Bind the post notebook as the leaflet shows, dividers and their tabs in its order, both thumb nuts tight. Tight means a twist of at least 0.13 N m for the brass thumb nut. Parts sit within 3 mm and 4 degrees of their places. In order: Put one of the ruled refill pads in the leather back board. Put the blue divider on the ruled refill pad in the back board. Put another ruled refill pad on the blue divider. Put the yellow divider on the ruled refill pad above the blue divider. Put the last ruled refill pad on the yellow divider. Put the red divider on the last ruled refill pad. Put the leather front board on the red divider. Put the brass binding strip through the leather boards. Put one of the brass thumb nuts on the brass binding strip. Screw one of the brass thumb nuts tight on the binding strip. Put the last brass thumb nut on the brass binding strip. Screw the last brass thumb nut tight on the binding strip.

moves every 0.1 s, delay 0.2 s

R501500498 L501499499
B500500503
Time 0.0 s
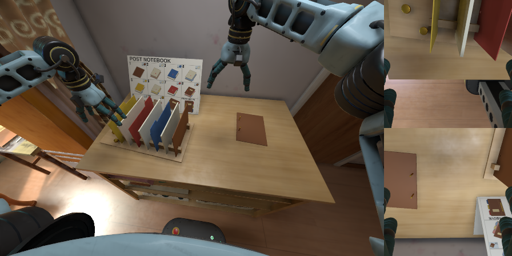C550 R533565355500600500401500514112t519434631i519566631m481566631r481434631e568522288 L419587336500600500599500486112t519566631i519434631m481434631r481566631e380543271 E508550

B499499511
B498497522
B496496532
B495495542
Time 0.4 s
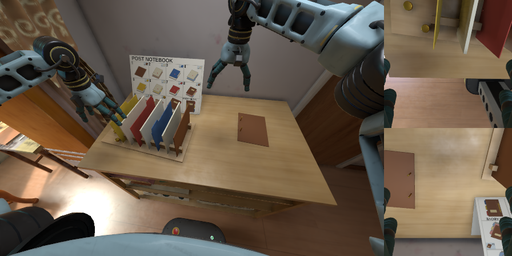C551 R533565355500600499401500514112t519434631i519566631m481566631r481434631e569522287 L419587336500600500599500486112t519566631i519434631m481434631r481566631e380543272 E508550

B495494552
B494493560
B493493567
B493492572
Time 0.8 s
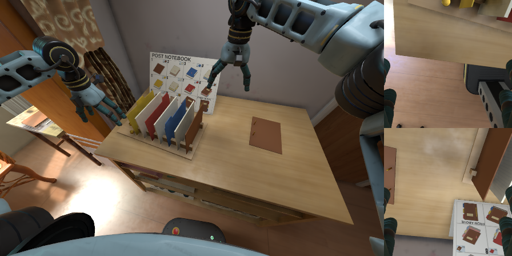C550 R533565355500600500401500514112t519434631i519566631m481566631r481434631e570522287 L419587336500600500599500486112t519566631i519434631m481434631r481566631e380543274 E508550

B493491577
B492491580
B492491580
R501499498 B492491579
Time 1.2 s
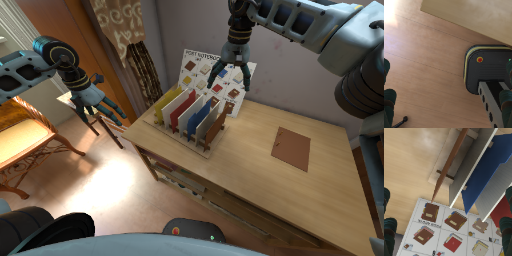C550 R533565355500600499401501514112t519434631i519566631m481566631r481434631e570522286 L419587336500600500599500486112t519566631i519434631m481434631r481566631e381543275 E508550

B492491578
B492491574
B493492569
B494493563
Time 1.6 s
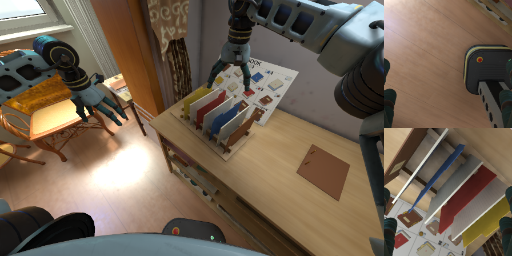C550 R533565355500600499401501514112t519434631i519566631m481566631r481434631e570522287 L419587336500600500599500486112t519566631i519434631m481434631r481566631e381543275 E508550

B495494555
B495495546
B496496536
B497497526
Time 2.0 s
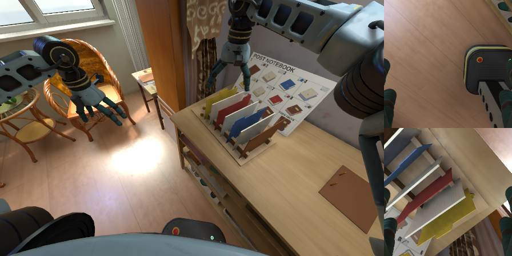C550 R533565356501600499401501514112t519434631i519566631m481566631r481434631e568522288 L419587336500600500599500486112t519566631i519434631m481434631r481566631e380543271 E508550

B499498515
hold
hold
hold
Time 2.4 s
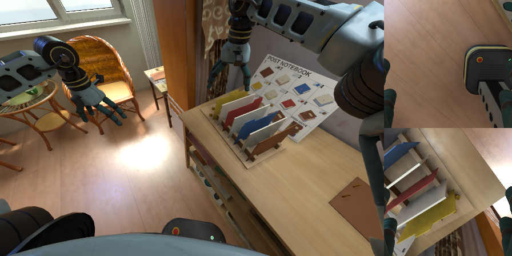C550 R533564356501600500401501514112t519434631i519566631m481566631r481434631e568522289 L419587336500600500599500486112t519566631i519434631m481434631r481566631e380543272 E508550

hold
hold
R501501498 L501501498
R501507499e498509501 L501507499e501507502
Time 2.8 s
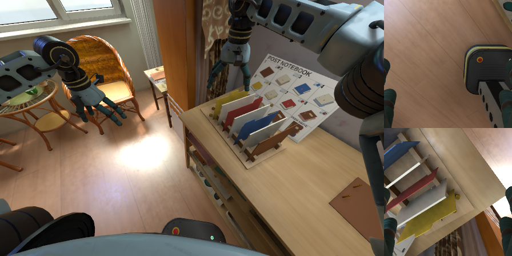C550 R533565355500600500401500514112t519434631i519566631m481566631r481434631e568522288 L419587336500600500599500486112t519566631i519434631m481434631r481566631e380543271 E508550

R501516499e498517501 L501515499e501515502
R501523498e498524501 L501522499e501522501
R501525498e498527500 L501524499e501525501
R501520498e498523500 L501519499e501521502
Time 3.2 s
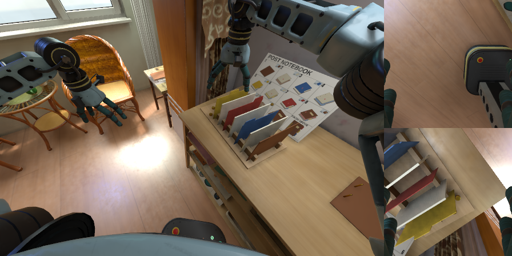C550 R533565356500600500401500514112t519434631i519566631m481566631r481434631e568521288 L419588336500600500599500486112t519566631i519434631m481434631r481566631e380543271 E508550

hold
hold
hold
hold
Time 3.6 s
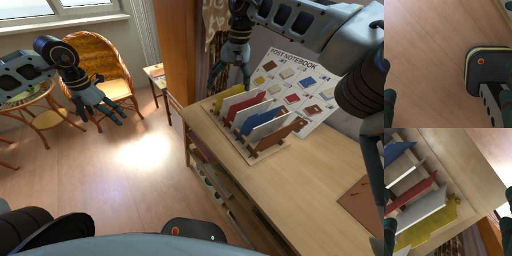C550 R533565355500600500401500514112t519434631i519566631m481566631r481434631e568522288 L419587336500600500599500486112t519566631i519434631m481434631r481566631e380543271 E508550

hold
E487498
E460494
E425488
E395484
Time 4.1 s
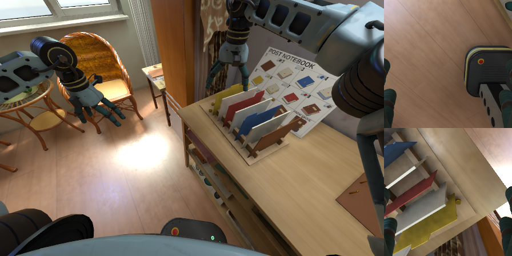C550 R530565356500600500401500512112t519434631i519566631m481566631r481434631e567522290 L416587334500600500599500488112t519566631i519434631m481434631r481566631e379543268 E506550

E378481
E377481
E393483
E424488
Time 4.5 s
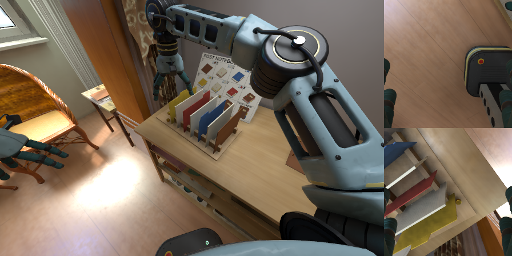C546 R474566356501600500405500469112t519434631i519566631m481566631r481434631e536523312 L381588288500600500595500531112t519566631i519434631m481434631r481566631e374545213 E481546

hold
hold
hold
hold
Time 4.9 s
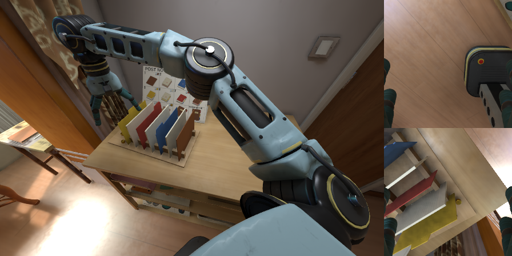C543 R436567341501600500420500440112t519434631i519566631m481566631r481434631e508524318 L368589247500600500580500559112t519566631i519434631m481434631r481566631e386546174 E463543

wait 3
R508501503500492500500t500512500i500488500m500488500r500512500
R514503506500484500500
R519505509500478500500t500511500i500489500m500489500r500511500
R521506509500475500500t500510499i500490499m500490499r500510499
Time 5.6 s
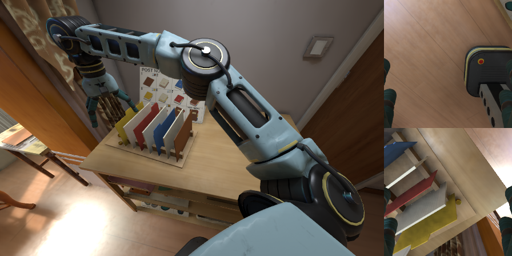C543 R435567341501600500421501438110t519437632i519563632m481563632r481437632e507525319 L368589246500600500580500560112t519566631i519434631m481434631r481566631e387546172 E462543

R522506510500474500500t500511500i500490500m500490500r500510500
R521506509500474500500t500511500i500489500m500489500r500511500
R521506510500474500500t500512500i500489500m500489500r500511500
R521506510500474500500t500511500i500489500m500489500r500511500
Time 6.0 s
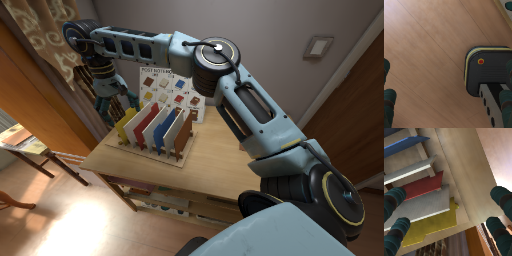C543 R440569344500600500440500420080t519453631i519549631m481549631r481451631e514525323 L368589246500600500580500560112t519566631i519434631m481434631r481566631e387546172 E462543

R522506510500474500500t500512500i500489500m500489500r500511500
R522506510500474500500t500511500i500489500m500489500r500511500
R522507510500474500500t500505500i500489500m500489500r500511500
R521507509500474500500t500504500i500495500m500495500r500505500
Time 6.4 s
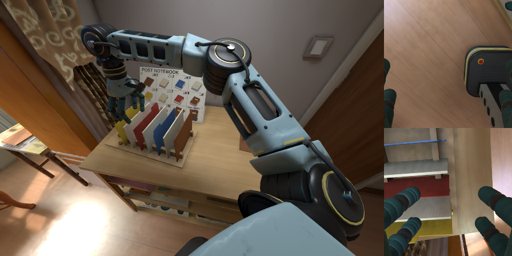C543 R446571347500600500465500406054t519467631i519537631m481537631r481463631e520526327 L368589246500600500580500560112t519566631i519434631m481434631r481566631e387546172 E462543

R521507509500474500500i500498499m500498499r500502499
R521506509500474500500t500509498i500489497m500489497r500511497
R521506510500474500500t500501500i500498500m500498500r500502500
R521506510500474500500i500499500m500499500r500501500
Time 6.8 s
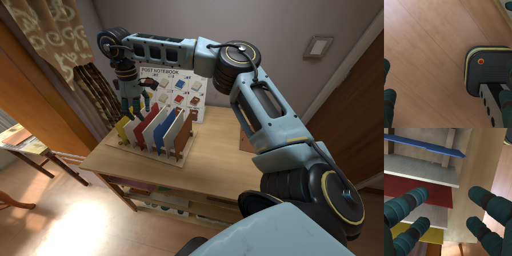C543 R453573350500600500493500400038t519474631i519528631m481528631r481472631e527527330 L368589246500600500580500560112t519566631i519434631m481434631r481566631e387546172 E462543

R521506510500474500500
R521506510500474500500
R521506509500474499500
R521506510500474499500
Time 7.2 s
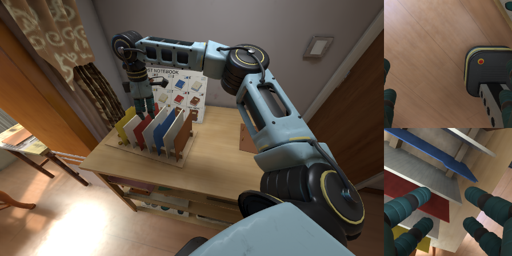C543 R459575353500600500522500402033t519475631i519525631m481525631r481475631e533529332 L368589246500600500580500560112t519566631i519434631m481434631r481566631e387546172 E462543

R521507510500475500500
R521507510500475500500
R521507509500474500500
R521506510500474500500e515504502
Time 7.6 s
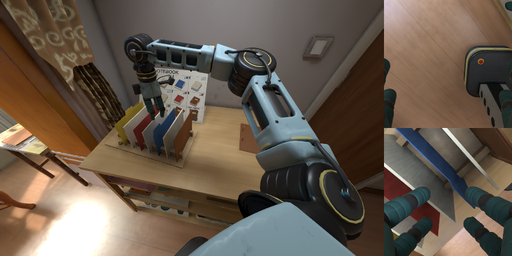C543 R465578356500600500549500413034t519475631i519525631m481525631r481475631e538531333 L368589246500600500580500560112t519566631i519434631m481434631r481566631e387546172 E462543

R521506509500474500500e515502501
R521506509500474500500e515503501
R521506509501474500500
R521506510501474500500
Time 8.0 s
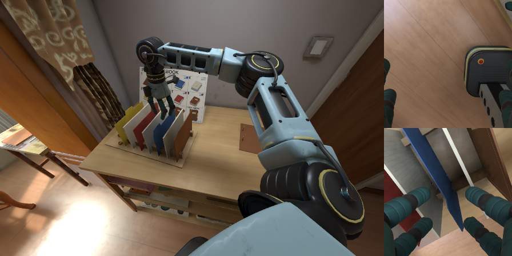C543 R471580359500600500571500430034t519475631i519525631m481525631r481475631e544533334 L368589246500600500580500560112t519566631i519434631m481434631r481566631e386546172 E462543

R521506510500474500500
R520505509500476500500
R514504506500482500500
L501500499
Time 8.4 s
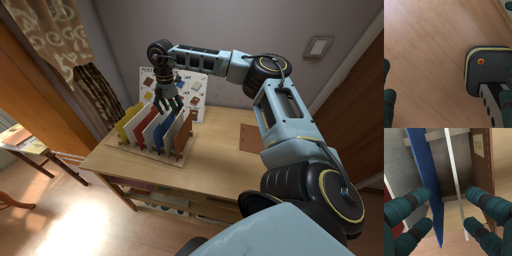C543 R478582363500600500588500453034t519475631i519525631m481525631r481475631e549535334 L368589246500600500580500560112t519566631i519434631m481434631r481566631e386546172 E462543

R504501501
hold
hold
hold
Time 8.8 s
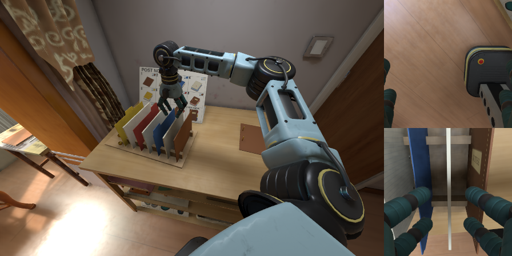C543 R481583364500600500595500467034t519475631i519525631m481525631r481475631e552536334 L368589246500600500580500560112t519566631i519434631m481434631r481566631e386546172 E462543

hold
hold
R501499499
R502499499
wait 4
R501513498t500506499i500496500m500496500r500504500
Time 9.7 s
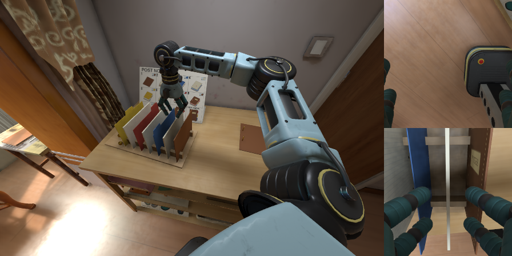C543 R481583364500600500595500467034t519475631i519525631m481525631r481475631e552536334 L368589246500600500580500560112t519566631i519434631m481434631r481566631e386546172 E462543

R501527498t500506499
R501536498t500505500i500496500m500496500r500504500
R501536499t500504500i500496500m500496500r500504500
R501530499500500500500t500504500i500496500m500496500r500504500
R501522499t500504500i500496500m500496500r500504500
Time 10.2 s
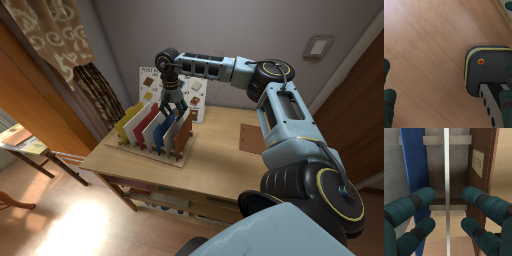C543 R481589364500600500595500467025t519480631i519522631m481522631r481478631e553538335 L368589246500600500580500560112t519566631i519434631m481434631r481566631e386546172 E462543

R502513499t500504500i500496500m500496500r500504500
Rt500504500i500496500m500496500r500504500
Rt500504500i500496500m500496500r500504500
Rt500504500i500496500m500496500r500504500
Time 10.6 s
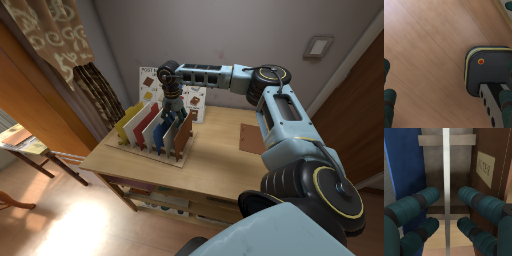C543 R481597364500600500595500468016t519485631i519517631m481517631r481483631e553541335 L368589246500600500580500560112t519566631i519434631m481434631r481566631e386546172 E462543

Rt500504500i500496500m500496500r500504500
Rt500504500i500496500m500496500r500504500
Rt500504500i500496500m500496500r500504500
Rt500502500i500496500m500496500r500504500
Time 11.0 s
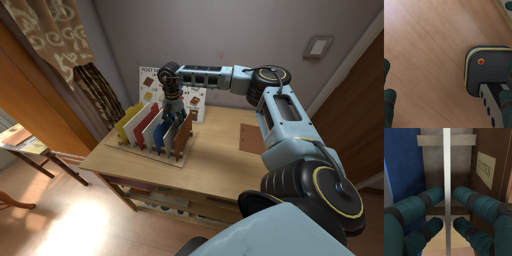C543 R482598364500600500595500467007t519490631i519513631m481513631r481487631e553541335 L368589246500600500580500560112t519566631i519434631m481434631r481566631e386546172 E462543

Rt500499500i500501500m500501500r500504500
Rr500504500
Rt500507497i500491496m500491496r500508496
Rt500520490i500472484m500472484r500526484
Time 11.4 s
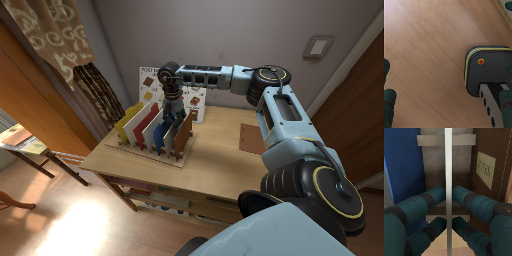C543 R482598364500600500595500467004t519491631i519511631m481511631r481491631e553541336 L368589246500600500580500560112t519566631i519434631m481434631r481566631e386546172 E462543

R501497499t500529481i500459468m500459468r500538468
R501485499t500530477i500457462m500457462r500541462
R501471499t500530478i500458463m500458463r500540463
R503456498501500502500t500529479
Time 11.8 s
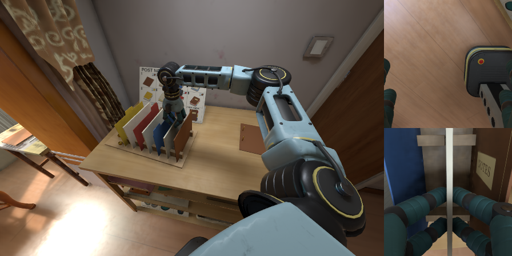C543 R482598364500600500595500467000t519494630i519508630m481508630r481494630e553541335 L368589246500600500580500560112t519566631i519434631m481434631r481566631e386546172 E462543

R507445497502500505500
R512438496503500509500e518482493
R516433495504500511500e526483490
R521432494504499513500e530486489
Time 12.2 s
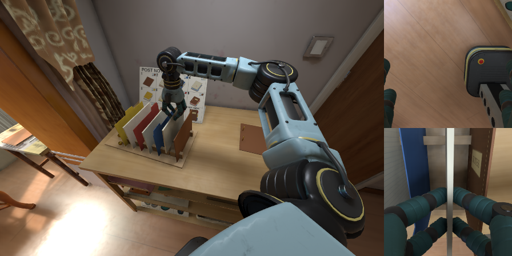C543 R483584363497600501595503468000t519495630i519508630m481508630r481494630e555538335 L368589246500600500580500560112t519566631i519434631m481434631r481566631e387546172 E462543

R527434495504499514500e533491488
R539443499504499514500
R550454503504499513500
R562471506504500512500
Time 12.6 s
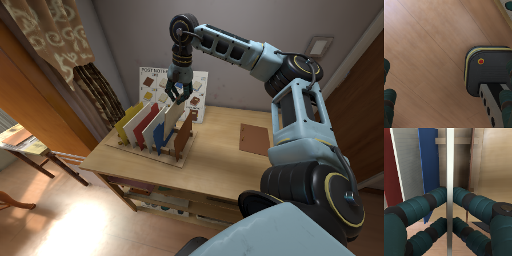C543 R489564362483598506593518469000t519495630i519508630m481508630r481494630e564533331 L368589246500600500580500560112t519566631i519434631m481434631r481566631e386546172 E462543

R569485509504500512500
R572496510503500512500
R573503510503499512500
R573507510503499512500
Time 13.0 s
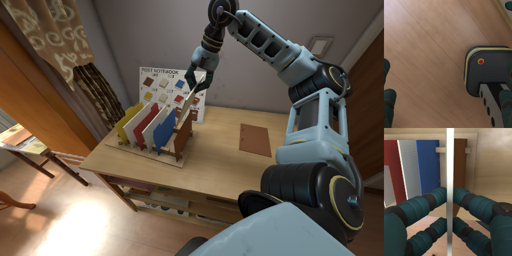C543 R507554364469595511590533470000t519495630i519508630m481508630r481494630e579538325 L368589246500600500580500560112t519566631i519434631m481434631r481566631e386546172 E462543

R573511510504500511500
R572516510504500511500
R571520510504500511500e528534464
R569526509504500511500e523535465
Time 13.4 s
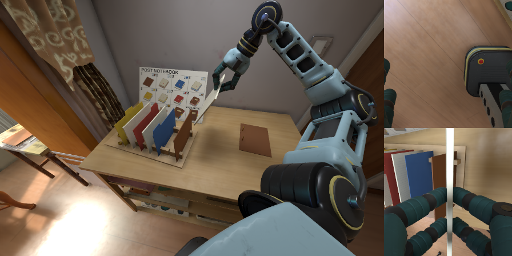C543 R529556368456589514585546472000t519495630i519508630m481508630r481494630e594549315 L368589246500600500580500560112t519566631i519434631m481434631r481566631e386546172 E462543

R566531509504500511500
R564536508504500511500
R562539508503500512500
R561541508504500512500i500457462m500458462r500540464
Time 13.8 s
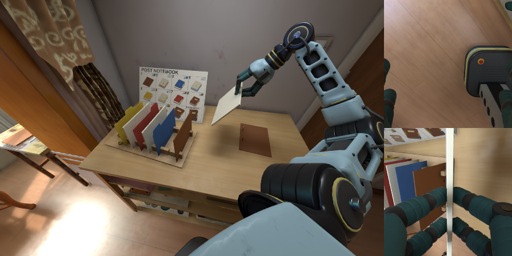C543 R550564371445582517578557475000t519495630i519508630m481508630r481494630e603560303 L368589246500600500580500560112t519566631i519434631m481434631r481566631e386546172 E462543

R560542508504500511500e505520480
R559542508504500511500e502517486
R559543508504500511500e500513492
R558544508504500511500e498508500
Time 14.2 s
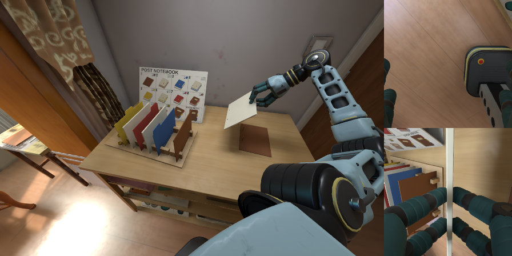C543 R569577374435573520570568478000t519495630i519508630m481508630r481494630e606567294 L368589246500600500580500560112t519566631i519434631m481434631r481566631e386546172 E462543

R555541508504500511500e496504507
R540530505
hold
hold
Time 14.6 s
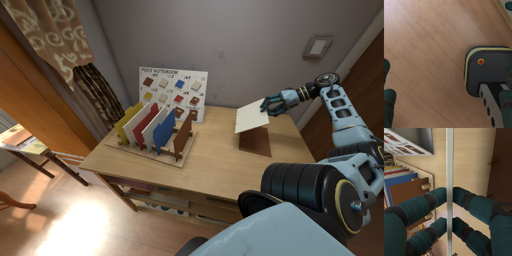C543 R587591377426563522560577481000t519495630i519508630m481508630r481494630e605571293 L368589246500600500580500560112t519566631i519434631m481434631r481566631e386546172 E462543

R502500499
hold
hold
R504511492
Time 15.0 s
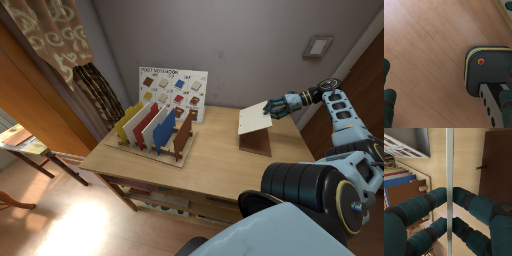C543 R591593378425562523559579482000t519495630i519508630m481508630r481494630e605571294 L368589246500600500580500560112t519566631i519434631m481434631r481566631e386546172 E462543

R508522485501500500500
R512529481
R514530481
R516527485
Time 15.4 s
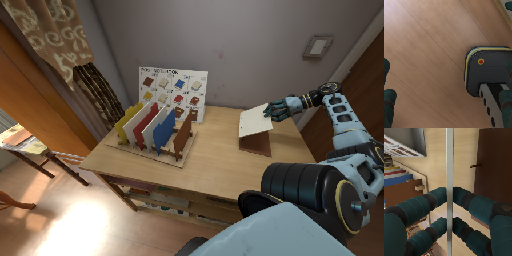C543 R592597375425562523559579482000t519495630i519508630m481508630r481494630e605572293 L368589246500600500580500560112t519566631i519434631m481434631r481566631e386546172 E462543

R516525489
R515523492
R514522494e496506503
R512521495
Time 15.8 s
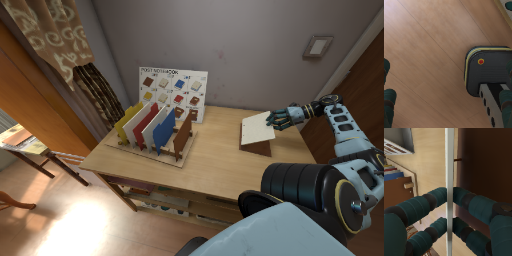C543 R597606371425562524559579482000t519495630i519508630m481508630r481494630e606575289 L368589246500600500580500560112t519566631i519434631m481434631r481566631e386546173 E462543

R509519496t500528481i500457461r500539465
R506517497
R503515498t500527481i500456459m500457460r500538466
R501514498
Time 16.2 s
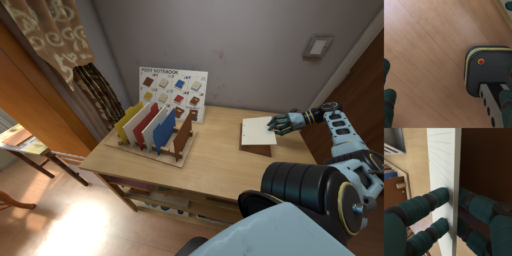C543 R601613370424561524558579482000t519495629i519509631m481509631r481495629e605576290 L368589246500600500580500560112t519566631i519434631m481434631r481566631e386546173 E462543

R500513499
R500508499t500526482m500456459r500537468
hold
hold
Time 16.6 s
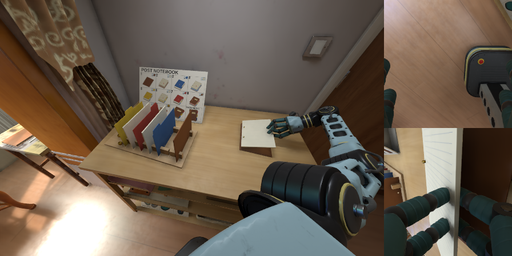C543 R601617370424561524558579482000t519496629i519510631m481509631r481495629e604577291 L368589246500600500580500560112t519566631i519434631m481434631r481566631e386546173 E462543

hold
hold
R500499499
hold
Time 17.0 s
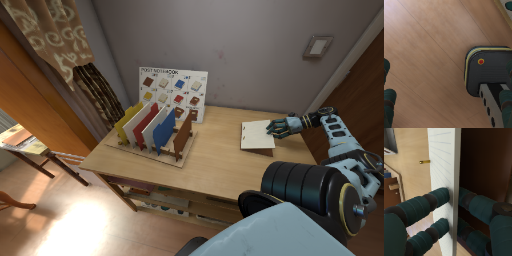C543 R601619370425562524559579482000t519496629i519509631m481509631r481495629e604578291 L368589246500600500580500560112t519566631i519434631m481434631r481566631e386546172 E462543

Rt500526483i500455458r500537469
hold
R500500499t500520488i500462471m500463472r500530479
R500505499499500495500t500507496i500485493m500485493r500511494
R499511499498500491500t500499500i500501500m500501500r500499500
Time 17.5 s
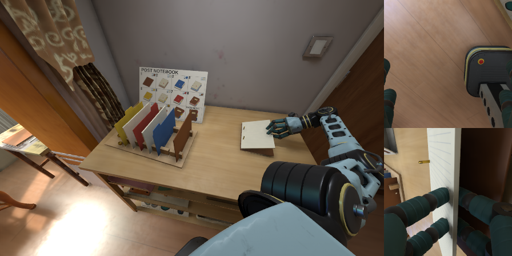C543 R601619370425562524559579482000t519496629i519509631m481509631r481495629e604578291 L368589246500600500580500560112t519566631i519434631m481434631r481566631e386546173 E462543

R498515499496500486500t500497500i500503500m500503500r500497500
R499516499495500484500t500495500i500504499m500504499r500495500
R501513499495500482500t500481501i500514499m500514499r500482501
R505509498495500482500t500481502i500516499m500516499r500478502
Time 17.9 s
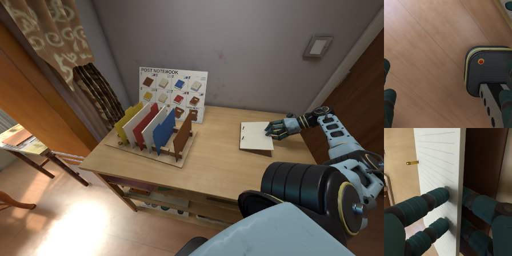C543 R601622370431569522566572480004t519493629i519513632m481513632r481493629e604577290 L368589246500600500580500560112t519566631i519434631m481434631r481566631e386546173 E462543

R508505497495500482500t500487501i500515498r500486501
R507499496495500484500t500496501i500510499m500504500r500494501
R490487496496500487500i500502499m500499500e504495491
R470474497497501490500i500496501m500497500
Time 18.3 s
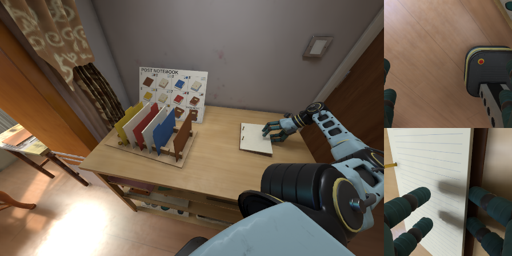C543 R602626369446582517579557476038t519475631i519529630m481528631r481475631e606575288 L368589246500600500580500560112t519566631i519434631m481434631r481566631e386546173 E462543

R454465497498501491500
R446460497498501492500i500496501
R442458497498500493500
R441458498497500494500e500490510
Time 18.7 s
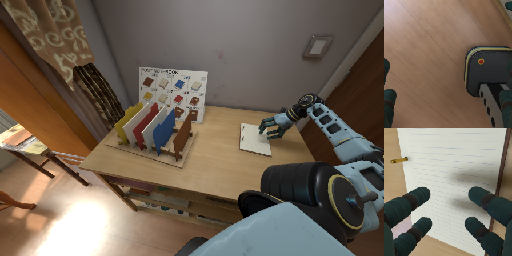C543 R594619369457589515585546474037t519475631i519527631m481526631r481474631e607573285 L368589246500600500580500560112t519566631i519434631m481434631r481566631e386546173 E462543

R441458498497500495500i500499500e498490516
R441459499497500494500e496489521
R441459498497500494500
R440461498498500494500
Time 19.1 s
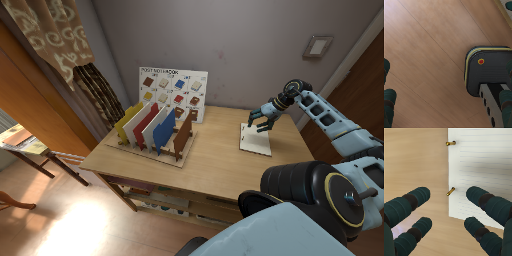C543 R576606369464592512588538472035t519475631i519526631m481526631r481474631e608569287 L368589246500600500580500560112t519566631i519434631m481434631r481566631e386546173 E462543

R439463498498500494500
R437466498498500494500
R435470498498500494500
R434475498497500494500
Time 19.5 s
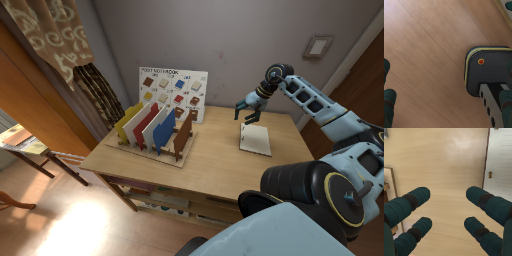C543 R557594369471595510591531471035t519475631i519526631m481526631r481474631e606564296 L368589246500600500580500560112t519566631i519434631m481434631r481566631e386546173 E462543

R432479497497500494500
R431484497498500494500
R430488497498500494500
R430492498498500494500
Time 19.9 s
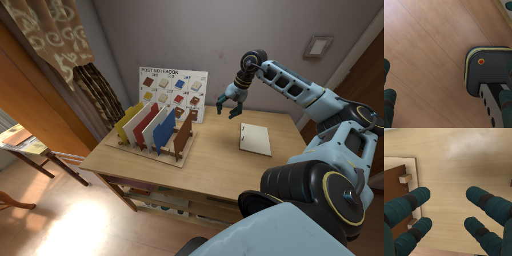C543 R536586369479597507593523470035t519475631i519526631m481526631r481474631e599555309 L368589246500600500580500560112t519566631i519434631m481434631r481566631e386546172 E462543

R429495498498501494500e449470538
R429497498498501494500
R429498498498501494500
R430499498499500494500
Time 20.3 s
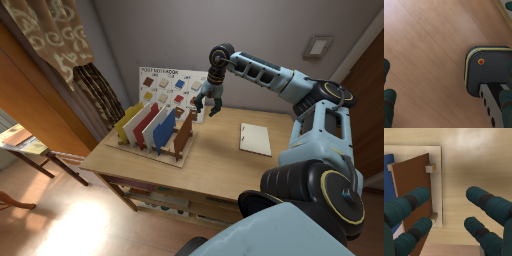C543 R513584368486599504594515469035t519475631i519526631m481526631r481474631e586547322 L368589246500600500580500560112t519566631i519434631m481434631r481566631e386546172 E462543

R429499498499500494500
R429498498499500494500
R429497499498500494500
R433496498498501495500
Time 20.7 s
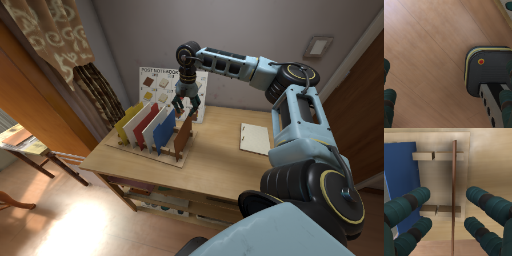C543 R491583368494600502595506468035t519475631i519526631m481526631r481474631e566539332 L368589246500600500580500560112t519566631i519434631m481434631r481566631e386546172 E462543

R451497498
R473498498500500499500
R491499499501500500500
hold
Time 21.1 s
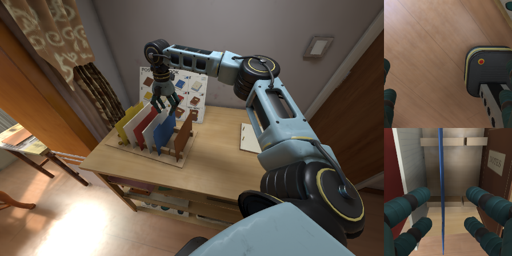C543 R472582368500600499595500467035t519475631i519526631m481526631r481474631e543535335 L368590246500600500580500560112t519566631i519434631m481434631r481566631e387546172 E462543

hold
hold
hold
hold
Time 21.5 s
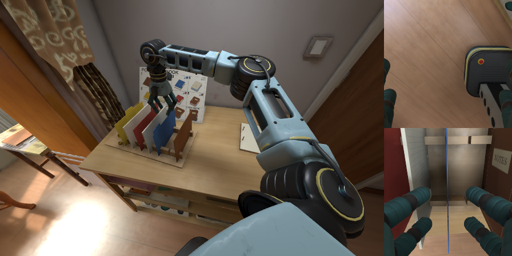C543 R471582368500600500595500467035t519475631i519526631m481526631r481474631e540535335 L368589246500600500580500560112t519566631i519434631m481434631r481566631e386546172 E462543

R501514500t500505500i500495500m500495500r500505500
R501528501e499508502
R501537501t500505500i500495500r500505500
R501537501t500505500i500495500m500496500r500505500
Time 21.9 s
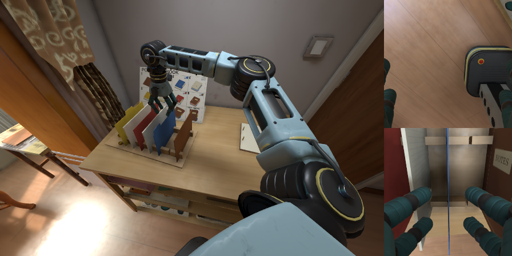C543 R470584368500600500595500467030t519477631i519524631m481524631r481476631e540535335 L368589246500600500580500560112t519566631i519434631m481434631r481566631e387546172 E462543

R501530500t500505500i500495500m500496500r500505500
R502522499t500505500i500495500m500496500r500505500
R502513499t500505500i500495500m500496500r500505500
Rt500505500i500495500m500496500r500505500
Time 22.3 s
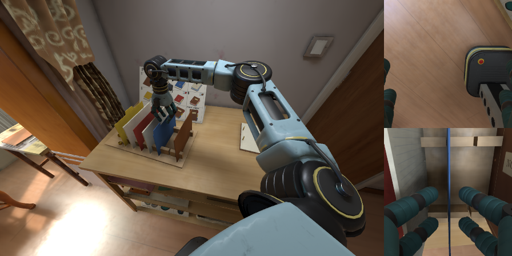C543 R470595368500600500595500467018t519484631i519518631m481519631r481482631e540539335 L368589246500600500580500560112t519566631i519434631m481434631r481566631e387546172 E462543

Rt500505500i500495500m500496500r500505500
Rt500505500i500495500m500496500r500505500
Rt500505500i500495500m500496500r500505500
Rt500505500i500495500m500496500r500505500
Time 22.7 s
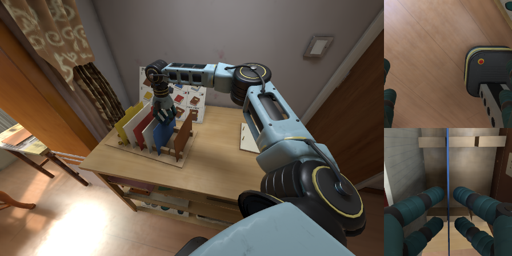C543 R471598368500600500595500467007t519490631i519512631m481514631r481488631e541540336 L368589246500600500580500560112t519566631i519434631m481434631r481566631e387546172 E462543

Rt500504500i500495500m500496500r500505500
Rt500501500i500499500m500496500r500505500
Rm500496501
Rt500502499i500498499m500499500r500501499
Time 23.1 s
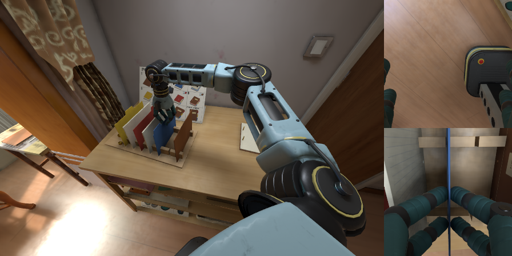C543 R471598368500600500595500467000t519494632i519509632m481510631r481493631e541540336 L368589246500600500580500560112t519566631i519434631m481434631r481566631e387546172 E462543

Rt500514493i500479489m500482490r500519489
Rt500526484i500463474m500466475r500535474
R501497499t500532475i500456459m500458461r500543459
R501485499t500531476m500459462r500542460
R502471499t500530477r500541461
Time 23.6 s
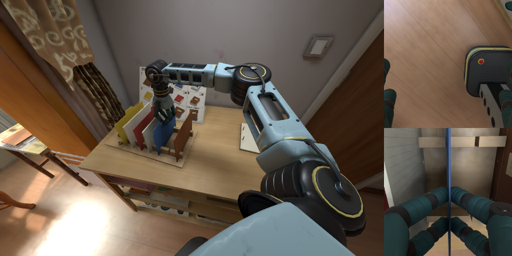C543 R471598368500600500595500467000t519496631i519507631m481507630r481496630e541540336 L368589246500600500580500560112t519566631i519434631m481434631r481566631e387546172 E462543

R507457499501500502500
R515448499501499505500
R525442498502499508500
R534440499503500511500
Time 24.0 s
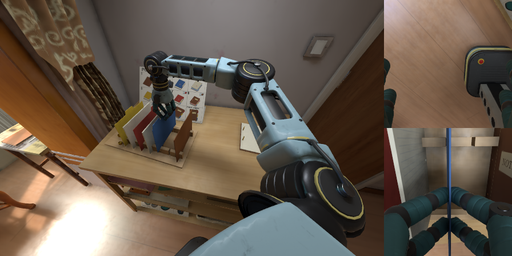C543 R471589368499600501595501467000t519496630i519507631m481507630r481496630e541538335 L368589246500600500580500560112t519566631i519434631m481434631r481566631e387546172 E462543

R542441499504500512500
R547443500504500513500
R553449501504499513500e554498486
R558455502504499513500
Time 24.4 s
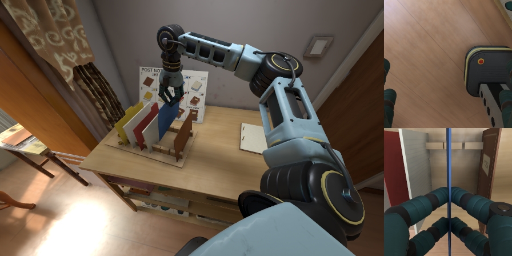C543 R481570368487599505594514468000t519496630i519507631m481507630r481496630e554533333 L368589246500600500580500560112t519566631i519434631m481434631r481566631e386546172 E462543

R564465503503499513500
R569476504503499512500
R572488505503500512500
R574499506504500512500
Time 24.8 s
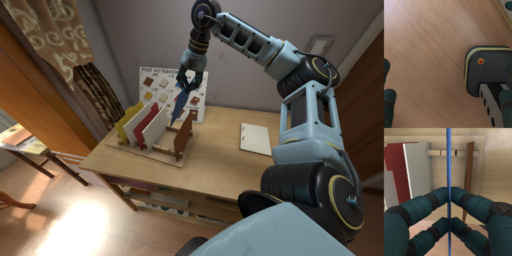C543 R499556369473596509591529470000t519496630i519507631m481507630r481496630e572534328 L368589246500600500580500560112t519566631i519434631m481434631r481566631e386546172 E462543

R574508506504500512500
R574514506504500512500
R572520506503500511500
R571524506503499511500
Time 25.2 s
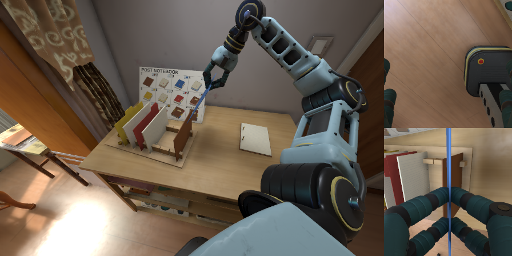C543 R521556371460591513586543472000t519496630i519507631m481507630r481496630e589544320 L368589246500600500580500560112t519566631i519434631m481434631r481566631e386546172 E462543

R569528506503499511500
R568531506504500511500e522534464
R566533505504500511500e517533466
R565536505504500511500
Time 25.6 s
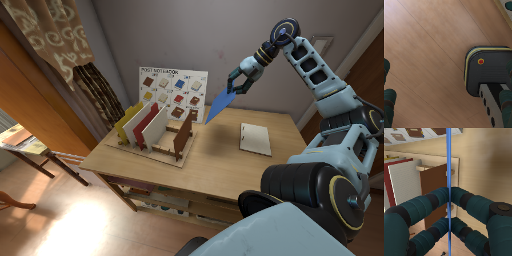C543 R540562373449585516581553474000t519496630i519507631m481507630r481496630e600556308 L368589246500600500580500560112t519566631i519434631m481434631r481566631e386546172 E462543

R563538505503500512500t500529479m500459462
R563540505504500512500
R562540505504500512500e503518483
R562541505504500511500e501513490
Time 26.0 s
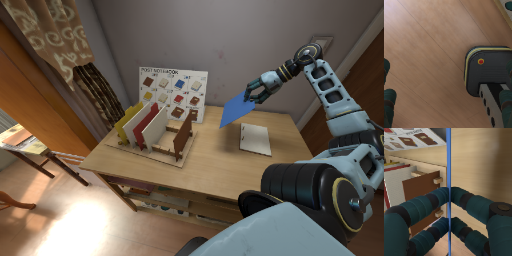C543 R563574375437576519572565477000t519496630i519507631m481507630r481496630e605565297 L368589246500600500580500560112t519566631i519434631m481434631r481566631e386546172 E462543

R561541505504500511500e498510498
R558540505504500510500e497504506
R541529503503500507500e497501507
R523516501e498500505
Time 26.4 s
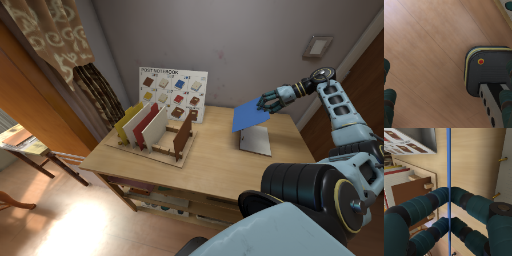C543 R580586377429567521564574480000t519496630i519507631m481507630r481496630e605570293 L368589246500600500580500560112t519566631i519434631m481434631r481566631e386546172 E462543

R509506500501501501500
hold
hold
hold
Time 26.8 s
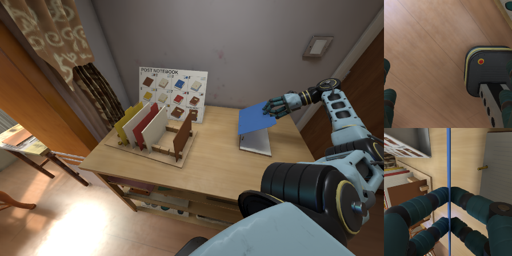C543 R590593378424561523558579482000t519496630i519507631m481507630r481496630e605570295 L368589246500600500580500560112t519566631i519434631m481434631r481566631e386546172 E462543

hold
hold
hold
R499498499
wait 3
R504510493
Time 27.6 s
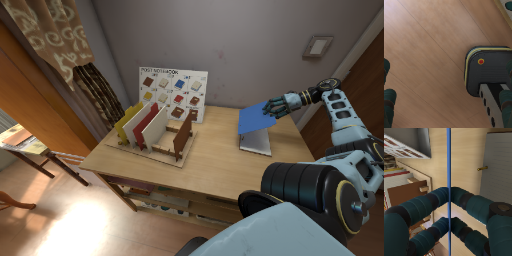C543 R590593378425561523559579482000t519496630i519507631m481507630r481496630e605571295 L368589246500600500580500560112t519566631i519434631m481434631r481566631e386546172 E462543

R509520487
R514528482
R515530481m500459461
R516528484
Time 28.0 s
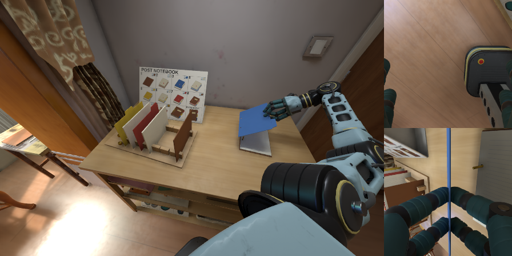C543 R591595377425561523559579482000t519496630i519507631m481507630r481496630e605571293 L368589246500600500580500560112t519566631i519434631m481434631r481566631e386546172 E462543

R516524488
R515522491
R514520494
R512520495e497504505
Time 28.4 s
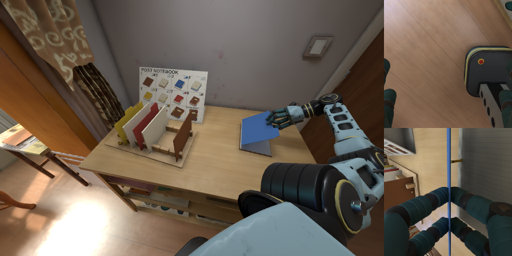C543 R597606372424561523558579482000t519496630i519507631m481507630r481496630e605574290 L368589246500600500580500560112t519566631i519434631m481434631r481566631e386546173 E462543

R510519496e496505504
R507517496
R505515497499500498500
R503513498
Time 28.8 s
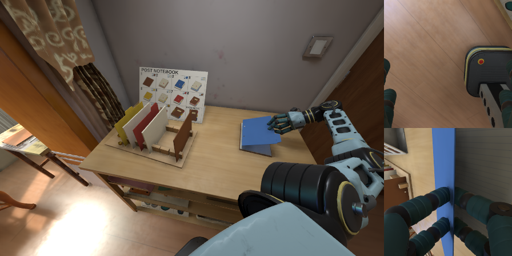C543 R600611371424561523558579482000t519497630i519507631m481507630r481497630e605575291 L368589246500600500580500560112t519566631i519434631m481434631r481566631e386546173 E462543

R501512499t500528480i500456459m500458459r500540462
R500511499
R500510499
R500507499
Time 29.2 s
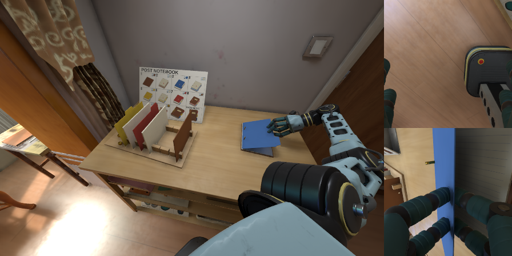C543 R601617370425562523559579481000t519497630i519507631m481507630r481497630e604576292 L368589246500600500580500560112t519566631i519434631m481434631r481566631e386546173 E462543

hold
hold
hold
hold
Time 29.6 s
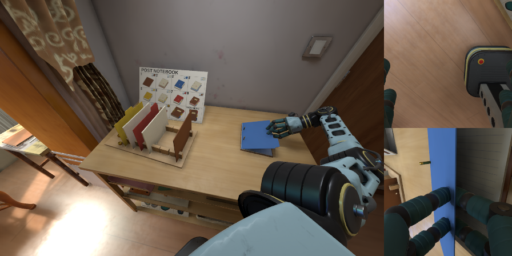C543 R601619370425562523559579481000t519497630i519507631m481507630r481497630e604577292 L368589246500600500580500560112t519566631i519434631m481434631r481566631e386546173 E462543

R499505499499500496500t500515492i500473483m500474483r500524485
R498510500497500491500t500499500i500499500m500499500r500500501
R498513500496500486500t500498500i500502500m500502500r500498500
R499514499495500483500t500496500i500503499m500503499r500496500
R501511498495500482500t500489500i500509499m500509499r500488500
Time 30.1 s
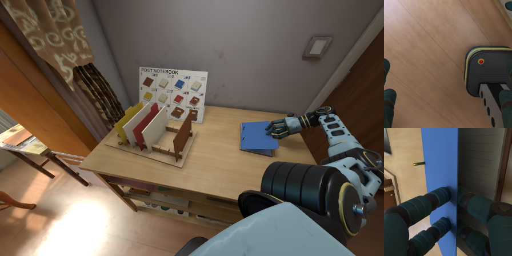C543 R601621370428566522563575480000t519496630i519509632m481510631r481496630e604577292 L368589246500600500580500560112t519566631i519434631m481434631r481566631e386546173 E462543

R504508498495500482500t500477500i500518498m500518498r500477500
R508503497495500483500m500517499r500478500
R507498496495500484500t500490500i500509499m500510500r500488500
R490487497496500487500t500499501i500502501m500502501r500497501e504495493
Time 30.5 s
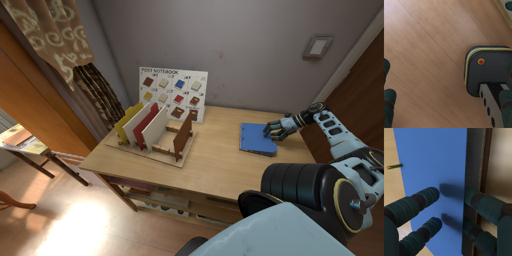C543 R602625370442579518576561476026t519479630i519522631m481522631r481481631e605575289 L368589246500600500580500560112t519566631i519434631m481434631r481566631e386546173 E462543

R469474498497500490500i500498501m500497501
R452465499498500492500
R444460499498500493500m500498500
R441459499498500494500
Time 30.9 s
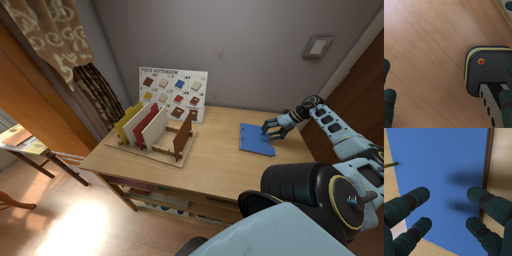C543 R598621369454588514584548473036t519474631i519526631m481527631r481474631e607572287 L368589246500600500580500560112t519566631i519434631m481434631r481566631e386546173 E462543

R440458499498500494500e499492510
R440458499498500495500
R440458500498500495500
R440458500498500495500
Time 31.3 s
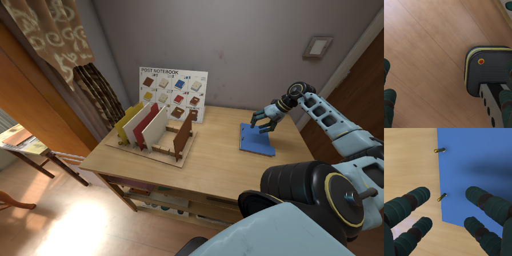C543 R582610370461591513587541472035t519475631i519525631m481526631r481474631e608569287 L368589246500600500580500560112t519566631i519434631m481434631r481566631e386546173 E462543

R440459499498500494500
R439461499498500494500
R438463499497500494500
R436466500498500495500
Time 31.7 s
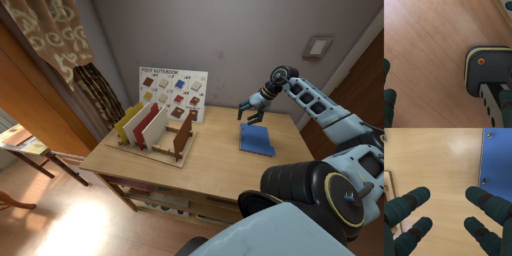C543 R561595370468594511590534471035t519475631i519525631m481526631r481474631e606565294 L368589246500600500580500560112t519566631i519434631m481434631r481566631e386546173 E462543

R434470499498500495500
R432475499498500494500
R431480499498500494500
R430484499498500494500
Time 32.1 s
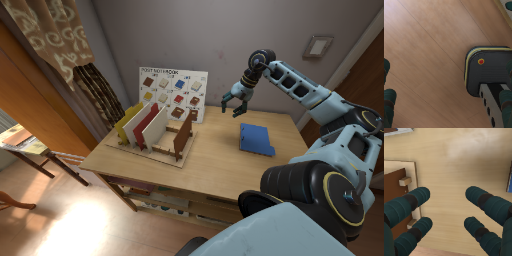C543 R541585371474596508592527470035t519475631i519525631m481526631r481474631e601557307 L368589246500600500580500560112t519566631i519434631m481434631r481566631e386546172 E462543

R429488499498500495500
R429493499498500495500e450470535
R428497500498500494500
R429499500499501494500
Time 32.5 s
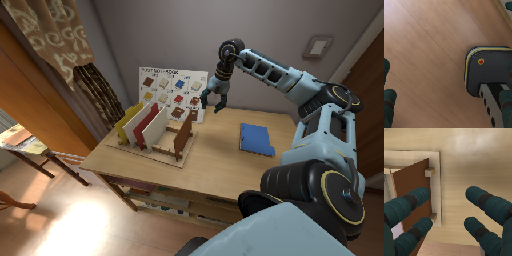C543 R522580371481598506593520469035t519475631i519525631m481526631r481474631e589548320 L368589246500600500580500560112t519566631i519434631m481434631r481566631e386546172 E462543

R429500500499501494500
R429501500499501495500
R428502500499500495500
R428503500499500495500
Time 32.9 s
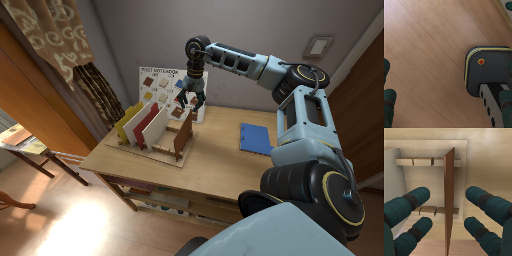C543 R499580371488599503594512469035t519475631i519525631m481526631r481474631e570539330 L368589246500600500580500560112t519566631i519434631m481434631r481566631e386546172 E462543

R428504499499500495500
R428505500499500494500
R432506500499500495500
R451504499500500496500
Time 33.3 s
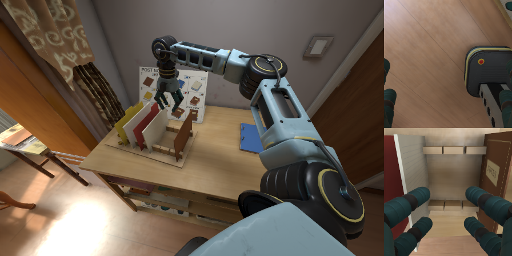C543 R474581372496600500595504468035t519475631i519525631m481526631r481474631e546535334 L368589246500600500580500560112t519566631i519434631m481434631r481566631e386546172 E462543

R473503499
hold
hold
hold
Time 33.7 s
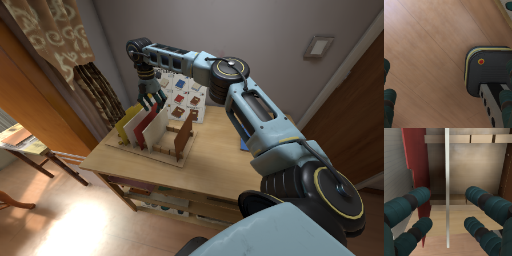C543 R459582371501600499595499468035t519475631i519525631m481526631r481474631e524535332 L368589246500600500580500560112t519566631i519434631m481434631r481566631e387546172 E462543

hold
hold
hold
hold
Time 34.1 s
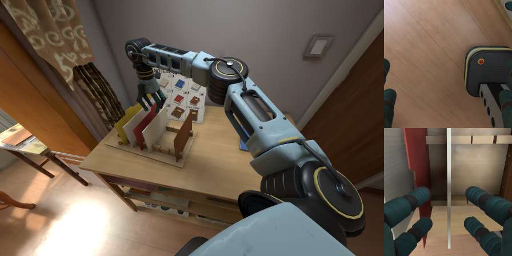C543 R458582372500600500595500468035t519475631i519525631m481526631r481474631e523536331 L368589246500600500580500560112t519566631i519434631m481434631r481566631e387546172 E462543

R503499500
hold
hold
R502500499
hold
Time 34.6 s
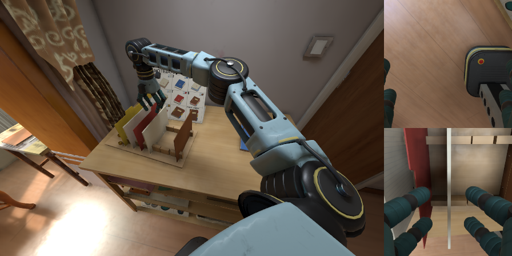C543 R458582372500600500595500468035t519475631i519525631m481526631r481474631e523536331 L368589246500600500580500560112t519566631i519434631m481434631r481566631e387546172 E462543

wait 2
R502514500t500505500i500494500m500495500r500506500
R503528500
R503537500t500505500i500494500m500495500r500506500
R502537500500500501500t500505500i500494500m500495500r500506500
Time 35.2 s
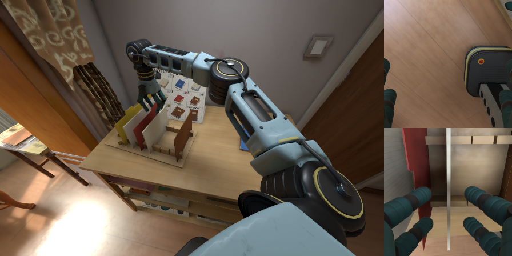C543 R459584372500600500595500468030t519477631i519523631m481524631r481477632e524536332 L368589246500600500580500560112t519566631i519434631m481434631r481566631e387546172 E462543

R502530499t500505500i500494500m500495500r500506500
R502522499t500505500i500494500m500495500r500506500
R502513499t500505500i500494500m500495500r500506500
R501506499t500505500i500494500m500495500r500506500
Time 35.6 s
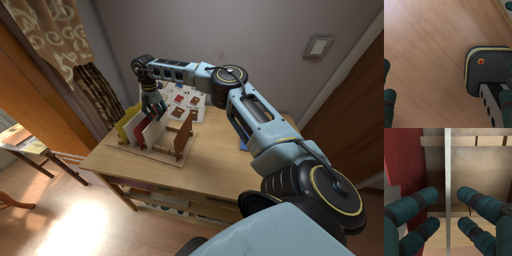C543 R459595372500600500595500468016t519483631i519516631m481518631r481484631e525540333 L368589246500600500580500560112t519566631i519434631m481434631r481566631e387546172 E462543

Rt500505500i500494500m500495500r500506500
Rt500505500i500494500m500495500r500506500
Rt500505500i500494500m500495500r500506500
Rt500505500i500499499m500495500r500501499
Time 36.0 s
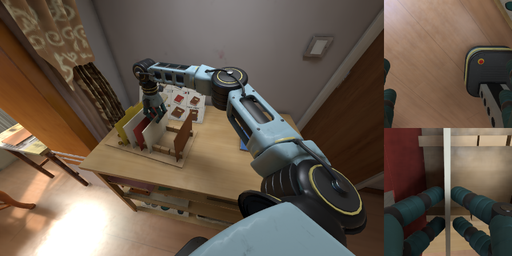C543 R459598372500600500595500468005t519489631i519510631m481513631r481490632e526542334 L368589246500600500580500560112t519566631i519434631m481434631r481566631e387546172 E462543

Rt500500499m500497500
Rt500513493i500477488m500481490r500522488
Rt500524484i500461472m500466475r500538473
Rt500532477i500454459m500457461r500546459
Rm500458462
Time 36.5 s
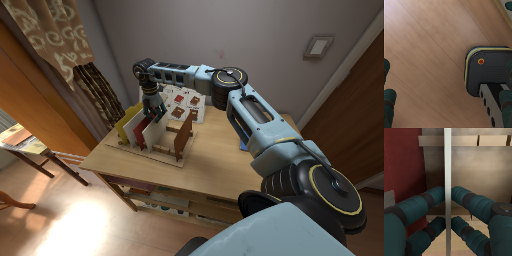C543 R459598372500600500595500468000t519492631i519508631m481508631r481492631e526542334 L368589246500600500580500560112t519566631i519434631m481434631r481566631e387546172 E462543

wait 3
R501485499
R503471499
R511458499501500502500
R521453499501500504500e524478501
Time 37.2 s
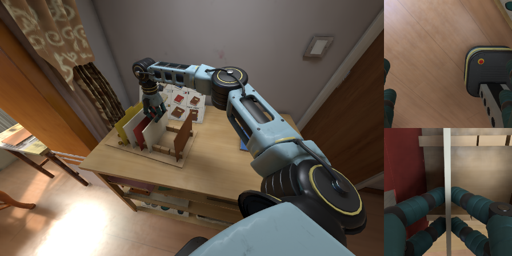C543 R459597372500600500595500468000t519493630i519507631m481507631r481494631e526542334 L368589246500600500580500560112t519566631i519434631m481434631r481566631e387546172 E462543

R535451500502500507500
R547451500503500509500
R554452500503499511500
R558453500503499512500
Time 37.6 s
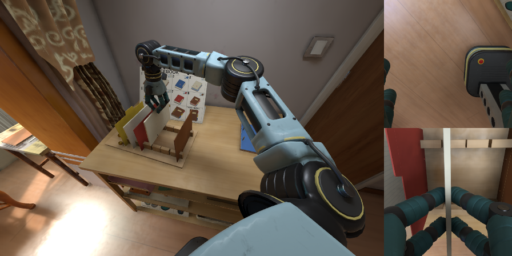C543 R464584372496600502595504468000t519493630i519507631m481507631r481494631e533535334 L368589246500600500580500560112t519566631i519434631m481434631r481566631e387546172 E462543

R559455500503499512500
R560456500503500512500
R561459500503500512500
R563462500503500512500
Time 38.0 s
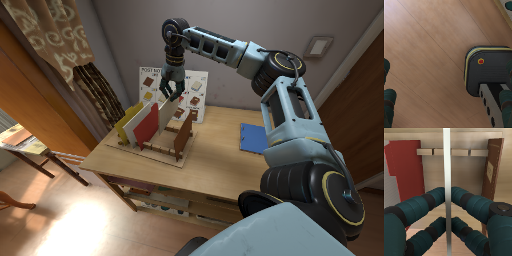C543 R482567372482598506593519469000t519493630i519507631m481508631r481494631e555532333 L368589246500600500580500560112t519566631i519434631m481434631r481566631e386546172 E462543

R566467501503499511500t500530479m500458461r500543460
R569474502503499511500
R571485502503499511500
R572498503503500511500
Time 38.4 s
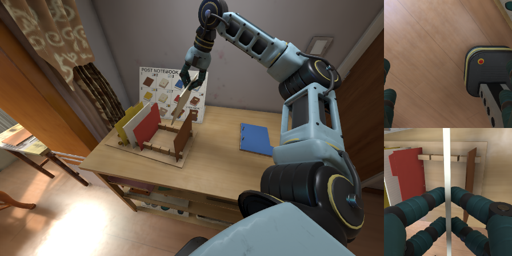C543 R501555373469594510590533470000t519493630i519507631m481507631r481494631e573535328 L368589246500600500580500560112t519566631i519434631m481434631r481566631e386546172 E462543

R572510503503500511500
R571519503503500511500
R569526502503499511500
R568529502504499511500e532537462
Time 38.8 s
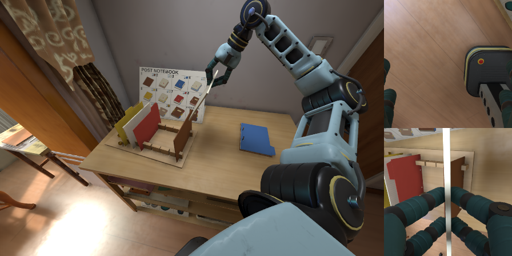C543 R523554374457589514585545472000t519493630i519507631m481507631r481494631e589544320 L368589246500600500580500560112t519566631i519434631m481434631r481566631e386546172 E462543

R566532502504500511500e527536463
R564534502504500511500e522533464
R563537502503500511500e517531466
R562538502503500510500e513526469
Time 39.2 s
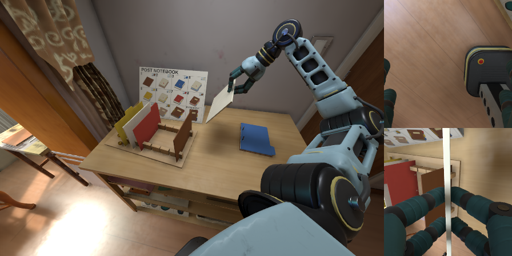C543 R544563375446583517579556475000t519493630i519507631m481507631r481494631e600556307 L368589246500600500580500560112t519566631i519434631m481434631r481566631e386546172 E462543

R562539502503500510500e509524474
R561539502503500510500e506520478
R561540502504500511500e504516484
R561540503504500511500e501513490
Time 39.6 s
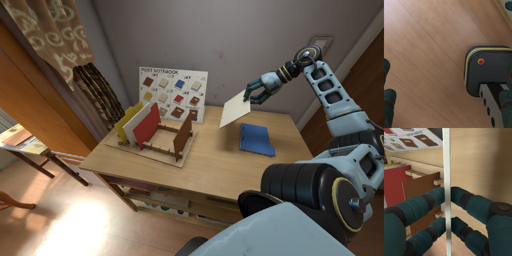C543 R564575376436575519571566477000t519493630i519507631m481507631r481494631e605565297 L368589246500600500580500560112t519566631i519434631m481434631r481566631e386546172 E462543

R561541503504500511500e499509497
R557539502503500510500m500458460e497505505
R541528501503500507500
R523515500
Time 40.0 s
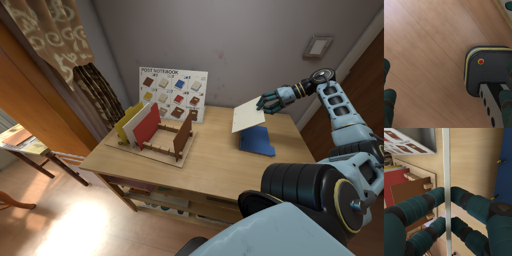C543 R580587377428566521563575480000t519493630i519507631m481507631r481494631e605570293 L368589246500600500580500560112t519566631i519434631m481434631r481566631e386546172 E462543

hold
hold
hold
hold
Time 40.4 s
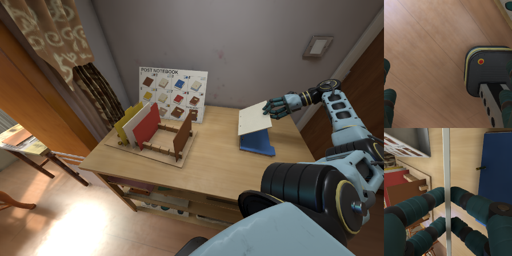C543 R591594378424561523558579482000t519493630i519507631m481507631r481494631e605570295 L368589246500600500580500560112t519566631i519434631m481434631r481566631e386546172 E462543

hold
hold
R499498499
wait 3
R504511491
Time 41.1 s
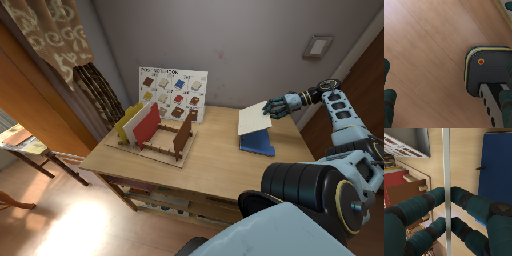C543 R591594378425562523559579482000t519493630i519507631m481507631r481494631e605570295 L368589246500600500580500560112t519566631i519434631m481434631r481566631e386546172 E462543

R508522484499499501500
R513529481
R515529482i500456460m500458459r500543461
R517527486
R517525490
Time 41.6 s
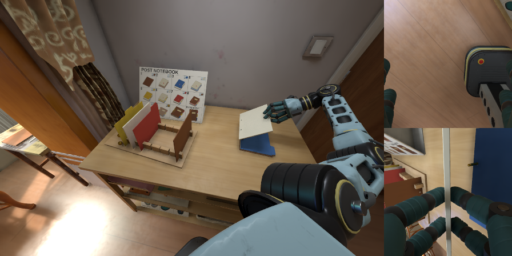C543 R592599375424561522558579482000t519493630i519507631m481507631r481494631e605572292 L368589246500600500580500560112t519566631i519434631m481434631r481566631e386546172 E462543

R516524493
R514522494
R511521495
R509519496
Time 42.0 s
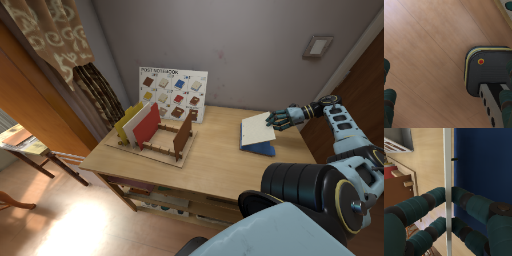C543 R598608371424561522558579482000t519493630i519507631m481507630r481494631e605574291 L368589246500600500580500560112t519566631i519434631m481434631r481566631e386546173 E462543

R506517497t500529480i500455459m500457458
R503515498e497505503
R501514499e496506503
R500513499t500527482i500454457m500456457r500542463
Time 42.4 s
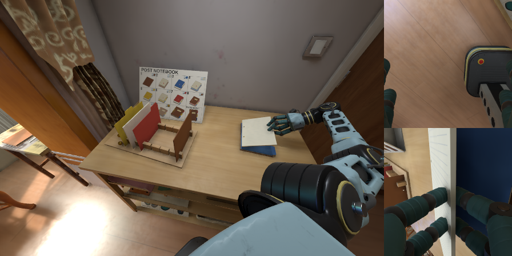C543 R600613370423560522557580482000t519494629i519508632m481508631r481494630e604574292 L368589246500600500580500560112t519566631i519434631m481434631r481566631e386546173 E462543

R499509500
hold
hold
hold
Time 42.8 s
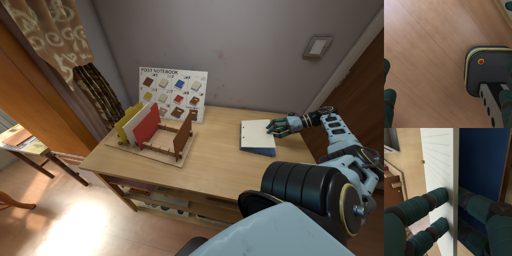C543 R601618370423560522558580482000t519495629i519508632m481509631r481495630e603576294 L368589246500600500580500560112t519566631i519434631m481434631r481566631e386546173 E462543

R500499499500500499500
Rm500456455r500541464
hold
R500499499500500499500t500521488i500461471m500462470r500534476
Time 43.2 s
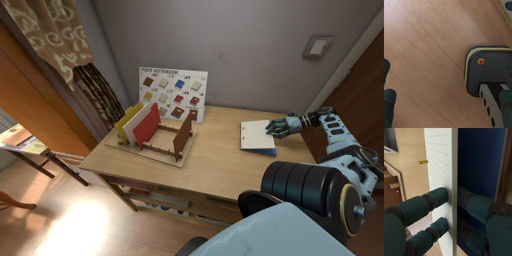C543 R601619370424561521558579482000t519494629i519508632m481509631r481495630e603576293 L368589246500600500580500560112t519566631i519434631m481434631r481566631e386546173 E462543

R499503499499500495500t500507497i500485493m500485493r500513494
R498507499497500490500t500499500i500501500m500501500r500499500
R498510499496500486500t500497500i500503500m500503500r500497500
R499511499495500483500t500495500i500504499m500504499r500495500
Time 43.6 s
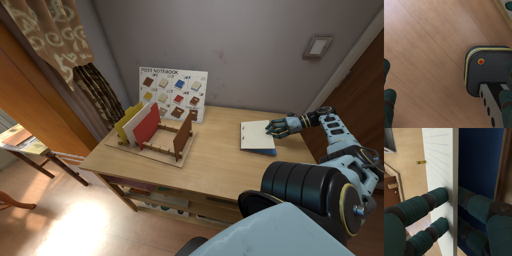C543 R601620370425563521560578481000t519494629i519510633m481510632r481494630e603576293 L368589246500600500580500560112t519566631i519434631m481434631r481566631e386546173 E462543

R501510499495500482500t500481501i500516498m500514498r500480500
R504507498495500482500t500480501i500518497m500516498r500477500
R508503497495500483500t500488501i500512498m500515498r500485500
R507498496496500484500i500503500r500495501
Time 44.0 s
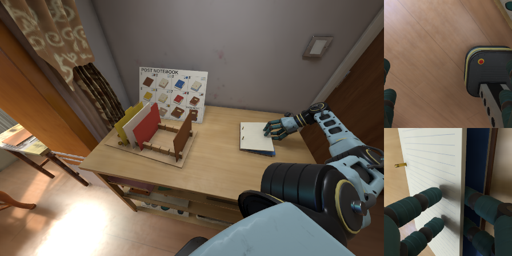C543 R601624370437576517573565477022t519482630i519520632m481520631r481483631e605575291 L368589246500600500580500560112t519566631i519434631m481434631r481566631e386546173 E462543

R492483498496501486500
R474466501497502489500m500497501e505492491
R458453504498503491500m500495501r500501500e504492495
R451447505498503492500i500499500m500495501e502491501
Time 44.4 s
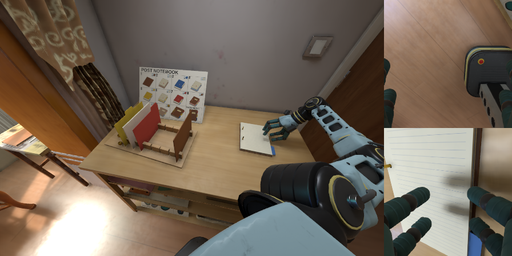C543 R601622370452586513582550474036t519475631i519527631m481531630r481474631e606571289 L368589246500600500580500560112t519566631i519434631m481434631r481566631e386546173 E462543

R448446505498503493500e500489508
R447447505497503493500e498486514
R444450505497503493500e495485522
R441453505497503493500
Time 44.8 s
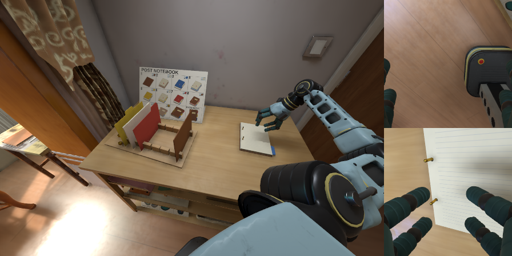C543 R587606372460591513586542470035t519475631i519526631m481526631r481474631e608568288 L368589246500600500580500560112t519566631i519434631m481434631r481566631e386546173 E462543

R437458506498503494500
R435464506498503494500
R432471507497503494500
R429478507497503493500
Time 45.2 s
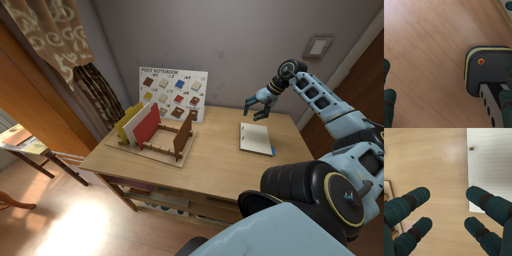C543 R568592374469594511588533466035t519475631i519526631m481526631r481474631e606563296 L368589246500600500580500560112t519566631i519434631m481434631r481566631e386546173 E462543

R427485507497503493500
R426490507497503493500
R425494507497504494500
R425496507498504494500
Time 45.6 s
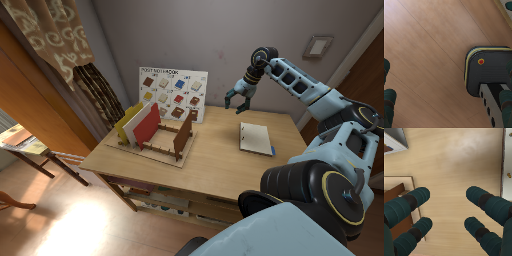C543 R546585377477597509589525461035t519475631i519526631m481526631r481474631e600555308 L368589246500600500580500560112t519566631i519434631m481434631r481566631e386546172 E462543

R425497507498503494500e450475539
R425496507498503494500e443473537
R426494508497503493500
R426491508497504493500
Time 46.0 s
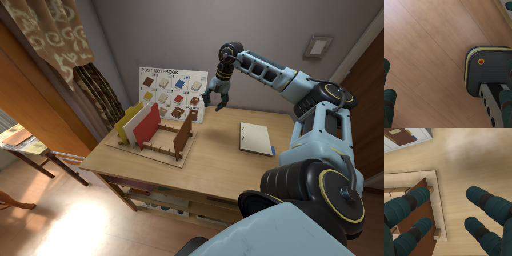C543 R522584380485599506589516457035t519475631i519526631m481526631r481474631e586547322 L368589246500600500580500560112t519566631i519434631m481434631r481566631e386546172 E462543

R426489508497504494500
R426487508498503494500
R427485508498503494500
R431484507498503494500
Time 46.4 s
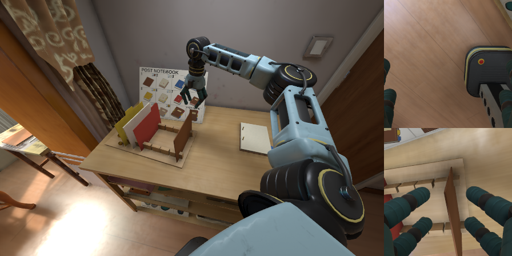C543 R499582383493600502588507453035t519475631i519526631m481526631r481474631e565540332 L368590246500600500580500560112t519566631i519434631m481434631r481566631e386546172 E462543

R450487504
R471492501
R490496500
hold
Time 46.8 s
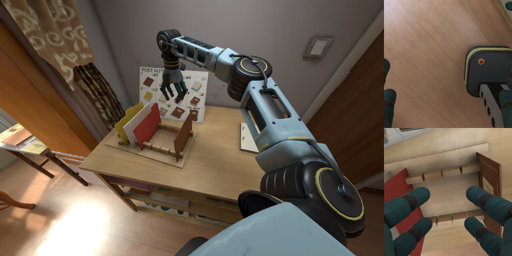C543 R480578385500600499587500451035t519475631i519526631m481526631r481474631e538535334 L368590246500600500580500560112t519566631i519434631m481434631r481566631e387546172 E462543

hold
hold
R501500500
hold
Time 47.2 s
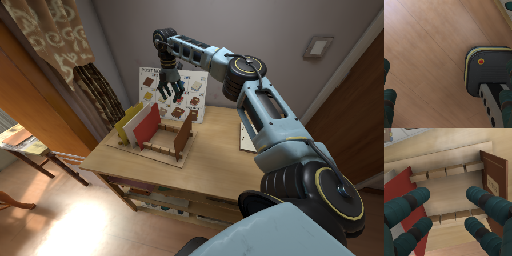C543 R478577385499600500587501450035t519475631i519526631m481526631r481474631e534535334 L368589246500600500580500560112t519566631i519434631m481434631r481566631e386546172 E462543

B504502505
B513508519
B525517536
B535524549
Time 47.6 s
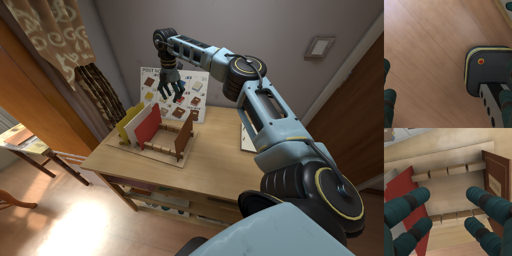C543 R477577385499600500587501450035t519475631i519526631m481526631r481474631e534535334 L368589246500600500580500560112t519566631i519434631m481434631r481566631e386546173 E462543

B538526553
R497499499500500499500 B534523548
B524516534
B511507516
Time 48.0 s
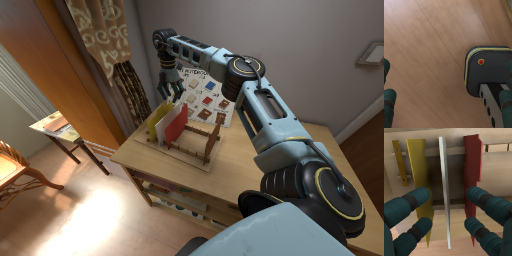C543 R478578385500600500587500451035t519475631i519526631m481526631r481474631e539535332 L368590246501600500580500560112t519566631i519434631m481434631r481566631e389546173 E462543

hold
hold
hold
R496502500
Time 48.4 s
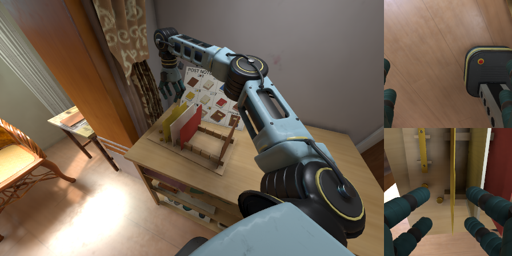C543 R479577385499600500587500450035t519475631i519526631m481526631r481474631e535535334 L369589245500600500580500560112t519566631i519434631m481434631r481566631e387546172 E462543

hold
hold
hold
hold
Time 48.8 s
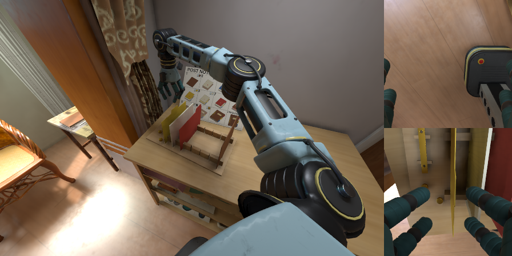C543 R478577385500600500587500450035t519475631i519526631m481526631r481474631e534535334 L368590246500600500580500560112t519566631i519434631m481434631r481566631e387546172 E462543

hold
hold
hold
hold
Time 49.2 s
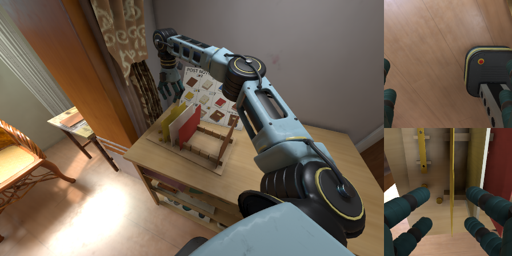C543 R478577385500600500587500450035t519475631i519526631m481526631r481474631e534535334 L368590246500600500580500560112t519566631i519434631m481434631r481566631e386546172 E462543

hold
R506510500
R509519501500501500500
R509519501
R506512500
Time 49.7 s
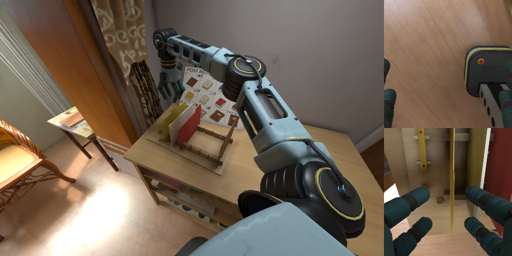C543 R478577385500600500587500450035t519475631i519526631m481526631r481474631e534535334 L368590246500600500580500560112t519566631i519434631m481434631r481566631e387546172 E462543

hold
hold
hold
hold
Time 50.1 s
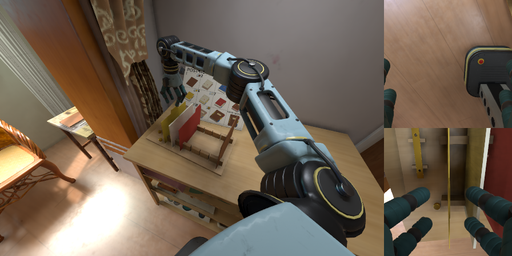C543 R480582386500600500586500450035t519475631i519526631m481526631r481474631e537537335 L368590246500600500580500560112t519566631i519434631m481434631r481566631e386546172 E462543

hold
hold
R502500499
R503500499
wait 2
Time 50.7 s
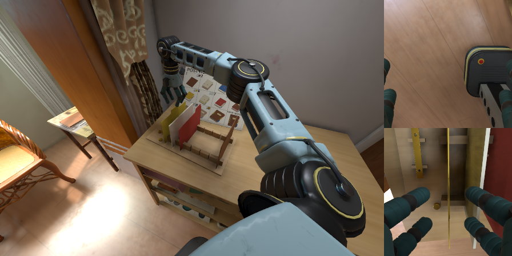C543 R480583386500600500586500450035t519475631i519526631m481526631r481474631e537537335 L368590246500600500580500560112t519566631i519434631m481434631r481566631e387546172 E462543

hold
hold
R501514500t500504501i500494500m500495500r500505500
R501528500
R501537500t500504500i500494500r500505500
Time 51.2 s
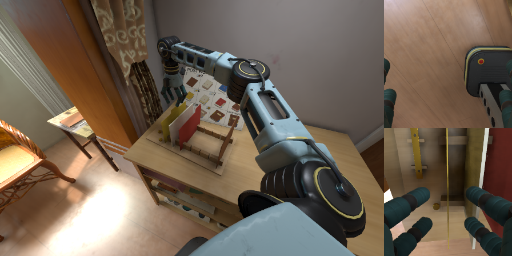C543 R480583386500600500586500450035t519475631i519526631m481526631r481475631e538537335 L368590246500600500580500560112t519566631i519434631m481434631r481566631e387546172 E462543

R501537499t500506500i500494500m500496500r500505500
R501530499t500506500i500494500m500496500r500505500
R501522498501500500500t500505500i500494500m500496500r500505500
R502513499t500506500i500494500m500496500r500505500
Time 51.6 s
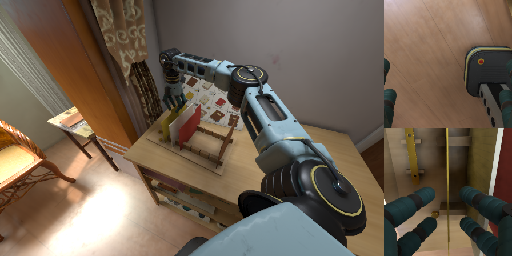C543 R480592386500600500586500450023t519480631i519519631m481521631r481480631e539541336 L368590246500600500580500560112t519566631i519434631m481434631r481566631e386546172 E462543

Rt500506500i500494500m500496500r500505500
R501502499500500500500t500505500i500494500m500496500r500505500
Rt500506500i500494500m500496500r500505500
Rt500506500i500494500m500496500r500505500
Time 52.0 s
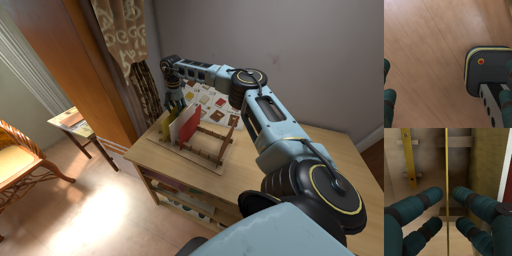C543 R480598386500600500586500450007t519488631i519511631m481516631r481487631e540544336 L368590246500600500580500560112t519566631i519434631m481434631r481566631e387546172 E462543

Rt500506500m500496500r500505500
Rt500501499i500499499m500496500r500505500
Rt500500499i500499499m500496500r500505500
Rm500496500r500501500
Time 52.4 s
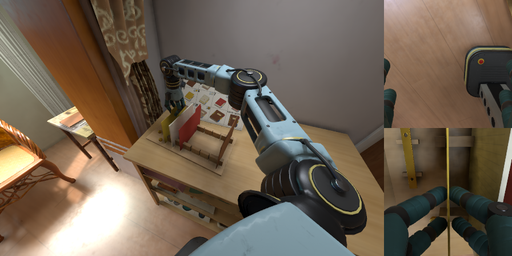C543 R480598386500600500586500450000t519493632i519508632m481512631r481491631e540544336 L368590246500600500580500560112t519566631i519434631m481434631r481566631e387546172 E462543

Rm500496500
Rt500512494i500480489m500483491r500519489
Rt500524485i500464474m500468477r500536474
R501497499t500531477i500456460m500459462r500544458
R502486499r500543459
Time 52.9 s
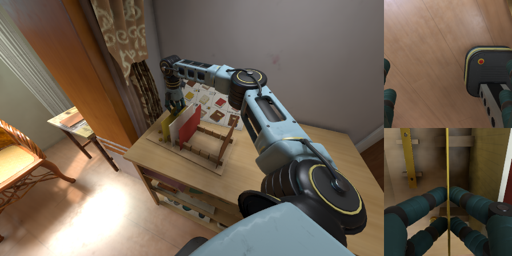C543 R480598386500600500586500450000t519494630i519506631m481507630r481494631e540544336 L368590246500600500580500560112t519566631i519434631m481434631r481566631e386546172 E462543

R502471499t500529479
R503456498501500502500r500542460
R505446496502499504500
R510438494503499506500
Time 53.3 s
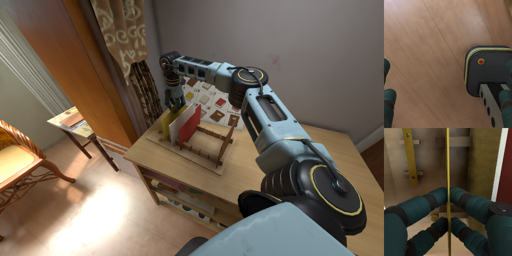C543 R481595386500600500586500450000t519495629i519506631m481506630r481495631e540542336 L368590246500600500580500560112t519566631i519434631m481434631r481566631e387546172 E462543

R515434492504499508500
R522434491505499509500
R529436490505499510500
R540443489505499510500
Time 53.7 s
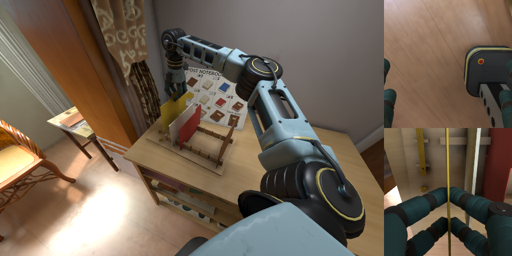C543 R483574384493600504586508450000t519495629i519506631m481506630r481495631e545536335 L368590246500600500580500560112t519566631i519434631m481434631r481566631e387546172 E462543

R550451488505500510500e552493488
R559462486505500509500
R566473485505500509500
R570485485504499509500
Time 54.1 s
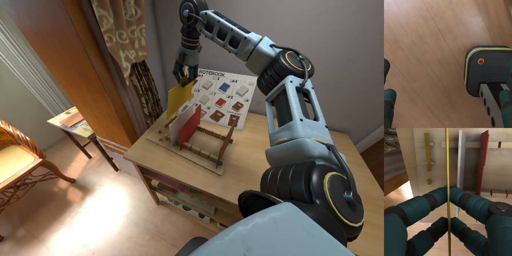C543 R495556381482598510585521452000t519495629i519506631m481506630r481495631e559532332 L368590246500600500580500560112t519566631i519434631m481434631r481566631e387546172 E462543

R572494485504499509500
R572499485504499509500
R572503485504499509500
R572504485504499508500
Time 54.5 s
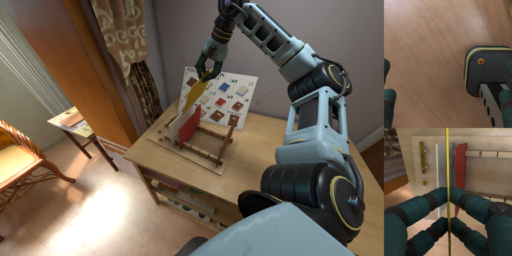C543 R516551377472595516583532454000t519495629i519506631m481506630r481495631e579537325 L368589246500600500580500560112t519566631i519434631m481434631r481566631e386546172 E462543

R573506485504499508500
R573508485504499508500
R572509485504499509500
R572512485504500509500e524538463
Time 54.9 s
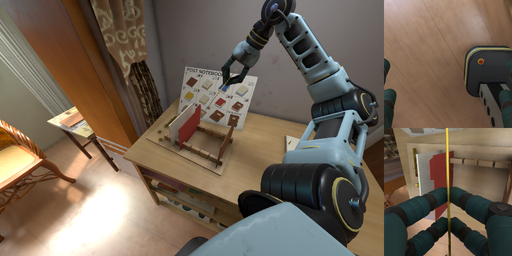C543 R538552372463590521579543457000t519495629i519506631m481506630r481495631e594548315 L368589246500600500580500560112t519566631i519434631m481434631r481566631e386546172 E462543

R571515486504500509500e520535463
R570520486504499508500e518530460
R568524486504499508500e518521455
R567527486505499508500e518511452
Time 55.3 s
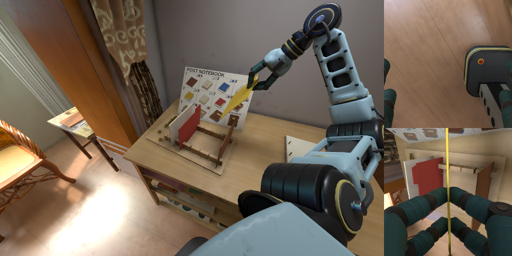C543 R560556368453585525575553459000t519495629i519506631m481506630r481495631e603560303 L368589246500600500580500560112t519566631i519434631m481434631r481566631e386546172 E462543

R567529486505500508500e517503449
R565532486505500508500e513501454
R564535487505500508500
R561538488505500508500
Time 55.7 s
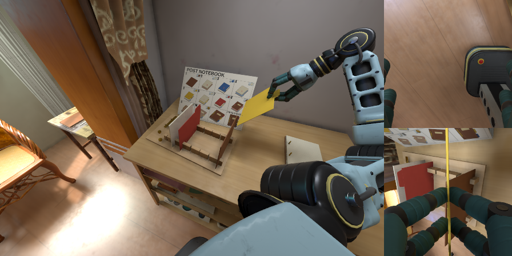C543 R581565364445579528570562463000t519495629i519506631m481506630r481495631e608566288 L368590246500600500580500560112t519566631i519434631m481434631r481566631e386546172 E462543

R559542488505500508500
R558544488505500509500
R557545488504500509500
R556546488504500508500
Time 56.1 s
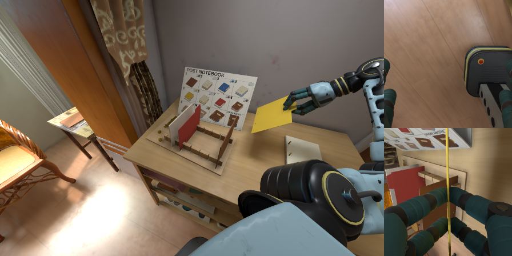C543 R600577361437571532563570467000t519495629i519506631m481506630r481495631e610568278 L368590246500600500580500560112t519566631i519434631m481434631r481566631e386546173 E462543

R552544489504500508500
R537532492
R521517495e500495506
hold
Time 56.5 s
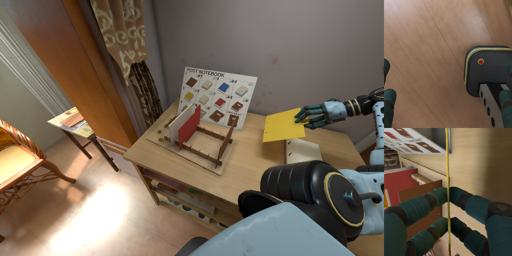C543 R617591357430563535555578471000t519495629i519506631m481506630r481495631e609570278 L367590246500600500580500560112t519566631i519434631m481434631r481566631e386546173 E462543

hold
hold
hold
B499499500
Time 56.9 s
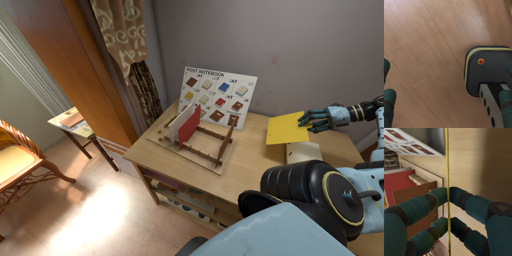C543 R621593357430562535555579472000t519495629i519506631m481506630r481495631e609569280 L368589246500600500580500560112t519566631i519434631m481434631r481566631e386546173 E462543

B492495500
R500500499 B479487499
B468480498
R506501497501500501500 B465478498
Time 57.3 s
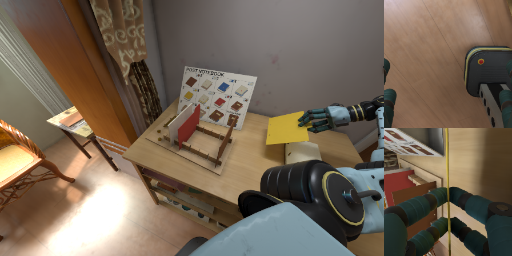C543 R621593356430562535555578471000t519495629i519506631m481506630r481495631e611568279 L368590246500600500580500560112t519566631i519434631m481434631r481566631e387546172 E462543

B470481499
Rt500528480m500460461 B482489500
hold
hold
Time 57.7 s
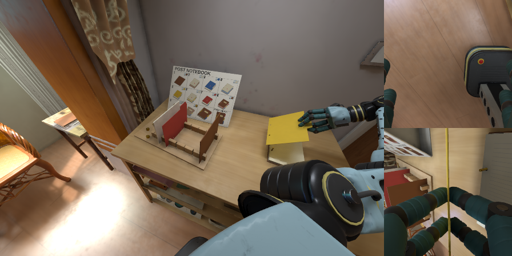C543 R620594357429561536554579472000t519495629i519506631m481506630r481495631e606569281 L367588246499600500580501560112t519566631i519434631m481434631r481566631e382546174 E462543

hold
hold
hold
hold
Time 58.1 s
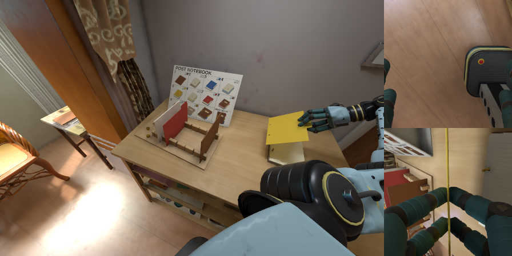C543 R621593357430562536555579472000t519495630i519505631m481506630r481495631e611569279 L368590246500600500580500560112t519566631i519434631m481434631r481566631e387546172 E462543

hold
hold
R504508492
R510519484
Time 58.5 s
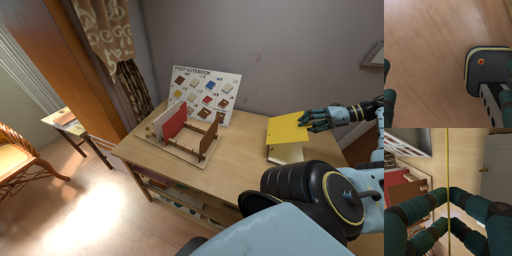C543 R621593357430562536555579472000t519495630i519505631m481506630r481495631e609569280 L368589246500600500580500560112t519566631i519434631m481434631r481566631e386546173 E462543

R514527478
R515529476
R515527480
R515524484
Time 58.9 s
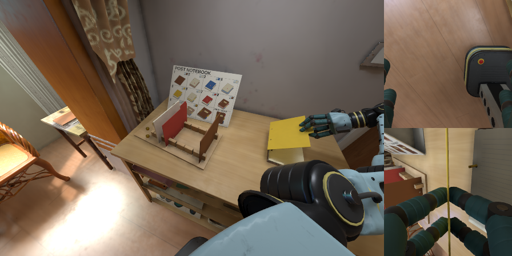C543 R624599352430561536555579472000t519495630i519505631m481506630r481495631e609570278 L368589246500600500580500560112t519566631i519434631m481434631r481566631e386546173 E462543

R514523489
R513522491
R512521493
R510519494499500499500
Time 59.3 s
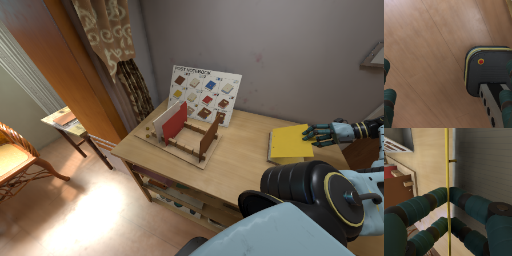C543 R628607348429561536554579472000t519495629i519506631m481506630r481495631e609571278 L368589246500600500580500560112t519566631i519434631m481434631r481566631e386546173 E462543

R507517496
R505515497
R503513498
R502512499t500527482i500457459m500458460
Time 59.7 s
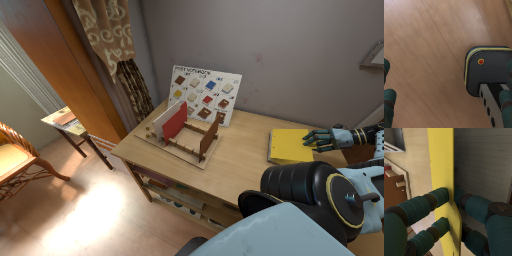C543 R631613346429561536554579472000t519496629i519506631m481507630r481496630e608571282 L368589246500600500580500560112t519566631i519434631m481434631r481566631e386546173 E462543

R501511499
R500510500
R500508500
R499505500
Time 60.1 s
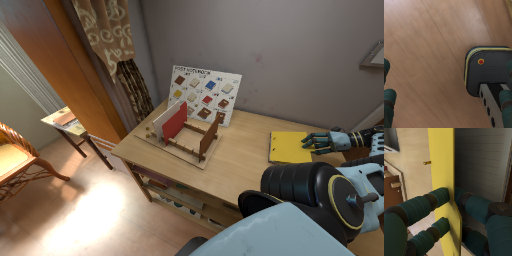C543 R632617346429561535554579472000t519496629i519506631m481507630r481496630e608572284 L367589246500600500580500560112t519566631i519434631m481434631r481566631e386546173 E462543

hold
hold
hold
R500504500498500495500t500521488i500464472m500465473r500534474
R500507500496500491500t500507497i500486493m500486493r500513493
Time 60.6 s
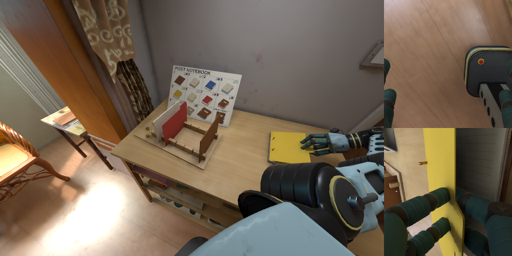C543 R631619346429561535554579472000t519496629i519506631m481507630r481496630e607572285 L367589246500600500580500560112t519566631i519434631m481434631r481566631e386546173 E462543

R501509500494500486500t500499500i500501500m500501500r500499500
R502509499493500484500t500497500i500503500m500503500r500497500
R506507497492500483500t500495500i500504499m500503499r500495500
R511505494492500483500t500481501i500516498m500515499r500480500
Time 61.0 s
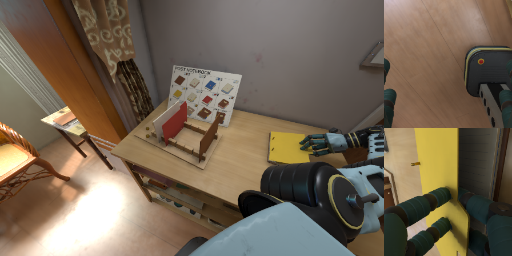C543 R632621346434567533560574469000t519495629i519509632m481509631r481496630e608573282 L367589246500600500580500560112t519566631i519434631m481434631r481566631e386546173 E462543

R517502491492500483500t500477501i500519498m500518498r500476500
R517498490493500485500t500483501i500515499m500516499r500480500e503492491
R499485496494500488500t500495501i500505500m500506500r500493501
R476471504496500491500t500502501i500499501m500500501r500501501
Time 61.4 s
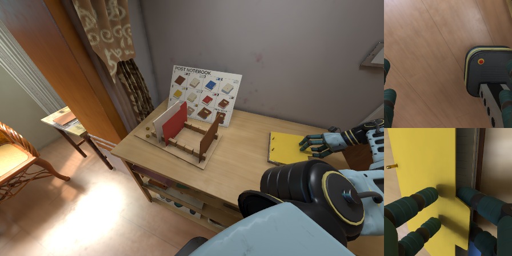C543 R635623344447581526572559463027t519478630i519522631m481522631r481480630e609571277 L368589246500600500580500560112t519566631i519434631m481434631r481566631e386546173 E462543

R456460510497500493500m500497501
R447455512497501494500i500498500
R444453512497501495500m500498500
R443453513497501496500e502489493
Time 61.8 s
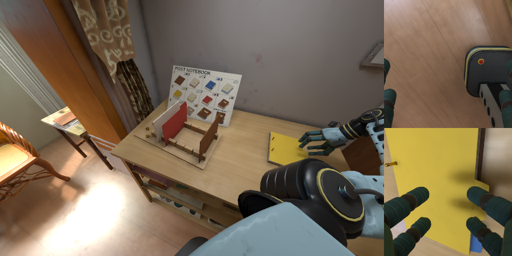C543 R631617345458588521579547460036t519474631i519526631m481528631r481474631e610568270 L367589246500600500580500560112t519566631i519434631m481434631r481566631e385546173 E462543

R443453513498500496500e502489501
R442454514498500496500e502489509
R440456514498500496500e501489514
R438460514497500496500e501487521
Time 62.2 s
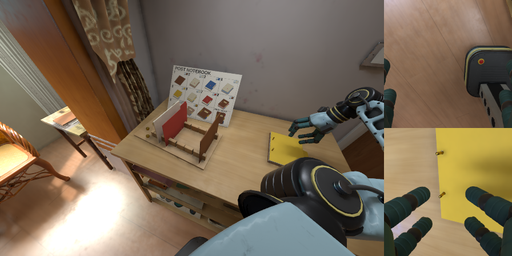C543 R614602349464592519581540457034t519475631i519525631m481526631r481474631e611564267 L368589246500600500580500560112t519566631i519434631m481434631r481566631e386546173 E462543

R436464515497500496500e500488526
R434469516497500496500e499487531
R432474516497500496500e496490538
R431480517498501496500e494489540
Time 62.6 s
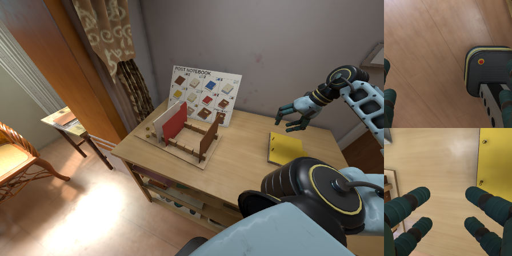C543 R595590354470594516583534456034t519475631i519525631m481526631r481474631e612560272 L368590246500600500580500560112t519566631i519434631m481434631r481566631e386546173 E462543

R430486517498501496500e491490543
R429491517498501496500
R429494517497500496500
R428497517497500496500
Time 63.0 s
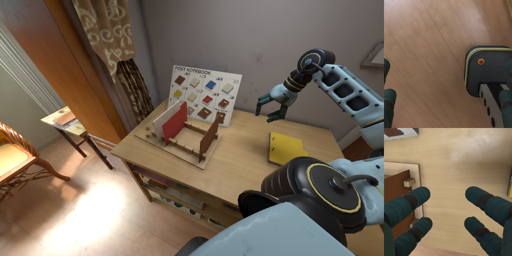C543 R574582360475596514584528454034t519475631i519525631m481526631r481474631e610556284 L368589246500600500580500560112t519566631i519434631m481434631r481566631e386546173 E462543

R428498516498500496500
R428499516498500496500
R428500516498500496500
R428500517498501496500
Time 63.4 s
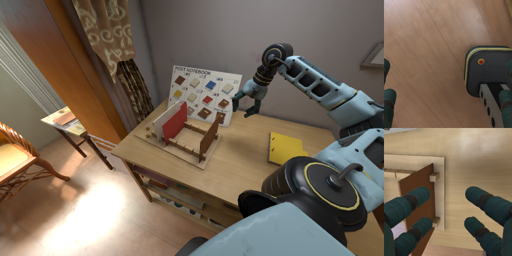C543 R551581366480598510586522453034t519475631i519525631m481526631r481474631e604553301 L368590246500600500580500560112t519566631i519434631m481434631r481566631e386546172 E462543

R428501517498501495500
R428500517498501495500
R429501517498500495500
R429501517498500495500e433493537
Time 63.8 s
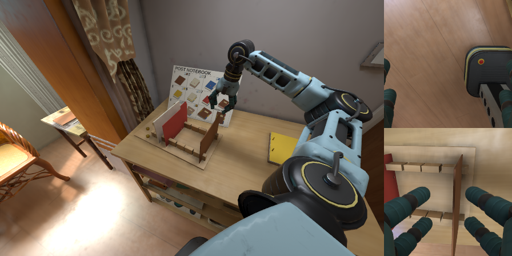C543 R531581371485599508586517452034t519475631i519525631m481526631r481474631e591551319 L368590246500600500580500560112t519566631i519434631m481434631r481566631e386546172 E462543

R429501517498500495500
R429500517499501496500
R429500517499501496500
R429501518499501495500
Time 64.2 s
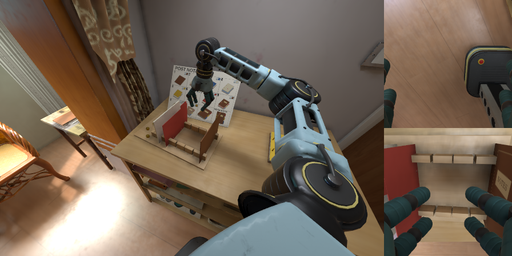C543 R509582376491600504587510451034t519475631i519525631m481526631r481474631e570549332 L368589246500600500580500560112t519566631i519434631m481434631r481566631e386546172 E462543

R429501518499501495500
R432501517499500495500
R451500511
hold
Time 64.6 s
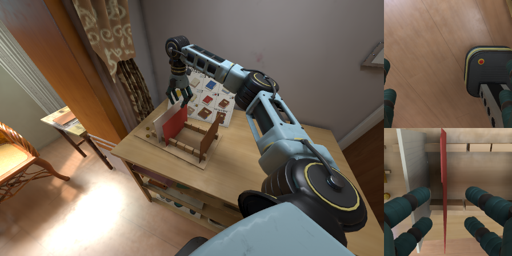C543 R484582383497600500587502450034t519475631i519525631m481526631r481474631e543546337 L368589246500600500580500560112t519566631i519434631m481434631r481566631e386546172 E462543

R492499502
hold
hold
hold
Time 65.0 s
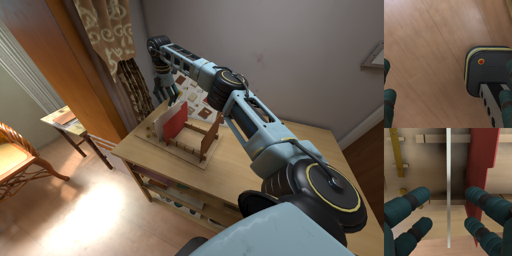C543 R472582386501600499587499451034t519475631i519525631m481526631r481474631e525543334 L368589246500600500580500560112t519566631i519434631m481434631r481566631e387546172 E462543

R502514500t500506500i500495500m500495500r500505500
R503528500500501500500
R503538500t500506500m500495500r500505500
R503538500t500506500i500495500m500495500r500505500
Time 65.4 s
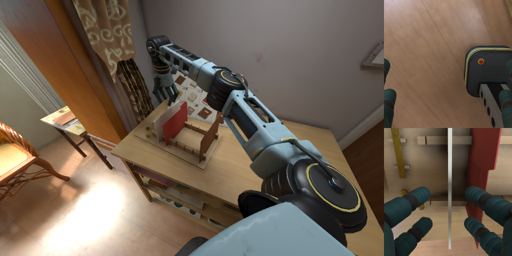C543 R471582387500600500587500451034t519475631i519525631m481526631r481475631e525544334 L368589246500600500580500560112t519566631i519434631m481434631r481566631e387546172 E462543

R502531499t500506500i500495500m500495500r500505500
R502522499t500506500m500495500r500505500
R501512499t500506500i500495500m500495500r500505500
Rt500506500i500495500m500495500r500505500
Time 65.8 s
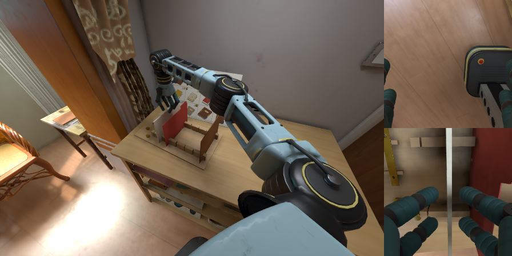C543 R472595387501600500587499450018t519484631i519518631m481519631r481482631e527549335 L368589246500600500580500560112t519566631i519434631m481434631r481566631e387546172 E462543

Rt500506500m500495500r500505500
Rt500506500i500495500m500495500r500505500
Ri500495500m500495500r500505500
Rt500501499i500498500m500499500r500505500
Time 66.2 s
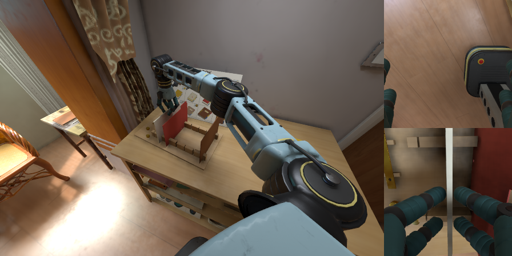C543 R472598387500600500586500450006t519491632i519513631m481513631r481487631e528551335 L368589246500600500580500560112t519566631i519434631m481434631r481566631e387546172 E462543

Ri500501500r500505500
Rt500509496i500490496m500489496r500509496
Rt500521489i500471483m500470483r500526483
Rt500530479i500458466m500457466r500538467
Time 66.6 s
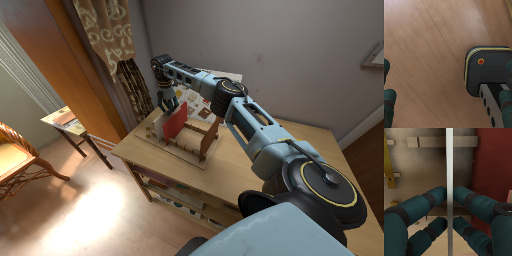C543 R472598387500600500587500450003t519493632i519512632m481512632r481492631e528551335 L368589246500600500580500560112t519566631i519434631m481434631r481566631e387546172 E462543

Rt500532476i500456461m500455460r500540462
hold
Rr500539464
Rt500531477
hold
R502499498
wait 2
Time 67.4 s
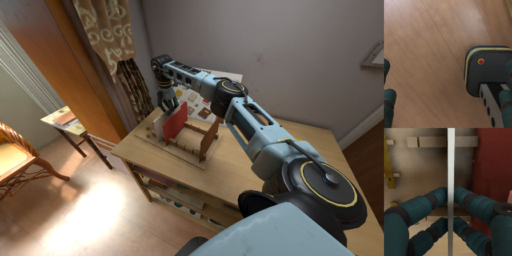C543 R472598387500600500587500450000t519496630i519509631m481509631r481495630e528551335 L368589246500600500580500560112t519566631i519434631m481434631r481566631e387546172 E462543

hold
hold
R501485499
R501470499
R503454498501500502500
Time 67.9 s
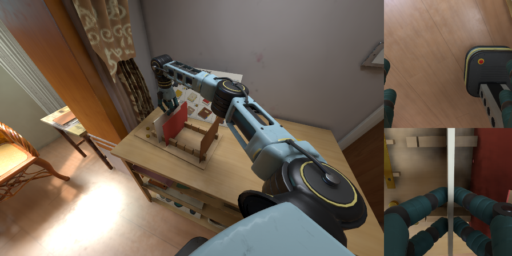C543 R472598387500600500587500450000t519496630i519509631m481509631r481495630e529551335 L368589246500600500580500560112t519566631i519434631m481434631r481566631e387546172 E462543

R505444496502500504500
R509437494504500506500
R512433493504500508500
R515431492505499509500
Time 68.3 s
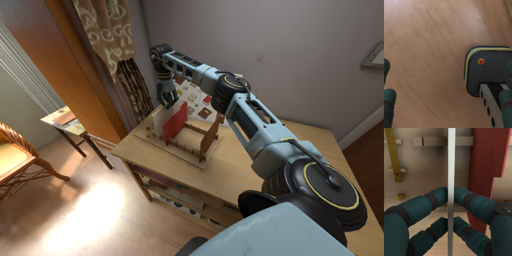C543 R472586386499600501587502450000t519496630i519509631m481509631r481495630e529546335 L368589246500600500580500560112t519566631i519434631m481434631r481566631e387546172 E462543

R519431491505499510500
R530438489505499509500
R542447488505499509500
R555463487504499509500
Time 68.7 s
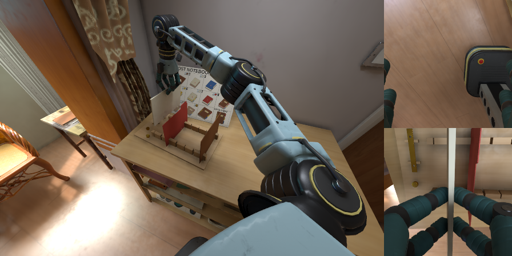C543 R476565384489599506586512451000t519496630i519509631m481509631r481495630e536538335 L368589246500600500580500560112t519566631i519434631m481434631r481566631e387546172 E462543

R564478486504499509500
R570491485504499509500
R573498485504499508500
R573502484503499508500t500530478i500456461
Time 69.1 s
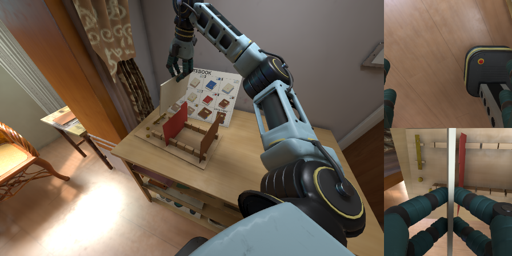C543 R490551381479597512585524453000t519496630i519509631m481509631r481495630e554537334 L368589246500600500580500560112t519566631i519434631m481434631r481566631e387546172 E462543

R573504484503499508500
R573504484503499508500
R573505484504499508500
R573506485504499508500
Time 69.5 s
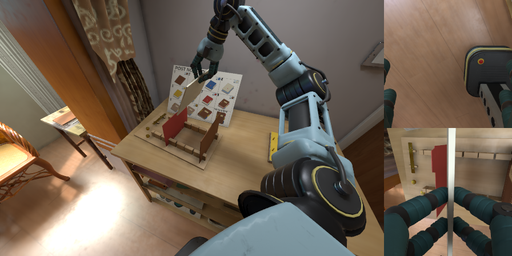C543 R512551376470594517583534455000t519496630i519509631m481509631r481495630e577543328 L368589246500600500580500560112t519566631i519434631m481434631r481566631e386546172 E462543

R573507485504499508500
R572511485503499508500
R571514485503500508500e537518447 Le499500501
R570518485504500508500e531519448
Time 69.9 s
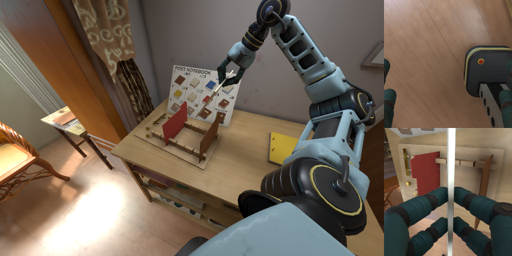C543 R534553372461590521579544458000t519496630i519509631m481509631r481495630e595549314 L368589246500600500580500560112t519566631i519434631m481434631r481566631e386546172 E462543

R568522486504499508500e525522449
R567527486504499508500
R565530486504499509500
R565532486504499509500
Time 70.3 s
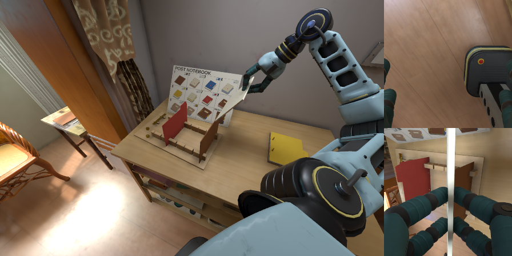C543 R556558368453585525575553461000t519496630i519509631m481509631r481495630e606555296 L368589246500600500580500560112t519566631i519434631m481434631r481566631e386546172 E462543

R564533486504500508500
R564534487504500508500e503520468
R564534487504500508500t500530479i500456460m500456459e501518476
R563534487504499508500e499517482
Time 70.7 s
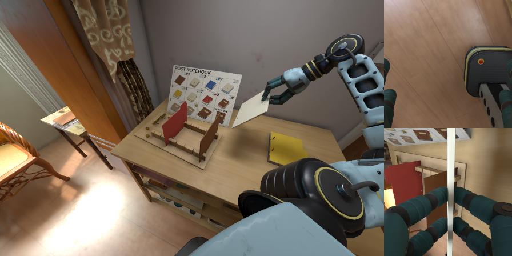C543 R577568364445578528570562464000t519496630i519509631m481509631r481495630e611561282 L368589246500600500580500560112t519566631i519434631m481434631r481566631e386546173 E462543

R563535487504499508500e498514487
R563535487504500508500e498511495
R563535487504500508500
R563536488504500508500
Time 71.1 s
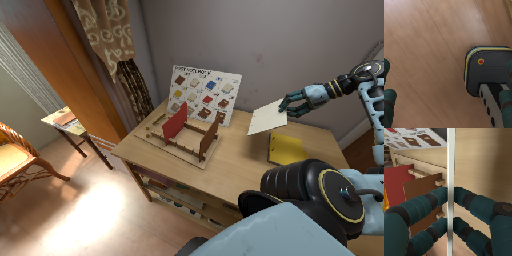C543 R597579360437571531564570468000t519496630i519509631m481509631r481495630e610567275 L368589246500600500580500560112t519566631i519434631m481434631r481566631e386546173 E462543

R559534488504500507500
R542524491503500505500
R523513494
hold
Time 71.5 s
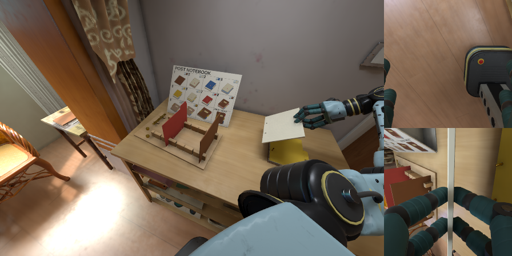C543 R616590357430563534556577472000t519496630i519509631m481509631r481495630e610569278 L367589246500600500580500560112t519566631i519434631m481434631r481566631e386546173 E462543

R502500499
hold
hold
hold
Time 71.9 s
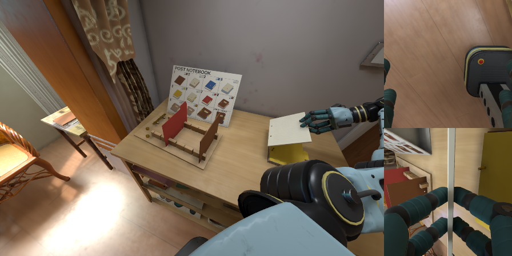C543 R622593355429561535555579473000t519496630i519509631m481509631r481495630e609568280 L367589246500600500580500560112t519566631i519434631m481434631r481566631e385546173 E462543

hold
hold
R499499499
R498499499
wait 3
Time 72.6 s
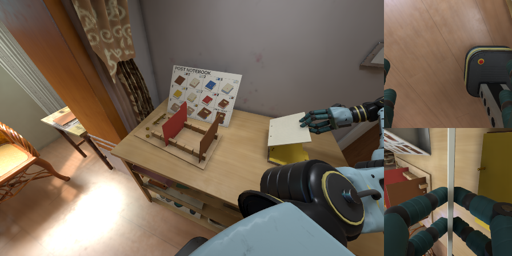C543 R622594355429562535555579472000t519496630i519509631m481509631r481495630e610568280 L368589246500600500580500560112t519566631i519434631m481434631r481566631e386546173 E462543

R503510491501499500500
R507521483t500529480m500456458
R511529479501499500500
R513530479
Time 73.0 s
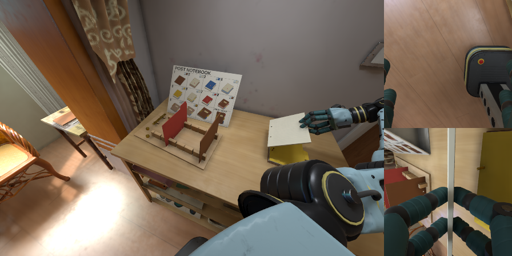C543 R622595354429562535555579473000t519496630i519509631m481509631r481495630e610568280 L368589246500600500580500560112t519566631i519434631m481434631r481566631e386546173 E462543

R515528483501499499500
R516525486
R515523490
R513522492
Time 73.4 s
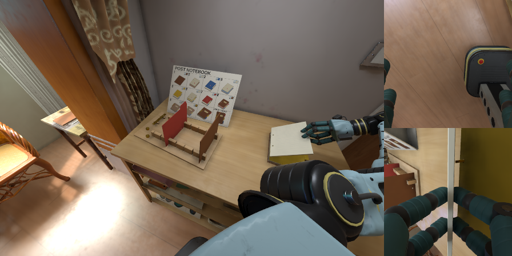C543 R626605349429561535556579474000t519495630i519509631m481509631r481495630e609571278 L367589246500600500580500560112t519566631i519434631m481434631r481566631e385546173 E462543

R510521494
R509519495
R505517497
R503515498
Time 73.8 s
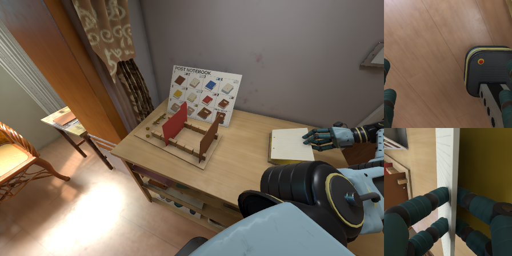C543 R630612346429561535555579475000t519496630i519510631m481509631r481495630e609571281 L368589246500600500580500560112t519566631i519434631m481434631r481566631e386546173 E462543

R501514499t500528482i500455459r500538466
R500512499
R499509500
R499505500t500526483i500454457m500455456r500537468
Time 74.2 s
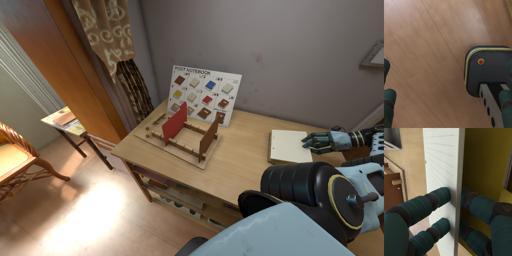C543 R631617346429561535555579475000t519497630i519511631m481510631r481496629e608572285 L367589246500600500580500560112t519566631i519434631m481434631r481566631e385546173 E462543

hold
hold
hold
R498503501497500495500t500514493i500471483m500471482r500521487
R497506501495500490500t500500501i500499500m500499500r500499500
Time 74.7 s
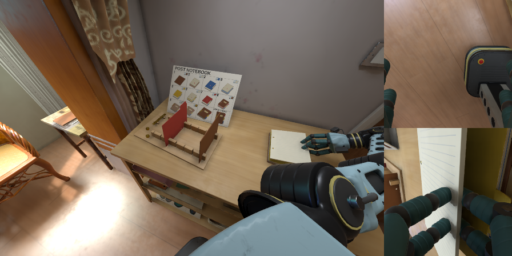C543 R631618346429561535555579475000t519497629i519511632m481510632r481497629e607572286 L367589246500600500580500560112t519566631i519434631m481434631r481566631e385546173 E462543

R497508501493500486500t500498500i500502500m500502500r500498500
R498508500493500484500t500496500i500504499m500503499r500496500e504503477
R501506499492500483500t500487500i500508498m500508498r500488501
R504505498492500483500t500477501i500515498m500515498r500477502
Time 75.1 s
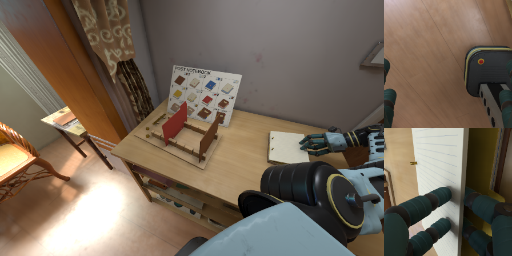C543 R631620346435569532563572471003t519496630i519515633m481515633r481495629e608573281 L367589246500600500580500560112t519566631i519434631m481434631r481566631e385546173 E462543

R508502496493500484500t500479501m500515498r500479502
R506499496493500485500t500490500i500507499m500512498r500489501
R488488500495501488500t500499500i500501500m500504499
R466477505496501490500i500497500m500497500
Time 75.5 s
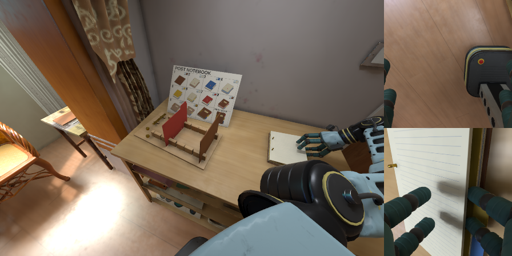C543 R633622345449582525575557465039t519474631i519528631m481528631r481475631e609572276 L368589246500600500580500560112t519566631i519434631m481434631r481566631e386546173 E462543

R448467510497501492500m500495501e502495475
R439463512497501494500m500495501e501495481
R436462513497501495500e501494490
R435462513497501495500i500499500e502491499
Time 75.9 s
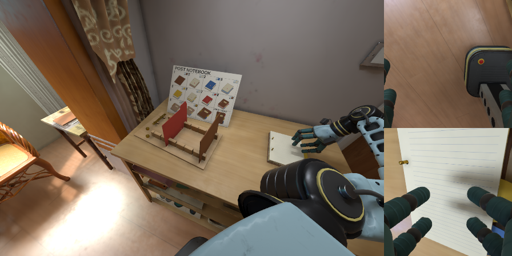C543 R623616347460589521580546462036t519475631i519527631m481528631r481474631e610569269 L368589246500600500580500560112t519566631i519434631m481434631r481566631e386546173 E462543

R435462513497501496500e502490507
R435462513497501496500
R435462514497500496500
R434463514497500495500
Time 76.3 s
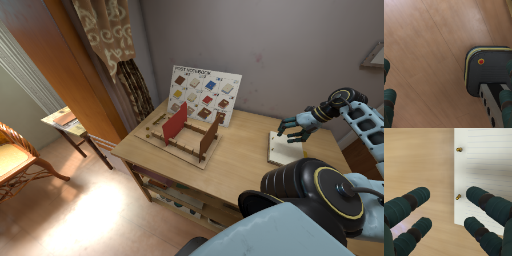C543 R603604352466592519583539459035t519475631i519526631m481525631r481474631e611567267 L368590246500600500580500560112t519566631i519434631m481434631r481566631e386546173 E462543

R433465514497500495500e499487536
R433468514497501495500
R432472514497501495500
R431475514497501495500
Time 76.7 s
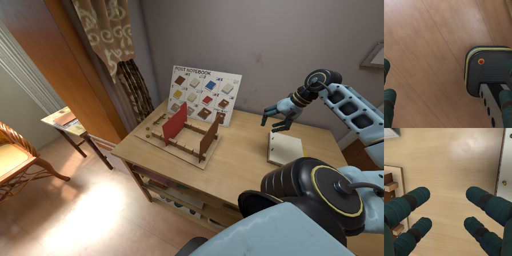C543 R583593357472595516585532458035t519475631i519526631m481525631r481474631e611562274 L368590246500600500580500560112t519566631i519434631m481434631r481566631e386546173 E462543

R429479514497501495500
R428483515497501495500
R428487515497501495500
R428492515497501495500
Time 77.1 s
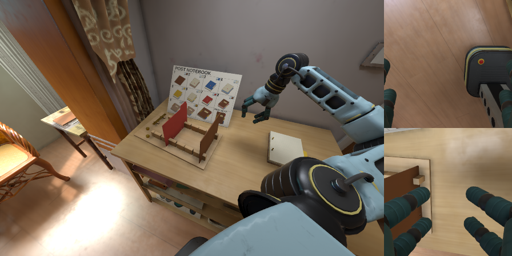C543 R561585362479597512586525455035t519475631i519526631m481525631r481474631e609557289 L368590246500600500580500560112t519566631i519434631m481434631r481566631e386546173 E462543

R427495515497501495500
R427497515497501495500
R426498515497501495500
R426499515498501495500
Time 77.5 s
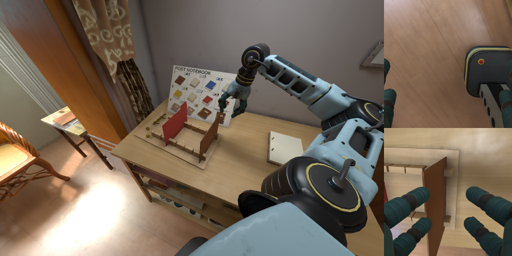C543 R538583367485599509587517453035t519475631i519526631m481525631r481474631e600552308 L368590246500600500580500560112t519566631i519434631m481434631r481566631e386546172 E462543

R426499515498501495500e438488544
R427499515498501495500
R427498515498501495500
R428498515498501495500
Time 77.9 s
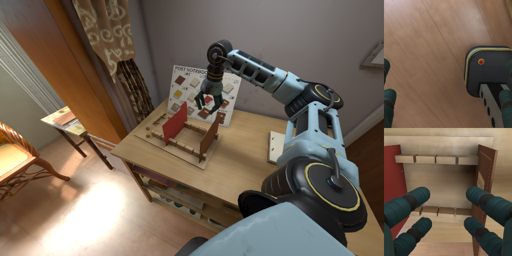C543 R515583372491599505587510452035t519475631i519526631m481525631r481474631e583549325 L368589246500600500580500560112t519566631i519434631m481434631r481566631e386546172 E462543

R427499515498501495500
R431499515498501495500
R450499510
R472499505
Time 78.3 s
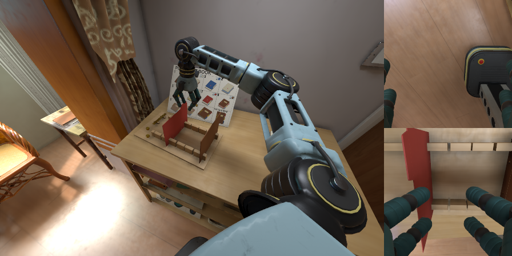C543 R492582377497600501587503451035t519475631i519526631m481525631r481474631e559545335 L368589246500600500580500560112t519566631i519434631m481434631r481566631e386546172 E462543

hold
R500499501501500500500
hold
hold
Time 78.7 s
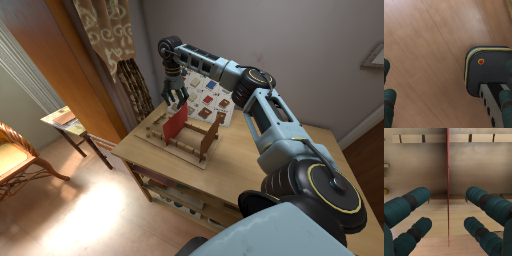C543 R482582379500600500587500450035t519475631i519526631m481525631r481474631e544543336 L368589246500600500580500560112t519566631i519434631m481434631r481566631e387546172 E462543

hold
hold
R501499499
R501507500t500504500i500495500m500495500r500505500
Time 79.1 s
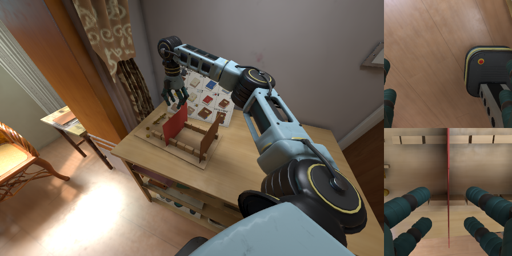C543 R482582380500600500587500450035t519475631i519526631m481525631r481474631e544543336 L368589246500600500580500560112t519566631i519434631m481434631r481566631e387546172 E462543

R501522501
R502534501t500504500m500495500
R502538501t500504500i500496500m500495500r500504500
R502534500500500501500t500504500i500496500m500495500r500504500
R501526499t500504500i500496500m500495500r500504500
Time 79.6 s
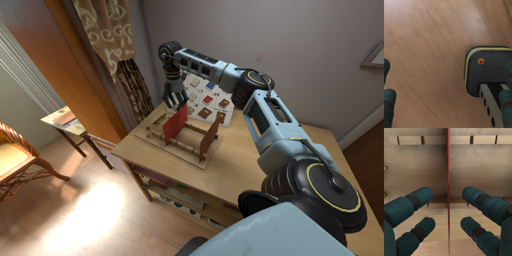C543 R482587380500600500587500450027t519478631i519521631m481521631r481478631e544545337 L368589246500600500580500560112t519566631i519434631m481434631r481566631e386546172 E462543

R501517499t500504500i500496500m500495500r500504500
R501509499t500504500i500496500m500495500r500504500
Rt500504500i500496500m500495500r500504500
Rt500504500i500496500m500495500r500504500
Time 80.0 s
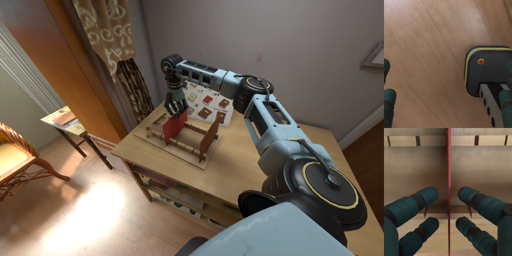C543 R482597380500600500587500450018t519483631i519517631m481516631r481483631e546549337 L368589246500600500580500560112t519566631i519434631m481434631r481566631e386546172 E462543

Rt500504500i500496500m500495500r500504500
Rt500504500i500496500m500495500r500504500
Rt500504500i500496500m500495500r500504500
Rt500504500i500496500m500496500r500504500
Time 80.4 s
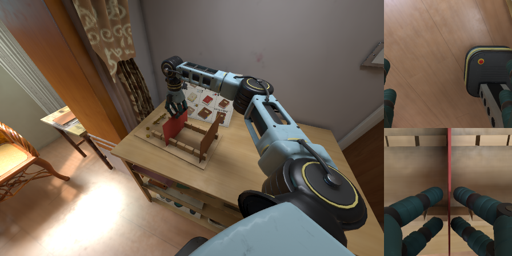C543 R482598380500600500587500450008t519488631i519513631m481510631r481487631e546550337 L368589246500600500580500560112t519566631i519434631m481434631r481566631e386546172 E462543

Rt500504500i500496500r500504500
Rt500499500i500496500m500500499r500504500
Rt500511494i500484491m500480489r500517491
Rt500523486i500468477m500464474r500532477
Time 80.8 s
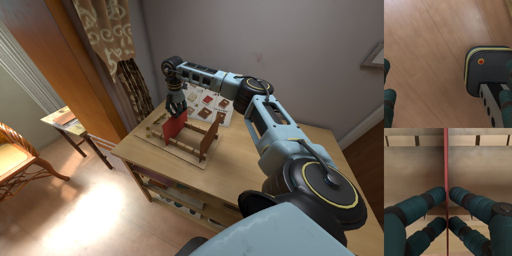C543 R482598380500600500587500450000t519492631i519508631m481507632r481491631e546550337 L368589246500600500580500560112t519566631i519434631m481434631r481566631e386546172 E462543

Rt500531478i500460463m500456459r500541462
Rm500458460
Rt500529479
R502500500i500462465
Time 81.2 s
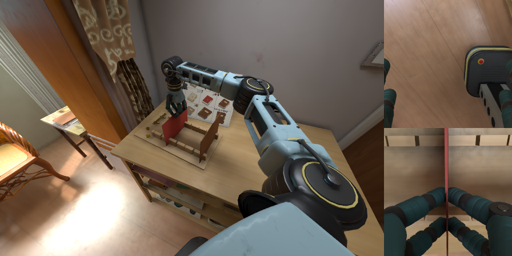C543 R482598380500600500587500450000t519494629i519505629m481504630r481494630e546550337 L368589246500600500580500560112t519566631i519434631m481434631r481566631e386546172 E462543

hold
hold
R502499499
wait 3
R501485499
R503471499
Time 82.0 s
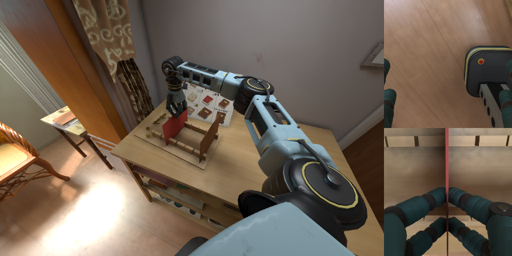C543 R483598380499600500587501450000t519494629i519505629m481504630r481494630e546550337 L368589246500600500580500560112t519566631i519434631m481434631r481566631e386546172 E462543

R512458497501500502500
R524453494502500504500
R539452491504500507500
R550453489505499508500
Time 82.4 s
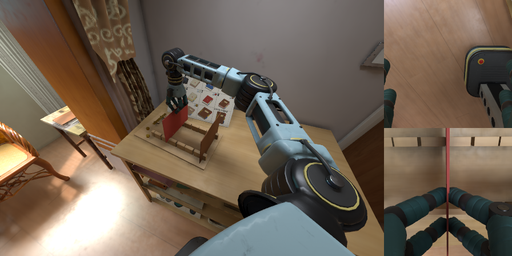C543 R484589380498600501587502451000t519494629i519505629m481504630r481494630e547547337 L368589246500600500580500560112t519566631i519434631m481434631r481566631e387546172 E462543

R558454488505499510500
R561456487505499510500
R563457486505499511500
R564459486505499511500t500528480
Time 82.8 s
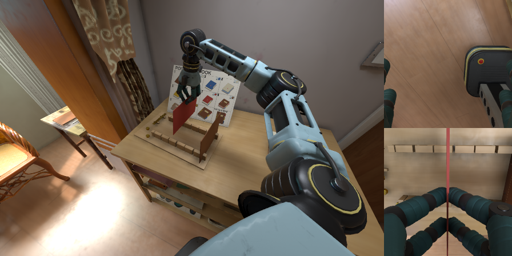C543 R499574377489599507587513452000t519494629i519505629m481504630r481494630e563545334 L368589246500600500580500560112t519566631i519434631m481434631r481566631e386546172 E462543

R566462486505499511500
R567466486505499510500
R569472486505498510500
R572479486505498510500
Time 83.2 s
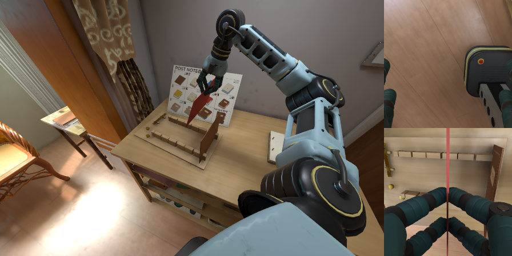C543 R518562373477596513585527454000t519494629i519505629m481504630r481494630e581546325 L368589246500600500580500560112t519566631i519434631m481434631r481566631e386546172 E462543

R573490486505499510500
R574501486505499511500
R574511486505499510500e536524446
R573518486505499510500e530526447
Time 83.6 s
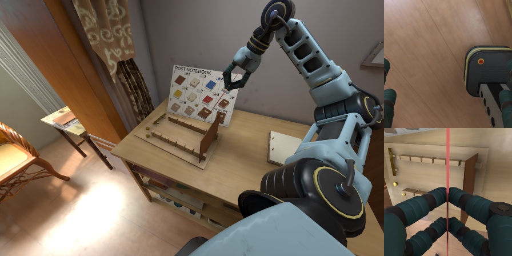C543 R540556369466592518581539457000t519494629i519505629m481504630r481494630e596550313 L368589246500600500580500560112t519566631i519434631m481434631r481566631e386546172 E462543

R571524487505499510500e524527448
R570528487505499510500e518527450
R569531487505499510500e513526453
R568532487505499510500e508525459
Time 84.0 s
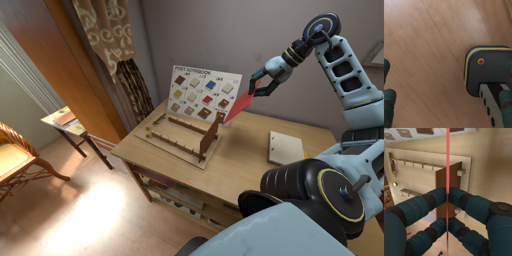C543 R563561365455586523577551461000t519494629i519505629m481504630r481494630e606558296 L368589246500600500580500560112t519566631i519434631m481434631r481566631e386546173 E462543

R567534488505499510500
R566535488505499510500
R566536488505499510500t500527481r500540462
R565537488505499510500
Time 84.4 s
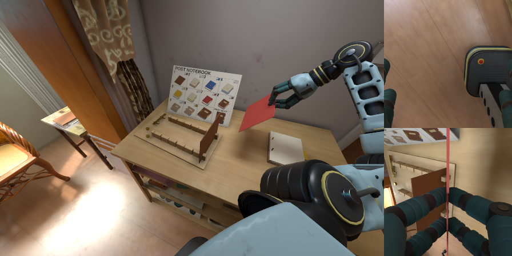C543 R584572362445579527571561465000t519494629i519505629m481504630r481494630e610566282 L368589246500600500580500560112t519566631i519434631m481434631r481566631e386546173 E462543

R565537489505500510500e500504490
R565537489505500510500
R565538489505500510500
R562536490505500509500
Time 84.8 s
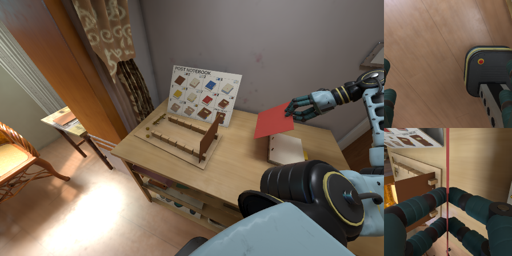C543 R604583358435570530563572469000t519494629i519505629m481504630r481494630e610570276 L368589246500600500580500560112t519566631i519434631m481434631r481566631e386546173 E462543

R544527492504500506500
R524515495
hold
R502500499
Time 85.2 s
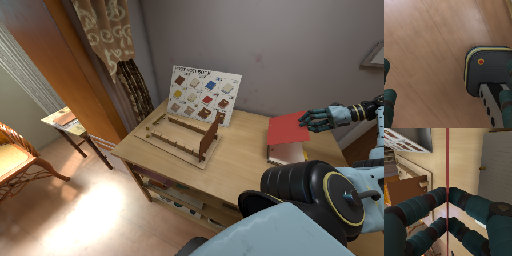C543 R622594356428561533555579474000t519494629i519505629m481504630r481494630e609568281 L367589246500600500580500560112t519566631i519434631m481434631r481566631e385546173 E462543

hold
hold
hold
Re503491497
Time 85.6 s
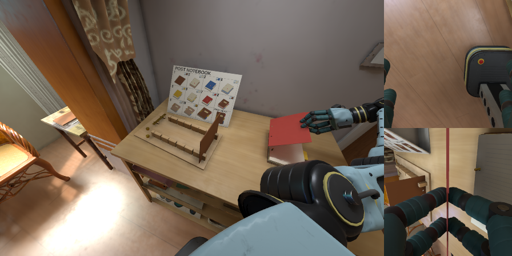C543 R623594355428561534555579474000t519494629i519505629m481504630r481494630e609568283 L368590246500600500580500560112t519566631i519434631m481434631r481566631e386546173 E462543

Re505482495
Re506475494
Re505469494
Rm500458459r500541461e504468497
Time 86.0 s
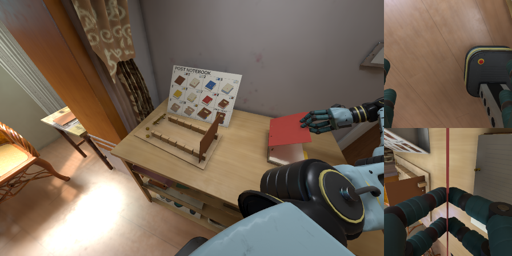C543 R623594356428561533555579474000t519494629i519505629m481504630r481494630e610566282 L368589246500600500580500560112t519566631i519434631m481434631r481566631e386546173 E462543

Re502468500 Le500501500
Re500469504
Re498468506
Re496469508
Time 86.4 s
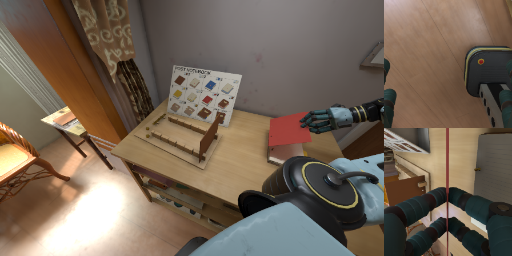C543 R623594356428561533555579474000t519494629i519505629m481504630r481494630e611556281 L368589246500600500580500560112t519566631i519434631m481434631r481566631e386546173 E462543

R500498499e496472513
Re495478510
hold
hold
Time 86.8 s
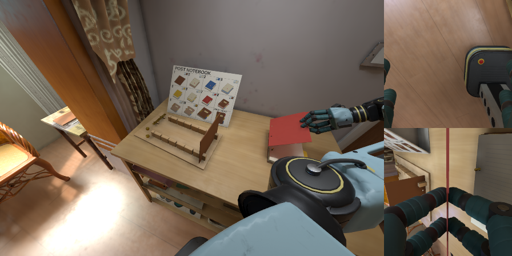C543 R623594355428561533555579474000t519494629i519505629m481504630r481494630e610546283 L368589246500600500580500560112t519566631i519434631m481434631r481566631e386546173 E462543

R500500499
hold
hold
hold
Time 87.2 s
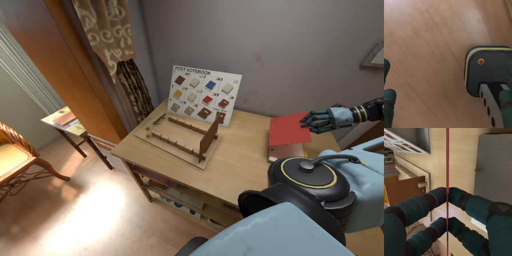C543 R623594355428561534555579474000t519494629i519505629m481504630r481494630e609543285 L368589246500600500580500560112t519566631i519434631m481434631r481566631e386546173 E462543

R503511491500499500500
R507522484
R510530479501499499500
R512531479501499499500
R514529482
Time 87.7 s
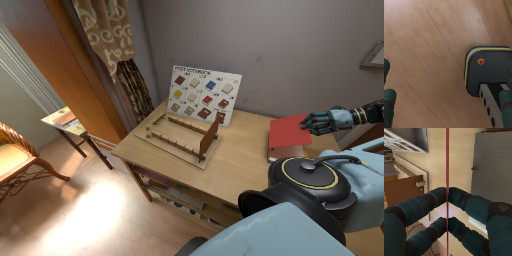C543 R624597354428561533555579474000t519494629i519505629m481504630r481494630e610544284 L368590246500600500580500560112t519566631i519434631m481434631r481566631e386546173 E462543

R514527487
R514525491
R512523493
R510520494t500526482m500458458
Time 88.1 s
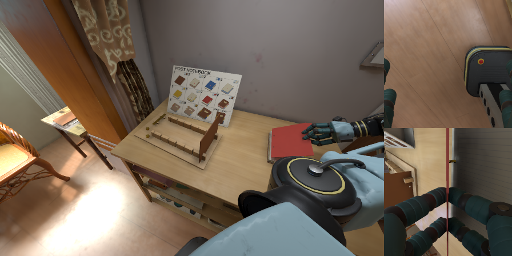C543 R628607348428561534556579475000t519494629i519505629m481504630r481494630e610550285 L368589246500600500580500560112t519566631i519434631m481434631r481566631e385546173 E462543

R507518496
R504516498
R502514499
R501514499499499498500t500525484i500460464
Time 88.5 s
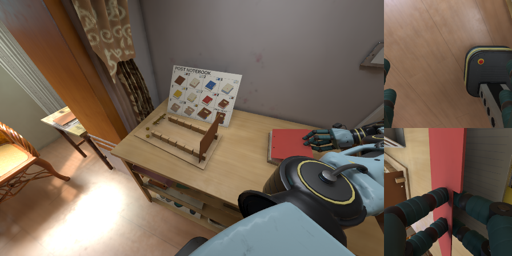C543 R631614346428561534555580475000t519495629i519506630m481505631r481494630e609558289 L368589246500600500580500560112t519566631i519434631m481434631r481566631e386546173 E462543

R501513500
hold
hold
hold
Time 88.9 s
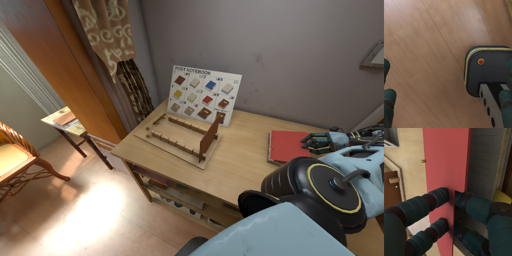C543 R632618346428561533556579475000t519495629i519506630m481505631r481495629e608563292 L368589246500600500580500560112t519566631i519434631m481434631r481566631e386546173 E462543

hold
hold
R500503500498500496500t500519489i500467474m500464470r500533474e505490487
R500504500496500491500t500507497i500487493m500486492r500513493 Le500499501
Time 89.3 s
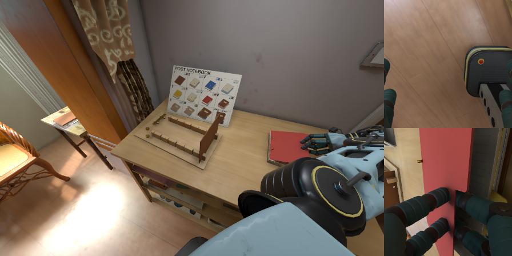C543 R632619346428562532556579475000t519495629i519506630m481505631r481495629e607565293 L368589246500600500580500560112t519566631i519434631m481434631r481566631e386546173 E462543

R501504499494500486500t500499500i500501500m500501500r500499500e511469475
R503503499493500483500t500497500i500503500m500502500r500496500e509468479
R507502497493500482500t500495500i500503499m500503499r500495500
R512501495493500482500t500480501i500516499m500518498r500481501
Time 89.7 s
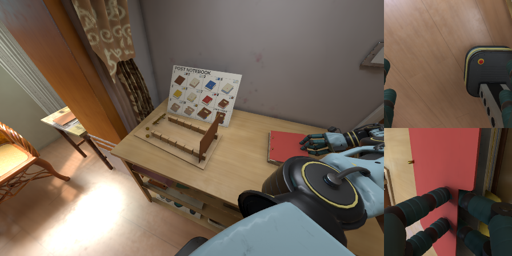C543 R632621346434569529563572471000t519494629i519509631m481509632r481494629e609560288 L367589246500600500580500560112t519566631i519434631m481434631r481566631e385546173 E462543

R517500492493500483500t500477502i500519499m500520498r500479501
R516497491493500485500t500486501i500514500m500515499r500485501
R499485493494501488500t500497501i500505500m500505500r500494501
R475470498496501490500m500499501r500500501
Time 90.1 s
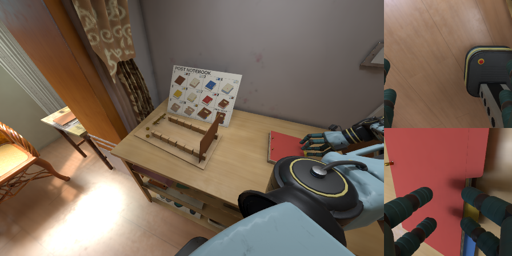C543 R636622344449583523575556466034t519474630i519524630m481524630r481476630e610551284 L368589246500600500580500560112t519566631i519434631m481434631r481566631e386546173 E462543

R456458503497501491500i500499501
R446452505497501491500r500501500
R441452506497501492500
R439455506496501493500
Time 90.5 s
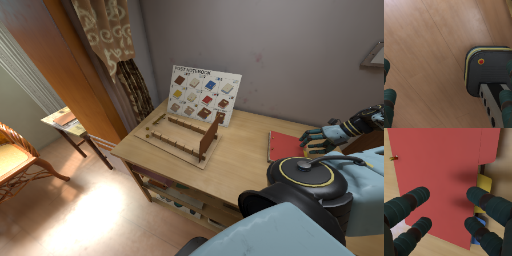C543 R631616343458589519580546463036t519474631i519526631m481526631r481474631e610538277 L367589246500600500580500560112t519566631i519434631m481434631r481566631e385546173 E462543

R436460506496501494500
R434464506496502494500
R432470506497502494500
R430476506497502494500e481472500
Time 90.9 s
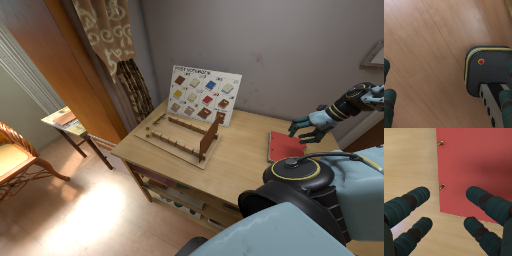C543 R611600346468594516584535459035t519474631i519526631m481525631r481475631e604522271 L368589246500600500580500560112t519566631i519434631m481434631r481566631e386546173 E462543

R428484506496501494500e489484503
R427490506496501494500e497497507
R427493507496501494500e503506513
R428493507496502494500e507513520
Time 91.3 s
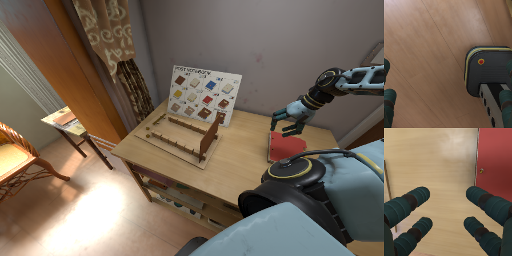C543 R589593349477597512586526457035t519474631i519526631m481525631r481475631e598511271 L368590246500600500580500560112t519566631i519434631m481434631r481566631e386546173 E462543

R428491507497502494500e509519529
R428489508497502494500e506519538
R429487508497502493500e498513545
R429486507497502493500e488507552
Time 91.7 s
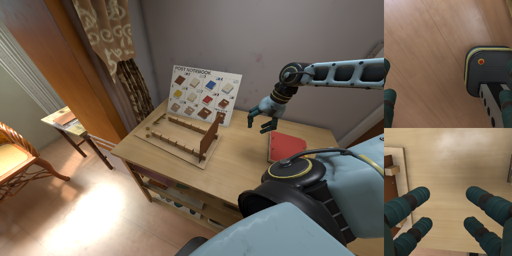C543 R566591351485599508587517454035t519474631i519526631m481525631r481475631e599513276 L368589246500600500580500560112t519566631i519434631m481434631r481566631e386546173 E462543

R429484507497502493500e480504555
R429483506496502494500e473503557
R430481507496502494500e463497555
R433482506496502495500e455490548
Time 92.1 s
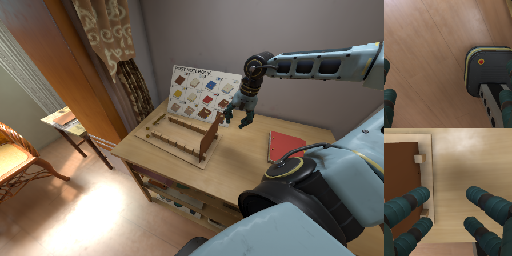C543 R544586354494600504588507452035t519474631i519526631m481525631r481475631e597516292 L368589246500600500580500560112t519566631i519434631m481434631r481566631e386546173 E462543

R450488504497501497500
hold
R488497499
hold
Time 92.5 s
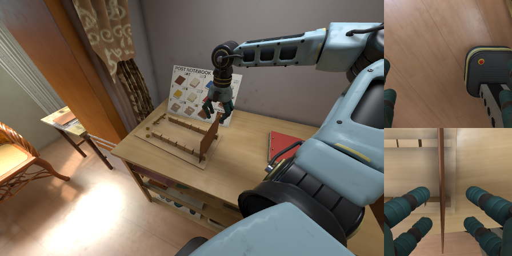C543 R525581356501600500587499450035t519474631i519526631m481525631r481475631e585514308 L368590246500600500580500560112t519566631i519434631m481434631r481566631e386546172 E462543

hold
hold
hold
hold
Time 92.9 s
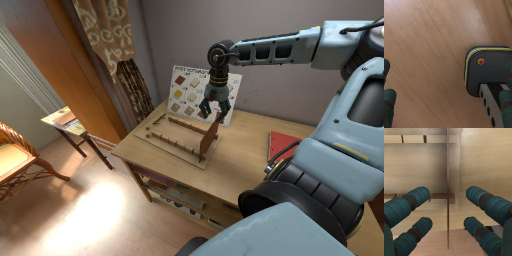C543 R523581356500600500587500450035t519474631i519526631m481525631r481475631e582513309 L368589246500600500580500560112t519566631i519434631m481434631r481566631e386546172 E462543

R501514500t500505500i500494500m500495500r500505500
R502528500
R502538500t500505500i500494500m500494500r500505500
R501538499t500505500i500494500m500494500r500505500
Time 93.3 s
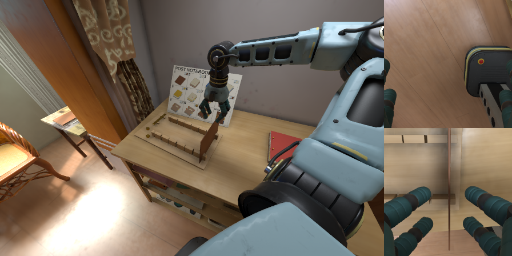C543 R523583356500600500587500450030t519477631i519523631m481523631r481476631e582514309 L368590246500600500580500560112t519566631i519434631m481434631r481566631e386546172 E462543

R501530499t500505500i500494500m500495500r500505500
R501521499t500505500i500494500m500494500r500505500
R501512498t500505500i500494500m500494500r500505500
R501506499t500505500i500494500m500494500r500505500
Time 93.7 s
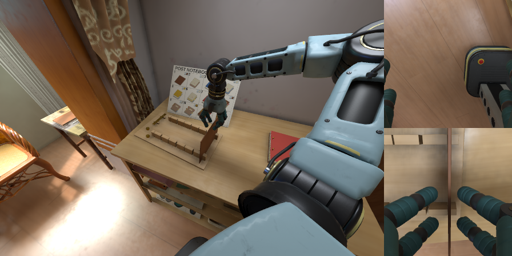C543 R523594356501600500587499450017t519483631i519516631m481517631r481482631e582516312 L368590246500600500580500560112t519566631i519434631m481434631r481566631e386546172 E462543

Rt500505500i500494500m500494500r500505500
Rt500505500i500494500m500494500r500505500
Rt500505500i500494500m500494500r500505500
Rt500505500m500495500r500505500
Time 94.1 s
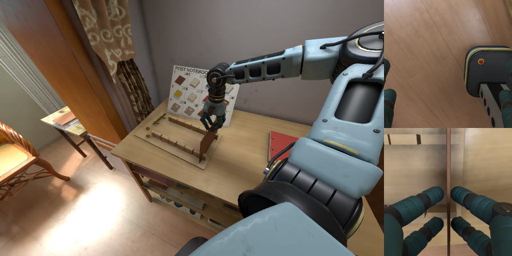C543 R523596356500600500587500450004t519489631i519510631m481510631r481488631e582517313 L368589246500600500580500560112t519566631i519434631m481434631r481566631e386546172 E462543

Rt499500500i500499500m500499500r500505500
Rt500512494i500480489m500481490r500518491
Rt500524485i500464473m500465474r500534476
Rt500532476i500455457m500456458r500543460
Rt500531477i500457458m500457459r500542461
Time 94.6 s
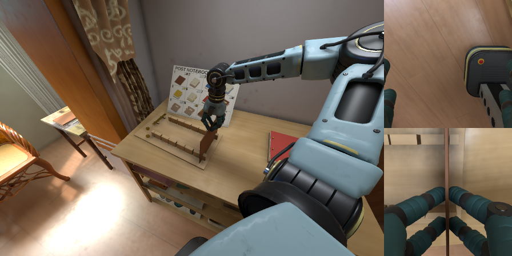C543 R523596356500600500587500450000t519492631i519506632m481506631r481492631e582517313 L368590246500600500580500560112t519566631i519434631m481434631r481566631e386546172 E462543

Ri500457459
R500497499t500529479r500541462
R500485499
R503472499500500501500
R515466499502500503500
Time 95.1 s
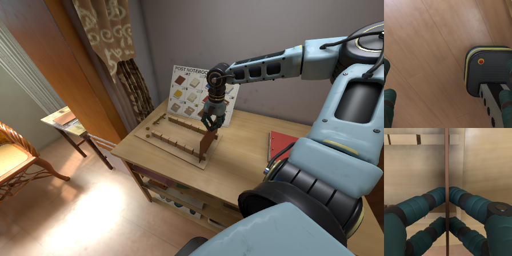C543 R523596356500600500587500450000t519494630i519505631m481505631r481493631e582517313 L368589246500600500580500560112t519566631i519434631m481434631r481566631e386546172 E462543

R531468498503500506500
R549478497506499510500e545512456
R563488496507499513500e546510442
R571496495508498515500e541507432
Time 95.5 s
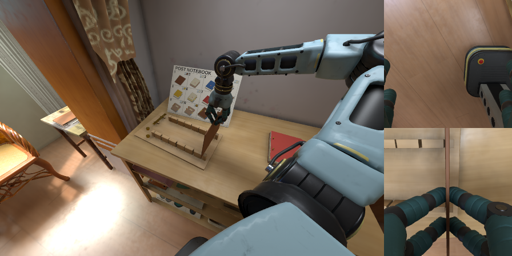C543 R529586356496600502587504450000t519494630i519505631m481505631r481493631e587517308 L368590246500600500580500560112t519566631i519434631m481434631r481566631e386546172 E462543

R574500494508498516500
R575502495508498516500
R576504495509499516500
R576505496509499516500
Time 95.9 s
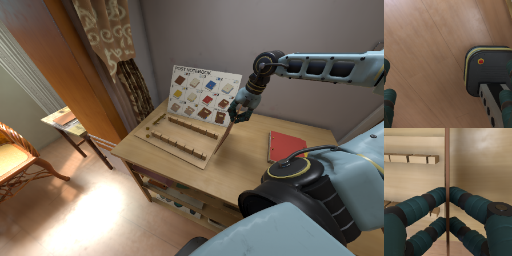C543 R549584355479597511586523454000t519494630i519505631m481505631r481493631e600520288 L368589246500600500580500560112t519566631i519434631m481434631r481566631e386546173 E462543

R577506497509499516500
R576507497508498516500
R576509497508498516500
R576510498509498516500
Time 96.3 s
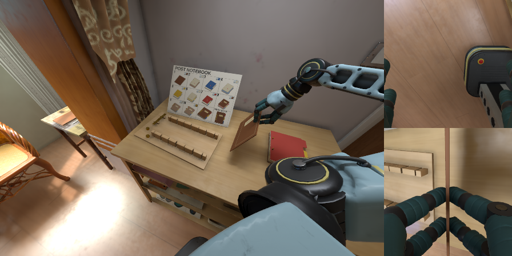C543 R572586355462590520580543458000t519494630i519505631m481505631r481493631e607526271 L368589246500600500580500560112t519566631i519434631m481434631r481566631e386546173 E462543

R575511498509499517500
R575512499509499517500
R574514500508498517500
R574515501508498517500
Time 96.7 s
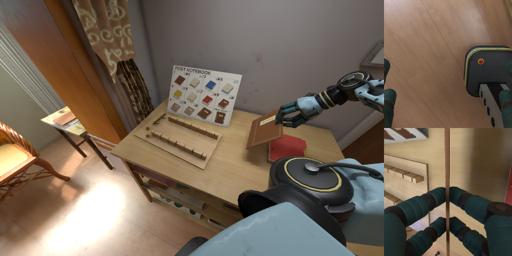C543 R596588355445579527571561465000t519494630i519505631m481505631r481494631e610537265 L368589246500600500580500560112t519566631i519434631m481434631r481566631e386546173 E462543

R570515502508498516500
R550511501506499511500
R527505500504500506500
hold
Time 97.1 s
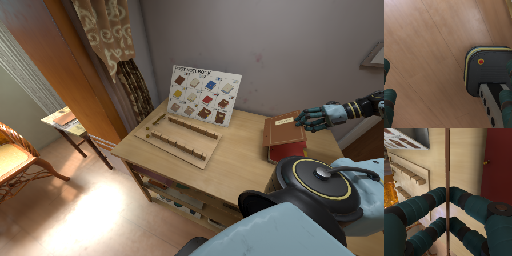C543 R618593355430564532558577472000t519494630i519505631m481505631r481494631e612549274 L367589246500600500580500560112t519566631i519434631m481434631r481566631e385546173 E462543

hold
hold
hold
R504511491
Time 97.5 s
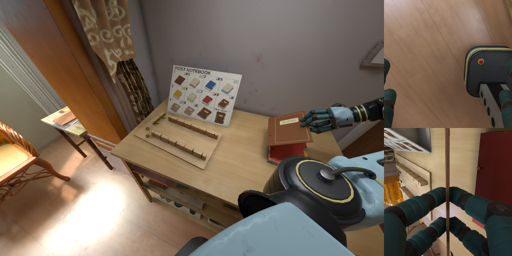C543 R623593355428561533555579474000t519494630i519505631m481505631r481494631e611552280 L368589246500600500580500560112t519566631i519434631m481434631r481566631e386546173 E462543

R507522483500499499500
R511530478
R513530479
R515528482
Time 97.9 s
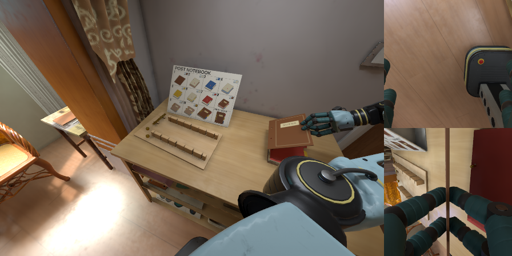C543 R623596353429562533556579474000t519494630i519505631m481505631r481494631e611553279 L368589246500600500580500560112t519566631i519434631m481434631r481566631e386546173 E462543

R515525487t500528480r500541461
R514524490
R513523493
R511521494
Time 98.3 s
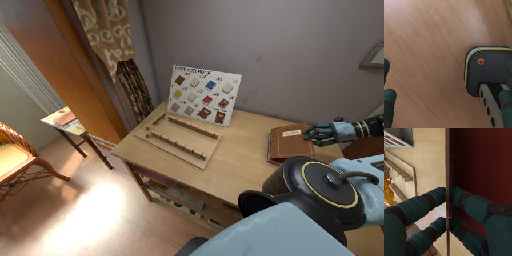C543 R628606347428561533556579475000t519494630i519505631m481505631r481494630e611557279 L367589246500600500580500560112t519566631i519434631m481434631r481566631e385546173 E462543

R509519495
R506517497
R503515498t500527482i500456458m500457458r500540463
R501514499
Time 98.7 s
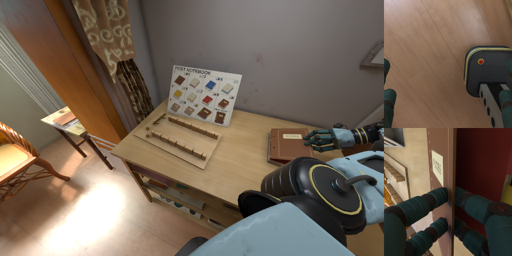C543 R632613345428561533556579475000t519495629i519506631m481506631r481494630e610562285 L368589246500600500580500560112t519566631i519434631m481434631r481566631e386546173 E462543

R501512499
R501508499
hold
hold
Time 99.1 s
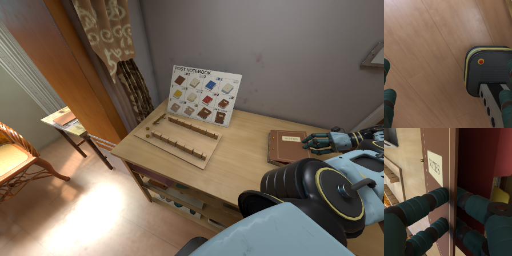C543 R632618345428561533556579475000t519495629i519506632m481506631r481495630e608565289 L368589246500600500580500560112t519566631i519434631m481434631r481566631e386546173 E462543

Rt500526483i500456457m500456457
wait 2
R499503500498499495500t500514493i500472482m500473482r500523485
R499504501496499491500t500501500i500500501m500500499r500499500
R498505500494500486500t500498500i500502500m500502500r500498500
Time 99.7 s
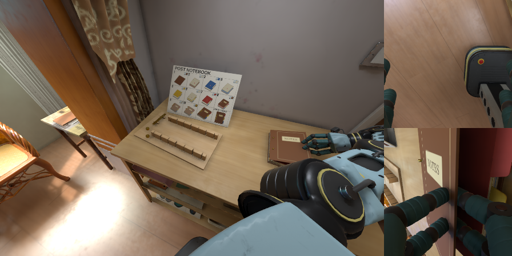C543 R632618345428561533556579475000t519495629i519507632m481506631r481495630e607566290 L367589246500600500580500560112t519566631i519434631m481434631r481566631e385546173 E462543

R499505500493500484500t500496500i500503499m500503499r500496500
R501503499493500483500t500488501i500511498m500510499r500489501
R504502498493500483500t500472501i500524497m500523498r500473501
R508500495493500483500t500475501i500523497m500524497r500474500
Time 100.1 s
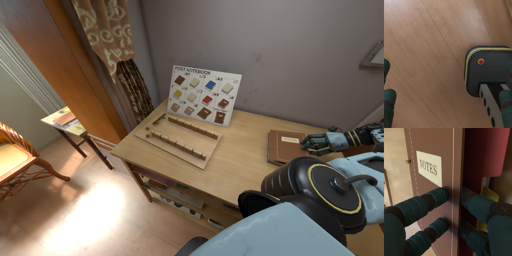C543 R632620345434570529563572471001t519494629i519511633m481511632r481493629e610561283 L367589246500600500580500560112t519566631i519434631m481434631r481566631e385546173 E462543

R508497495493500485500t500487501i500512499m500513499r500485500
R494485499494500488500t500499501i500502500m500503500r500496500
R476473506496500491500m500498501
R456471512497500493500
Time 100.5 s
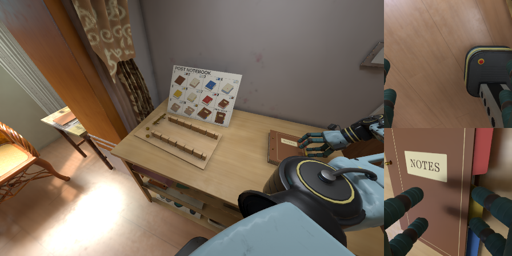C543 R634621344450584522576554465049t519467631i519533630m481533630r481468630e611554279 L368589246500600500580500560112t519566631i519434631m481434631r481566631e386546173 E462543

R443476515498500494500
R435484518498500494500e497476489
R432491519498500495500
R430495519498500495500
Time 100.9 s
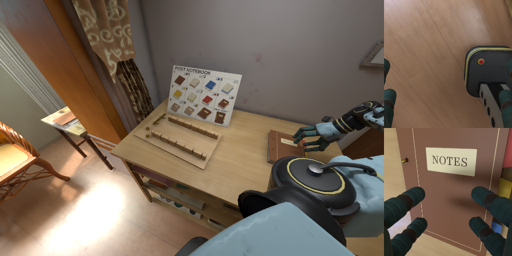C543 R627615347458589519581546463046t519470631i519531631m481531631r481469631e611543273 L368589246500600500580500560112t519566631i519434631m481434631r481566631e385546173 E462543

R430498519498500496500
R430499519498500496500
R430499519498500496500
R430500519498500495500
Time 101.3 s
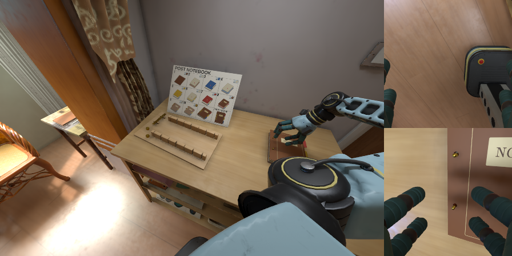C543 R603612354465592516584538462045t519470631i519531631m481531631r481469631e610537273 L368589246500600500580500560112t519566631i519434631m481434631r481566631e386546173 E462543

R430500519498500495500e493498533
R431500519498500495500
R431499519498500495500
R431499519498500495500
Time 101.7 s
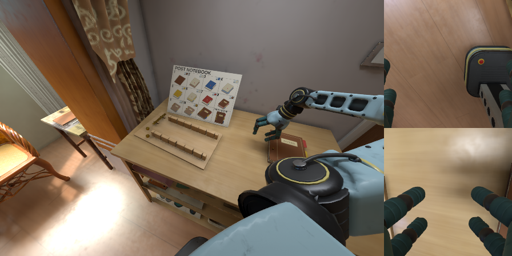C543 R581612360471595513586532461045t519470631i519531631m481531631r481469631e608533282 L368589246500600500580500560112t519566631i519434631m481434631r481566631e386546173 E462543

R431499518498500495500
R431500519498500495500
R431500519498500495500
R431500519498501495500
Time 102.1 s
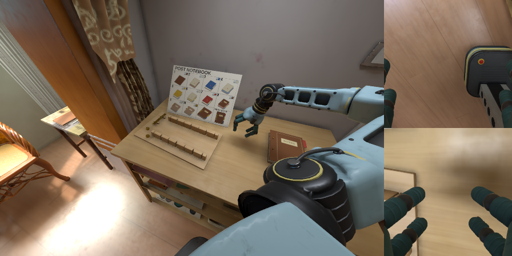C543 R560612367477597510588525460045t519470631i519531631m481531631r481469631e605537295 L368589246500600500580500560112t519566631i519434631m481434631r481566631e386546173 E462543

R431499519498501495500
R432499519499501495500
R431499519499501495500e448550547
R431500519499500495500e440543543
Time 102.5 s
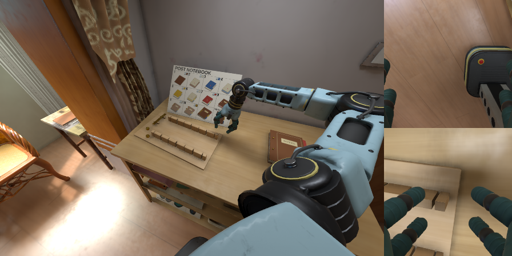C543 R538612373483598507590518459045t519470631i519531631m481531631r481469631e597549312 L368589246500600500580500560112t519566631i519434631m481434631r481566631e386546172 E462543

R430500519499500495500e431535540
R431502518498500494500
R431505518498500494500
R432510518499500494500
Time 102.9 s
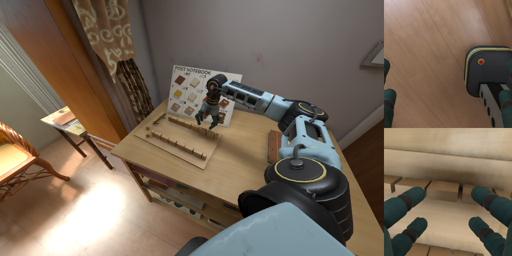C543 R517613380488599504590512458045t519470631i519531631m481531631r481469631e580564326 L368589246500600500580500560112t519566631i519434631m481434631r481566631e386546172 E462543

R433515518499500494500
R435521518499500494500
R440525516499499494500
R458519511
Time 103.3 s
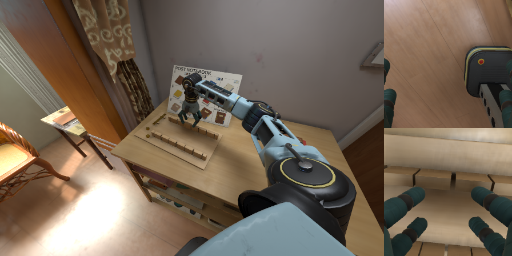C543 R495616386495600501590505458045t519470631i519531631m481531631r481469631e555570334 L368590246500600500580500560112t519566631i519434631m481434631r481566631e386546172 E462543

R477511506
hold
hold
hold
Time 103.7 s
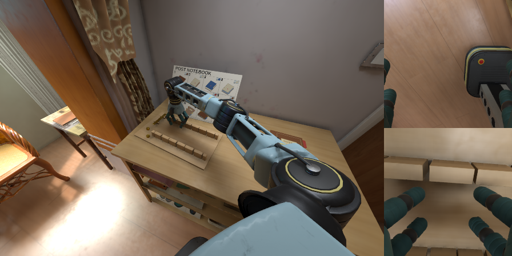C543 R480622390501600499591499458047t519470631i519532631m481531631r481469631e532568335 L368590246500600500580500560112t519566631i519434631m481434631r481566631e387546172 E462543

R502499499
hold
hold
R502499500 L501499500
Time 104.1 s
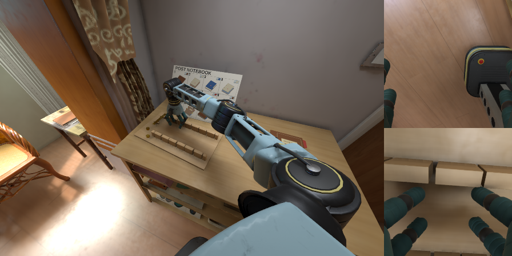C543 R479623391500600500591500458045t519470631i519531631m481531631r481469631e531568334 L368590246500600500580500560112t519566631i519434631m481434631r481566631e386546172 E462543

R502494500e498495500 L501494500e500493502
R502486499e498487500 L501486499e500486502
R502476499e498478500 L501476499e500477502
R501470499e498472500 L502470499e499472502
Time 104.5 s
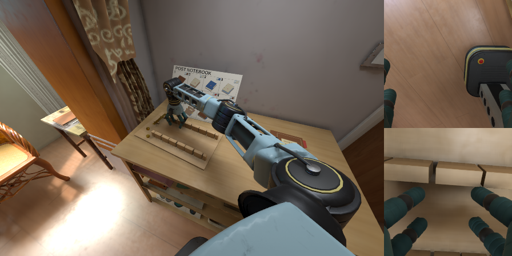C543 R479622391500600500591500458045t519470631i519531631m481531631r481469631e532569334 L368589246500600500580500560112t519566631i519434631m481434631r481566631e387546172 E462543

R501470499e498472500 L502470499e499471502
R501474499e497474499 L501474500e499474502
Re497481499 L501483500e499480502
hold
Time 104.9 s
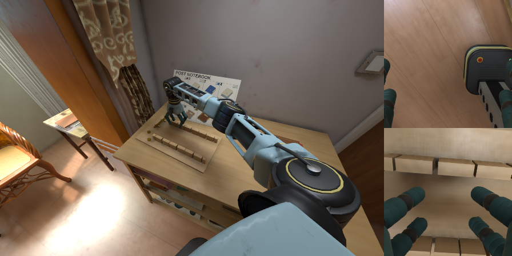C543 R479621391500600500591500458045t519470631i519531631m481531631r481469631e532568334 L368588246500600500580500560112t519566631i519434631m481434631r481566631e387546172 E462543

R501497499 L501497499
hold
hold
hold
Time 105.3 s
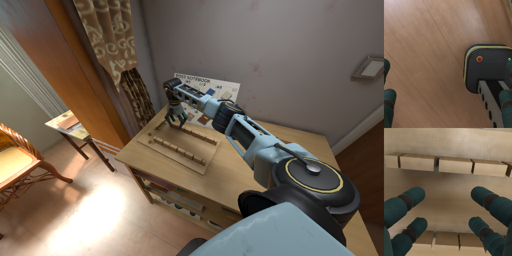C543 R479622391500600500591500458045t519470631i519531631m481531631r481469631e532568334 L368589246500600500580500560112t519566631i519434631m481434631r481566631e387546172 E462543

hold
B505504498
B516510495
B528518491
B537524488
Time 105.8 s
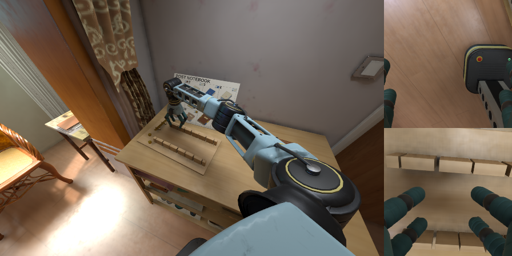C543 R479622391500600500591500458045t519470631i519531631m481531631r481469631e531568335 L368589246500600500580500560112t519566631i519434631m481434631r481566631e386546172 E462543

B544528485
B548531484
B548531484
B545529485
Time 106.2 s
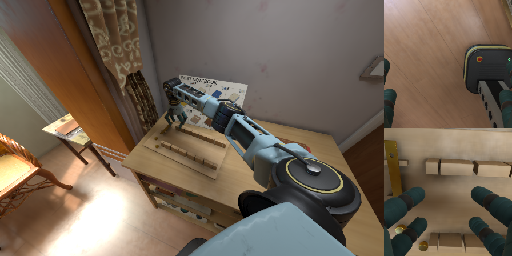C543 R479622391500600500591500458045t519470631i519531631m481531631r481469631e531568334 L368589246500600500580500560112t519566631i519434631m481434631r481566631e386546172 E462543

B538524487
B529519490
B518512494
hold
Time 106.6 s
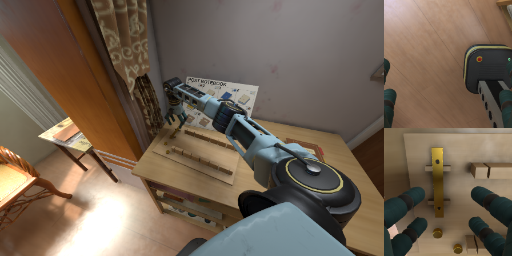C543 R480622390501600500591499458045t519470631i519531631m481531631r481469631e535568333 L369590245500600500580500560112t519566631i519434631m481434631r481566631e390546170 E462543

hold
hold
hold
hold
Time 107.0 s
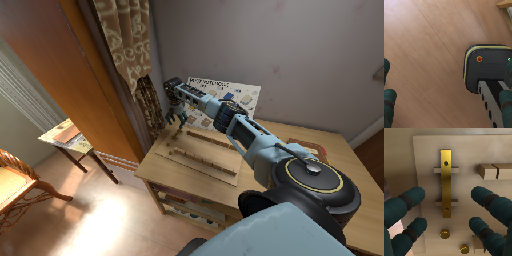C543 R480622390500600500591500458045t519470631i519531631m481531631r481469631e533568334 L369589245500600500580500560112t519566631i519434631m481434631r481566631e387546172 E462543

hold
hold
hold
hold
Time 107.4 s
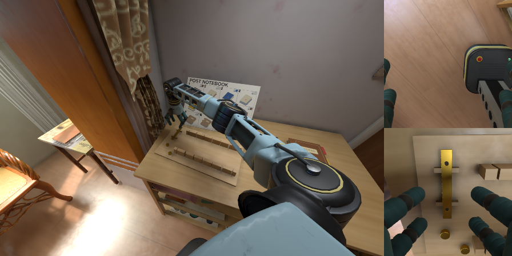C543 R479622390500600500591500458045t519470631i519531631m481531631r481469631e532568334 L368590246500600500580500560112t519566631i519434631m481434631r481566631e387546172 E462543

hold
hold
hold
hold
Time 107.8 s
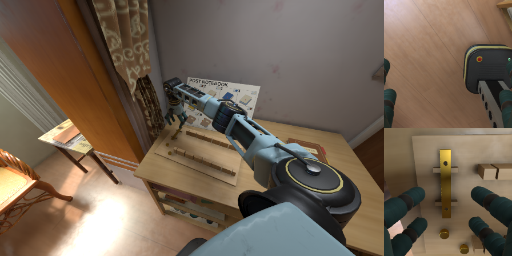C543 R479622391500600500591500458045t519470631i519531631m481531631r481469631e532568334 L368589246500600500580500560112t519566631i519434631m481434631r481566631e386546172 E462543

R499516497t500503500i500498500m500498500r500502500
R498532496t500506500i500495500m500495500r500505500
R497541496m500495500
R498540498t500506500i500495500m500495500r500504500
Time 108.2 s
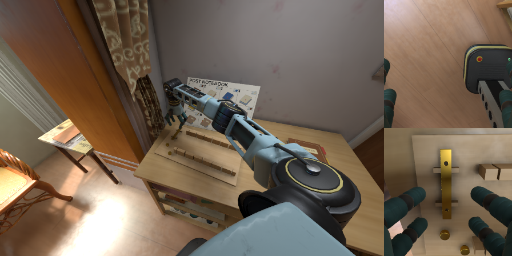C543 R479624390500600500591500458043t519471631i519530631m481530631r481470631e532569334 L368589246500600500580500560112t519566631i519434631m481434631r481566631e386546172 E462543

R500531499t500506500i500495500m500495500r500505500
R501522499t500506500i500495500m500495500
R502512499t500506500i500495500m500495500r500504500
Rt500506500i500495500m500495500r500504500
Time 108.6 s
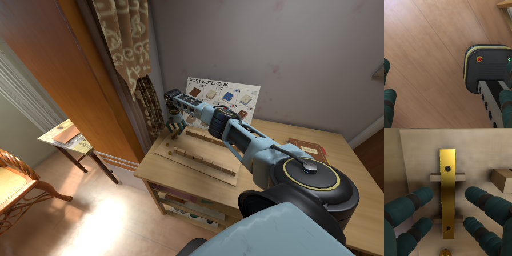C543 R478636390500600499591499458029t519479631i519524631m481524631r481475631e528573332 L368589246500600500580500560112t519566631i519434631m481434631r481566631e387546172 E462543

Rt500506500i500495500m500495500r500504500
Rt500506500i500495500m500495500r500504500
Rt500506500i500495500m500495500r500504500
Rt500506499i500495500m500495500r500504500
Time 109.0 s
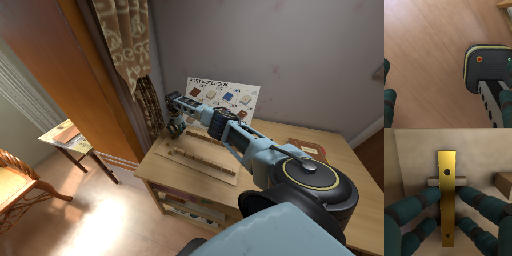C543 R478639390500600500591500458016t519486631i519518631m481518631r481480631e528574332 L368589246500600500580500560112t519566631i519434631m481434631r481566631e387546172 E462543

Rt500501499i500495500m500495500r500504500
R501500499i500501500m500495500r500504500
Rm500500499r500504501
Rm500501500r500504501
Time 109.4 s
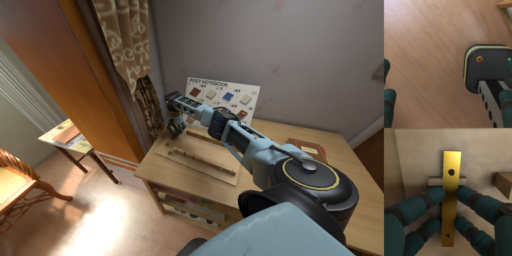C543 R478639390500600500591500458009t519489631i519515631m481513631r481484631e528574332 L368589246500600500580500560112t519566631i519434631m481434631r481566631e387546172 E462543

Rr500502500
Rt500504498i500491497m500491497r500506497
R502497498t500505498i500490496m500489496r500507496
R505482498i500491497
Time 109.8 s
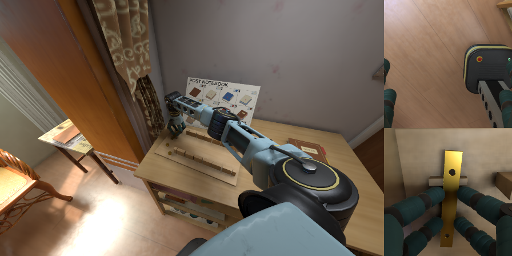C543 R478639390500600500591500458011t519489631i519517631m481514631r481487632e528574332 L368589246500600500580500560112t519566631i519434631m481434631r481566631e387546172 E462543

R511467497i500494498r500505498
R528460493500499500500t500502500m500496499r500504499
R546464488500498500500t500503499i500496499m500495498r500505498
R562474485500498500500t500500502i500501503m500501503r500500502
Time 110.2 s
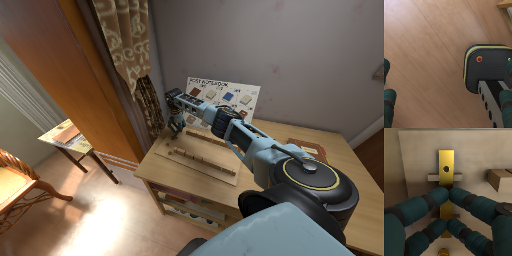C543 R480633389500600500591500458000t519494629i519508628m481505628r481492629e531573333 L368589246500600500580500560112t519566631i519434631m481434631r481566631e387546172 E462543

R570484483499498500500t500501502m500500503
R573491482499498500500i500499502r500501502
R574496482499497500500t500502501i500496501m500498501r500503501
R565497483t500502500i500495500m500498500r500505500
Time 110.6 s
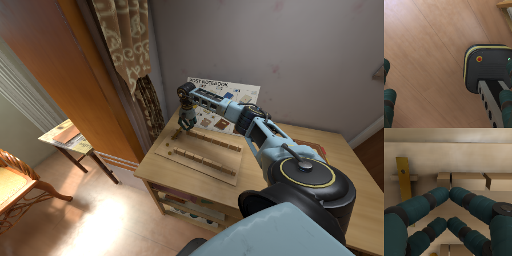C543 R497625385500600501592501460000t519494631i519509631m481506631r481491631e552572334 L368589246500600500580500560112t519566631i519434631m481434631r481566631e386546172 E462543

R544498488t500506497i500493497m500492496r500507497
R524499493t500504498i500495498m500494498r500504498
Rm500494498r500504498
R503500499499500499500t500504498i500494497m500493497r500506497
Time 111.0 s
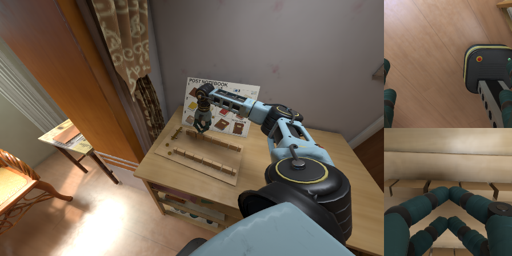C543 R515624381499600501593501462000t519495631i519507632m481506632r481493631e572569329 L368589246500600500580500560112t519566631i519434631m481434631r481566631e386546172 E462543

Rm500494497
Ri500495497r500505497
Rt500503498
R489499502500501500500t500500499i500498498m500498498r500502498
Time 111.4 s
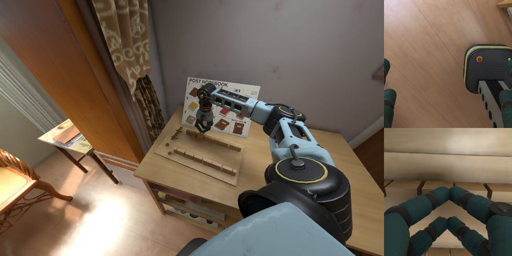C543 R517624380500600500593500462000t519495631i519507631m481505632r481493631e574569328 L368589246500600500580500560112t519566631i519434631m481434631r481566631e386546172 E462543

R471498506500503500500t500488501i500509500m500511500r500491500
R453496510500504500500t500477501i500521501m500523501r500480501
R443495512500505500500t500476500i500523500m500525500r500478500
R439495513501505500500i500516500r500484500
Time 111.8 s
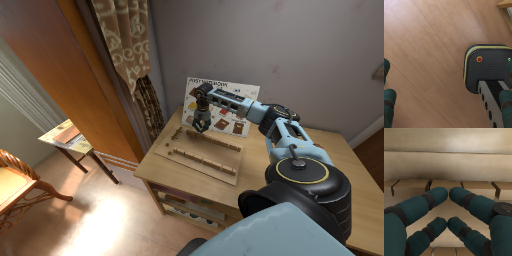C543 R512624382500600500592500461006t519489631i519511631m481509631r481489631e571570330 L368589246500600500580500560112t519566631i519434631m481434631r481566631e386546172 E462543

R439495513501506500500m500509499
R439495512501506500500t500499500m500503500
R439494512501506500500
R451495510
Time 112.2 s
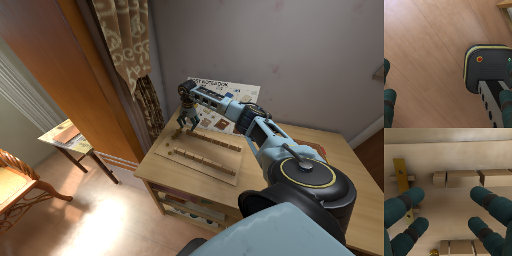C543 R494623386500600499590499456045t519469631i519530631m481530631r481470631e553571334 L368589246500600500580500560112t519566631i519434631m481434631r481566631e386546172 E462543

R469496505
hold
hold
hold
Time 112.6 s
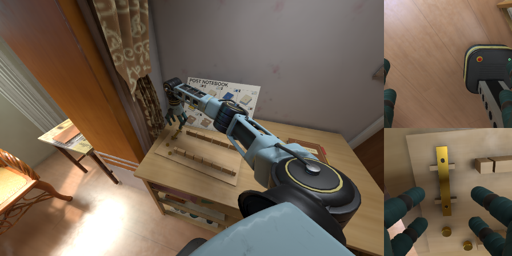C543 R479622389501600499588499452045t519470631i519531631m481531631r481469631e533569334 L368589246500600500580500560112t519566631i519434631m481434631r481566631e387546172 E462543

hold
hold
hold
R501517500500497501500t500505500i500495500m500495500r500505500
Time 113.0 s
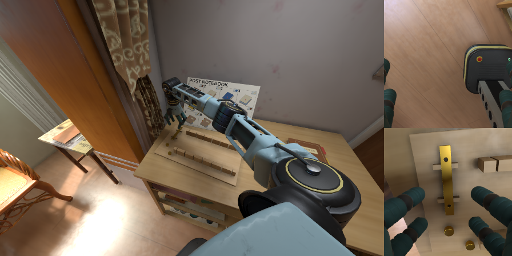C543 R478622389500600500588500452045t519470631i519531631m481531631r481469631e532568334 L368589246500600500580500560112t519566631i519434631m481434631r481566631e386546172 E462543

R501533500500495501500
R501542500500495500500t500505500i500495500m500494500r500505500
R501540500t500505500i500495500m500494500r500505500
R501531499501498500500t500505500i500495500m500494500r500505500
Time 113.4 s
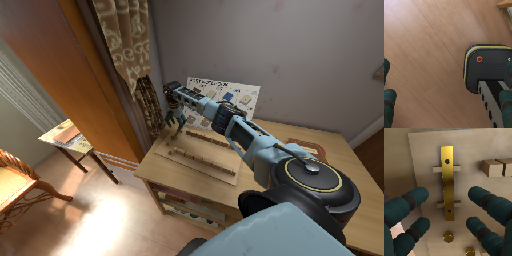C543 R478628390500600500589500454037t519474631i519527631m481527632r481473631e531570334 L368589246500600500580500560112t519566631i519434631m481434631r481566631e387546172 E462543

R501522499t500505500i500495500m500494500r500505500
R502512499t500505500i500495500m500494500r500505500
R502506499t500505500i500495500m500494500r500505500
Rt500505500i500495500m500494500r500505500
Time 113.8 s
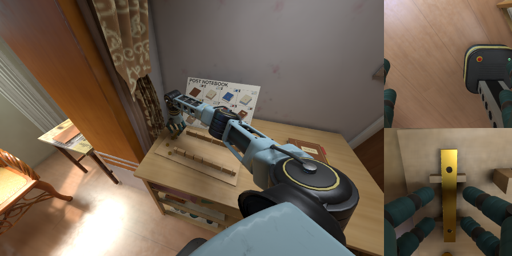C543 R478637390500600500590500457026t519480631i519522631m481521631r481478631e529573332 L368589246500600500580500560112t519566631i519434631m481434631r481566631e387546172 E462543

Rt500505500i500495500m500494500r500505500
Rt500505500i500495500m500494500r500505500
Rt500505500i500495500m500494500r500505500
R501499499t500505500i500495500m500494500r500505500
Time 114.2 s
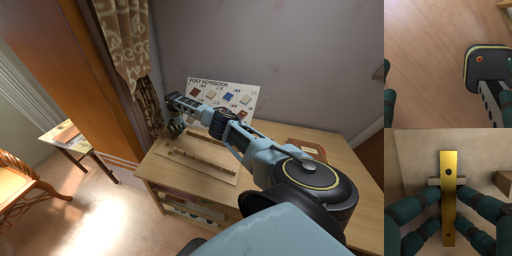C543 R478639390500600500590500457014t519486631i519516631m481514632r481484631e529574332 L368589246500600500580500560112t519566631i519434631m481434631r481566631e387546172 E462543

Rt500501500i500495500m500499499r500501500
Rt500503499i500496499m500494498r500504499
Rt500506497i500492496m500490495r500508496
hold
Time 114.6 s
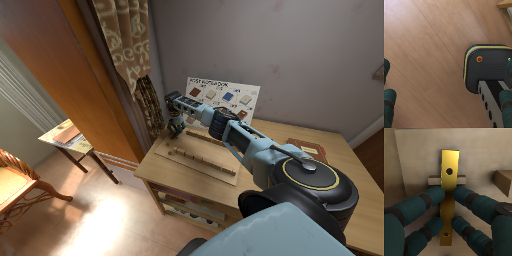C543 R478638390500600500590500457006t519489632i519512632m481511632r481487631e528574332 L368589246500600500580500560112t519566631i519434631m481434631r481566631e387546172 E462543

Rt500505498i500492497m500491497r500508497
Rt500505498i500493497m500491496r500508497
R501499499t500506498i500491497m500490496r500510497
R501497499t500507497i500490495m500489494r500511495
R501495499t500508497i500489495m500487494r500512495
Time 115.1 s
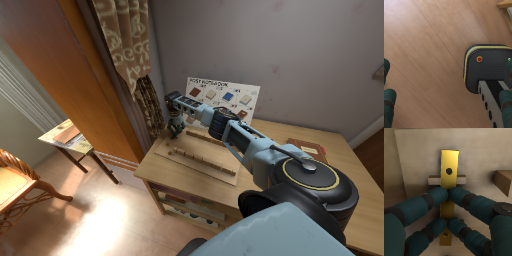C543 R478638390500600500590500457000t519492630i519508630m481506630r481490630e528574332 L368589246500600500580500560112t519566631i519434631m481434631r481566631e387546172 E462543

R503490499t500509496i500488494m500486493r500513494
R511478497i500487493m500485492r500514493
R522468494t500510495i500486492m500483491r500515492
R539468490500499500500t500511495i500485492m500482491r500516492
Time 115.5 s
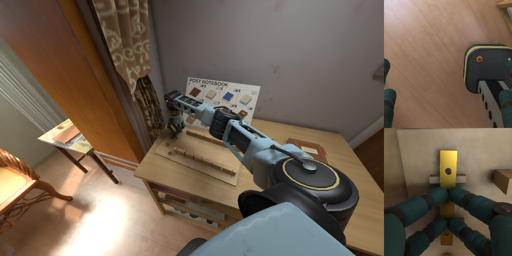C543 R478637390500600500590500457000t518492630i519508630m481507630r481491630e529573332 L368589246500600500580500560112t519566631i519434631m481434631r481566631e387546172 E462543

R555475487499498500500
R565485485499498500500
R570492484499498500500
R572496483499498500500
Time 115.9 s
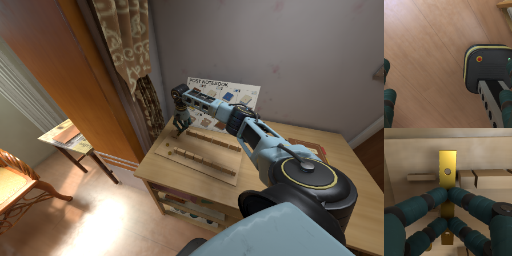C543 R490628387500600501591501458000t518492630i519508630m481507631r481492630e544573334 L368589246500600500580500560112t519566631i519434631m481434631r481566631e387546172 E462543

R573498482499497500500
R573499482
R572499483
R572499483499498499500
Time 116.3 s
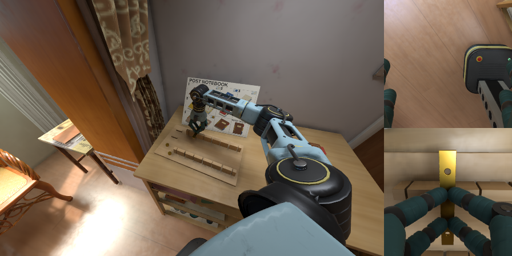C543 R512627382499600501592501460000t518492630i519508630m481507631r481492630e567571331 L368589246500600500580500560112t519566631i519434631m481434631r481566631e386546172 E462543

R572499483
R572499483499497499500
R572499483
R572499483499498500500
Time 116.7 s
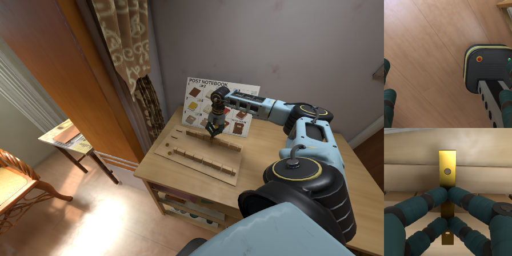C543 R531627378500600501592501461000t518492630i519508630m481507631r481492630e585563322 L368589246500600500580500560112t519566631i519434631m481434631r481566631e386546172 E462543

R572500483499498500500
R572500483499498500500
R572500483500498500500
R571500483500498500500
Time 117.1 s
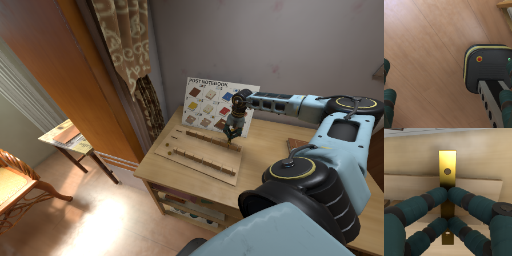C543 R557627372500600500593501464000t518492630i519507630m481507631r481492630e597550312 L368589246500600500580500560112t519566631i519434631m481434631r481566631e386546172 E462543

R571500483500498500500
R571500484500498500500
R572500484500498499500
R572500483500498499500e508490478
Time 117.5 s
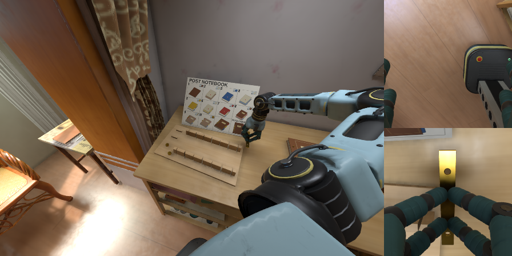C543 R579628366499600500594501466000t518492630i519507630m481507631r481492630e602539302 L368589246500600500580500560112t519566631i519434631m481434631r481566631e386546172 E462543

R572500483500498499500
R571501483
R571501483500498499500
R571501483500498499500
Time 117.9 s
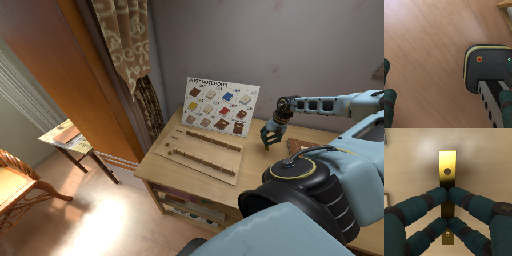C543 R602628361499600500595501469000t518492630i519507630m481507631r481492630e604535295 L368589246500600500580500560112t519566631i519434631m481434631r481566631e386546172 E462543

R568500483500498499500
R549500487
R528500492
hold
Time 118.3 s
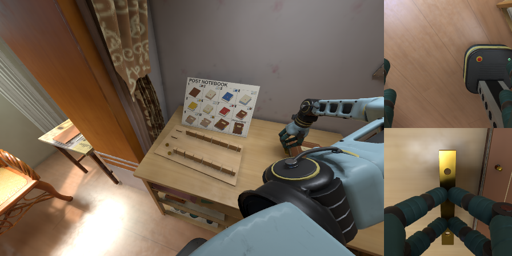C543 R623629356499600500596501470000t518492630i519508630m481507631r481492630e606536292 L368589246500600500580500560112t519566631i519434631m481434631r481566631e386546172 E462543

hold
hold
hold
hold
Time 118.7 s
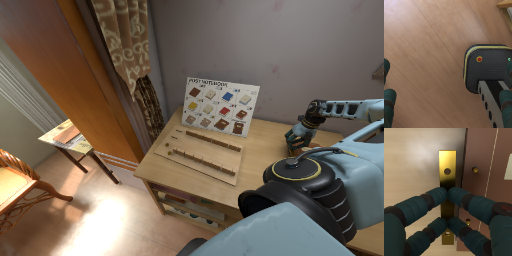C543 R628629355500600500596500471000t518492630i519508630m481507631r481492630e606537292 L368589246500600500580500560112t519566631i519434631m481434631r481566631e386546173 E462543

hold
hold
R499499499
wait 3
R510503493500501500500
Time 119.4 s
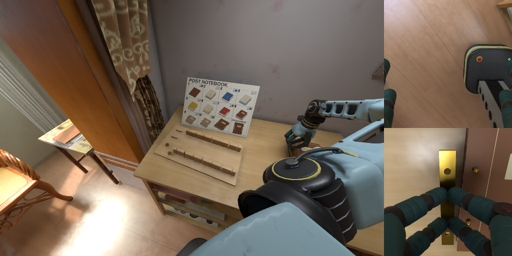C543 R628629355500600500596500471000t518492630i519508630m481507631r481492630e606537292 L368589246500600500580500560112t519566631i519434631m481434631r481566631e386546173 E462543

R518507488500503500500
R522510487500504500500
R520512488
R513511492500502500500
R507510495
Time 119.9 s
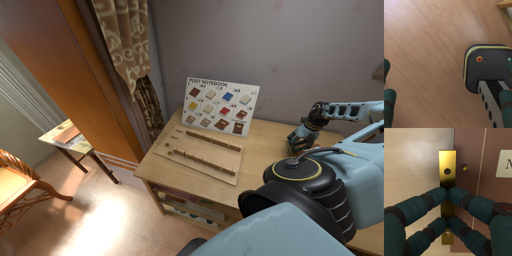C543 R632631353500600500595500469000t518492630i519508630m481507631r481492630e606538291 L368589246500600500580500560112t519566631i519434631m481434631r481566631e386546173 E462543

R502508498
R500507498
R500506499
R500505499
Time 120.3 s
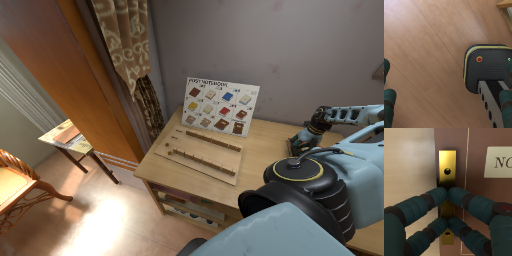C543 R635634351500600500594500467000t518492630i519508630m481507631r481492630e606539292 L368589246500600500580500560112t519566631i519434631m481434631r481566631e386546173 E462543

hold
hold
hold
R500503499m500482490r500515492
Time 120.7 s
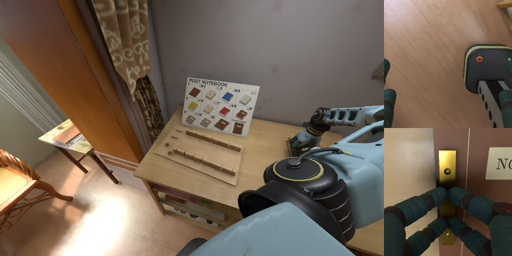C543 R635636351500600500594500467000t518492630i519508630m481507631r481492630e607540293 L368589246500600500580500560112t519566631i519434631m481434631r481566631e386546173 E462543

Rt500504497i500492496m500490494r500508496
R500502498t500492500i500509501m500505498r500494500
Rt500484501i500519503m500516500r500485501
R500501499t500484502i500519503m500518501r500483502
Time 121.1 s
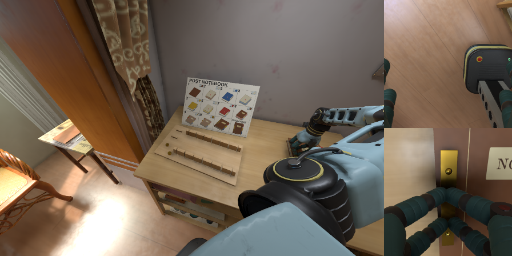C543 R635636351500600500594500467000t518493630i519504628m481507631r481492630e607540293 L368589246500600500580500560112t519566631i519434631m481434631r481566631e386546173 E462543

Ri500517503r500484502
Ri500507501m500506501r500493501
Rr500498500
hold
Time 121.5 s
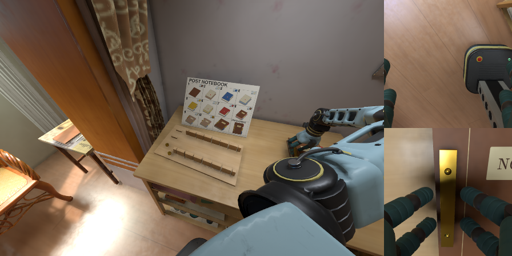C543 R635636351500600500594500467029t518477631i519522631m481523631r481477631e606540293 L368589246500600500580500560112t519566631i519434631m481434631r481566631e386546173 E462543

Rr500501500
R500498499
R500493499
R497486498
R481480498500501500500
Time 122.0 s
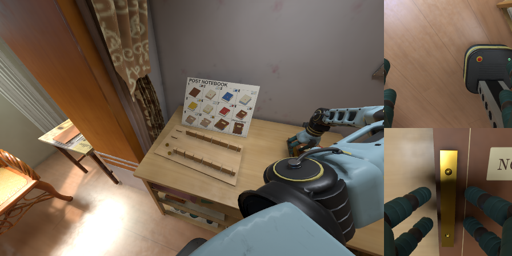C543 R635636351500600500594500467033t518476631i519524631m481525631r481476631e606540293 L368589246500600500580500560112t519566631i519434631m481434631r481566631e386546173 E462543

R463477498500502500500
R445480498499503501500e498477487
R436486498499503501500
R431492498499503501500
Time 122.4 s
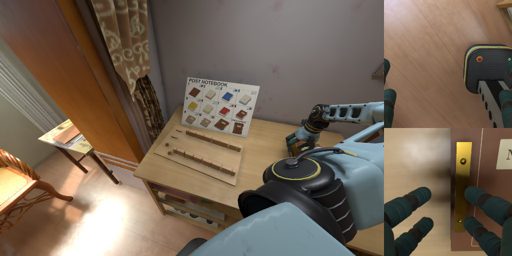C543 R628631351500600500594500466033t518476631i519524631m481525631r481476631e606536290 L368589246500600500580500560112t519566631i519434631m481434631r481566631e386546173 E462543

R429496498499503501500
R429498497499503501500
R429498496499503501500
R428499497499503502500
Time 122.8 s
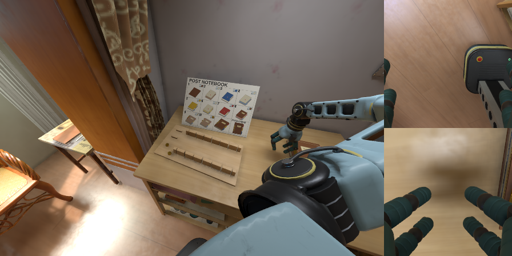C543 R607628351500600499593499463033t518476631i519524631m481525631r481476631e605530288 L368589246500600500580500560112t519566631i519434631m481434631r481566631e386546173 E462543

R428499497499503502500e496503513
R429500497499503502500
R429499497499504501500
R430499497499504501500
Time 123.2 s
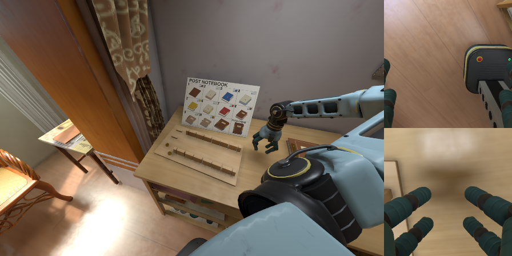C543 R587628351500600498592500460033t518476631i519524631m481525631r481476631e603527292 L368589246500600500580500560112t519566631i519434631m481434631r481566631e386546173 E462543

R429499497499503501500
R429500497499503501500
R430500497499503502500
R430500498499503502500
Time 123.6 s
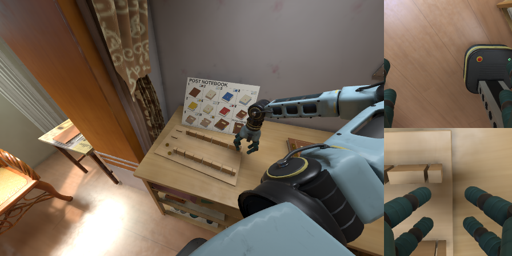C543 R562627350499600497590499456033t518476631i519524631m481525631r481476631e602531298 L368589246500600500580500560112t519566631i519434631m481434631r481566631e386546173 E462543

R430500498499503502500
R430500498499503501500
R430500498500504501500
R430500497500504501500
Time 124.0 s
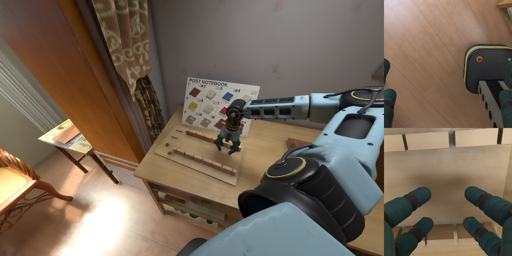C543 R540628350498600495588500453033t518476631i519524631m481525631r481476631e599543308 L368589246500600500580500560112t519566631i519434631m481434631r481566631e386546172 E462543

R429499497500504501500
R429499497499503501500e451556529
R429500497499503501500
R429500498500503501500
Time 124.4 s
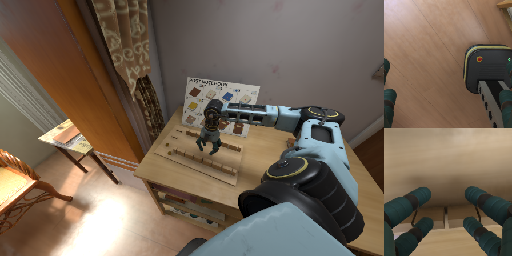C543 R517628350497600495586500450033t518476631i519524631m481524631r481476631e590562319 L368589246500600500580500560112t519566631i519434631m481434631r481566631e386546172 E462543

R429500497500503501500
R430499497500503501500
R430499497500503501500
R430500497500503501500
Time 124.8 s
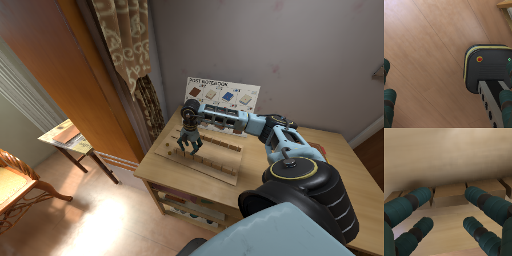C543 R495628349497600493585499447033t518476631i519524631m481524631r481476631e572577327 L368589246500600500580500560112t519566631i519434631m481434631r481566631e386546172 E462543

R434500497500503501500
R452500498
R473500499
hold
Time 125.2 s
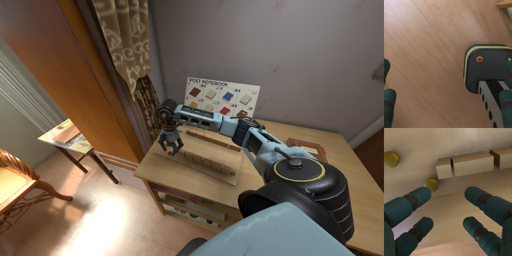C543 R473628349496600492583499444033t518476631i519524631m481524631r481476631e550582330 L368589246500600500580500560112t519566631i519434631m481434631r481566631e387546172 E462543

hold
hold
hold
hold
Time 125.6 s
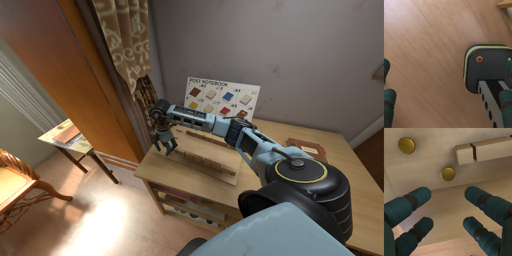C543 R468628349496600493582499443033t518476631i519524631m481524631r481476631e544583331 L368589246500600500580500560112t519566631i519434631m481434631r481566631e387546172 E462543

hold
R502500500
hold
hold
hold
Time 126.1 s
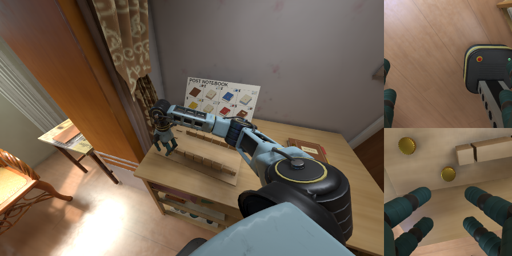C543 R468628349495600493582500443033t518476631i519524631m481524631r481476631e544583331 L368589246500600500580500560112t519566631i519434631m481434631r481566631e387546172 E462543

R502513500
R502525501
R502531500500500501500
R502529500
R502522500
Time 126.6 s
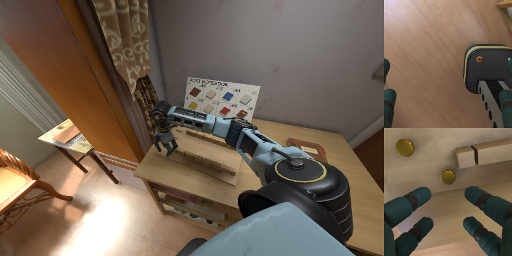C543 R469631349495600493582500443033t518476631i519524631m481524631r481476631e544583330 L368589246500600500580500560112t519566631i519434631m481434631r481566631e387546172 E462543

R501516500
R501509499
hold
hold
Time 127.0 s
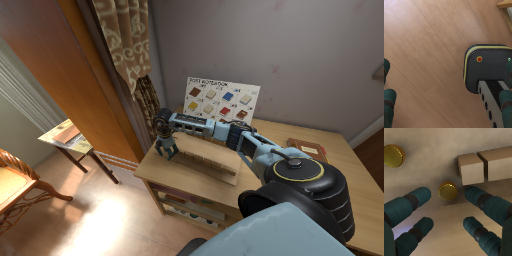C543 R469639349495600493583500444033t518476631i519524631m481524631r481476631e545586329 L368589246500600500580500560112t519566631i519434631m481434631r481566631e387546172 E462543

hold
Rt500506500i500495500m500494500r500505500
hold
R501500500t500506500i500494500m500494500r500505500
Rt500506500i500494500m500494500r500505500
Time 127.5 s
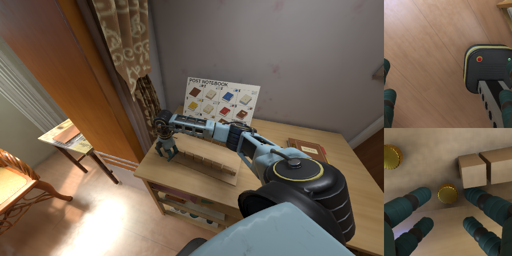C543 R469640349495600493583500443031t518477631i519524631m481524631r481477631e545586329 L368589246500600500580500560112t519566631i519434631m481434631r481566631e387546172 E462543

Ri500494500r500505500
Rt500501499i500498499m500498499r500501499
R501499500t500505498i500491497m500493497r500507498
R501488500500499500500t500501500i500494499m500499500r500502500
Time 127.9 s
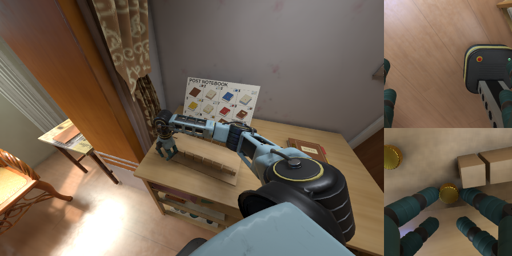C543 R469640349495600493582500443019t518485631i519520632m481516631r481483631e545586329 L368589246500600500580500560112t519566631i519434631m481434631r481566631e386546172 E462543

R503474499500497500500t500503499i500495498m500496499r500504499
R512459498500492500500t500507497i500490496m500492497r500508497
R524452497500487500500t500511495i500484494m500486494r500513494
R541461496500483500500
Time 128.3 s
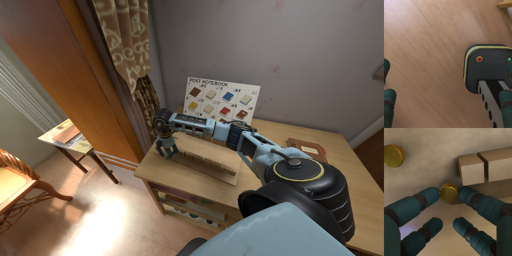C543 R469637349495600493583500444016t518485631i519517631m481513630r481487630e545585329 L368589246500600500580500560112t519566631i519434631m481434631r481566631e387546172 E462543

R557475495500482500500i500484494r500507497
R568489494500481500500
R573496494500481499500t500509497
R575499494499481499500
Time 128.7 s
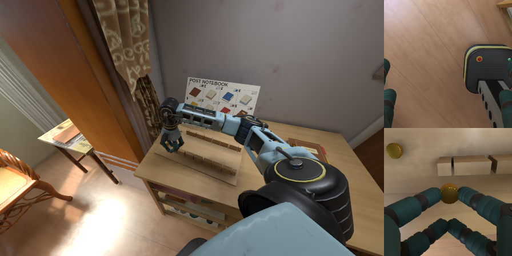C543 R479625348495600493591501458014t518487630i519517631m481505627r481493627e555580331 L368589246500600500580500560112t519566631i519434631m481434631r481566631e387546172 E462543

R575500494499481499500
R575500494499481499500
R575499494499481499500
R575499494500481499500
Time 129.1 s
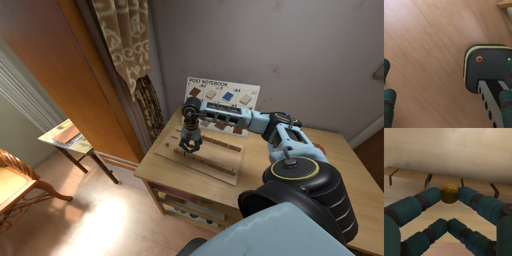C543 R499624347497600493597502474014t518487630i519516631m481505627r481493628e576573326 L368589246500600500580500560112t519566631i519434631m481434631r481566631e386546172 E462543

R575499494500481499500i500485494m500495498r500505498
R575499494500481499500t500508497i500486495
R575499495499481499500
R574499495499481499500r500504498
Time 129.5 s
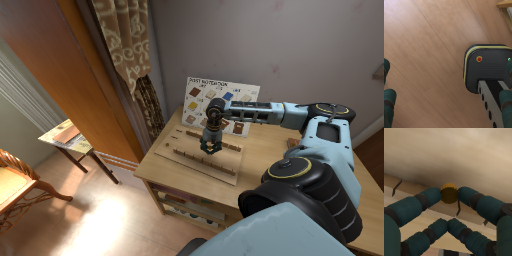C543 R525624345499600492600501497014t518487630i519516631m481505627r481493628e593556316 L368589246500600500580500560112t519566631i519434631m481434631r481566631e386546172 E462543

R574500495500482500500m500496498
R574501495500482500500
R574501495500482500500
R574501496500481499500
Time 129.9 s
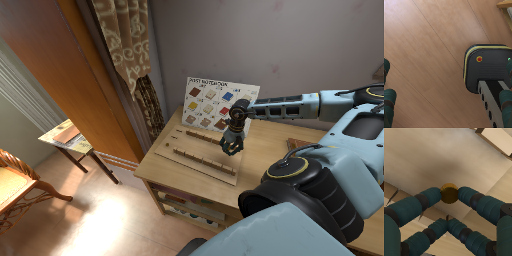C543 R548624343501600492598501518014t518487630i519517631m481506628r481493628e601536303 L368589246500600500580500560112t519566631i519434631m481434631r481566631e386546172 E462543

R574501496501481499500
R574502496501481499500
R574503496500481499500
R574503496500481499500
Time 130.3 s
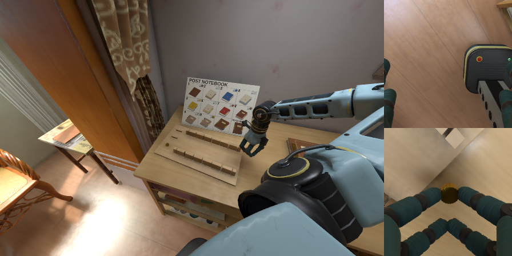C543 R571625342502600492593501538014t518487630i519517631m481506628r481493628e602526292 L368589246500600500580500560112t519566631i519434631m481434631r481566631e386546173 E462543

R574503496500481499500
R574502496500481499500
R574502496500481499500e508509486
R574502495500481499500
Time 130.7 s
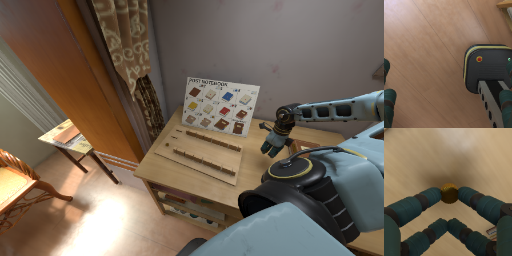C543 R592626341503600493584501554014t518487630i519517631m481506628r481493628e604524285 L368589246500600500580500560112t519566631i519434631m481434631r481566631e386546173 E462543

R574503495501481499500
R574503496501481499500
R570503496500482499500
R550502497500486499500
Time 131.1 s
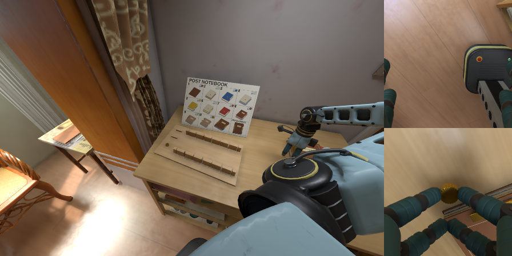C543 R618627340505600494570501572014t518487630i519517631m481506628r481493628e606528281 L368589246500600500580500560112t519566631i519434631m481434631r481566631e386546173 E462543

R528501498
hold
R503499499
hold
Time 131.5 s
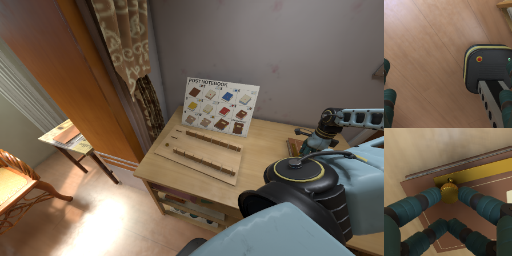C543 R635628339505600495557501582014t518487630i519517631m481506628r481493628e608533281 L368589246500600500580500560112t519566631i519434631m481434631r481566631e385546173 E462543

hold
R498505500500500499500
R496510501
R495513501
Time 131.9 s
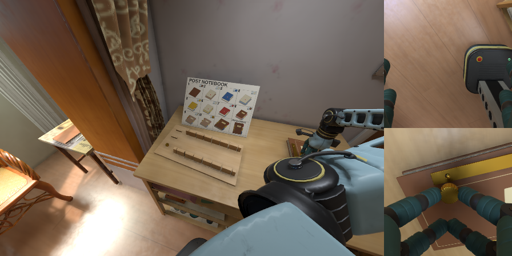C543 R637628339506600495556500583014t518487630i519517631m481506628r481493628e608533281 L368589246500600500580500560112t519566631i519434631m481434631r481566631e386546173 E462543

R497513501
R498511500
R500509499
R500507499
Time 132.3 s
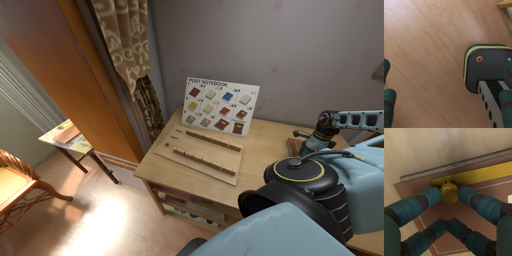C543 R635632339507600495556500583014t518487630i519517631m481506628r481493628e608534283 L368589246500600500580500560112t519566631i519434631m481434631r481566631e386546173 E462543

R499505499501504500500
R497503497501524500500
R495501495501548500500
R492501495500566500500e497496507
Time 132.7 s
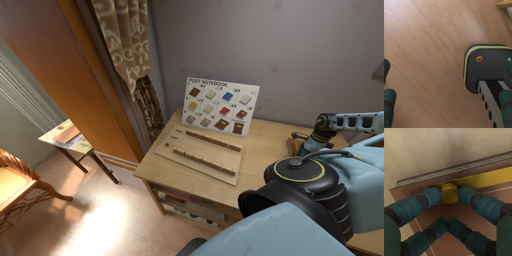C543 R635635339507600495557500582014t518487630i519517631m481506628r481493628e608535284 L368589246500600500580500560112t519566631i519434631m481434631r481566631e386546173 E462543

R490501496500575500500
R489501498500578500500
R489501500500579501500
R490501503500579501500
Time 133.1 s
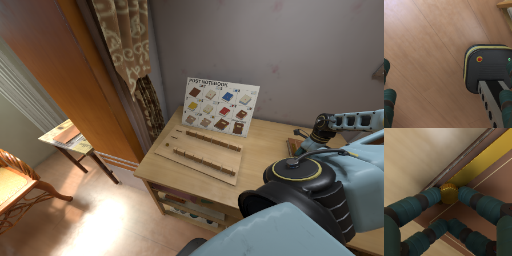C543 R633635338503600493593499536014t518487630i519516631m481506628r481493628e607534286 L368589246500600500580500560112t519566631i519434631m481434631r481566631e386546173 E462543

R491500505500580501500
R492500507500580500500
R494500508500580500500
R496501510501579500500
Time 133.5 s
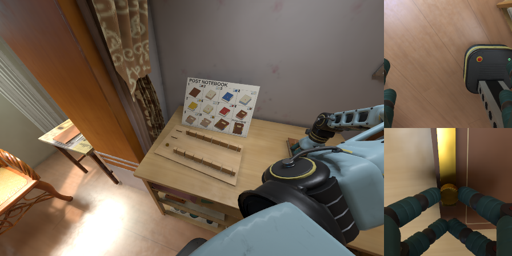C543 R630635339496600493588500452014t518486630i519516631m481506628r481493628e606532289 L368589246500600500580500560112t519566631i519434631m481434631r481566631e386546173 E462543

R498500511501579501500e495495508
R501500511501580501500e495496509
R504500510501580501500
R506500509500580501500
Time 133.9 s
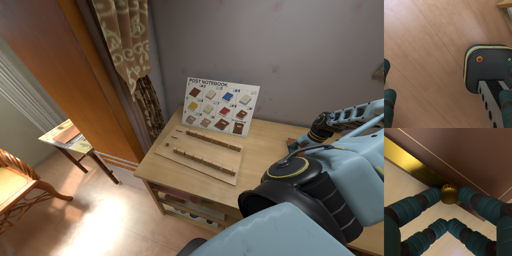C543 R628635342493600498520500402014t518487630i519517631m481506628r481493628e604530292 L368589246500600500580500560112t519566631i519434631m481434631r481566631e386546173 E462543

R507500508500579501500
R509501506500579500500
R511501505501579500500
R512500502501579500500
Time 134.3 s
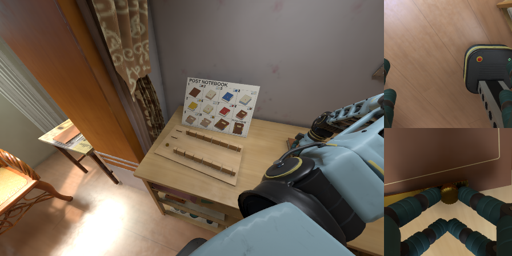C543 R629635345494600505437500422014t518487630i519517631m481506628r481493628e601528296 L368589246500600500580500560112t519566631i519434631m481434631r481566631e386546173 E462543

R512500500501579500500
R512500497501579500500
R511501495501579500500
R509500493501579500500
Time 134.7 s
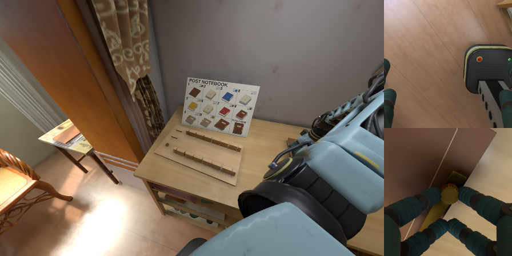C543 R632635346500600508400500498014t518487630i519517631m481506628r481493628e597525302 L368589246500600500580500560112t519566631i519434631m481434631r481566631e386546173 E462543

R508500491501580500500
R506500489501580500500e483501520
R504501489501575501500
R502501492501555500500
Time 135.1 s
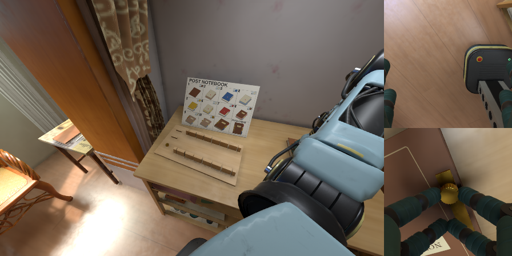C543 R635635345507600505434500575014t518487630i519517631m481506628r481493628e591524309 L368589246500600500580500560112t519566631i519434631m481434631r481566631e386546173 E462543

R501501495500532500500
hold
hold
hold
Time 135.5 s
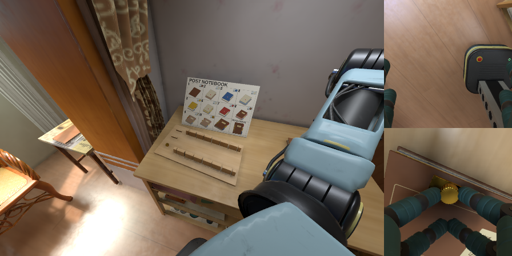C543 R637635342509600501495500600014t518487630i519516631m481506628r481493628e587524313 L368589246500600500580500560112t519566631i519434631m481434631r481566631e386546173 E462543

hold
R500501500500493500500t500505498i500490496m500497499r500503499
R500500502500485500500t500502500i500496499m500499500r500501500
R499500504500465500500t500499500i500501500m500501500r500499500
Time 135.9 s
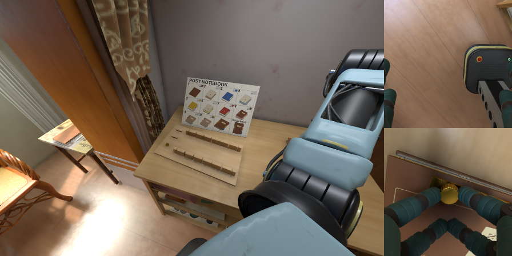C543 R636635342509600500500500600014t518486630i519516631m481506628r481493628e587525314 L368589246500600500580500560112t519566631i519434631m481434631r481566631e386546173 E462543

R498500507500445500500t500497500i500503500m500503500r500497500
R496500509500431500500t500496500i500505500m500505500r500495500
R494500509500424500500
R492499507500422500500t500498500i500501500m500507501r500495501
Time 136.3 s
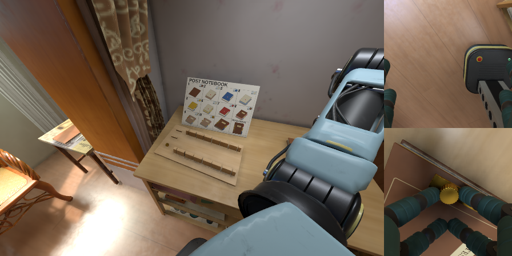C543 R636635343508600502470500595018t518484630i519518631m481507628r481491628e589524311 L368589246500600500580500560112t519566631i519434631m481434631r481566631e386546172 E462543

R490499505500421499500t500498500m500508502r500494502
R490499503500421499500m500508502r500493502
R489499501500421500500m500506502r500494502
R489499498500421500500t500499500
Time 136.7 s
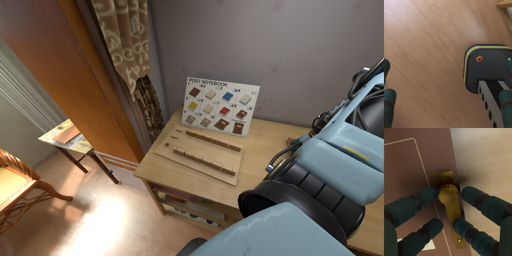C543 R634635346504600507409500541024t518481631i519521631m481514629r481486629e594524305 L368589246500600500580500560112t519566631i519434631m481434631r481566631e386546173 E462543

R490500495500421500500m500502501
R491500493500421500500
R492500491500421500500m500501500r500499500
R494500489500421500500
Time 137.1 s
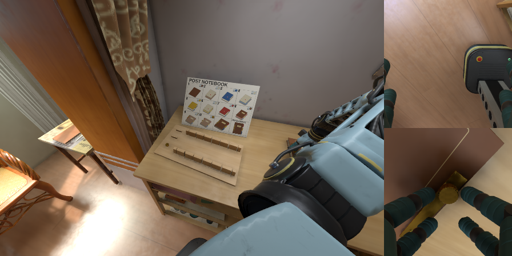C543 R630635346497600508406500467025t518480631i519521631m481519631r481481631e599526299 L368589246500600500580500560112t519566631i519434631m481434631r481566631e386546173 E462543

R497500488500421499500e511508484
R499500487500421500500
R502500487500421500500t500500501
R504500488500421500500
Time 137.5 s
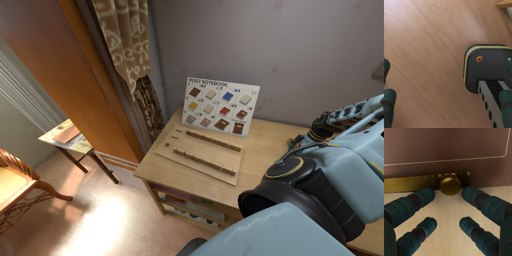C543 R628635343492600502474500403026t518480631i519522631m481520631r481480631e603528294 L368589246500600500580500560112t519566631i519434631m481434631r481566631e386546173 E462543

R507500489500421500500
R509500491500421500500
R510500493500421500500
R511500496500421500500
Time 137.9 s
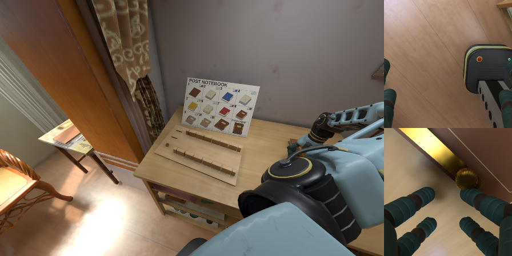C543 R628635339493600495557500418025t518479631i519520631m481520631r481480631e605531290 L368589246500600500580500560112t519566631i519434631m481434631r481566631e386546173 E462543

R511500498500425500500i500501500
R508500499500445500500
R505500499500468499500
hold
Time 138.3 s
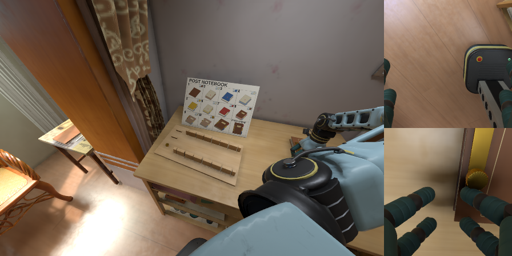C543 R631635338499600492599500490025t518479632i519520631m481520631r481479631e606533287 L368589246500600500580500560112t519566631i519434631m481434631r481566631e386546173 E462543

Ri500502501
hold
Ri500503501
Ri500503501
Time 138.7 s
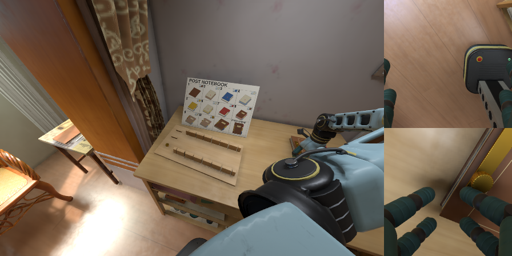C543 R633635337502600492598499518024t518479632i519520630m481520631r481479631e607533287 L368589246500600500580500560112t519566631i519434631m481434631r481566631e386546173 E462543

R500499501t500499499i500505501m500501500r500499500
R500491501e501499495
R503483502t500499500i500505501
R514482507500500501500m500501500
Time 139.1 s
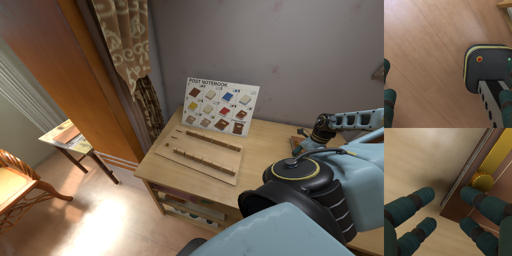C543 R633635337502600492598499518025t518479631i519520631m481521631r481479631e607533287 L368589246500600500580500560112t519566631i519434631m481434631r481566631e386546173 E462543

R525488512r500499500
R524499512499500501500i500499500
R518508509i500498499
R509514505
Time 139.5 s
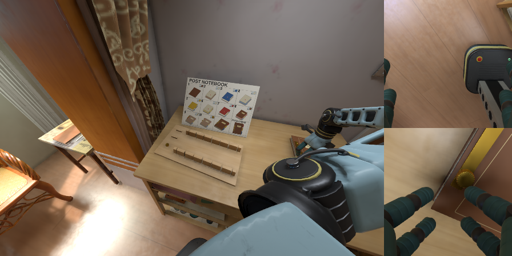C543 R637630340501600492598500518030t518478631i519524632m481522631r481478631e607534286 L368589246500600500580500560112t519566631i519434631m481434631r481566631e386546173 E462543

R504515501
R501511500
hold
hold
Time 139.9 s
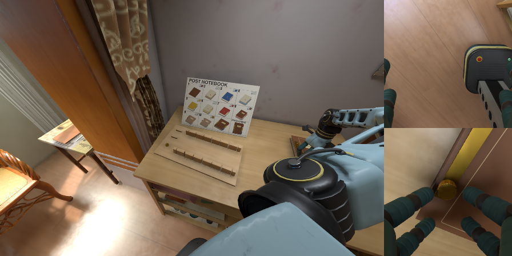C543 R640634342501600491598501518028t518478631i519522631m481522631r481478631e607539290 L368589246500600500580500560112t519566631i519434631m481434631r481566631e386546172 E462543

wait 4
R499499498
hold
R499499498
hold
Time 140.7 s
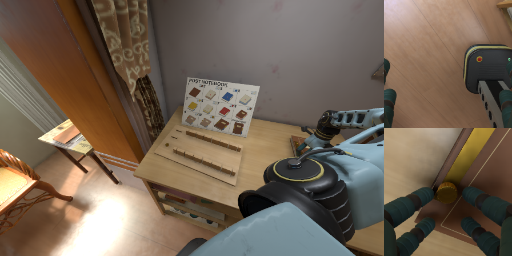C543 R640635342501600491598500518028t518478631i519522631m481522631r481478631e607539291 L368589246500600500580500560112t519566631i519434631m481434631r481566631e386546173 E462543

hold
Rt500506500i500496500m500495500r500504500
hold
Rt500506500i500496500r500504500
Ri500496500m500496500r500504500
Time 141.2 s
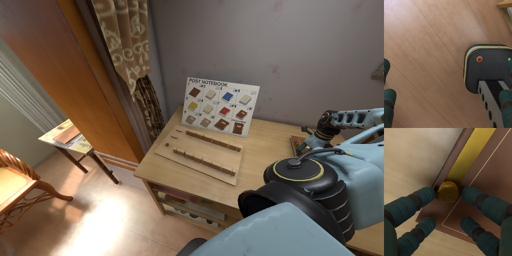C543 R640635341501600491598500518023t518481631i519521631m481520631r481479631e607539290 L368589246500600500580500560112t519566631i519434631m481434631r481566631e386546173 E462543

Rt500501500i500498500m500499500r500502500
Rt500504499i500496499m500496499r500504499
Rt500507497i500492497m500492497r500507497
Rt500504498i500495498m500496498r500503498
R499500499500504500500t500505498i500494498m500496499r500503499
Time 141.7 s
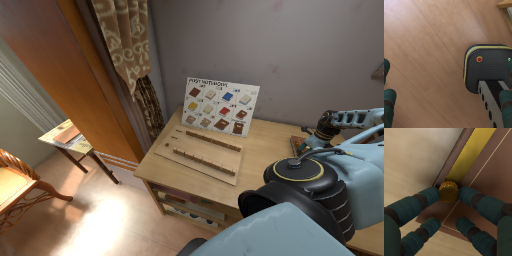C543 R640635341501600491598500518016t518485631i519517631m481515631r481484630e607539290 L368589246500600500580500560112t519566631i519434631m481434631r481566631e386546173 E462543

R496499500501524500500
R493499501501547500500
R491499503501565500500r500501500
R490499504500574500500t501506499i500492498m500498500r500502500
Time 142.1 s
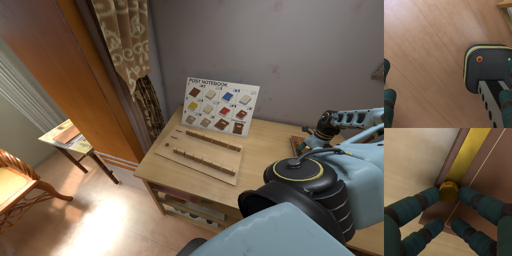C543 R640635341501600491599500512015t518486631i519517631m481510629r481488629e607539291 L368589246500600500580500560112t519566631i519434631m481434631r481566631e386546173 E462543

R491499505500577501500t501507498i500491497m500497499r500503499
R492499507500578501500t500508497i500490496m500496498r500504498e497496504
R494499508500579501500t500508497i500490497
R496499509500579500500t500507498i500492498m500499500r500501500
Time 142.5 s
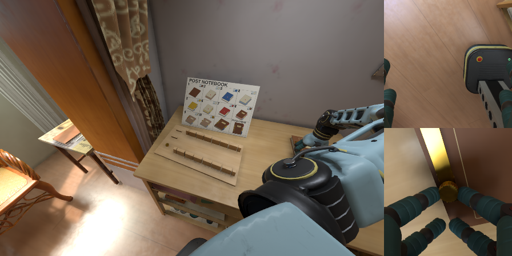C543 R637635343495600493581500441014t519486631i519516631m481509629r481490629e606537293 L368589246500600500580500560112t519566631i519434631m481434631r481566631e386546173 E462543

R499499510500579500500t500506498m500501501r500499501
R501499510500579500500
R503499509500579501500t500505498i500494498m500503501r500498501
R505499508500579501500t501504498i500496498m500504501r500497501
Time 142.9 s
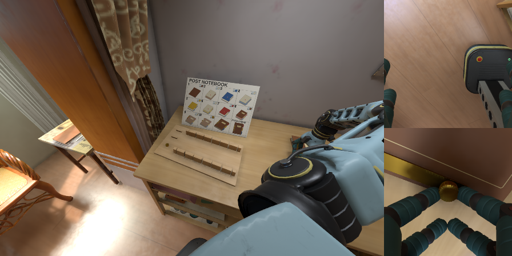C543 R635635347492600500497500400014t518486631i519516631m481507628r481491628e605536295 L368589246500600500580500560112t519566631i519434631m481434631r481566631e386546172 E462543

R507499507500578501500t501503499i500497499m500505501r500496501
R509499506500578500500i500498499r500496501
R510499504500578500500t500507498i500493498m500498499r500502500
R511499501500579500500t500510496i500489496m500492497r500507497
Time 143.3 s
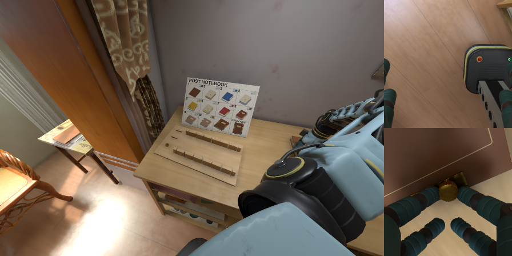C543 R636635350494600507422500437015t519485631i519516631m481511629r481488629e602534298 L368589246500600500580500560112t519566631i519434631m481434631r481566631e386546172 E462543

R511499498500579500500i500488496r500508497e491495512
R510499496500579500500t500509497i500489496
R509499494500579500500t500507498i500491497m500499500r500501500
R508499492501579501500t500506498i500493498m500501501r500499501
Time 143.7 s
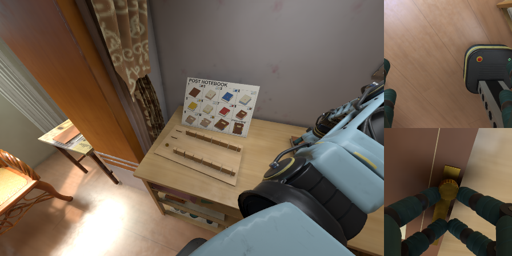C543 R640635351501600508402500518013t518486631i519515630m481506627r481493628e599532302 L368589246500600500580500560112t519566631i519434631m481434631r481566631e386546172 E462543

R507499491501578500500t500505498i500495498m500503501r500497501
R505499490500578500500t500504499i500496499m500504502r500496502
R503500489500578500500i500497499m500504501r500496501
R501500488500579501500t500503499i500498499m500504501r500496501
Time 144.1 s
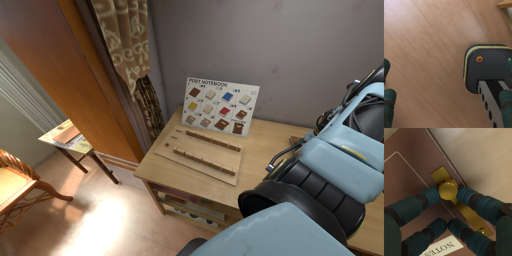C543 R643635349507600505449500586014t518486631i519516631m481508628r481491628e596531307 L368589246500600500580500560112t519566631i519434631m481434631r481566631e386546173 E462543

R498500488500579501500m500503501r500497501
R496499489500575500500i500499500m500503501r500497501
R496499492500555500500t501503499i500498499m500500501r500500501
Rt501503499i500497499m500498499r500502499
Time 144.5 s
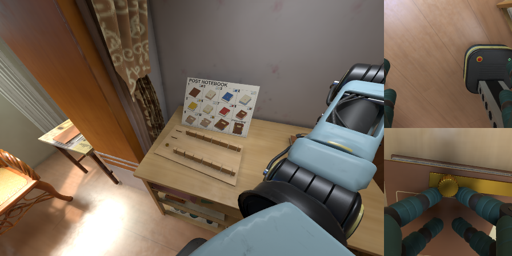C543 R643636345507600497533500595011t518487631i519515630m481512630r481487630e592531312 L368589246500600500580500560112t519566631i519434631m481434631r481566631e386546173 E462543

Rt501497501i500500501m500502501r500500501
Rr500499501
hold
hold
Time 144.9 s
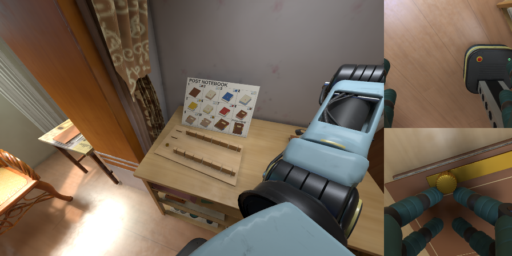C543 R643635343506600495565500576011t519487631i519514630m481513630r481487630e590532315 L368589246500600500580500560112t519566631i519434631m481434631r481566631e386546173 E462543

R501499499500495500500t500494500i500506500m500506500r500494500
R502499500500486500500m500507500r500493500
R503499503500466500500
R503499506500446500500i500503500m500503500r500497500
R503499509500432500500
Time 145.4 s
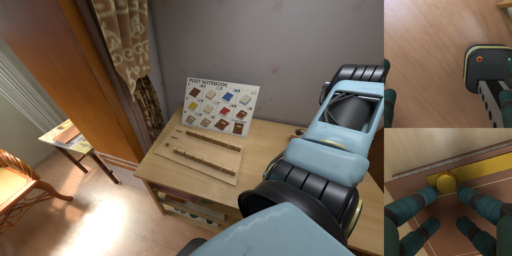C543 R643635343506600495561500579021t519481632i519518631m481518631r481482631e590532314 L368589246500600500580500560112t519566631i519434631m481434631r481566631e386546172 E462543

R501499510501425499500
R499499510501423499500
R496499509501422499500
R494500508500421499500
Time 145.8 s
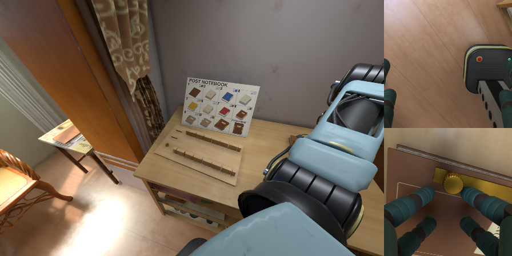C543 R644635346508600500501500600025t519479632i519521631m481521631r481479631e592531311 L368589246500600500580500560112t519566631i519434631m481434631r481566631e386546172 E462543

R491500507500421499500
R490500505500421499500i500498500
R489499503500421500500
R489499500500421500500
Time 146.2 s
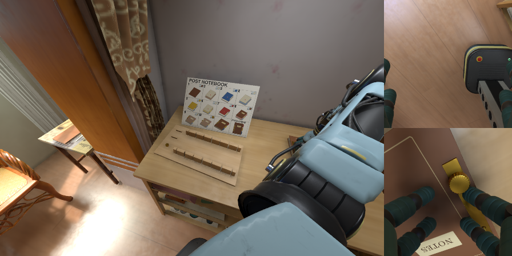C543 R642635350505600507425500566027t519479632i519522631m481521631r481479631e596531306 L368589246500600500580500560112t519566631i519434631m481434631r481566631e386546172 E462543

R489499498500421500500e512506483
R490500495500421499500
R490500493501421499500
R491500491501421500500
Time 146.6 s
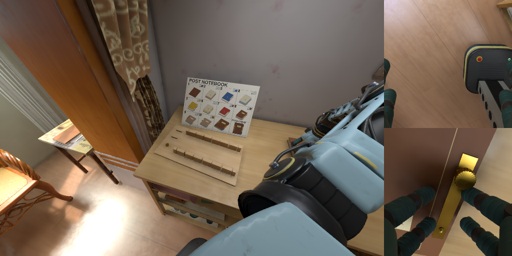C543 R638635351498600508401499485026t519479632i519521631m481521631r481479631e600532301 L368589246500600500580500560112t519566631i519434631m481434631r481566631e386546172 E462543

R493499490500422500500i500498499
R496499488500422500500
R498499488500421500500
R501500487501421500500
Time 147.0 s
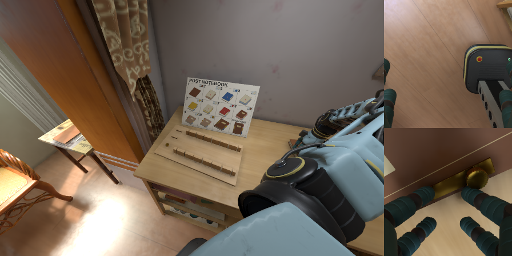C543 R635635349493600505447500415026t519479632i519521631m481521631r481479631e603534297 L368589246500600500580500560112t519566631i519434631m481434631r481566631e386546173 E462543

R503500487501421500500
R505500488501421500500i500502501
R507500490500422499500i500502501
R509499492500422499500e505507492
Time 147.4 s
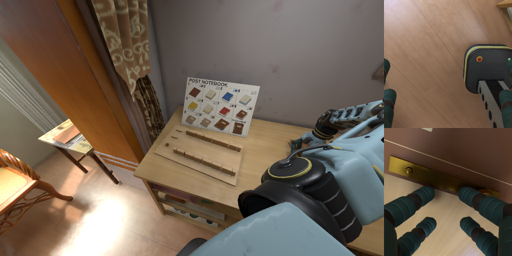C543 R635635345492600498530500405023t519479632i519518630m481521631r481479631e605536295 L368589246500600500580500560112t519566631i519434631m481434631r481566631e386546173 E462543

R510499494500421499500
R512500496500421500500i500501500
R512500498500425500500
R509500499500445500500m500503501
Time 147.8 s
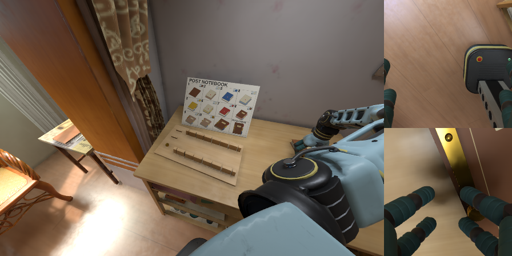C543 R638635342497600493592500461025t519479632i519520631m481519631r481479631e606537292 L368589246500600500580500560112t519566631i519434631m481434631r481566631e386546173 E462543

Rm500504501
Rm500505501
hold
Rm500506502
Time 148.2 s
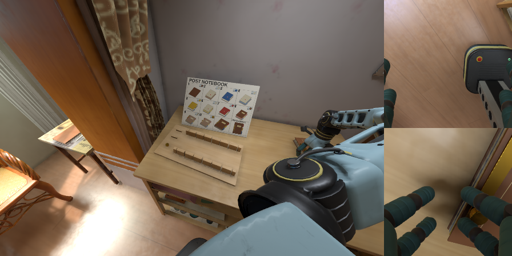C543 R640635342502600492597500523025t519479632i519521631m481518630r481479631e607539291 L368589246500600500580500560112t519566631i519434631m481434631r481566631e386546173 E462543

Rm500507502
R501499500500500500500t500497500i500503500m500510502r500497500
R501492500m500511501
R502485499500499500500m500512501
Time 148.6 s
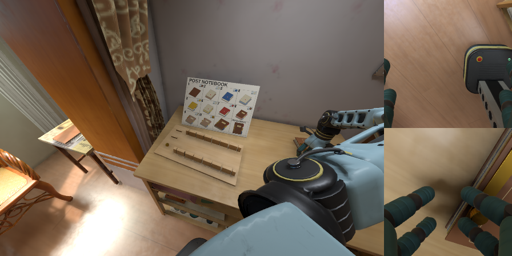C543 R641635342502600492596500529026t519479632i519521631m481519631r481479631e607539291 L368589246500600500580500560112t519566631i519434631m481434631r481566631e386546173 E462543

R506482498500495500500
R510484496500490500500
R514489495500484500500m500498500
R517494493500481500500m500495500
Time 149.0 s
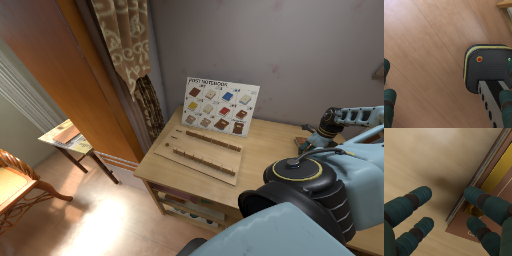C543 R641631342503600492595500532031t519476632i519523631m481529632r481476631e607537289 L368589246500600500580500560112t519566631i519434631m481434631r481566631e386546173 E462543

R519498493500480500500m500494500
R520499493500479500500
R520500493500479500500
R519500493500480499500
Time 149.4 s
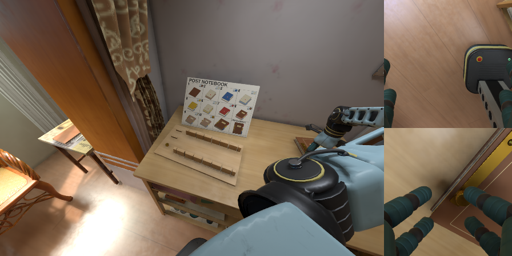C543 R647629340504600493586500551031t519476632i519524631m481525632r481476631e608537288 L368589246500600500580500560112t519566631i519434631m481434631r481566631e386546173 E462543

R514500495500485499500
hold
R503499498
hold
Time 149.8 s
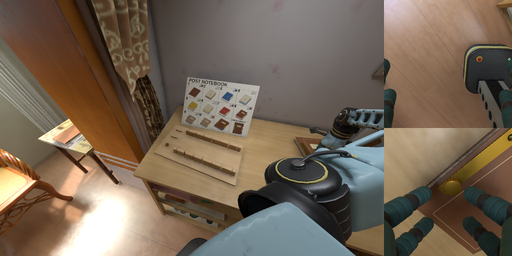C543 R652629339506600494574500567031t519476632i519524631m481524632r481476631e608540287 L368589246500600500580500560112t519566631i519434631m481434631r481566631e386546173 E462543

hold
hold
Re503506494
Re506514488
Re508521484
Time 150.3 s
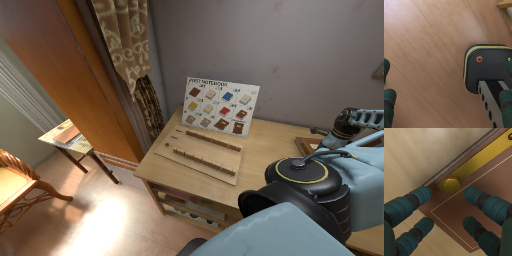C543 R653629338506600494573500568031t519476632i519524631m481524632r481476631e608540287 L368589246500600500580500560112t519566631i519434631m481434631r481566631e386546173 E462543

Re508526483
Re507528484
Re506532484
Re503533486 Le500500500
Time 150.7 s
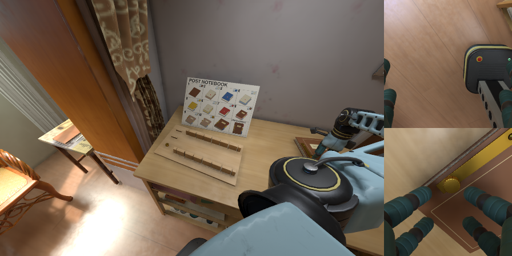C543 R653629338506600494573500568031t519476632i519524631m481524632r481476631e610545283 L368589246500600500580500560112t519566631i519434631m481434631r481566631e386546173 E462543

Re502536489
Re500536492
Re497536492
Re497530497
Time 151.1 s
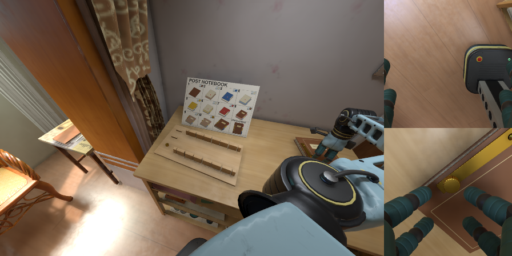C543 R653629339506600494573500568031t519476632i519524631m481524632r481476631e611555278 L368589246500600500580500560112t519566631i519434631m481434631r481566631e386546173 E462543

hold
R500501499
R500500499500500500500
hold
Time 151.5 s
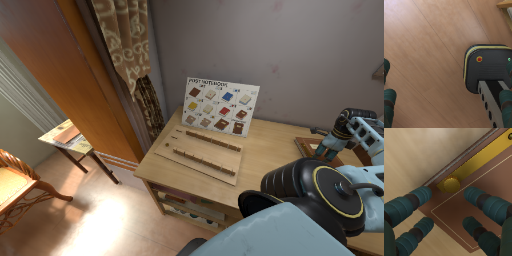C543 R653629338506600494573500568031t519476632i519524631m481524632r481476631e611565276 L368589246500600500580500560112t519566631i519434631m481434631r481566631e386546173 E462543

hold
R501502500
R503504501
R503509501
R502512501
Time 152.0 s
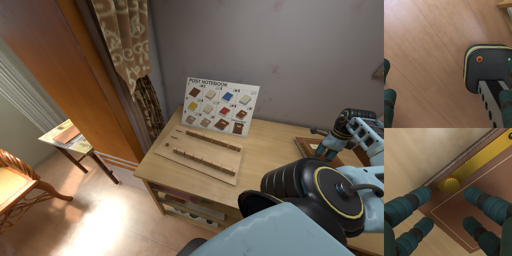C543 R653629338506600494573500568031t519476632i519524631m481524632r481476631e611566277 L368589246500600500580500560112t519566631i519434631m481434631r481566631e386546173 E462543

R501514500
R500513499
hold
hold
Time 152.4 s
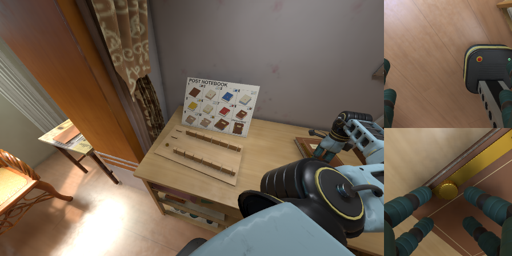C543 R654633339506600494573500568031t519476632i519524631m481524632r481476631e610566278 L368589246500600500580500560112t519566631i519434631m481434631r481566631e386546173 E462543

R500501499
hold
hold
hold
Rt500506500i500495500m500493500r500505500
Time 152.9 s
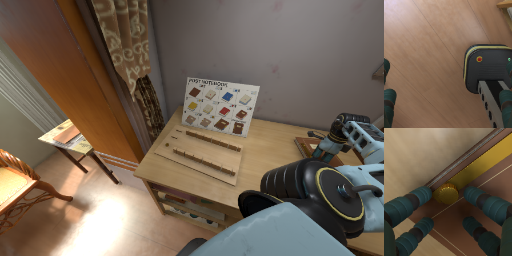C543 R654635339506600494573500568031t519476632i519524631m481524632r481476631e610567279 L368589246500600500580500560112t519566631i519434631m481434631r481566631e386546173 E462543

R500499500500500501500
Rt500506499i500495500m500493499r500505500
Rt500505499i500495500m500495499r500505500
R497499499t500501500i500499500m500498500r500501500
R493499499t500504499i500495498m500493498r500506498
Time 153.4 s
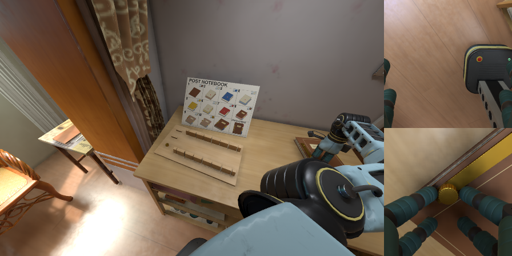C543 R654635339505600494573500568021t519482631i519519631m481518632r481480631e610567279 L368589246500600500580500560112t519566631i519434631m481434631r481566631e386546173 E462543

R488499499t500507498i500489496m500488496r500511496
R483499499t500510496i500483493m500484493r500515494
R480499498i500484494m500489495
R478499498t500509497i500483494m500492497r500508497
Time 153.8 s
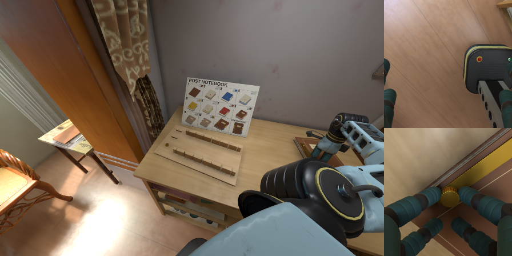C543 R651635339505600494573500568015t519487630i519517631m481508629r481489629e610567278 L368589246500600500580500560112t519566631i519434631m481434631r481566631e385546173 E462543

R477499498e500504487
R478499499
R481499499i500485494m500495497r500506497
R486499499t499506498i500488496m500498499r500503499
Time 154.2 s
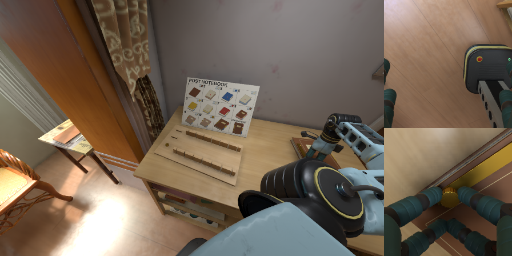C543 R645635339505600494573500568013t519487630i519517631m481505628r481492628e610567274 L368589246500600500580500560112t519566631i519434631m481434631r481566631e386546173 E462543

R491499499t499504499i500491497m500501500r500499500
R495499499t500502499i500493498m500502501r500498501
Ri500494498m500503501r500497501
Rt500501500i500495499m500504502r500496502
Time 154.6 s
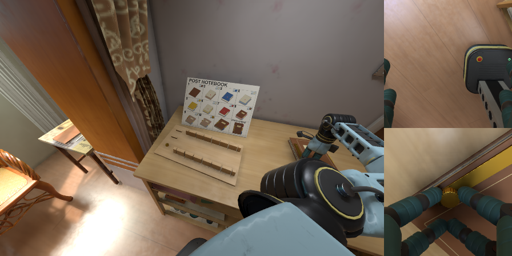C543 R641635339505600494573500568014t518487630i519517631m481505628r481492628e610568272 L368589246500600500580500560112t519566631i519434631m481434631r481566631e386546173 E462543

Ri500494498m500502501r500498501
Rt500504499i500491497m500498499r500502499
Rt500503499i500493498m500498499r500502499
Rt500501500i500498500m500499500r500501500
Rt500498500i500501500m500502501r500498501
Rt500496500i500503500m500505501r500495501
Rt500494500i500505500m500507501r500493501
Rt500493500i500506499m500511501r500491501
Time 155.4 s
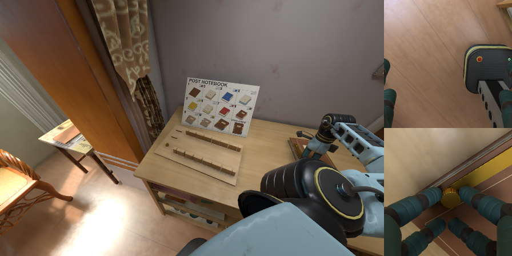C543 R640635339505600494573501568017t519486631i519519632m481508629r481489629e611568272 L368589246500600500580500560112t519566631i519434631m481434631r481566631e386546173 E462543

Ri500503499m500510501r500493501
Ri500500499m500508501r500495501
R501499499500499500500
R503500499500493500500i500499500r500498500
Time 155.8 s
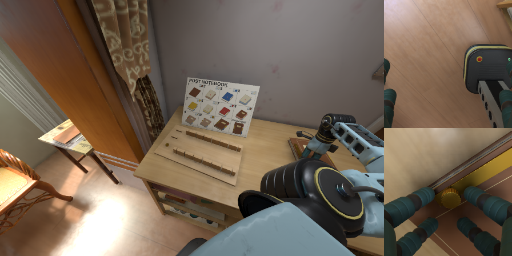C543 R640635339505600494573501568029t519479631i519524631m481519630r481481631e611568272 L368589246500600500580500560112t519566631i519434631m481434631r481566631e386546173 E462543

R506500499500488500500
R506500499500488500500
Rm500501500r500499500
hold
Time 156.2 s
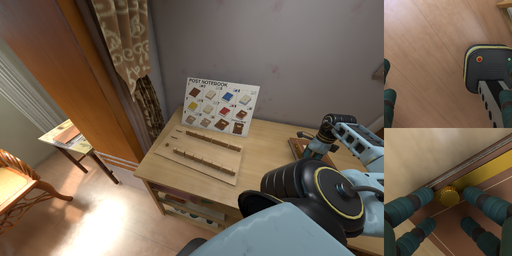C543 R641635339505600494568501573028t519478631i519523631m481521631r481478631e611568272 L368589246500600500580500560112t519566631i519434631m481434631r481566631e386546173 E462543

hold
R500499499
hold
Rt500504500i500496500m500495500r500504500
hold
Rt500504500i500496500r500504500
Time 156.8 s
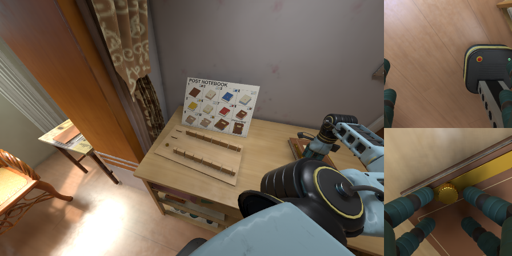C543 R642635339506600494564501577028t519478631i519523631m481522631r481478631e611567272 L368589246500600500580500560112t519566631i519434631m481434631r481566631e386546173 E462543

Rt500504500i500496500m500495500r500504500
Ri500496500r500504500
Rt500501500i500499500m500498500r500501500
Rt500503499i500494498m500495498r500505498
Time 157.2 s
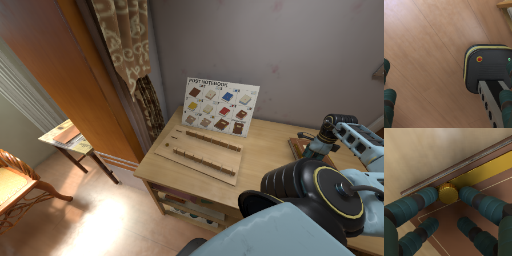C543 R642635339506600494564501577019t519483631i519518631m481517631r481482631e611567272 L368589246500600500580500560112t519566631i519434631m481434631r481566631e386546173 E462543

Rt500507497i500489496m500490496r500510496
Rt500508497i500488496m500489496r500511496
R500499499501500499500t500508497i500488496m500491497r500509497
R500499499501503499500
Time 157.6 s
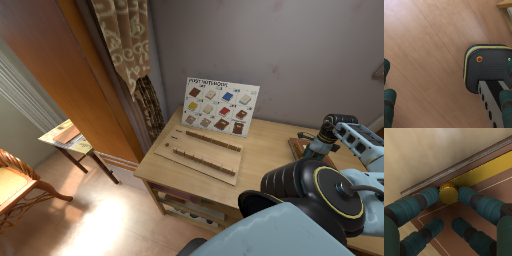C543 R642635339506600494564501577015t519485630i519516630m481509629r481490629e611567272 L368589246500600500580500560112t519566631i519434631m481434631r481566631e386546173 E462543

R499499498501511499500i500488496
R497499497500523499500e499504499
R495499496500540500500
R493500495500555500500t500507498i500490496m500498499r500502499e498508499
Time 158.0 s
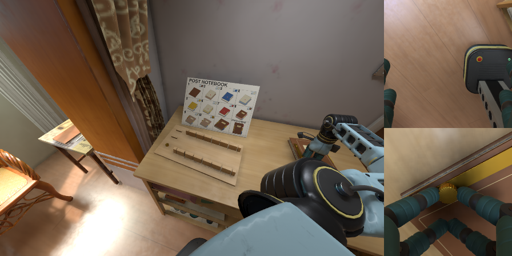C543 R642635339506600495569500573014t518485630i519516631m481506628r481493628e611567271 L368589246500600500580500560112t519566631i519434631m481434631r481566631e386546173 E462543

R491500496501565501500t500508498i500489496m500497499r500503499e498509499
R490500497501570501500i500488495m500497498e498511500
R490500499500571501500e497511500
R490500501500572501500t500508497e497511500
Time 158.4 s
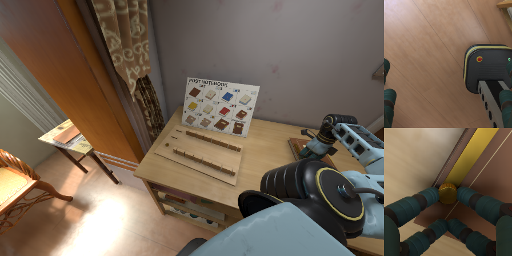C543 R640635337502600493597499523014t518485631i519515631m481506628r481493628e610569271 L368589246500600500580500560112t519566631i519434631m481434631r481566631e386546173 E462543

R490500503500572500500e497511501
R491500505500572500500e497510500
R493500506500572500500e496512500
R494499508500572501500e496512501
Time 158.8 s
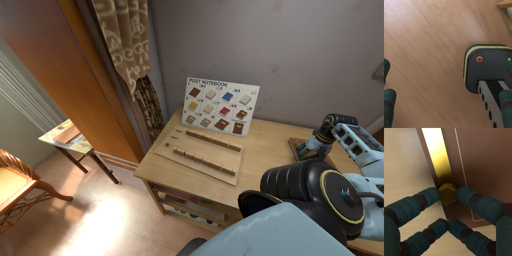C543 R636635338496600494585500447014t518485631i519515630m481506628r481493628e610573271 L368589246500600500580500560112t519566631i519434631m481434631r481566631e386546173 E462543

R496499509500572501500e495513501
R498499509500572501500e495512500
R500500509500572501500e495512501
R502500509500572500500e495512501
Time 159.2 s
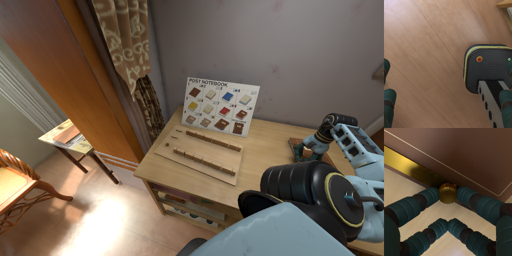C543 R634635341492600499522500403014t518485631i519515630m481506628r481493628e608576271 L368589246500600500580500560112t519566631i519434631m481434631r481566631e386546173 E462543

R504500509500572500500e495511501
R506499508500572500500e495511501
R508499506501572500500e495511502
R509499505501572501500e494512502
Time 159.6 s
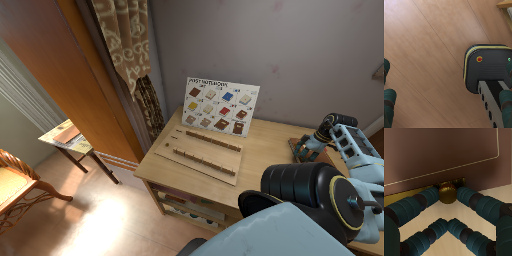C543 R635635344493600504455500411014t518485631i519515630m481506628r481493628e607580272 L368589246500600500580500560112t519566631i519434631m481434631r481566631e386546173 E462543

R509499503501572501500e494511502
R510500501501572501500e494512503
R510500499500572500500e494511503
R510500497500572500500e494511504
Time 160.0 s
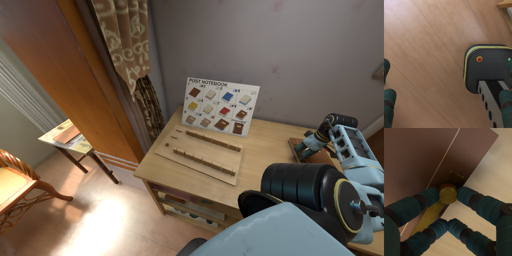C543 R638635346498600509402500478014t518485631i519515630m481506628r481493628e605584273 L368589246500600500580500560112t519566631i519434631m481434631r481566631e386546173 E462543

R509499495500572500500
R509499493500572500500e498503501
R507499492501572501500e502496498
R506499490501572501500
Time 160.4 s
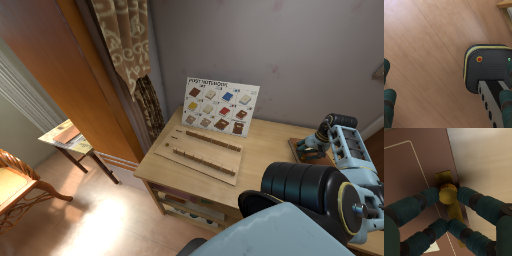C543 R641635346504600508411500545014t518485631i519515630m481506628r481493628e603587274 L368589246500600500580500560112t519566631i519434631m481434631r481566631e386546173 E462543

R504499489501572500500
R502500489500568500500
R501500492500550500500e496508504
R500499495500529500500
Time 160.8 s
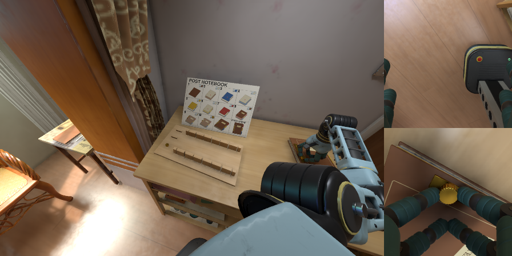C543 R643635343509600502479499598014t518485631i519516630m481506628r481493628e603587273 L368589246500600500580500560112t519566631i519434631m481434631r481566631e386546173 E462543

hold
Rt501507498i499490497m500498500r500502500
Rt501504499i499494498m500502501r500498501
Rt500503499i499495499m500503502r500496501
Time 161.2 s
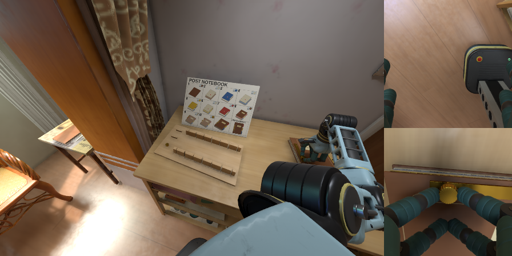C543 R643635341509600499513500599014t518485631i519516630m481506628r481493628e602588274 L368589246500600500580500560112t519566631i519434631m481434631r481566631e386546173 E462543

Rt500502499i499496499m500502501r500498501
Rt500501500i500498500m500499500r500501500
Rt500499500i500501500m500499499r500501500
Rt500497500i500503500m500502500r500499500
Rt500495500i500505500m500505500r500496500
Rt500494500i500506500m500511501r500490501
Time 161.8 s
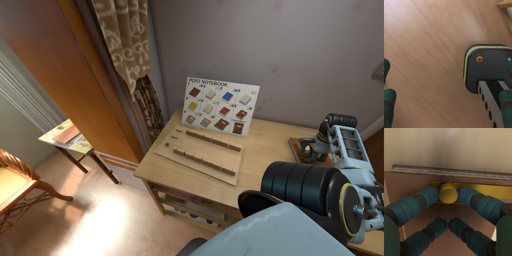C543 R643635341509600499513500599017t518484631i519517631m481508629r481491629e602588274 L368589246500600500580500560112t519566631i519434631m481434631r481566631e386546173 E462543

Rt500496500i500503500m500511502r500489502
R500500499m500509502
R500500500500498500500r500494501
R500500501500489500500m500503501
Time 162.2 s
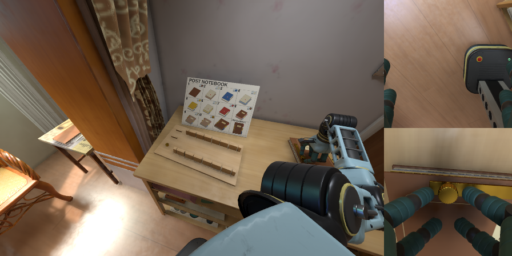C543 R643635341509600499513500599028t518478631i519522631m481516630r481484630e602588274 L368589246500600500580500560112t519566631i519434631m481434631r481566631e386546173 E462543

R500499503500476500500
R499499505500457500500e504492496
R498499507500442500500m500501500e506490496
R496499508500431500500e506489496
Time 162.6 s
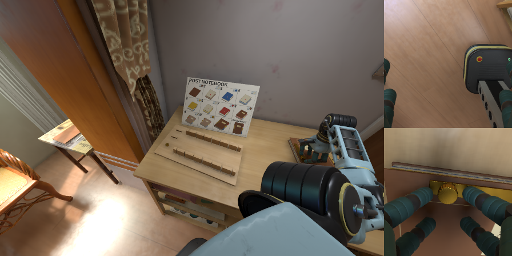C543 R643635342509600500503500600029t518478631i519522631m481521631r481478631e603588274 L368589246500600500580500560112t519566631i519434631m481434631r481566631e386546173 E462543

R495499508500427500500e506488496
R493499507500425500500e506488496
R491499505500425500500e506489497
R490499503500425499500e505490496
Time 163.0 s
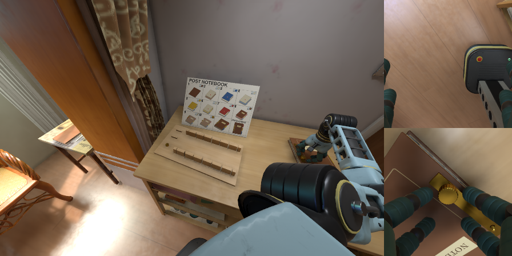C543 R642635344508600505448500585029t518478631i519522631m481522631r481478631e605584273 L368589246500600500580500560112t519566631i519434631m481434631r481566631e386546173 E462543

R489499501500424499500e505490497
R489499499500424499500e504491498
R489500497500424500500e504490498
R490500495500425500500e504489498
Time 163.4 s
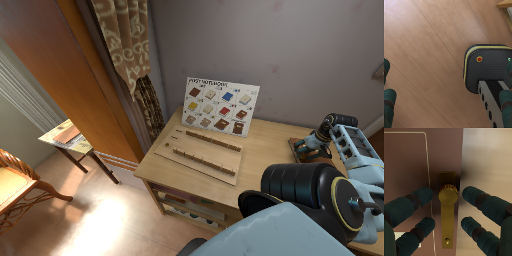C543 R639635346502600508402500520029t518478631i519522631m481522631r481478631e606581272 L368589246500600500580500560112t519566631i519434631m481434631r481566631e386546173 E462543

R491500493500425500500e504489499
R493499491500425500500e504489499
R495499489500424500500e504490499
R497499488500424500500e504490499
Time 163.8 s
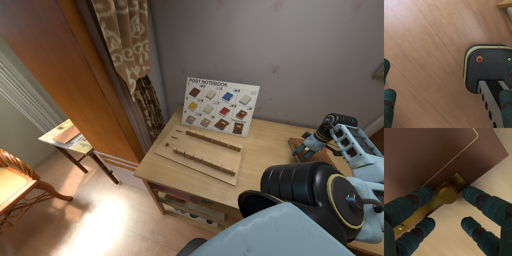C543 R636635345495600506426501433029t518478631i519522631m481522631r481478631e608578271 L368589246500600500580500560112t519566631i519434631m481434631r481566631e386546173 E462543

R499499488500424500500e504488500
R501499488500424500500e503489499
R504500489500425499500e503489500
R506500490500425499500e503490500
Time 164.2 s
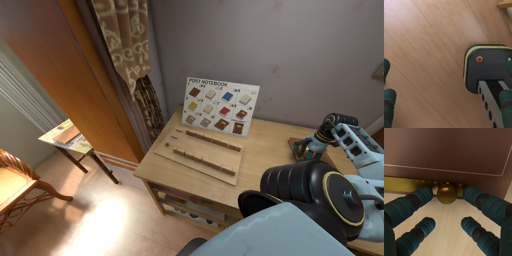C543 R634635342492600501489500401029t518478631i519522631m481522631r481478631e609574271 L368589246500600500580500560112t519566631i519434631m481434631r481566631e386546173 E462543

R507500491500424499500e503490500
R509499493499424500500e502491501
R510499494499424500500e502490500
R511499497499425500500e502490501
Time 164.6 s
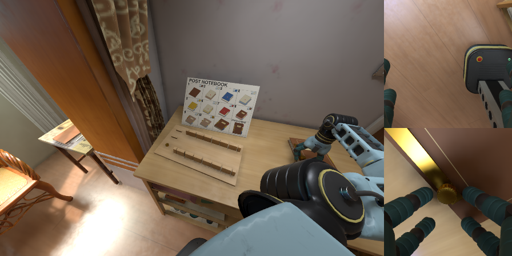C543 R636635338495600495573500432029t518478631i519522631m481522631r481478631e610571271 L368589246500600500580500560112t519566631i519434631m481434631r481566631e386546173 E462543

R511500499500424499500e502490499
R511500502500424499500e502491501
R510499503500428499500e502492501
R507499502500448500500e501496500
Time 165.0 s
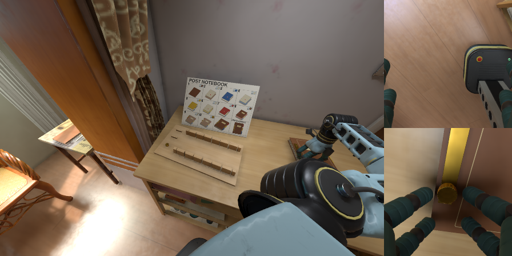C543 R639635337501600492600500508029t518478631i519522631m481522631r481478631e611568271 L368589246500600500580500560112t519566631i519434631m481434631r481566631e386546173 E462543

R504499501500470500500e501497501
hold
hold
hold
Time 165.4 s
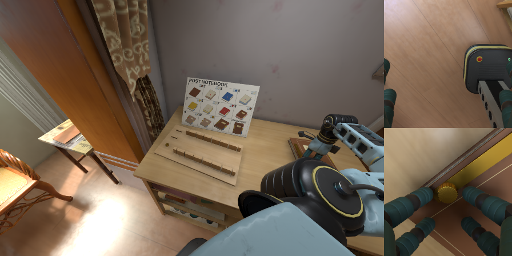C543 R642635338506600494575499566029t518478631i519522631m481522631r481478631e611566271 L368589246500600500580500560112t519566631i519434631m481434631r481566631e386546173 E462543

hold
Rt500505500i500495500m500495500r500505500
hold
Rt500505500i500495500m500495500
Rt500504500i500495500m500495500r500504500
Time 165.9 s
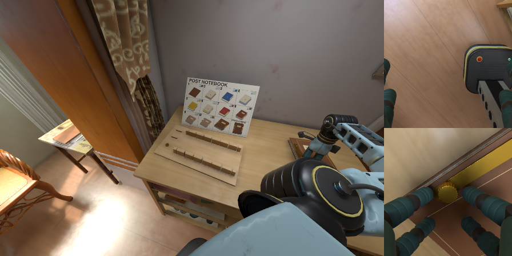C543 R642635338506600494573499569027t518479631i519521631m481521631r481479631e611566271 L368589246500600500580500560112t519566631i519434631m481434631r481566631e386546173 E462543

Rt500502499i500496499m500496499r500504499
Rt500505498i500491497m500491497r500508497
Rt500508497i500487495m500488495r500512496
Rr500510496
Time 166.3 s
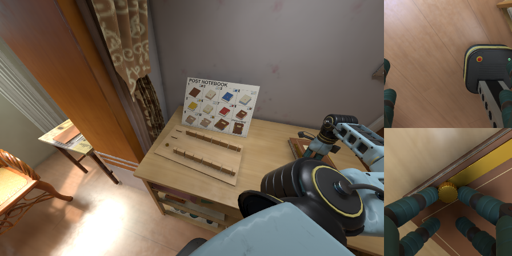C543 R642635338506600494573499568017t518484631i519516631m481515631r481484631e611566271 L368589246500600500580500560112t519566631i519434631m481434631r481566631e386546173 E462543

Rt500508497i500487495
Rr500504499
R499500500500503500500
R498500499500512500500
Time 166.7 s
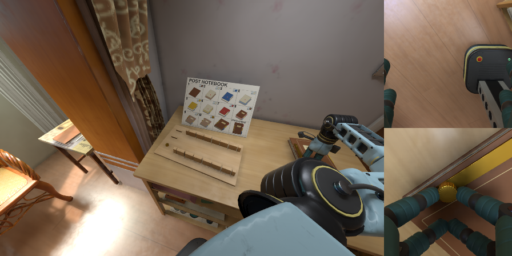C543 R642635338506600494573499568014t518485630i519515631m481506627r481493627e611566271 L368589246500600500580500560112t519566631i519434631m481434631r481566631e386546173 E462543

R497500498500524500500
R494500497500542500500e499505501
R492500496500557501500e499507501
R490500497500568501500e498509499
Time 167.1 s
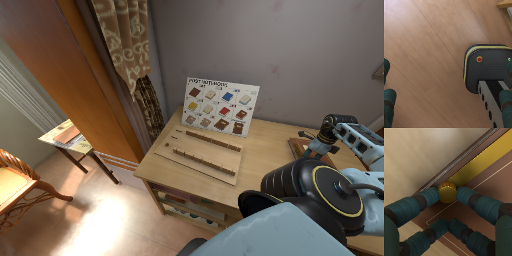C543 R641635338505600493583499556014t518485630i519515631m481506627r481493628e611566272 L368589246500600500580500560112t519566631i519434631m481434631r481566631e386546173 E462543

R489500499500573501500e498509500
R489500502500575500500e498510501
R490500504500575500500e498509501
R491500506500575500500e497511500
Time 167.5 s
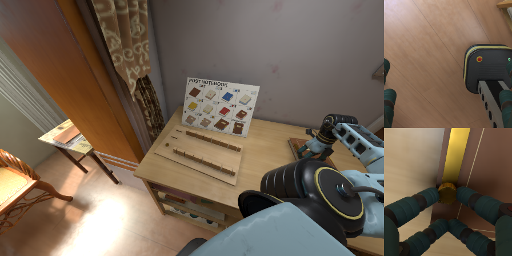C543 R638635337499600492599500488014t518485630i519515631m481506627r481493628e611568272 L368589246500600500580500560112t519566631i519434631m481434631r481566631e386546173 E462543

R492500507500575501500e497511500
R494500508500575501500e497511500
R496500509500576500500e497511500
R498500510500576500500e497510500
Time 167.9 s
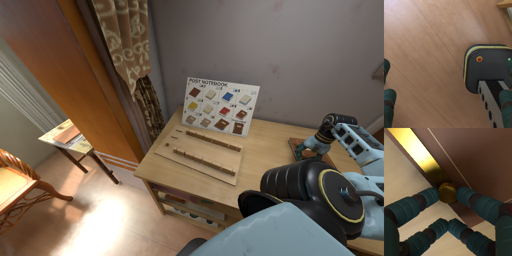C543 R635635339493600495559500419014t518485630i519515631m481506627r481493628e610571272 L368589246500600500580500560112t519566631i519434631m481434631r481566631e386546173 E462543

R500500510500576500500e497510500
R503500510500575500500e496510500
R505500509500575500500e496510500
R507499507501575501500e497510501
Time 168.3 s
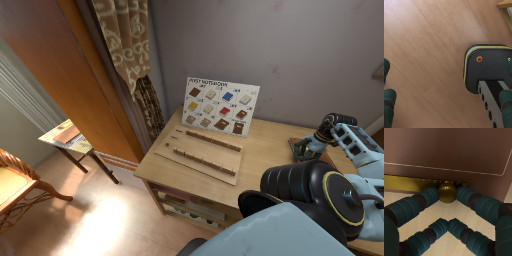C543 R634635343492600502480500402014t518485630i519515631m481506627r481493628e609574272 L368589246500600500580500560112t519566631i519434631m481434631r481566631e386546173 E462543

R509499506501576500500e496510500
R510500504501576500500e496510500
R511500502500576500500e496510501
R511500500500575500500e496509501
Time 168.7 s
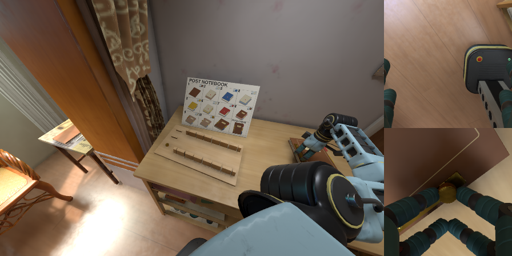C543 R636635346496600507414500448014t518485630i519515631m481506627r481493628e608578272 L368589246500600500580500560112t519566631i519434631m481434631r481566631e386546173 E462543

R511500498500575500500e496509502
R510500495501575500500e495511501
R509500493501575500500e495511502
R508499491501576500500e495511502
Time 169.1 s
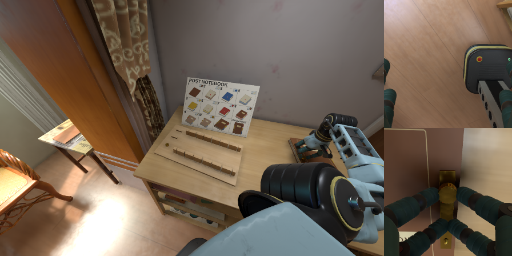C543 R640635346503600508404500528014t518485630i519515631m481506627r481493628e606581272 L368589246500600500580500560112t519566631i519434631m481434631r481566631e386546173 E462543

R506499490500576500500e494511504
R504500489500576500500e494512504
R502500489500571500500e493512505
R501500492500552500500
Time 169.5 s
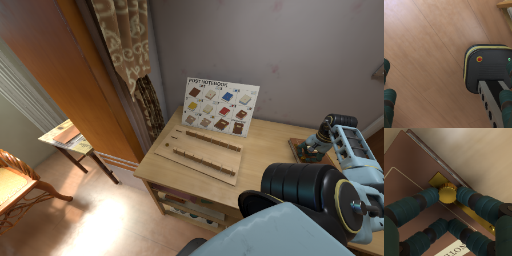C543 R643635344508600504456500590014t518485630i519515631m481506627r481493628e605584273 L368589246500600500580500560112t519566631i519434631m481434631r481566631e386546173 E462543

R500500495500530500500
hold
hold
hold
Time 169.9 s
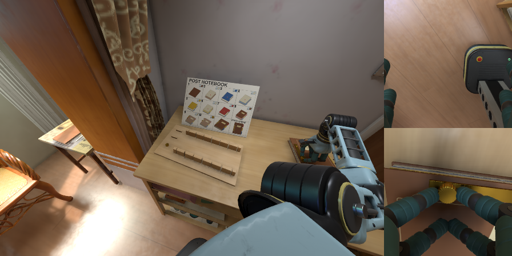C543 R643635341508600499509500600014t518485630i519515631m481506627r481493628e603587274 L368589246500600500580500560112t519566631i519434631m481434631r481566631e386546173 E462543

hold
Rt500506498i499490496m500497499r500502498
Rt500502500i500497499m500499500r500501500
Rt500499500i500501500m500501500r500499500
Rt500497500i500503500m500503500r500497500
Rt500495500i500505500m500505500r500495500
Rt500494500i500506500m500510502r500489502
R500499499t500496500m500511502r500489502
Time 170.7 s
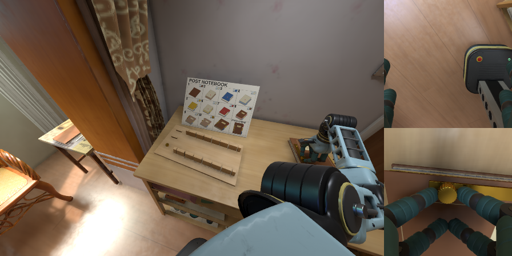C543 R643635341508600499510500599018t518483631i519516631m481508628r481492628e603587275 L368589246500600500580500560112t519566631i519434631m481434631r481566631e386546173 E462543

Rt500499500m500509502r500491502
R500499499500498500500m500506502
R500499501500489500500r500497501
R500499503500476500500m500503501r500498501
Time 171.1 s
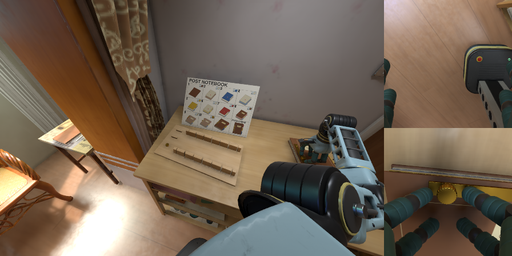C543 R643635341509600499510500599028t518477631i519522631m481518629r481481630e603587274 L368589246500600500580500560112t519566631i519434631m481434631r481566631e386546173 E462543

R499499506500457500500e504493496
R498499507500442500500e505491496
R496499508500432500500e506489495
R494499508500427500500e506488495
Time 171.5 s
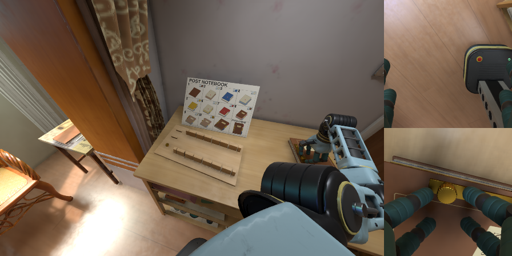C543 R643635342509600501489500599028t518478631i519522631m481522631r481478631e604586274 L368589246500600500580500560112t519566631i519434631m481434631r481566631e386546173 E462543

R492499507501426500500e505490496
R491499505501425500500e505490497
R490499503500425500500e504491497
R490499501500425500500e505490498
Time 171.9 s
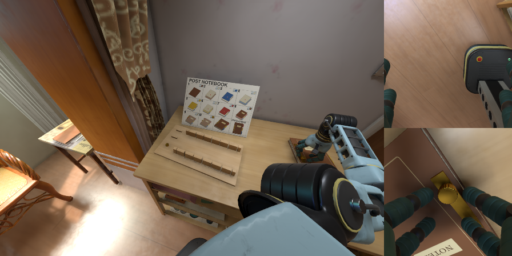C543 R642635345506600506423501564028t518478631i519522631m481522631r481478631e606582273 L368589246500600500580500560112t519566631i519434631m481434631r481566631e386546173 E462543

R489499498500425500500e504491498
R489500496500425500500e504490498
R490500494500424500500e504490499
R492500493500424500500e504489499
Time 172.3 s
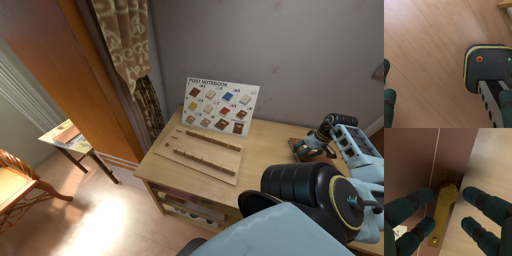C543 R638635346499600508401500487028t518478631i519522631m481522631r481478631e607579272 L368589246500600500580500560112t519566631i519434631m481434631r481566631e386546173 E462543

R493499491500425500500e503492499
R495499490500425500500e503491499
R497499489500425500500e503491500
R499499488500425500500e504489500
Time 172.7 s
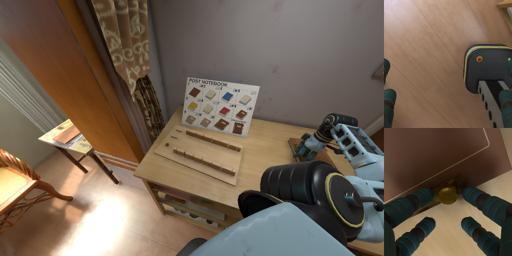C543 R635635344494600505442500418028t518478631i519522631m481522631r481478631e608576271 L368589246500600500580500560112t519566631i519434631m481434631r481566631e386546173 E462543

R502500488500425500500e503490499
R504500489500424500500e503489500
R506500490500424500500e503489501
R507499491500425500500e503489500
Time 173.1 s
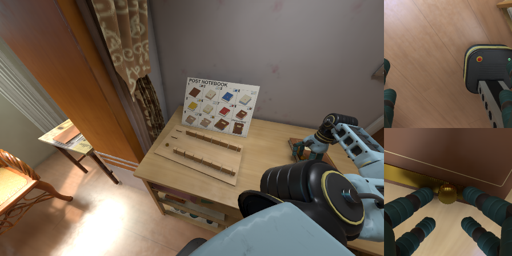C543 R635635340493600498521500402028t518478631i519522631m481522631r481478631e609573271 L368589246500600500580500560112t519566631i519434631m481434631r481566631e386546173 E462543

R509499493499425500500e502491501
R510499495499425500500e502490501
R511499497500424500500e503490503
R511500499500425500500e502491501
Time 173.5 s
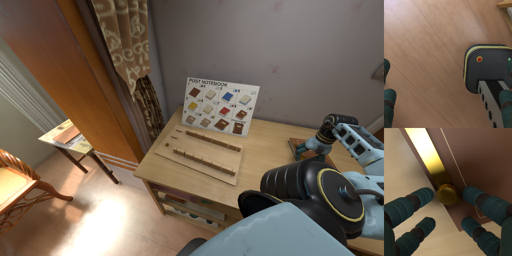C543 R637635338496600493586500449028t518478631i519522631m481522631r481478631e610570271 L368589246500600500580500560112t519566631i519434631m481434631r481566631e386546173 E462543

R511500501500425500500e502491501
R509500503500429500500e501493500
R507499503500447500500e501495501
hold
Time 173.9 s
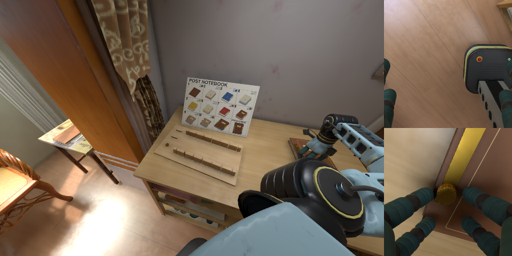C543 R640635337502600492596500529028t518478631i519522631m481522631r481478631e611567272 L368589246500600500580500560112t519566631i519434631m481434631r481566631e386546173 E462543

hold
hold
hold
hold
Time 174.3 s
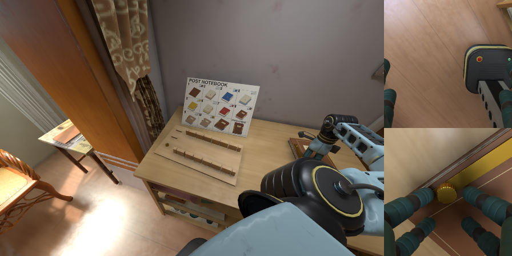C543 R642635338505600494573500568028t518478631i519522631m481522631r481478631e611566272 L368589246500600500580500560112t519566631i519434631m481434631r481566631e386546173 E462543

Rt501504500i500496500m500495500r500505500
hold
Rt500504500i500496500r500505500
Rt500504500i500496500m500495500r500504500
Rt500504500i500496500r500503500
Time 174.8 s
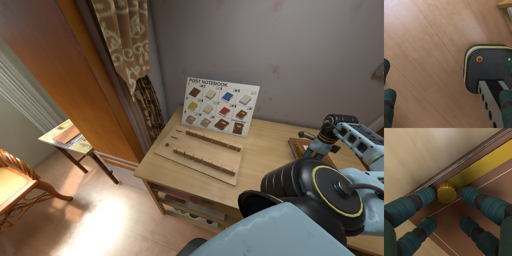C543 R642635338506600494573500569023t519481631i519520631m481519631r481481631e611566272 L368589246500600500580500560112t519566631i519434631m481434631r481566631e386546173 E462543

Rt500501500i500497499m500497499r500504499
Rt500502499i500496498m500496498r500505498
Rt500505499i500494498m500494498r500507498
R500500499
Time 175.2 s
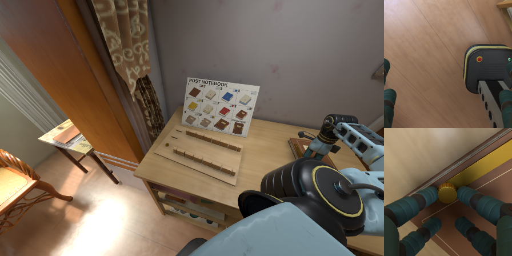C543 R642635338506600494573500569017t519483631i519516631m481515631r481485631e611566272 L368589246500600500580500560112t519566631i519434631m481434631r481566631e386546173 E462543

hold
R500499498500502499500
R499500497500511499500
R497500496500523499500
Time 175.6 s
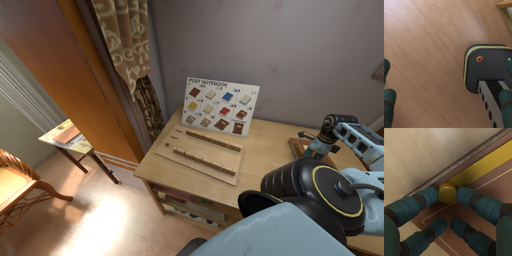C543 R642635338506600494573500569015t519484631i519515630m481510629r481491629e611566272 L368589246500600500580500560112t519566631i519434631m481434631r481566631e386546173 E462543

R495500496500540500500e499505499
R493500496500554500500e498508499
R491500497500564501500e498508500
R490500498500568500500e498508499
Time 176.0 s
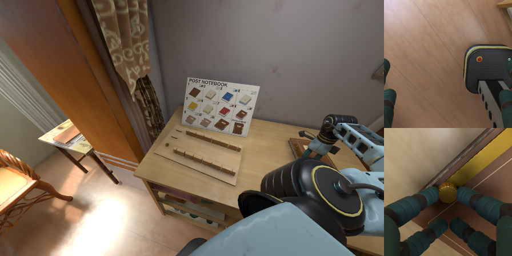C543 R641635337505600493585499552015t519484631i519516631m481509629r481492629e611566271 L368589246500600500580500560112t519566631i519434631m481434631r481566631e386546173 E462543

R490500500500570500500e498508499
R490500502500570500500e498509500
R491500504501571500500e498510499
R492500505501567500500e498510500
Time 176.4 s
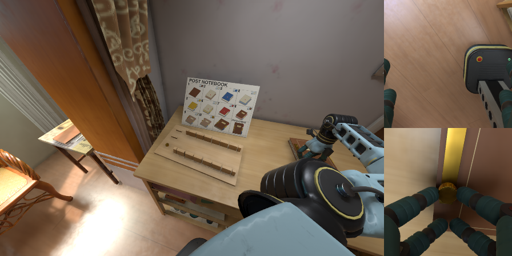C543 R638635337500600492600499493015t519484631i519516630m481509629r481492629e611568271 L368589246500600500580500560112t519566631i519434631m481434631r481566631e386546173 E462543

R495500504500549500500
R497500502500528500500
R499500500500512500500
hold
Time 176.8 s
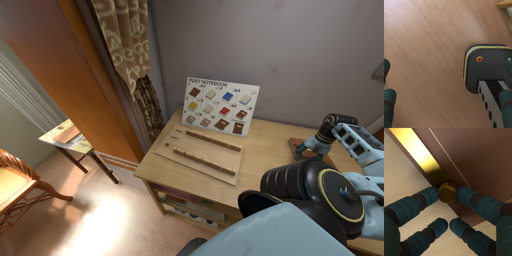C543 R635635339494600495564500423015t519484631i519516631m481509629r481492629e610571271 L368589246500600500580500560112t519566631i519434631m481434631r481566631e386546173 E462543

hold
hold
R500500499500507500500r500499500
R499500499500514500500t500504498
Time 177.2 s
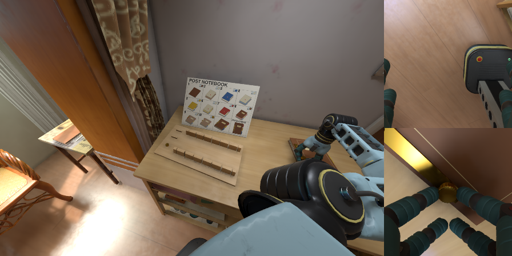C543 R635635339494600495555500417015t519484631i519516630m481509629r481492629e610572271 L368589246500600500580500560112t519566631i519434631m481434631r481566631e386546173 E462543

R499500499500513500500t500503498i500496499m500501500
Rt500504498i500495499
R500499499500504501500m500500501
Ri500496499m500499500r500501500
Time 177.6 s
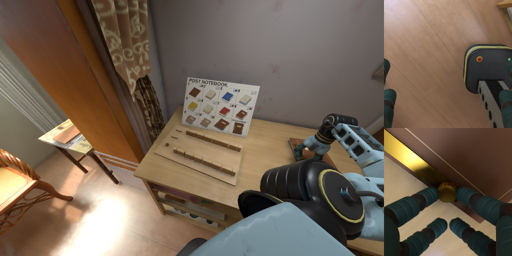C543 R635635339494600496548500412015t518484631i519515630m481509629r481491629e610572270 L368589246500600500580500560112t519566631i519434631m481434631r481566631e386546173 E462543

hold
hold
R500500499500507500500
R500500500500513500500
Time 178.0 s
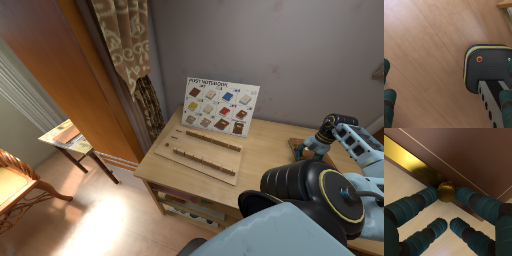C543 R634635339493600496544500410015t518483631i519515631m481509629r481492629e610572271 L368589246500600500580500560112t519566631i519434631m481434631r481566631e386546173 E462543

R500500500500513500500
hold
hold
hold
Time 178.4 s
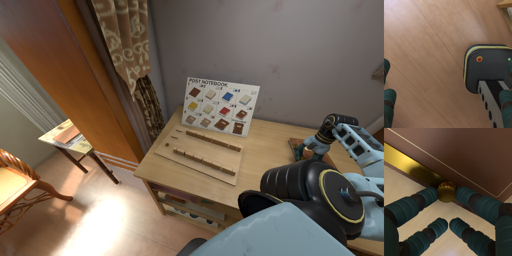C543 R634635339492600497535500406015t518483631i519515631m481509629r481492629e610572271 L368589246500600500580500560112t519566631i519434631m481434631r481566631e386546173 E462543

hold
hold
R500499499500502500500e499504500
R500499501500512500500e498505499
R500499503500524500500
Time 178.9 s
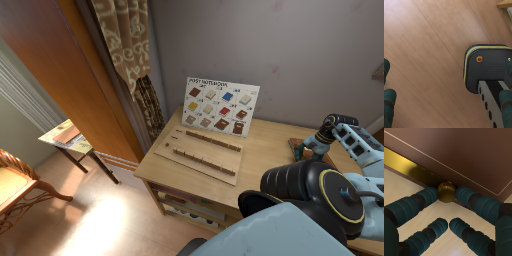C543 R634635339492600497532500405015t518483631i519515631m481509629r481492629e610572271 L368589246500600500580500560112t519566631i519434631m481434631r481566631e386546173 E462543

R500500506501542500500
R500500508501557500500e497509500
R502500509501567500500e497511501
R503499509500568500500e496511501
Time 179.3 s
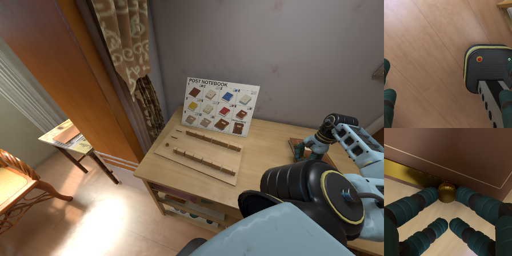C543 R634635341492600499511500401015t518483631i519515631m481509629r481492629e609573271 L368589246500600500580500560112t519566631i519434631m481434631r481566631e386546173 E462543

R503499506500551500500
hold
hold
R501500499500504500500
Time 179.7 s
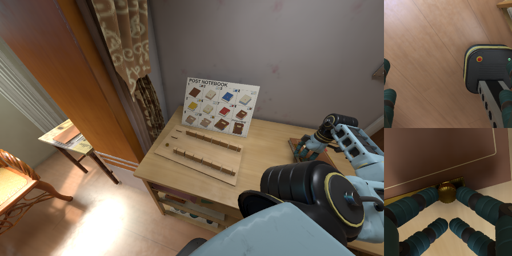C543 R635635344494600504445500416015t518484631i519515631m481509629r481492629e608577271 L368589246500600500580500560112t519566631i519434631m481434631r481566631e386546173 E462543

hold
hold
R501499500500508500500
R502499500500514500500
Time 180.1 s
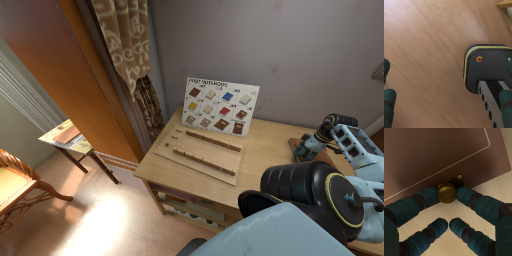C543 R635635344494600505437500423015t518484631i519515631m481509629r481492629e608577271 L368589246500600500580500560112t519566631i519434631m481434631r481566631e386546173 E462543

R502499500501513500500
hold
Ri499495498
R500500499500501500500i499495498
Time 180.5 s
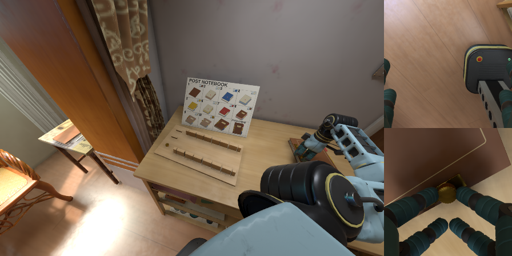C543 R636635344495600506429500430015t518484630i519515631m481509629r481492629e608577271 L368589246500600500580500560112t519566631i519434631m481434631r481566631e386546173 E462543

Ri499495498
Ri499495499
Ri499495499
Ri499495499
R500499499500502500500i499495498
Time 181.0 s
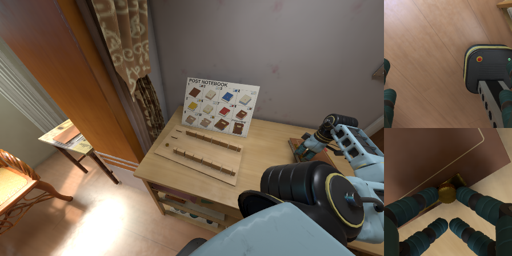C543 R636635344495600506427500432015t518484630i519515631m481509629r481492629e608577271 L368589246500600500580500560112t519566631i519434631m481434631r481566631e386546173 E462543

R501499500500509500500i498495498
R502500501500519500500i498495498e499503500
R504500502500532500500i498496498
R506499502500543500500i498495498e497508501
R508499501501551500500i498495499e497509501
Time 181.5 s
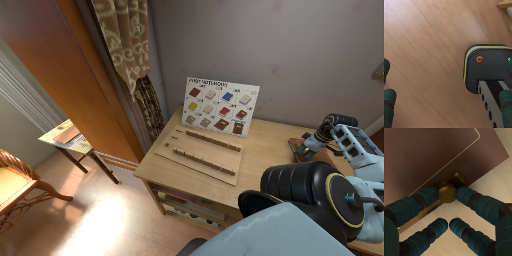C543 R636635345496600507419500441015t518484630i519515631m481509629r481492629e608577271 L368589246500600500580500560112t519566631i519434631m481434631r481566631e386546173 E462543

R508499500501554500500i498495499e496510500
R508500499501556500500i498495498e497508501
R508500498500553500500i498494498e497507502
R506500498500539500500i498495498
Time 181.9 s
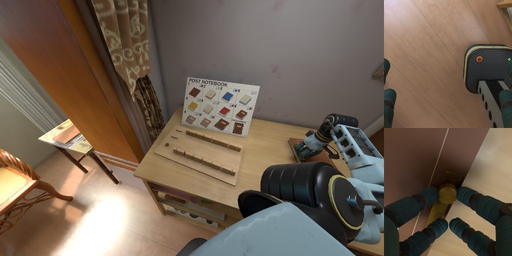C543 R638635346500600508400501491015t518484630i519515631m481509629r481492629e607579271 L368589246500600500580500560112t519566631i519434631m481434631r481566631e386546173 E462543

R503499498500523500500i498495498
Ri498495498
Ri498494498
Ri498494498
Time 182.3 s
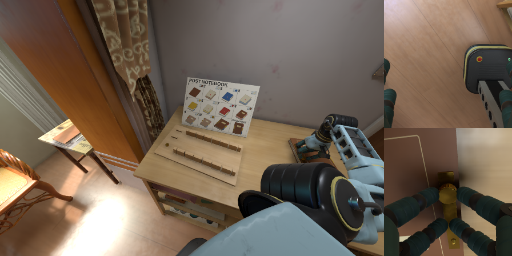C543 R640635345503600508405501531015t518484630i519516631m481509629r481492629e606581272 L368589246500600500580500560112t519566631i519434631m481434631r481566631e386546173 E462543

R500499499i498494498
R500499499500501500500i498494498
R501499499500507500500i498494498
R502500498500513500500i498494498
R502500498500512500500i498494498
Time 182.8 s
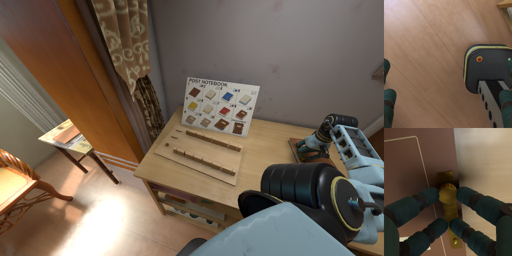C543 R640635345503600508406501533015t518484630i519516630m481509629r481492629e606581272 L368589246500600500580500560112t519566631i519434631m481434631r481566631e386546173 E462543

Ri498494498
Ri498494498
Ri498494498
R500499499i498494498
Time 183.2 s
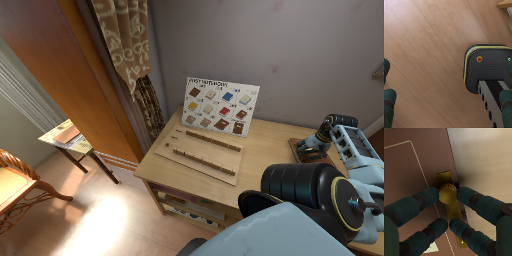C543 R641635345504600507410501544015t518484630i519516630m481509629r481492629e606581272 L368589246500600500580500560112t519566631i519434631m481434631r481566631e386546173 E462543

Ri498494498
Ri498494498
Ri498494498
R500499499501502500500i498494498
R501499498501509500500i497494498
R502499497500519500500i497494498
R504500496500532500500i497494498e497506502
R505500494500543500500i497494498e496509503
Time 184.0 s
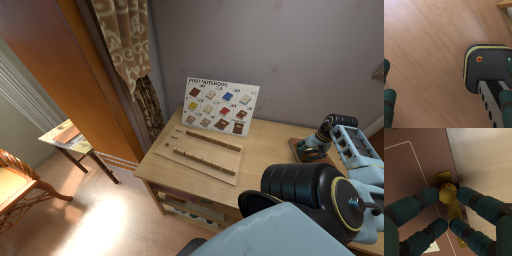C543 R641635345504600508411500547015t518484630i519516630m481509629r481492629e606581272 L368589246500600500580500560112t519566631i519434631m481434631r481566631e386546173 E462543

R505500493500551500500t501503499i497494498e495510503
R504499492500555500500i497494498e495510503
R503499491500556500500i497494498e495509503
R502499491501553500500i497494498e495509503
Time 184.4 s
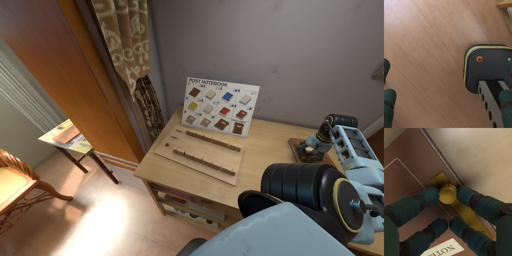C543 R642635344507600505437500578015t518484630i519516631m481509629r481492629e605584272 L368589246500600500580500560112t519566631i519434631m481434631r481566631e386546173 E462543

R501500493501539500500i497494498
Ri497494498
Rt500503500i497494498
R500499498500503500500i497494498
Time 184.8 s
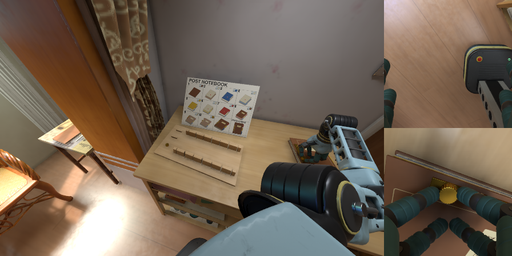C543 R643635342509600501484500599015t519484630i519516631m481509629r481492629e603586273 L368589246500600500580500560112t519566631i519434631m481434631r481566631e386546173 E462543

Ri497494498
Ri497494498
R500500499500501500500i498493498
R500500498500507500500i498493498
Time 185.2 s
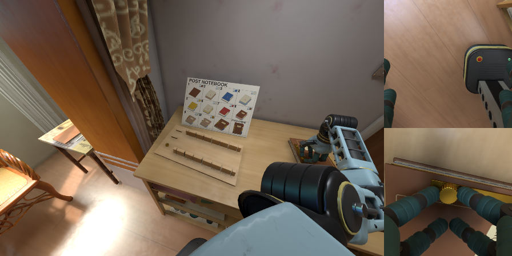C543 R643635341509600501497500600015t519485631i519516631m481509629r481492629e603587273 L368589246500600500580500560112t519566631i519434631m481434631r481566631e386546173 E462543

R500500497500513500500i498493498
R500500497500513500500i498493498
Ri498493498
Ri498493498
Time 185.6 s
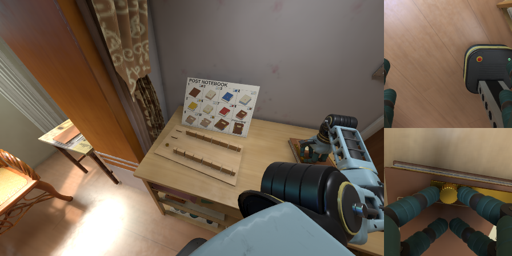C543 R643635341509600500503500600015t519485631i519516631m481509629r481492629e603587273 L368589246500600500580500560112t519566631i519434631m481434631r481566631e386546173 E462543

Ri498493498
Ri498493498
Ri498493498
Rt500502499i498495498
Rt500501500i499498500
Rt500499500i500501500m500501500r500499500
Rt500497500i500503500m500504500r500496500
Rt500495500i500505500m500506500r500494500
Rt500494500i500507500m500510501r500489501
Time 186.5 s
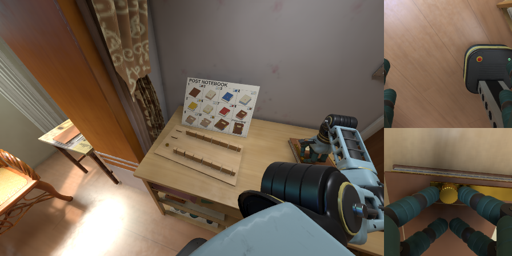C543 R643635341509600499511500599017t519484631i519517631m481509629r481492629e603587274 L368589246500600500580500560112t519566631i519434631m481434631r481566631e386546173 E462543

Ri500504500m500509502r500490502
Ri500501500m500507502r500492502
R500499500500498500500r500495501
R500499501500488500500m500503500
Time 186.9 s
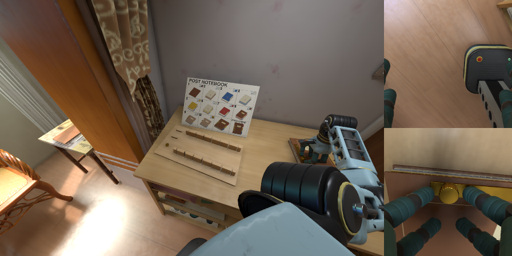C543 R643635340509600499511500599029t519478631i519523631m481518630r481483630e603587273 L368589246500600500580500560112t519566631i519434631m481434631r481566631e386546173 E462543

R500499503500475500500m500502500
R499499506500457500500e504494497
R498499508500442500500e505492497
R496499508500432500500e505491497
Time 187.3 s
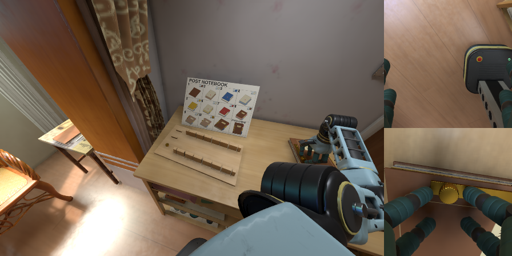C543 R643635341509600500500500600029t519478631i519522631m481522631r481478631e604587273 L368589246500600500580500560112t519566631i519434631m481434631r481566631e386546173 E462543

R494499508500427500500e506488496
R492499506500426500500e505489496
R491499505500425500500e505489497
R490499503500425500500e505489497
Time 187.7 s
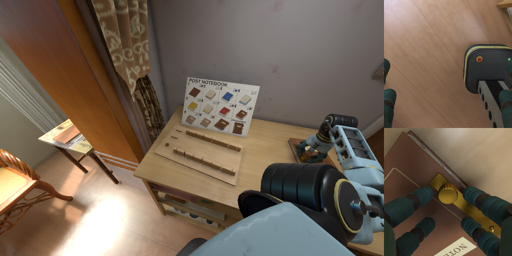C543 R642635344507600505437500578029t519478631i519522631m481522631r481478631e605584272 L368589246500600500580500560112t519566631i519434631m481434631r481566631e386546173 E462543

R490499501500424500500e505489498
R489499499500424500500e504491498
R490499496500424500500e503492498
R490500494500425500500e503491497
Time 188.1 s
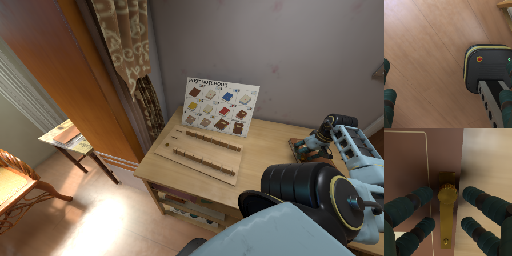C543 R639635345502600508402500517029t519478631i519522631m481522631r481478631e607580271 L368589246500600500580500560112t519566631i519434631m481434631r481566631e386546173 E462543

R492500492500425500500e504490499
R493500491500425500500e504489499
R495499490500425500500e504489500
R497499489500425500500e503490500
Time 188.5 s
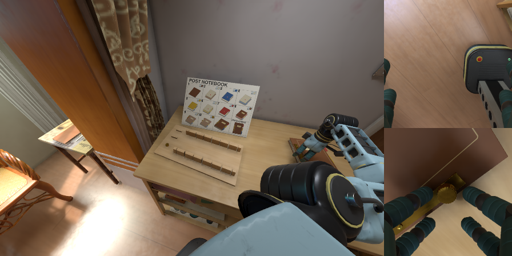C543 R636635344495600506427500431029t519478631i519522631m481522631r481478631e608577271 L368589246500600500580500560112t519566631i519434631m481434631r481566631e386546173 E462543

R499499488500424500500e503490500
R502500488500424500500e503490500
R504500489500424500500e503489500
R506500490500425500500e503490500
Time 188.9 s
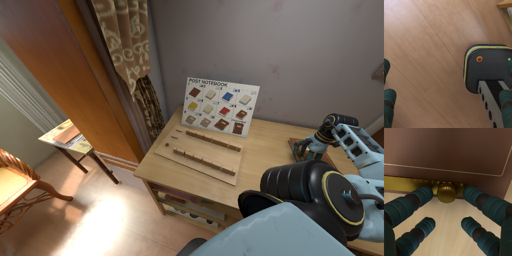C543 R634635341492600500501500400029t519478631i519522631m481522631r481478631e609574271 L368589246500600500580500560112t519566631i519434631m481434631r481566631e386546173 E462543

R507499491499425500500e503489501
R509499493499425500500e502490500
R510499495499424500500e502490501
R511499497500424500500e502491501
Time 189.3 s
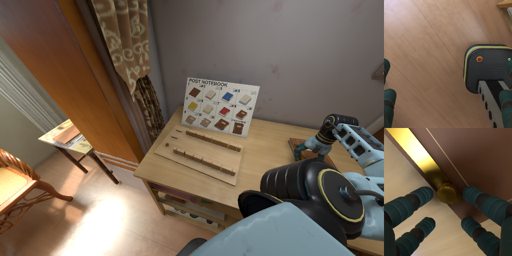C543 R636635338495600494575500433029t519478631i519522631m481522631r481478631e610570271 L368589246500600500580500560112t519566631i519434631m481434631r481566631e386546173 E462543

R511500500500424500500e502491501
R511500502500425500500e502491502
R510500503500428500500e501494500
R507499503500448500500
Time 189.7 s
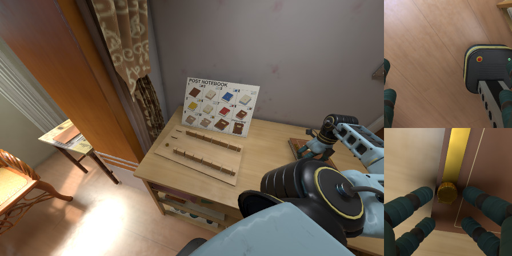C543 R639635337501600492599500510029t519478631i519522631m481522631r481478631e611568271 L368589246500600500580500560112t519566631i519434631m481434631r481566631e386546173 E462543

R504499501500470499500
R501499500
hold
R500499499500499500500
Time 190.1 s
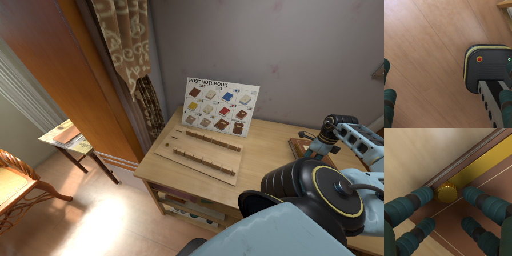C543 R642635338506600494574500567029t519478631i519522631m481522631r481478631e611566271 L368589246500600500580500560112t519566631i519434631m481434631r481566631e386546173 E462543

hold
hold
Rt500505500i500495500m500496500r500504500
hold
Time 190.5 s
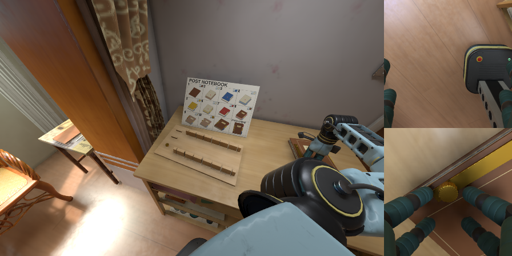C543 R642635338506600494572500570029t519478631i519522631m481522631r481478631e611566271 L368589246500600500580500560112t519566631i519434631m481434631r481566631e386546173 E462543

Rt500505500i500495500m500495500r500504500
Rt500504500i500495500m500496500r500504500
Rt500501500i500499500m500499500r500501500
Rt500503499i500494498m500495499r500505499
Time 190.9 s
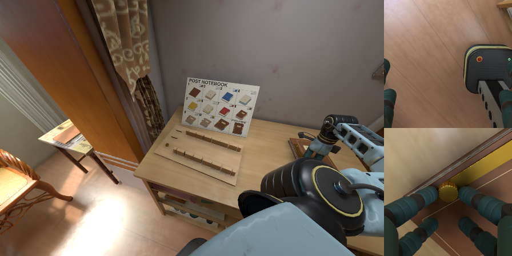C543 R642635338506600494572500570019t519483631i519518631m481518631r481482631e611566271 L368589246500600500580500560112t519566631i519434631m481434631r481566631e386546173 E462543

Rt500504498i500493497m500495498r500505498
R500500500t500503499i500494498m500496499r500504499
R500500499500502501500
R499500499500511501500
R497500497500522501500
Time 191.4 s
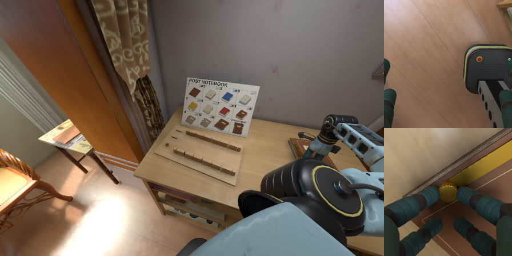C543 R642635338506600494572500570015t519485630i519516631m481514630r481486630e611566271 L368589246500600500580500560112t519566631i519434631m481434631r481566631e386546173 E462543

R495500497500538500500t500503499e499504500
R493500496500552500500e499506499
R491500497500561500500t500504499m500499500r500501500e499507500
R490499498500566500500e499507500
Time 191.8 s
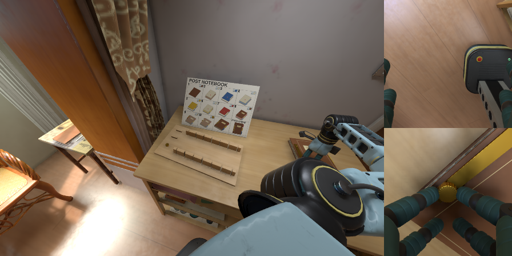C543 R641635337504600493584500554015t519484631i519516631m481513630r481487630e611566271 L368589246500600500580500560112t519566631i519434631m481434631r481566631e386546173 E462543

R490499500500567500500i500494498m500498499r500502499e498508499
R491500501500565500500e498508499
R493500501500548500500
hold
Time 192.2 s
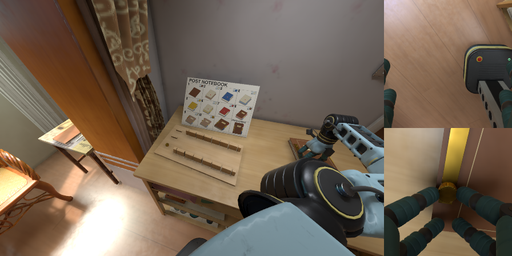C543 R638635337499600492599500488015t519484631i519516631m481512630r481488630e611568271 L368589246500600500580500560112t519566631i519434631m481434631r481566631e386546173 E462543

hold
Rt500503499i500496499m500502501r500498501
hold
hold
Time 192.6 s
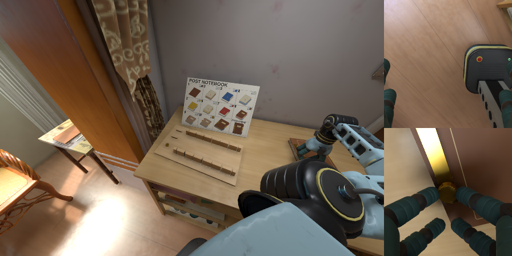C543 R637635337496600493587500450015t519484631i519515631m481511629r481489629e610570271 L368589246500600500580500560112t519566631i519434631m481434631r481566631e386546173 E462543

R499500500500507500500
R499500500500514501500
R499500500500513501500
hold
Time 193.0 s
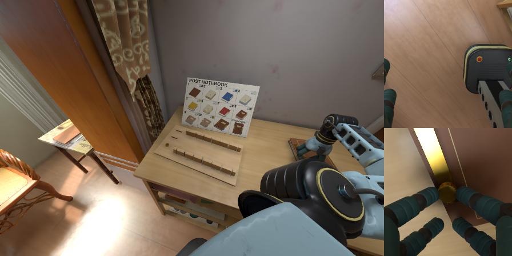C543 R636635337496600493584500446015t519484631i519516631m481512630r481488630e610570271 L368589246500600500580500560112t519566631i519434631m481434631r481566631e386546173 E462543

R500500500500504500500
hold
hold
hold
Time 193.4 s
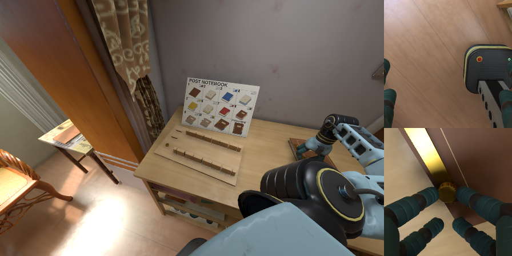C543 R636635337494600493579501439015t519484631i519516631m481512630r481488630e610570271 L368589246500600500580500560112t519566631i519434631m481434631r481566631e386546173 E462543

hold
R500499499500502500500
R499500500500510500500
R498500501500522500500e499505499
R497500504500538500500
R496500506500552500500e498509500
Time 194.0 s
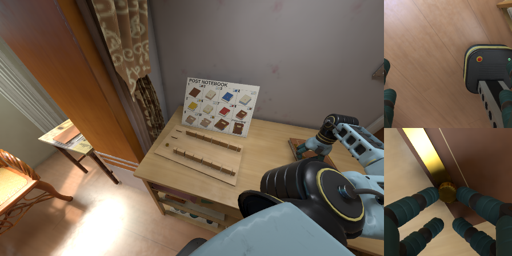C543 R636635338494600494577500436015t518484631i519516631m481512630r481488630e610570271 L368589246500600500580500560112t519566631i519434631m481434631r481566631e386546173 E462543

R496500508500562500500e497510500
R497500509500566500500e497511500
R499500509500568500500e497510500
R501500509500565501500e497509500
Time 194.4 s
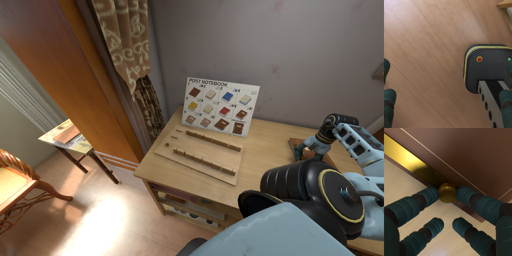C543 R635635340492600497538500407015t518484631i519516631m481512630r481488630e610572271 L368589246500600500580500560112t519566631i519434631m481434631r481566631e386546173 E462543

R501499506500548501500t500504499i499496499m500499500r500501500
Ri499495498m500499499
Ri499495498m500498499r500502499
Ri499496499m500499500r500501500
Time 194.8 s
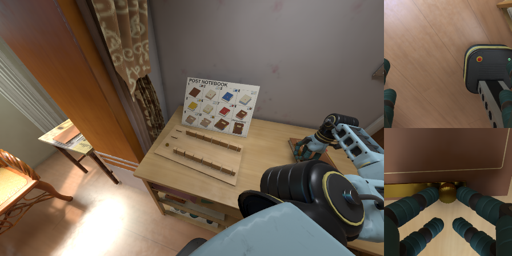C543 R635635342492600502476500403015t518484631i519516631m481512630r481488630e609575271 L368589246500600500580500560112t519566631i519434631m481434631r481566631e386546173 E462543

Ri499496499
Ri499495499
R500500499500501500500i498494498r500501499
R501500500500508500500i498494498
R501500501500513500500i498494498
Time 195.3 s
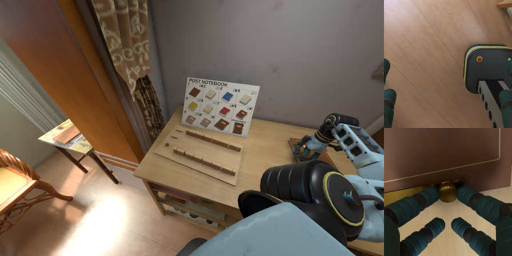C543 R635635343492600503461500408015t518484631i519516631m481511629r481489630e609575271 L368589246500600500580500560112t519566631i519434631m481434631r481566631e386546173 E462543

R501500501500513500500i498495498
Rt501505498i498495498m500500499
Ri498495498
Rt501504499i498496499m500501500r500498501
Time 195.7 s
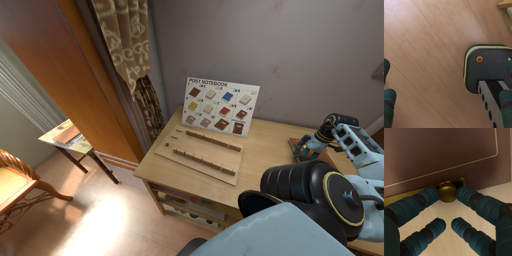C543 R635635343492600504452500412015t518484631i519515631m481511630r481490629e609575271 L368589246500600500580500560112t519566631i519434631m481434631r481566631e386546173 E462543

Ri498495499m500500501r500499501
Rt500504499i498494499m500499500
Rt500507497i498490496m500495498r500505498
Rt500518491i498475487m500480489r500520489
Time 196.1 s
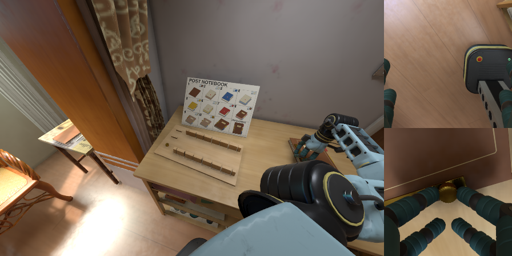C543 R635635344492600504449500414015t519484631i519516631m481511629r481489629e609575271 L368589246500600500580500560112t519566631i519434631m481434631r481566631e386546173 E462543

Rt500528483i498461473m500467476r500533476
Rt500531480i499456466m500467472r500533472
R501499499500504500500t500531481i499456466m500467473r500533473
R503500501500524500500t500529483i499458469m500470476r500530476e498505500
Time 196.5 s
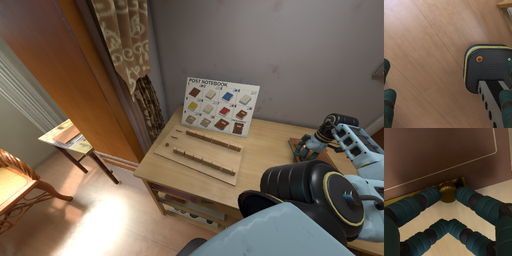C543 R635635344492600504449500414013t519486630i519515630m481505627r481495627e609575271 L368589246500600500580500560112t519566631i519434631m481434631r481566631e386546173 E462543

R505500504500547500500t500524488i498464477m500476484r500524484
R507501504500564500500t500523488i498465478m500477484r500523484e496511500
R509502504500571500500i498464477m500476484r500524484e496511500
R510502502500572500500t501527485i498460472m500472479r500528479e496511500
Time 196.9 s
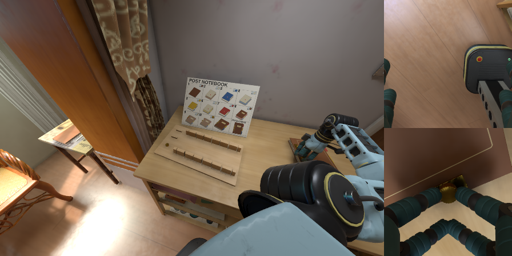C543 R636635344493600505433499426012t518487629i519514630m481505626r481495626e608576271 L368589246500600500580500560112t519566631i519434631m481434631r481566631e386546173 E462543

R510502500500571500500t501529482i498457468m500469475r500531475e496510501
R510502498500569500500t501531481i498456465m500468473r500533473e496509500
R510502497500566500500i498456465e496509501
R509502495500562500500i498456465e496509501
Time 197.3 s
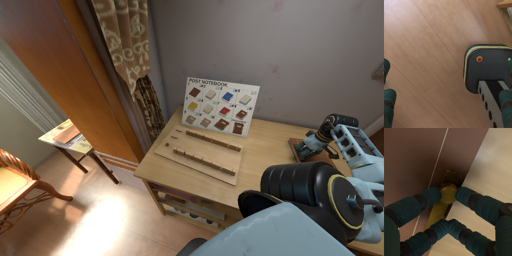C543 R639635346499600508400500494012t519486629i519514630m481505626r481495626e607579272 L368589246500600500580500560112t519566631i519434631m481434631r481566631e386546173 E462543

R507502494500559500500i498456465e496509501
R506502493500555500500t500530481i498456465e497508501
R505502493500551500500i498456465e497508501
R504502494500544500500i498456465e497507501
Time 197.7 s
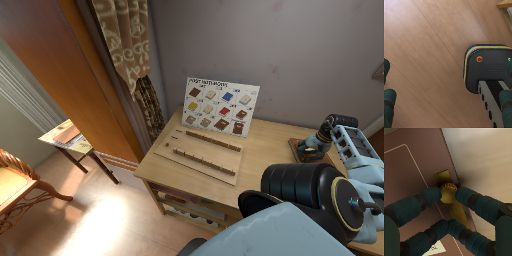C543 R642636345504600507419500559012t519487629i519514630m481505626r481495626e606582272 L368589246500600500580500560112t519566631i519434631m481434631r481566631e386546173 E462543

R503502494500536500500i498456465e497506501
R502502496500524500500i498456465
Ri498456465
Ri498456465
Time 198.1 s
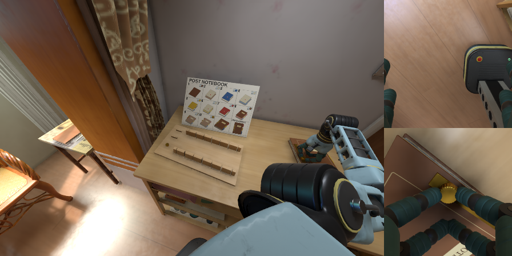C543 R643635343507600504458499591012t519487629i519514630m481505626r481495626e605584273 L368589246500600500580500560112t519566631i519434631m481434631r481566631e386546173 E462543

R500502499i498456465
Ri498456465
Ri498456465
R500502499499502500500i498456465
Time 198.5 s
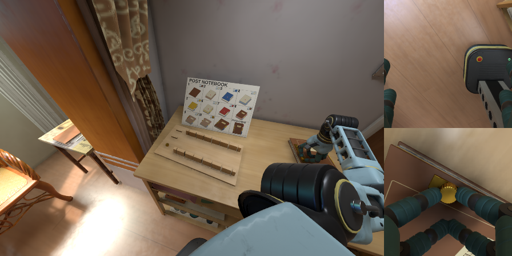C543 R643636343507600503469499595012t519487629i519514630m481505626r481495626e605584273 L368589246500600500580500560112t519566631i519434631m481434631r481566631e386546173 E462543

R500502498499508500500i498456465
R500502497500514500500i498456465
R500502497500513499500i498456465
Ri498456465
R500502499i498456465
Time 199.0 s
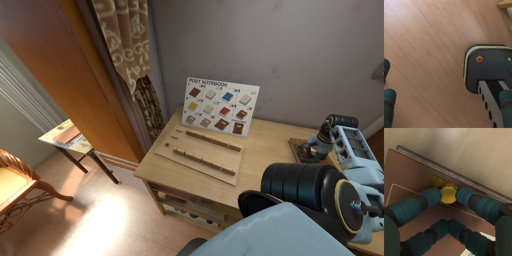C543 R643636342507600502477499597012t518487629i519514630m481505626r481495626e605584273 L368589246500600500580500560112t519566631i519434631m481434631r481566631e386546173 E462543

Ri498456465
Rt501530482i498456465
Ri498456465
R500502499500503500500i498456464
R500502497500518500500i498456464
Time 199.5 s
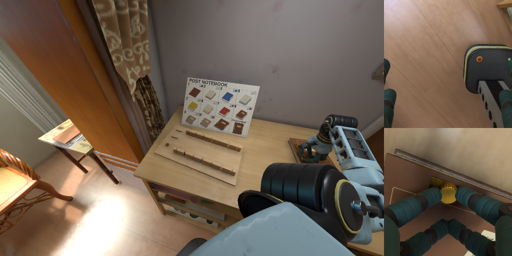C543 R643636342508600502482500598012t518487629i519514630m481505626r481495626e605585273 L368589246500600500580500560112t519566631i519434631m481434631r481566631e386546173 E462543

R500502494500533500500i498456464e496508503
R500502494499532500500i498456464e495508503
Ri498456464
Ri498456464
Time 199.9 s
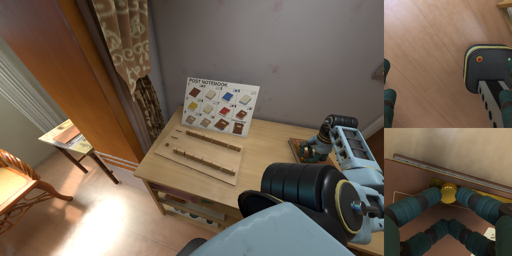C543 R644636341508600501496499600012t519487629i519514630m481505626r481495626e604585273 L368589246500600500580500560112t519566631i519434631m481434631r481566631e386546173 E462543

R500502499500504500500i498456464
Ri498456464
Rt500530482i498456464
Rt500523488i498463476m500474481r500526481
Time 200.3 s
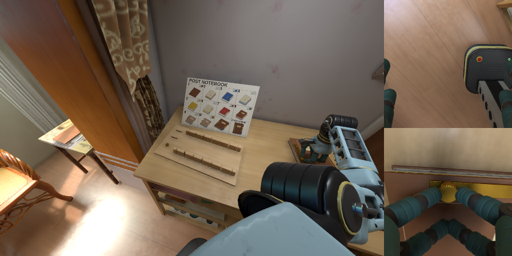C543 R644636341508600499515500599011t519487629i519514630m481505626r481495626e603587274 L368589246500600500580500560112t519566631i519434631m481434631r481566631e386546173 E462543

R499500500t500508497i499486494m500490495r500510495
R500499500t500499500i500501500m500501500r500499500
R500498499t501497500i500503500m500503500r500497500
Rt501496500i500505500m500505500r500496500
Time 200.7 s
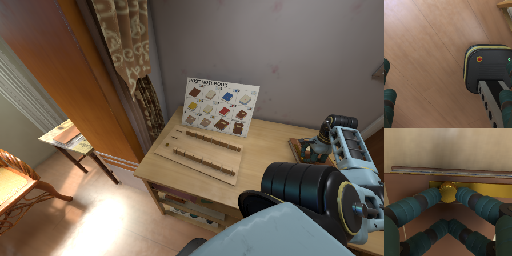C543 R644636341508600499516500599013t518486630i519515630m481505627r481495627e603587274 L368589246500600500580500560112t519566631i519434631m481434631r481566631e386546173 E462543

R500497499t501491500i500508500m500512502r500488502
R500495500t500492501m500513503r500487503
R500487500t500495501m500512503r500488503
R496481500500497500500m500508502r500492502
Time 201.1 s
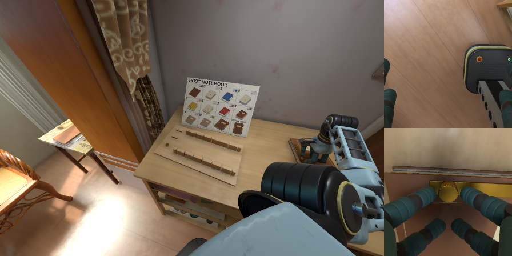C543 R643635340508600499515500599027t519479630i519521631m481513628r481487628e603587273 L368589246500600500580500560112t519566631i519434631m481434631r481566631e386546173 E462543

R478482504500484500500
R457487510500469500500r500497501e500502491
R441492514500458500500e502499489
R433495516500452500500e507487489
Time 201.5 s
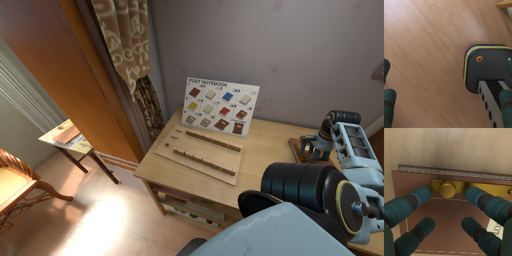C543 R640630341509600500507499600033t519476631i519525631m481523630r481477631e604585273 L368589246500600500580500560112t519566631i519434631m481434631r481566631e386546173 E462543

R430497515500451501500e510480493
R428498514499451501500e509480499
R428499513499451502500e505488505
R427499513499451502500e503492511
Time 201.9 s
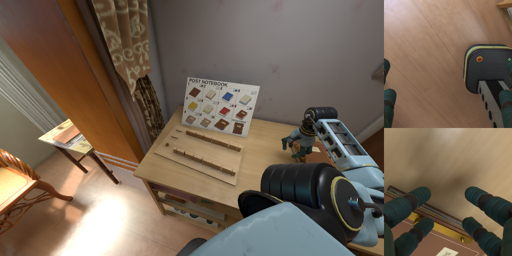C543 R620628347509600504458500591033t519476631i519525631m481523631r481476631e606583269 L368589246500600500580500560112t519566631i519434631m481434631r481566631e386546173 E462543

R428498513500452502500e501495516
R428498512500452501500e501493521
R428497511500452501500e500492526
R427497510500452501500e499491530
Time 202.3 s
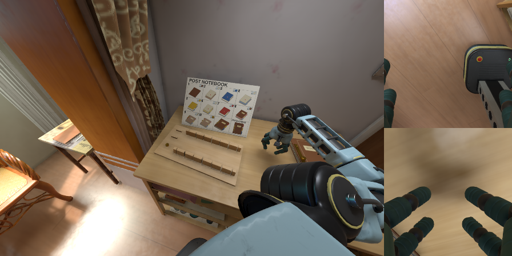C543 R597628352506600507418501557033t519476631i519525631m481523631r481476631e607579272 L368589246500600500580500560112t519566631i519434631m481434631r481566631e386546173 E462543

R427497510500452501500
R427498509500452501500
R428498508500452501500
R428498507500452501500
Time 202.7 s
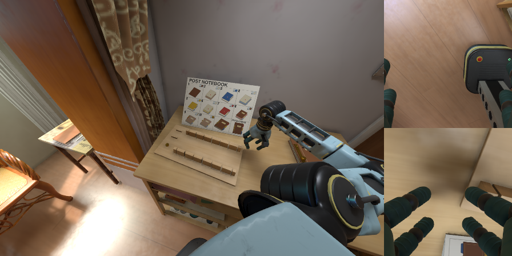C543 R575627356502600508400501509033t519476631i519525631m481523631r481476631e607576281 L368589246500600500580500560112t519566631i519434631m481434631r481566631e386546173 E462543

R428498506500452501500e487463552
R428499505500452501500e481459555
R427500503500452501500e475459556
R426501502499451502500
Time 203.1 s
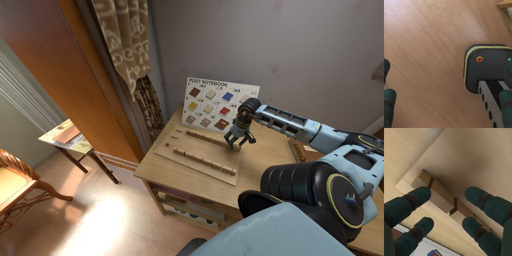C543 R552627358498600508409501458033t519476631i519525631m481523631r481476631e605568295 L368589246500600500580500560112t519566631i519434631m481434631r481566631e386546172 E462543

R425501502499450502500
R425501502500450502500
R426500502500449502500
R426500501500449501500
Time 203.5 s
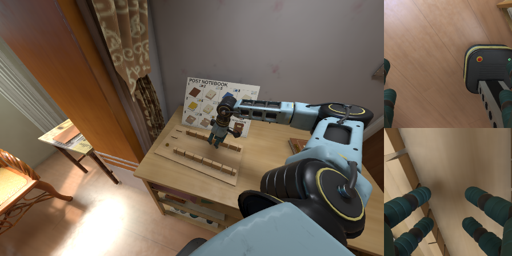C543 R529627360494600504443500418033t519476631i519525631m481523631r481476631e596556313 L368589246500600500580500560112t519566631i519434631m481434631r481566631e386546172 E462543

R426499501500448501500
R427500501501447501500
R427500501501447502500e434492527
R428500502501447502500e430494522
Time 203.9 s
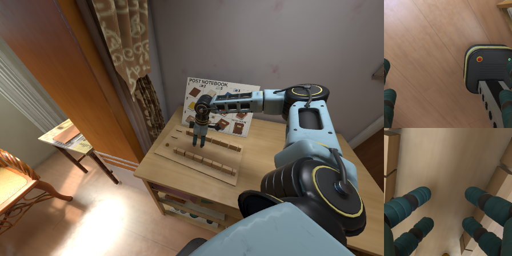C543 R506627361493600500495499400033t519476631i519525631m481523631r481476631e579550327 L368589246500600500580500560112t519566631i519434631m481434631r481566631e386546172 E462543

R429500502501447501500e430499516
R430500503501447501500e427505511
R432500503501447501500e427509505
R436500503500450501500e429511499
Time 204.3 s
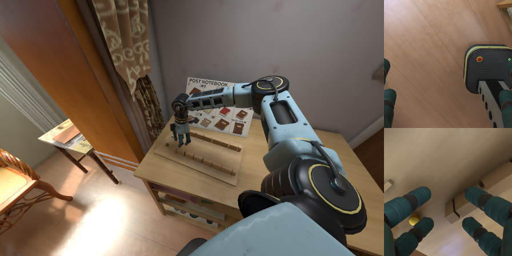C543 R484628362494600495550499414033t519476631i519525631m481523631r481476631e558548336 L368589246500600500580500560112t519566631i519434631m481434631r481566631e386546172 E462543

R453500501501463502500
hold
R489499500501491502500
R498499500
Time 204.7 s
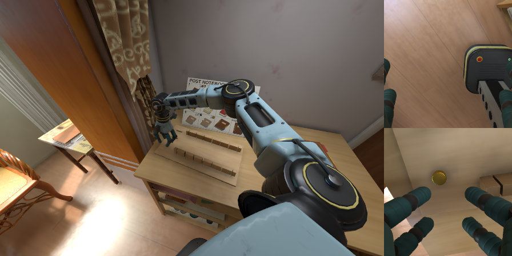C543 R466628363496600492585499448033t519476631i519525631m481523631r481476631e537551337 L368590246500600500580500560112t519566631i519434631m481434631r481566631e387546172 E462543

hold
hold
hold
hold
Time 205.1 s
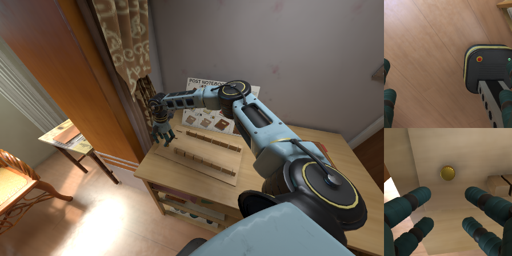C543 R464628363496600493588500452033t519476631i519525631m481523631r481476631e534552336 L368590246500600500580500560112t519566631i519434631m481434631r481566631e386546172 E462543

hold
R502499501
hold
hold
hold
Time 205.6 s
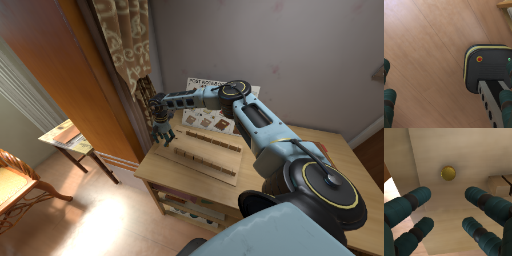C543 R464628363495600493588500452033t519476631i519525631m481523631r481476631e534552336 L368590246500600500580500560112t519566631i519434631m481434631r481566631e387546172 E462543

hold
R502513499500500499500
R502526500
R502532500
R501530500
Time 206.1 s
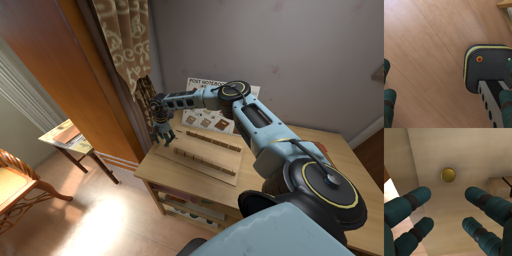C543 R464630363496600493588500452033t519476631i519525631m481523631r481476631e534552336 L368590246500600500580500560112t519566631i519434631m481434631r481566631e387546172 E462543

R501522500
R501516499
R502509500
hold
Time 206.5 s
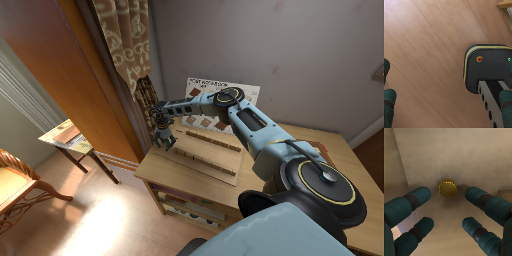C543 R464639363497600492588499452033t519476631i519525631m481523631r481476631e531557336 L368590246500600500580500560112t519566631i519434631m481434631r481566631e387546172 E462543

hold
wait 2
Rt500510500i500490500m500491500r500505500
hold
Rt500504500i500496500m500496500r500505500
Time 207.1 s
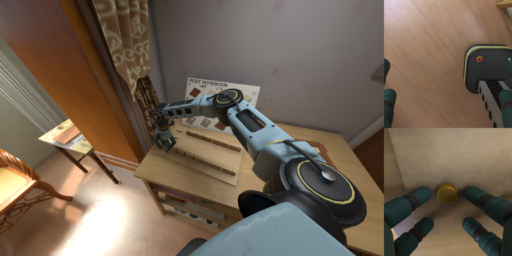C543 R464641363496600493588500452033t519476631i519525631m481523631r481476631e531558336 L368590246500600500580500560112t519566631i519434631m481434631r481566631e387546172 E462543

Rt500503500i500496500m500496500r500505500
Rt499500500i500501500m500500501r500503500
Rt500504499i500494498m500494498r500506498
Rt500508497i500488496m500489496r500511496
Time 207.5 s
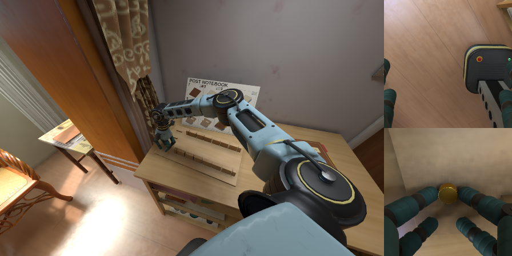C543 R464641363496600493588500452018t519483631i519517631m481516631r481482631e531558336 L368590246500600500580500560112t519566631i519434631m481434631r481566631e387546172 E462543

Rt500511496i500484494m500485494r500514494
R501493499500499500500m500489495
R502481499500498500500t500511496i500484494m500493497r500507497
R512470499500496500500
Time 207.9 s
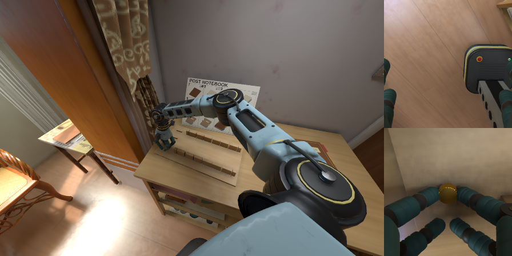C543 R464641363496600493588500452014t519485630i519515630m481507628r481492628e531558336 L368590246500600500580500560112t519566631i519434631m481434631r481566631e387546172 E462543

R529464498500492500500
R547466497500489500500
R562474496500486500500
R570484496499485500500
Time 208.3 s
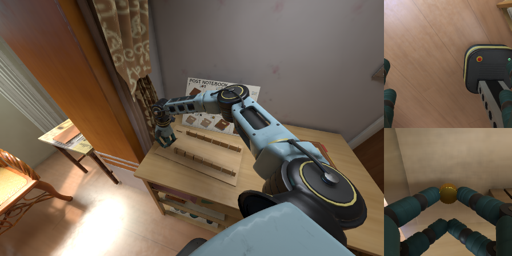C543 R466635363497600493589500454014t519486630i519515631m481505627r481493627e536554337 L368590246500600500580500560112t519566631i519434631m481434631r481566631e387546172 E462543

R573492496499485500500
R574496496499485499500
R574498496499485499500
R575499496499485499500
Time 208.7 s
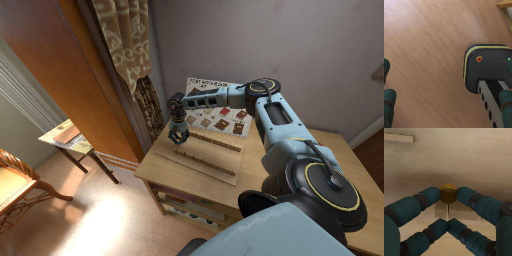C543 R487627362497600493595500469014t519486630i519515631m481505627r481493627e556550336 L368590246500600500580500560112t519566631i519434631m481434631r481566631e386546172 E462543

R575500496499485499500
R575500496499485499500
R575500496499485499500
R574500496499485499500
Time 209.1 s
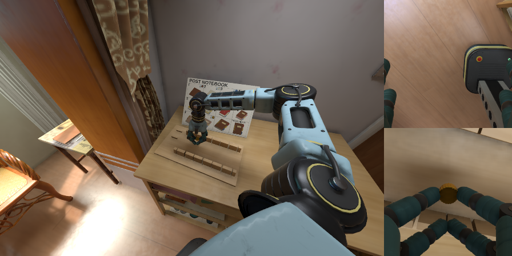C543 R510627361498600492599500485014t519486630i519515631m481505627r481493627e576551329 L368590246500600500580500560112t519566631i519434631m481434631r481566631e386546172 E462543

R575500497500485499500
R575500497500485499500e539513459
R575500497500485499500e535515457
R574500497500486499500
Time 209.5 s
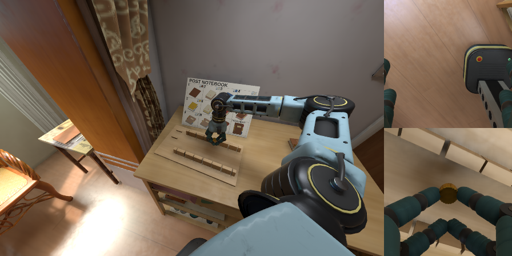C543 R533627360500600492600500501014t519486630i519515631m481505627r481493627e592554318 L368590246500600500580500560112t519566631i519434631m481434631r481566631e386546172 E462543

R574501496499486500500
R574501496499485499500
R575501496499485499500
R575500497500485499500e515508466
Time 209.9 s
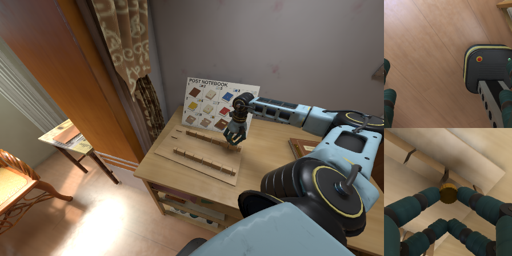C543 R556626360501600492599500517014t519486630i519516631m481505627r481493627e602558304 L368589246500600500580500560112t519566631i519434631m481434631r481566631e386546172 E462543

R576501497500485499500e512507470
R575500497500485499500e509506475
R575501497500485499500e507503479
R575500497500485499500e505502484
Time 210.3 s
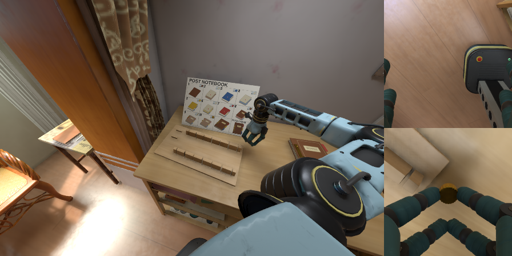C543 R576626359502600492595501531014t519486630i519516631m481505627r481493627e607561293 L368589246500600500580500560112t519566631i519434631m481434631r481566631e386546172 E462543

R575500497500485499500e504499486
R575500497500485499500e502501492
R575500497501485499500
R575500498501485499500
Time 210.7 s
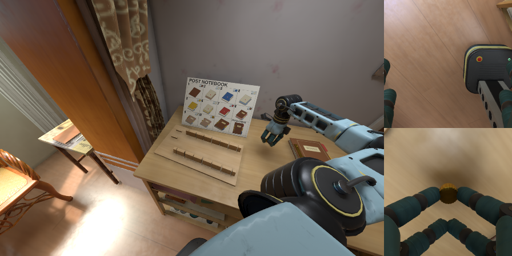C543 R602627358503600492588501548014t519486630i519516631m481505627r481493627e609562287 L368589246500600500580500560112t519566631i519434631m481434631r481566631e386546173 E462543

R575500498501485498500
R575500498500485498500
R575500497500485498500e493499524
R563500497500488498500
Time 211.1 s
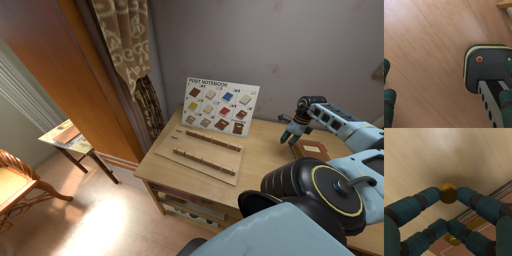C543 R626627358504600493579501561014t519486630i519516631m481505627r481493627e609562287 L368589246500600500580500560112t519566631i519434631m481434631r481566631e386546173 E462543

R541499498501492499500
hold
Rt500509497i501483493
hold
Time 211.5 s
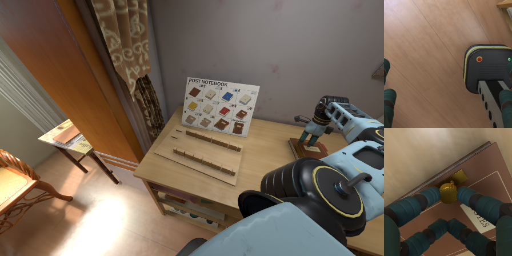C543 R645627357505600494570501571014t519486630i519516631m481505627r481493627e607561294 L368589246500600500580500560112t519566631i519434631m481434631r481566631e386546172 E462543

hold
R501499499500500499500
R499504498
R497511498500500499500
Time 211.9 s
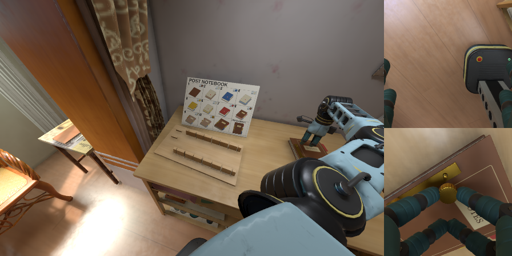C543 R648627357506600494569500572014t519485631i519515631m481505627r481493627e607561295 L368589246500600500580500560112t519566631i519434631m481434631r481566631e386546173 E462543

R496516498
R497516499
R498514499
R499510499
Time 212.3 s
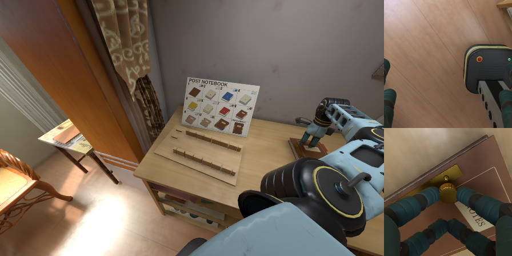C543 R647630357507600494569500572014t519485631i519515631m481505627r481493627e607561295 L368589246500600500580500560112t519566631i519434631m481434631r481566631e386546173 E462543

R500508499
R500506498
R499504497500513500500
R496502495500536500500
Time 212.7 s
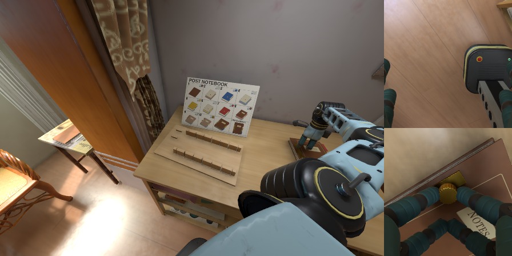C543 R647634357507600494569500572014t519485631i519515631m481505627r481493627e606562295 L368589246500600500580500560112t519566631i519434631m481434631r481566631e386546173 E462543

R493501494500558500500e499503501
R491501495501572500500e500504500
R490501497501577500500e500504500
R489501499501579500500e500503499
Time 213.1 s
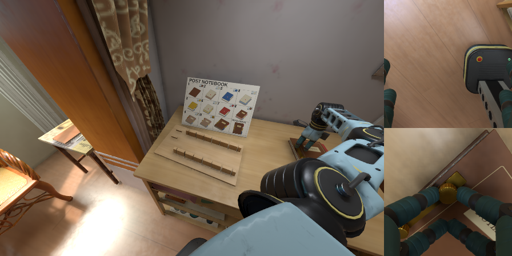C543 R646635357505600493587499550014t519485631i519515631m481505627r481493627e606562296 L368589246500600500580500560112t519566631i519434631m481434631r481566631e386546173 E462543

R490501502500580500500e498502500
R490501504500581501500e499502501
R492501506500581501500e499502501
R494501508501581501500e500502500
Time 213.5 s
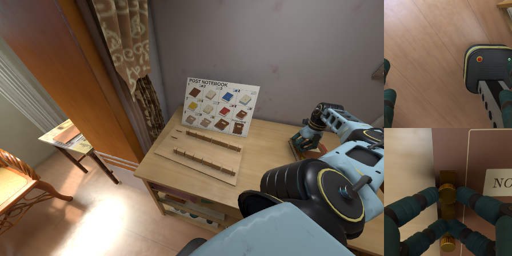C543 R642635356499600493595499468014t519485631i519515630m481505627r481493627e606564296 L368589246500600500580500560112t519566631i519434631m481434631r481566631e386546173 E462543

R496501509501580500500e501502500
R499501510501580500500e500502499
R501501510501580501500e501501501
R504501510501581501500e500501500
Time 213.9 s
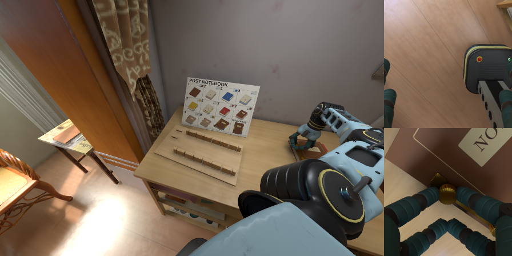C543 R639635359493600497536500407014t518485631i519515630m481505627r481493627e606564296 L368589246500600500580500560112t519566631i519434631m481434631r481566631e386546173 E462543

R506501509501581501500e500502499
R508501508501581501500
R510501506501580501500
R512501504501580501500
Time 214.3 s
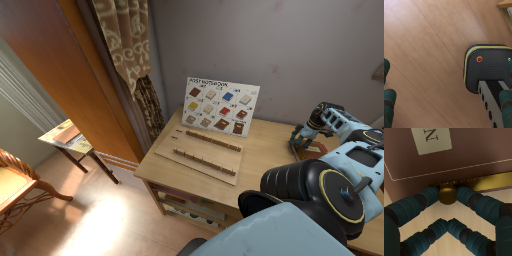C543 R640635362494600503462501408014t518485631i519515630m481505627r481493627e606564296 L368589246500600500580500560112t519566631i519434631m481434631r481566631e386546173 E462543

R512501501501580500500e501499499
R513501499501580500500e501499499
R513501496501581500500e501499498
R512500494501581500500e501499500
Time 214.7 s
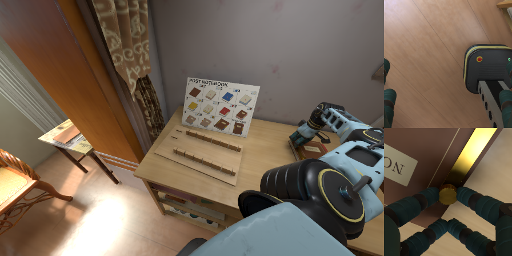C543 R643635365499600508402501480014t518485631i519515630m481505627r481493627e606564296 L368589246500600500580500560112t519566631i519434631m481434631r481566631e386546172 E462543

R511500491501581500500e501498500
R509501489501580500500e501498500
R507501488501580500500e500499500
R504501487501580500500
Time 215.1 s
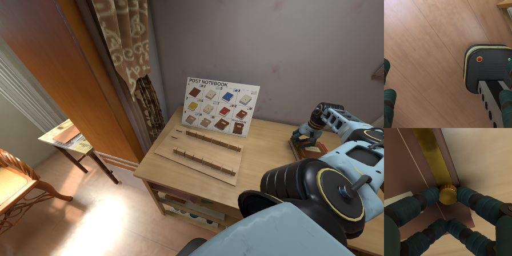C543 R646635364505600507416501554014t518485631i519515630m481505627r481493627e606563295 L368589246500600500580500560112t519566631i519434631m481434631r481566631e386546172 E462543

R503501488501567500500
R501500491500544500500
hold
R501501497
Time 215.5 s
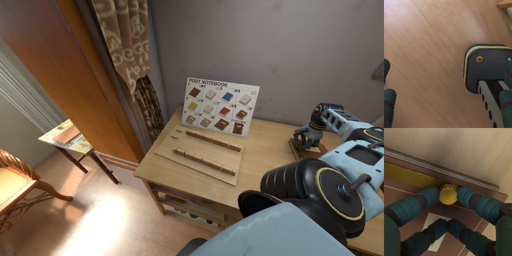C543 R648635361509600501496500600014t518485631i519515630m481505627r481493627e606563295 L368589246500600500580500560112t519566631i519434631m481434631r481566631e386546173 E462543

R501501498500503500500
hold
hold
Rt500505498i500491497m500497499r500503499
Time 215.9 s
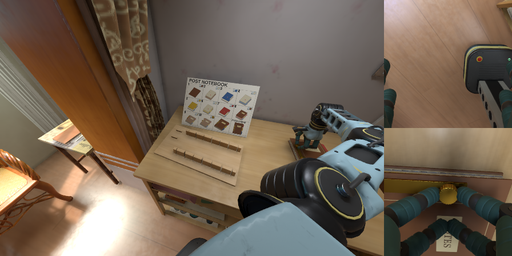C543 R648635360509600499515500599014t519485631i519515630m481505627r481493627e606562296 L368589246500600500580500560112t519566631i519434631m481434631r481566631e386546173 E462543

Rt500501500i500501500m500501500r500501500
Rt500498500i500502500m500502500r500498500
Rt500496500i500504500m500504500r500496500
Rt500493500i500506500m500509501r500491501
Ri500506500m500511502r500490502
R500499498i500503501m500511503r500491503
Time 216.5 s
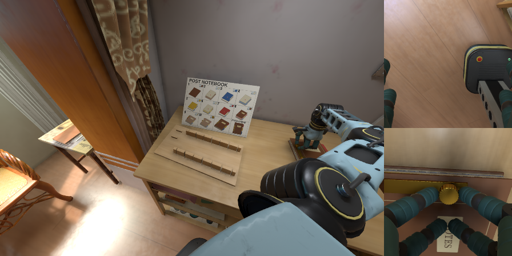C543 R648636360509600499515500599020t519482631i519519631m481508628r481490628e606562296 L368589246500600500580500560112t519566631i519434631m481434631r481566631e386546173 E462543

Rt500497500i500501500r500493502
R500499499500494500500t500499500m500505501
R500499501500484500500m500503501r500497501
R500498504500468500500
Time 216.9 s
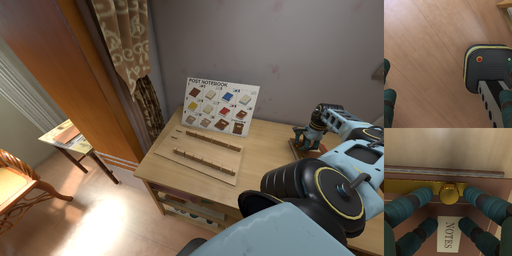C543 R648636360509600499515500599029t519477631i519523631m481519630r481481630e606562296 L368589246500600500580500560112t519566631i519434631m481434631r481566631e386546173 E462543

R499498507500451500500e500502500
R498498508500439500500e500503500
R496498509500432500500e500504501
R494498508500430499500e501503500
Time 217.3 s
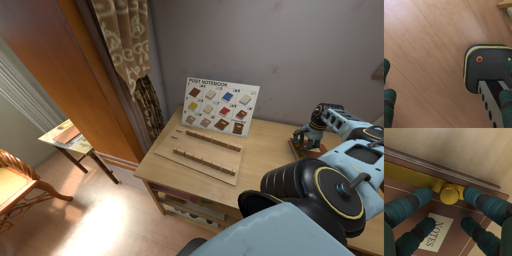C543 R648635361509600502478500598030t519477631i519523631m481522631r481478631e606562296 L368589246500600500580500560112t519566631i519434631m481434631r481566631e386546173 E462543

R492499507500429499500e500503498
R491499504500428499500e501502498
R491499502499428500500e499502501
R490499501499428500500e499502502
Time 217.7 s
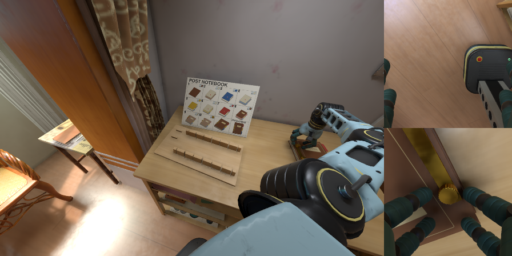C543 R646635364505600507417501555030t519477631i519523631m481522631r481478631e606563295 L368589246500600500580500560112t519566631i519434631m481434631r481566631e386546173 E462543

R489499499500428500500e500502500
R490499497500428500500e499502498
R490499495500428500500e500501500
R492499493500428500500e499501499
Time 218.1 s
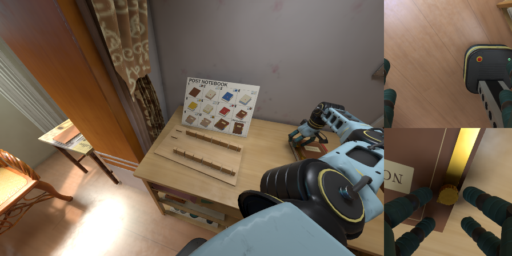C543 R642635365499600508402501480030t519477631i519523631m481522631r481478631e606564295 L368589246500600500580500560112t519566631i519434631m481434631r481566631e386546173 E462543

R493499492500428500500e499501500
R494499490500428500500
R496500489500428500500
R498500488499428500500
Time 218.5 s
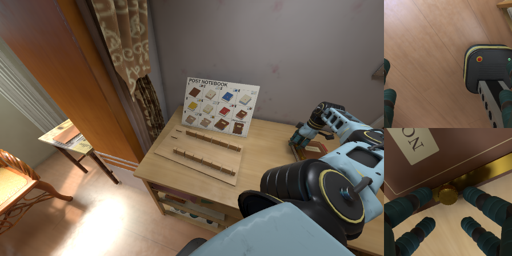C543 R640635363494600505445500416030t519477631i519523631m481522631r481478631e606564295 L368589246500600500580500560112t519566631i519434631m481434631r481566631e386546173 E462543

R500499488499428500500e499500501
R502499489499428500500
R504499489500428500500
R506499490500428500500
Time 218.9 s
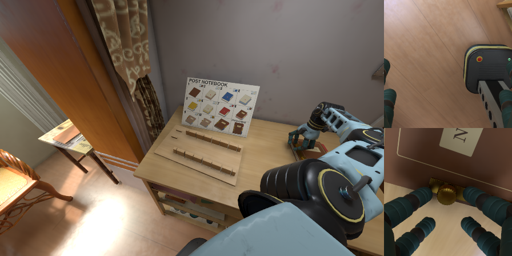C543 R639635360492600499511500401030t519477631i519523631m481522631r481478631e606564296 L368589246500600500580500560112t519566631i519434631m481434631r481566631e386546173 E462543

R508499491500428500500e501499500
R509499493500428500500
R510499495499429500500
R510499497499429499500
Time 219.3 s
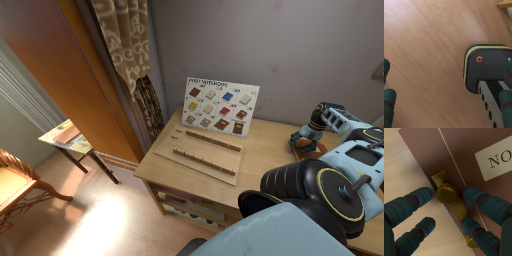C543 R641635357496600493584500446030t519477631i519523631m481522631r481478631e606563296 L368589246500600500580500560112t519566631i519434631m481434631r481566631e386546173 E462543

R510499499499428500500e499500499
R510499501500428500500e501501500
R510500503500428500500e500502499
R508500504500440500500
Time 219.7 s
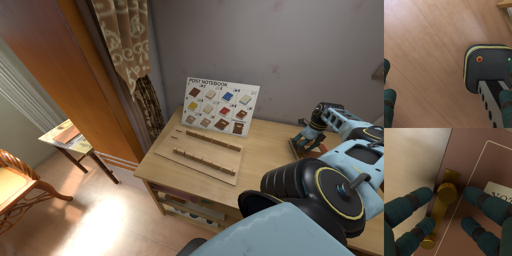C543 R644635356502600491599499512030t519477631i519523631m481522631r481478631e606562296 L368589246500600500580500560112t519566631i519434631m481434631r481566631e386546173 E462543

R505499502500461500500
R502499501
hold
hold
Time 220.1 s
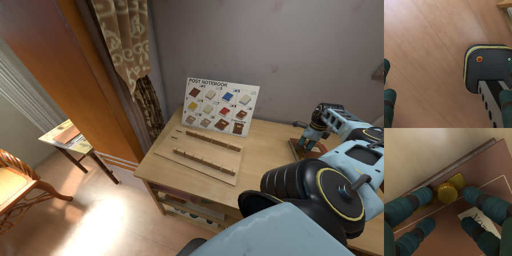C543 R647635357506600494570500571030t519477631i519523631m481522631r481478631e606563296 L368589246500600500580500560112t519566631i519434631m481434631r481566631e386546173 E462543

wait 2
Rt500504500i500496500m500495500r500505500
hold
Rt500504500i500496500m500495500r500505500
Rt500504500i500496500m500495500r500504500
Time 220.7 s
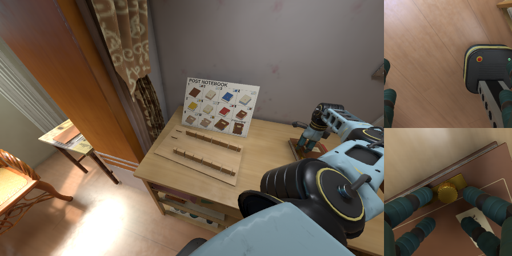C543 R647635357507600495566500575028t519478631i519522631m481521631r481479631e606563296 L368589246500600500580500560112t519566631i519434631m481434631r481566631e386546173 E462543

Rt500504500i500496500r500503500
Rt500500501i500499500m500498500
Rt500503499i500494498m500494498r500507498
Rt500506498i500490497m500490496r500511496
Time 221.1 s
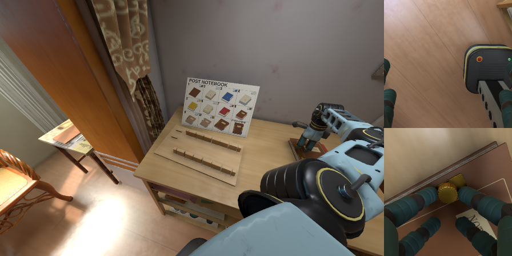C543 R647635357507600495566500575018t519483631i519517631m481515631r481485631e606563296 L368589246500600500580500560112t519566631i519434631m481434631r481566631e386546173 E462543

Rt500508497i500488495m500488495r500512495
hold
Rt500508498i500488496m500494498r500506498
Rt500508497
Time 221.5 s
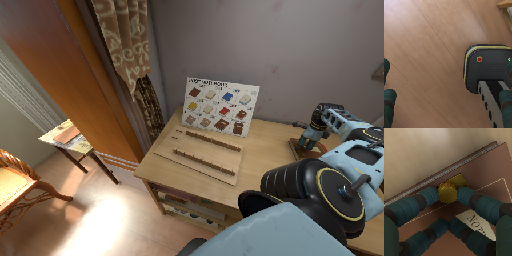C543 R647635357507600495566500575014t519485630i519515630m481506628r481494628e606563296 L368589246500600500580500560112t519566631i519434631m481434631r481566631e386546172 E462543

R499499499500506500500
R498499498500516500500
R496499496500532500500
R494499495500548500500
R492499495500561500500e499502499
R490499496500568500500e500503501
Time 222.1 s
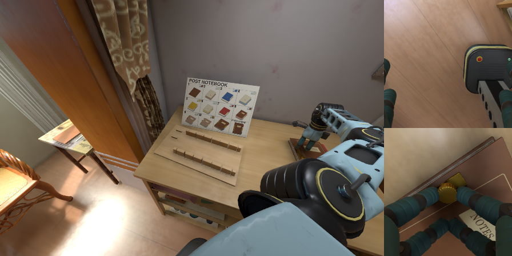C543 R646635357506600494576500565014t518485630i519515631m481506628r481494628e606563296 L368589246500600500580500560112t519566631i519434631m481434631r481566631e386546173 E462543

R489499498500571500500e500504501
R489499500500571500500e500502501
R490499502501572500500e501502500
R491499504501572500500e500502498
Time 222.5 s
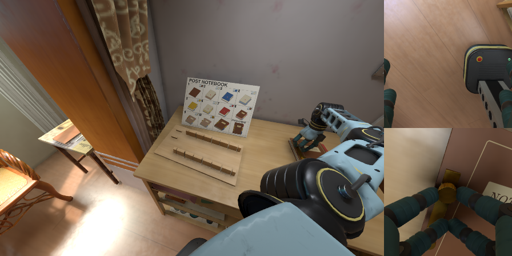C543 R643635356501600491600499501014t518485630i519515631m481506628r481494628e606563296 L368589246500600500580500560112t519566631i519434631m481434631r481566631e386546173 E462543

R492499506501572500500e500502499
R493499507500572500500e499502499
R495499508500572500500e500502501
R497499509500572500500e499501499
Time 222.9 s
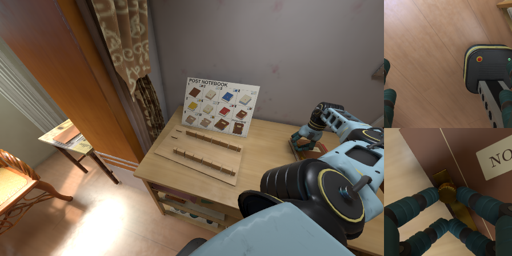C543 R640635357495600494572499430014t518485630i519515631m481506628r481494628e606564296 L368589246500600500580500560112t519566631i519434631m481434631r481566631e386546173 E462543

R499499509501572500500e501501499
R501499509501572500500e501500500
R504499509501572500500e500500499
R505499508501572500500
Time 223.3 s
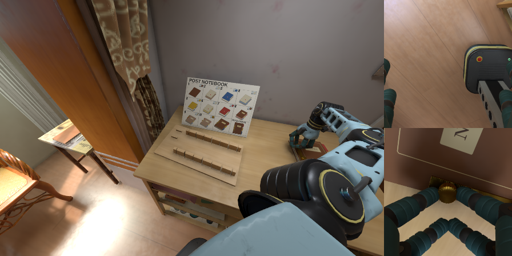C543 R639635360492600499501499400014t518485630i519515631m481506628r481494628e606564296 L368589246500600500580500560112t519566631i519434631m481434631r481566631e386546172 E462543

R507499507501572500500
R509499505501572500500e501500500
R510499503500572500500
R510499501500572500500
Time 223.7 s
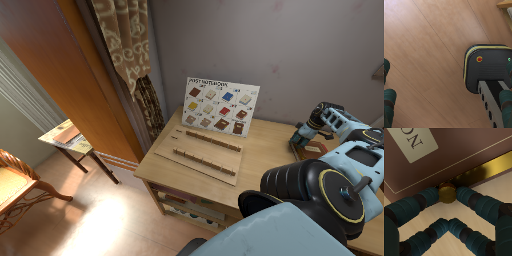C543 R640635364495600506430500429014t518485630i519515631m481506628r481494628e606564296 L368589246500600500580500560112t519566631i519434631m481434631r481566631e386546172 E462543

R511499499500572500500t500507498i500487495e500499501
R511498497501572500500e501499499
R510498495501572500500e501499498
R509499493501572500500e501498499
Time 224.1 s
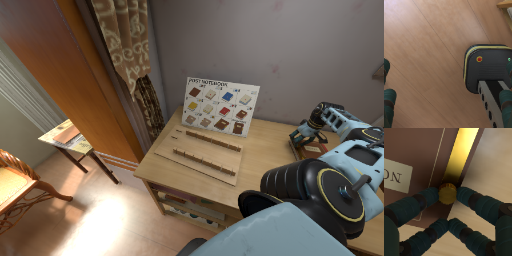C543 R643635365499600508401500490014t518485630i519515631m481506628r481494628e606563296 L368589246500600500580500560112t519566631i519434631m481434631r481566631e386546172 E462543

R508499492500572500500i500489496m500496498r500504498e499498501
R506499490500572500500t501506498i499490496m500497499r500503499e500498501
R505499489500572500500t501505498m500498499r500502499e499498500
R503498489500572500500i499491496e499498501
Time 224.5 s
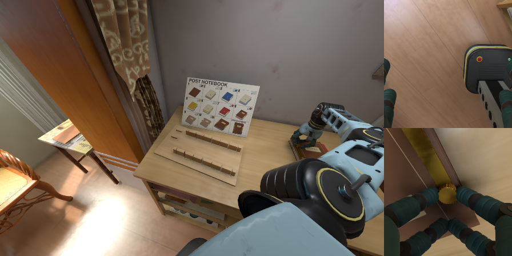C543 R646635364506600506429500571014t518484631i519515631m481506628r481494628e606563296 L368589246500600500580500560112t519566631i519434631m481434631r481566631e386546172 E462543

R501498490500560500500i499491497r500502499
R500499493500539500500t500506498i499490496r500503498
Rt500507498i499488496m500495498r500505498
Ri499488495m500494497r500506497
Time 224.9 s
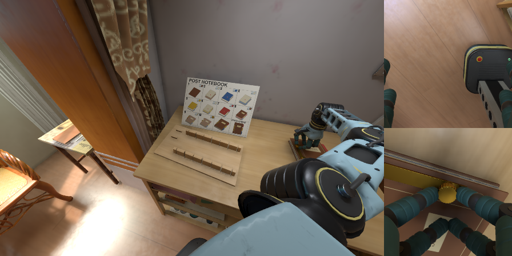C543 R648635361508600501490500600015t519484631i519515630m481507629r481493629e606562296 L368589246500600500580500560112t519566631i519434631m481434631r481566631e386546172 E462543

Rt500508497i499487495
hold
Ri499488495m500495498r500505498
Rt500504499i500494498m500498499r500502499
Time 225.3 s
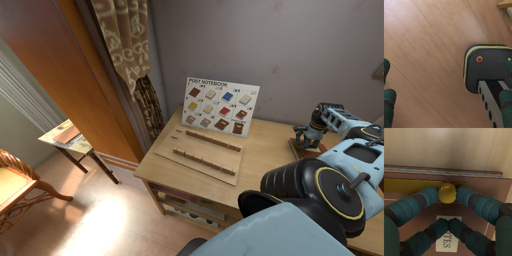C543 R648635360508600498515500599016t519484631i519515631m481507628r481493628e606562297 L368589246500600500580500560112t519566631i519434631m481434631r481566631e386546173 E462543

Rt500499500i500499500m500501500r500499500
Rt500498500i500502500m500502500r500498500
Rt500496500i500504500m500504500r500496500
Rt500494500i500507500m500510501r500490501
Rm500511502r500488502
Rt500498500i500503500m500510502r500490502
Ri500501500r500493501
R500499500500495500500m500504501r500496501
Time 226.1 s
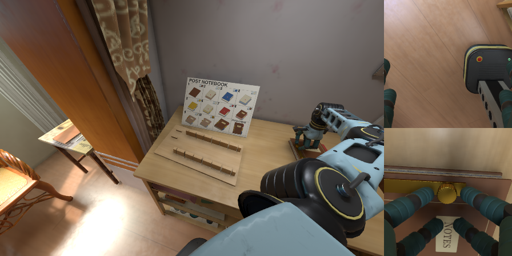C543 R648635360508600498515500599027t519478631i519521631m481515629r481485629e606562296 L368589246500600500580500560112t519566631i519434631m481434631r481566631e386546173 E462543

R500499501500484500500
R500498504500468500500
R499498506500452500500m500501500
R497498508500439500500e500503498
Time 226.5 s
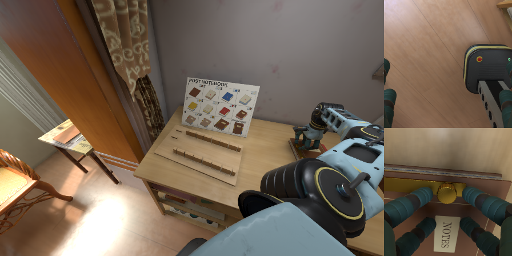C543 R648635360508600499509501600028t519478631i519522631m481521631r481479631e606562297 L368589246500600500580500560112t519566631i519434631m481434631r481566631e386546173 E462543

R495499508500433500500m500501500
R494499507501430500500
R493499506500429500500
R492499505500428500500e499503499
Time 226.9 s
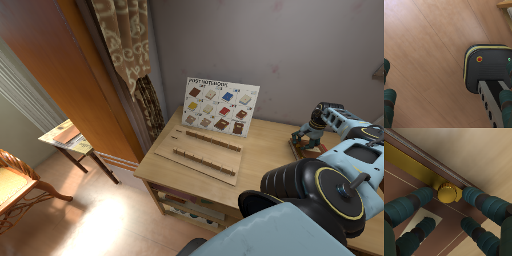C543 R647635363507600503453501588028t519478631i519522631m481522631r481478631e606562296 L368589246500600500580500560112t519566631i519434631m481434631r481566631e386546173 E462543

R490499503500428500500e500504500
R490499501500428500500e499504497
R489500499500428500500e499503497
R490499497500428500500
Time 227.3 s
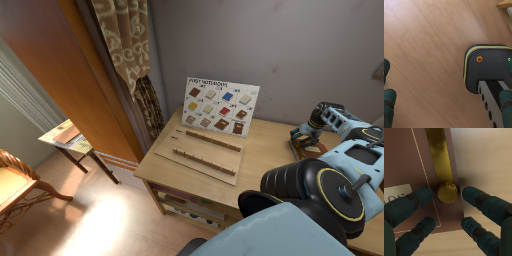C543 R645635365503600507408500538028t519478631i519522631m481522631r481478631e606563296 L368589246500600500580500560112t519566631i519434631m481434631r481566631e386546173 E462543

R490500494500429500500
R491499493500429500500
R493499491500429500500e500501498
R494499490500428500500e500503499
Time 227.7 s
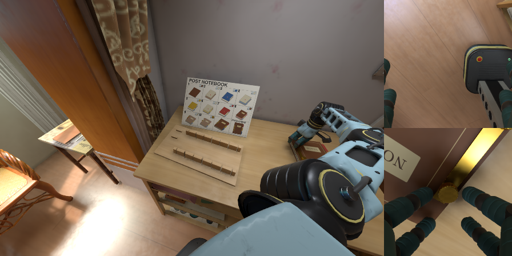C543 R641635364497600507412500453028t519478631i519522631m481522631r481478631e606564296 L368589246500600500580500560112t519566631i519434631m481434631r481566631e386546173 E462543

R496499489500428501500
R498499489500428500500
R500499489500428500500
R502499489500428500500
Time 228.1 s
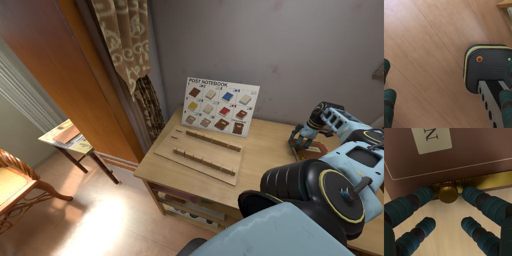C543 R639635362493600502471500404028t519478631i519522631m481522631r481478631e606564295 L368589246500600500580500560112t519566631i519434631m481434631r481566631e386546173 E462543

R504499489499428500500e499500501
R506499490499429500500e499501501
R508499491499429500500e499501499
R509500493500429500500
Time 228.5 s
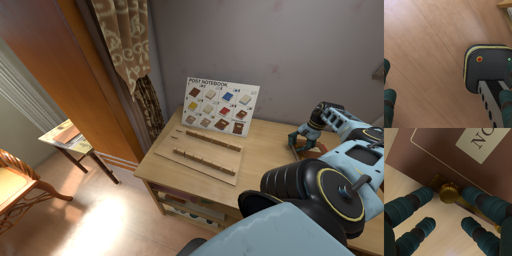C543 R639635358493600496548500412028t519478631i519522631m481522631r481478631e606563296 L368589246500600500580500560112t519566631i519434631m481434631r481566631e386546173 E462543

R510499495500428500500
R510499497500428500500
R510499499499428500500e500499502
R510499501499428500500e500500502
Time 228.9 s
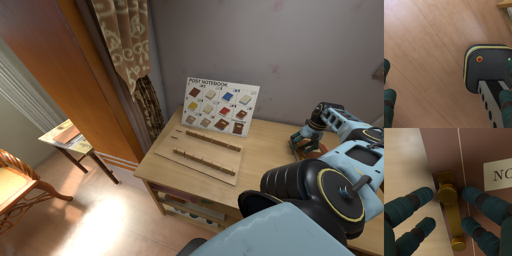C543 R642635356498600492596499471028t519478631i519522631m481522631r481478631e606563296 L368589246500600500580500560112t519566631i519434631m481434631r481566631e386546173 E462543

R510499503499428500500e499501500
R508499503500440500500
R505499502500461500500
hold
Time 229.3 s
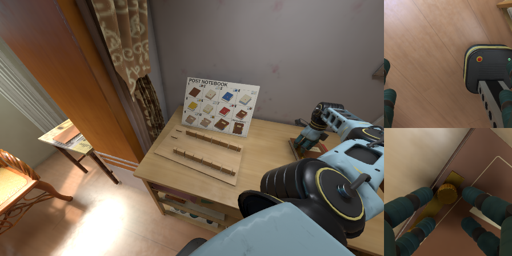C543 R645635356504600492592500539028t519478631i519522631m481522631r481478631e606563296 L368589246500600500580500560112t519566631i519434631m481434631r481566631e386546173 E462543

hold
hold
hold
hold
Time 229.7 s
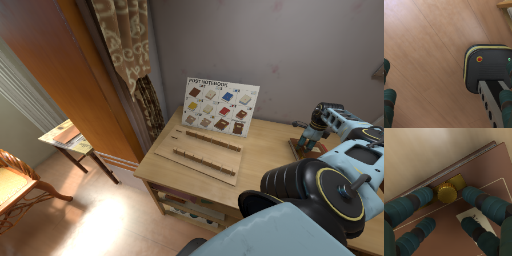C543 R647635357507600494567500574028t519478631i519522631m481522631r481478631e606563296 L368589246500600500580500560112t519566631i519434631m481434631r481566631e386546173 E462543

Rt500504500i500495500m500495500r500505500
hold
Rt500504500r500505500
Rt500504500i500496500m500495500r500504500
Rt500501500i500498500m500498500r500502500
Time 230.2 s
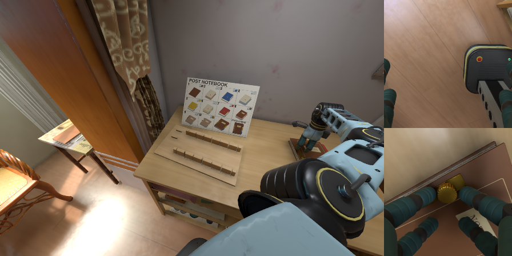C543 R647635357507600494567500574021t519481631i519518631m481519631r481482631e606563296 L368589246500600500580500560112t519566631i519434631m481434631r481566631e386546173 E462543

Rt500504499i500493498m500493498r500507498
Rt500507497i500489496m500490496r500511496
Rt500508497i500488495m500489495r500512495
Rt500508497i500487495m500491496
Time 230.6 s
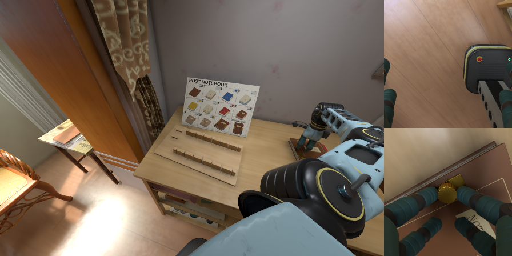C543 R647635357507600494567500574016t519483631i519515631m481514630r481487630e606563296 L368589246500600500580500560112t519566631i519434631m481434631r481566631e386546173 E462543

R500500498501501501500m500495498
R499500498501507501500m500496499
R498500497501516501500
R496500496500531500500
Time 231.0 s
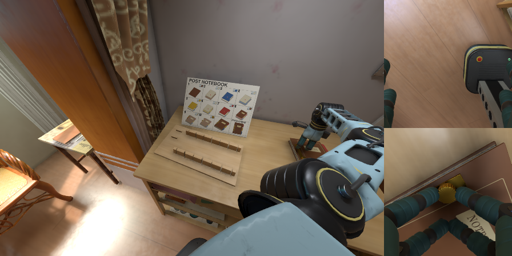C543 R647635357506600494567500574014t519484630i519514630m481507627r481494627e606563296 L368589246500600500580500560112t519566631i519434631m481434631r481566631e386546172 E462543

R494500495500548500500
R492500495500560500500e500502500
R490500496500567500500e500503499
R489500498500570501500e500504500
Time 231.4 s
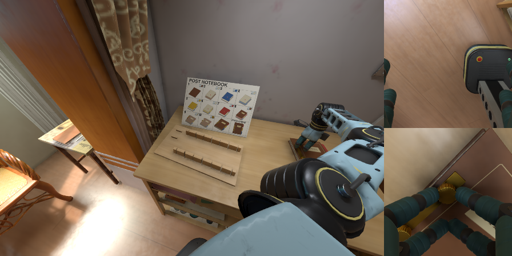C543 R645635356504600493589500545014t518484630i519514630m481507628r481494627e606563296 L368589246500600500580500560112t519566631i519434631m481434631r481566631e386546173 E462543

R489500500500572501500e500502500
R490499502500572501500e500502500
R490499504500572501500e501502501
R492500506500572501500e500502501
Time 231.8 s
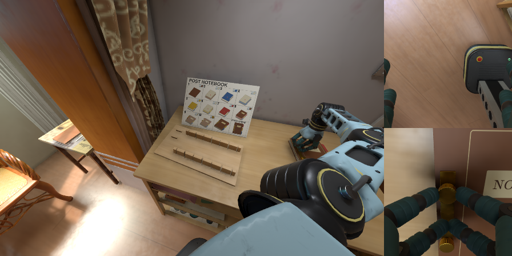C543 R642635356498600493596500471014t518484630i519514630m481507628r481494627e606563296 L368589246500600500580500560112t519566631i519434631m481434631r481566631e386546173 E462543

R493500507500572500500e500502499
R495500509500571500500e500502501
R497499509500571501500e500501499
R499499510500571501500e500501501
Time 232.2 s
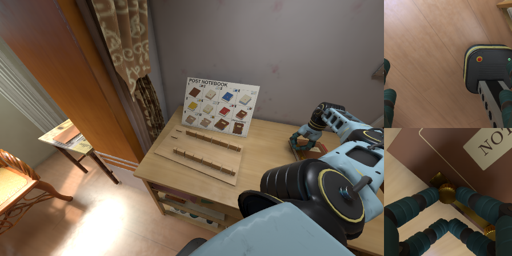C543 R639635358493600497547500412014t518484630i519514630m481507628r481494627e606564296 L368589246500600500580500560112t519566631i519434631m481434631r481566631e386546173 E462543

R501500510500572501500e500501501
R503500510500572501500e499501499
R505500509500572500500
R507500507500572500500
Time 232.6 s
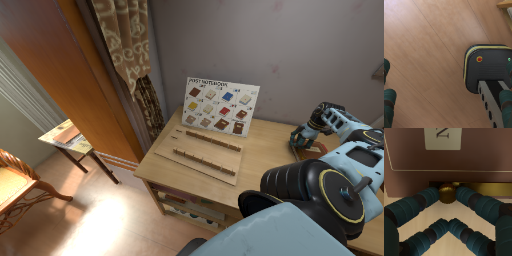C543 R639635362492600503471500404014t518484630i519515630m481507628r481494627e606564296 L368589246500600500580500560112t519566631i519434631m481434631r481566631e386546173 E462543

R508500506500572500500
R510499504500571501500e499500498
R511499502500571501500
R511499500501572500500
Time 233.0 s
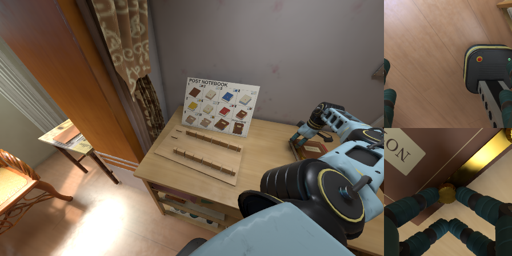C543 R641635364496600507412500453014t518484630i519515630m481507628r481494627e606564296 L368589246500600500580500560112t519566631i519434631m481434631r481566631e386546173 E462543

R511500498500572500500
R510500496500572500500e500498500
R510499494500572500500e499499499
R508499492500572500500
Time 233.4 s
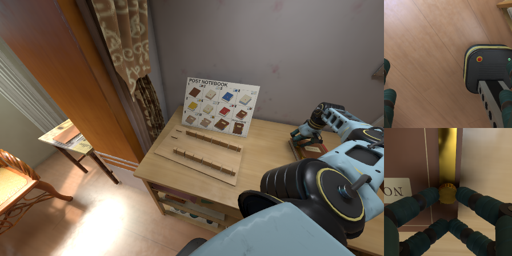C543 R645635365502600508404500529014t518485630i519515630m481507628r481494627e606563296 L368589246500600500580500560112t519566631i519434631m481434631r481566631e386546173 E462543

R507499491500572500500
R505500489500571500500
R503500488500571500500e500499500
R502499490500560500500
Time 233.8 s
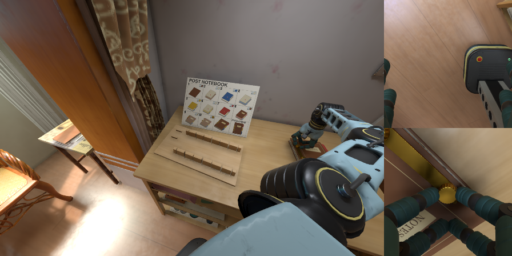C543 R647635362507600504453500588014t518484630i519515630m481507628r481494627e606563296 L368589246500600500580500560112t519566631i519434631m481434631r481566631e386546172 E462543

R501499493500539500500
hold
hold
hold
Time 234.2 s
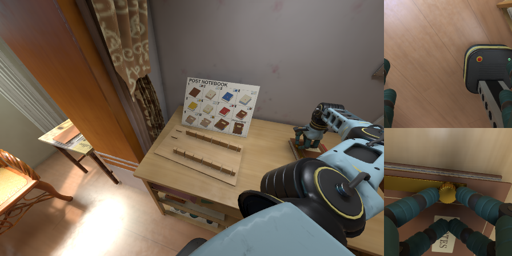C543 R648635360508600499512500599014t518485630i519515630m481507628r481494627e606562296 L368589246500600500580500560112t519566631i519434631m481434631r481566631e386546172 E462543

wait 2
Rt500504499i500494498m500498499r500502499
Rt499500500i500501500m500499500r500499500
Rt500498500i500502500m500502500r500498500
Rt500496500i500504500m500505500r500496500
Rt500495500i500504500m500505500r500496500
Rt500498500
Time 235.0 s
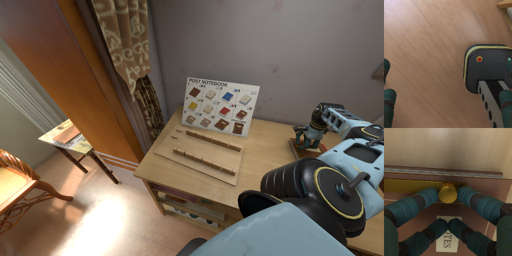C543 R648635360508600499515500599018t518483630i519517631m481508628r481492628e606562296 L368589246500600500580500560112t519566631i519434631m481434631r481566631e386546173 E462543

Rt500499500i500503500m500508502r500492502
Rt500499500m500508502r500491502
R500499500501495500500i500502500m500508502r500491502
R500499501501484500500t500499501m500506502r500494502
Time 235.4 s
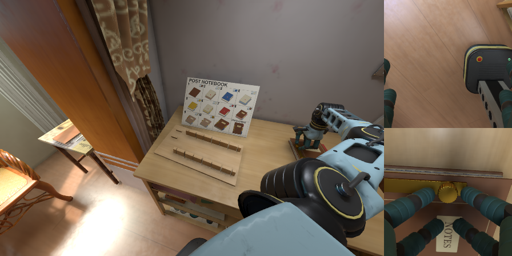C543 R648635360508600499515500599025t518480630i519521631m481514629r481486629e606562296 L368589246500600500580500560112t519566631i519434631m481434631r481566631e386546173 E462543

R500499503500468500500
R499499506500452500500r500498501
R497499508500440500500t500499500e499503498
R495499508500433500500m500501500e500504499
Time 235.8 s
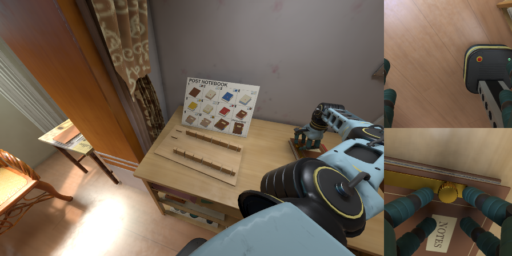C543 R648635361508600501494500600028t518478631i519522631m481521631r481479631e606562296 L368589246500600500580500560112t519566631i519434631m481434631r481566631e386546173 E462543

R494499507501430500500e501504499
R493499506501429499500e501503497
R491499505501429499500e501503498
R490499503500428499500e500503500
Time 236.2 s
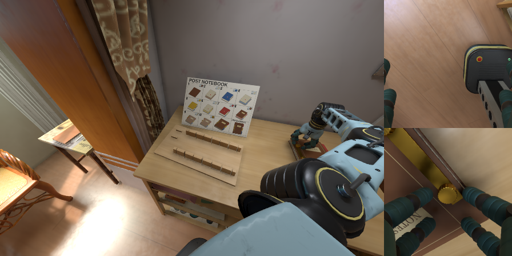C543 R646635363505600506430500571029t518477631i519522631m481522631r481478631e606563296 L368589246500600500580500560112t519566631i519434631m481434631r481566631e386546173 E462543

R490499501500428500500e498503499
R490499499500428500500
R490499497500429500500
R490499495500429500500
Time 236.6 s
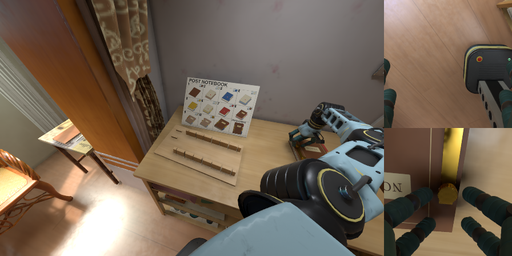C543 R643635365500600508400500500029t518477631i519522631m481522631r481478631e606564295 L368589246500600500580500560112t519566631i519434631m481434631r481566631e386546173 E462543

R491499493500429500500e499502500
R492499491501429500500
R494499490501428500500
R496499489501428500500
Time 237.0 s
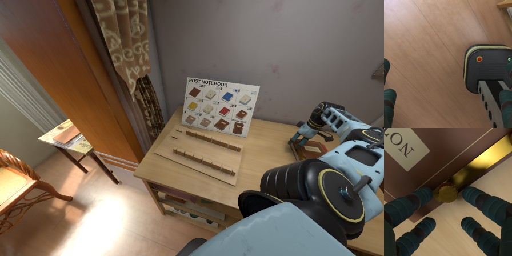C543 R640635364495600506422500437029t518477631i519522631m481522631r481478631e606564296 L368589246500600500580500560112t519566631i519434631m481434631r481566631e386546173 E462543

R498499489500428500500e499500501
R500499488500429499500e501501501
R502500488500429500500e499501499
R504500489500429500500e499499499
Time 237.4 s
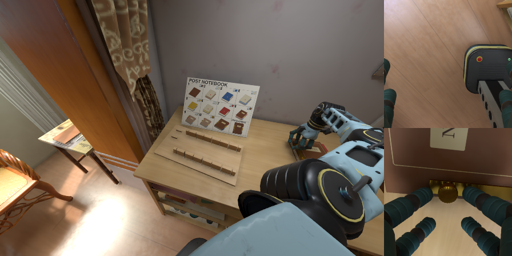C543 R639635360492600500499500400029t518477631i519522631m481522631r481478631e606564296 L368589246500600500580500560112t519566631i519434631m481434631r481566631e386546173 E462543

R506499490500428500500e500499502
R507499492500428500500e499498500
R509499493500428500500e500498501
R510499495500429500500e499498500
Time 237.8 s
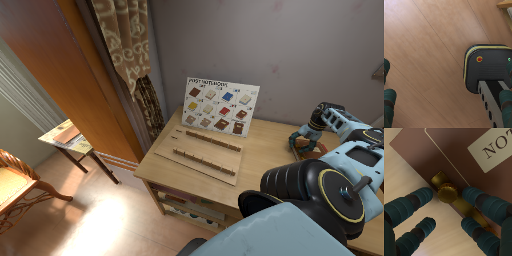C543 R640635358493600495563500422029t518477631i519522631m481522631r481478631e606564296 L368589246500600500580500560112t519566631i519434631m481434631r481566631e386546173 E462543

R511499497500429500500e499499500
R510499499500429500500
R510500501500429499500
R510499503500428499500
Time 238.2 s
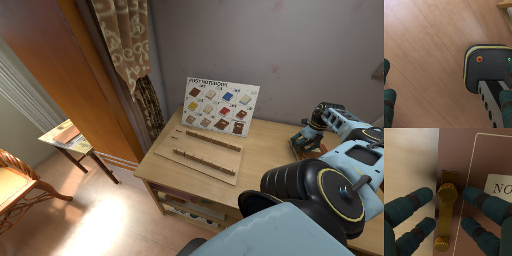C543 R643635356499600492599500489029t518477631i519522631m481522631r481478631e606563296 L368589246500600500580500560112t519566631i519434631m481434631r481566631e386546173 E462543

R508499503500440500500
R505499502500461500500
hold
hold
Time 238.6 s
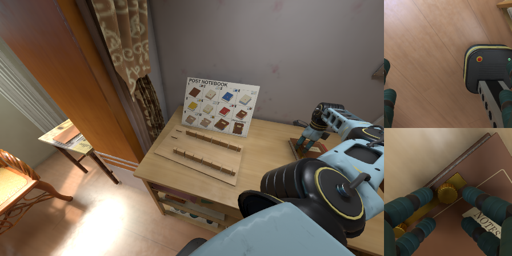C543 R646635357505600494576500566029t518477631i519522631m481522631r481478631e606562296 L368589246500600500580500560112t519566631i519434631m481434631r481566631e386546173 E462543

hold
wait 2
Rt500505500i500496500m500495500r500505500
hold
Rt500505500i500496500m500495500
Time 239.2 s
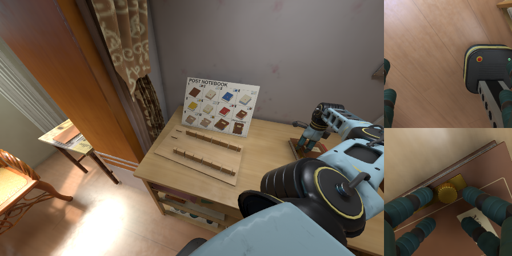C543 R647635357506600494568500573029t518477631i519522631m481522631r481478631e606562296 L368589246500600500580500560112t519566631i519434631m481434631r481566631e386546173 E462543

Rt500505500i500496500m500495500r500504500
Ri500496500
Rt500503499i500496499m500496499r500504499
Rt500506497i500492497m500492497r500508497
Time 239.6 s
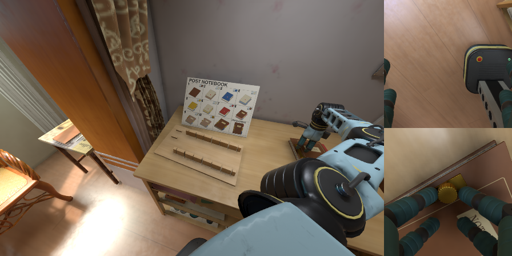C543 R647635357506600494568500573020t518483631i519518631m481517631r481483631e606562296 L368589246500600500580500560112t519566631i519434631m481434631r481566631e386546173 E462543

Rt501508496i500489495m500489495r500511495
Rr500509496
Rt500508497i500488496r500507497
R499498498500506500500i500489496r500504499
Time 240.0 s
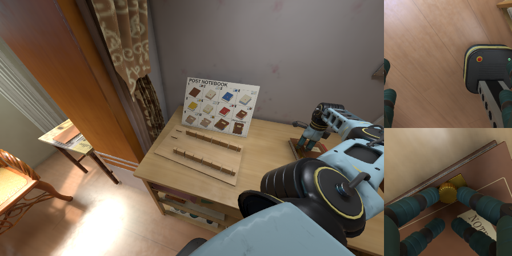C543 R647635357506600494568500573015t518485630i519515630m481509629r481491629e606562296 L368589246500600500580500560112t519566631i519434631m481434631r481566631e386546173 E462543

R498498497500516500500e500504499
R496499496501531500500
R494499495501548500500
R492499495501561500500
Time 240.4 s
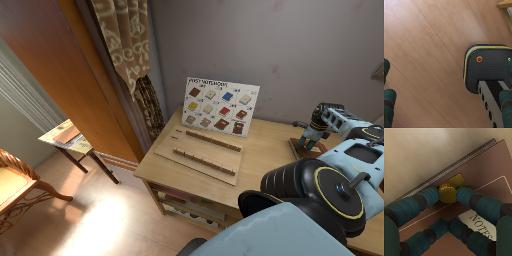C543 R646635357506600494572500569014t518485630i519515630m481507627r481494628e606562296 L368589246500600500580500560112t519566631i519434631m481434631r481566631e386546172 E462543

R490499496500568501500
R489499498500570501500e500502502
R490498500500571501500e499504499
R490498502500571501500e499504498
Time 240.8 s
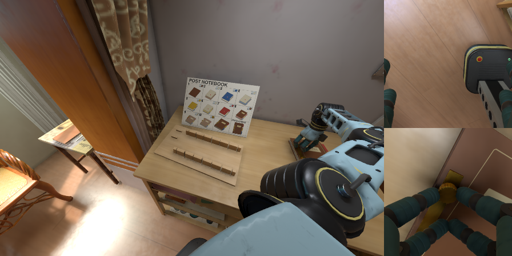C543 R644635356502600492598500518014t518485630i519515630m481507627r481494628e606563296 L368589246500600500580500560112t519566631i519434631m481434631r481566631e386546173 E462543

R491499504500572500500e500503501
R492499506500572500500e500502500
R493498507500572500500e501501501
R495498508500571500500e500501499
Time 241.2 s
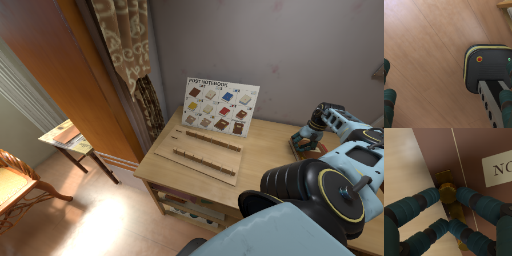C543 R641635357495600493583500444014t518485630i519515630m481507627r481494628e606564295 L368589246500600500580500560112t519566631i519434631m481434631r481566631e386546172 E462543

R497499509500571501500e499501499
R499499509500571501500e499501499
R501498509500572500500e500501499
R503498509500572500500
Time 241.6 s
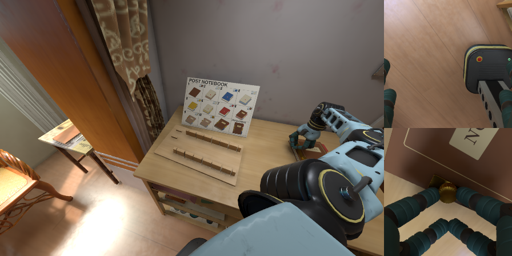C543 R639635359492600498519500402014t518485630i519515630m481507627r481494628e606564295 L368589246500600500580500560112t519566631i519434631m481434631r481566631e386546172 E462543

R505498508500572500500
R507498507501571500500
R508498505501571500500e502500500
R509498503500571500500e500500499
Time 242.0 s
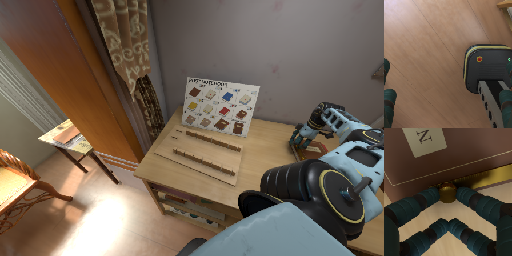C543 R639635363493600504444500417014t518485630i519515630m481507627r481494628e606564296 L368589246500600500580500560112t519566631i519434631m481434631r481566631e386546172 E462543

R510499501500572500500
R510499499500572500500
R510498497500572500500
R510498495500572500500e500499500
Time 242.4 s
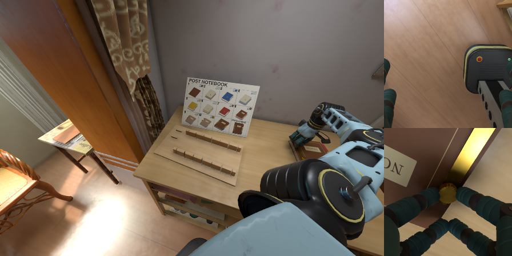C543 R642635365498600508402500481014t518485630i519515630m481507627r481494628e606564295 L368589246500600500580500560112t519566631i519434631m481434631r481566631e386546172 E462543

R509498494500571500500
R508498492501571500500
R507498490501571500500
R505498489501572500500e501499499
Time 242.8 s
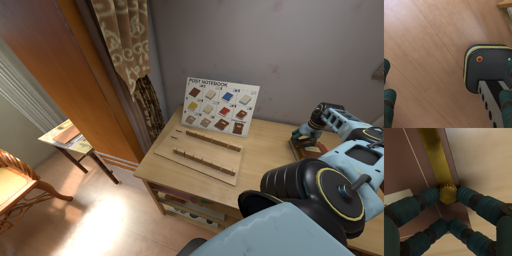C543 R646635364505600507417500556014t518485630i519515630m481507627r481494628e606563296 L368589246500600500580500560112t519566631i519434631m481434631r481566631e386546172 E462543

R503498489500572501500e499500502
R501498490500560501500
R500498493500539500500
hold
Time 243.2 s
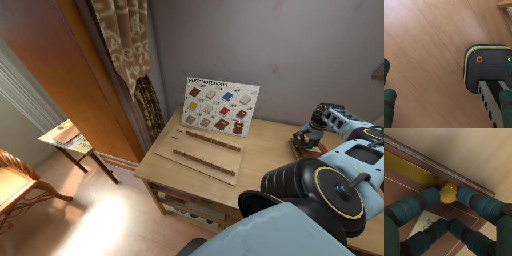C543 R648635361508600502481500598014t518485630i519515630m481507627r481494628e606562295 L368589246500600500580500560112t519566631i519434631m481434631r481566631e386546172 E462543

hold
hold
hold
hold
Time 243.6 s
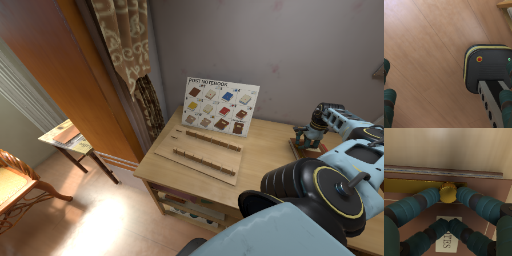C543 R648635360509600499514500599014t518485630i519515630m481507627r481494628e606562296 L368589246500600500580500560112t519566631i519434631m481434631r481566631e386546173 E462543

Rt500504499i500494498m500498499r500502499
Rt500501500i500501500m500501500r500501500
Rt500498500i500502500m500502500r500498500
Rt500496500i500504500m500504500r500495500
R500499499t500494500i500506500m500508501r500490501
Ri500504500m500510502r500489502
Rm500509503r500490503
Rm500507502r500493502
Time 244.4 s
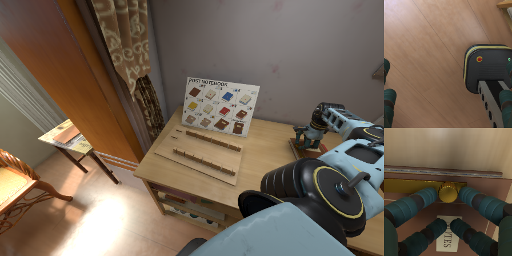C543 R648635360509600499515500599023t518481631i519519630m481511628r481489628e606562296 L368589246500600500580500560112t519566631i519434631m481434631r481566631e386546173 E462543

R500499500500494500500
R500499501500483500500i500501501m500503501r500497501
R500499504500466500500
R499499506500449500500
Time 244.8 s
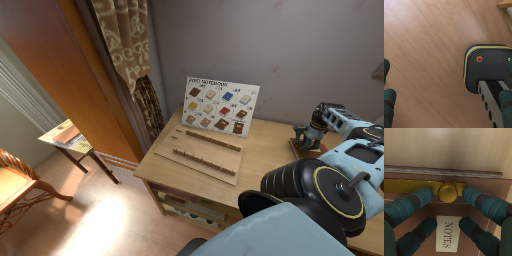C543 R648635360508600499514500599028t518478631i519522630m481520630r481480630e606562296 L368589246500600500580500560112t519566631i519434631m481434631r481566631e386546173 E462543

R497499508500436500500e499503498
R495499509500429500500e499504499
R493499508501425500500e500505498
R492499506501424500500e500504498
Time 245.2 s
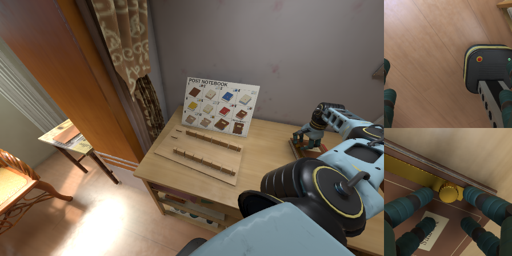C543 R648635362508600503468500595029t518478631i519523631m481522631r481478631e606562296 L368589246500600500580500560112t519566631i519434631m481434631r481566631e386546173 E462543

R490499504501424500500e500503497
R489499502500424499500e500502499
R489499500500424499500e500502501
R489499498500424499500e500502501
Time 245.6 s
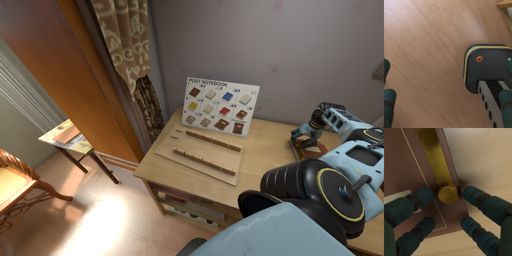C543 R645635364503600508409499541029t518478631i519523631m481522631r481478631e606563295 L368589246500600500580500560112t519566631i519434631m481434631r481566631e386546173 E462543

R489499496500424500500e499502501
R490499493500424500500e500501500
R492499491501424500500e501501501
R494499490501424500500e500501500
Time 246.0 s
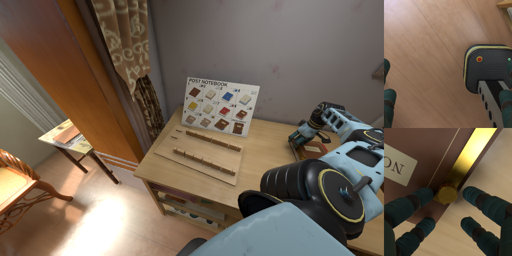C543 R641635364497600507408500460029t518478631i519523631m481522631r481478631e606564295 L368589246500600500580500560112t519566631i519434631m481434631r481566631e386546173 E462543

R496499489501424500500
R498499488500423500500
R500499488500423500500
R502499488500424500500e499500499
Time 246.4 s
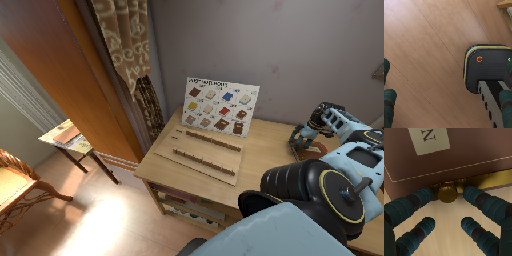C543 R639635362492600503468500405029t518478631i519523631m481522631r481478631e606564295 L368589246500600500580500560112t519566631i519434631m481434631r481566631e386546173 E462543

R504499489500424500500e499501499
R506499489500424500500
R508499491500424499500
R510500493500424499500
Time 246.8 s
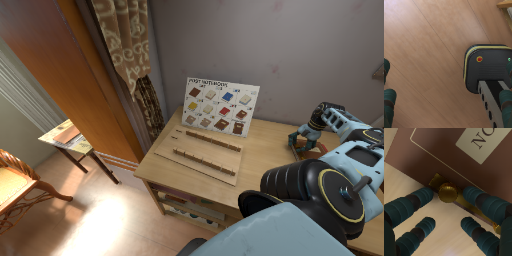C543 R639635358493600496549500413029t518478631i519523631m481522631r481478631e606564296 L368589246500600500580500560112t519566631i519434631m481434631r481566631e386546172 E462543

R509500495500436500500
R506499497500458500500
hold
hold
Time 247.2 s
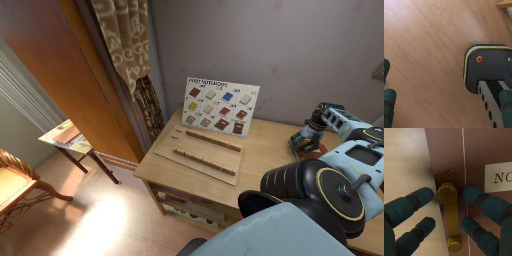C543 R642635356498600492597500476029t518478631i519523631m481522631r481478631e606563296 L368589246500600500580500560112t519566631i519434631m481434631r481566631e386546173 E462543

hold
hold
hold
Rt501504500i500494500m500495500r500505500
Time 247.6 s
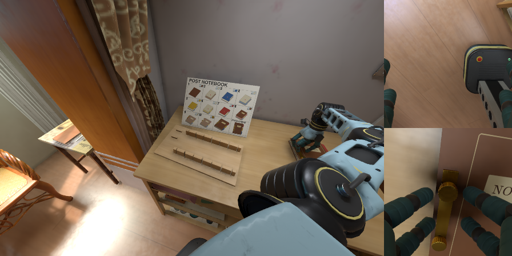C543 R643635356500600492600500494029t518478631i519523631m481522631r481478631e606562296 L368589246500600500580500560112t519566631i519434631m481434631r481566631e386546173 E462543

hold
Rt500504500i500494500m500495500r500505500
Rt500504500i500495500m500496500r500505500
Rt500501500i500497499m500498499r500502499
Rt500503499i500493497m500494498r500507498
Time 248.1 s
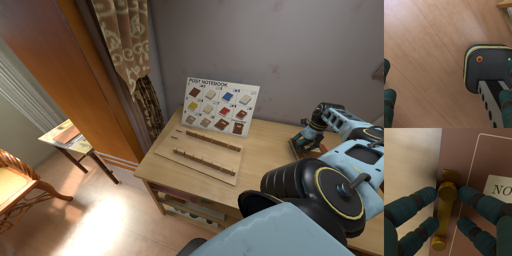C543 R643635356500600492600500494019t519482631i519517631m481517631r481483631e606562296 L368589246500600500580500560112t519566631i519434631m481434631r481566631e386546173 E462543

Ri500493497
Rt500504499i500493498m500495499
Rr500503499
R500500499500501500500
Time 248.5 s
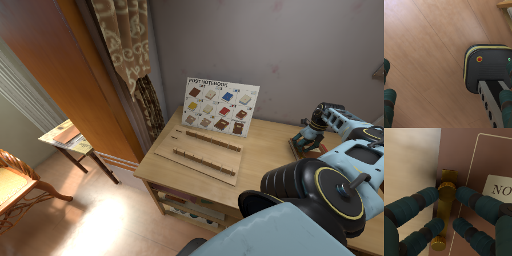C543 R643635356500600492600500494015t519484630i519515631m481512629r481489630e606562296 L368589246500600500580500560112t519566631i519434631m481434631r481566631e386546173 E462543

R499500499500507500500e500504502
R498500499500516500500
R496500500500531500500
R493500501500548500500
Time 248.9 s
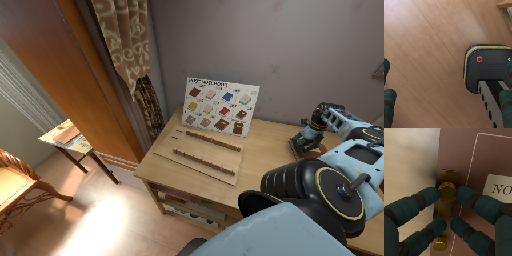C543 R643635356499600492600500490015t519484631i519515631m481510629r481491629e606562296 L368589246500600500580500560112t519566631i519434631m481434631r481566631e386546173 E462543

R492500503500560500500e500503501
R492499505500567500500e500504501
R493499507500570501500e499504501
R495500508500571501500e499502501
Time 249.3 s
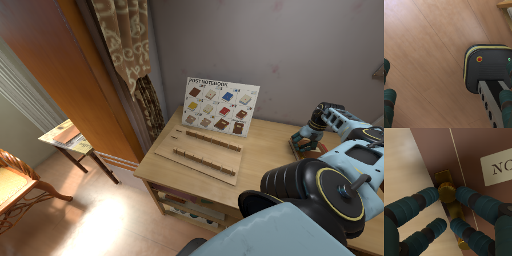C543 R641635357496600493582500443015t519484631i519515631m481510629r481491629e606563296 L368589246500600500580500560112t519566631i519434631m481434631r481566631e386546173 E462543

R496500509500572500500e499502498
R498500509500572500500
R500500510500572500500
R503500509500571500500
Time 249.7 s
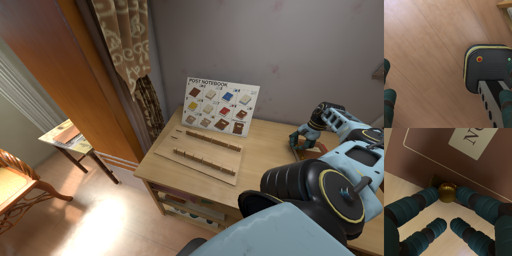C543 R639635359492600498528500404015t518484631i519515631m481510629r481491629e606564296 L368589246500600500580500560112t519566631i519434631m481434631r481566631e386546173 E462543

R505499509500571500500e499500498
R507499508501572500500e501501498
R506499506501560501500
R504500503501539501500
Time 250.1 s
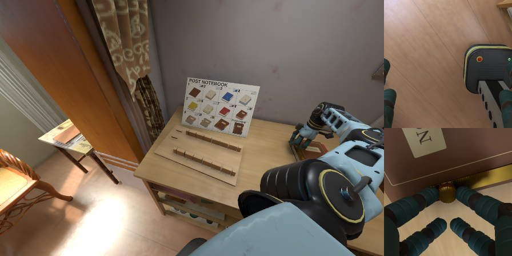C543 R640635363494600504444500417015t518484631i519515631m481510629r481491629e606564296 L368589246500600500580500560112t519566631i519434631m481434631r481566631e386546173 E462543

hold
R500500501500507500500
hold
hold
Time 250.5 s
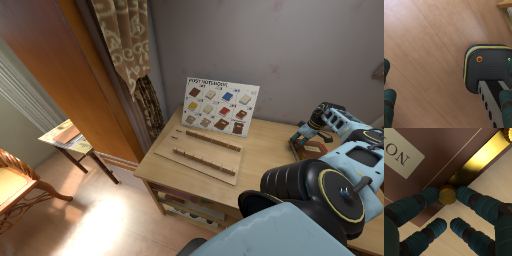C543 R641635364495600507414500449015t518484631i519515631m481510629r481491629e606564296 L368589246500600500580500560112t519566631i519434631m481434631r481566631e386546173 E462543

hold
R501499500500507500500
R502499501500513500500
R502499501500513500500
R501500500
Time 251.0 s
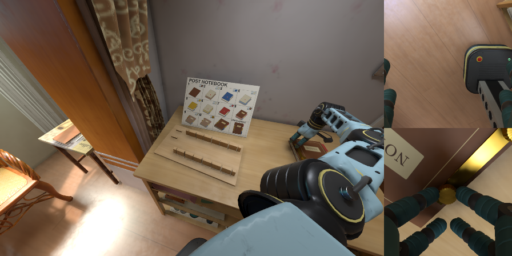C543 R641635364496600507413500451015t519484631i519515631m481510629r481491629e606564296 L368589246500600500580500560112t519566631i519434631m481434631r481566631e386546173 E462543

hold
hold
Ri500495498m500501500r500499500
Ri500494498m500500499
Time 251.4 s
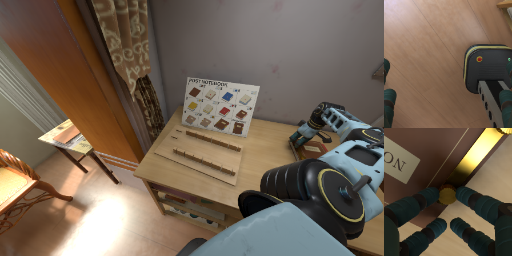C543 R642635365497600507408500461015t519484631i519515631m481510629r481491629e606563296 L368589246500600500580500560112t519566631i519434631m481434631r481566631e386546173 E462543

Rr500501500
Rm500499500r500501500
R500499500500502500500
R501499500500509500500
R503499500500519500500
R505500500501534500500t500502499i500496498m500502500r500498500
R506500500501543500500e501501498
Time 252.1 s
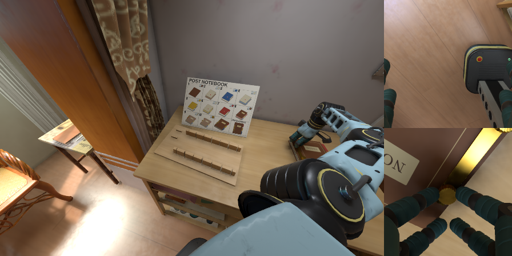C543 R642635365497600507407500463015t519484631i519515631m481509629r481491629e606563296 L368589246500600500580500560112t519566631i519434631m481434631r481566631e386546173 E462543

R505500500500536500500
R503499500500522500500i500495499
R502499500
hold
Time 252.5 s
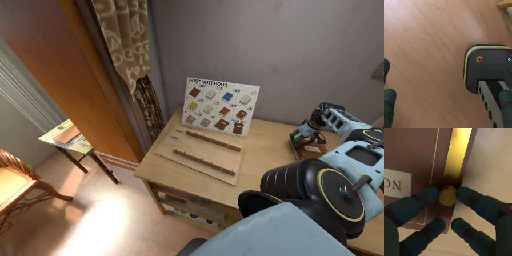C543 R644635365500600508400500504015t518484630i519515631m481511629r481489629e606563296 L368589246500600500580500560112t519566631i519434631m481434631r481566631e386546173 E462543

hold
Rm500499500r500501500
R501500499500501500500t500503499i500493498m500498500r500502500
R501500499500507500500
R502500499500513500500
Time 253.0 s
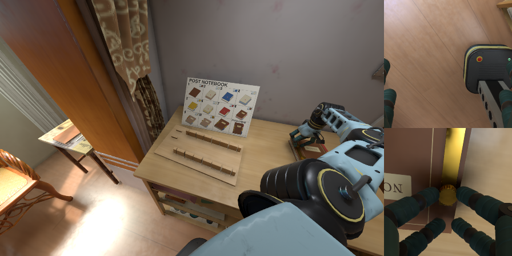C543 R644635365501600508400500509015t518484630i519516631m481511629r481489629e606563296 L368589246500600500580500560112t519566631i519434631m481434631r481566631e386546173 E462543

R502499499501512500500
R502499499501508500500
hold
hold
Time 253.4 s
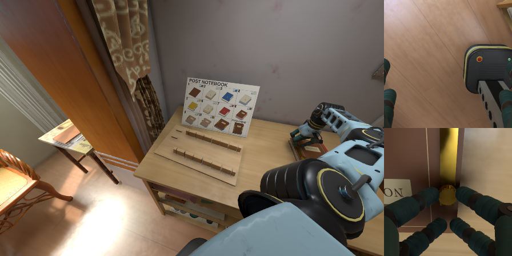C543 R644635365502600508402500520015t518484630i519515631m481509629r481491629e606563296 L368589246500600500580500560112t519566631i519434631m481434631r481566631e386546173 E462543

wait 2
Rt500502500i500497499
Rt500501500i500501500
Rt500498500i500502500m500502500r500498500
Rt500495500i500504500m500505500r500495500
Rt500493500i500506500m500509501r500490501
Rt500496500m500509501r500490501
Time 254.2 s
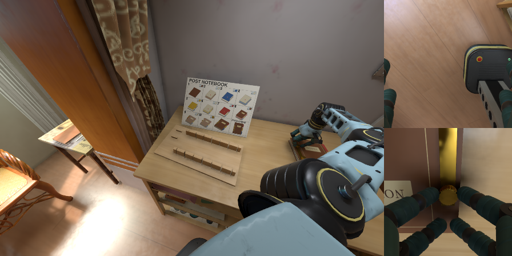C543 R645635365502600509402500522018t518483630i519517631m481510629r481490629e606563296 L368589246500600500580500560112t519566631i519434631m481434631r481566631e386546173 E462543

Rm500508502r500492502
Rr500495501
R499499499500495500500
R498499500500487500500m500502500
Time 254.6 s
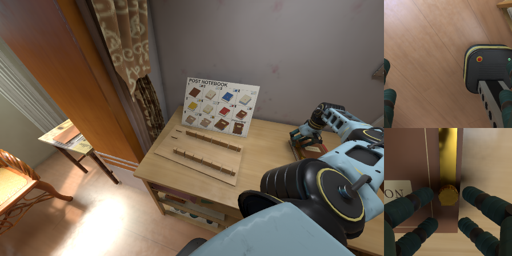C543 R644635365502600509402500522028t518478630i519522631m481520630r481480630e606563296 L368589246500600500580500560112t519566631i519434631m481434631r481566631e386546173 E462543

R496499500500474500500r500499500
R495499500500460500500m500501500
R495499500500460500500e498503503
R496499500500471500500
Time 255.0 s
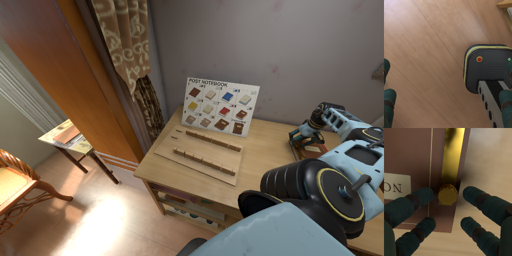C543 R644635365501600509401500510028t518478630i519523631m481522631r481479631e606563296 L368589246500600500580500560112t519566631i519434631m481434631r481566631e386546173 E462543

hold
hold
R500499499
hold
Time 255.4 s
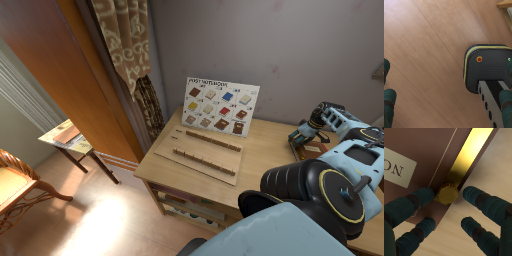C543 R643635365498600508403500474028t518478630i519523631m481522631r481478631e605564297 L368589246500600500580500560112t519566631i519434631m481434631r481566631e386546172 E462543

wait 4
R499499498
hold
hold
hold
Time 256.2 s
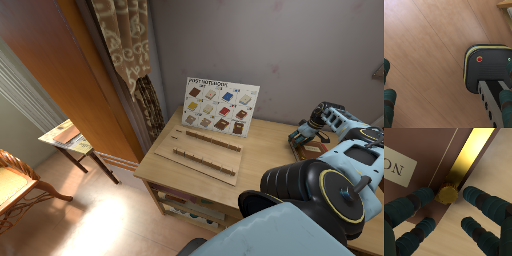C543 R642635365498600508404500474028t518478630i519523631m481522631r481478631e605564297 L368589246500600500580500560112t519566631i519434631m481434631r481566631e386546173 E462543

hold
Rt500504500i500494499m500495500r500504500
hold
Rt500504501i500494500r500504500
Rt500504500i500495500m500495500r500504500
Rt500504500i500496500m500495500r500504500
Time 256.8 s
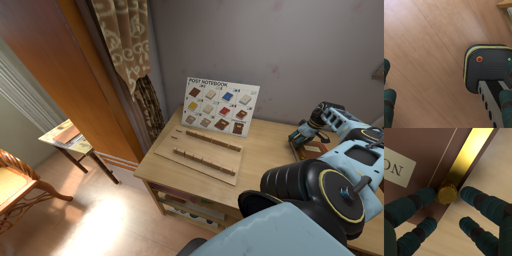C543 R642635365498600508404500474022t518481630i519519631m481519631r481481631e605564296 L368589246500600500580500560112t519566631i519434631m481434631r481566631e386546173 E462543

Ri500495500r500504500
Rt500499500i500500499m500495500r500504500
Rt500499500m500495500r500504500
Ri500500499m500495500r500504500
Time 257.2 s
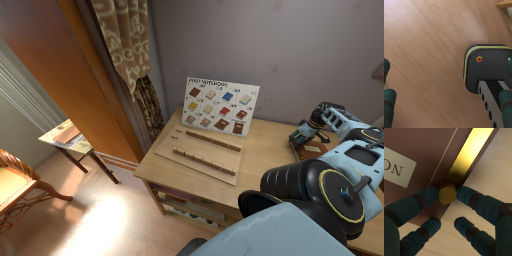C543 R642635365498600508403500474016t518484631i519516631m481514631r481485631e605564296 L368589246500600500580500560112t519566631i519434631m481434631r481566631e386546173 E462543

Rm500495500r500504500
Ri500501500m500495500r500504500
Rm500495500r500504500
Rm500497500r500504500
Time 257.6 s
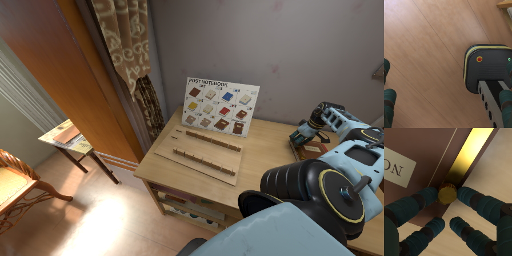C543 R642635365498600508404500474018t518483631i519516631m481509631r481489631e605564296 L368589246500600500580500560112t519566631i519434631m481434631r481566631e386546173 E462543

Rr500504500
Rt500513495i500482493m500482490r500518491
Rt500525487i500465479m500466474r500533475
Rt500532479i500456465m500457458r500542460
Rt500531480i500457466m500458459r500541461
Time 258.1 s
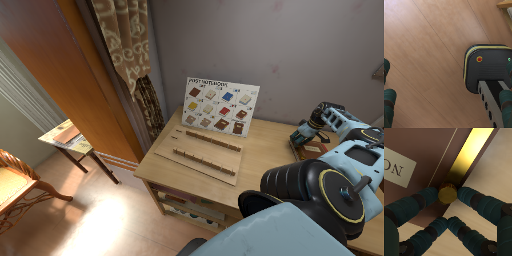C543 R642635365498600508404500474015t518484631i519515630m481505631r481493631e605564296 L368589246500600500580500560112t519566631i519434631m481434631r481566631e386546173 E462543

R501499499500511500500t500530482m500458460r500540462
R504500500500529500500
R506501499500546500500
R508501499500555500500e499500501
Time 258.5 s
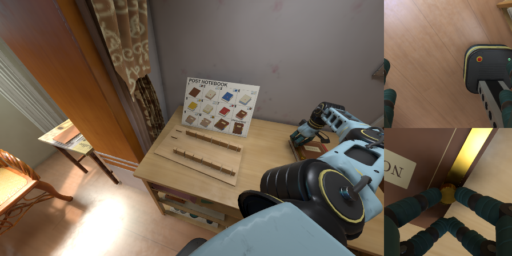C543 R643635365498600508402500479011t518487629i519514630m481504630r481495630e605564296 L368589246500600500580500560112t519566631i519434631m481434631r481566631e386546172 E462543

R508501498500557500500
R508501497500555500500
R507501496500552499500
R506501495500549499500
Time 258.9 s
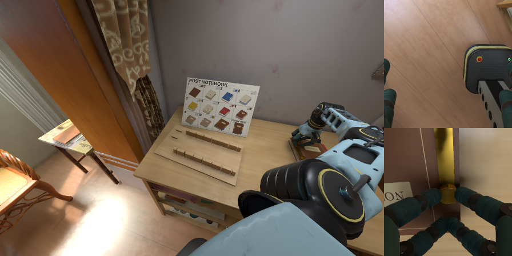C543 R645635365502600508406500535011t518486629i519514630m481504630r481495630e605563297 L368589246500600500580500560112t519566631i519434631m481434631r481566631e386546173 E462543

R505501495500544499500
R504501495501538500500e501501498
R504501496501528500500
R503501498501517500500
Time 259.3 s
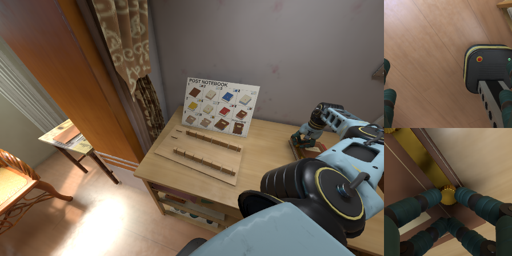C543 R647635364506600505436500577011t517487629i519514630m481504630r481495630e606562297 L368589246500600500580500560112t519566631i519434631m481434631r481566631e386546173 E462543

hold
R502501499500504500500
hold
hold
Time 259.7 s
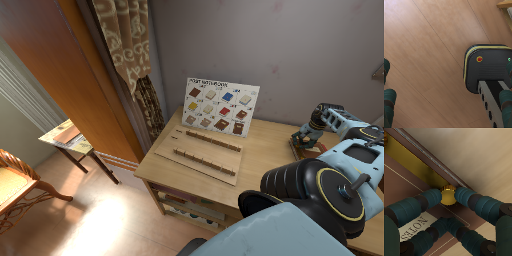C543 R648636363507600505452499588011t517487629i519514630m481504630r481495630e606563297 L368590246500600500580500560112t519566631i519434631m481434631r481566631e386546173 E462543

hold
R501501499500507499500
R502501498500513499500
R502501498500513500500
R502501498500509500500t502529483i499457465
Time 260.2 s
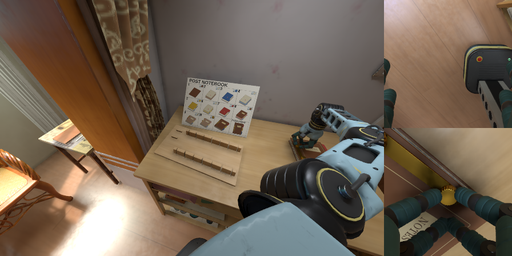C543 R648636363507600504454500589011t517487629i519514630m481504630r481495630e606563297 L368590246500600500580500560112t519566631i519434631m481434631r481566631e386546173 E462543

hold
hold
hold
hold
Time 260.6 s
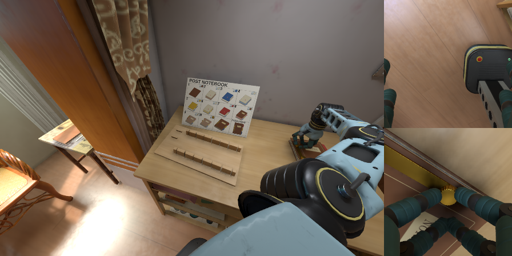C543 R648636363508600503464500593011t518487629i519514630m481504630r481495630e606562297 L368590246500600500580500560112t519566631i519434631m481434631r481566631e386546173 E462543

R501501499
Rt499515493i499475486m500475483r500524484
R501499499t499500500i500501500m500499500r500499500
R501498499t500498500i500502500m500502500r500498500
Rt500496500i500504500m500504500r500497500
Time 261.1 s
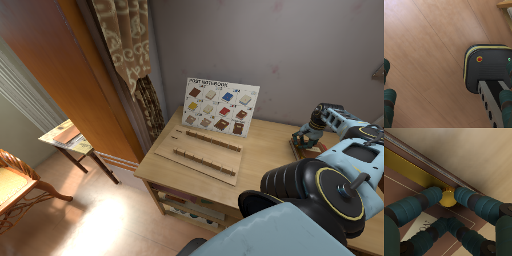C543 R648636363508600503465500594011t519487629i519514630m481504631r481494630e606562297 L368590246500600500580500560112t519566631i519434631m481434631r481566631e386546173 E462543

R500499500500494500500t500491501i500507501m500513500r500488500
R500499501500485500500t500489501i500509501m500515500r500487500
R499499503500472500500t500494501i500506501
R497499505500457500500t500500501i500501500m500507500r500494500e499503501
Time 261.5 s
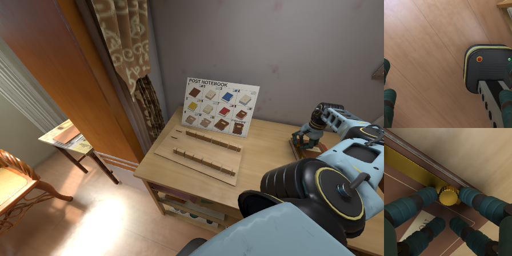C543 R648635363508600503463500593024t519480630i519520630m481512631r481487631e605562297 L368589246500600500580500560112t519566631i519434631m481434631r481566631e386546172 E462543

R495499505500446500500e499504499
R494499505500440500500m500502500e499504500
R494499504500448499500i500499500
R496499502501466499500
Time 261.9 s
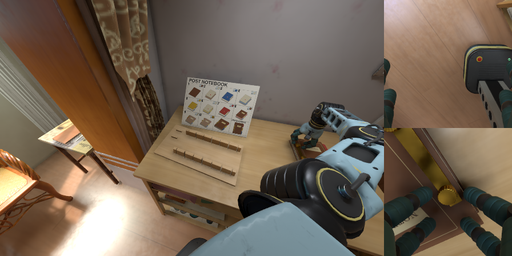C543 R647635364506600506431500572030t519477631i519523631m481521631r481479631e605563297 L368589246500600500580500560112t519566631i519434631m481434631r481566631e386546173 E462543

R498499500501483500500
hold
R500499499
hold
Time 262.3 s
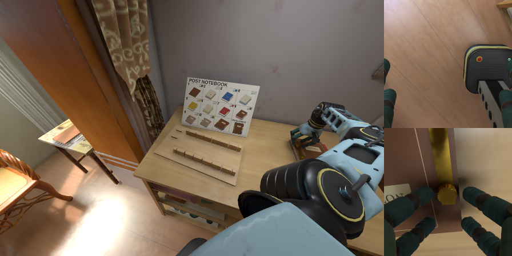C543 R646635365503600508406500534029t519478631i519522631m481522631r481478631e605563297 L368589246500600500580500560112t519566631i519434631m481434631r481566631e386546173 E462543

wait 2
R501499500
hold
R501499500
hold
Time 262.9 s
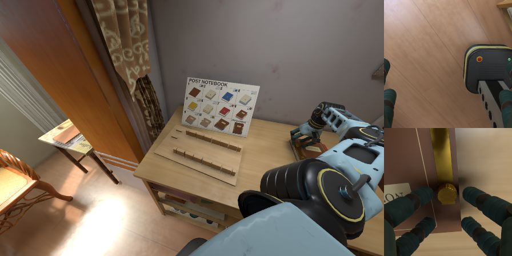C543 R646635365503600508406500533028t519478631i519522631m481522631r481478631e605563297 L368589246500600500580500560112t519566631i519434631m481434631r481566631e386546173 E462543

hold
hold
R500499499t500505500i500496500m500495500r500504500
hold
Rt500505500i500496500m500495500r500504500
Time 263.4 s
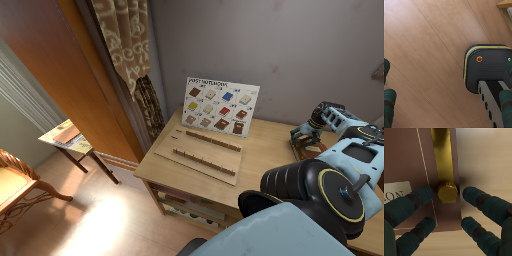C543 R646635366503600508406500533028t519478631i519522631m481522631r481478631e605563298 L368589246500600500580500560112t519566631i519434631m481434631r481566631e386546173 E462543

Rt500505500i500496500m500495500r500504500
Rt500505500i500496500m500495500r500504500
Rt499500500i500496500m500495500r500504500
Ri500501500m500495500r500504500
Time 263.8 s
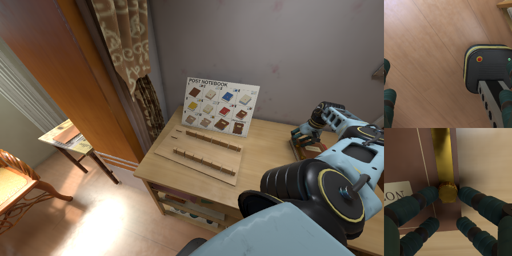C543 R646635366503600508406500533017t519484631i519517631m481516631r481483631e605563298 L368589246500600500580500560112t519566631i519434631m481434631r481566631e386546173 E462543

Ri500501500m500495500r500504500
Rm500495500r500504500
Rm500495500r500504500
Rm500495500r500504500
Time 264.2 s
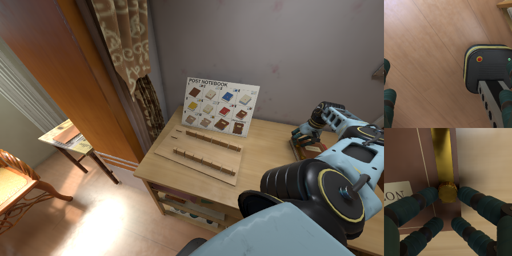C543 R646635366503600508406500533018t518483632i519517631m481510631r481488631e605563298 L368589246500600500580500560112t519566631i519434631m481434631r481566631e386546173 E462543

Rm500496500r500504500
Rr500504500
Rr500505500
Rt500514494i500481492m500481489r500518490
Rt500526487i500464479m500465474r500533476
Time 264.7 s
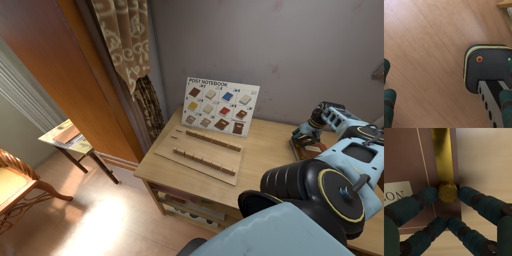C543 R646635366503600508406500533018t518483631i519517631m481506632r481492631e605563298 L368589246500600500580500560112t519566631i519434631m481434631r481566631e386546173 E462543

Rt501533479i500456465m500457458r500541460
Rt501531480i500457466m500458459r500540462
R500499499499500500500i500457466m500458459
R500499499499501499500
R501499498499506499500
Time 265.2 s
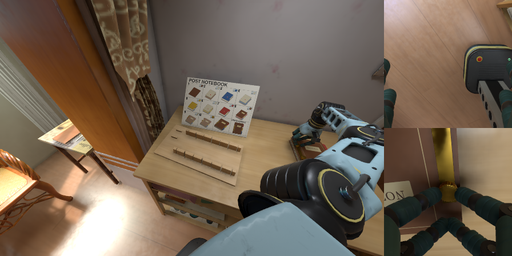C543 R646635366503600508406500533011t519487630i519514630m481504631r481495630e605563298 L368589246500600500580500560112t519566631i519434631m481434631r481566631e386546172 E462543

R502500497500516499500
R503501497500524500500t499526486i500462474m500462468r500535471
R504501496500530500500t499520490i500468481m500468476r500529479
R504502496500533500500t500521489i500467479m500467474r500530477
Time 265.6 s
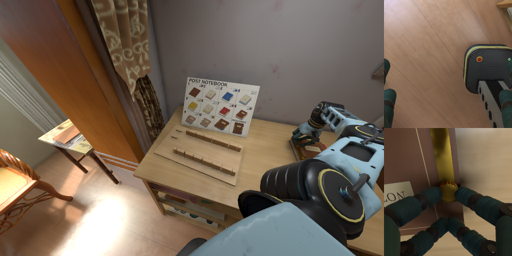C543 R646635366504600507408501539011t519487629i519514630m481504631r481495630e605563299 L368589246500600500580500560112t519566631i519434631m481434631r481566631e386546172 E462543

R504502496500534500500t501525487i500463475m500463470r500534473
R503501496500529500500t502527484i500460470m500460464r500537467
Rt501529481i500458466m500458459r500540462
Rt500522486i500468474m500457459r500541462
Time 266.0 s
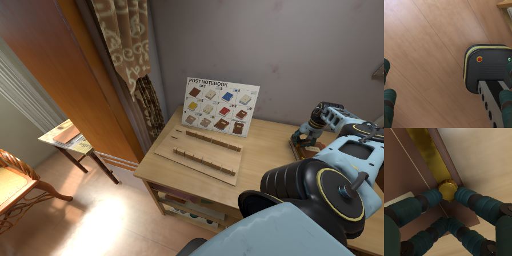C543 R648636365506600505426501567010t517487629i519514630m481504631r481495630e604562300 L368589246500600500580500560112t519566631i519434631m481434631r481566631e386546173 E462543

Rt500522486
Rt500495505i500505505m500500501r500501501
R500499499500501500500
Rt500497504i500504504m500499500
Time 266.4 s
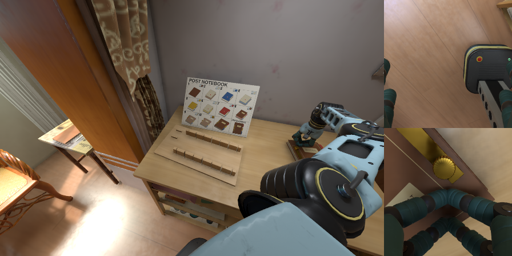C543 R648636364507600504437501578000t518495626i519504626m481504631r481495630e604562300 L368589246500600500580500560112t519566631i519434631m481434631r481566631e386546173 E462543

Rt500502501i500499502m500498499
Rt500505500i500497501
Ri500496500
Rt500512494i500483491m500479489r500520489
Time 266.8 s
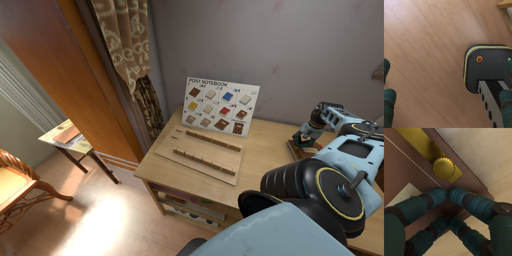C543 R648636364507600504438501578001t518491631i519508631m481507632r481493632e604562300 L368589246500600500580500560112t519566631i519434631m481434631r481566631e386546173 E462543

R500497499t500509494i500484491m500481489r500519490
R500494499t500492500i500503498m500501498r500498498
R500484498t500472502i500528501m500527500r500472501
R499469496500498500500t500467502i500538501m500538500r500462500
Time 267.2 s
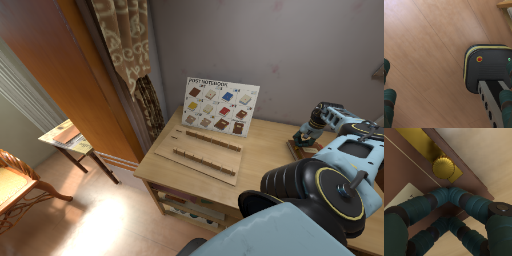C543 R648635364507600504438501578000t518494630i519506630m481506632r481495631e604562300 L368589246500600500580500560112t519566631i519434631m481434631r481566631e386546173 E462543

R498457492500495500500t500471500
R497452485500489500500i500518499m500519499
R496454479500484500500
R495458475500480500500t500499499m500502499r500498499e512494462
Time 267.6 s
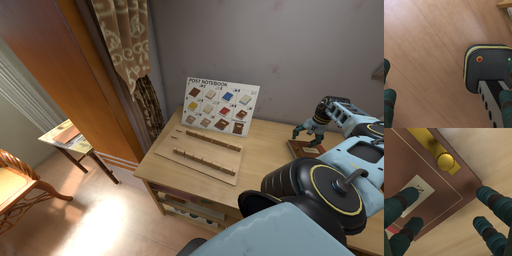C543 R647626363506600504436501577063t518460632i519539632m481539632r481461632e606559296 L368589246500600500580500560112t519566631i519434631m481434631r481566631e386546172 E462543

R494463473500478500500i500501500r500499500
R494465473500478500500
R493467473500478500500
R493467473500478500500
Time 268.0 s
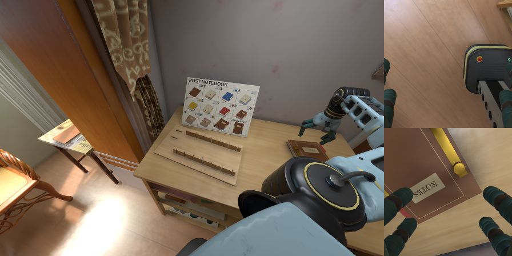C543 R646613356505600506421500561069t518458631i519543631m481543631r481457631e610557285 L368589246500600500580500560112t519566631i519434631m481434631r481566631e386546173 E462543

R494472476499481500500
R496481483499487500500
hold
hold
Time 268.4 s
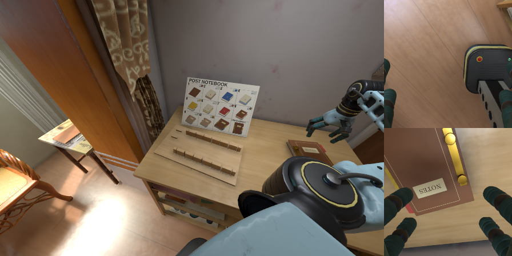C543 R644605350505600507410501544069t518458631i519543631m481543631r481457631e612554275 L368589246500600500580500560112t519566631i519434631m481434631r481566631e386546173 E462543

hold
hold
hold
hold
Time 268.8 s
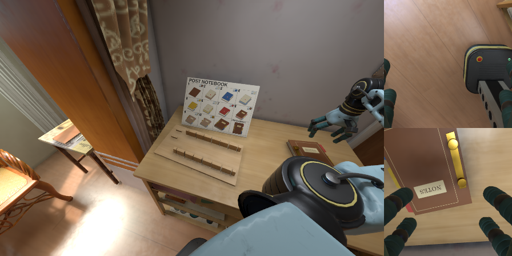C543 R643602347504600507408501539069t518458631i519543631m481543631r481457631e612554273 L368589246500600500580500560112t519566631i519434631m481434631r481566631e386546173 E462543

hold
hold
hold
hold
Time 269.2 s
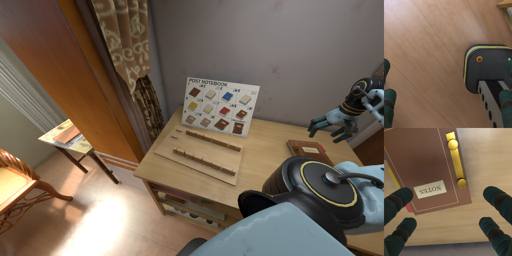C543 R643602347504600507408501539069t518458631i519543631m481543631r481457631e612554273 L368589246500600500580500560112t519566631i519434631m481434631r481566631e386546173 E462543

hold
hold
hold
hold
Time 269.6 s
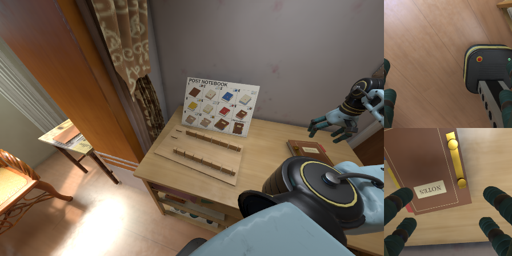C543 R643602347504600507408501539069t518458631i519543631m481543631r481457631e612554273 L368589246500600500580500560112t519566631i519434631m481434631r481566631e386546173 E462543

done
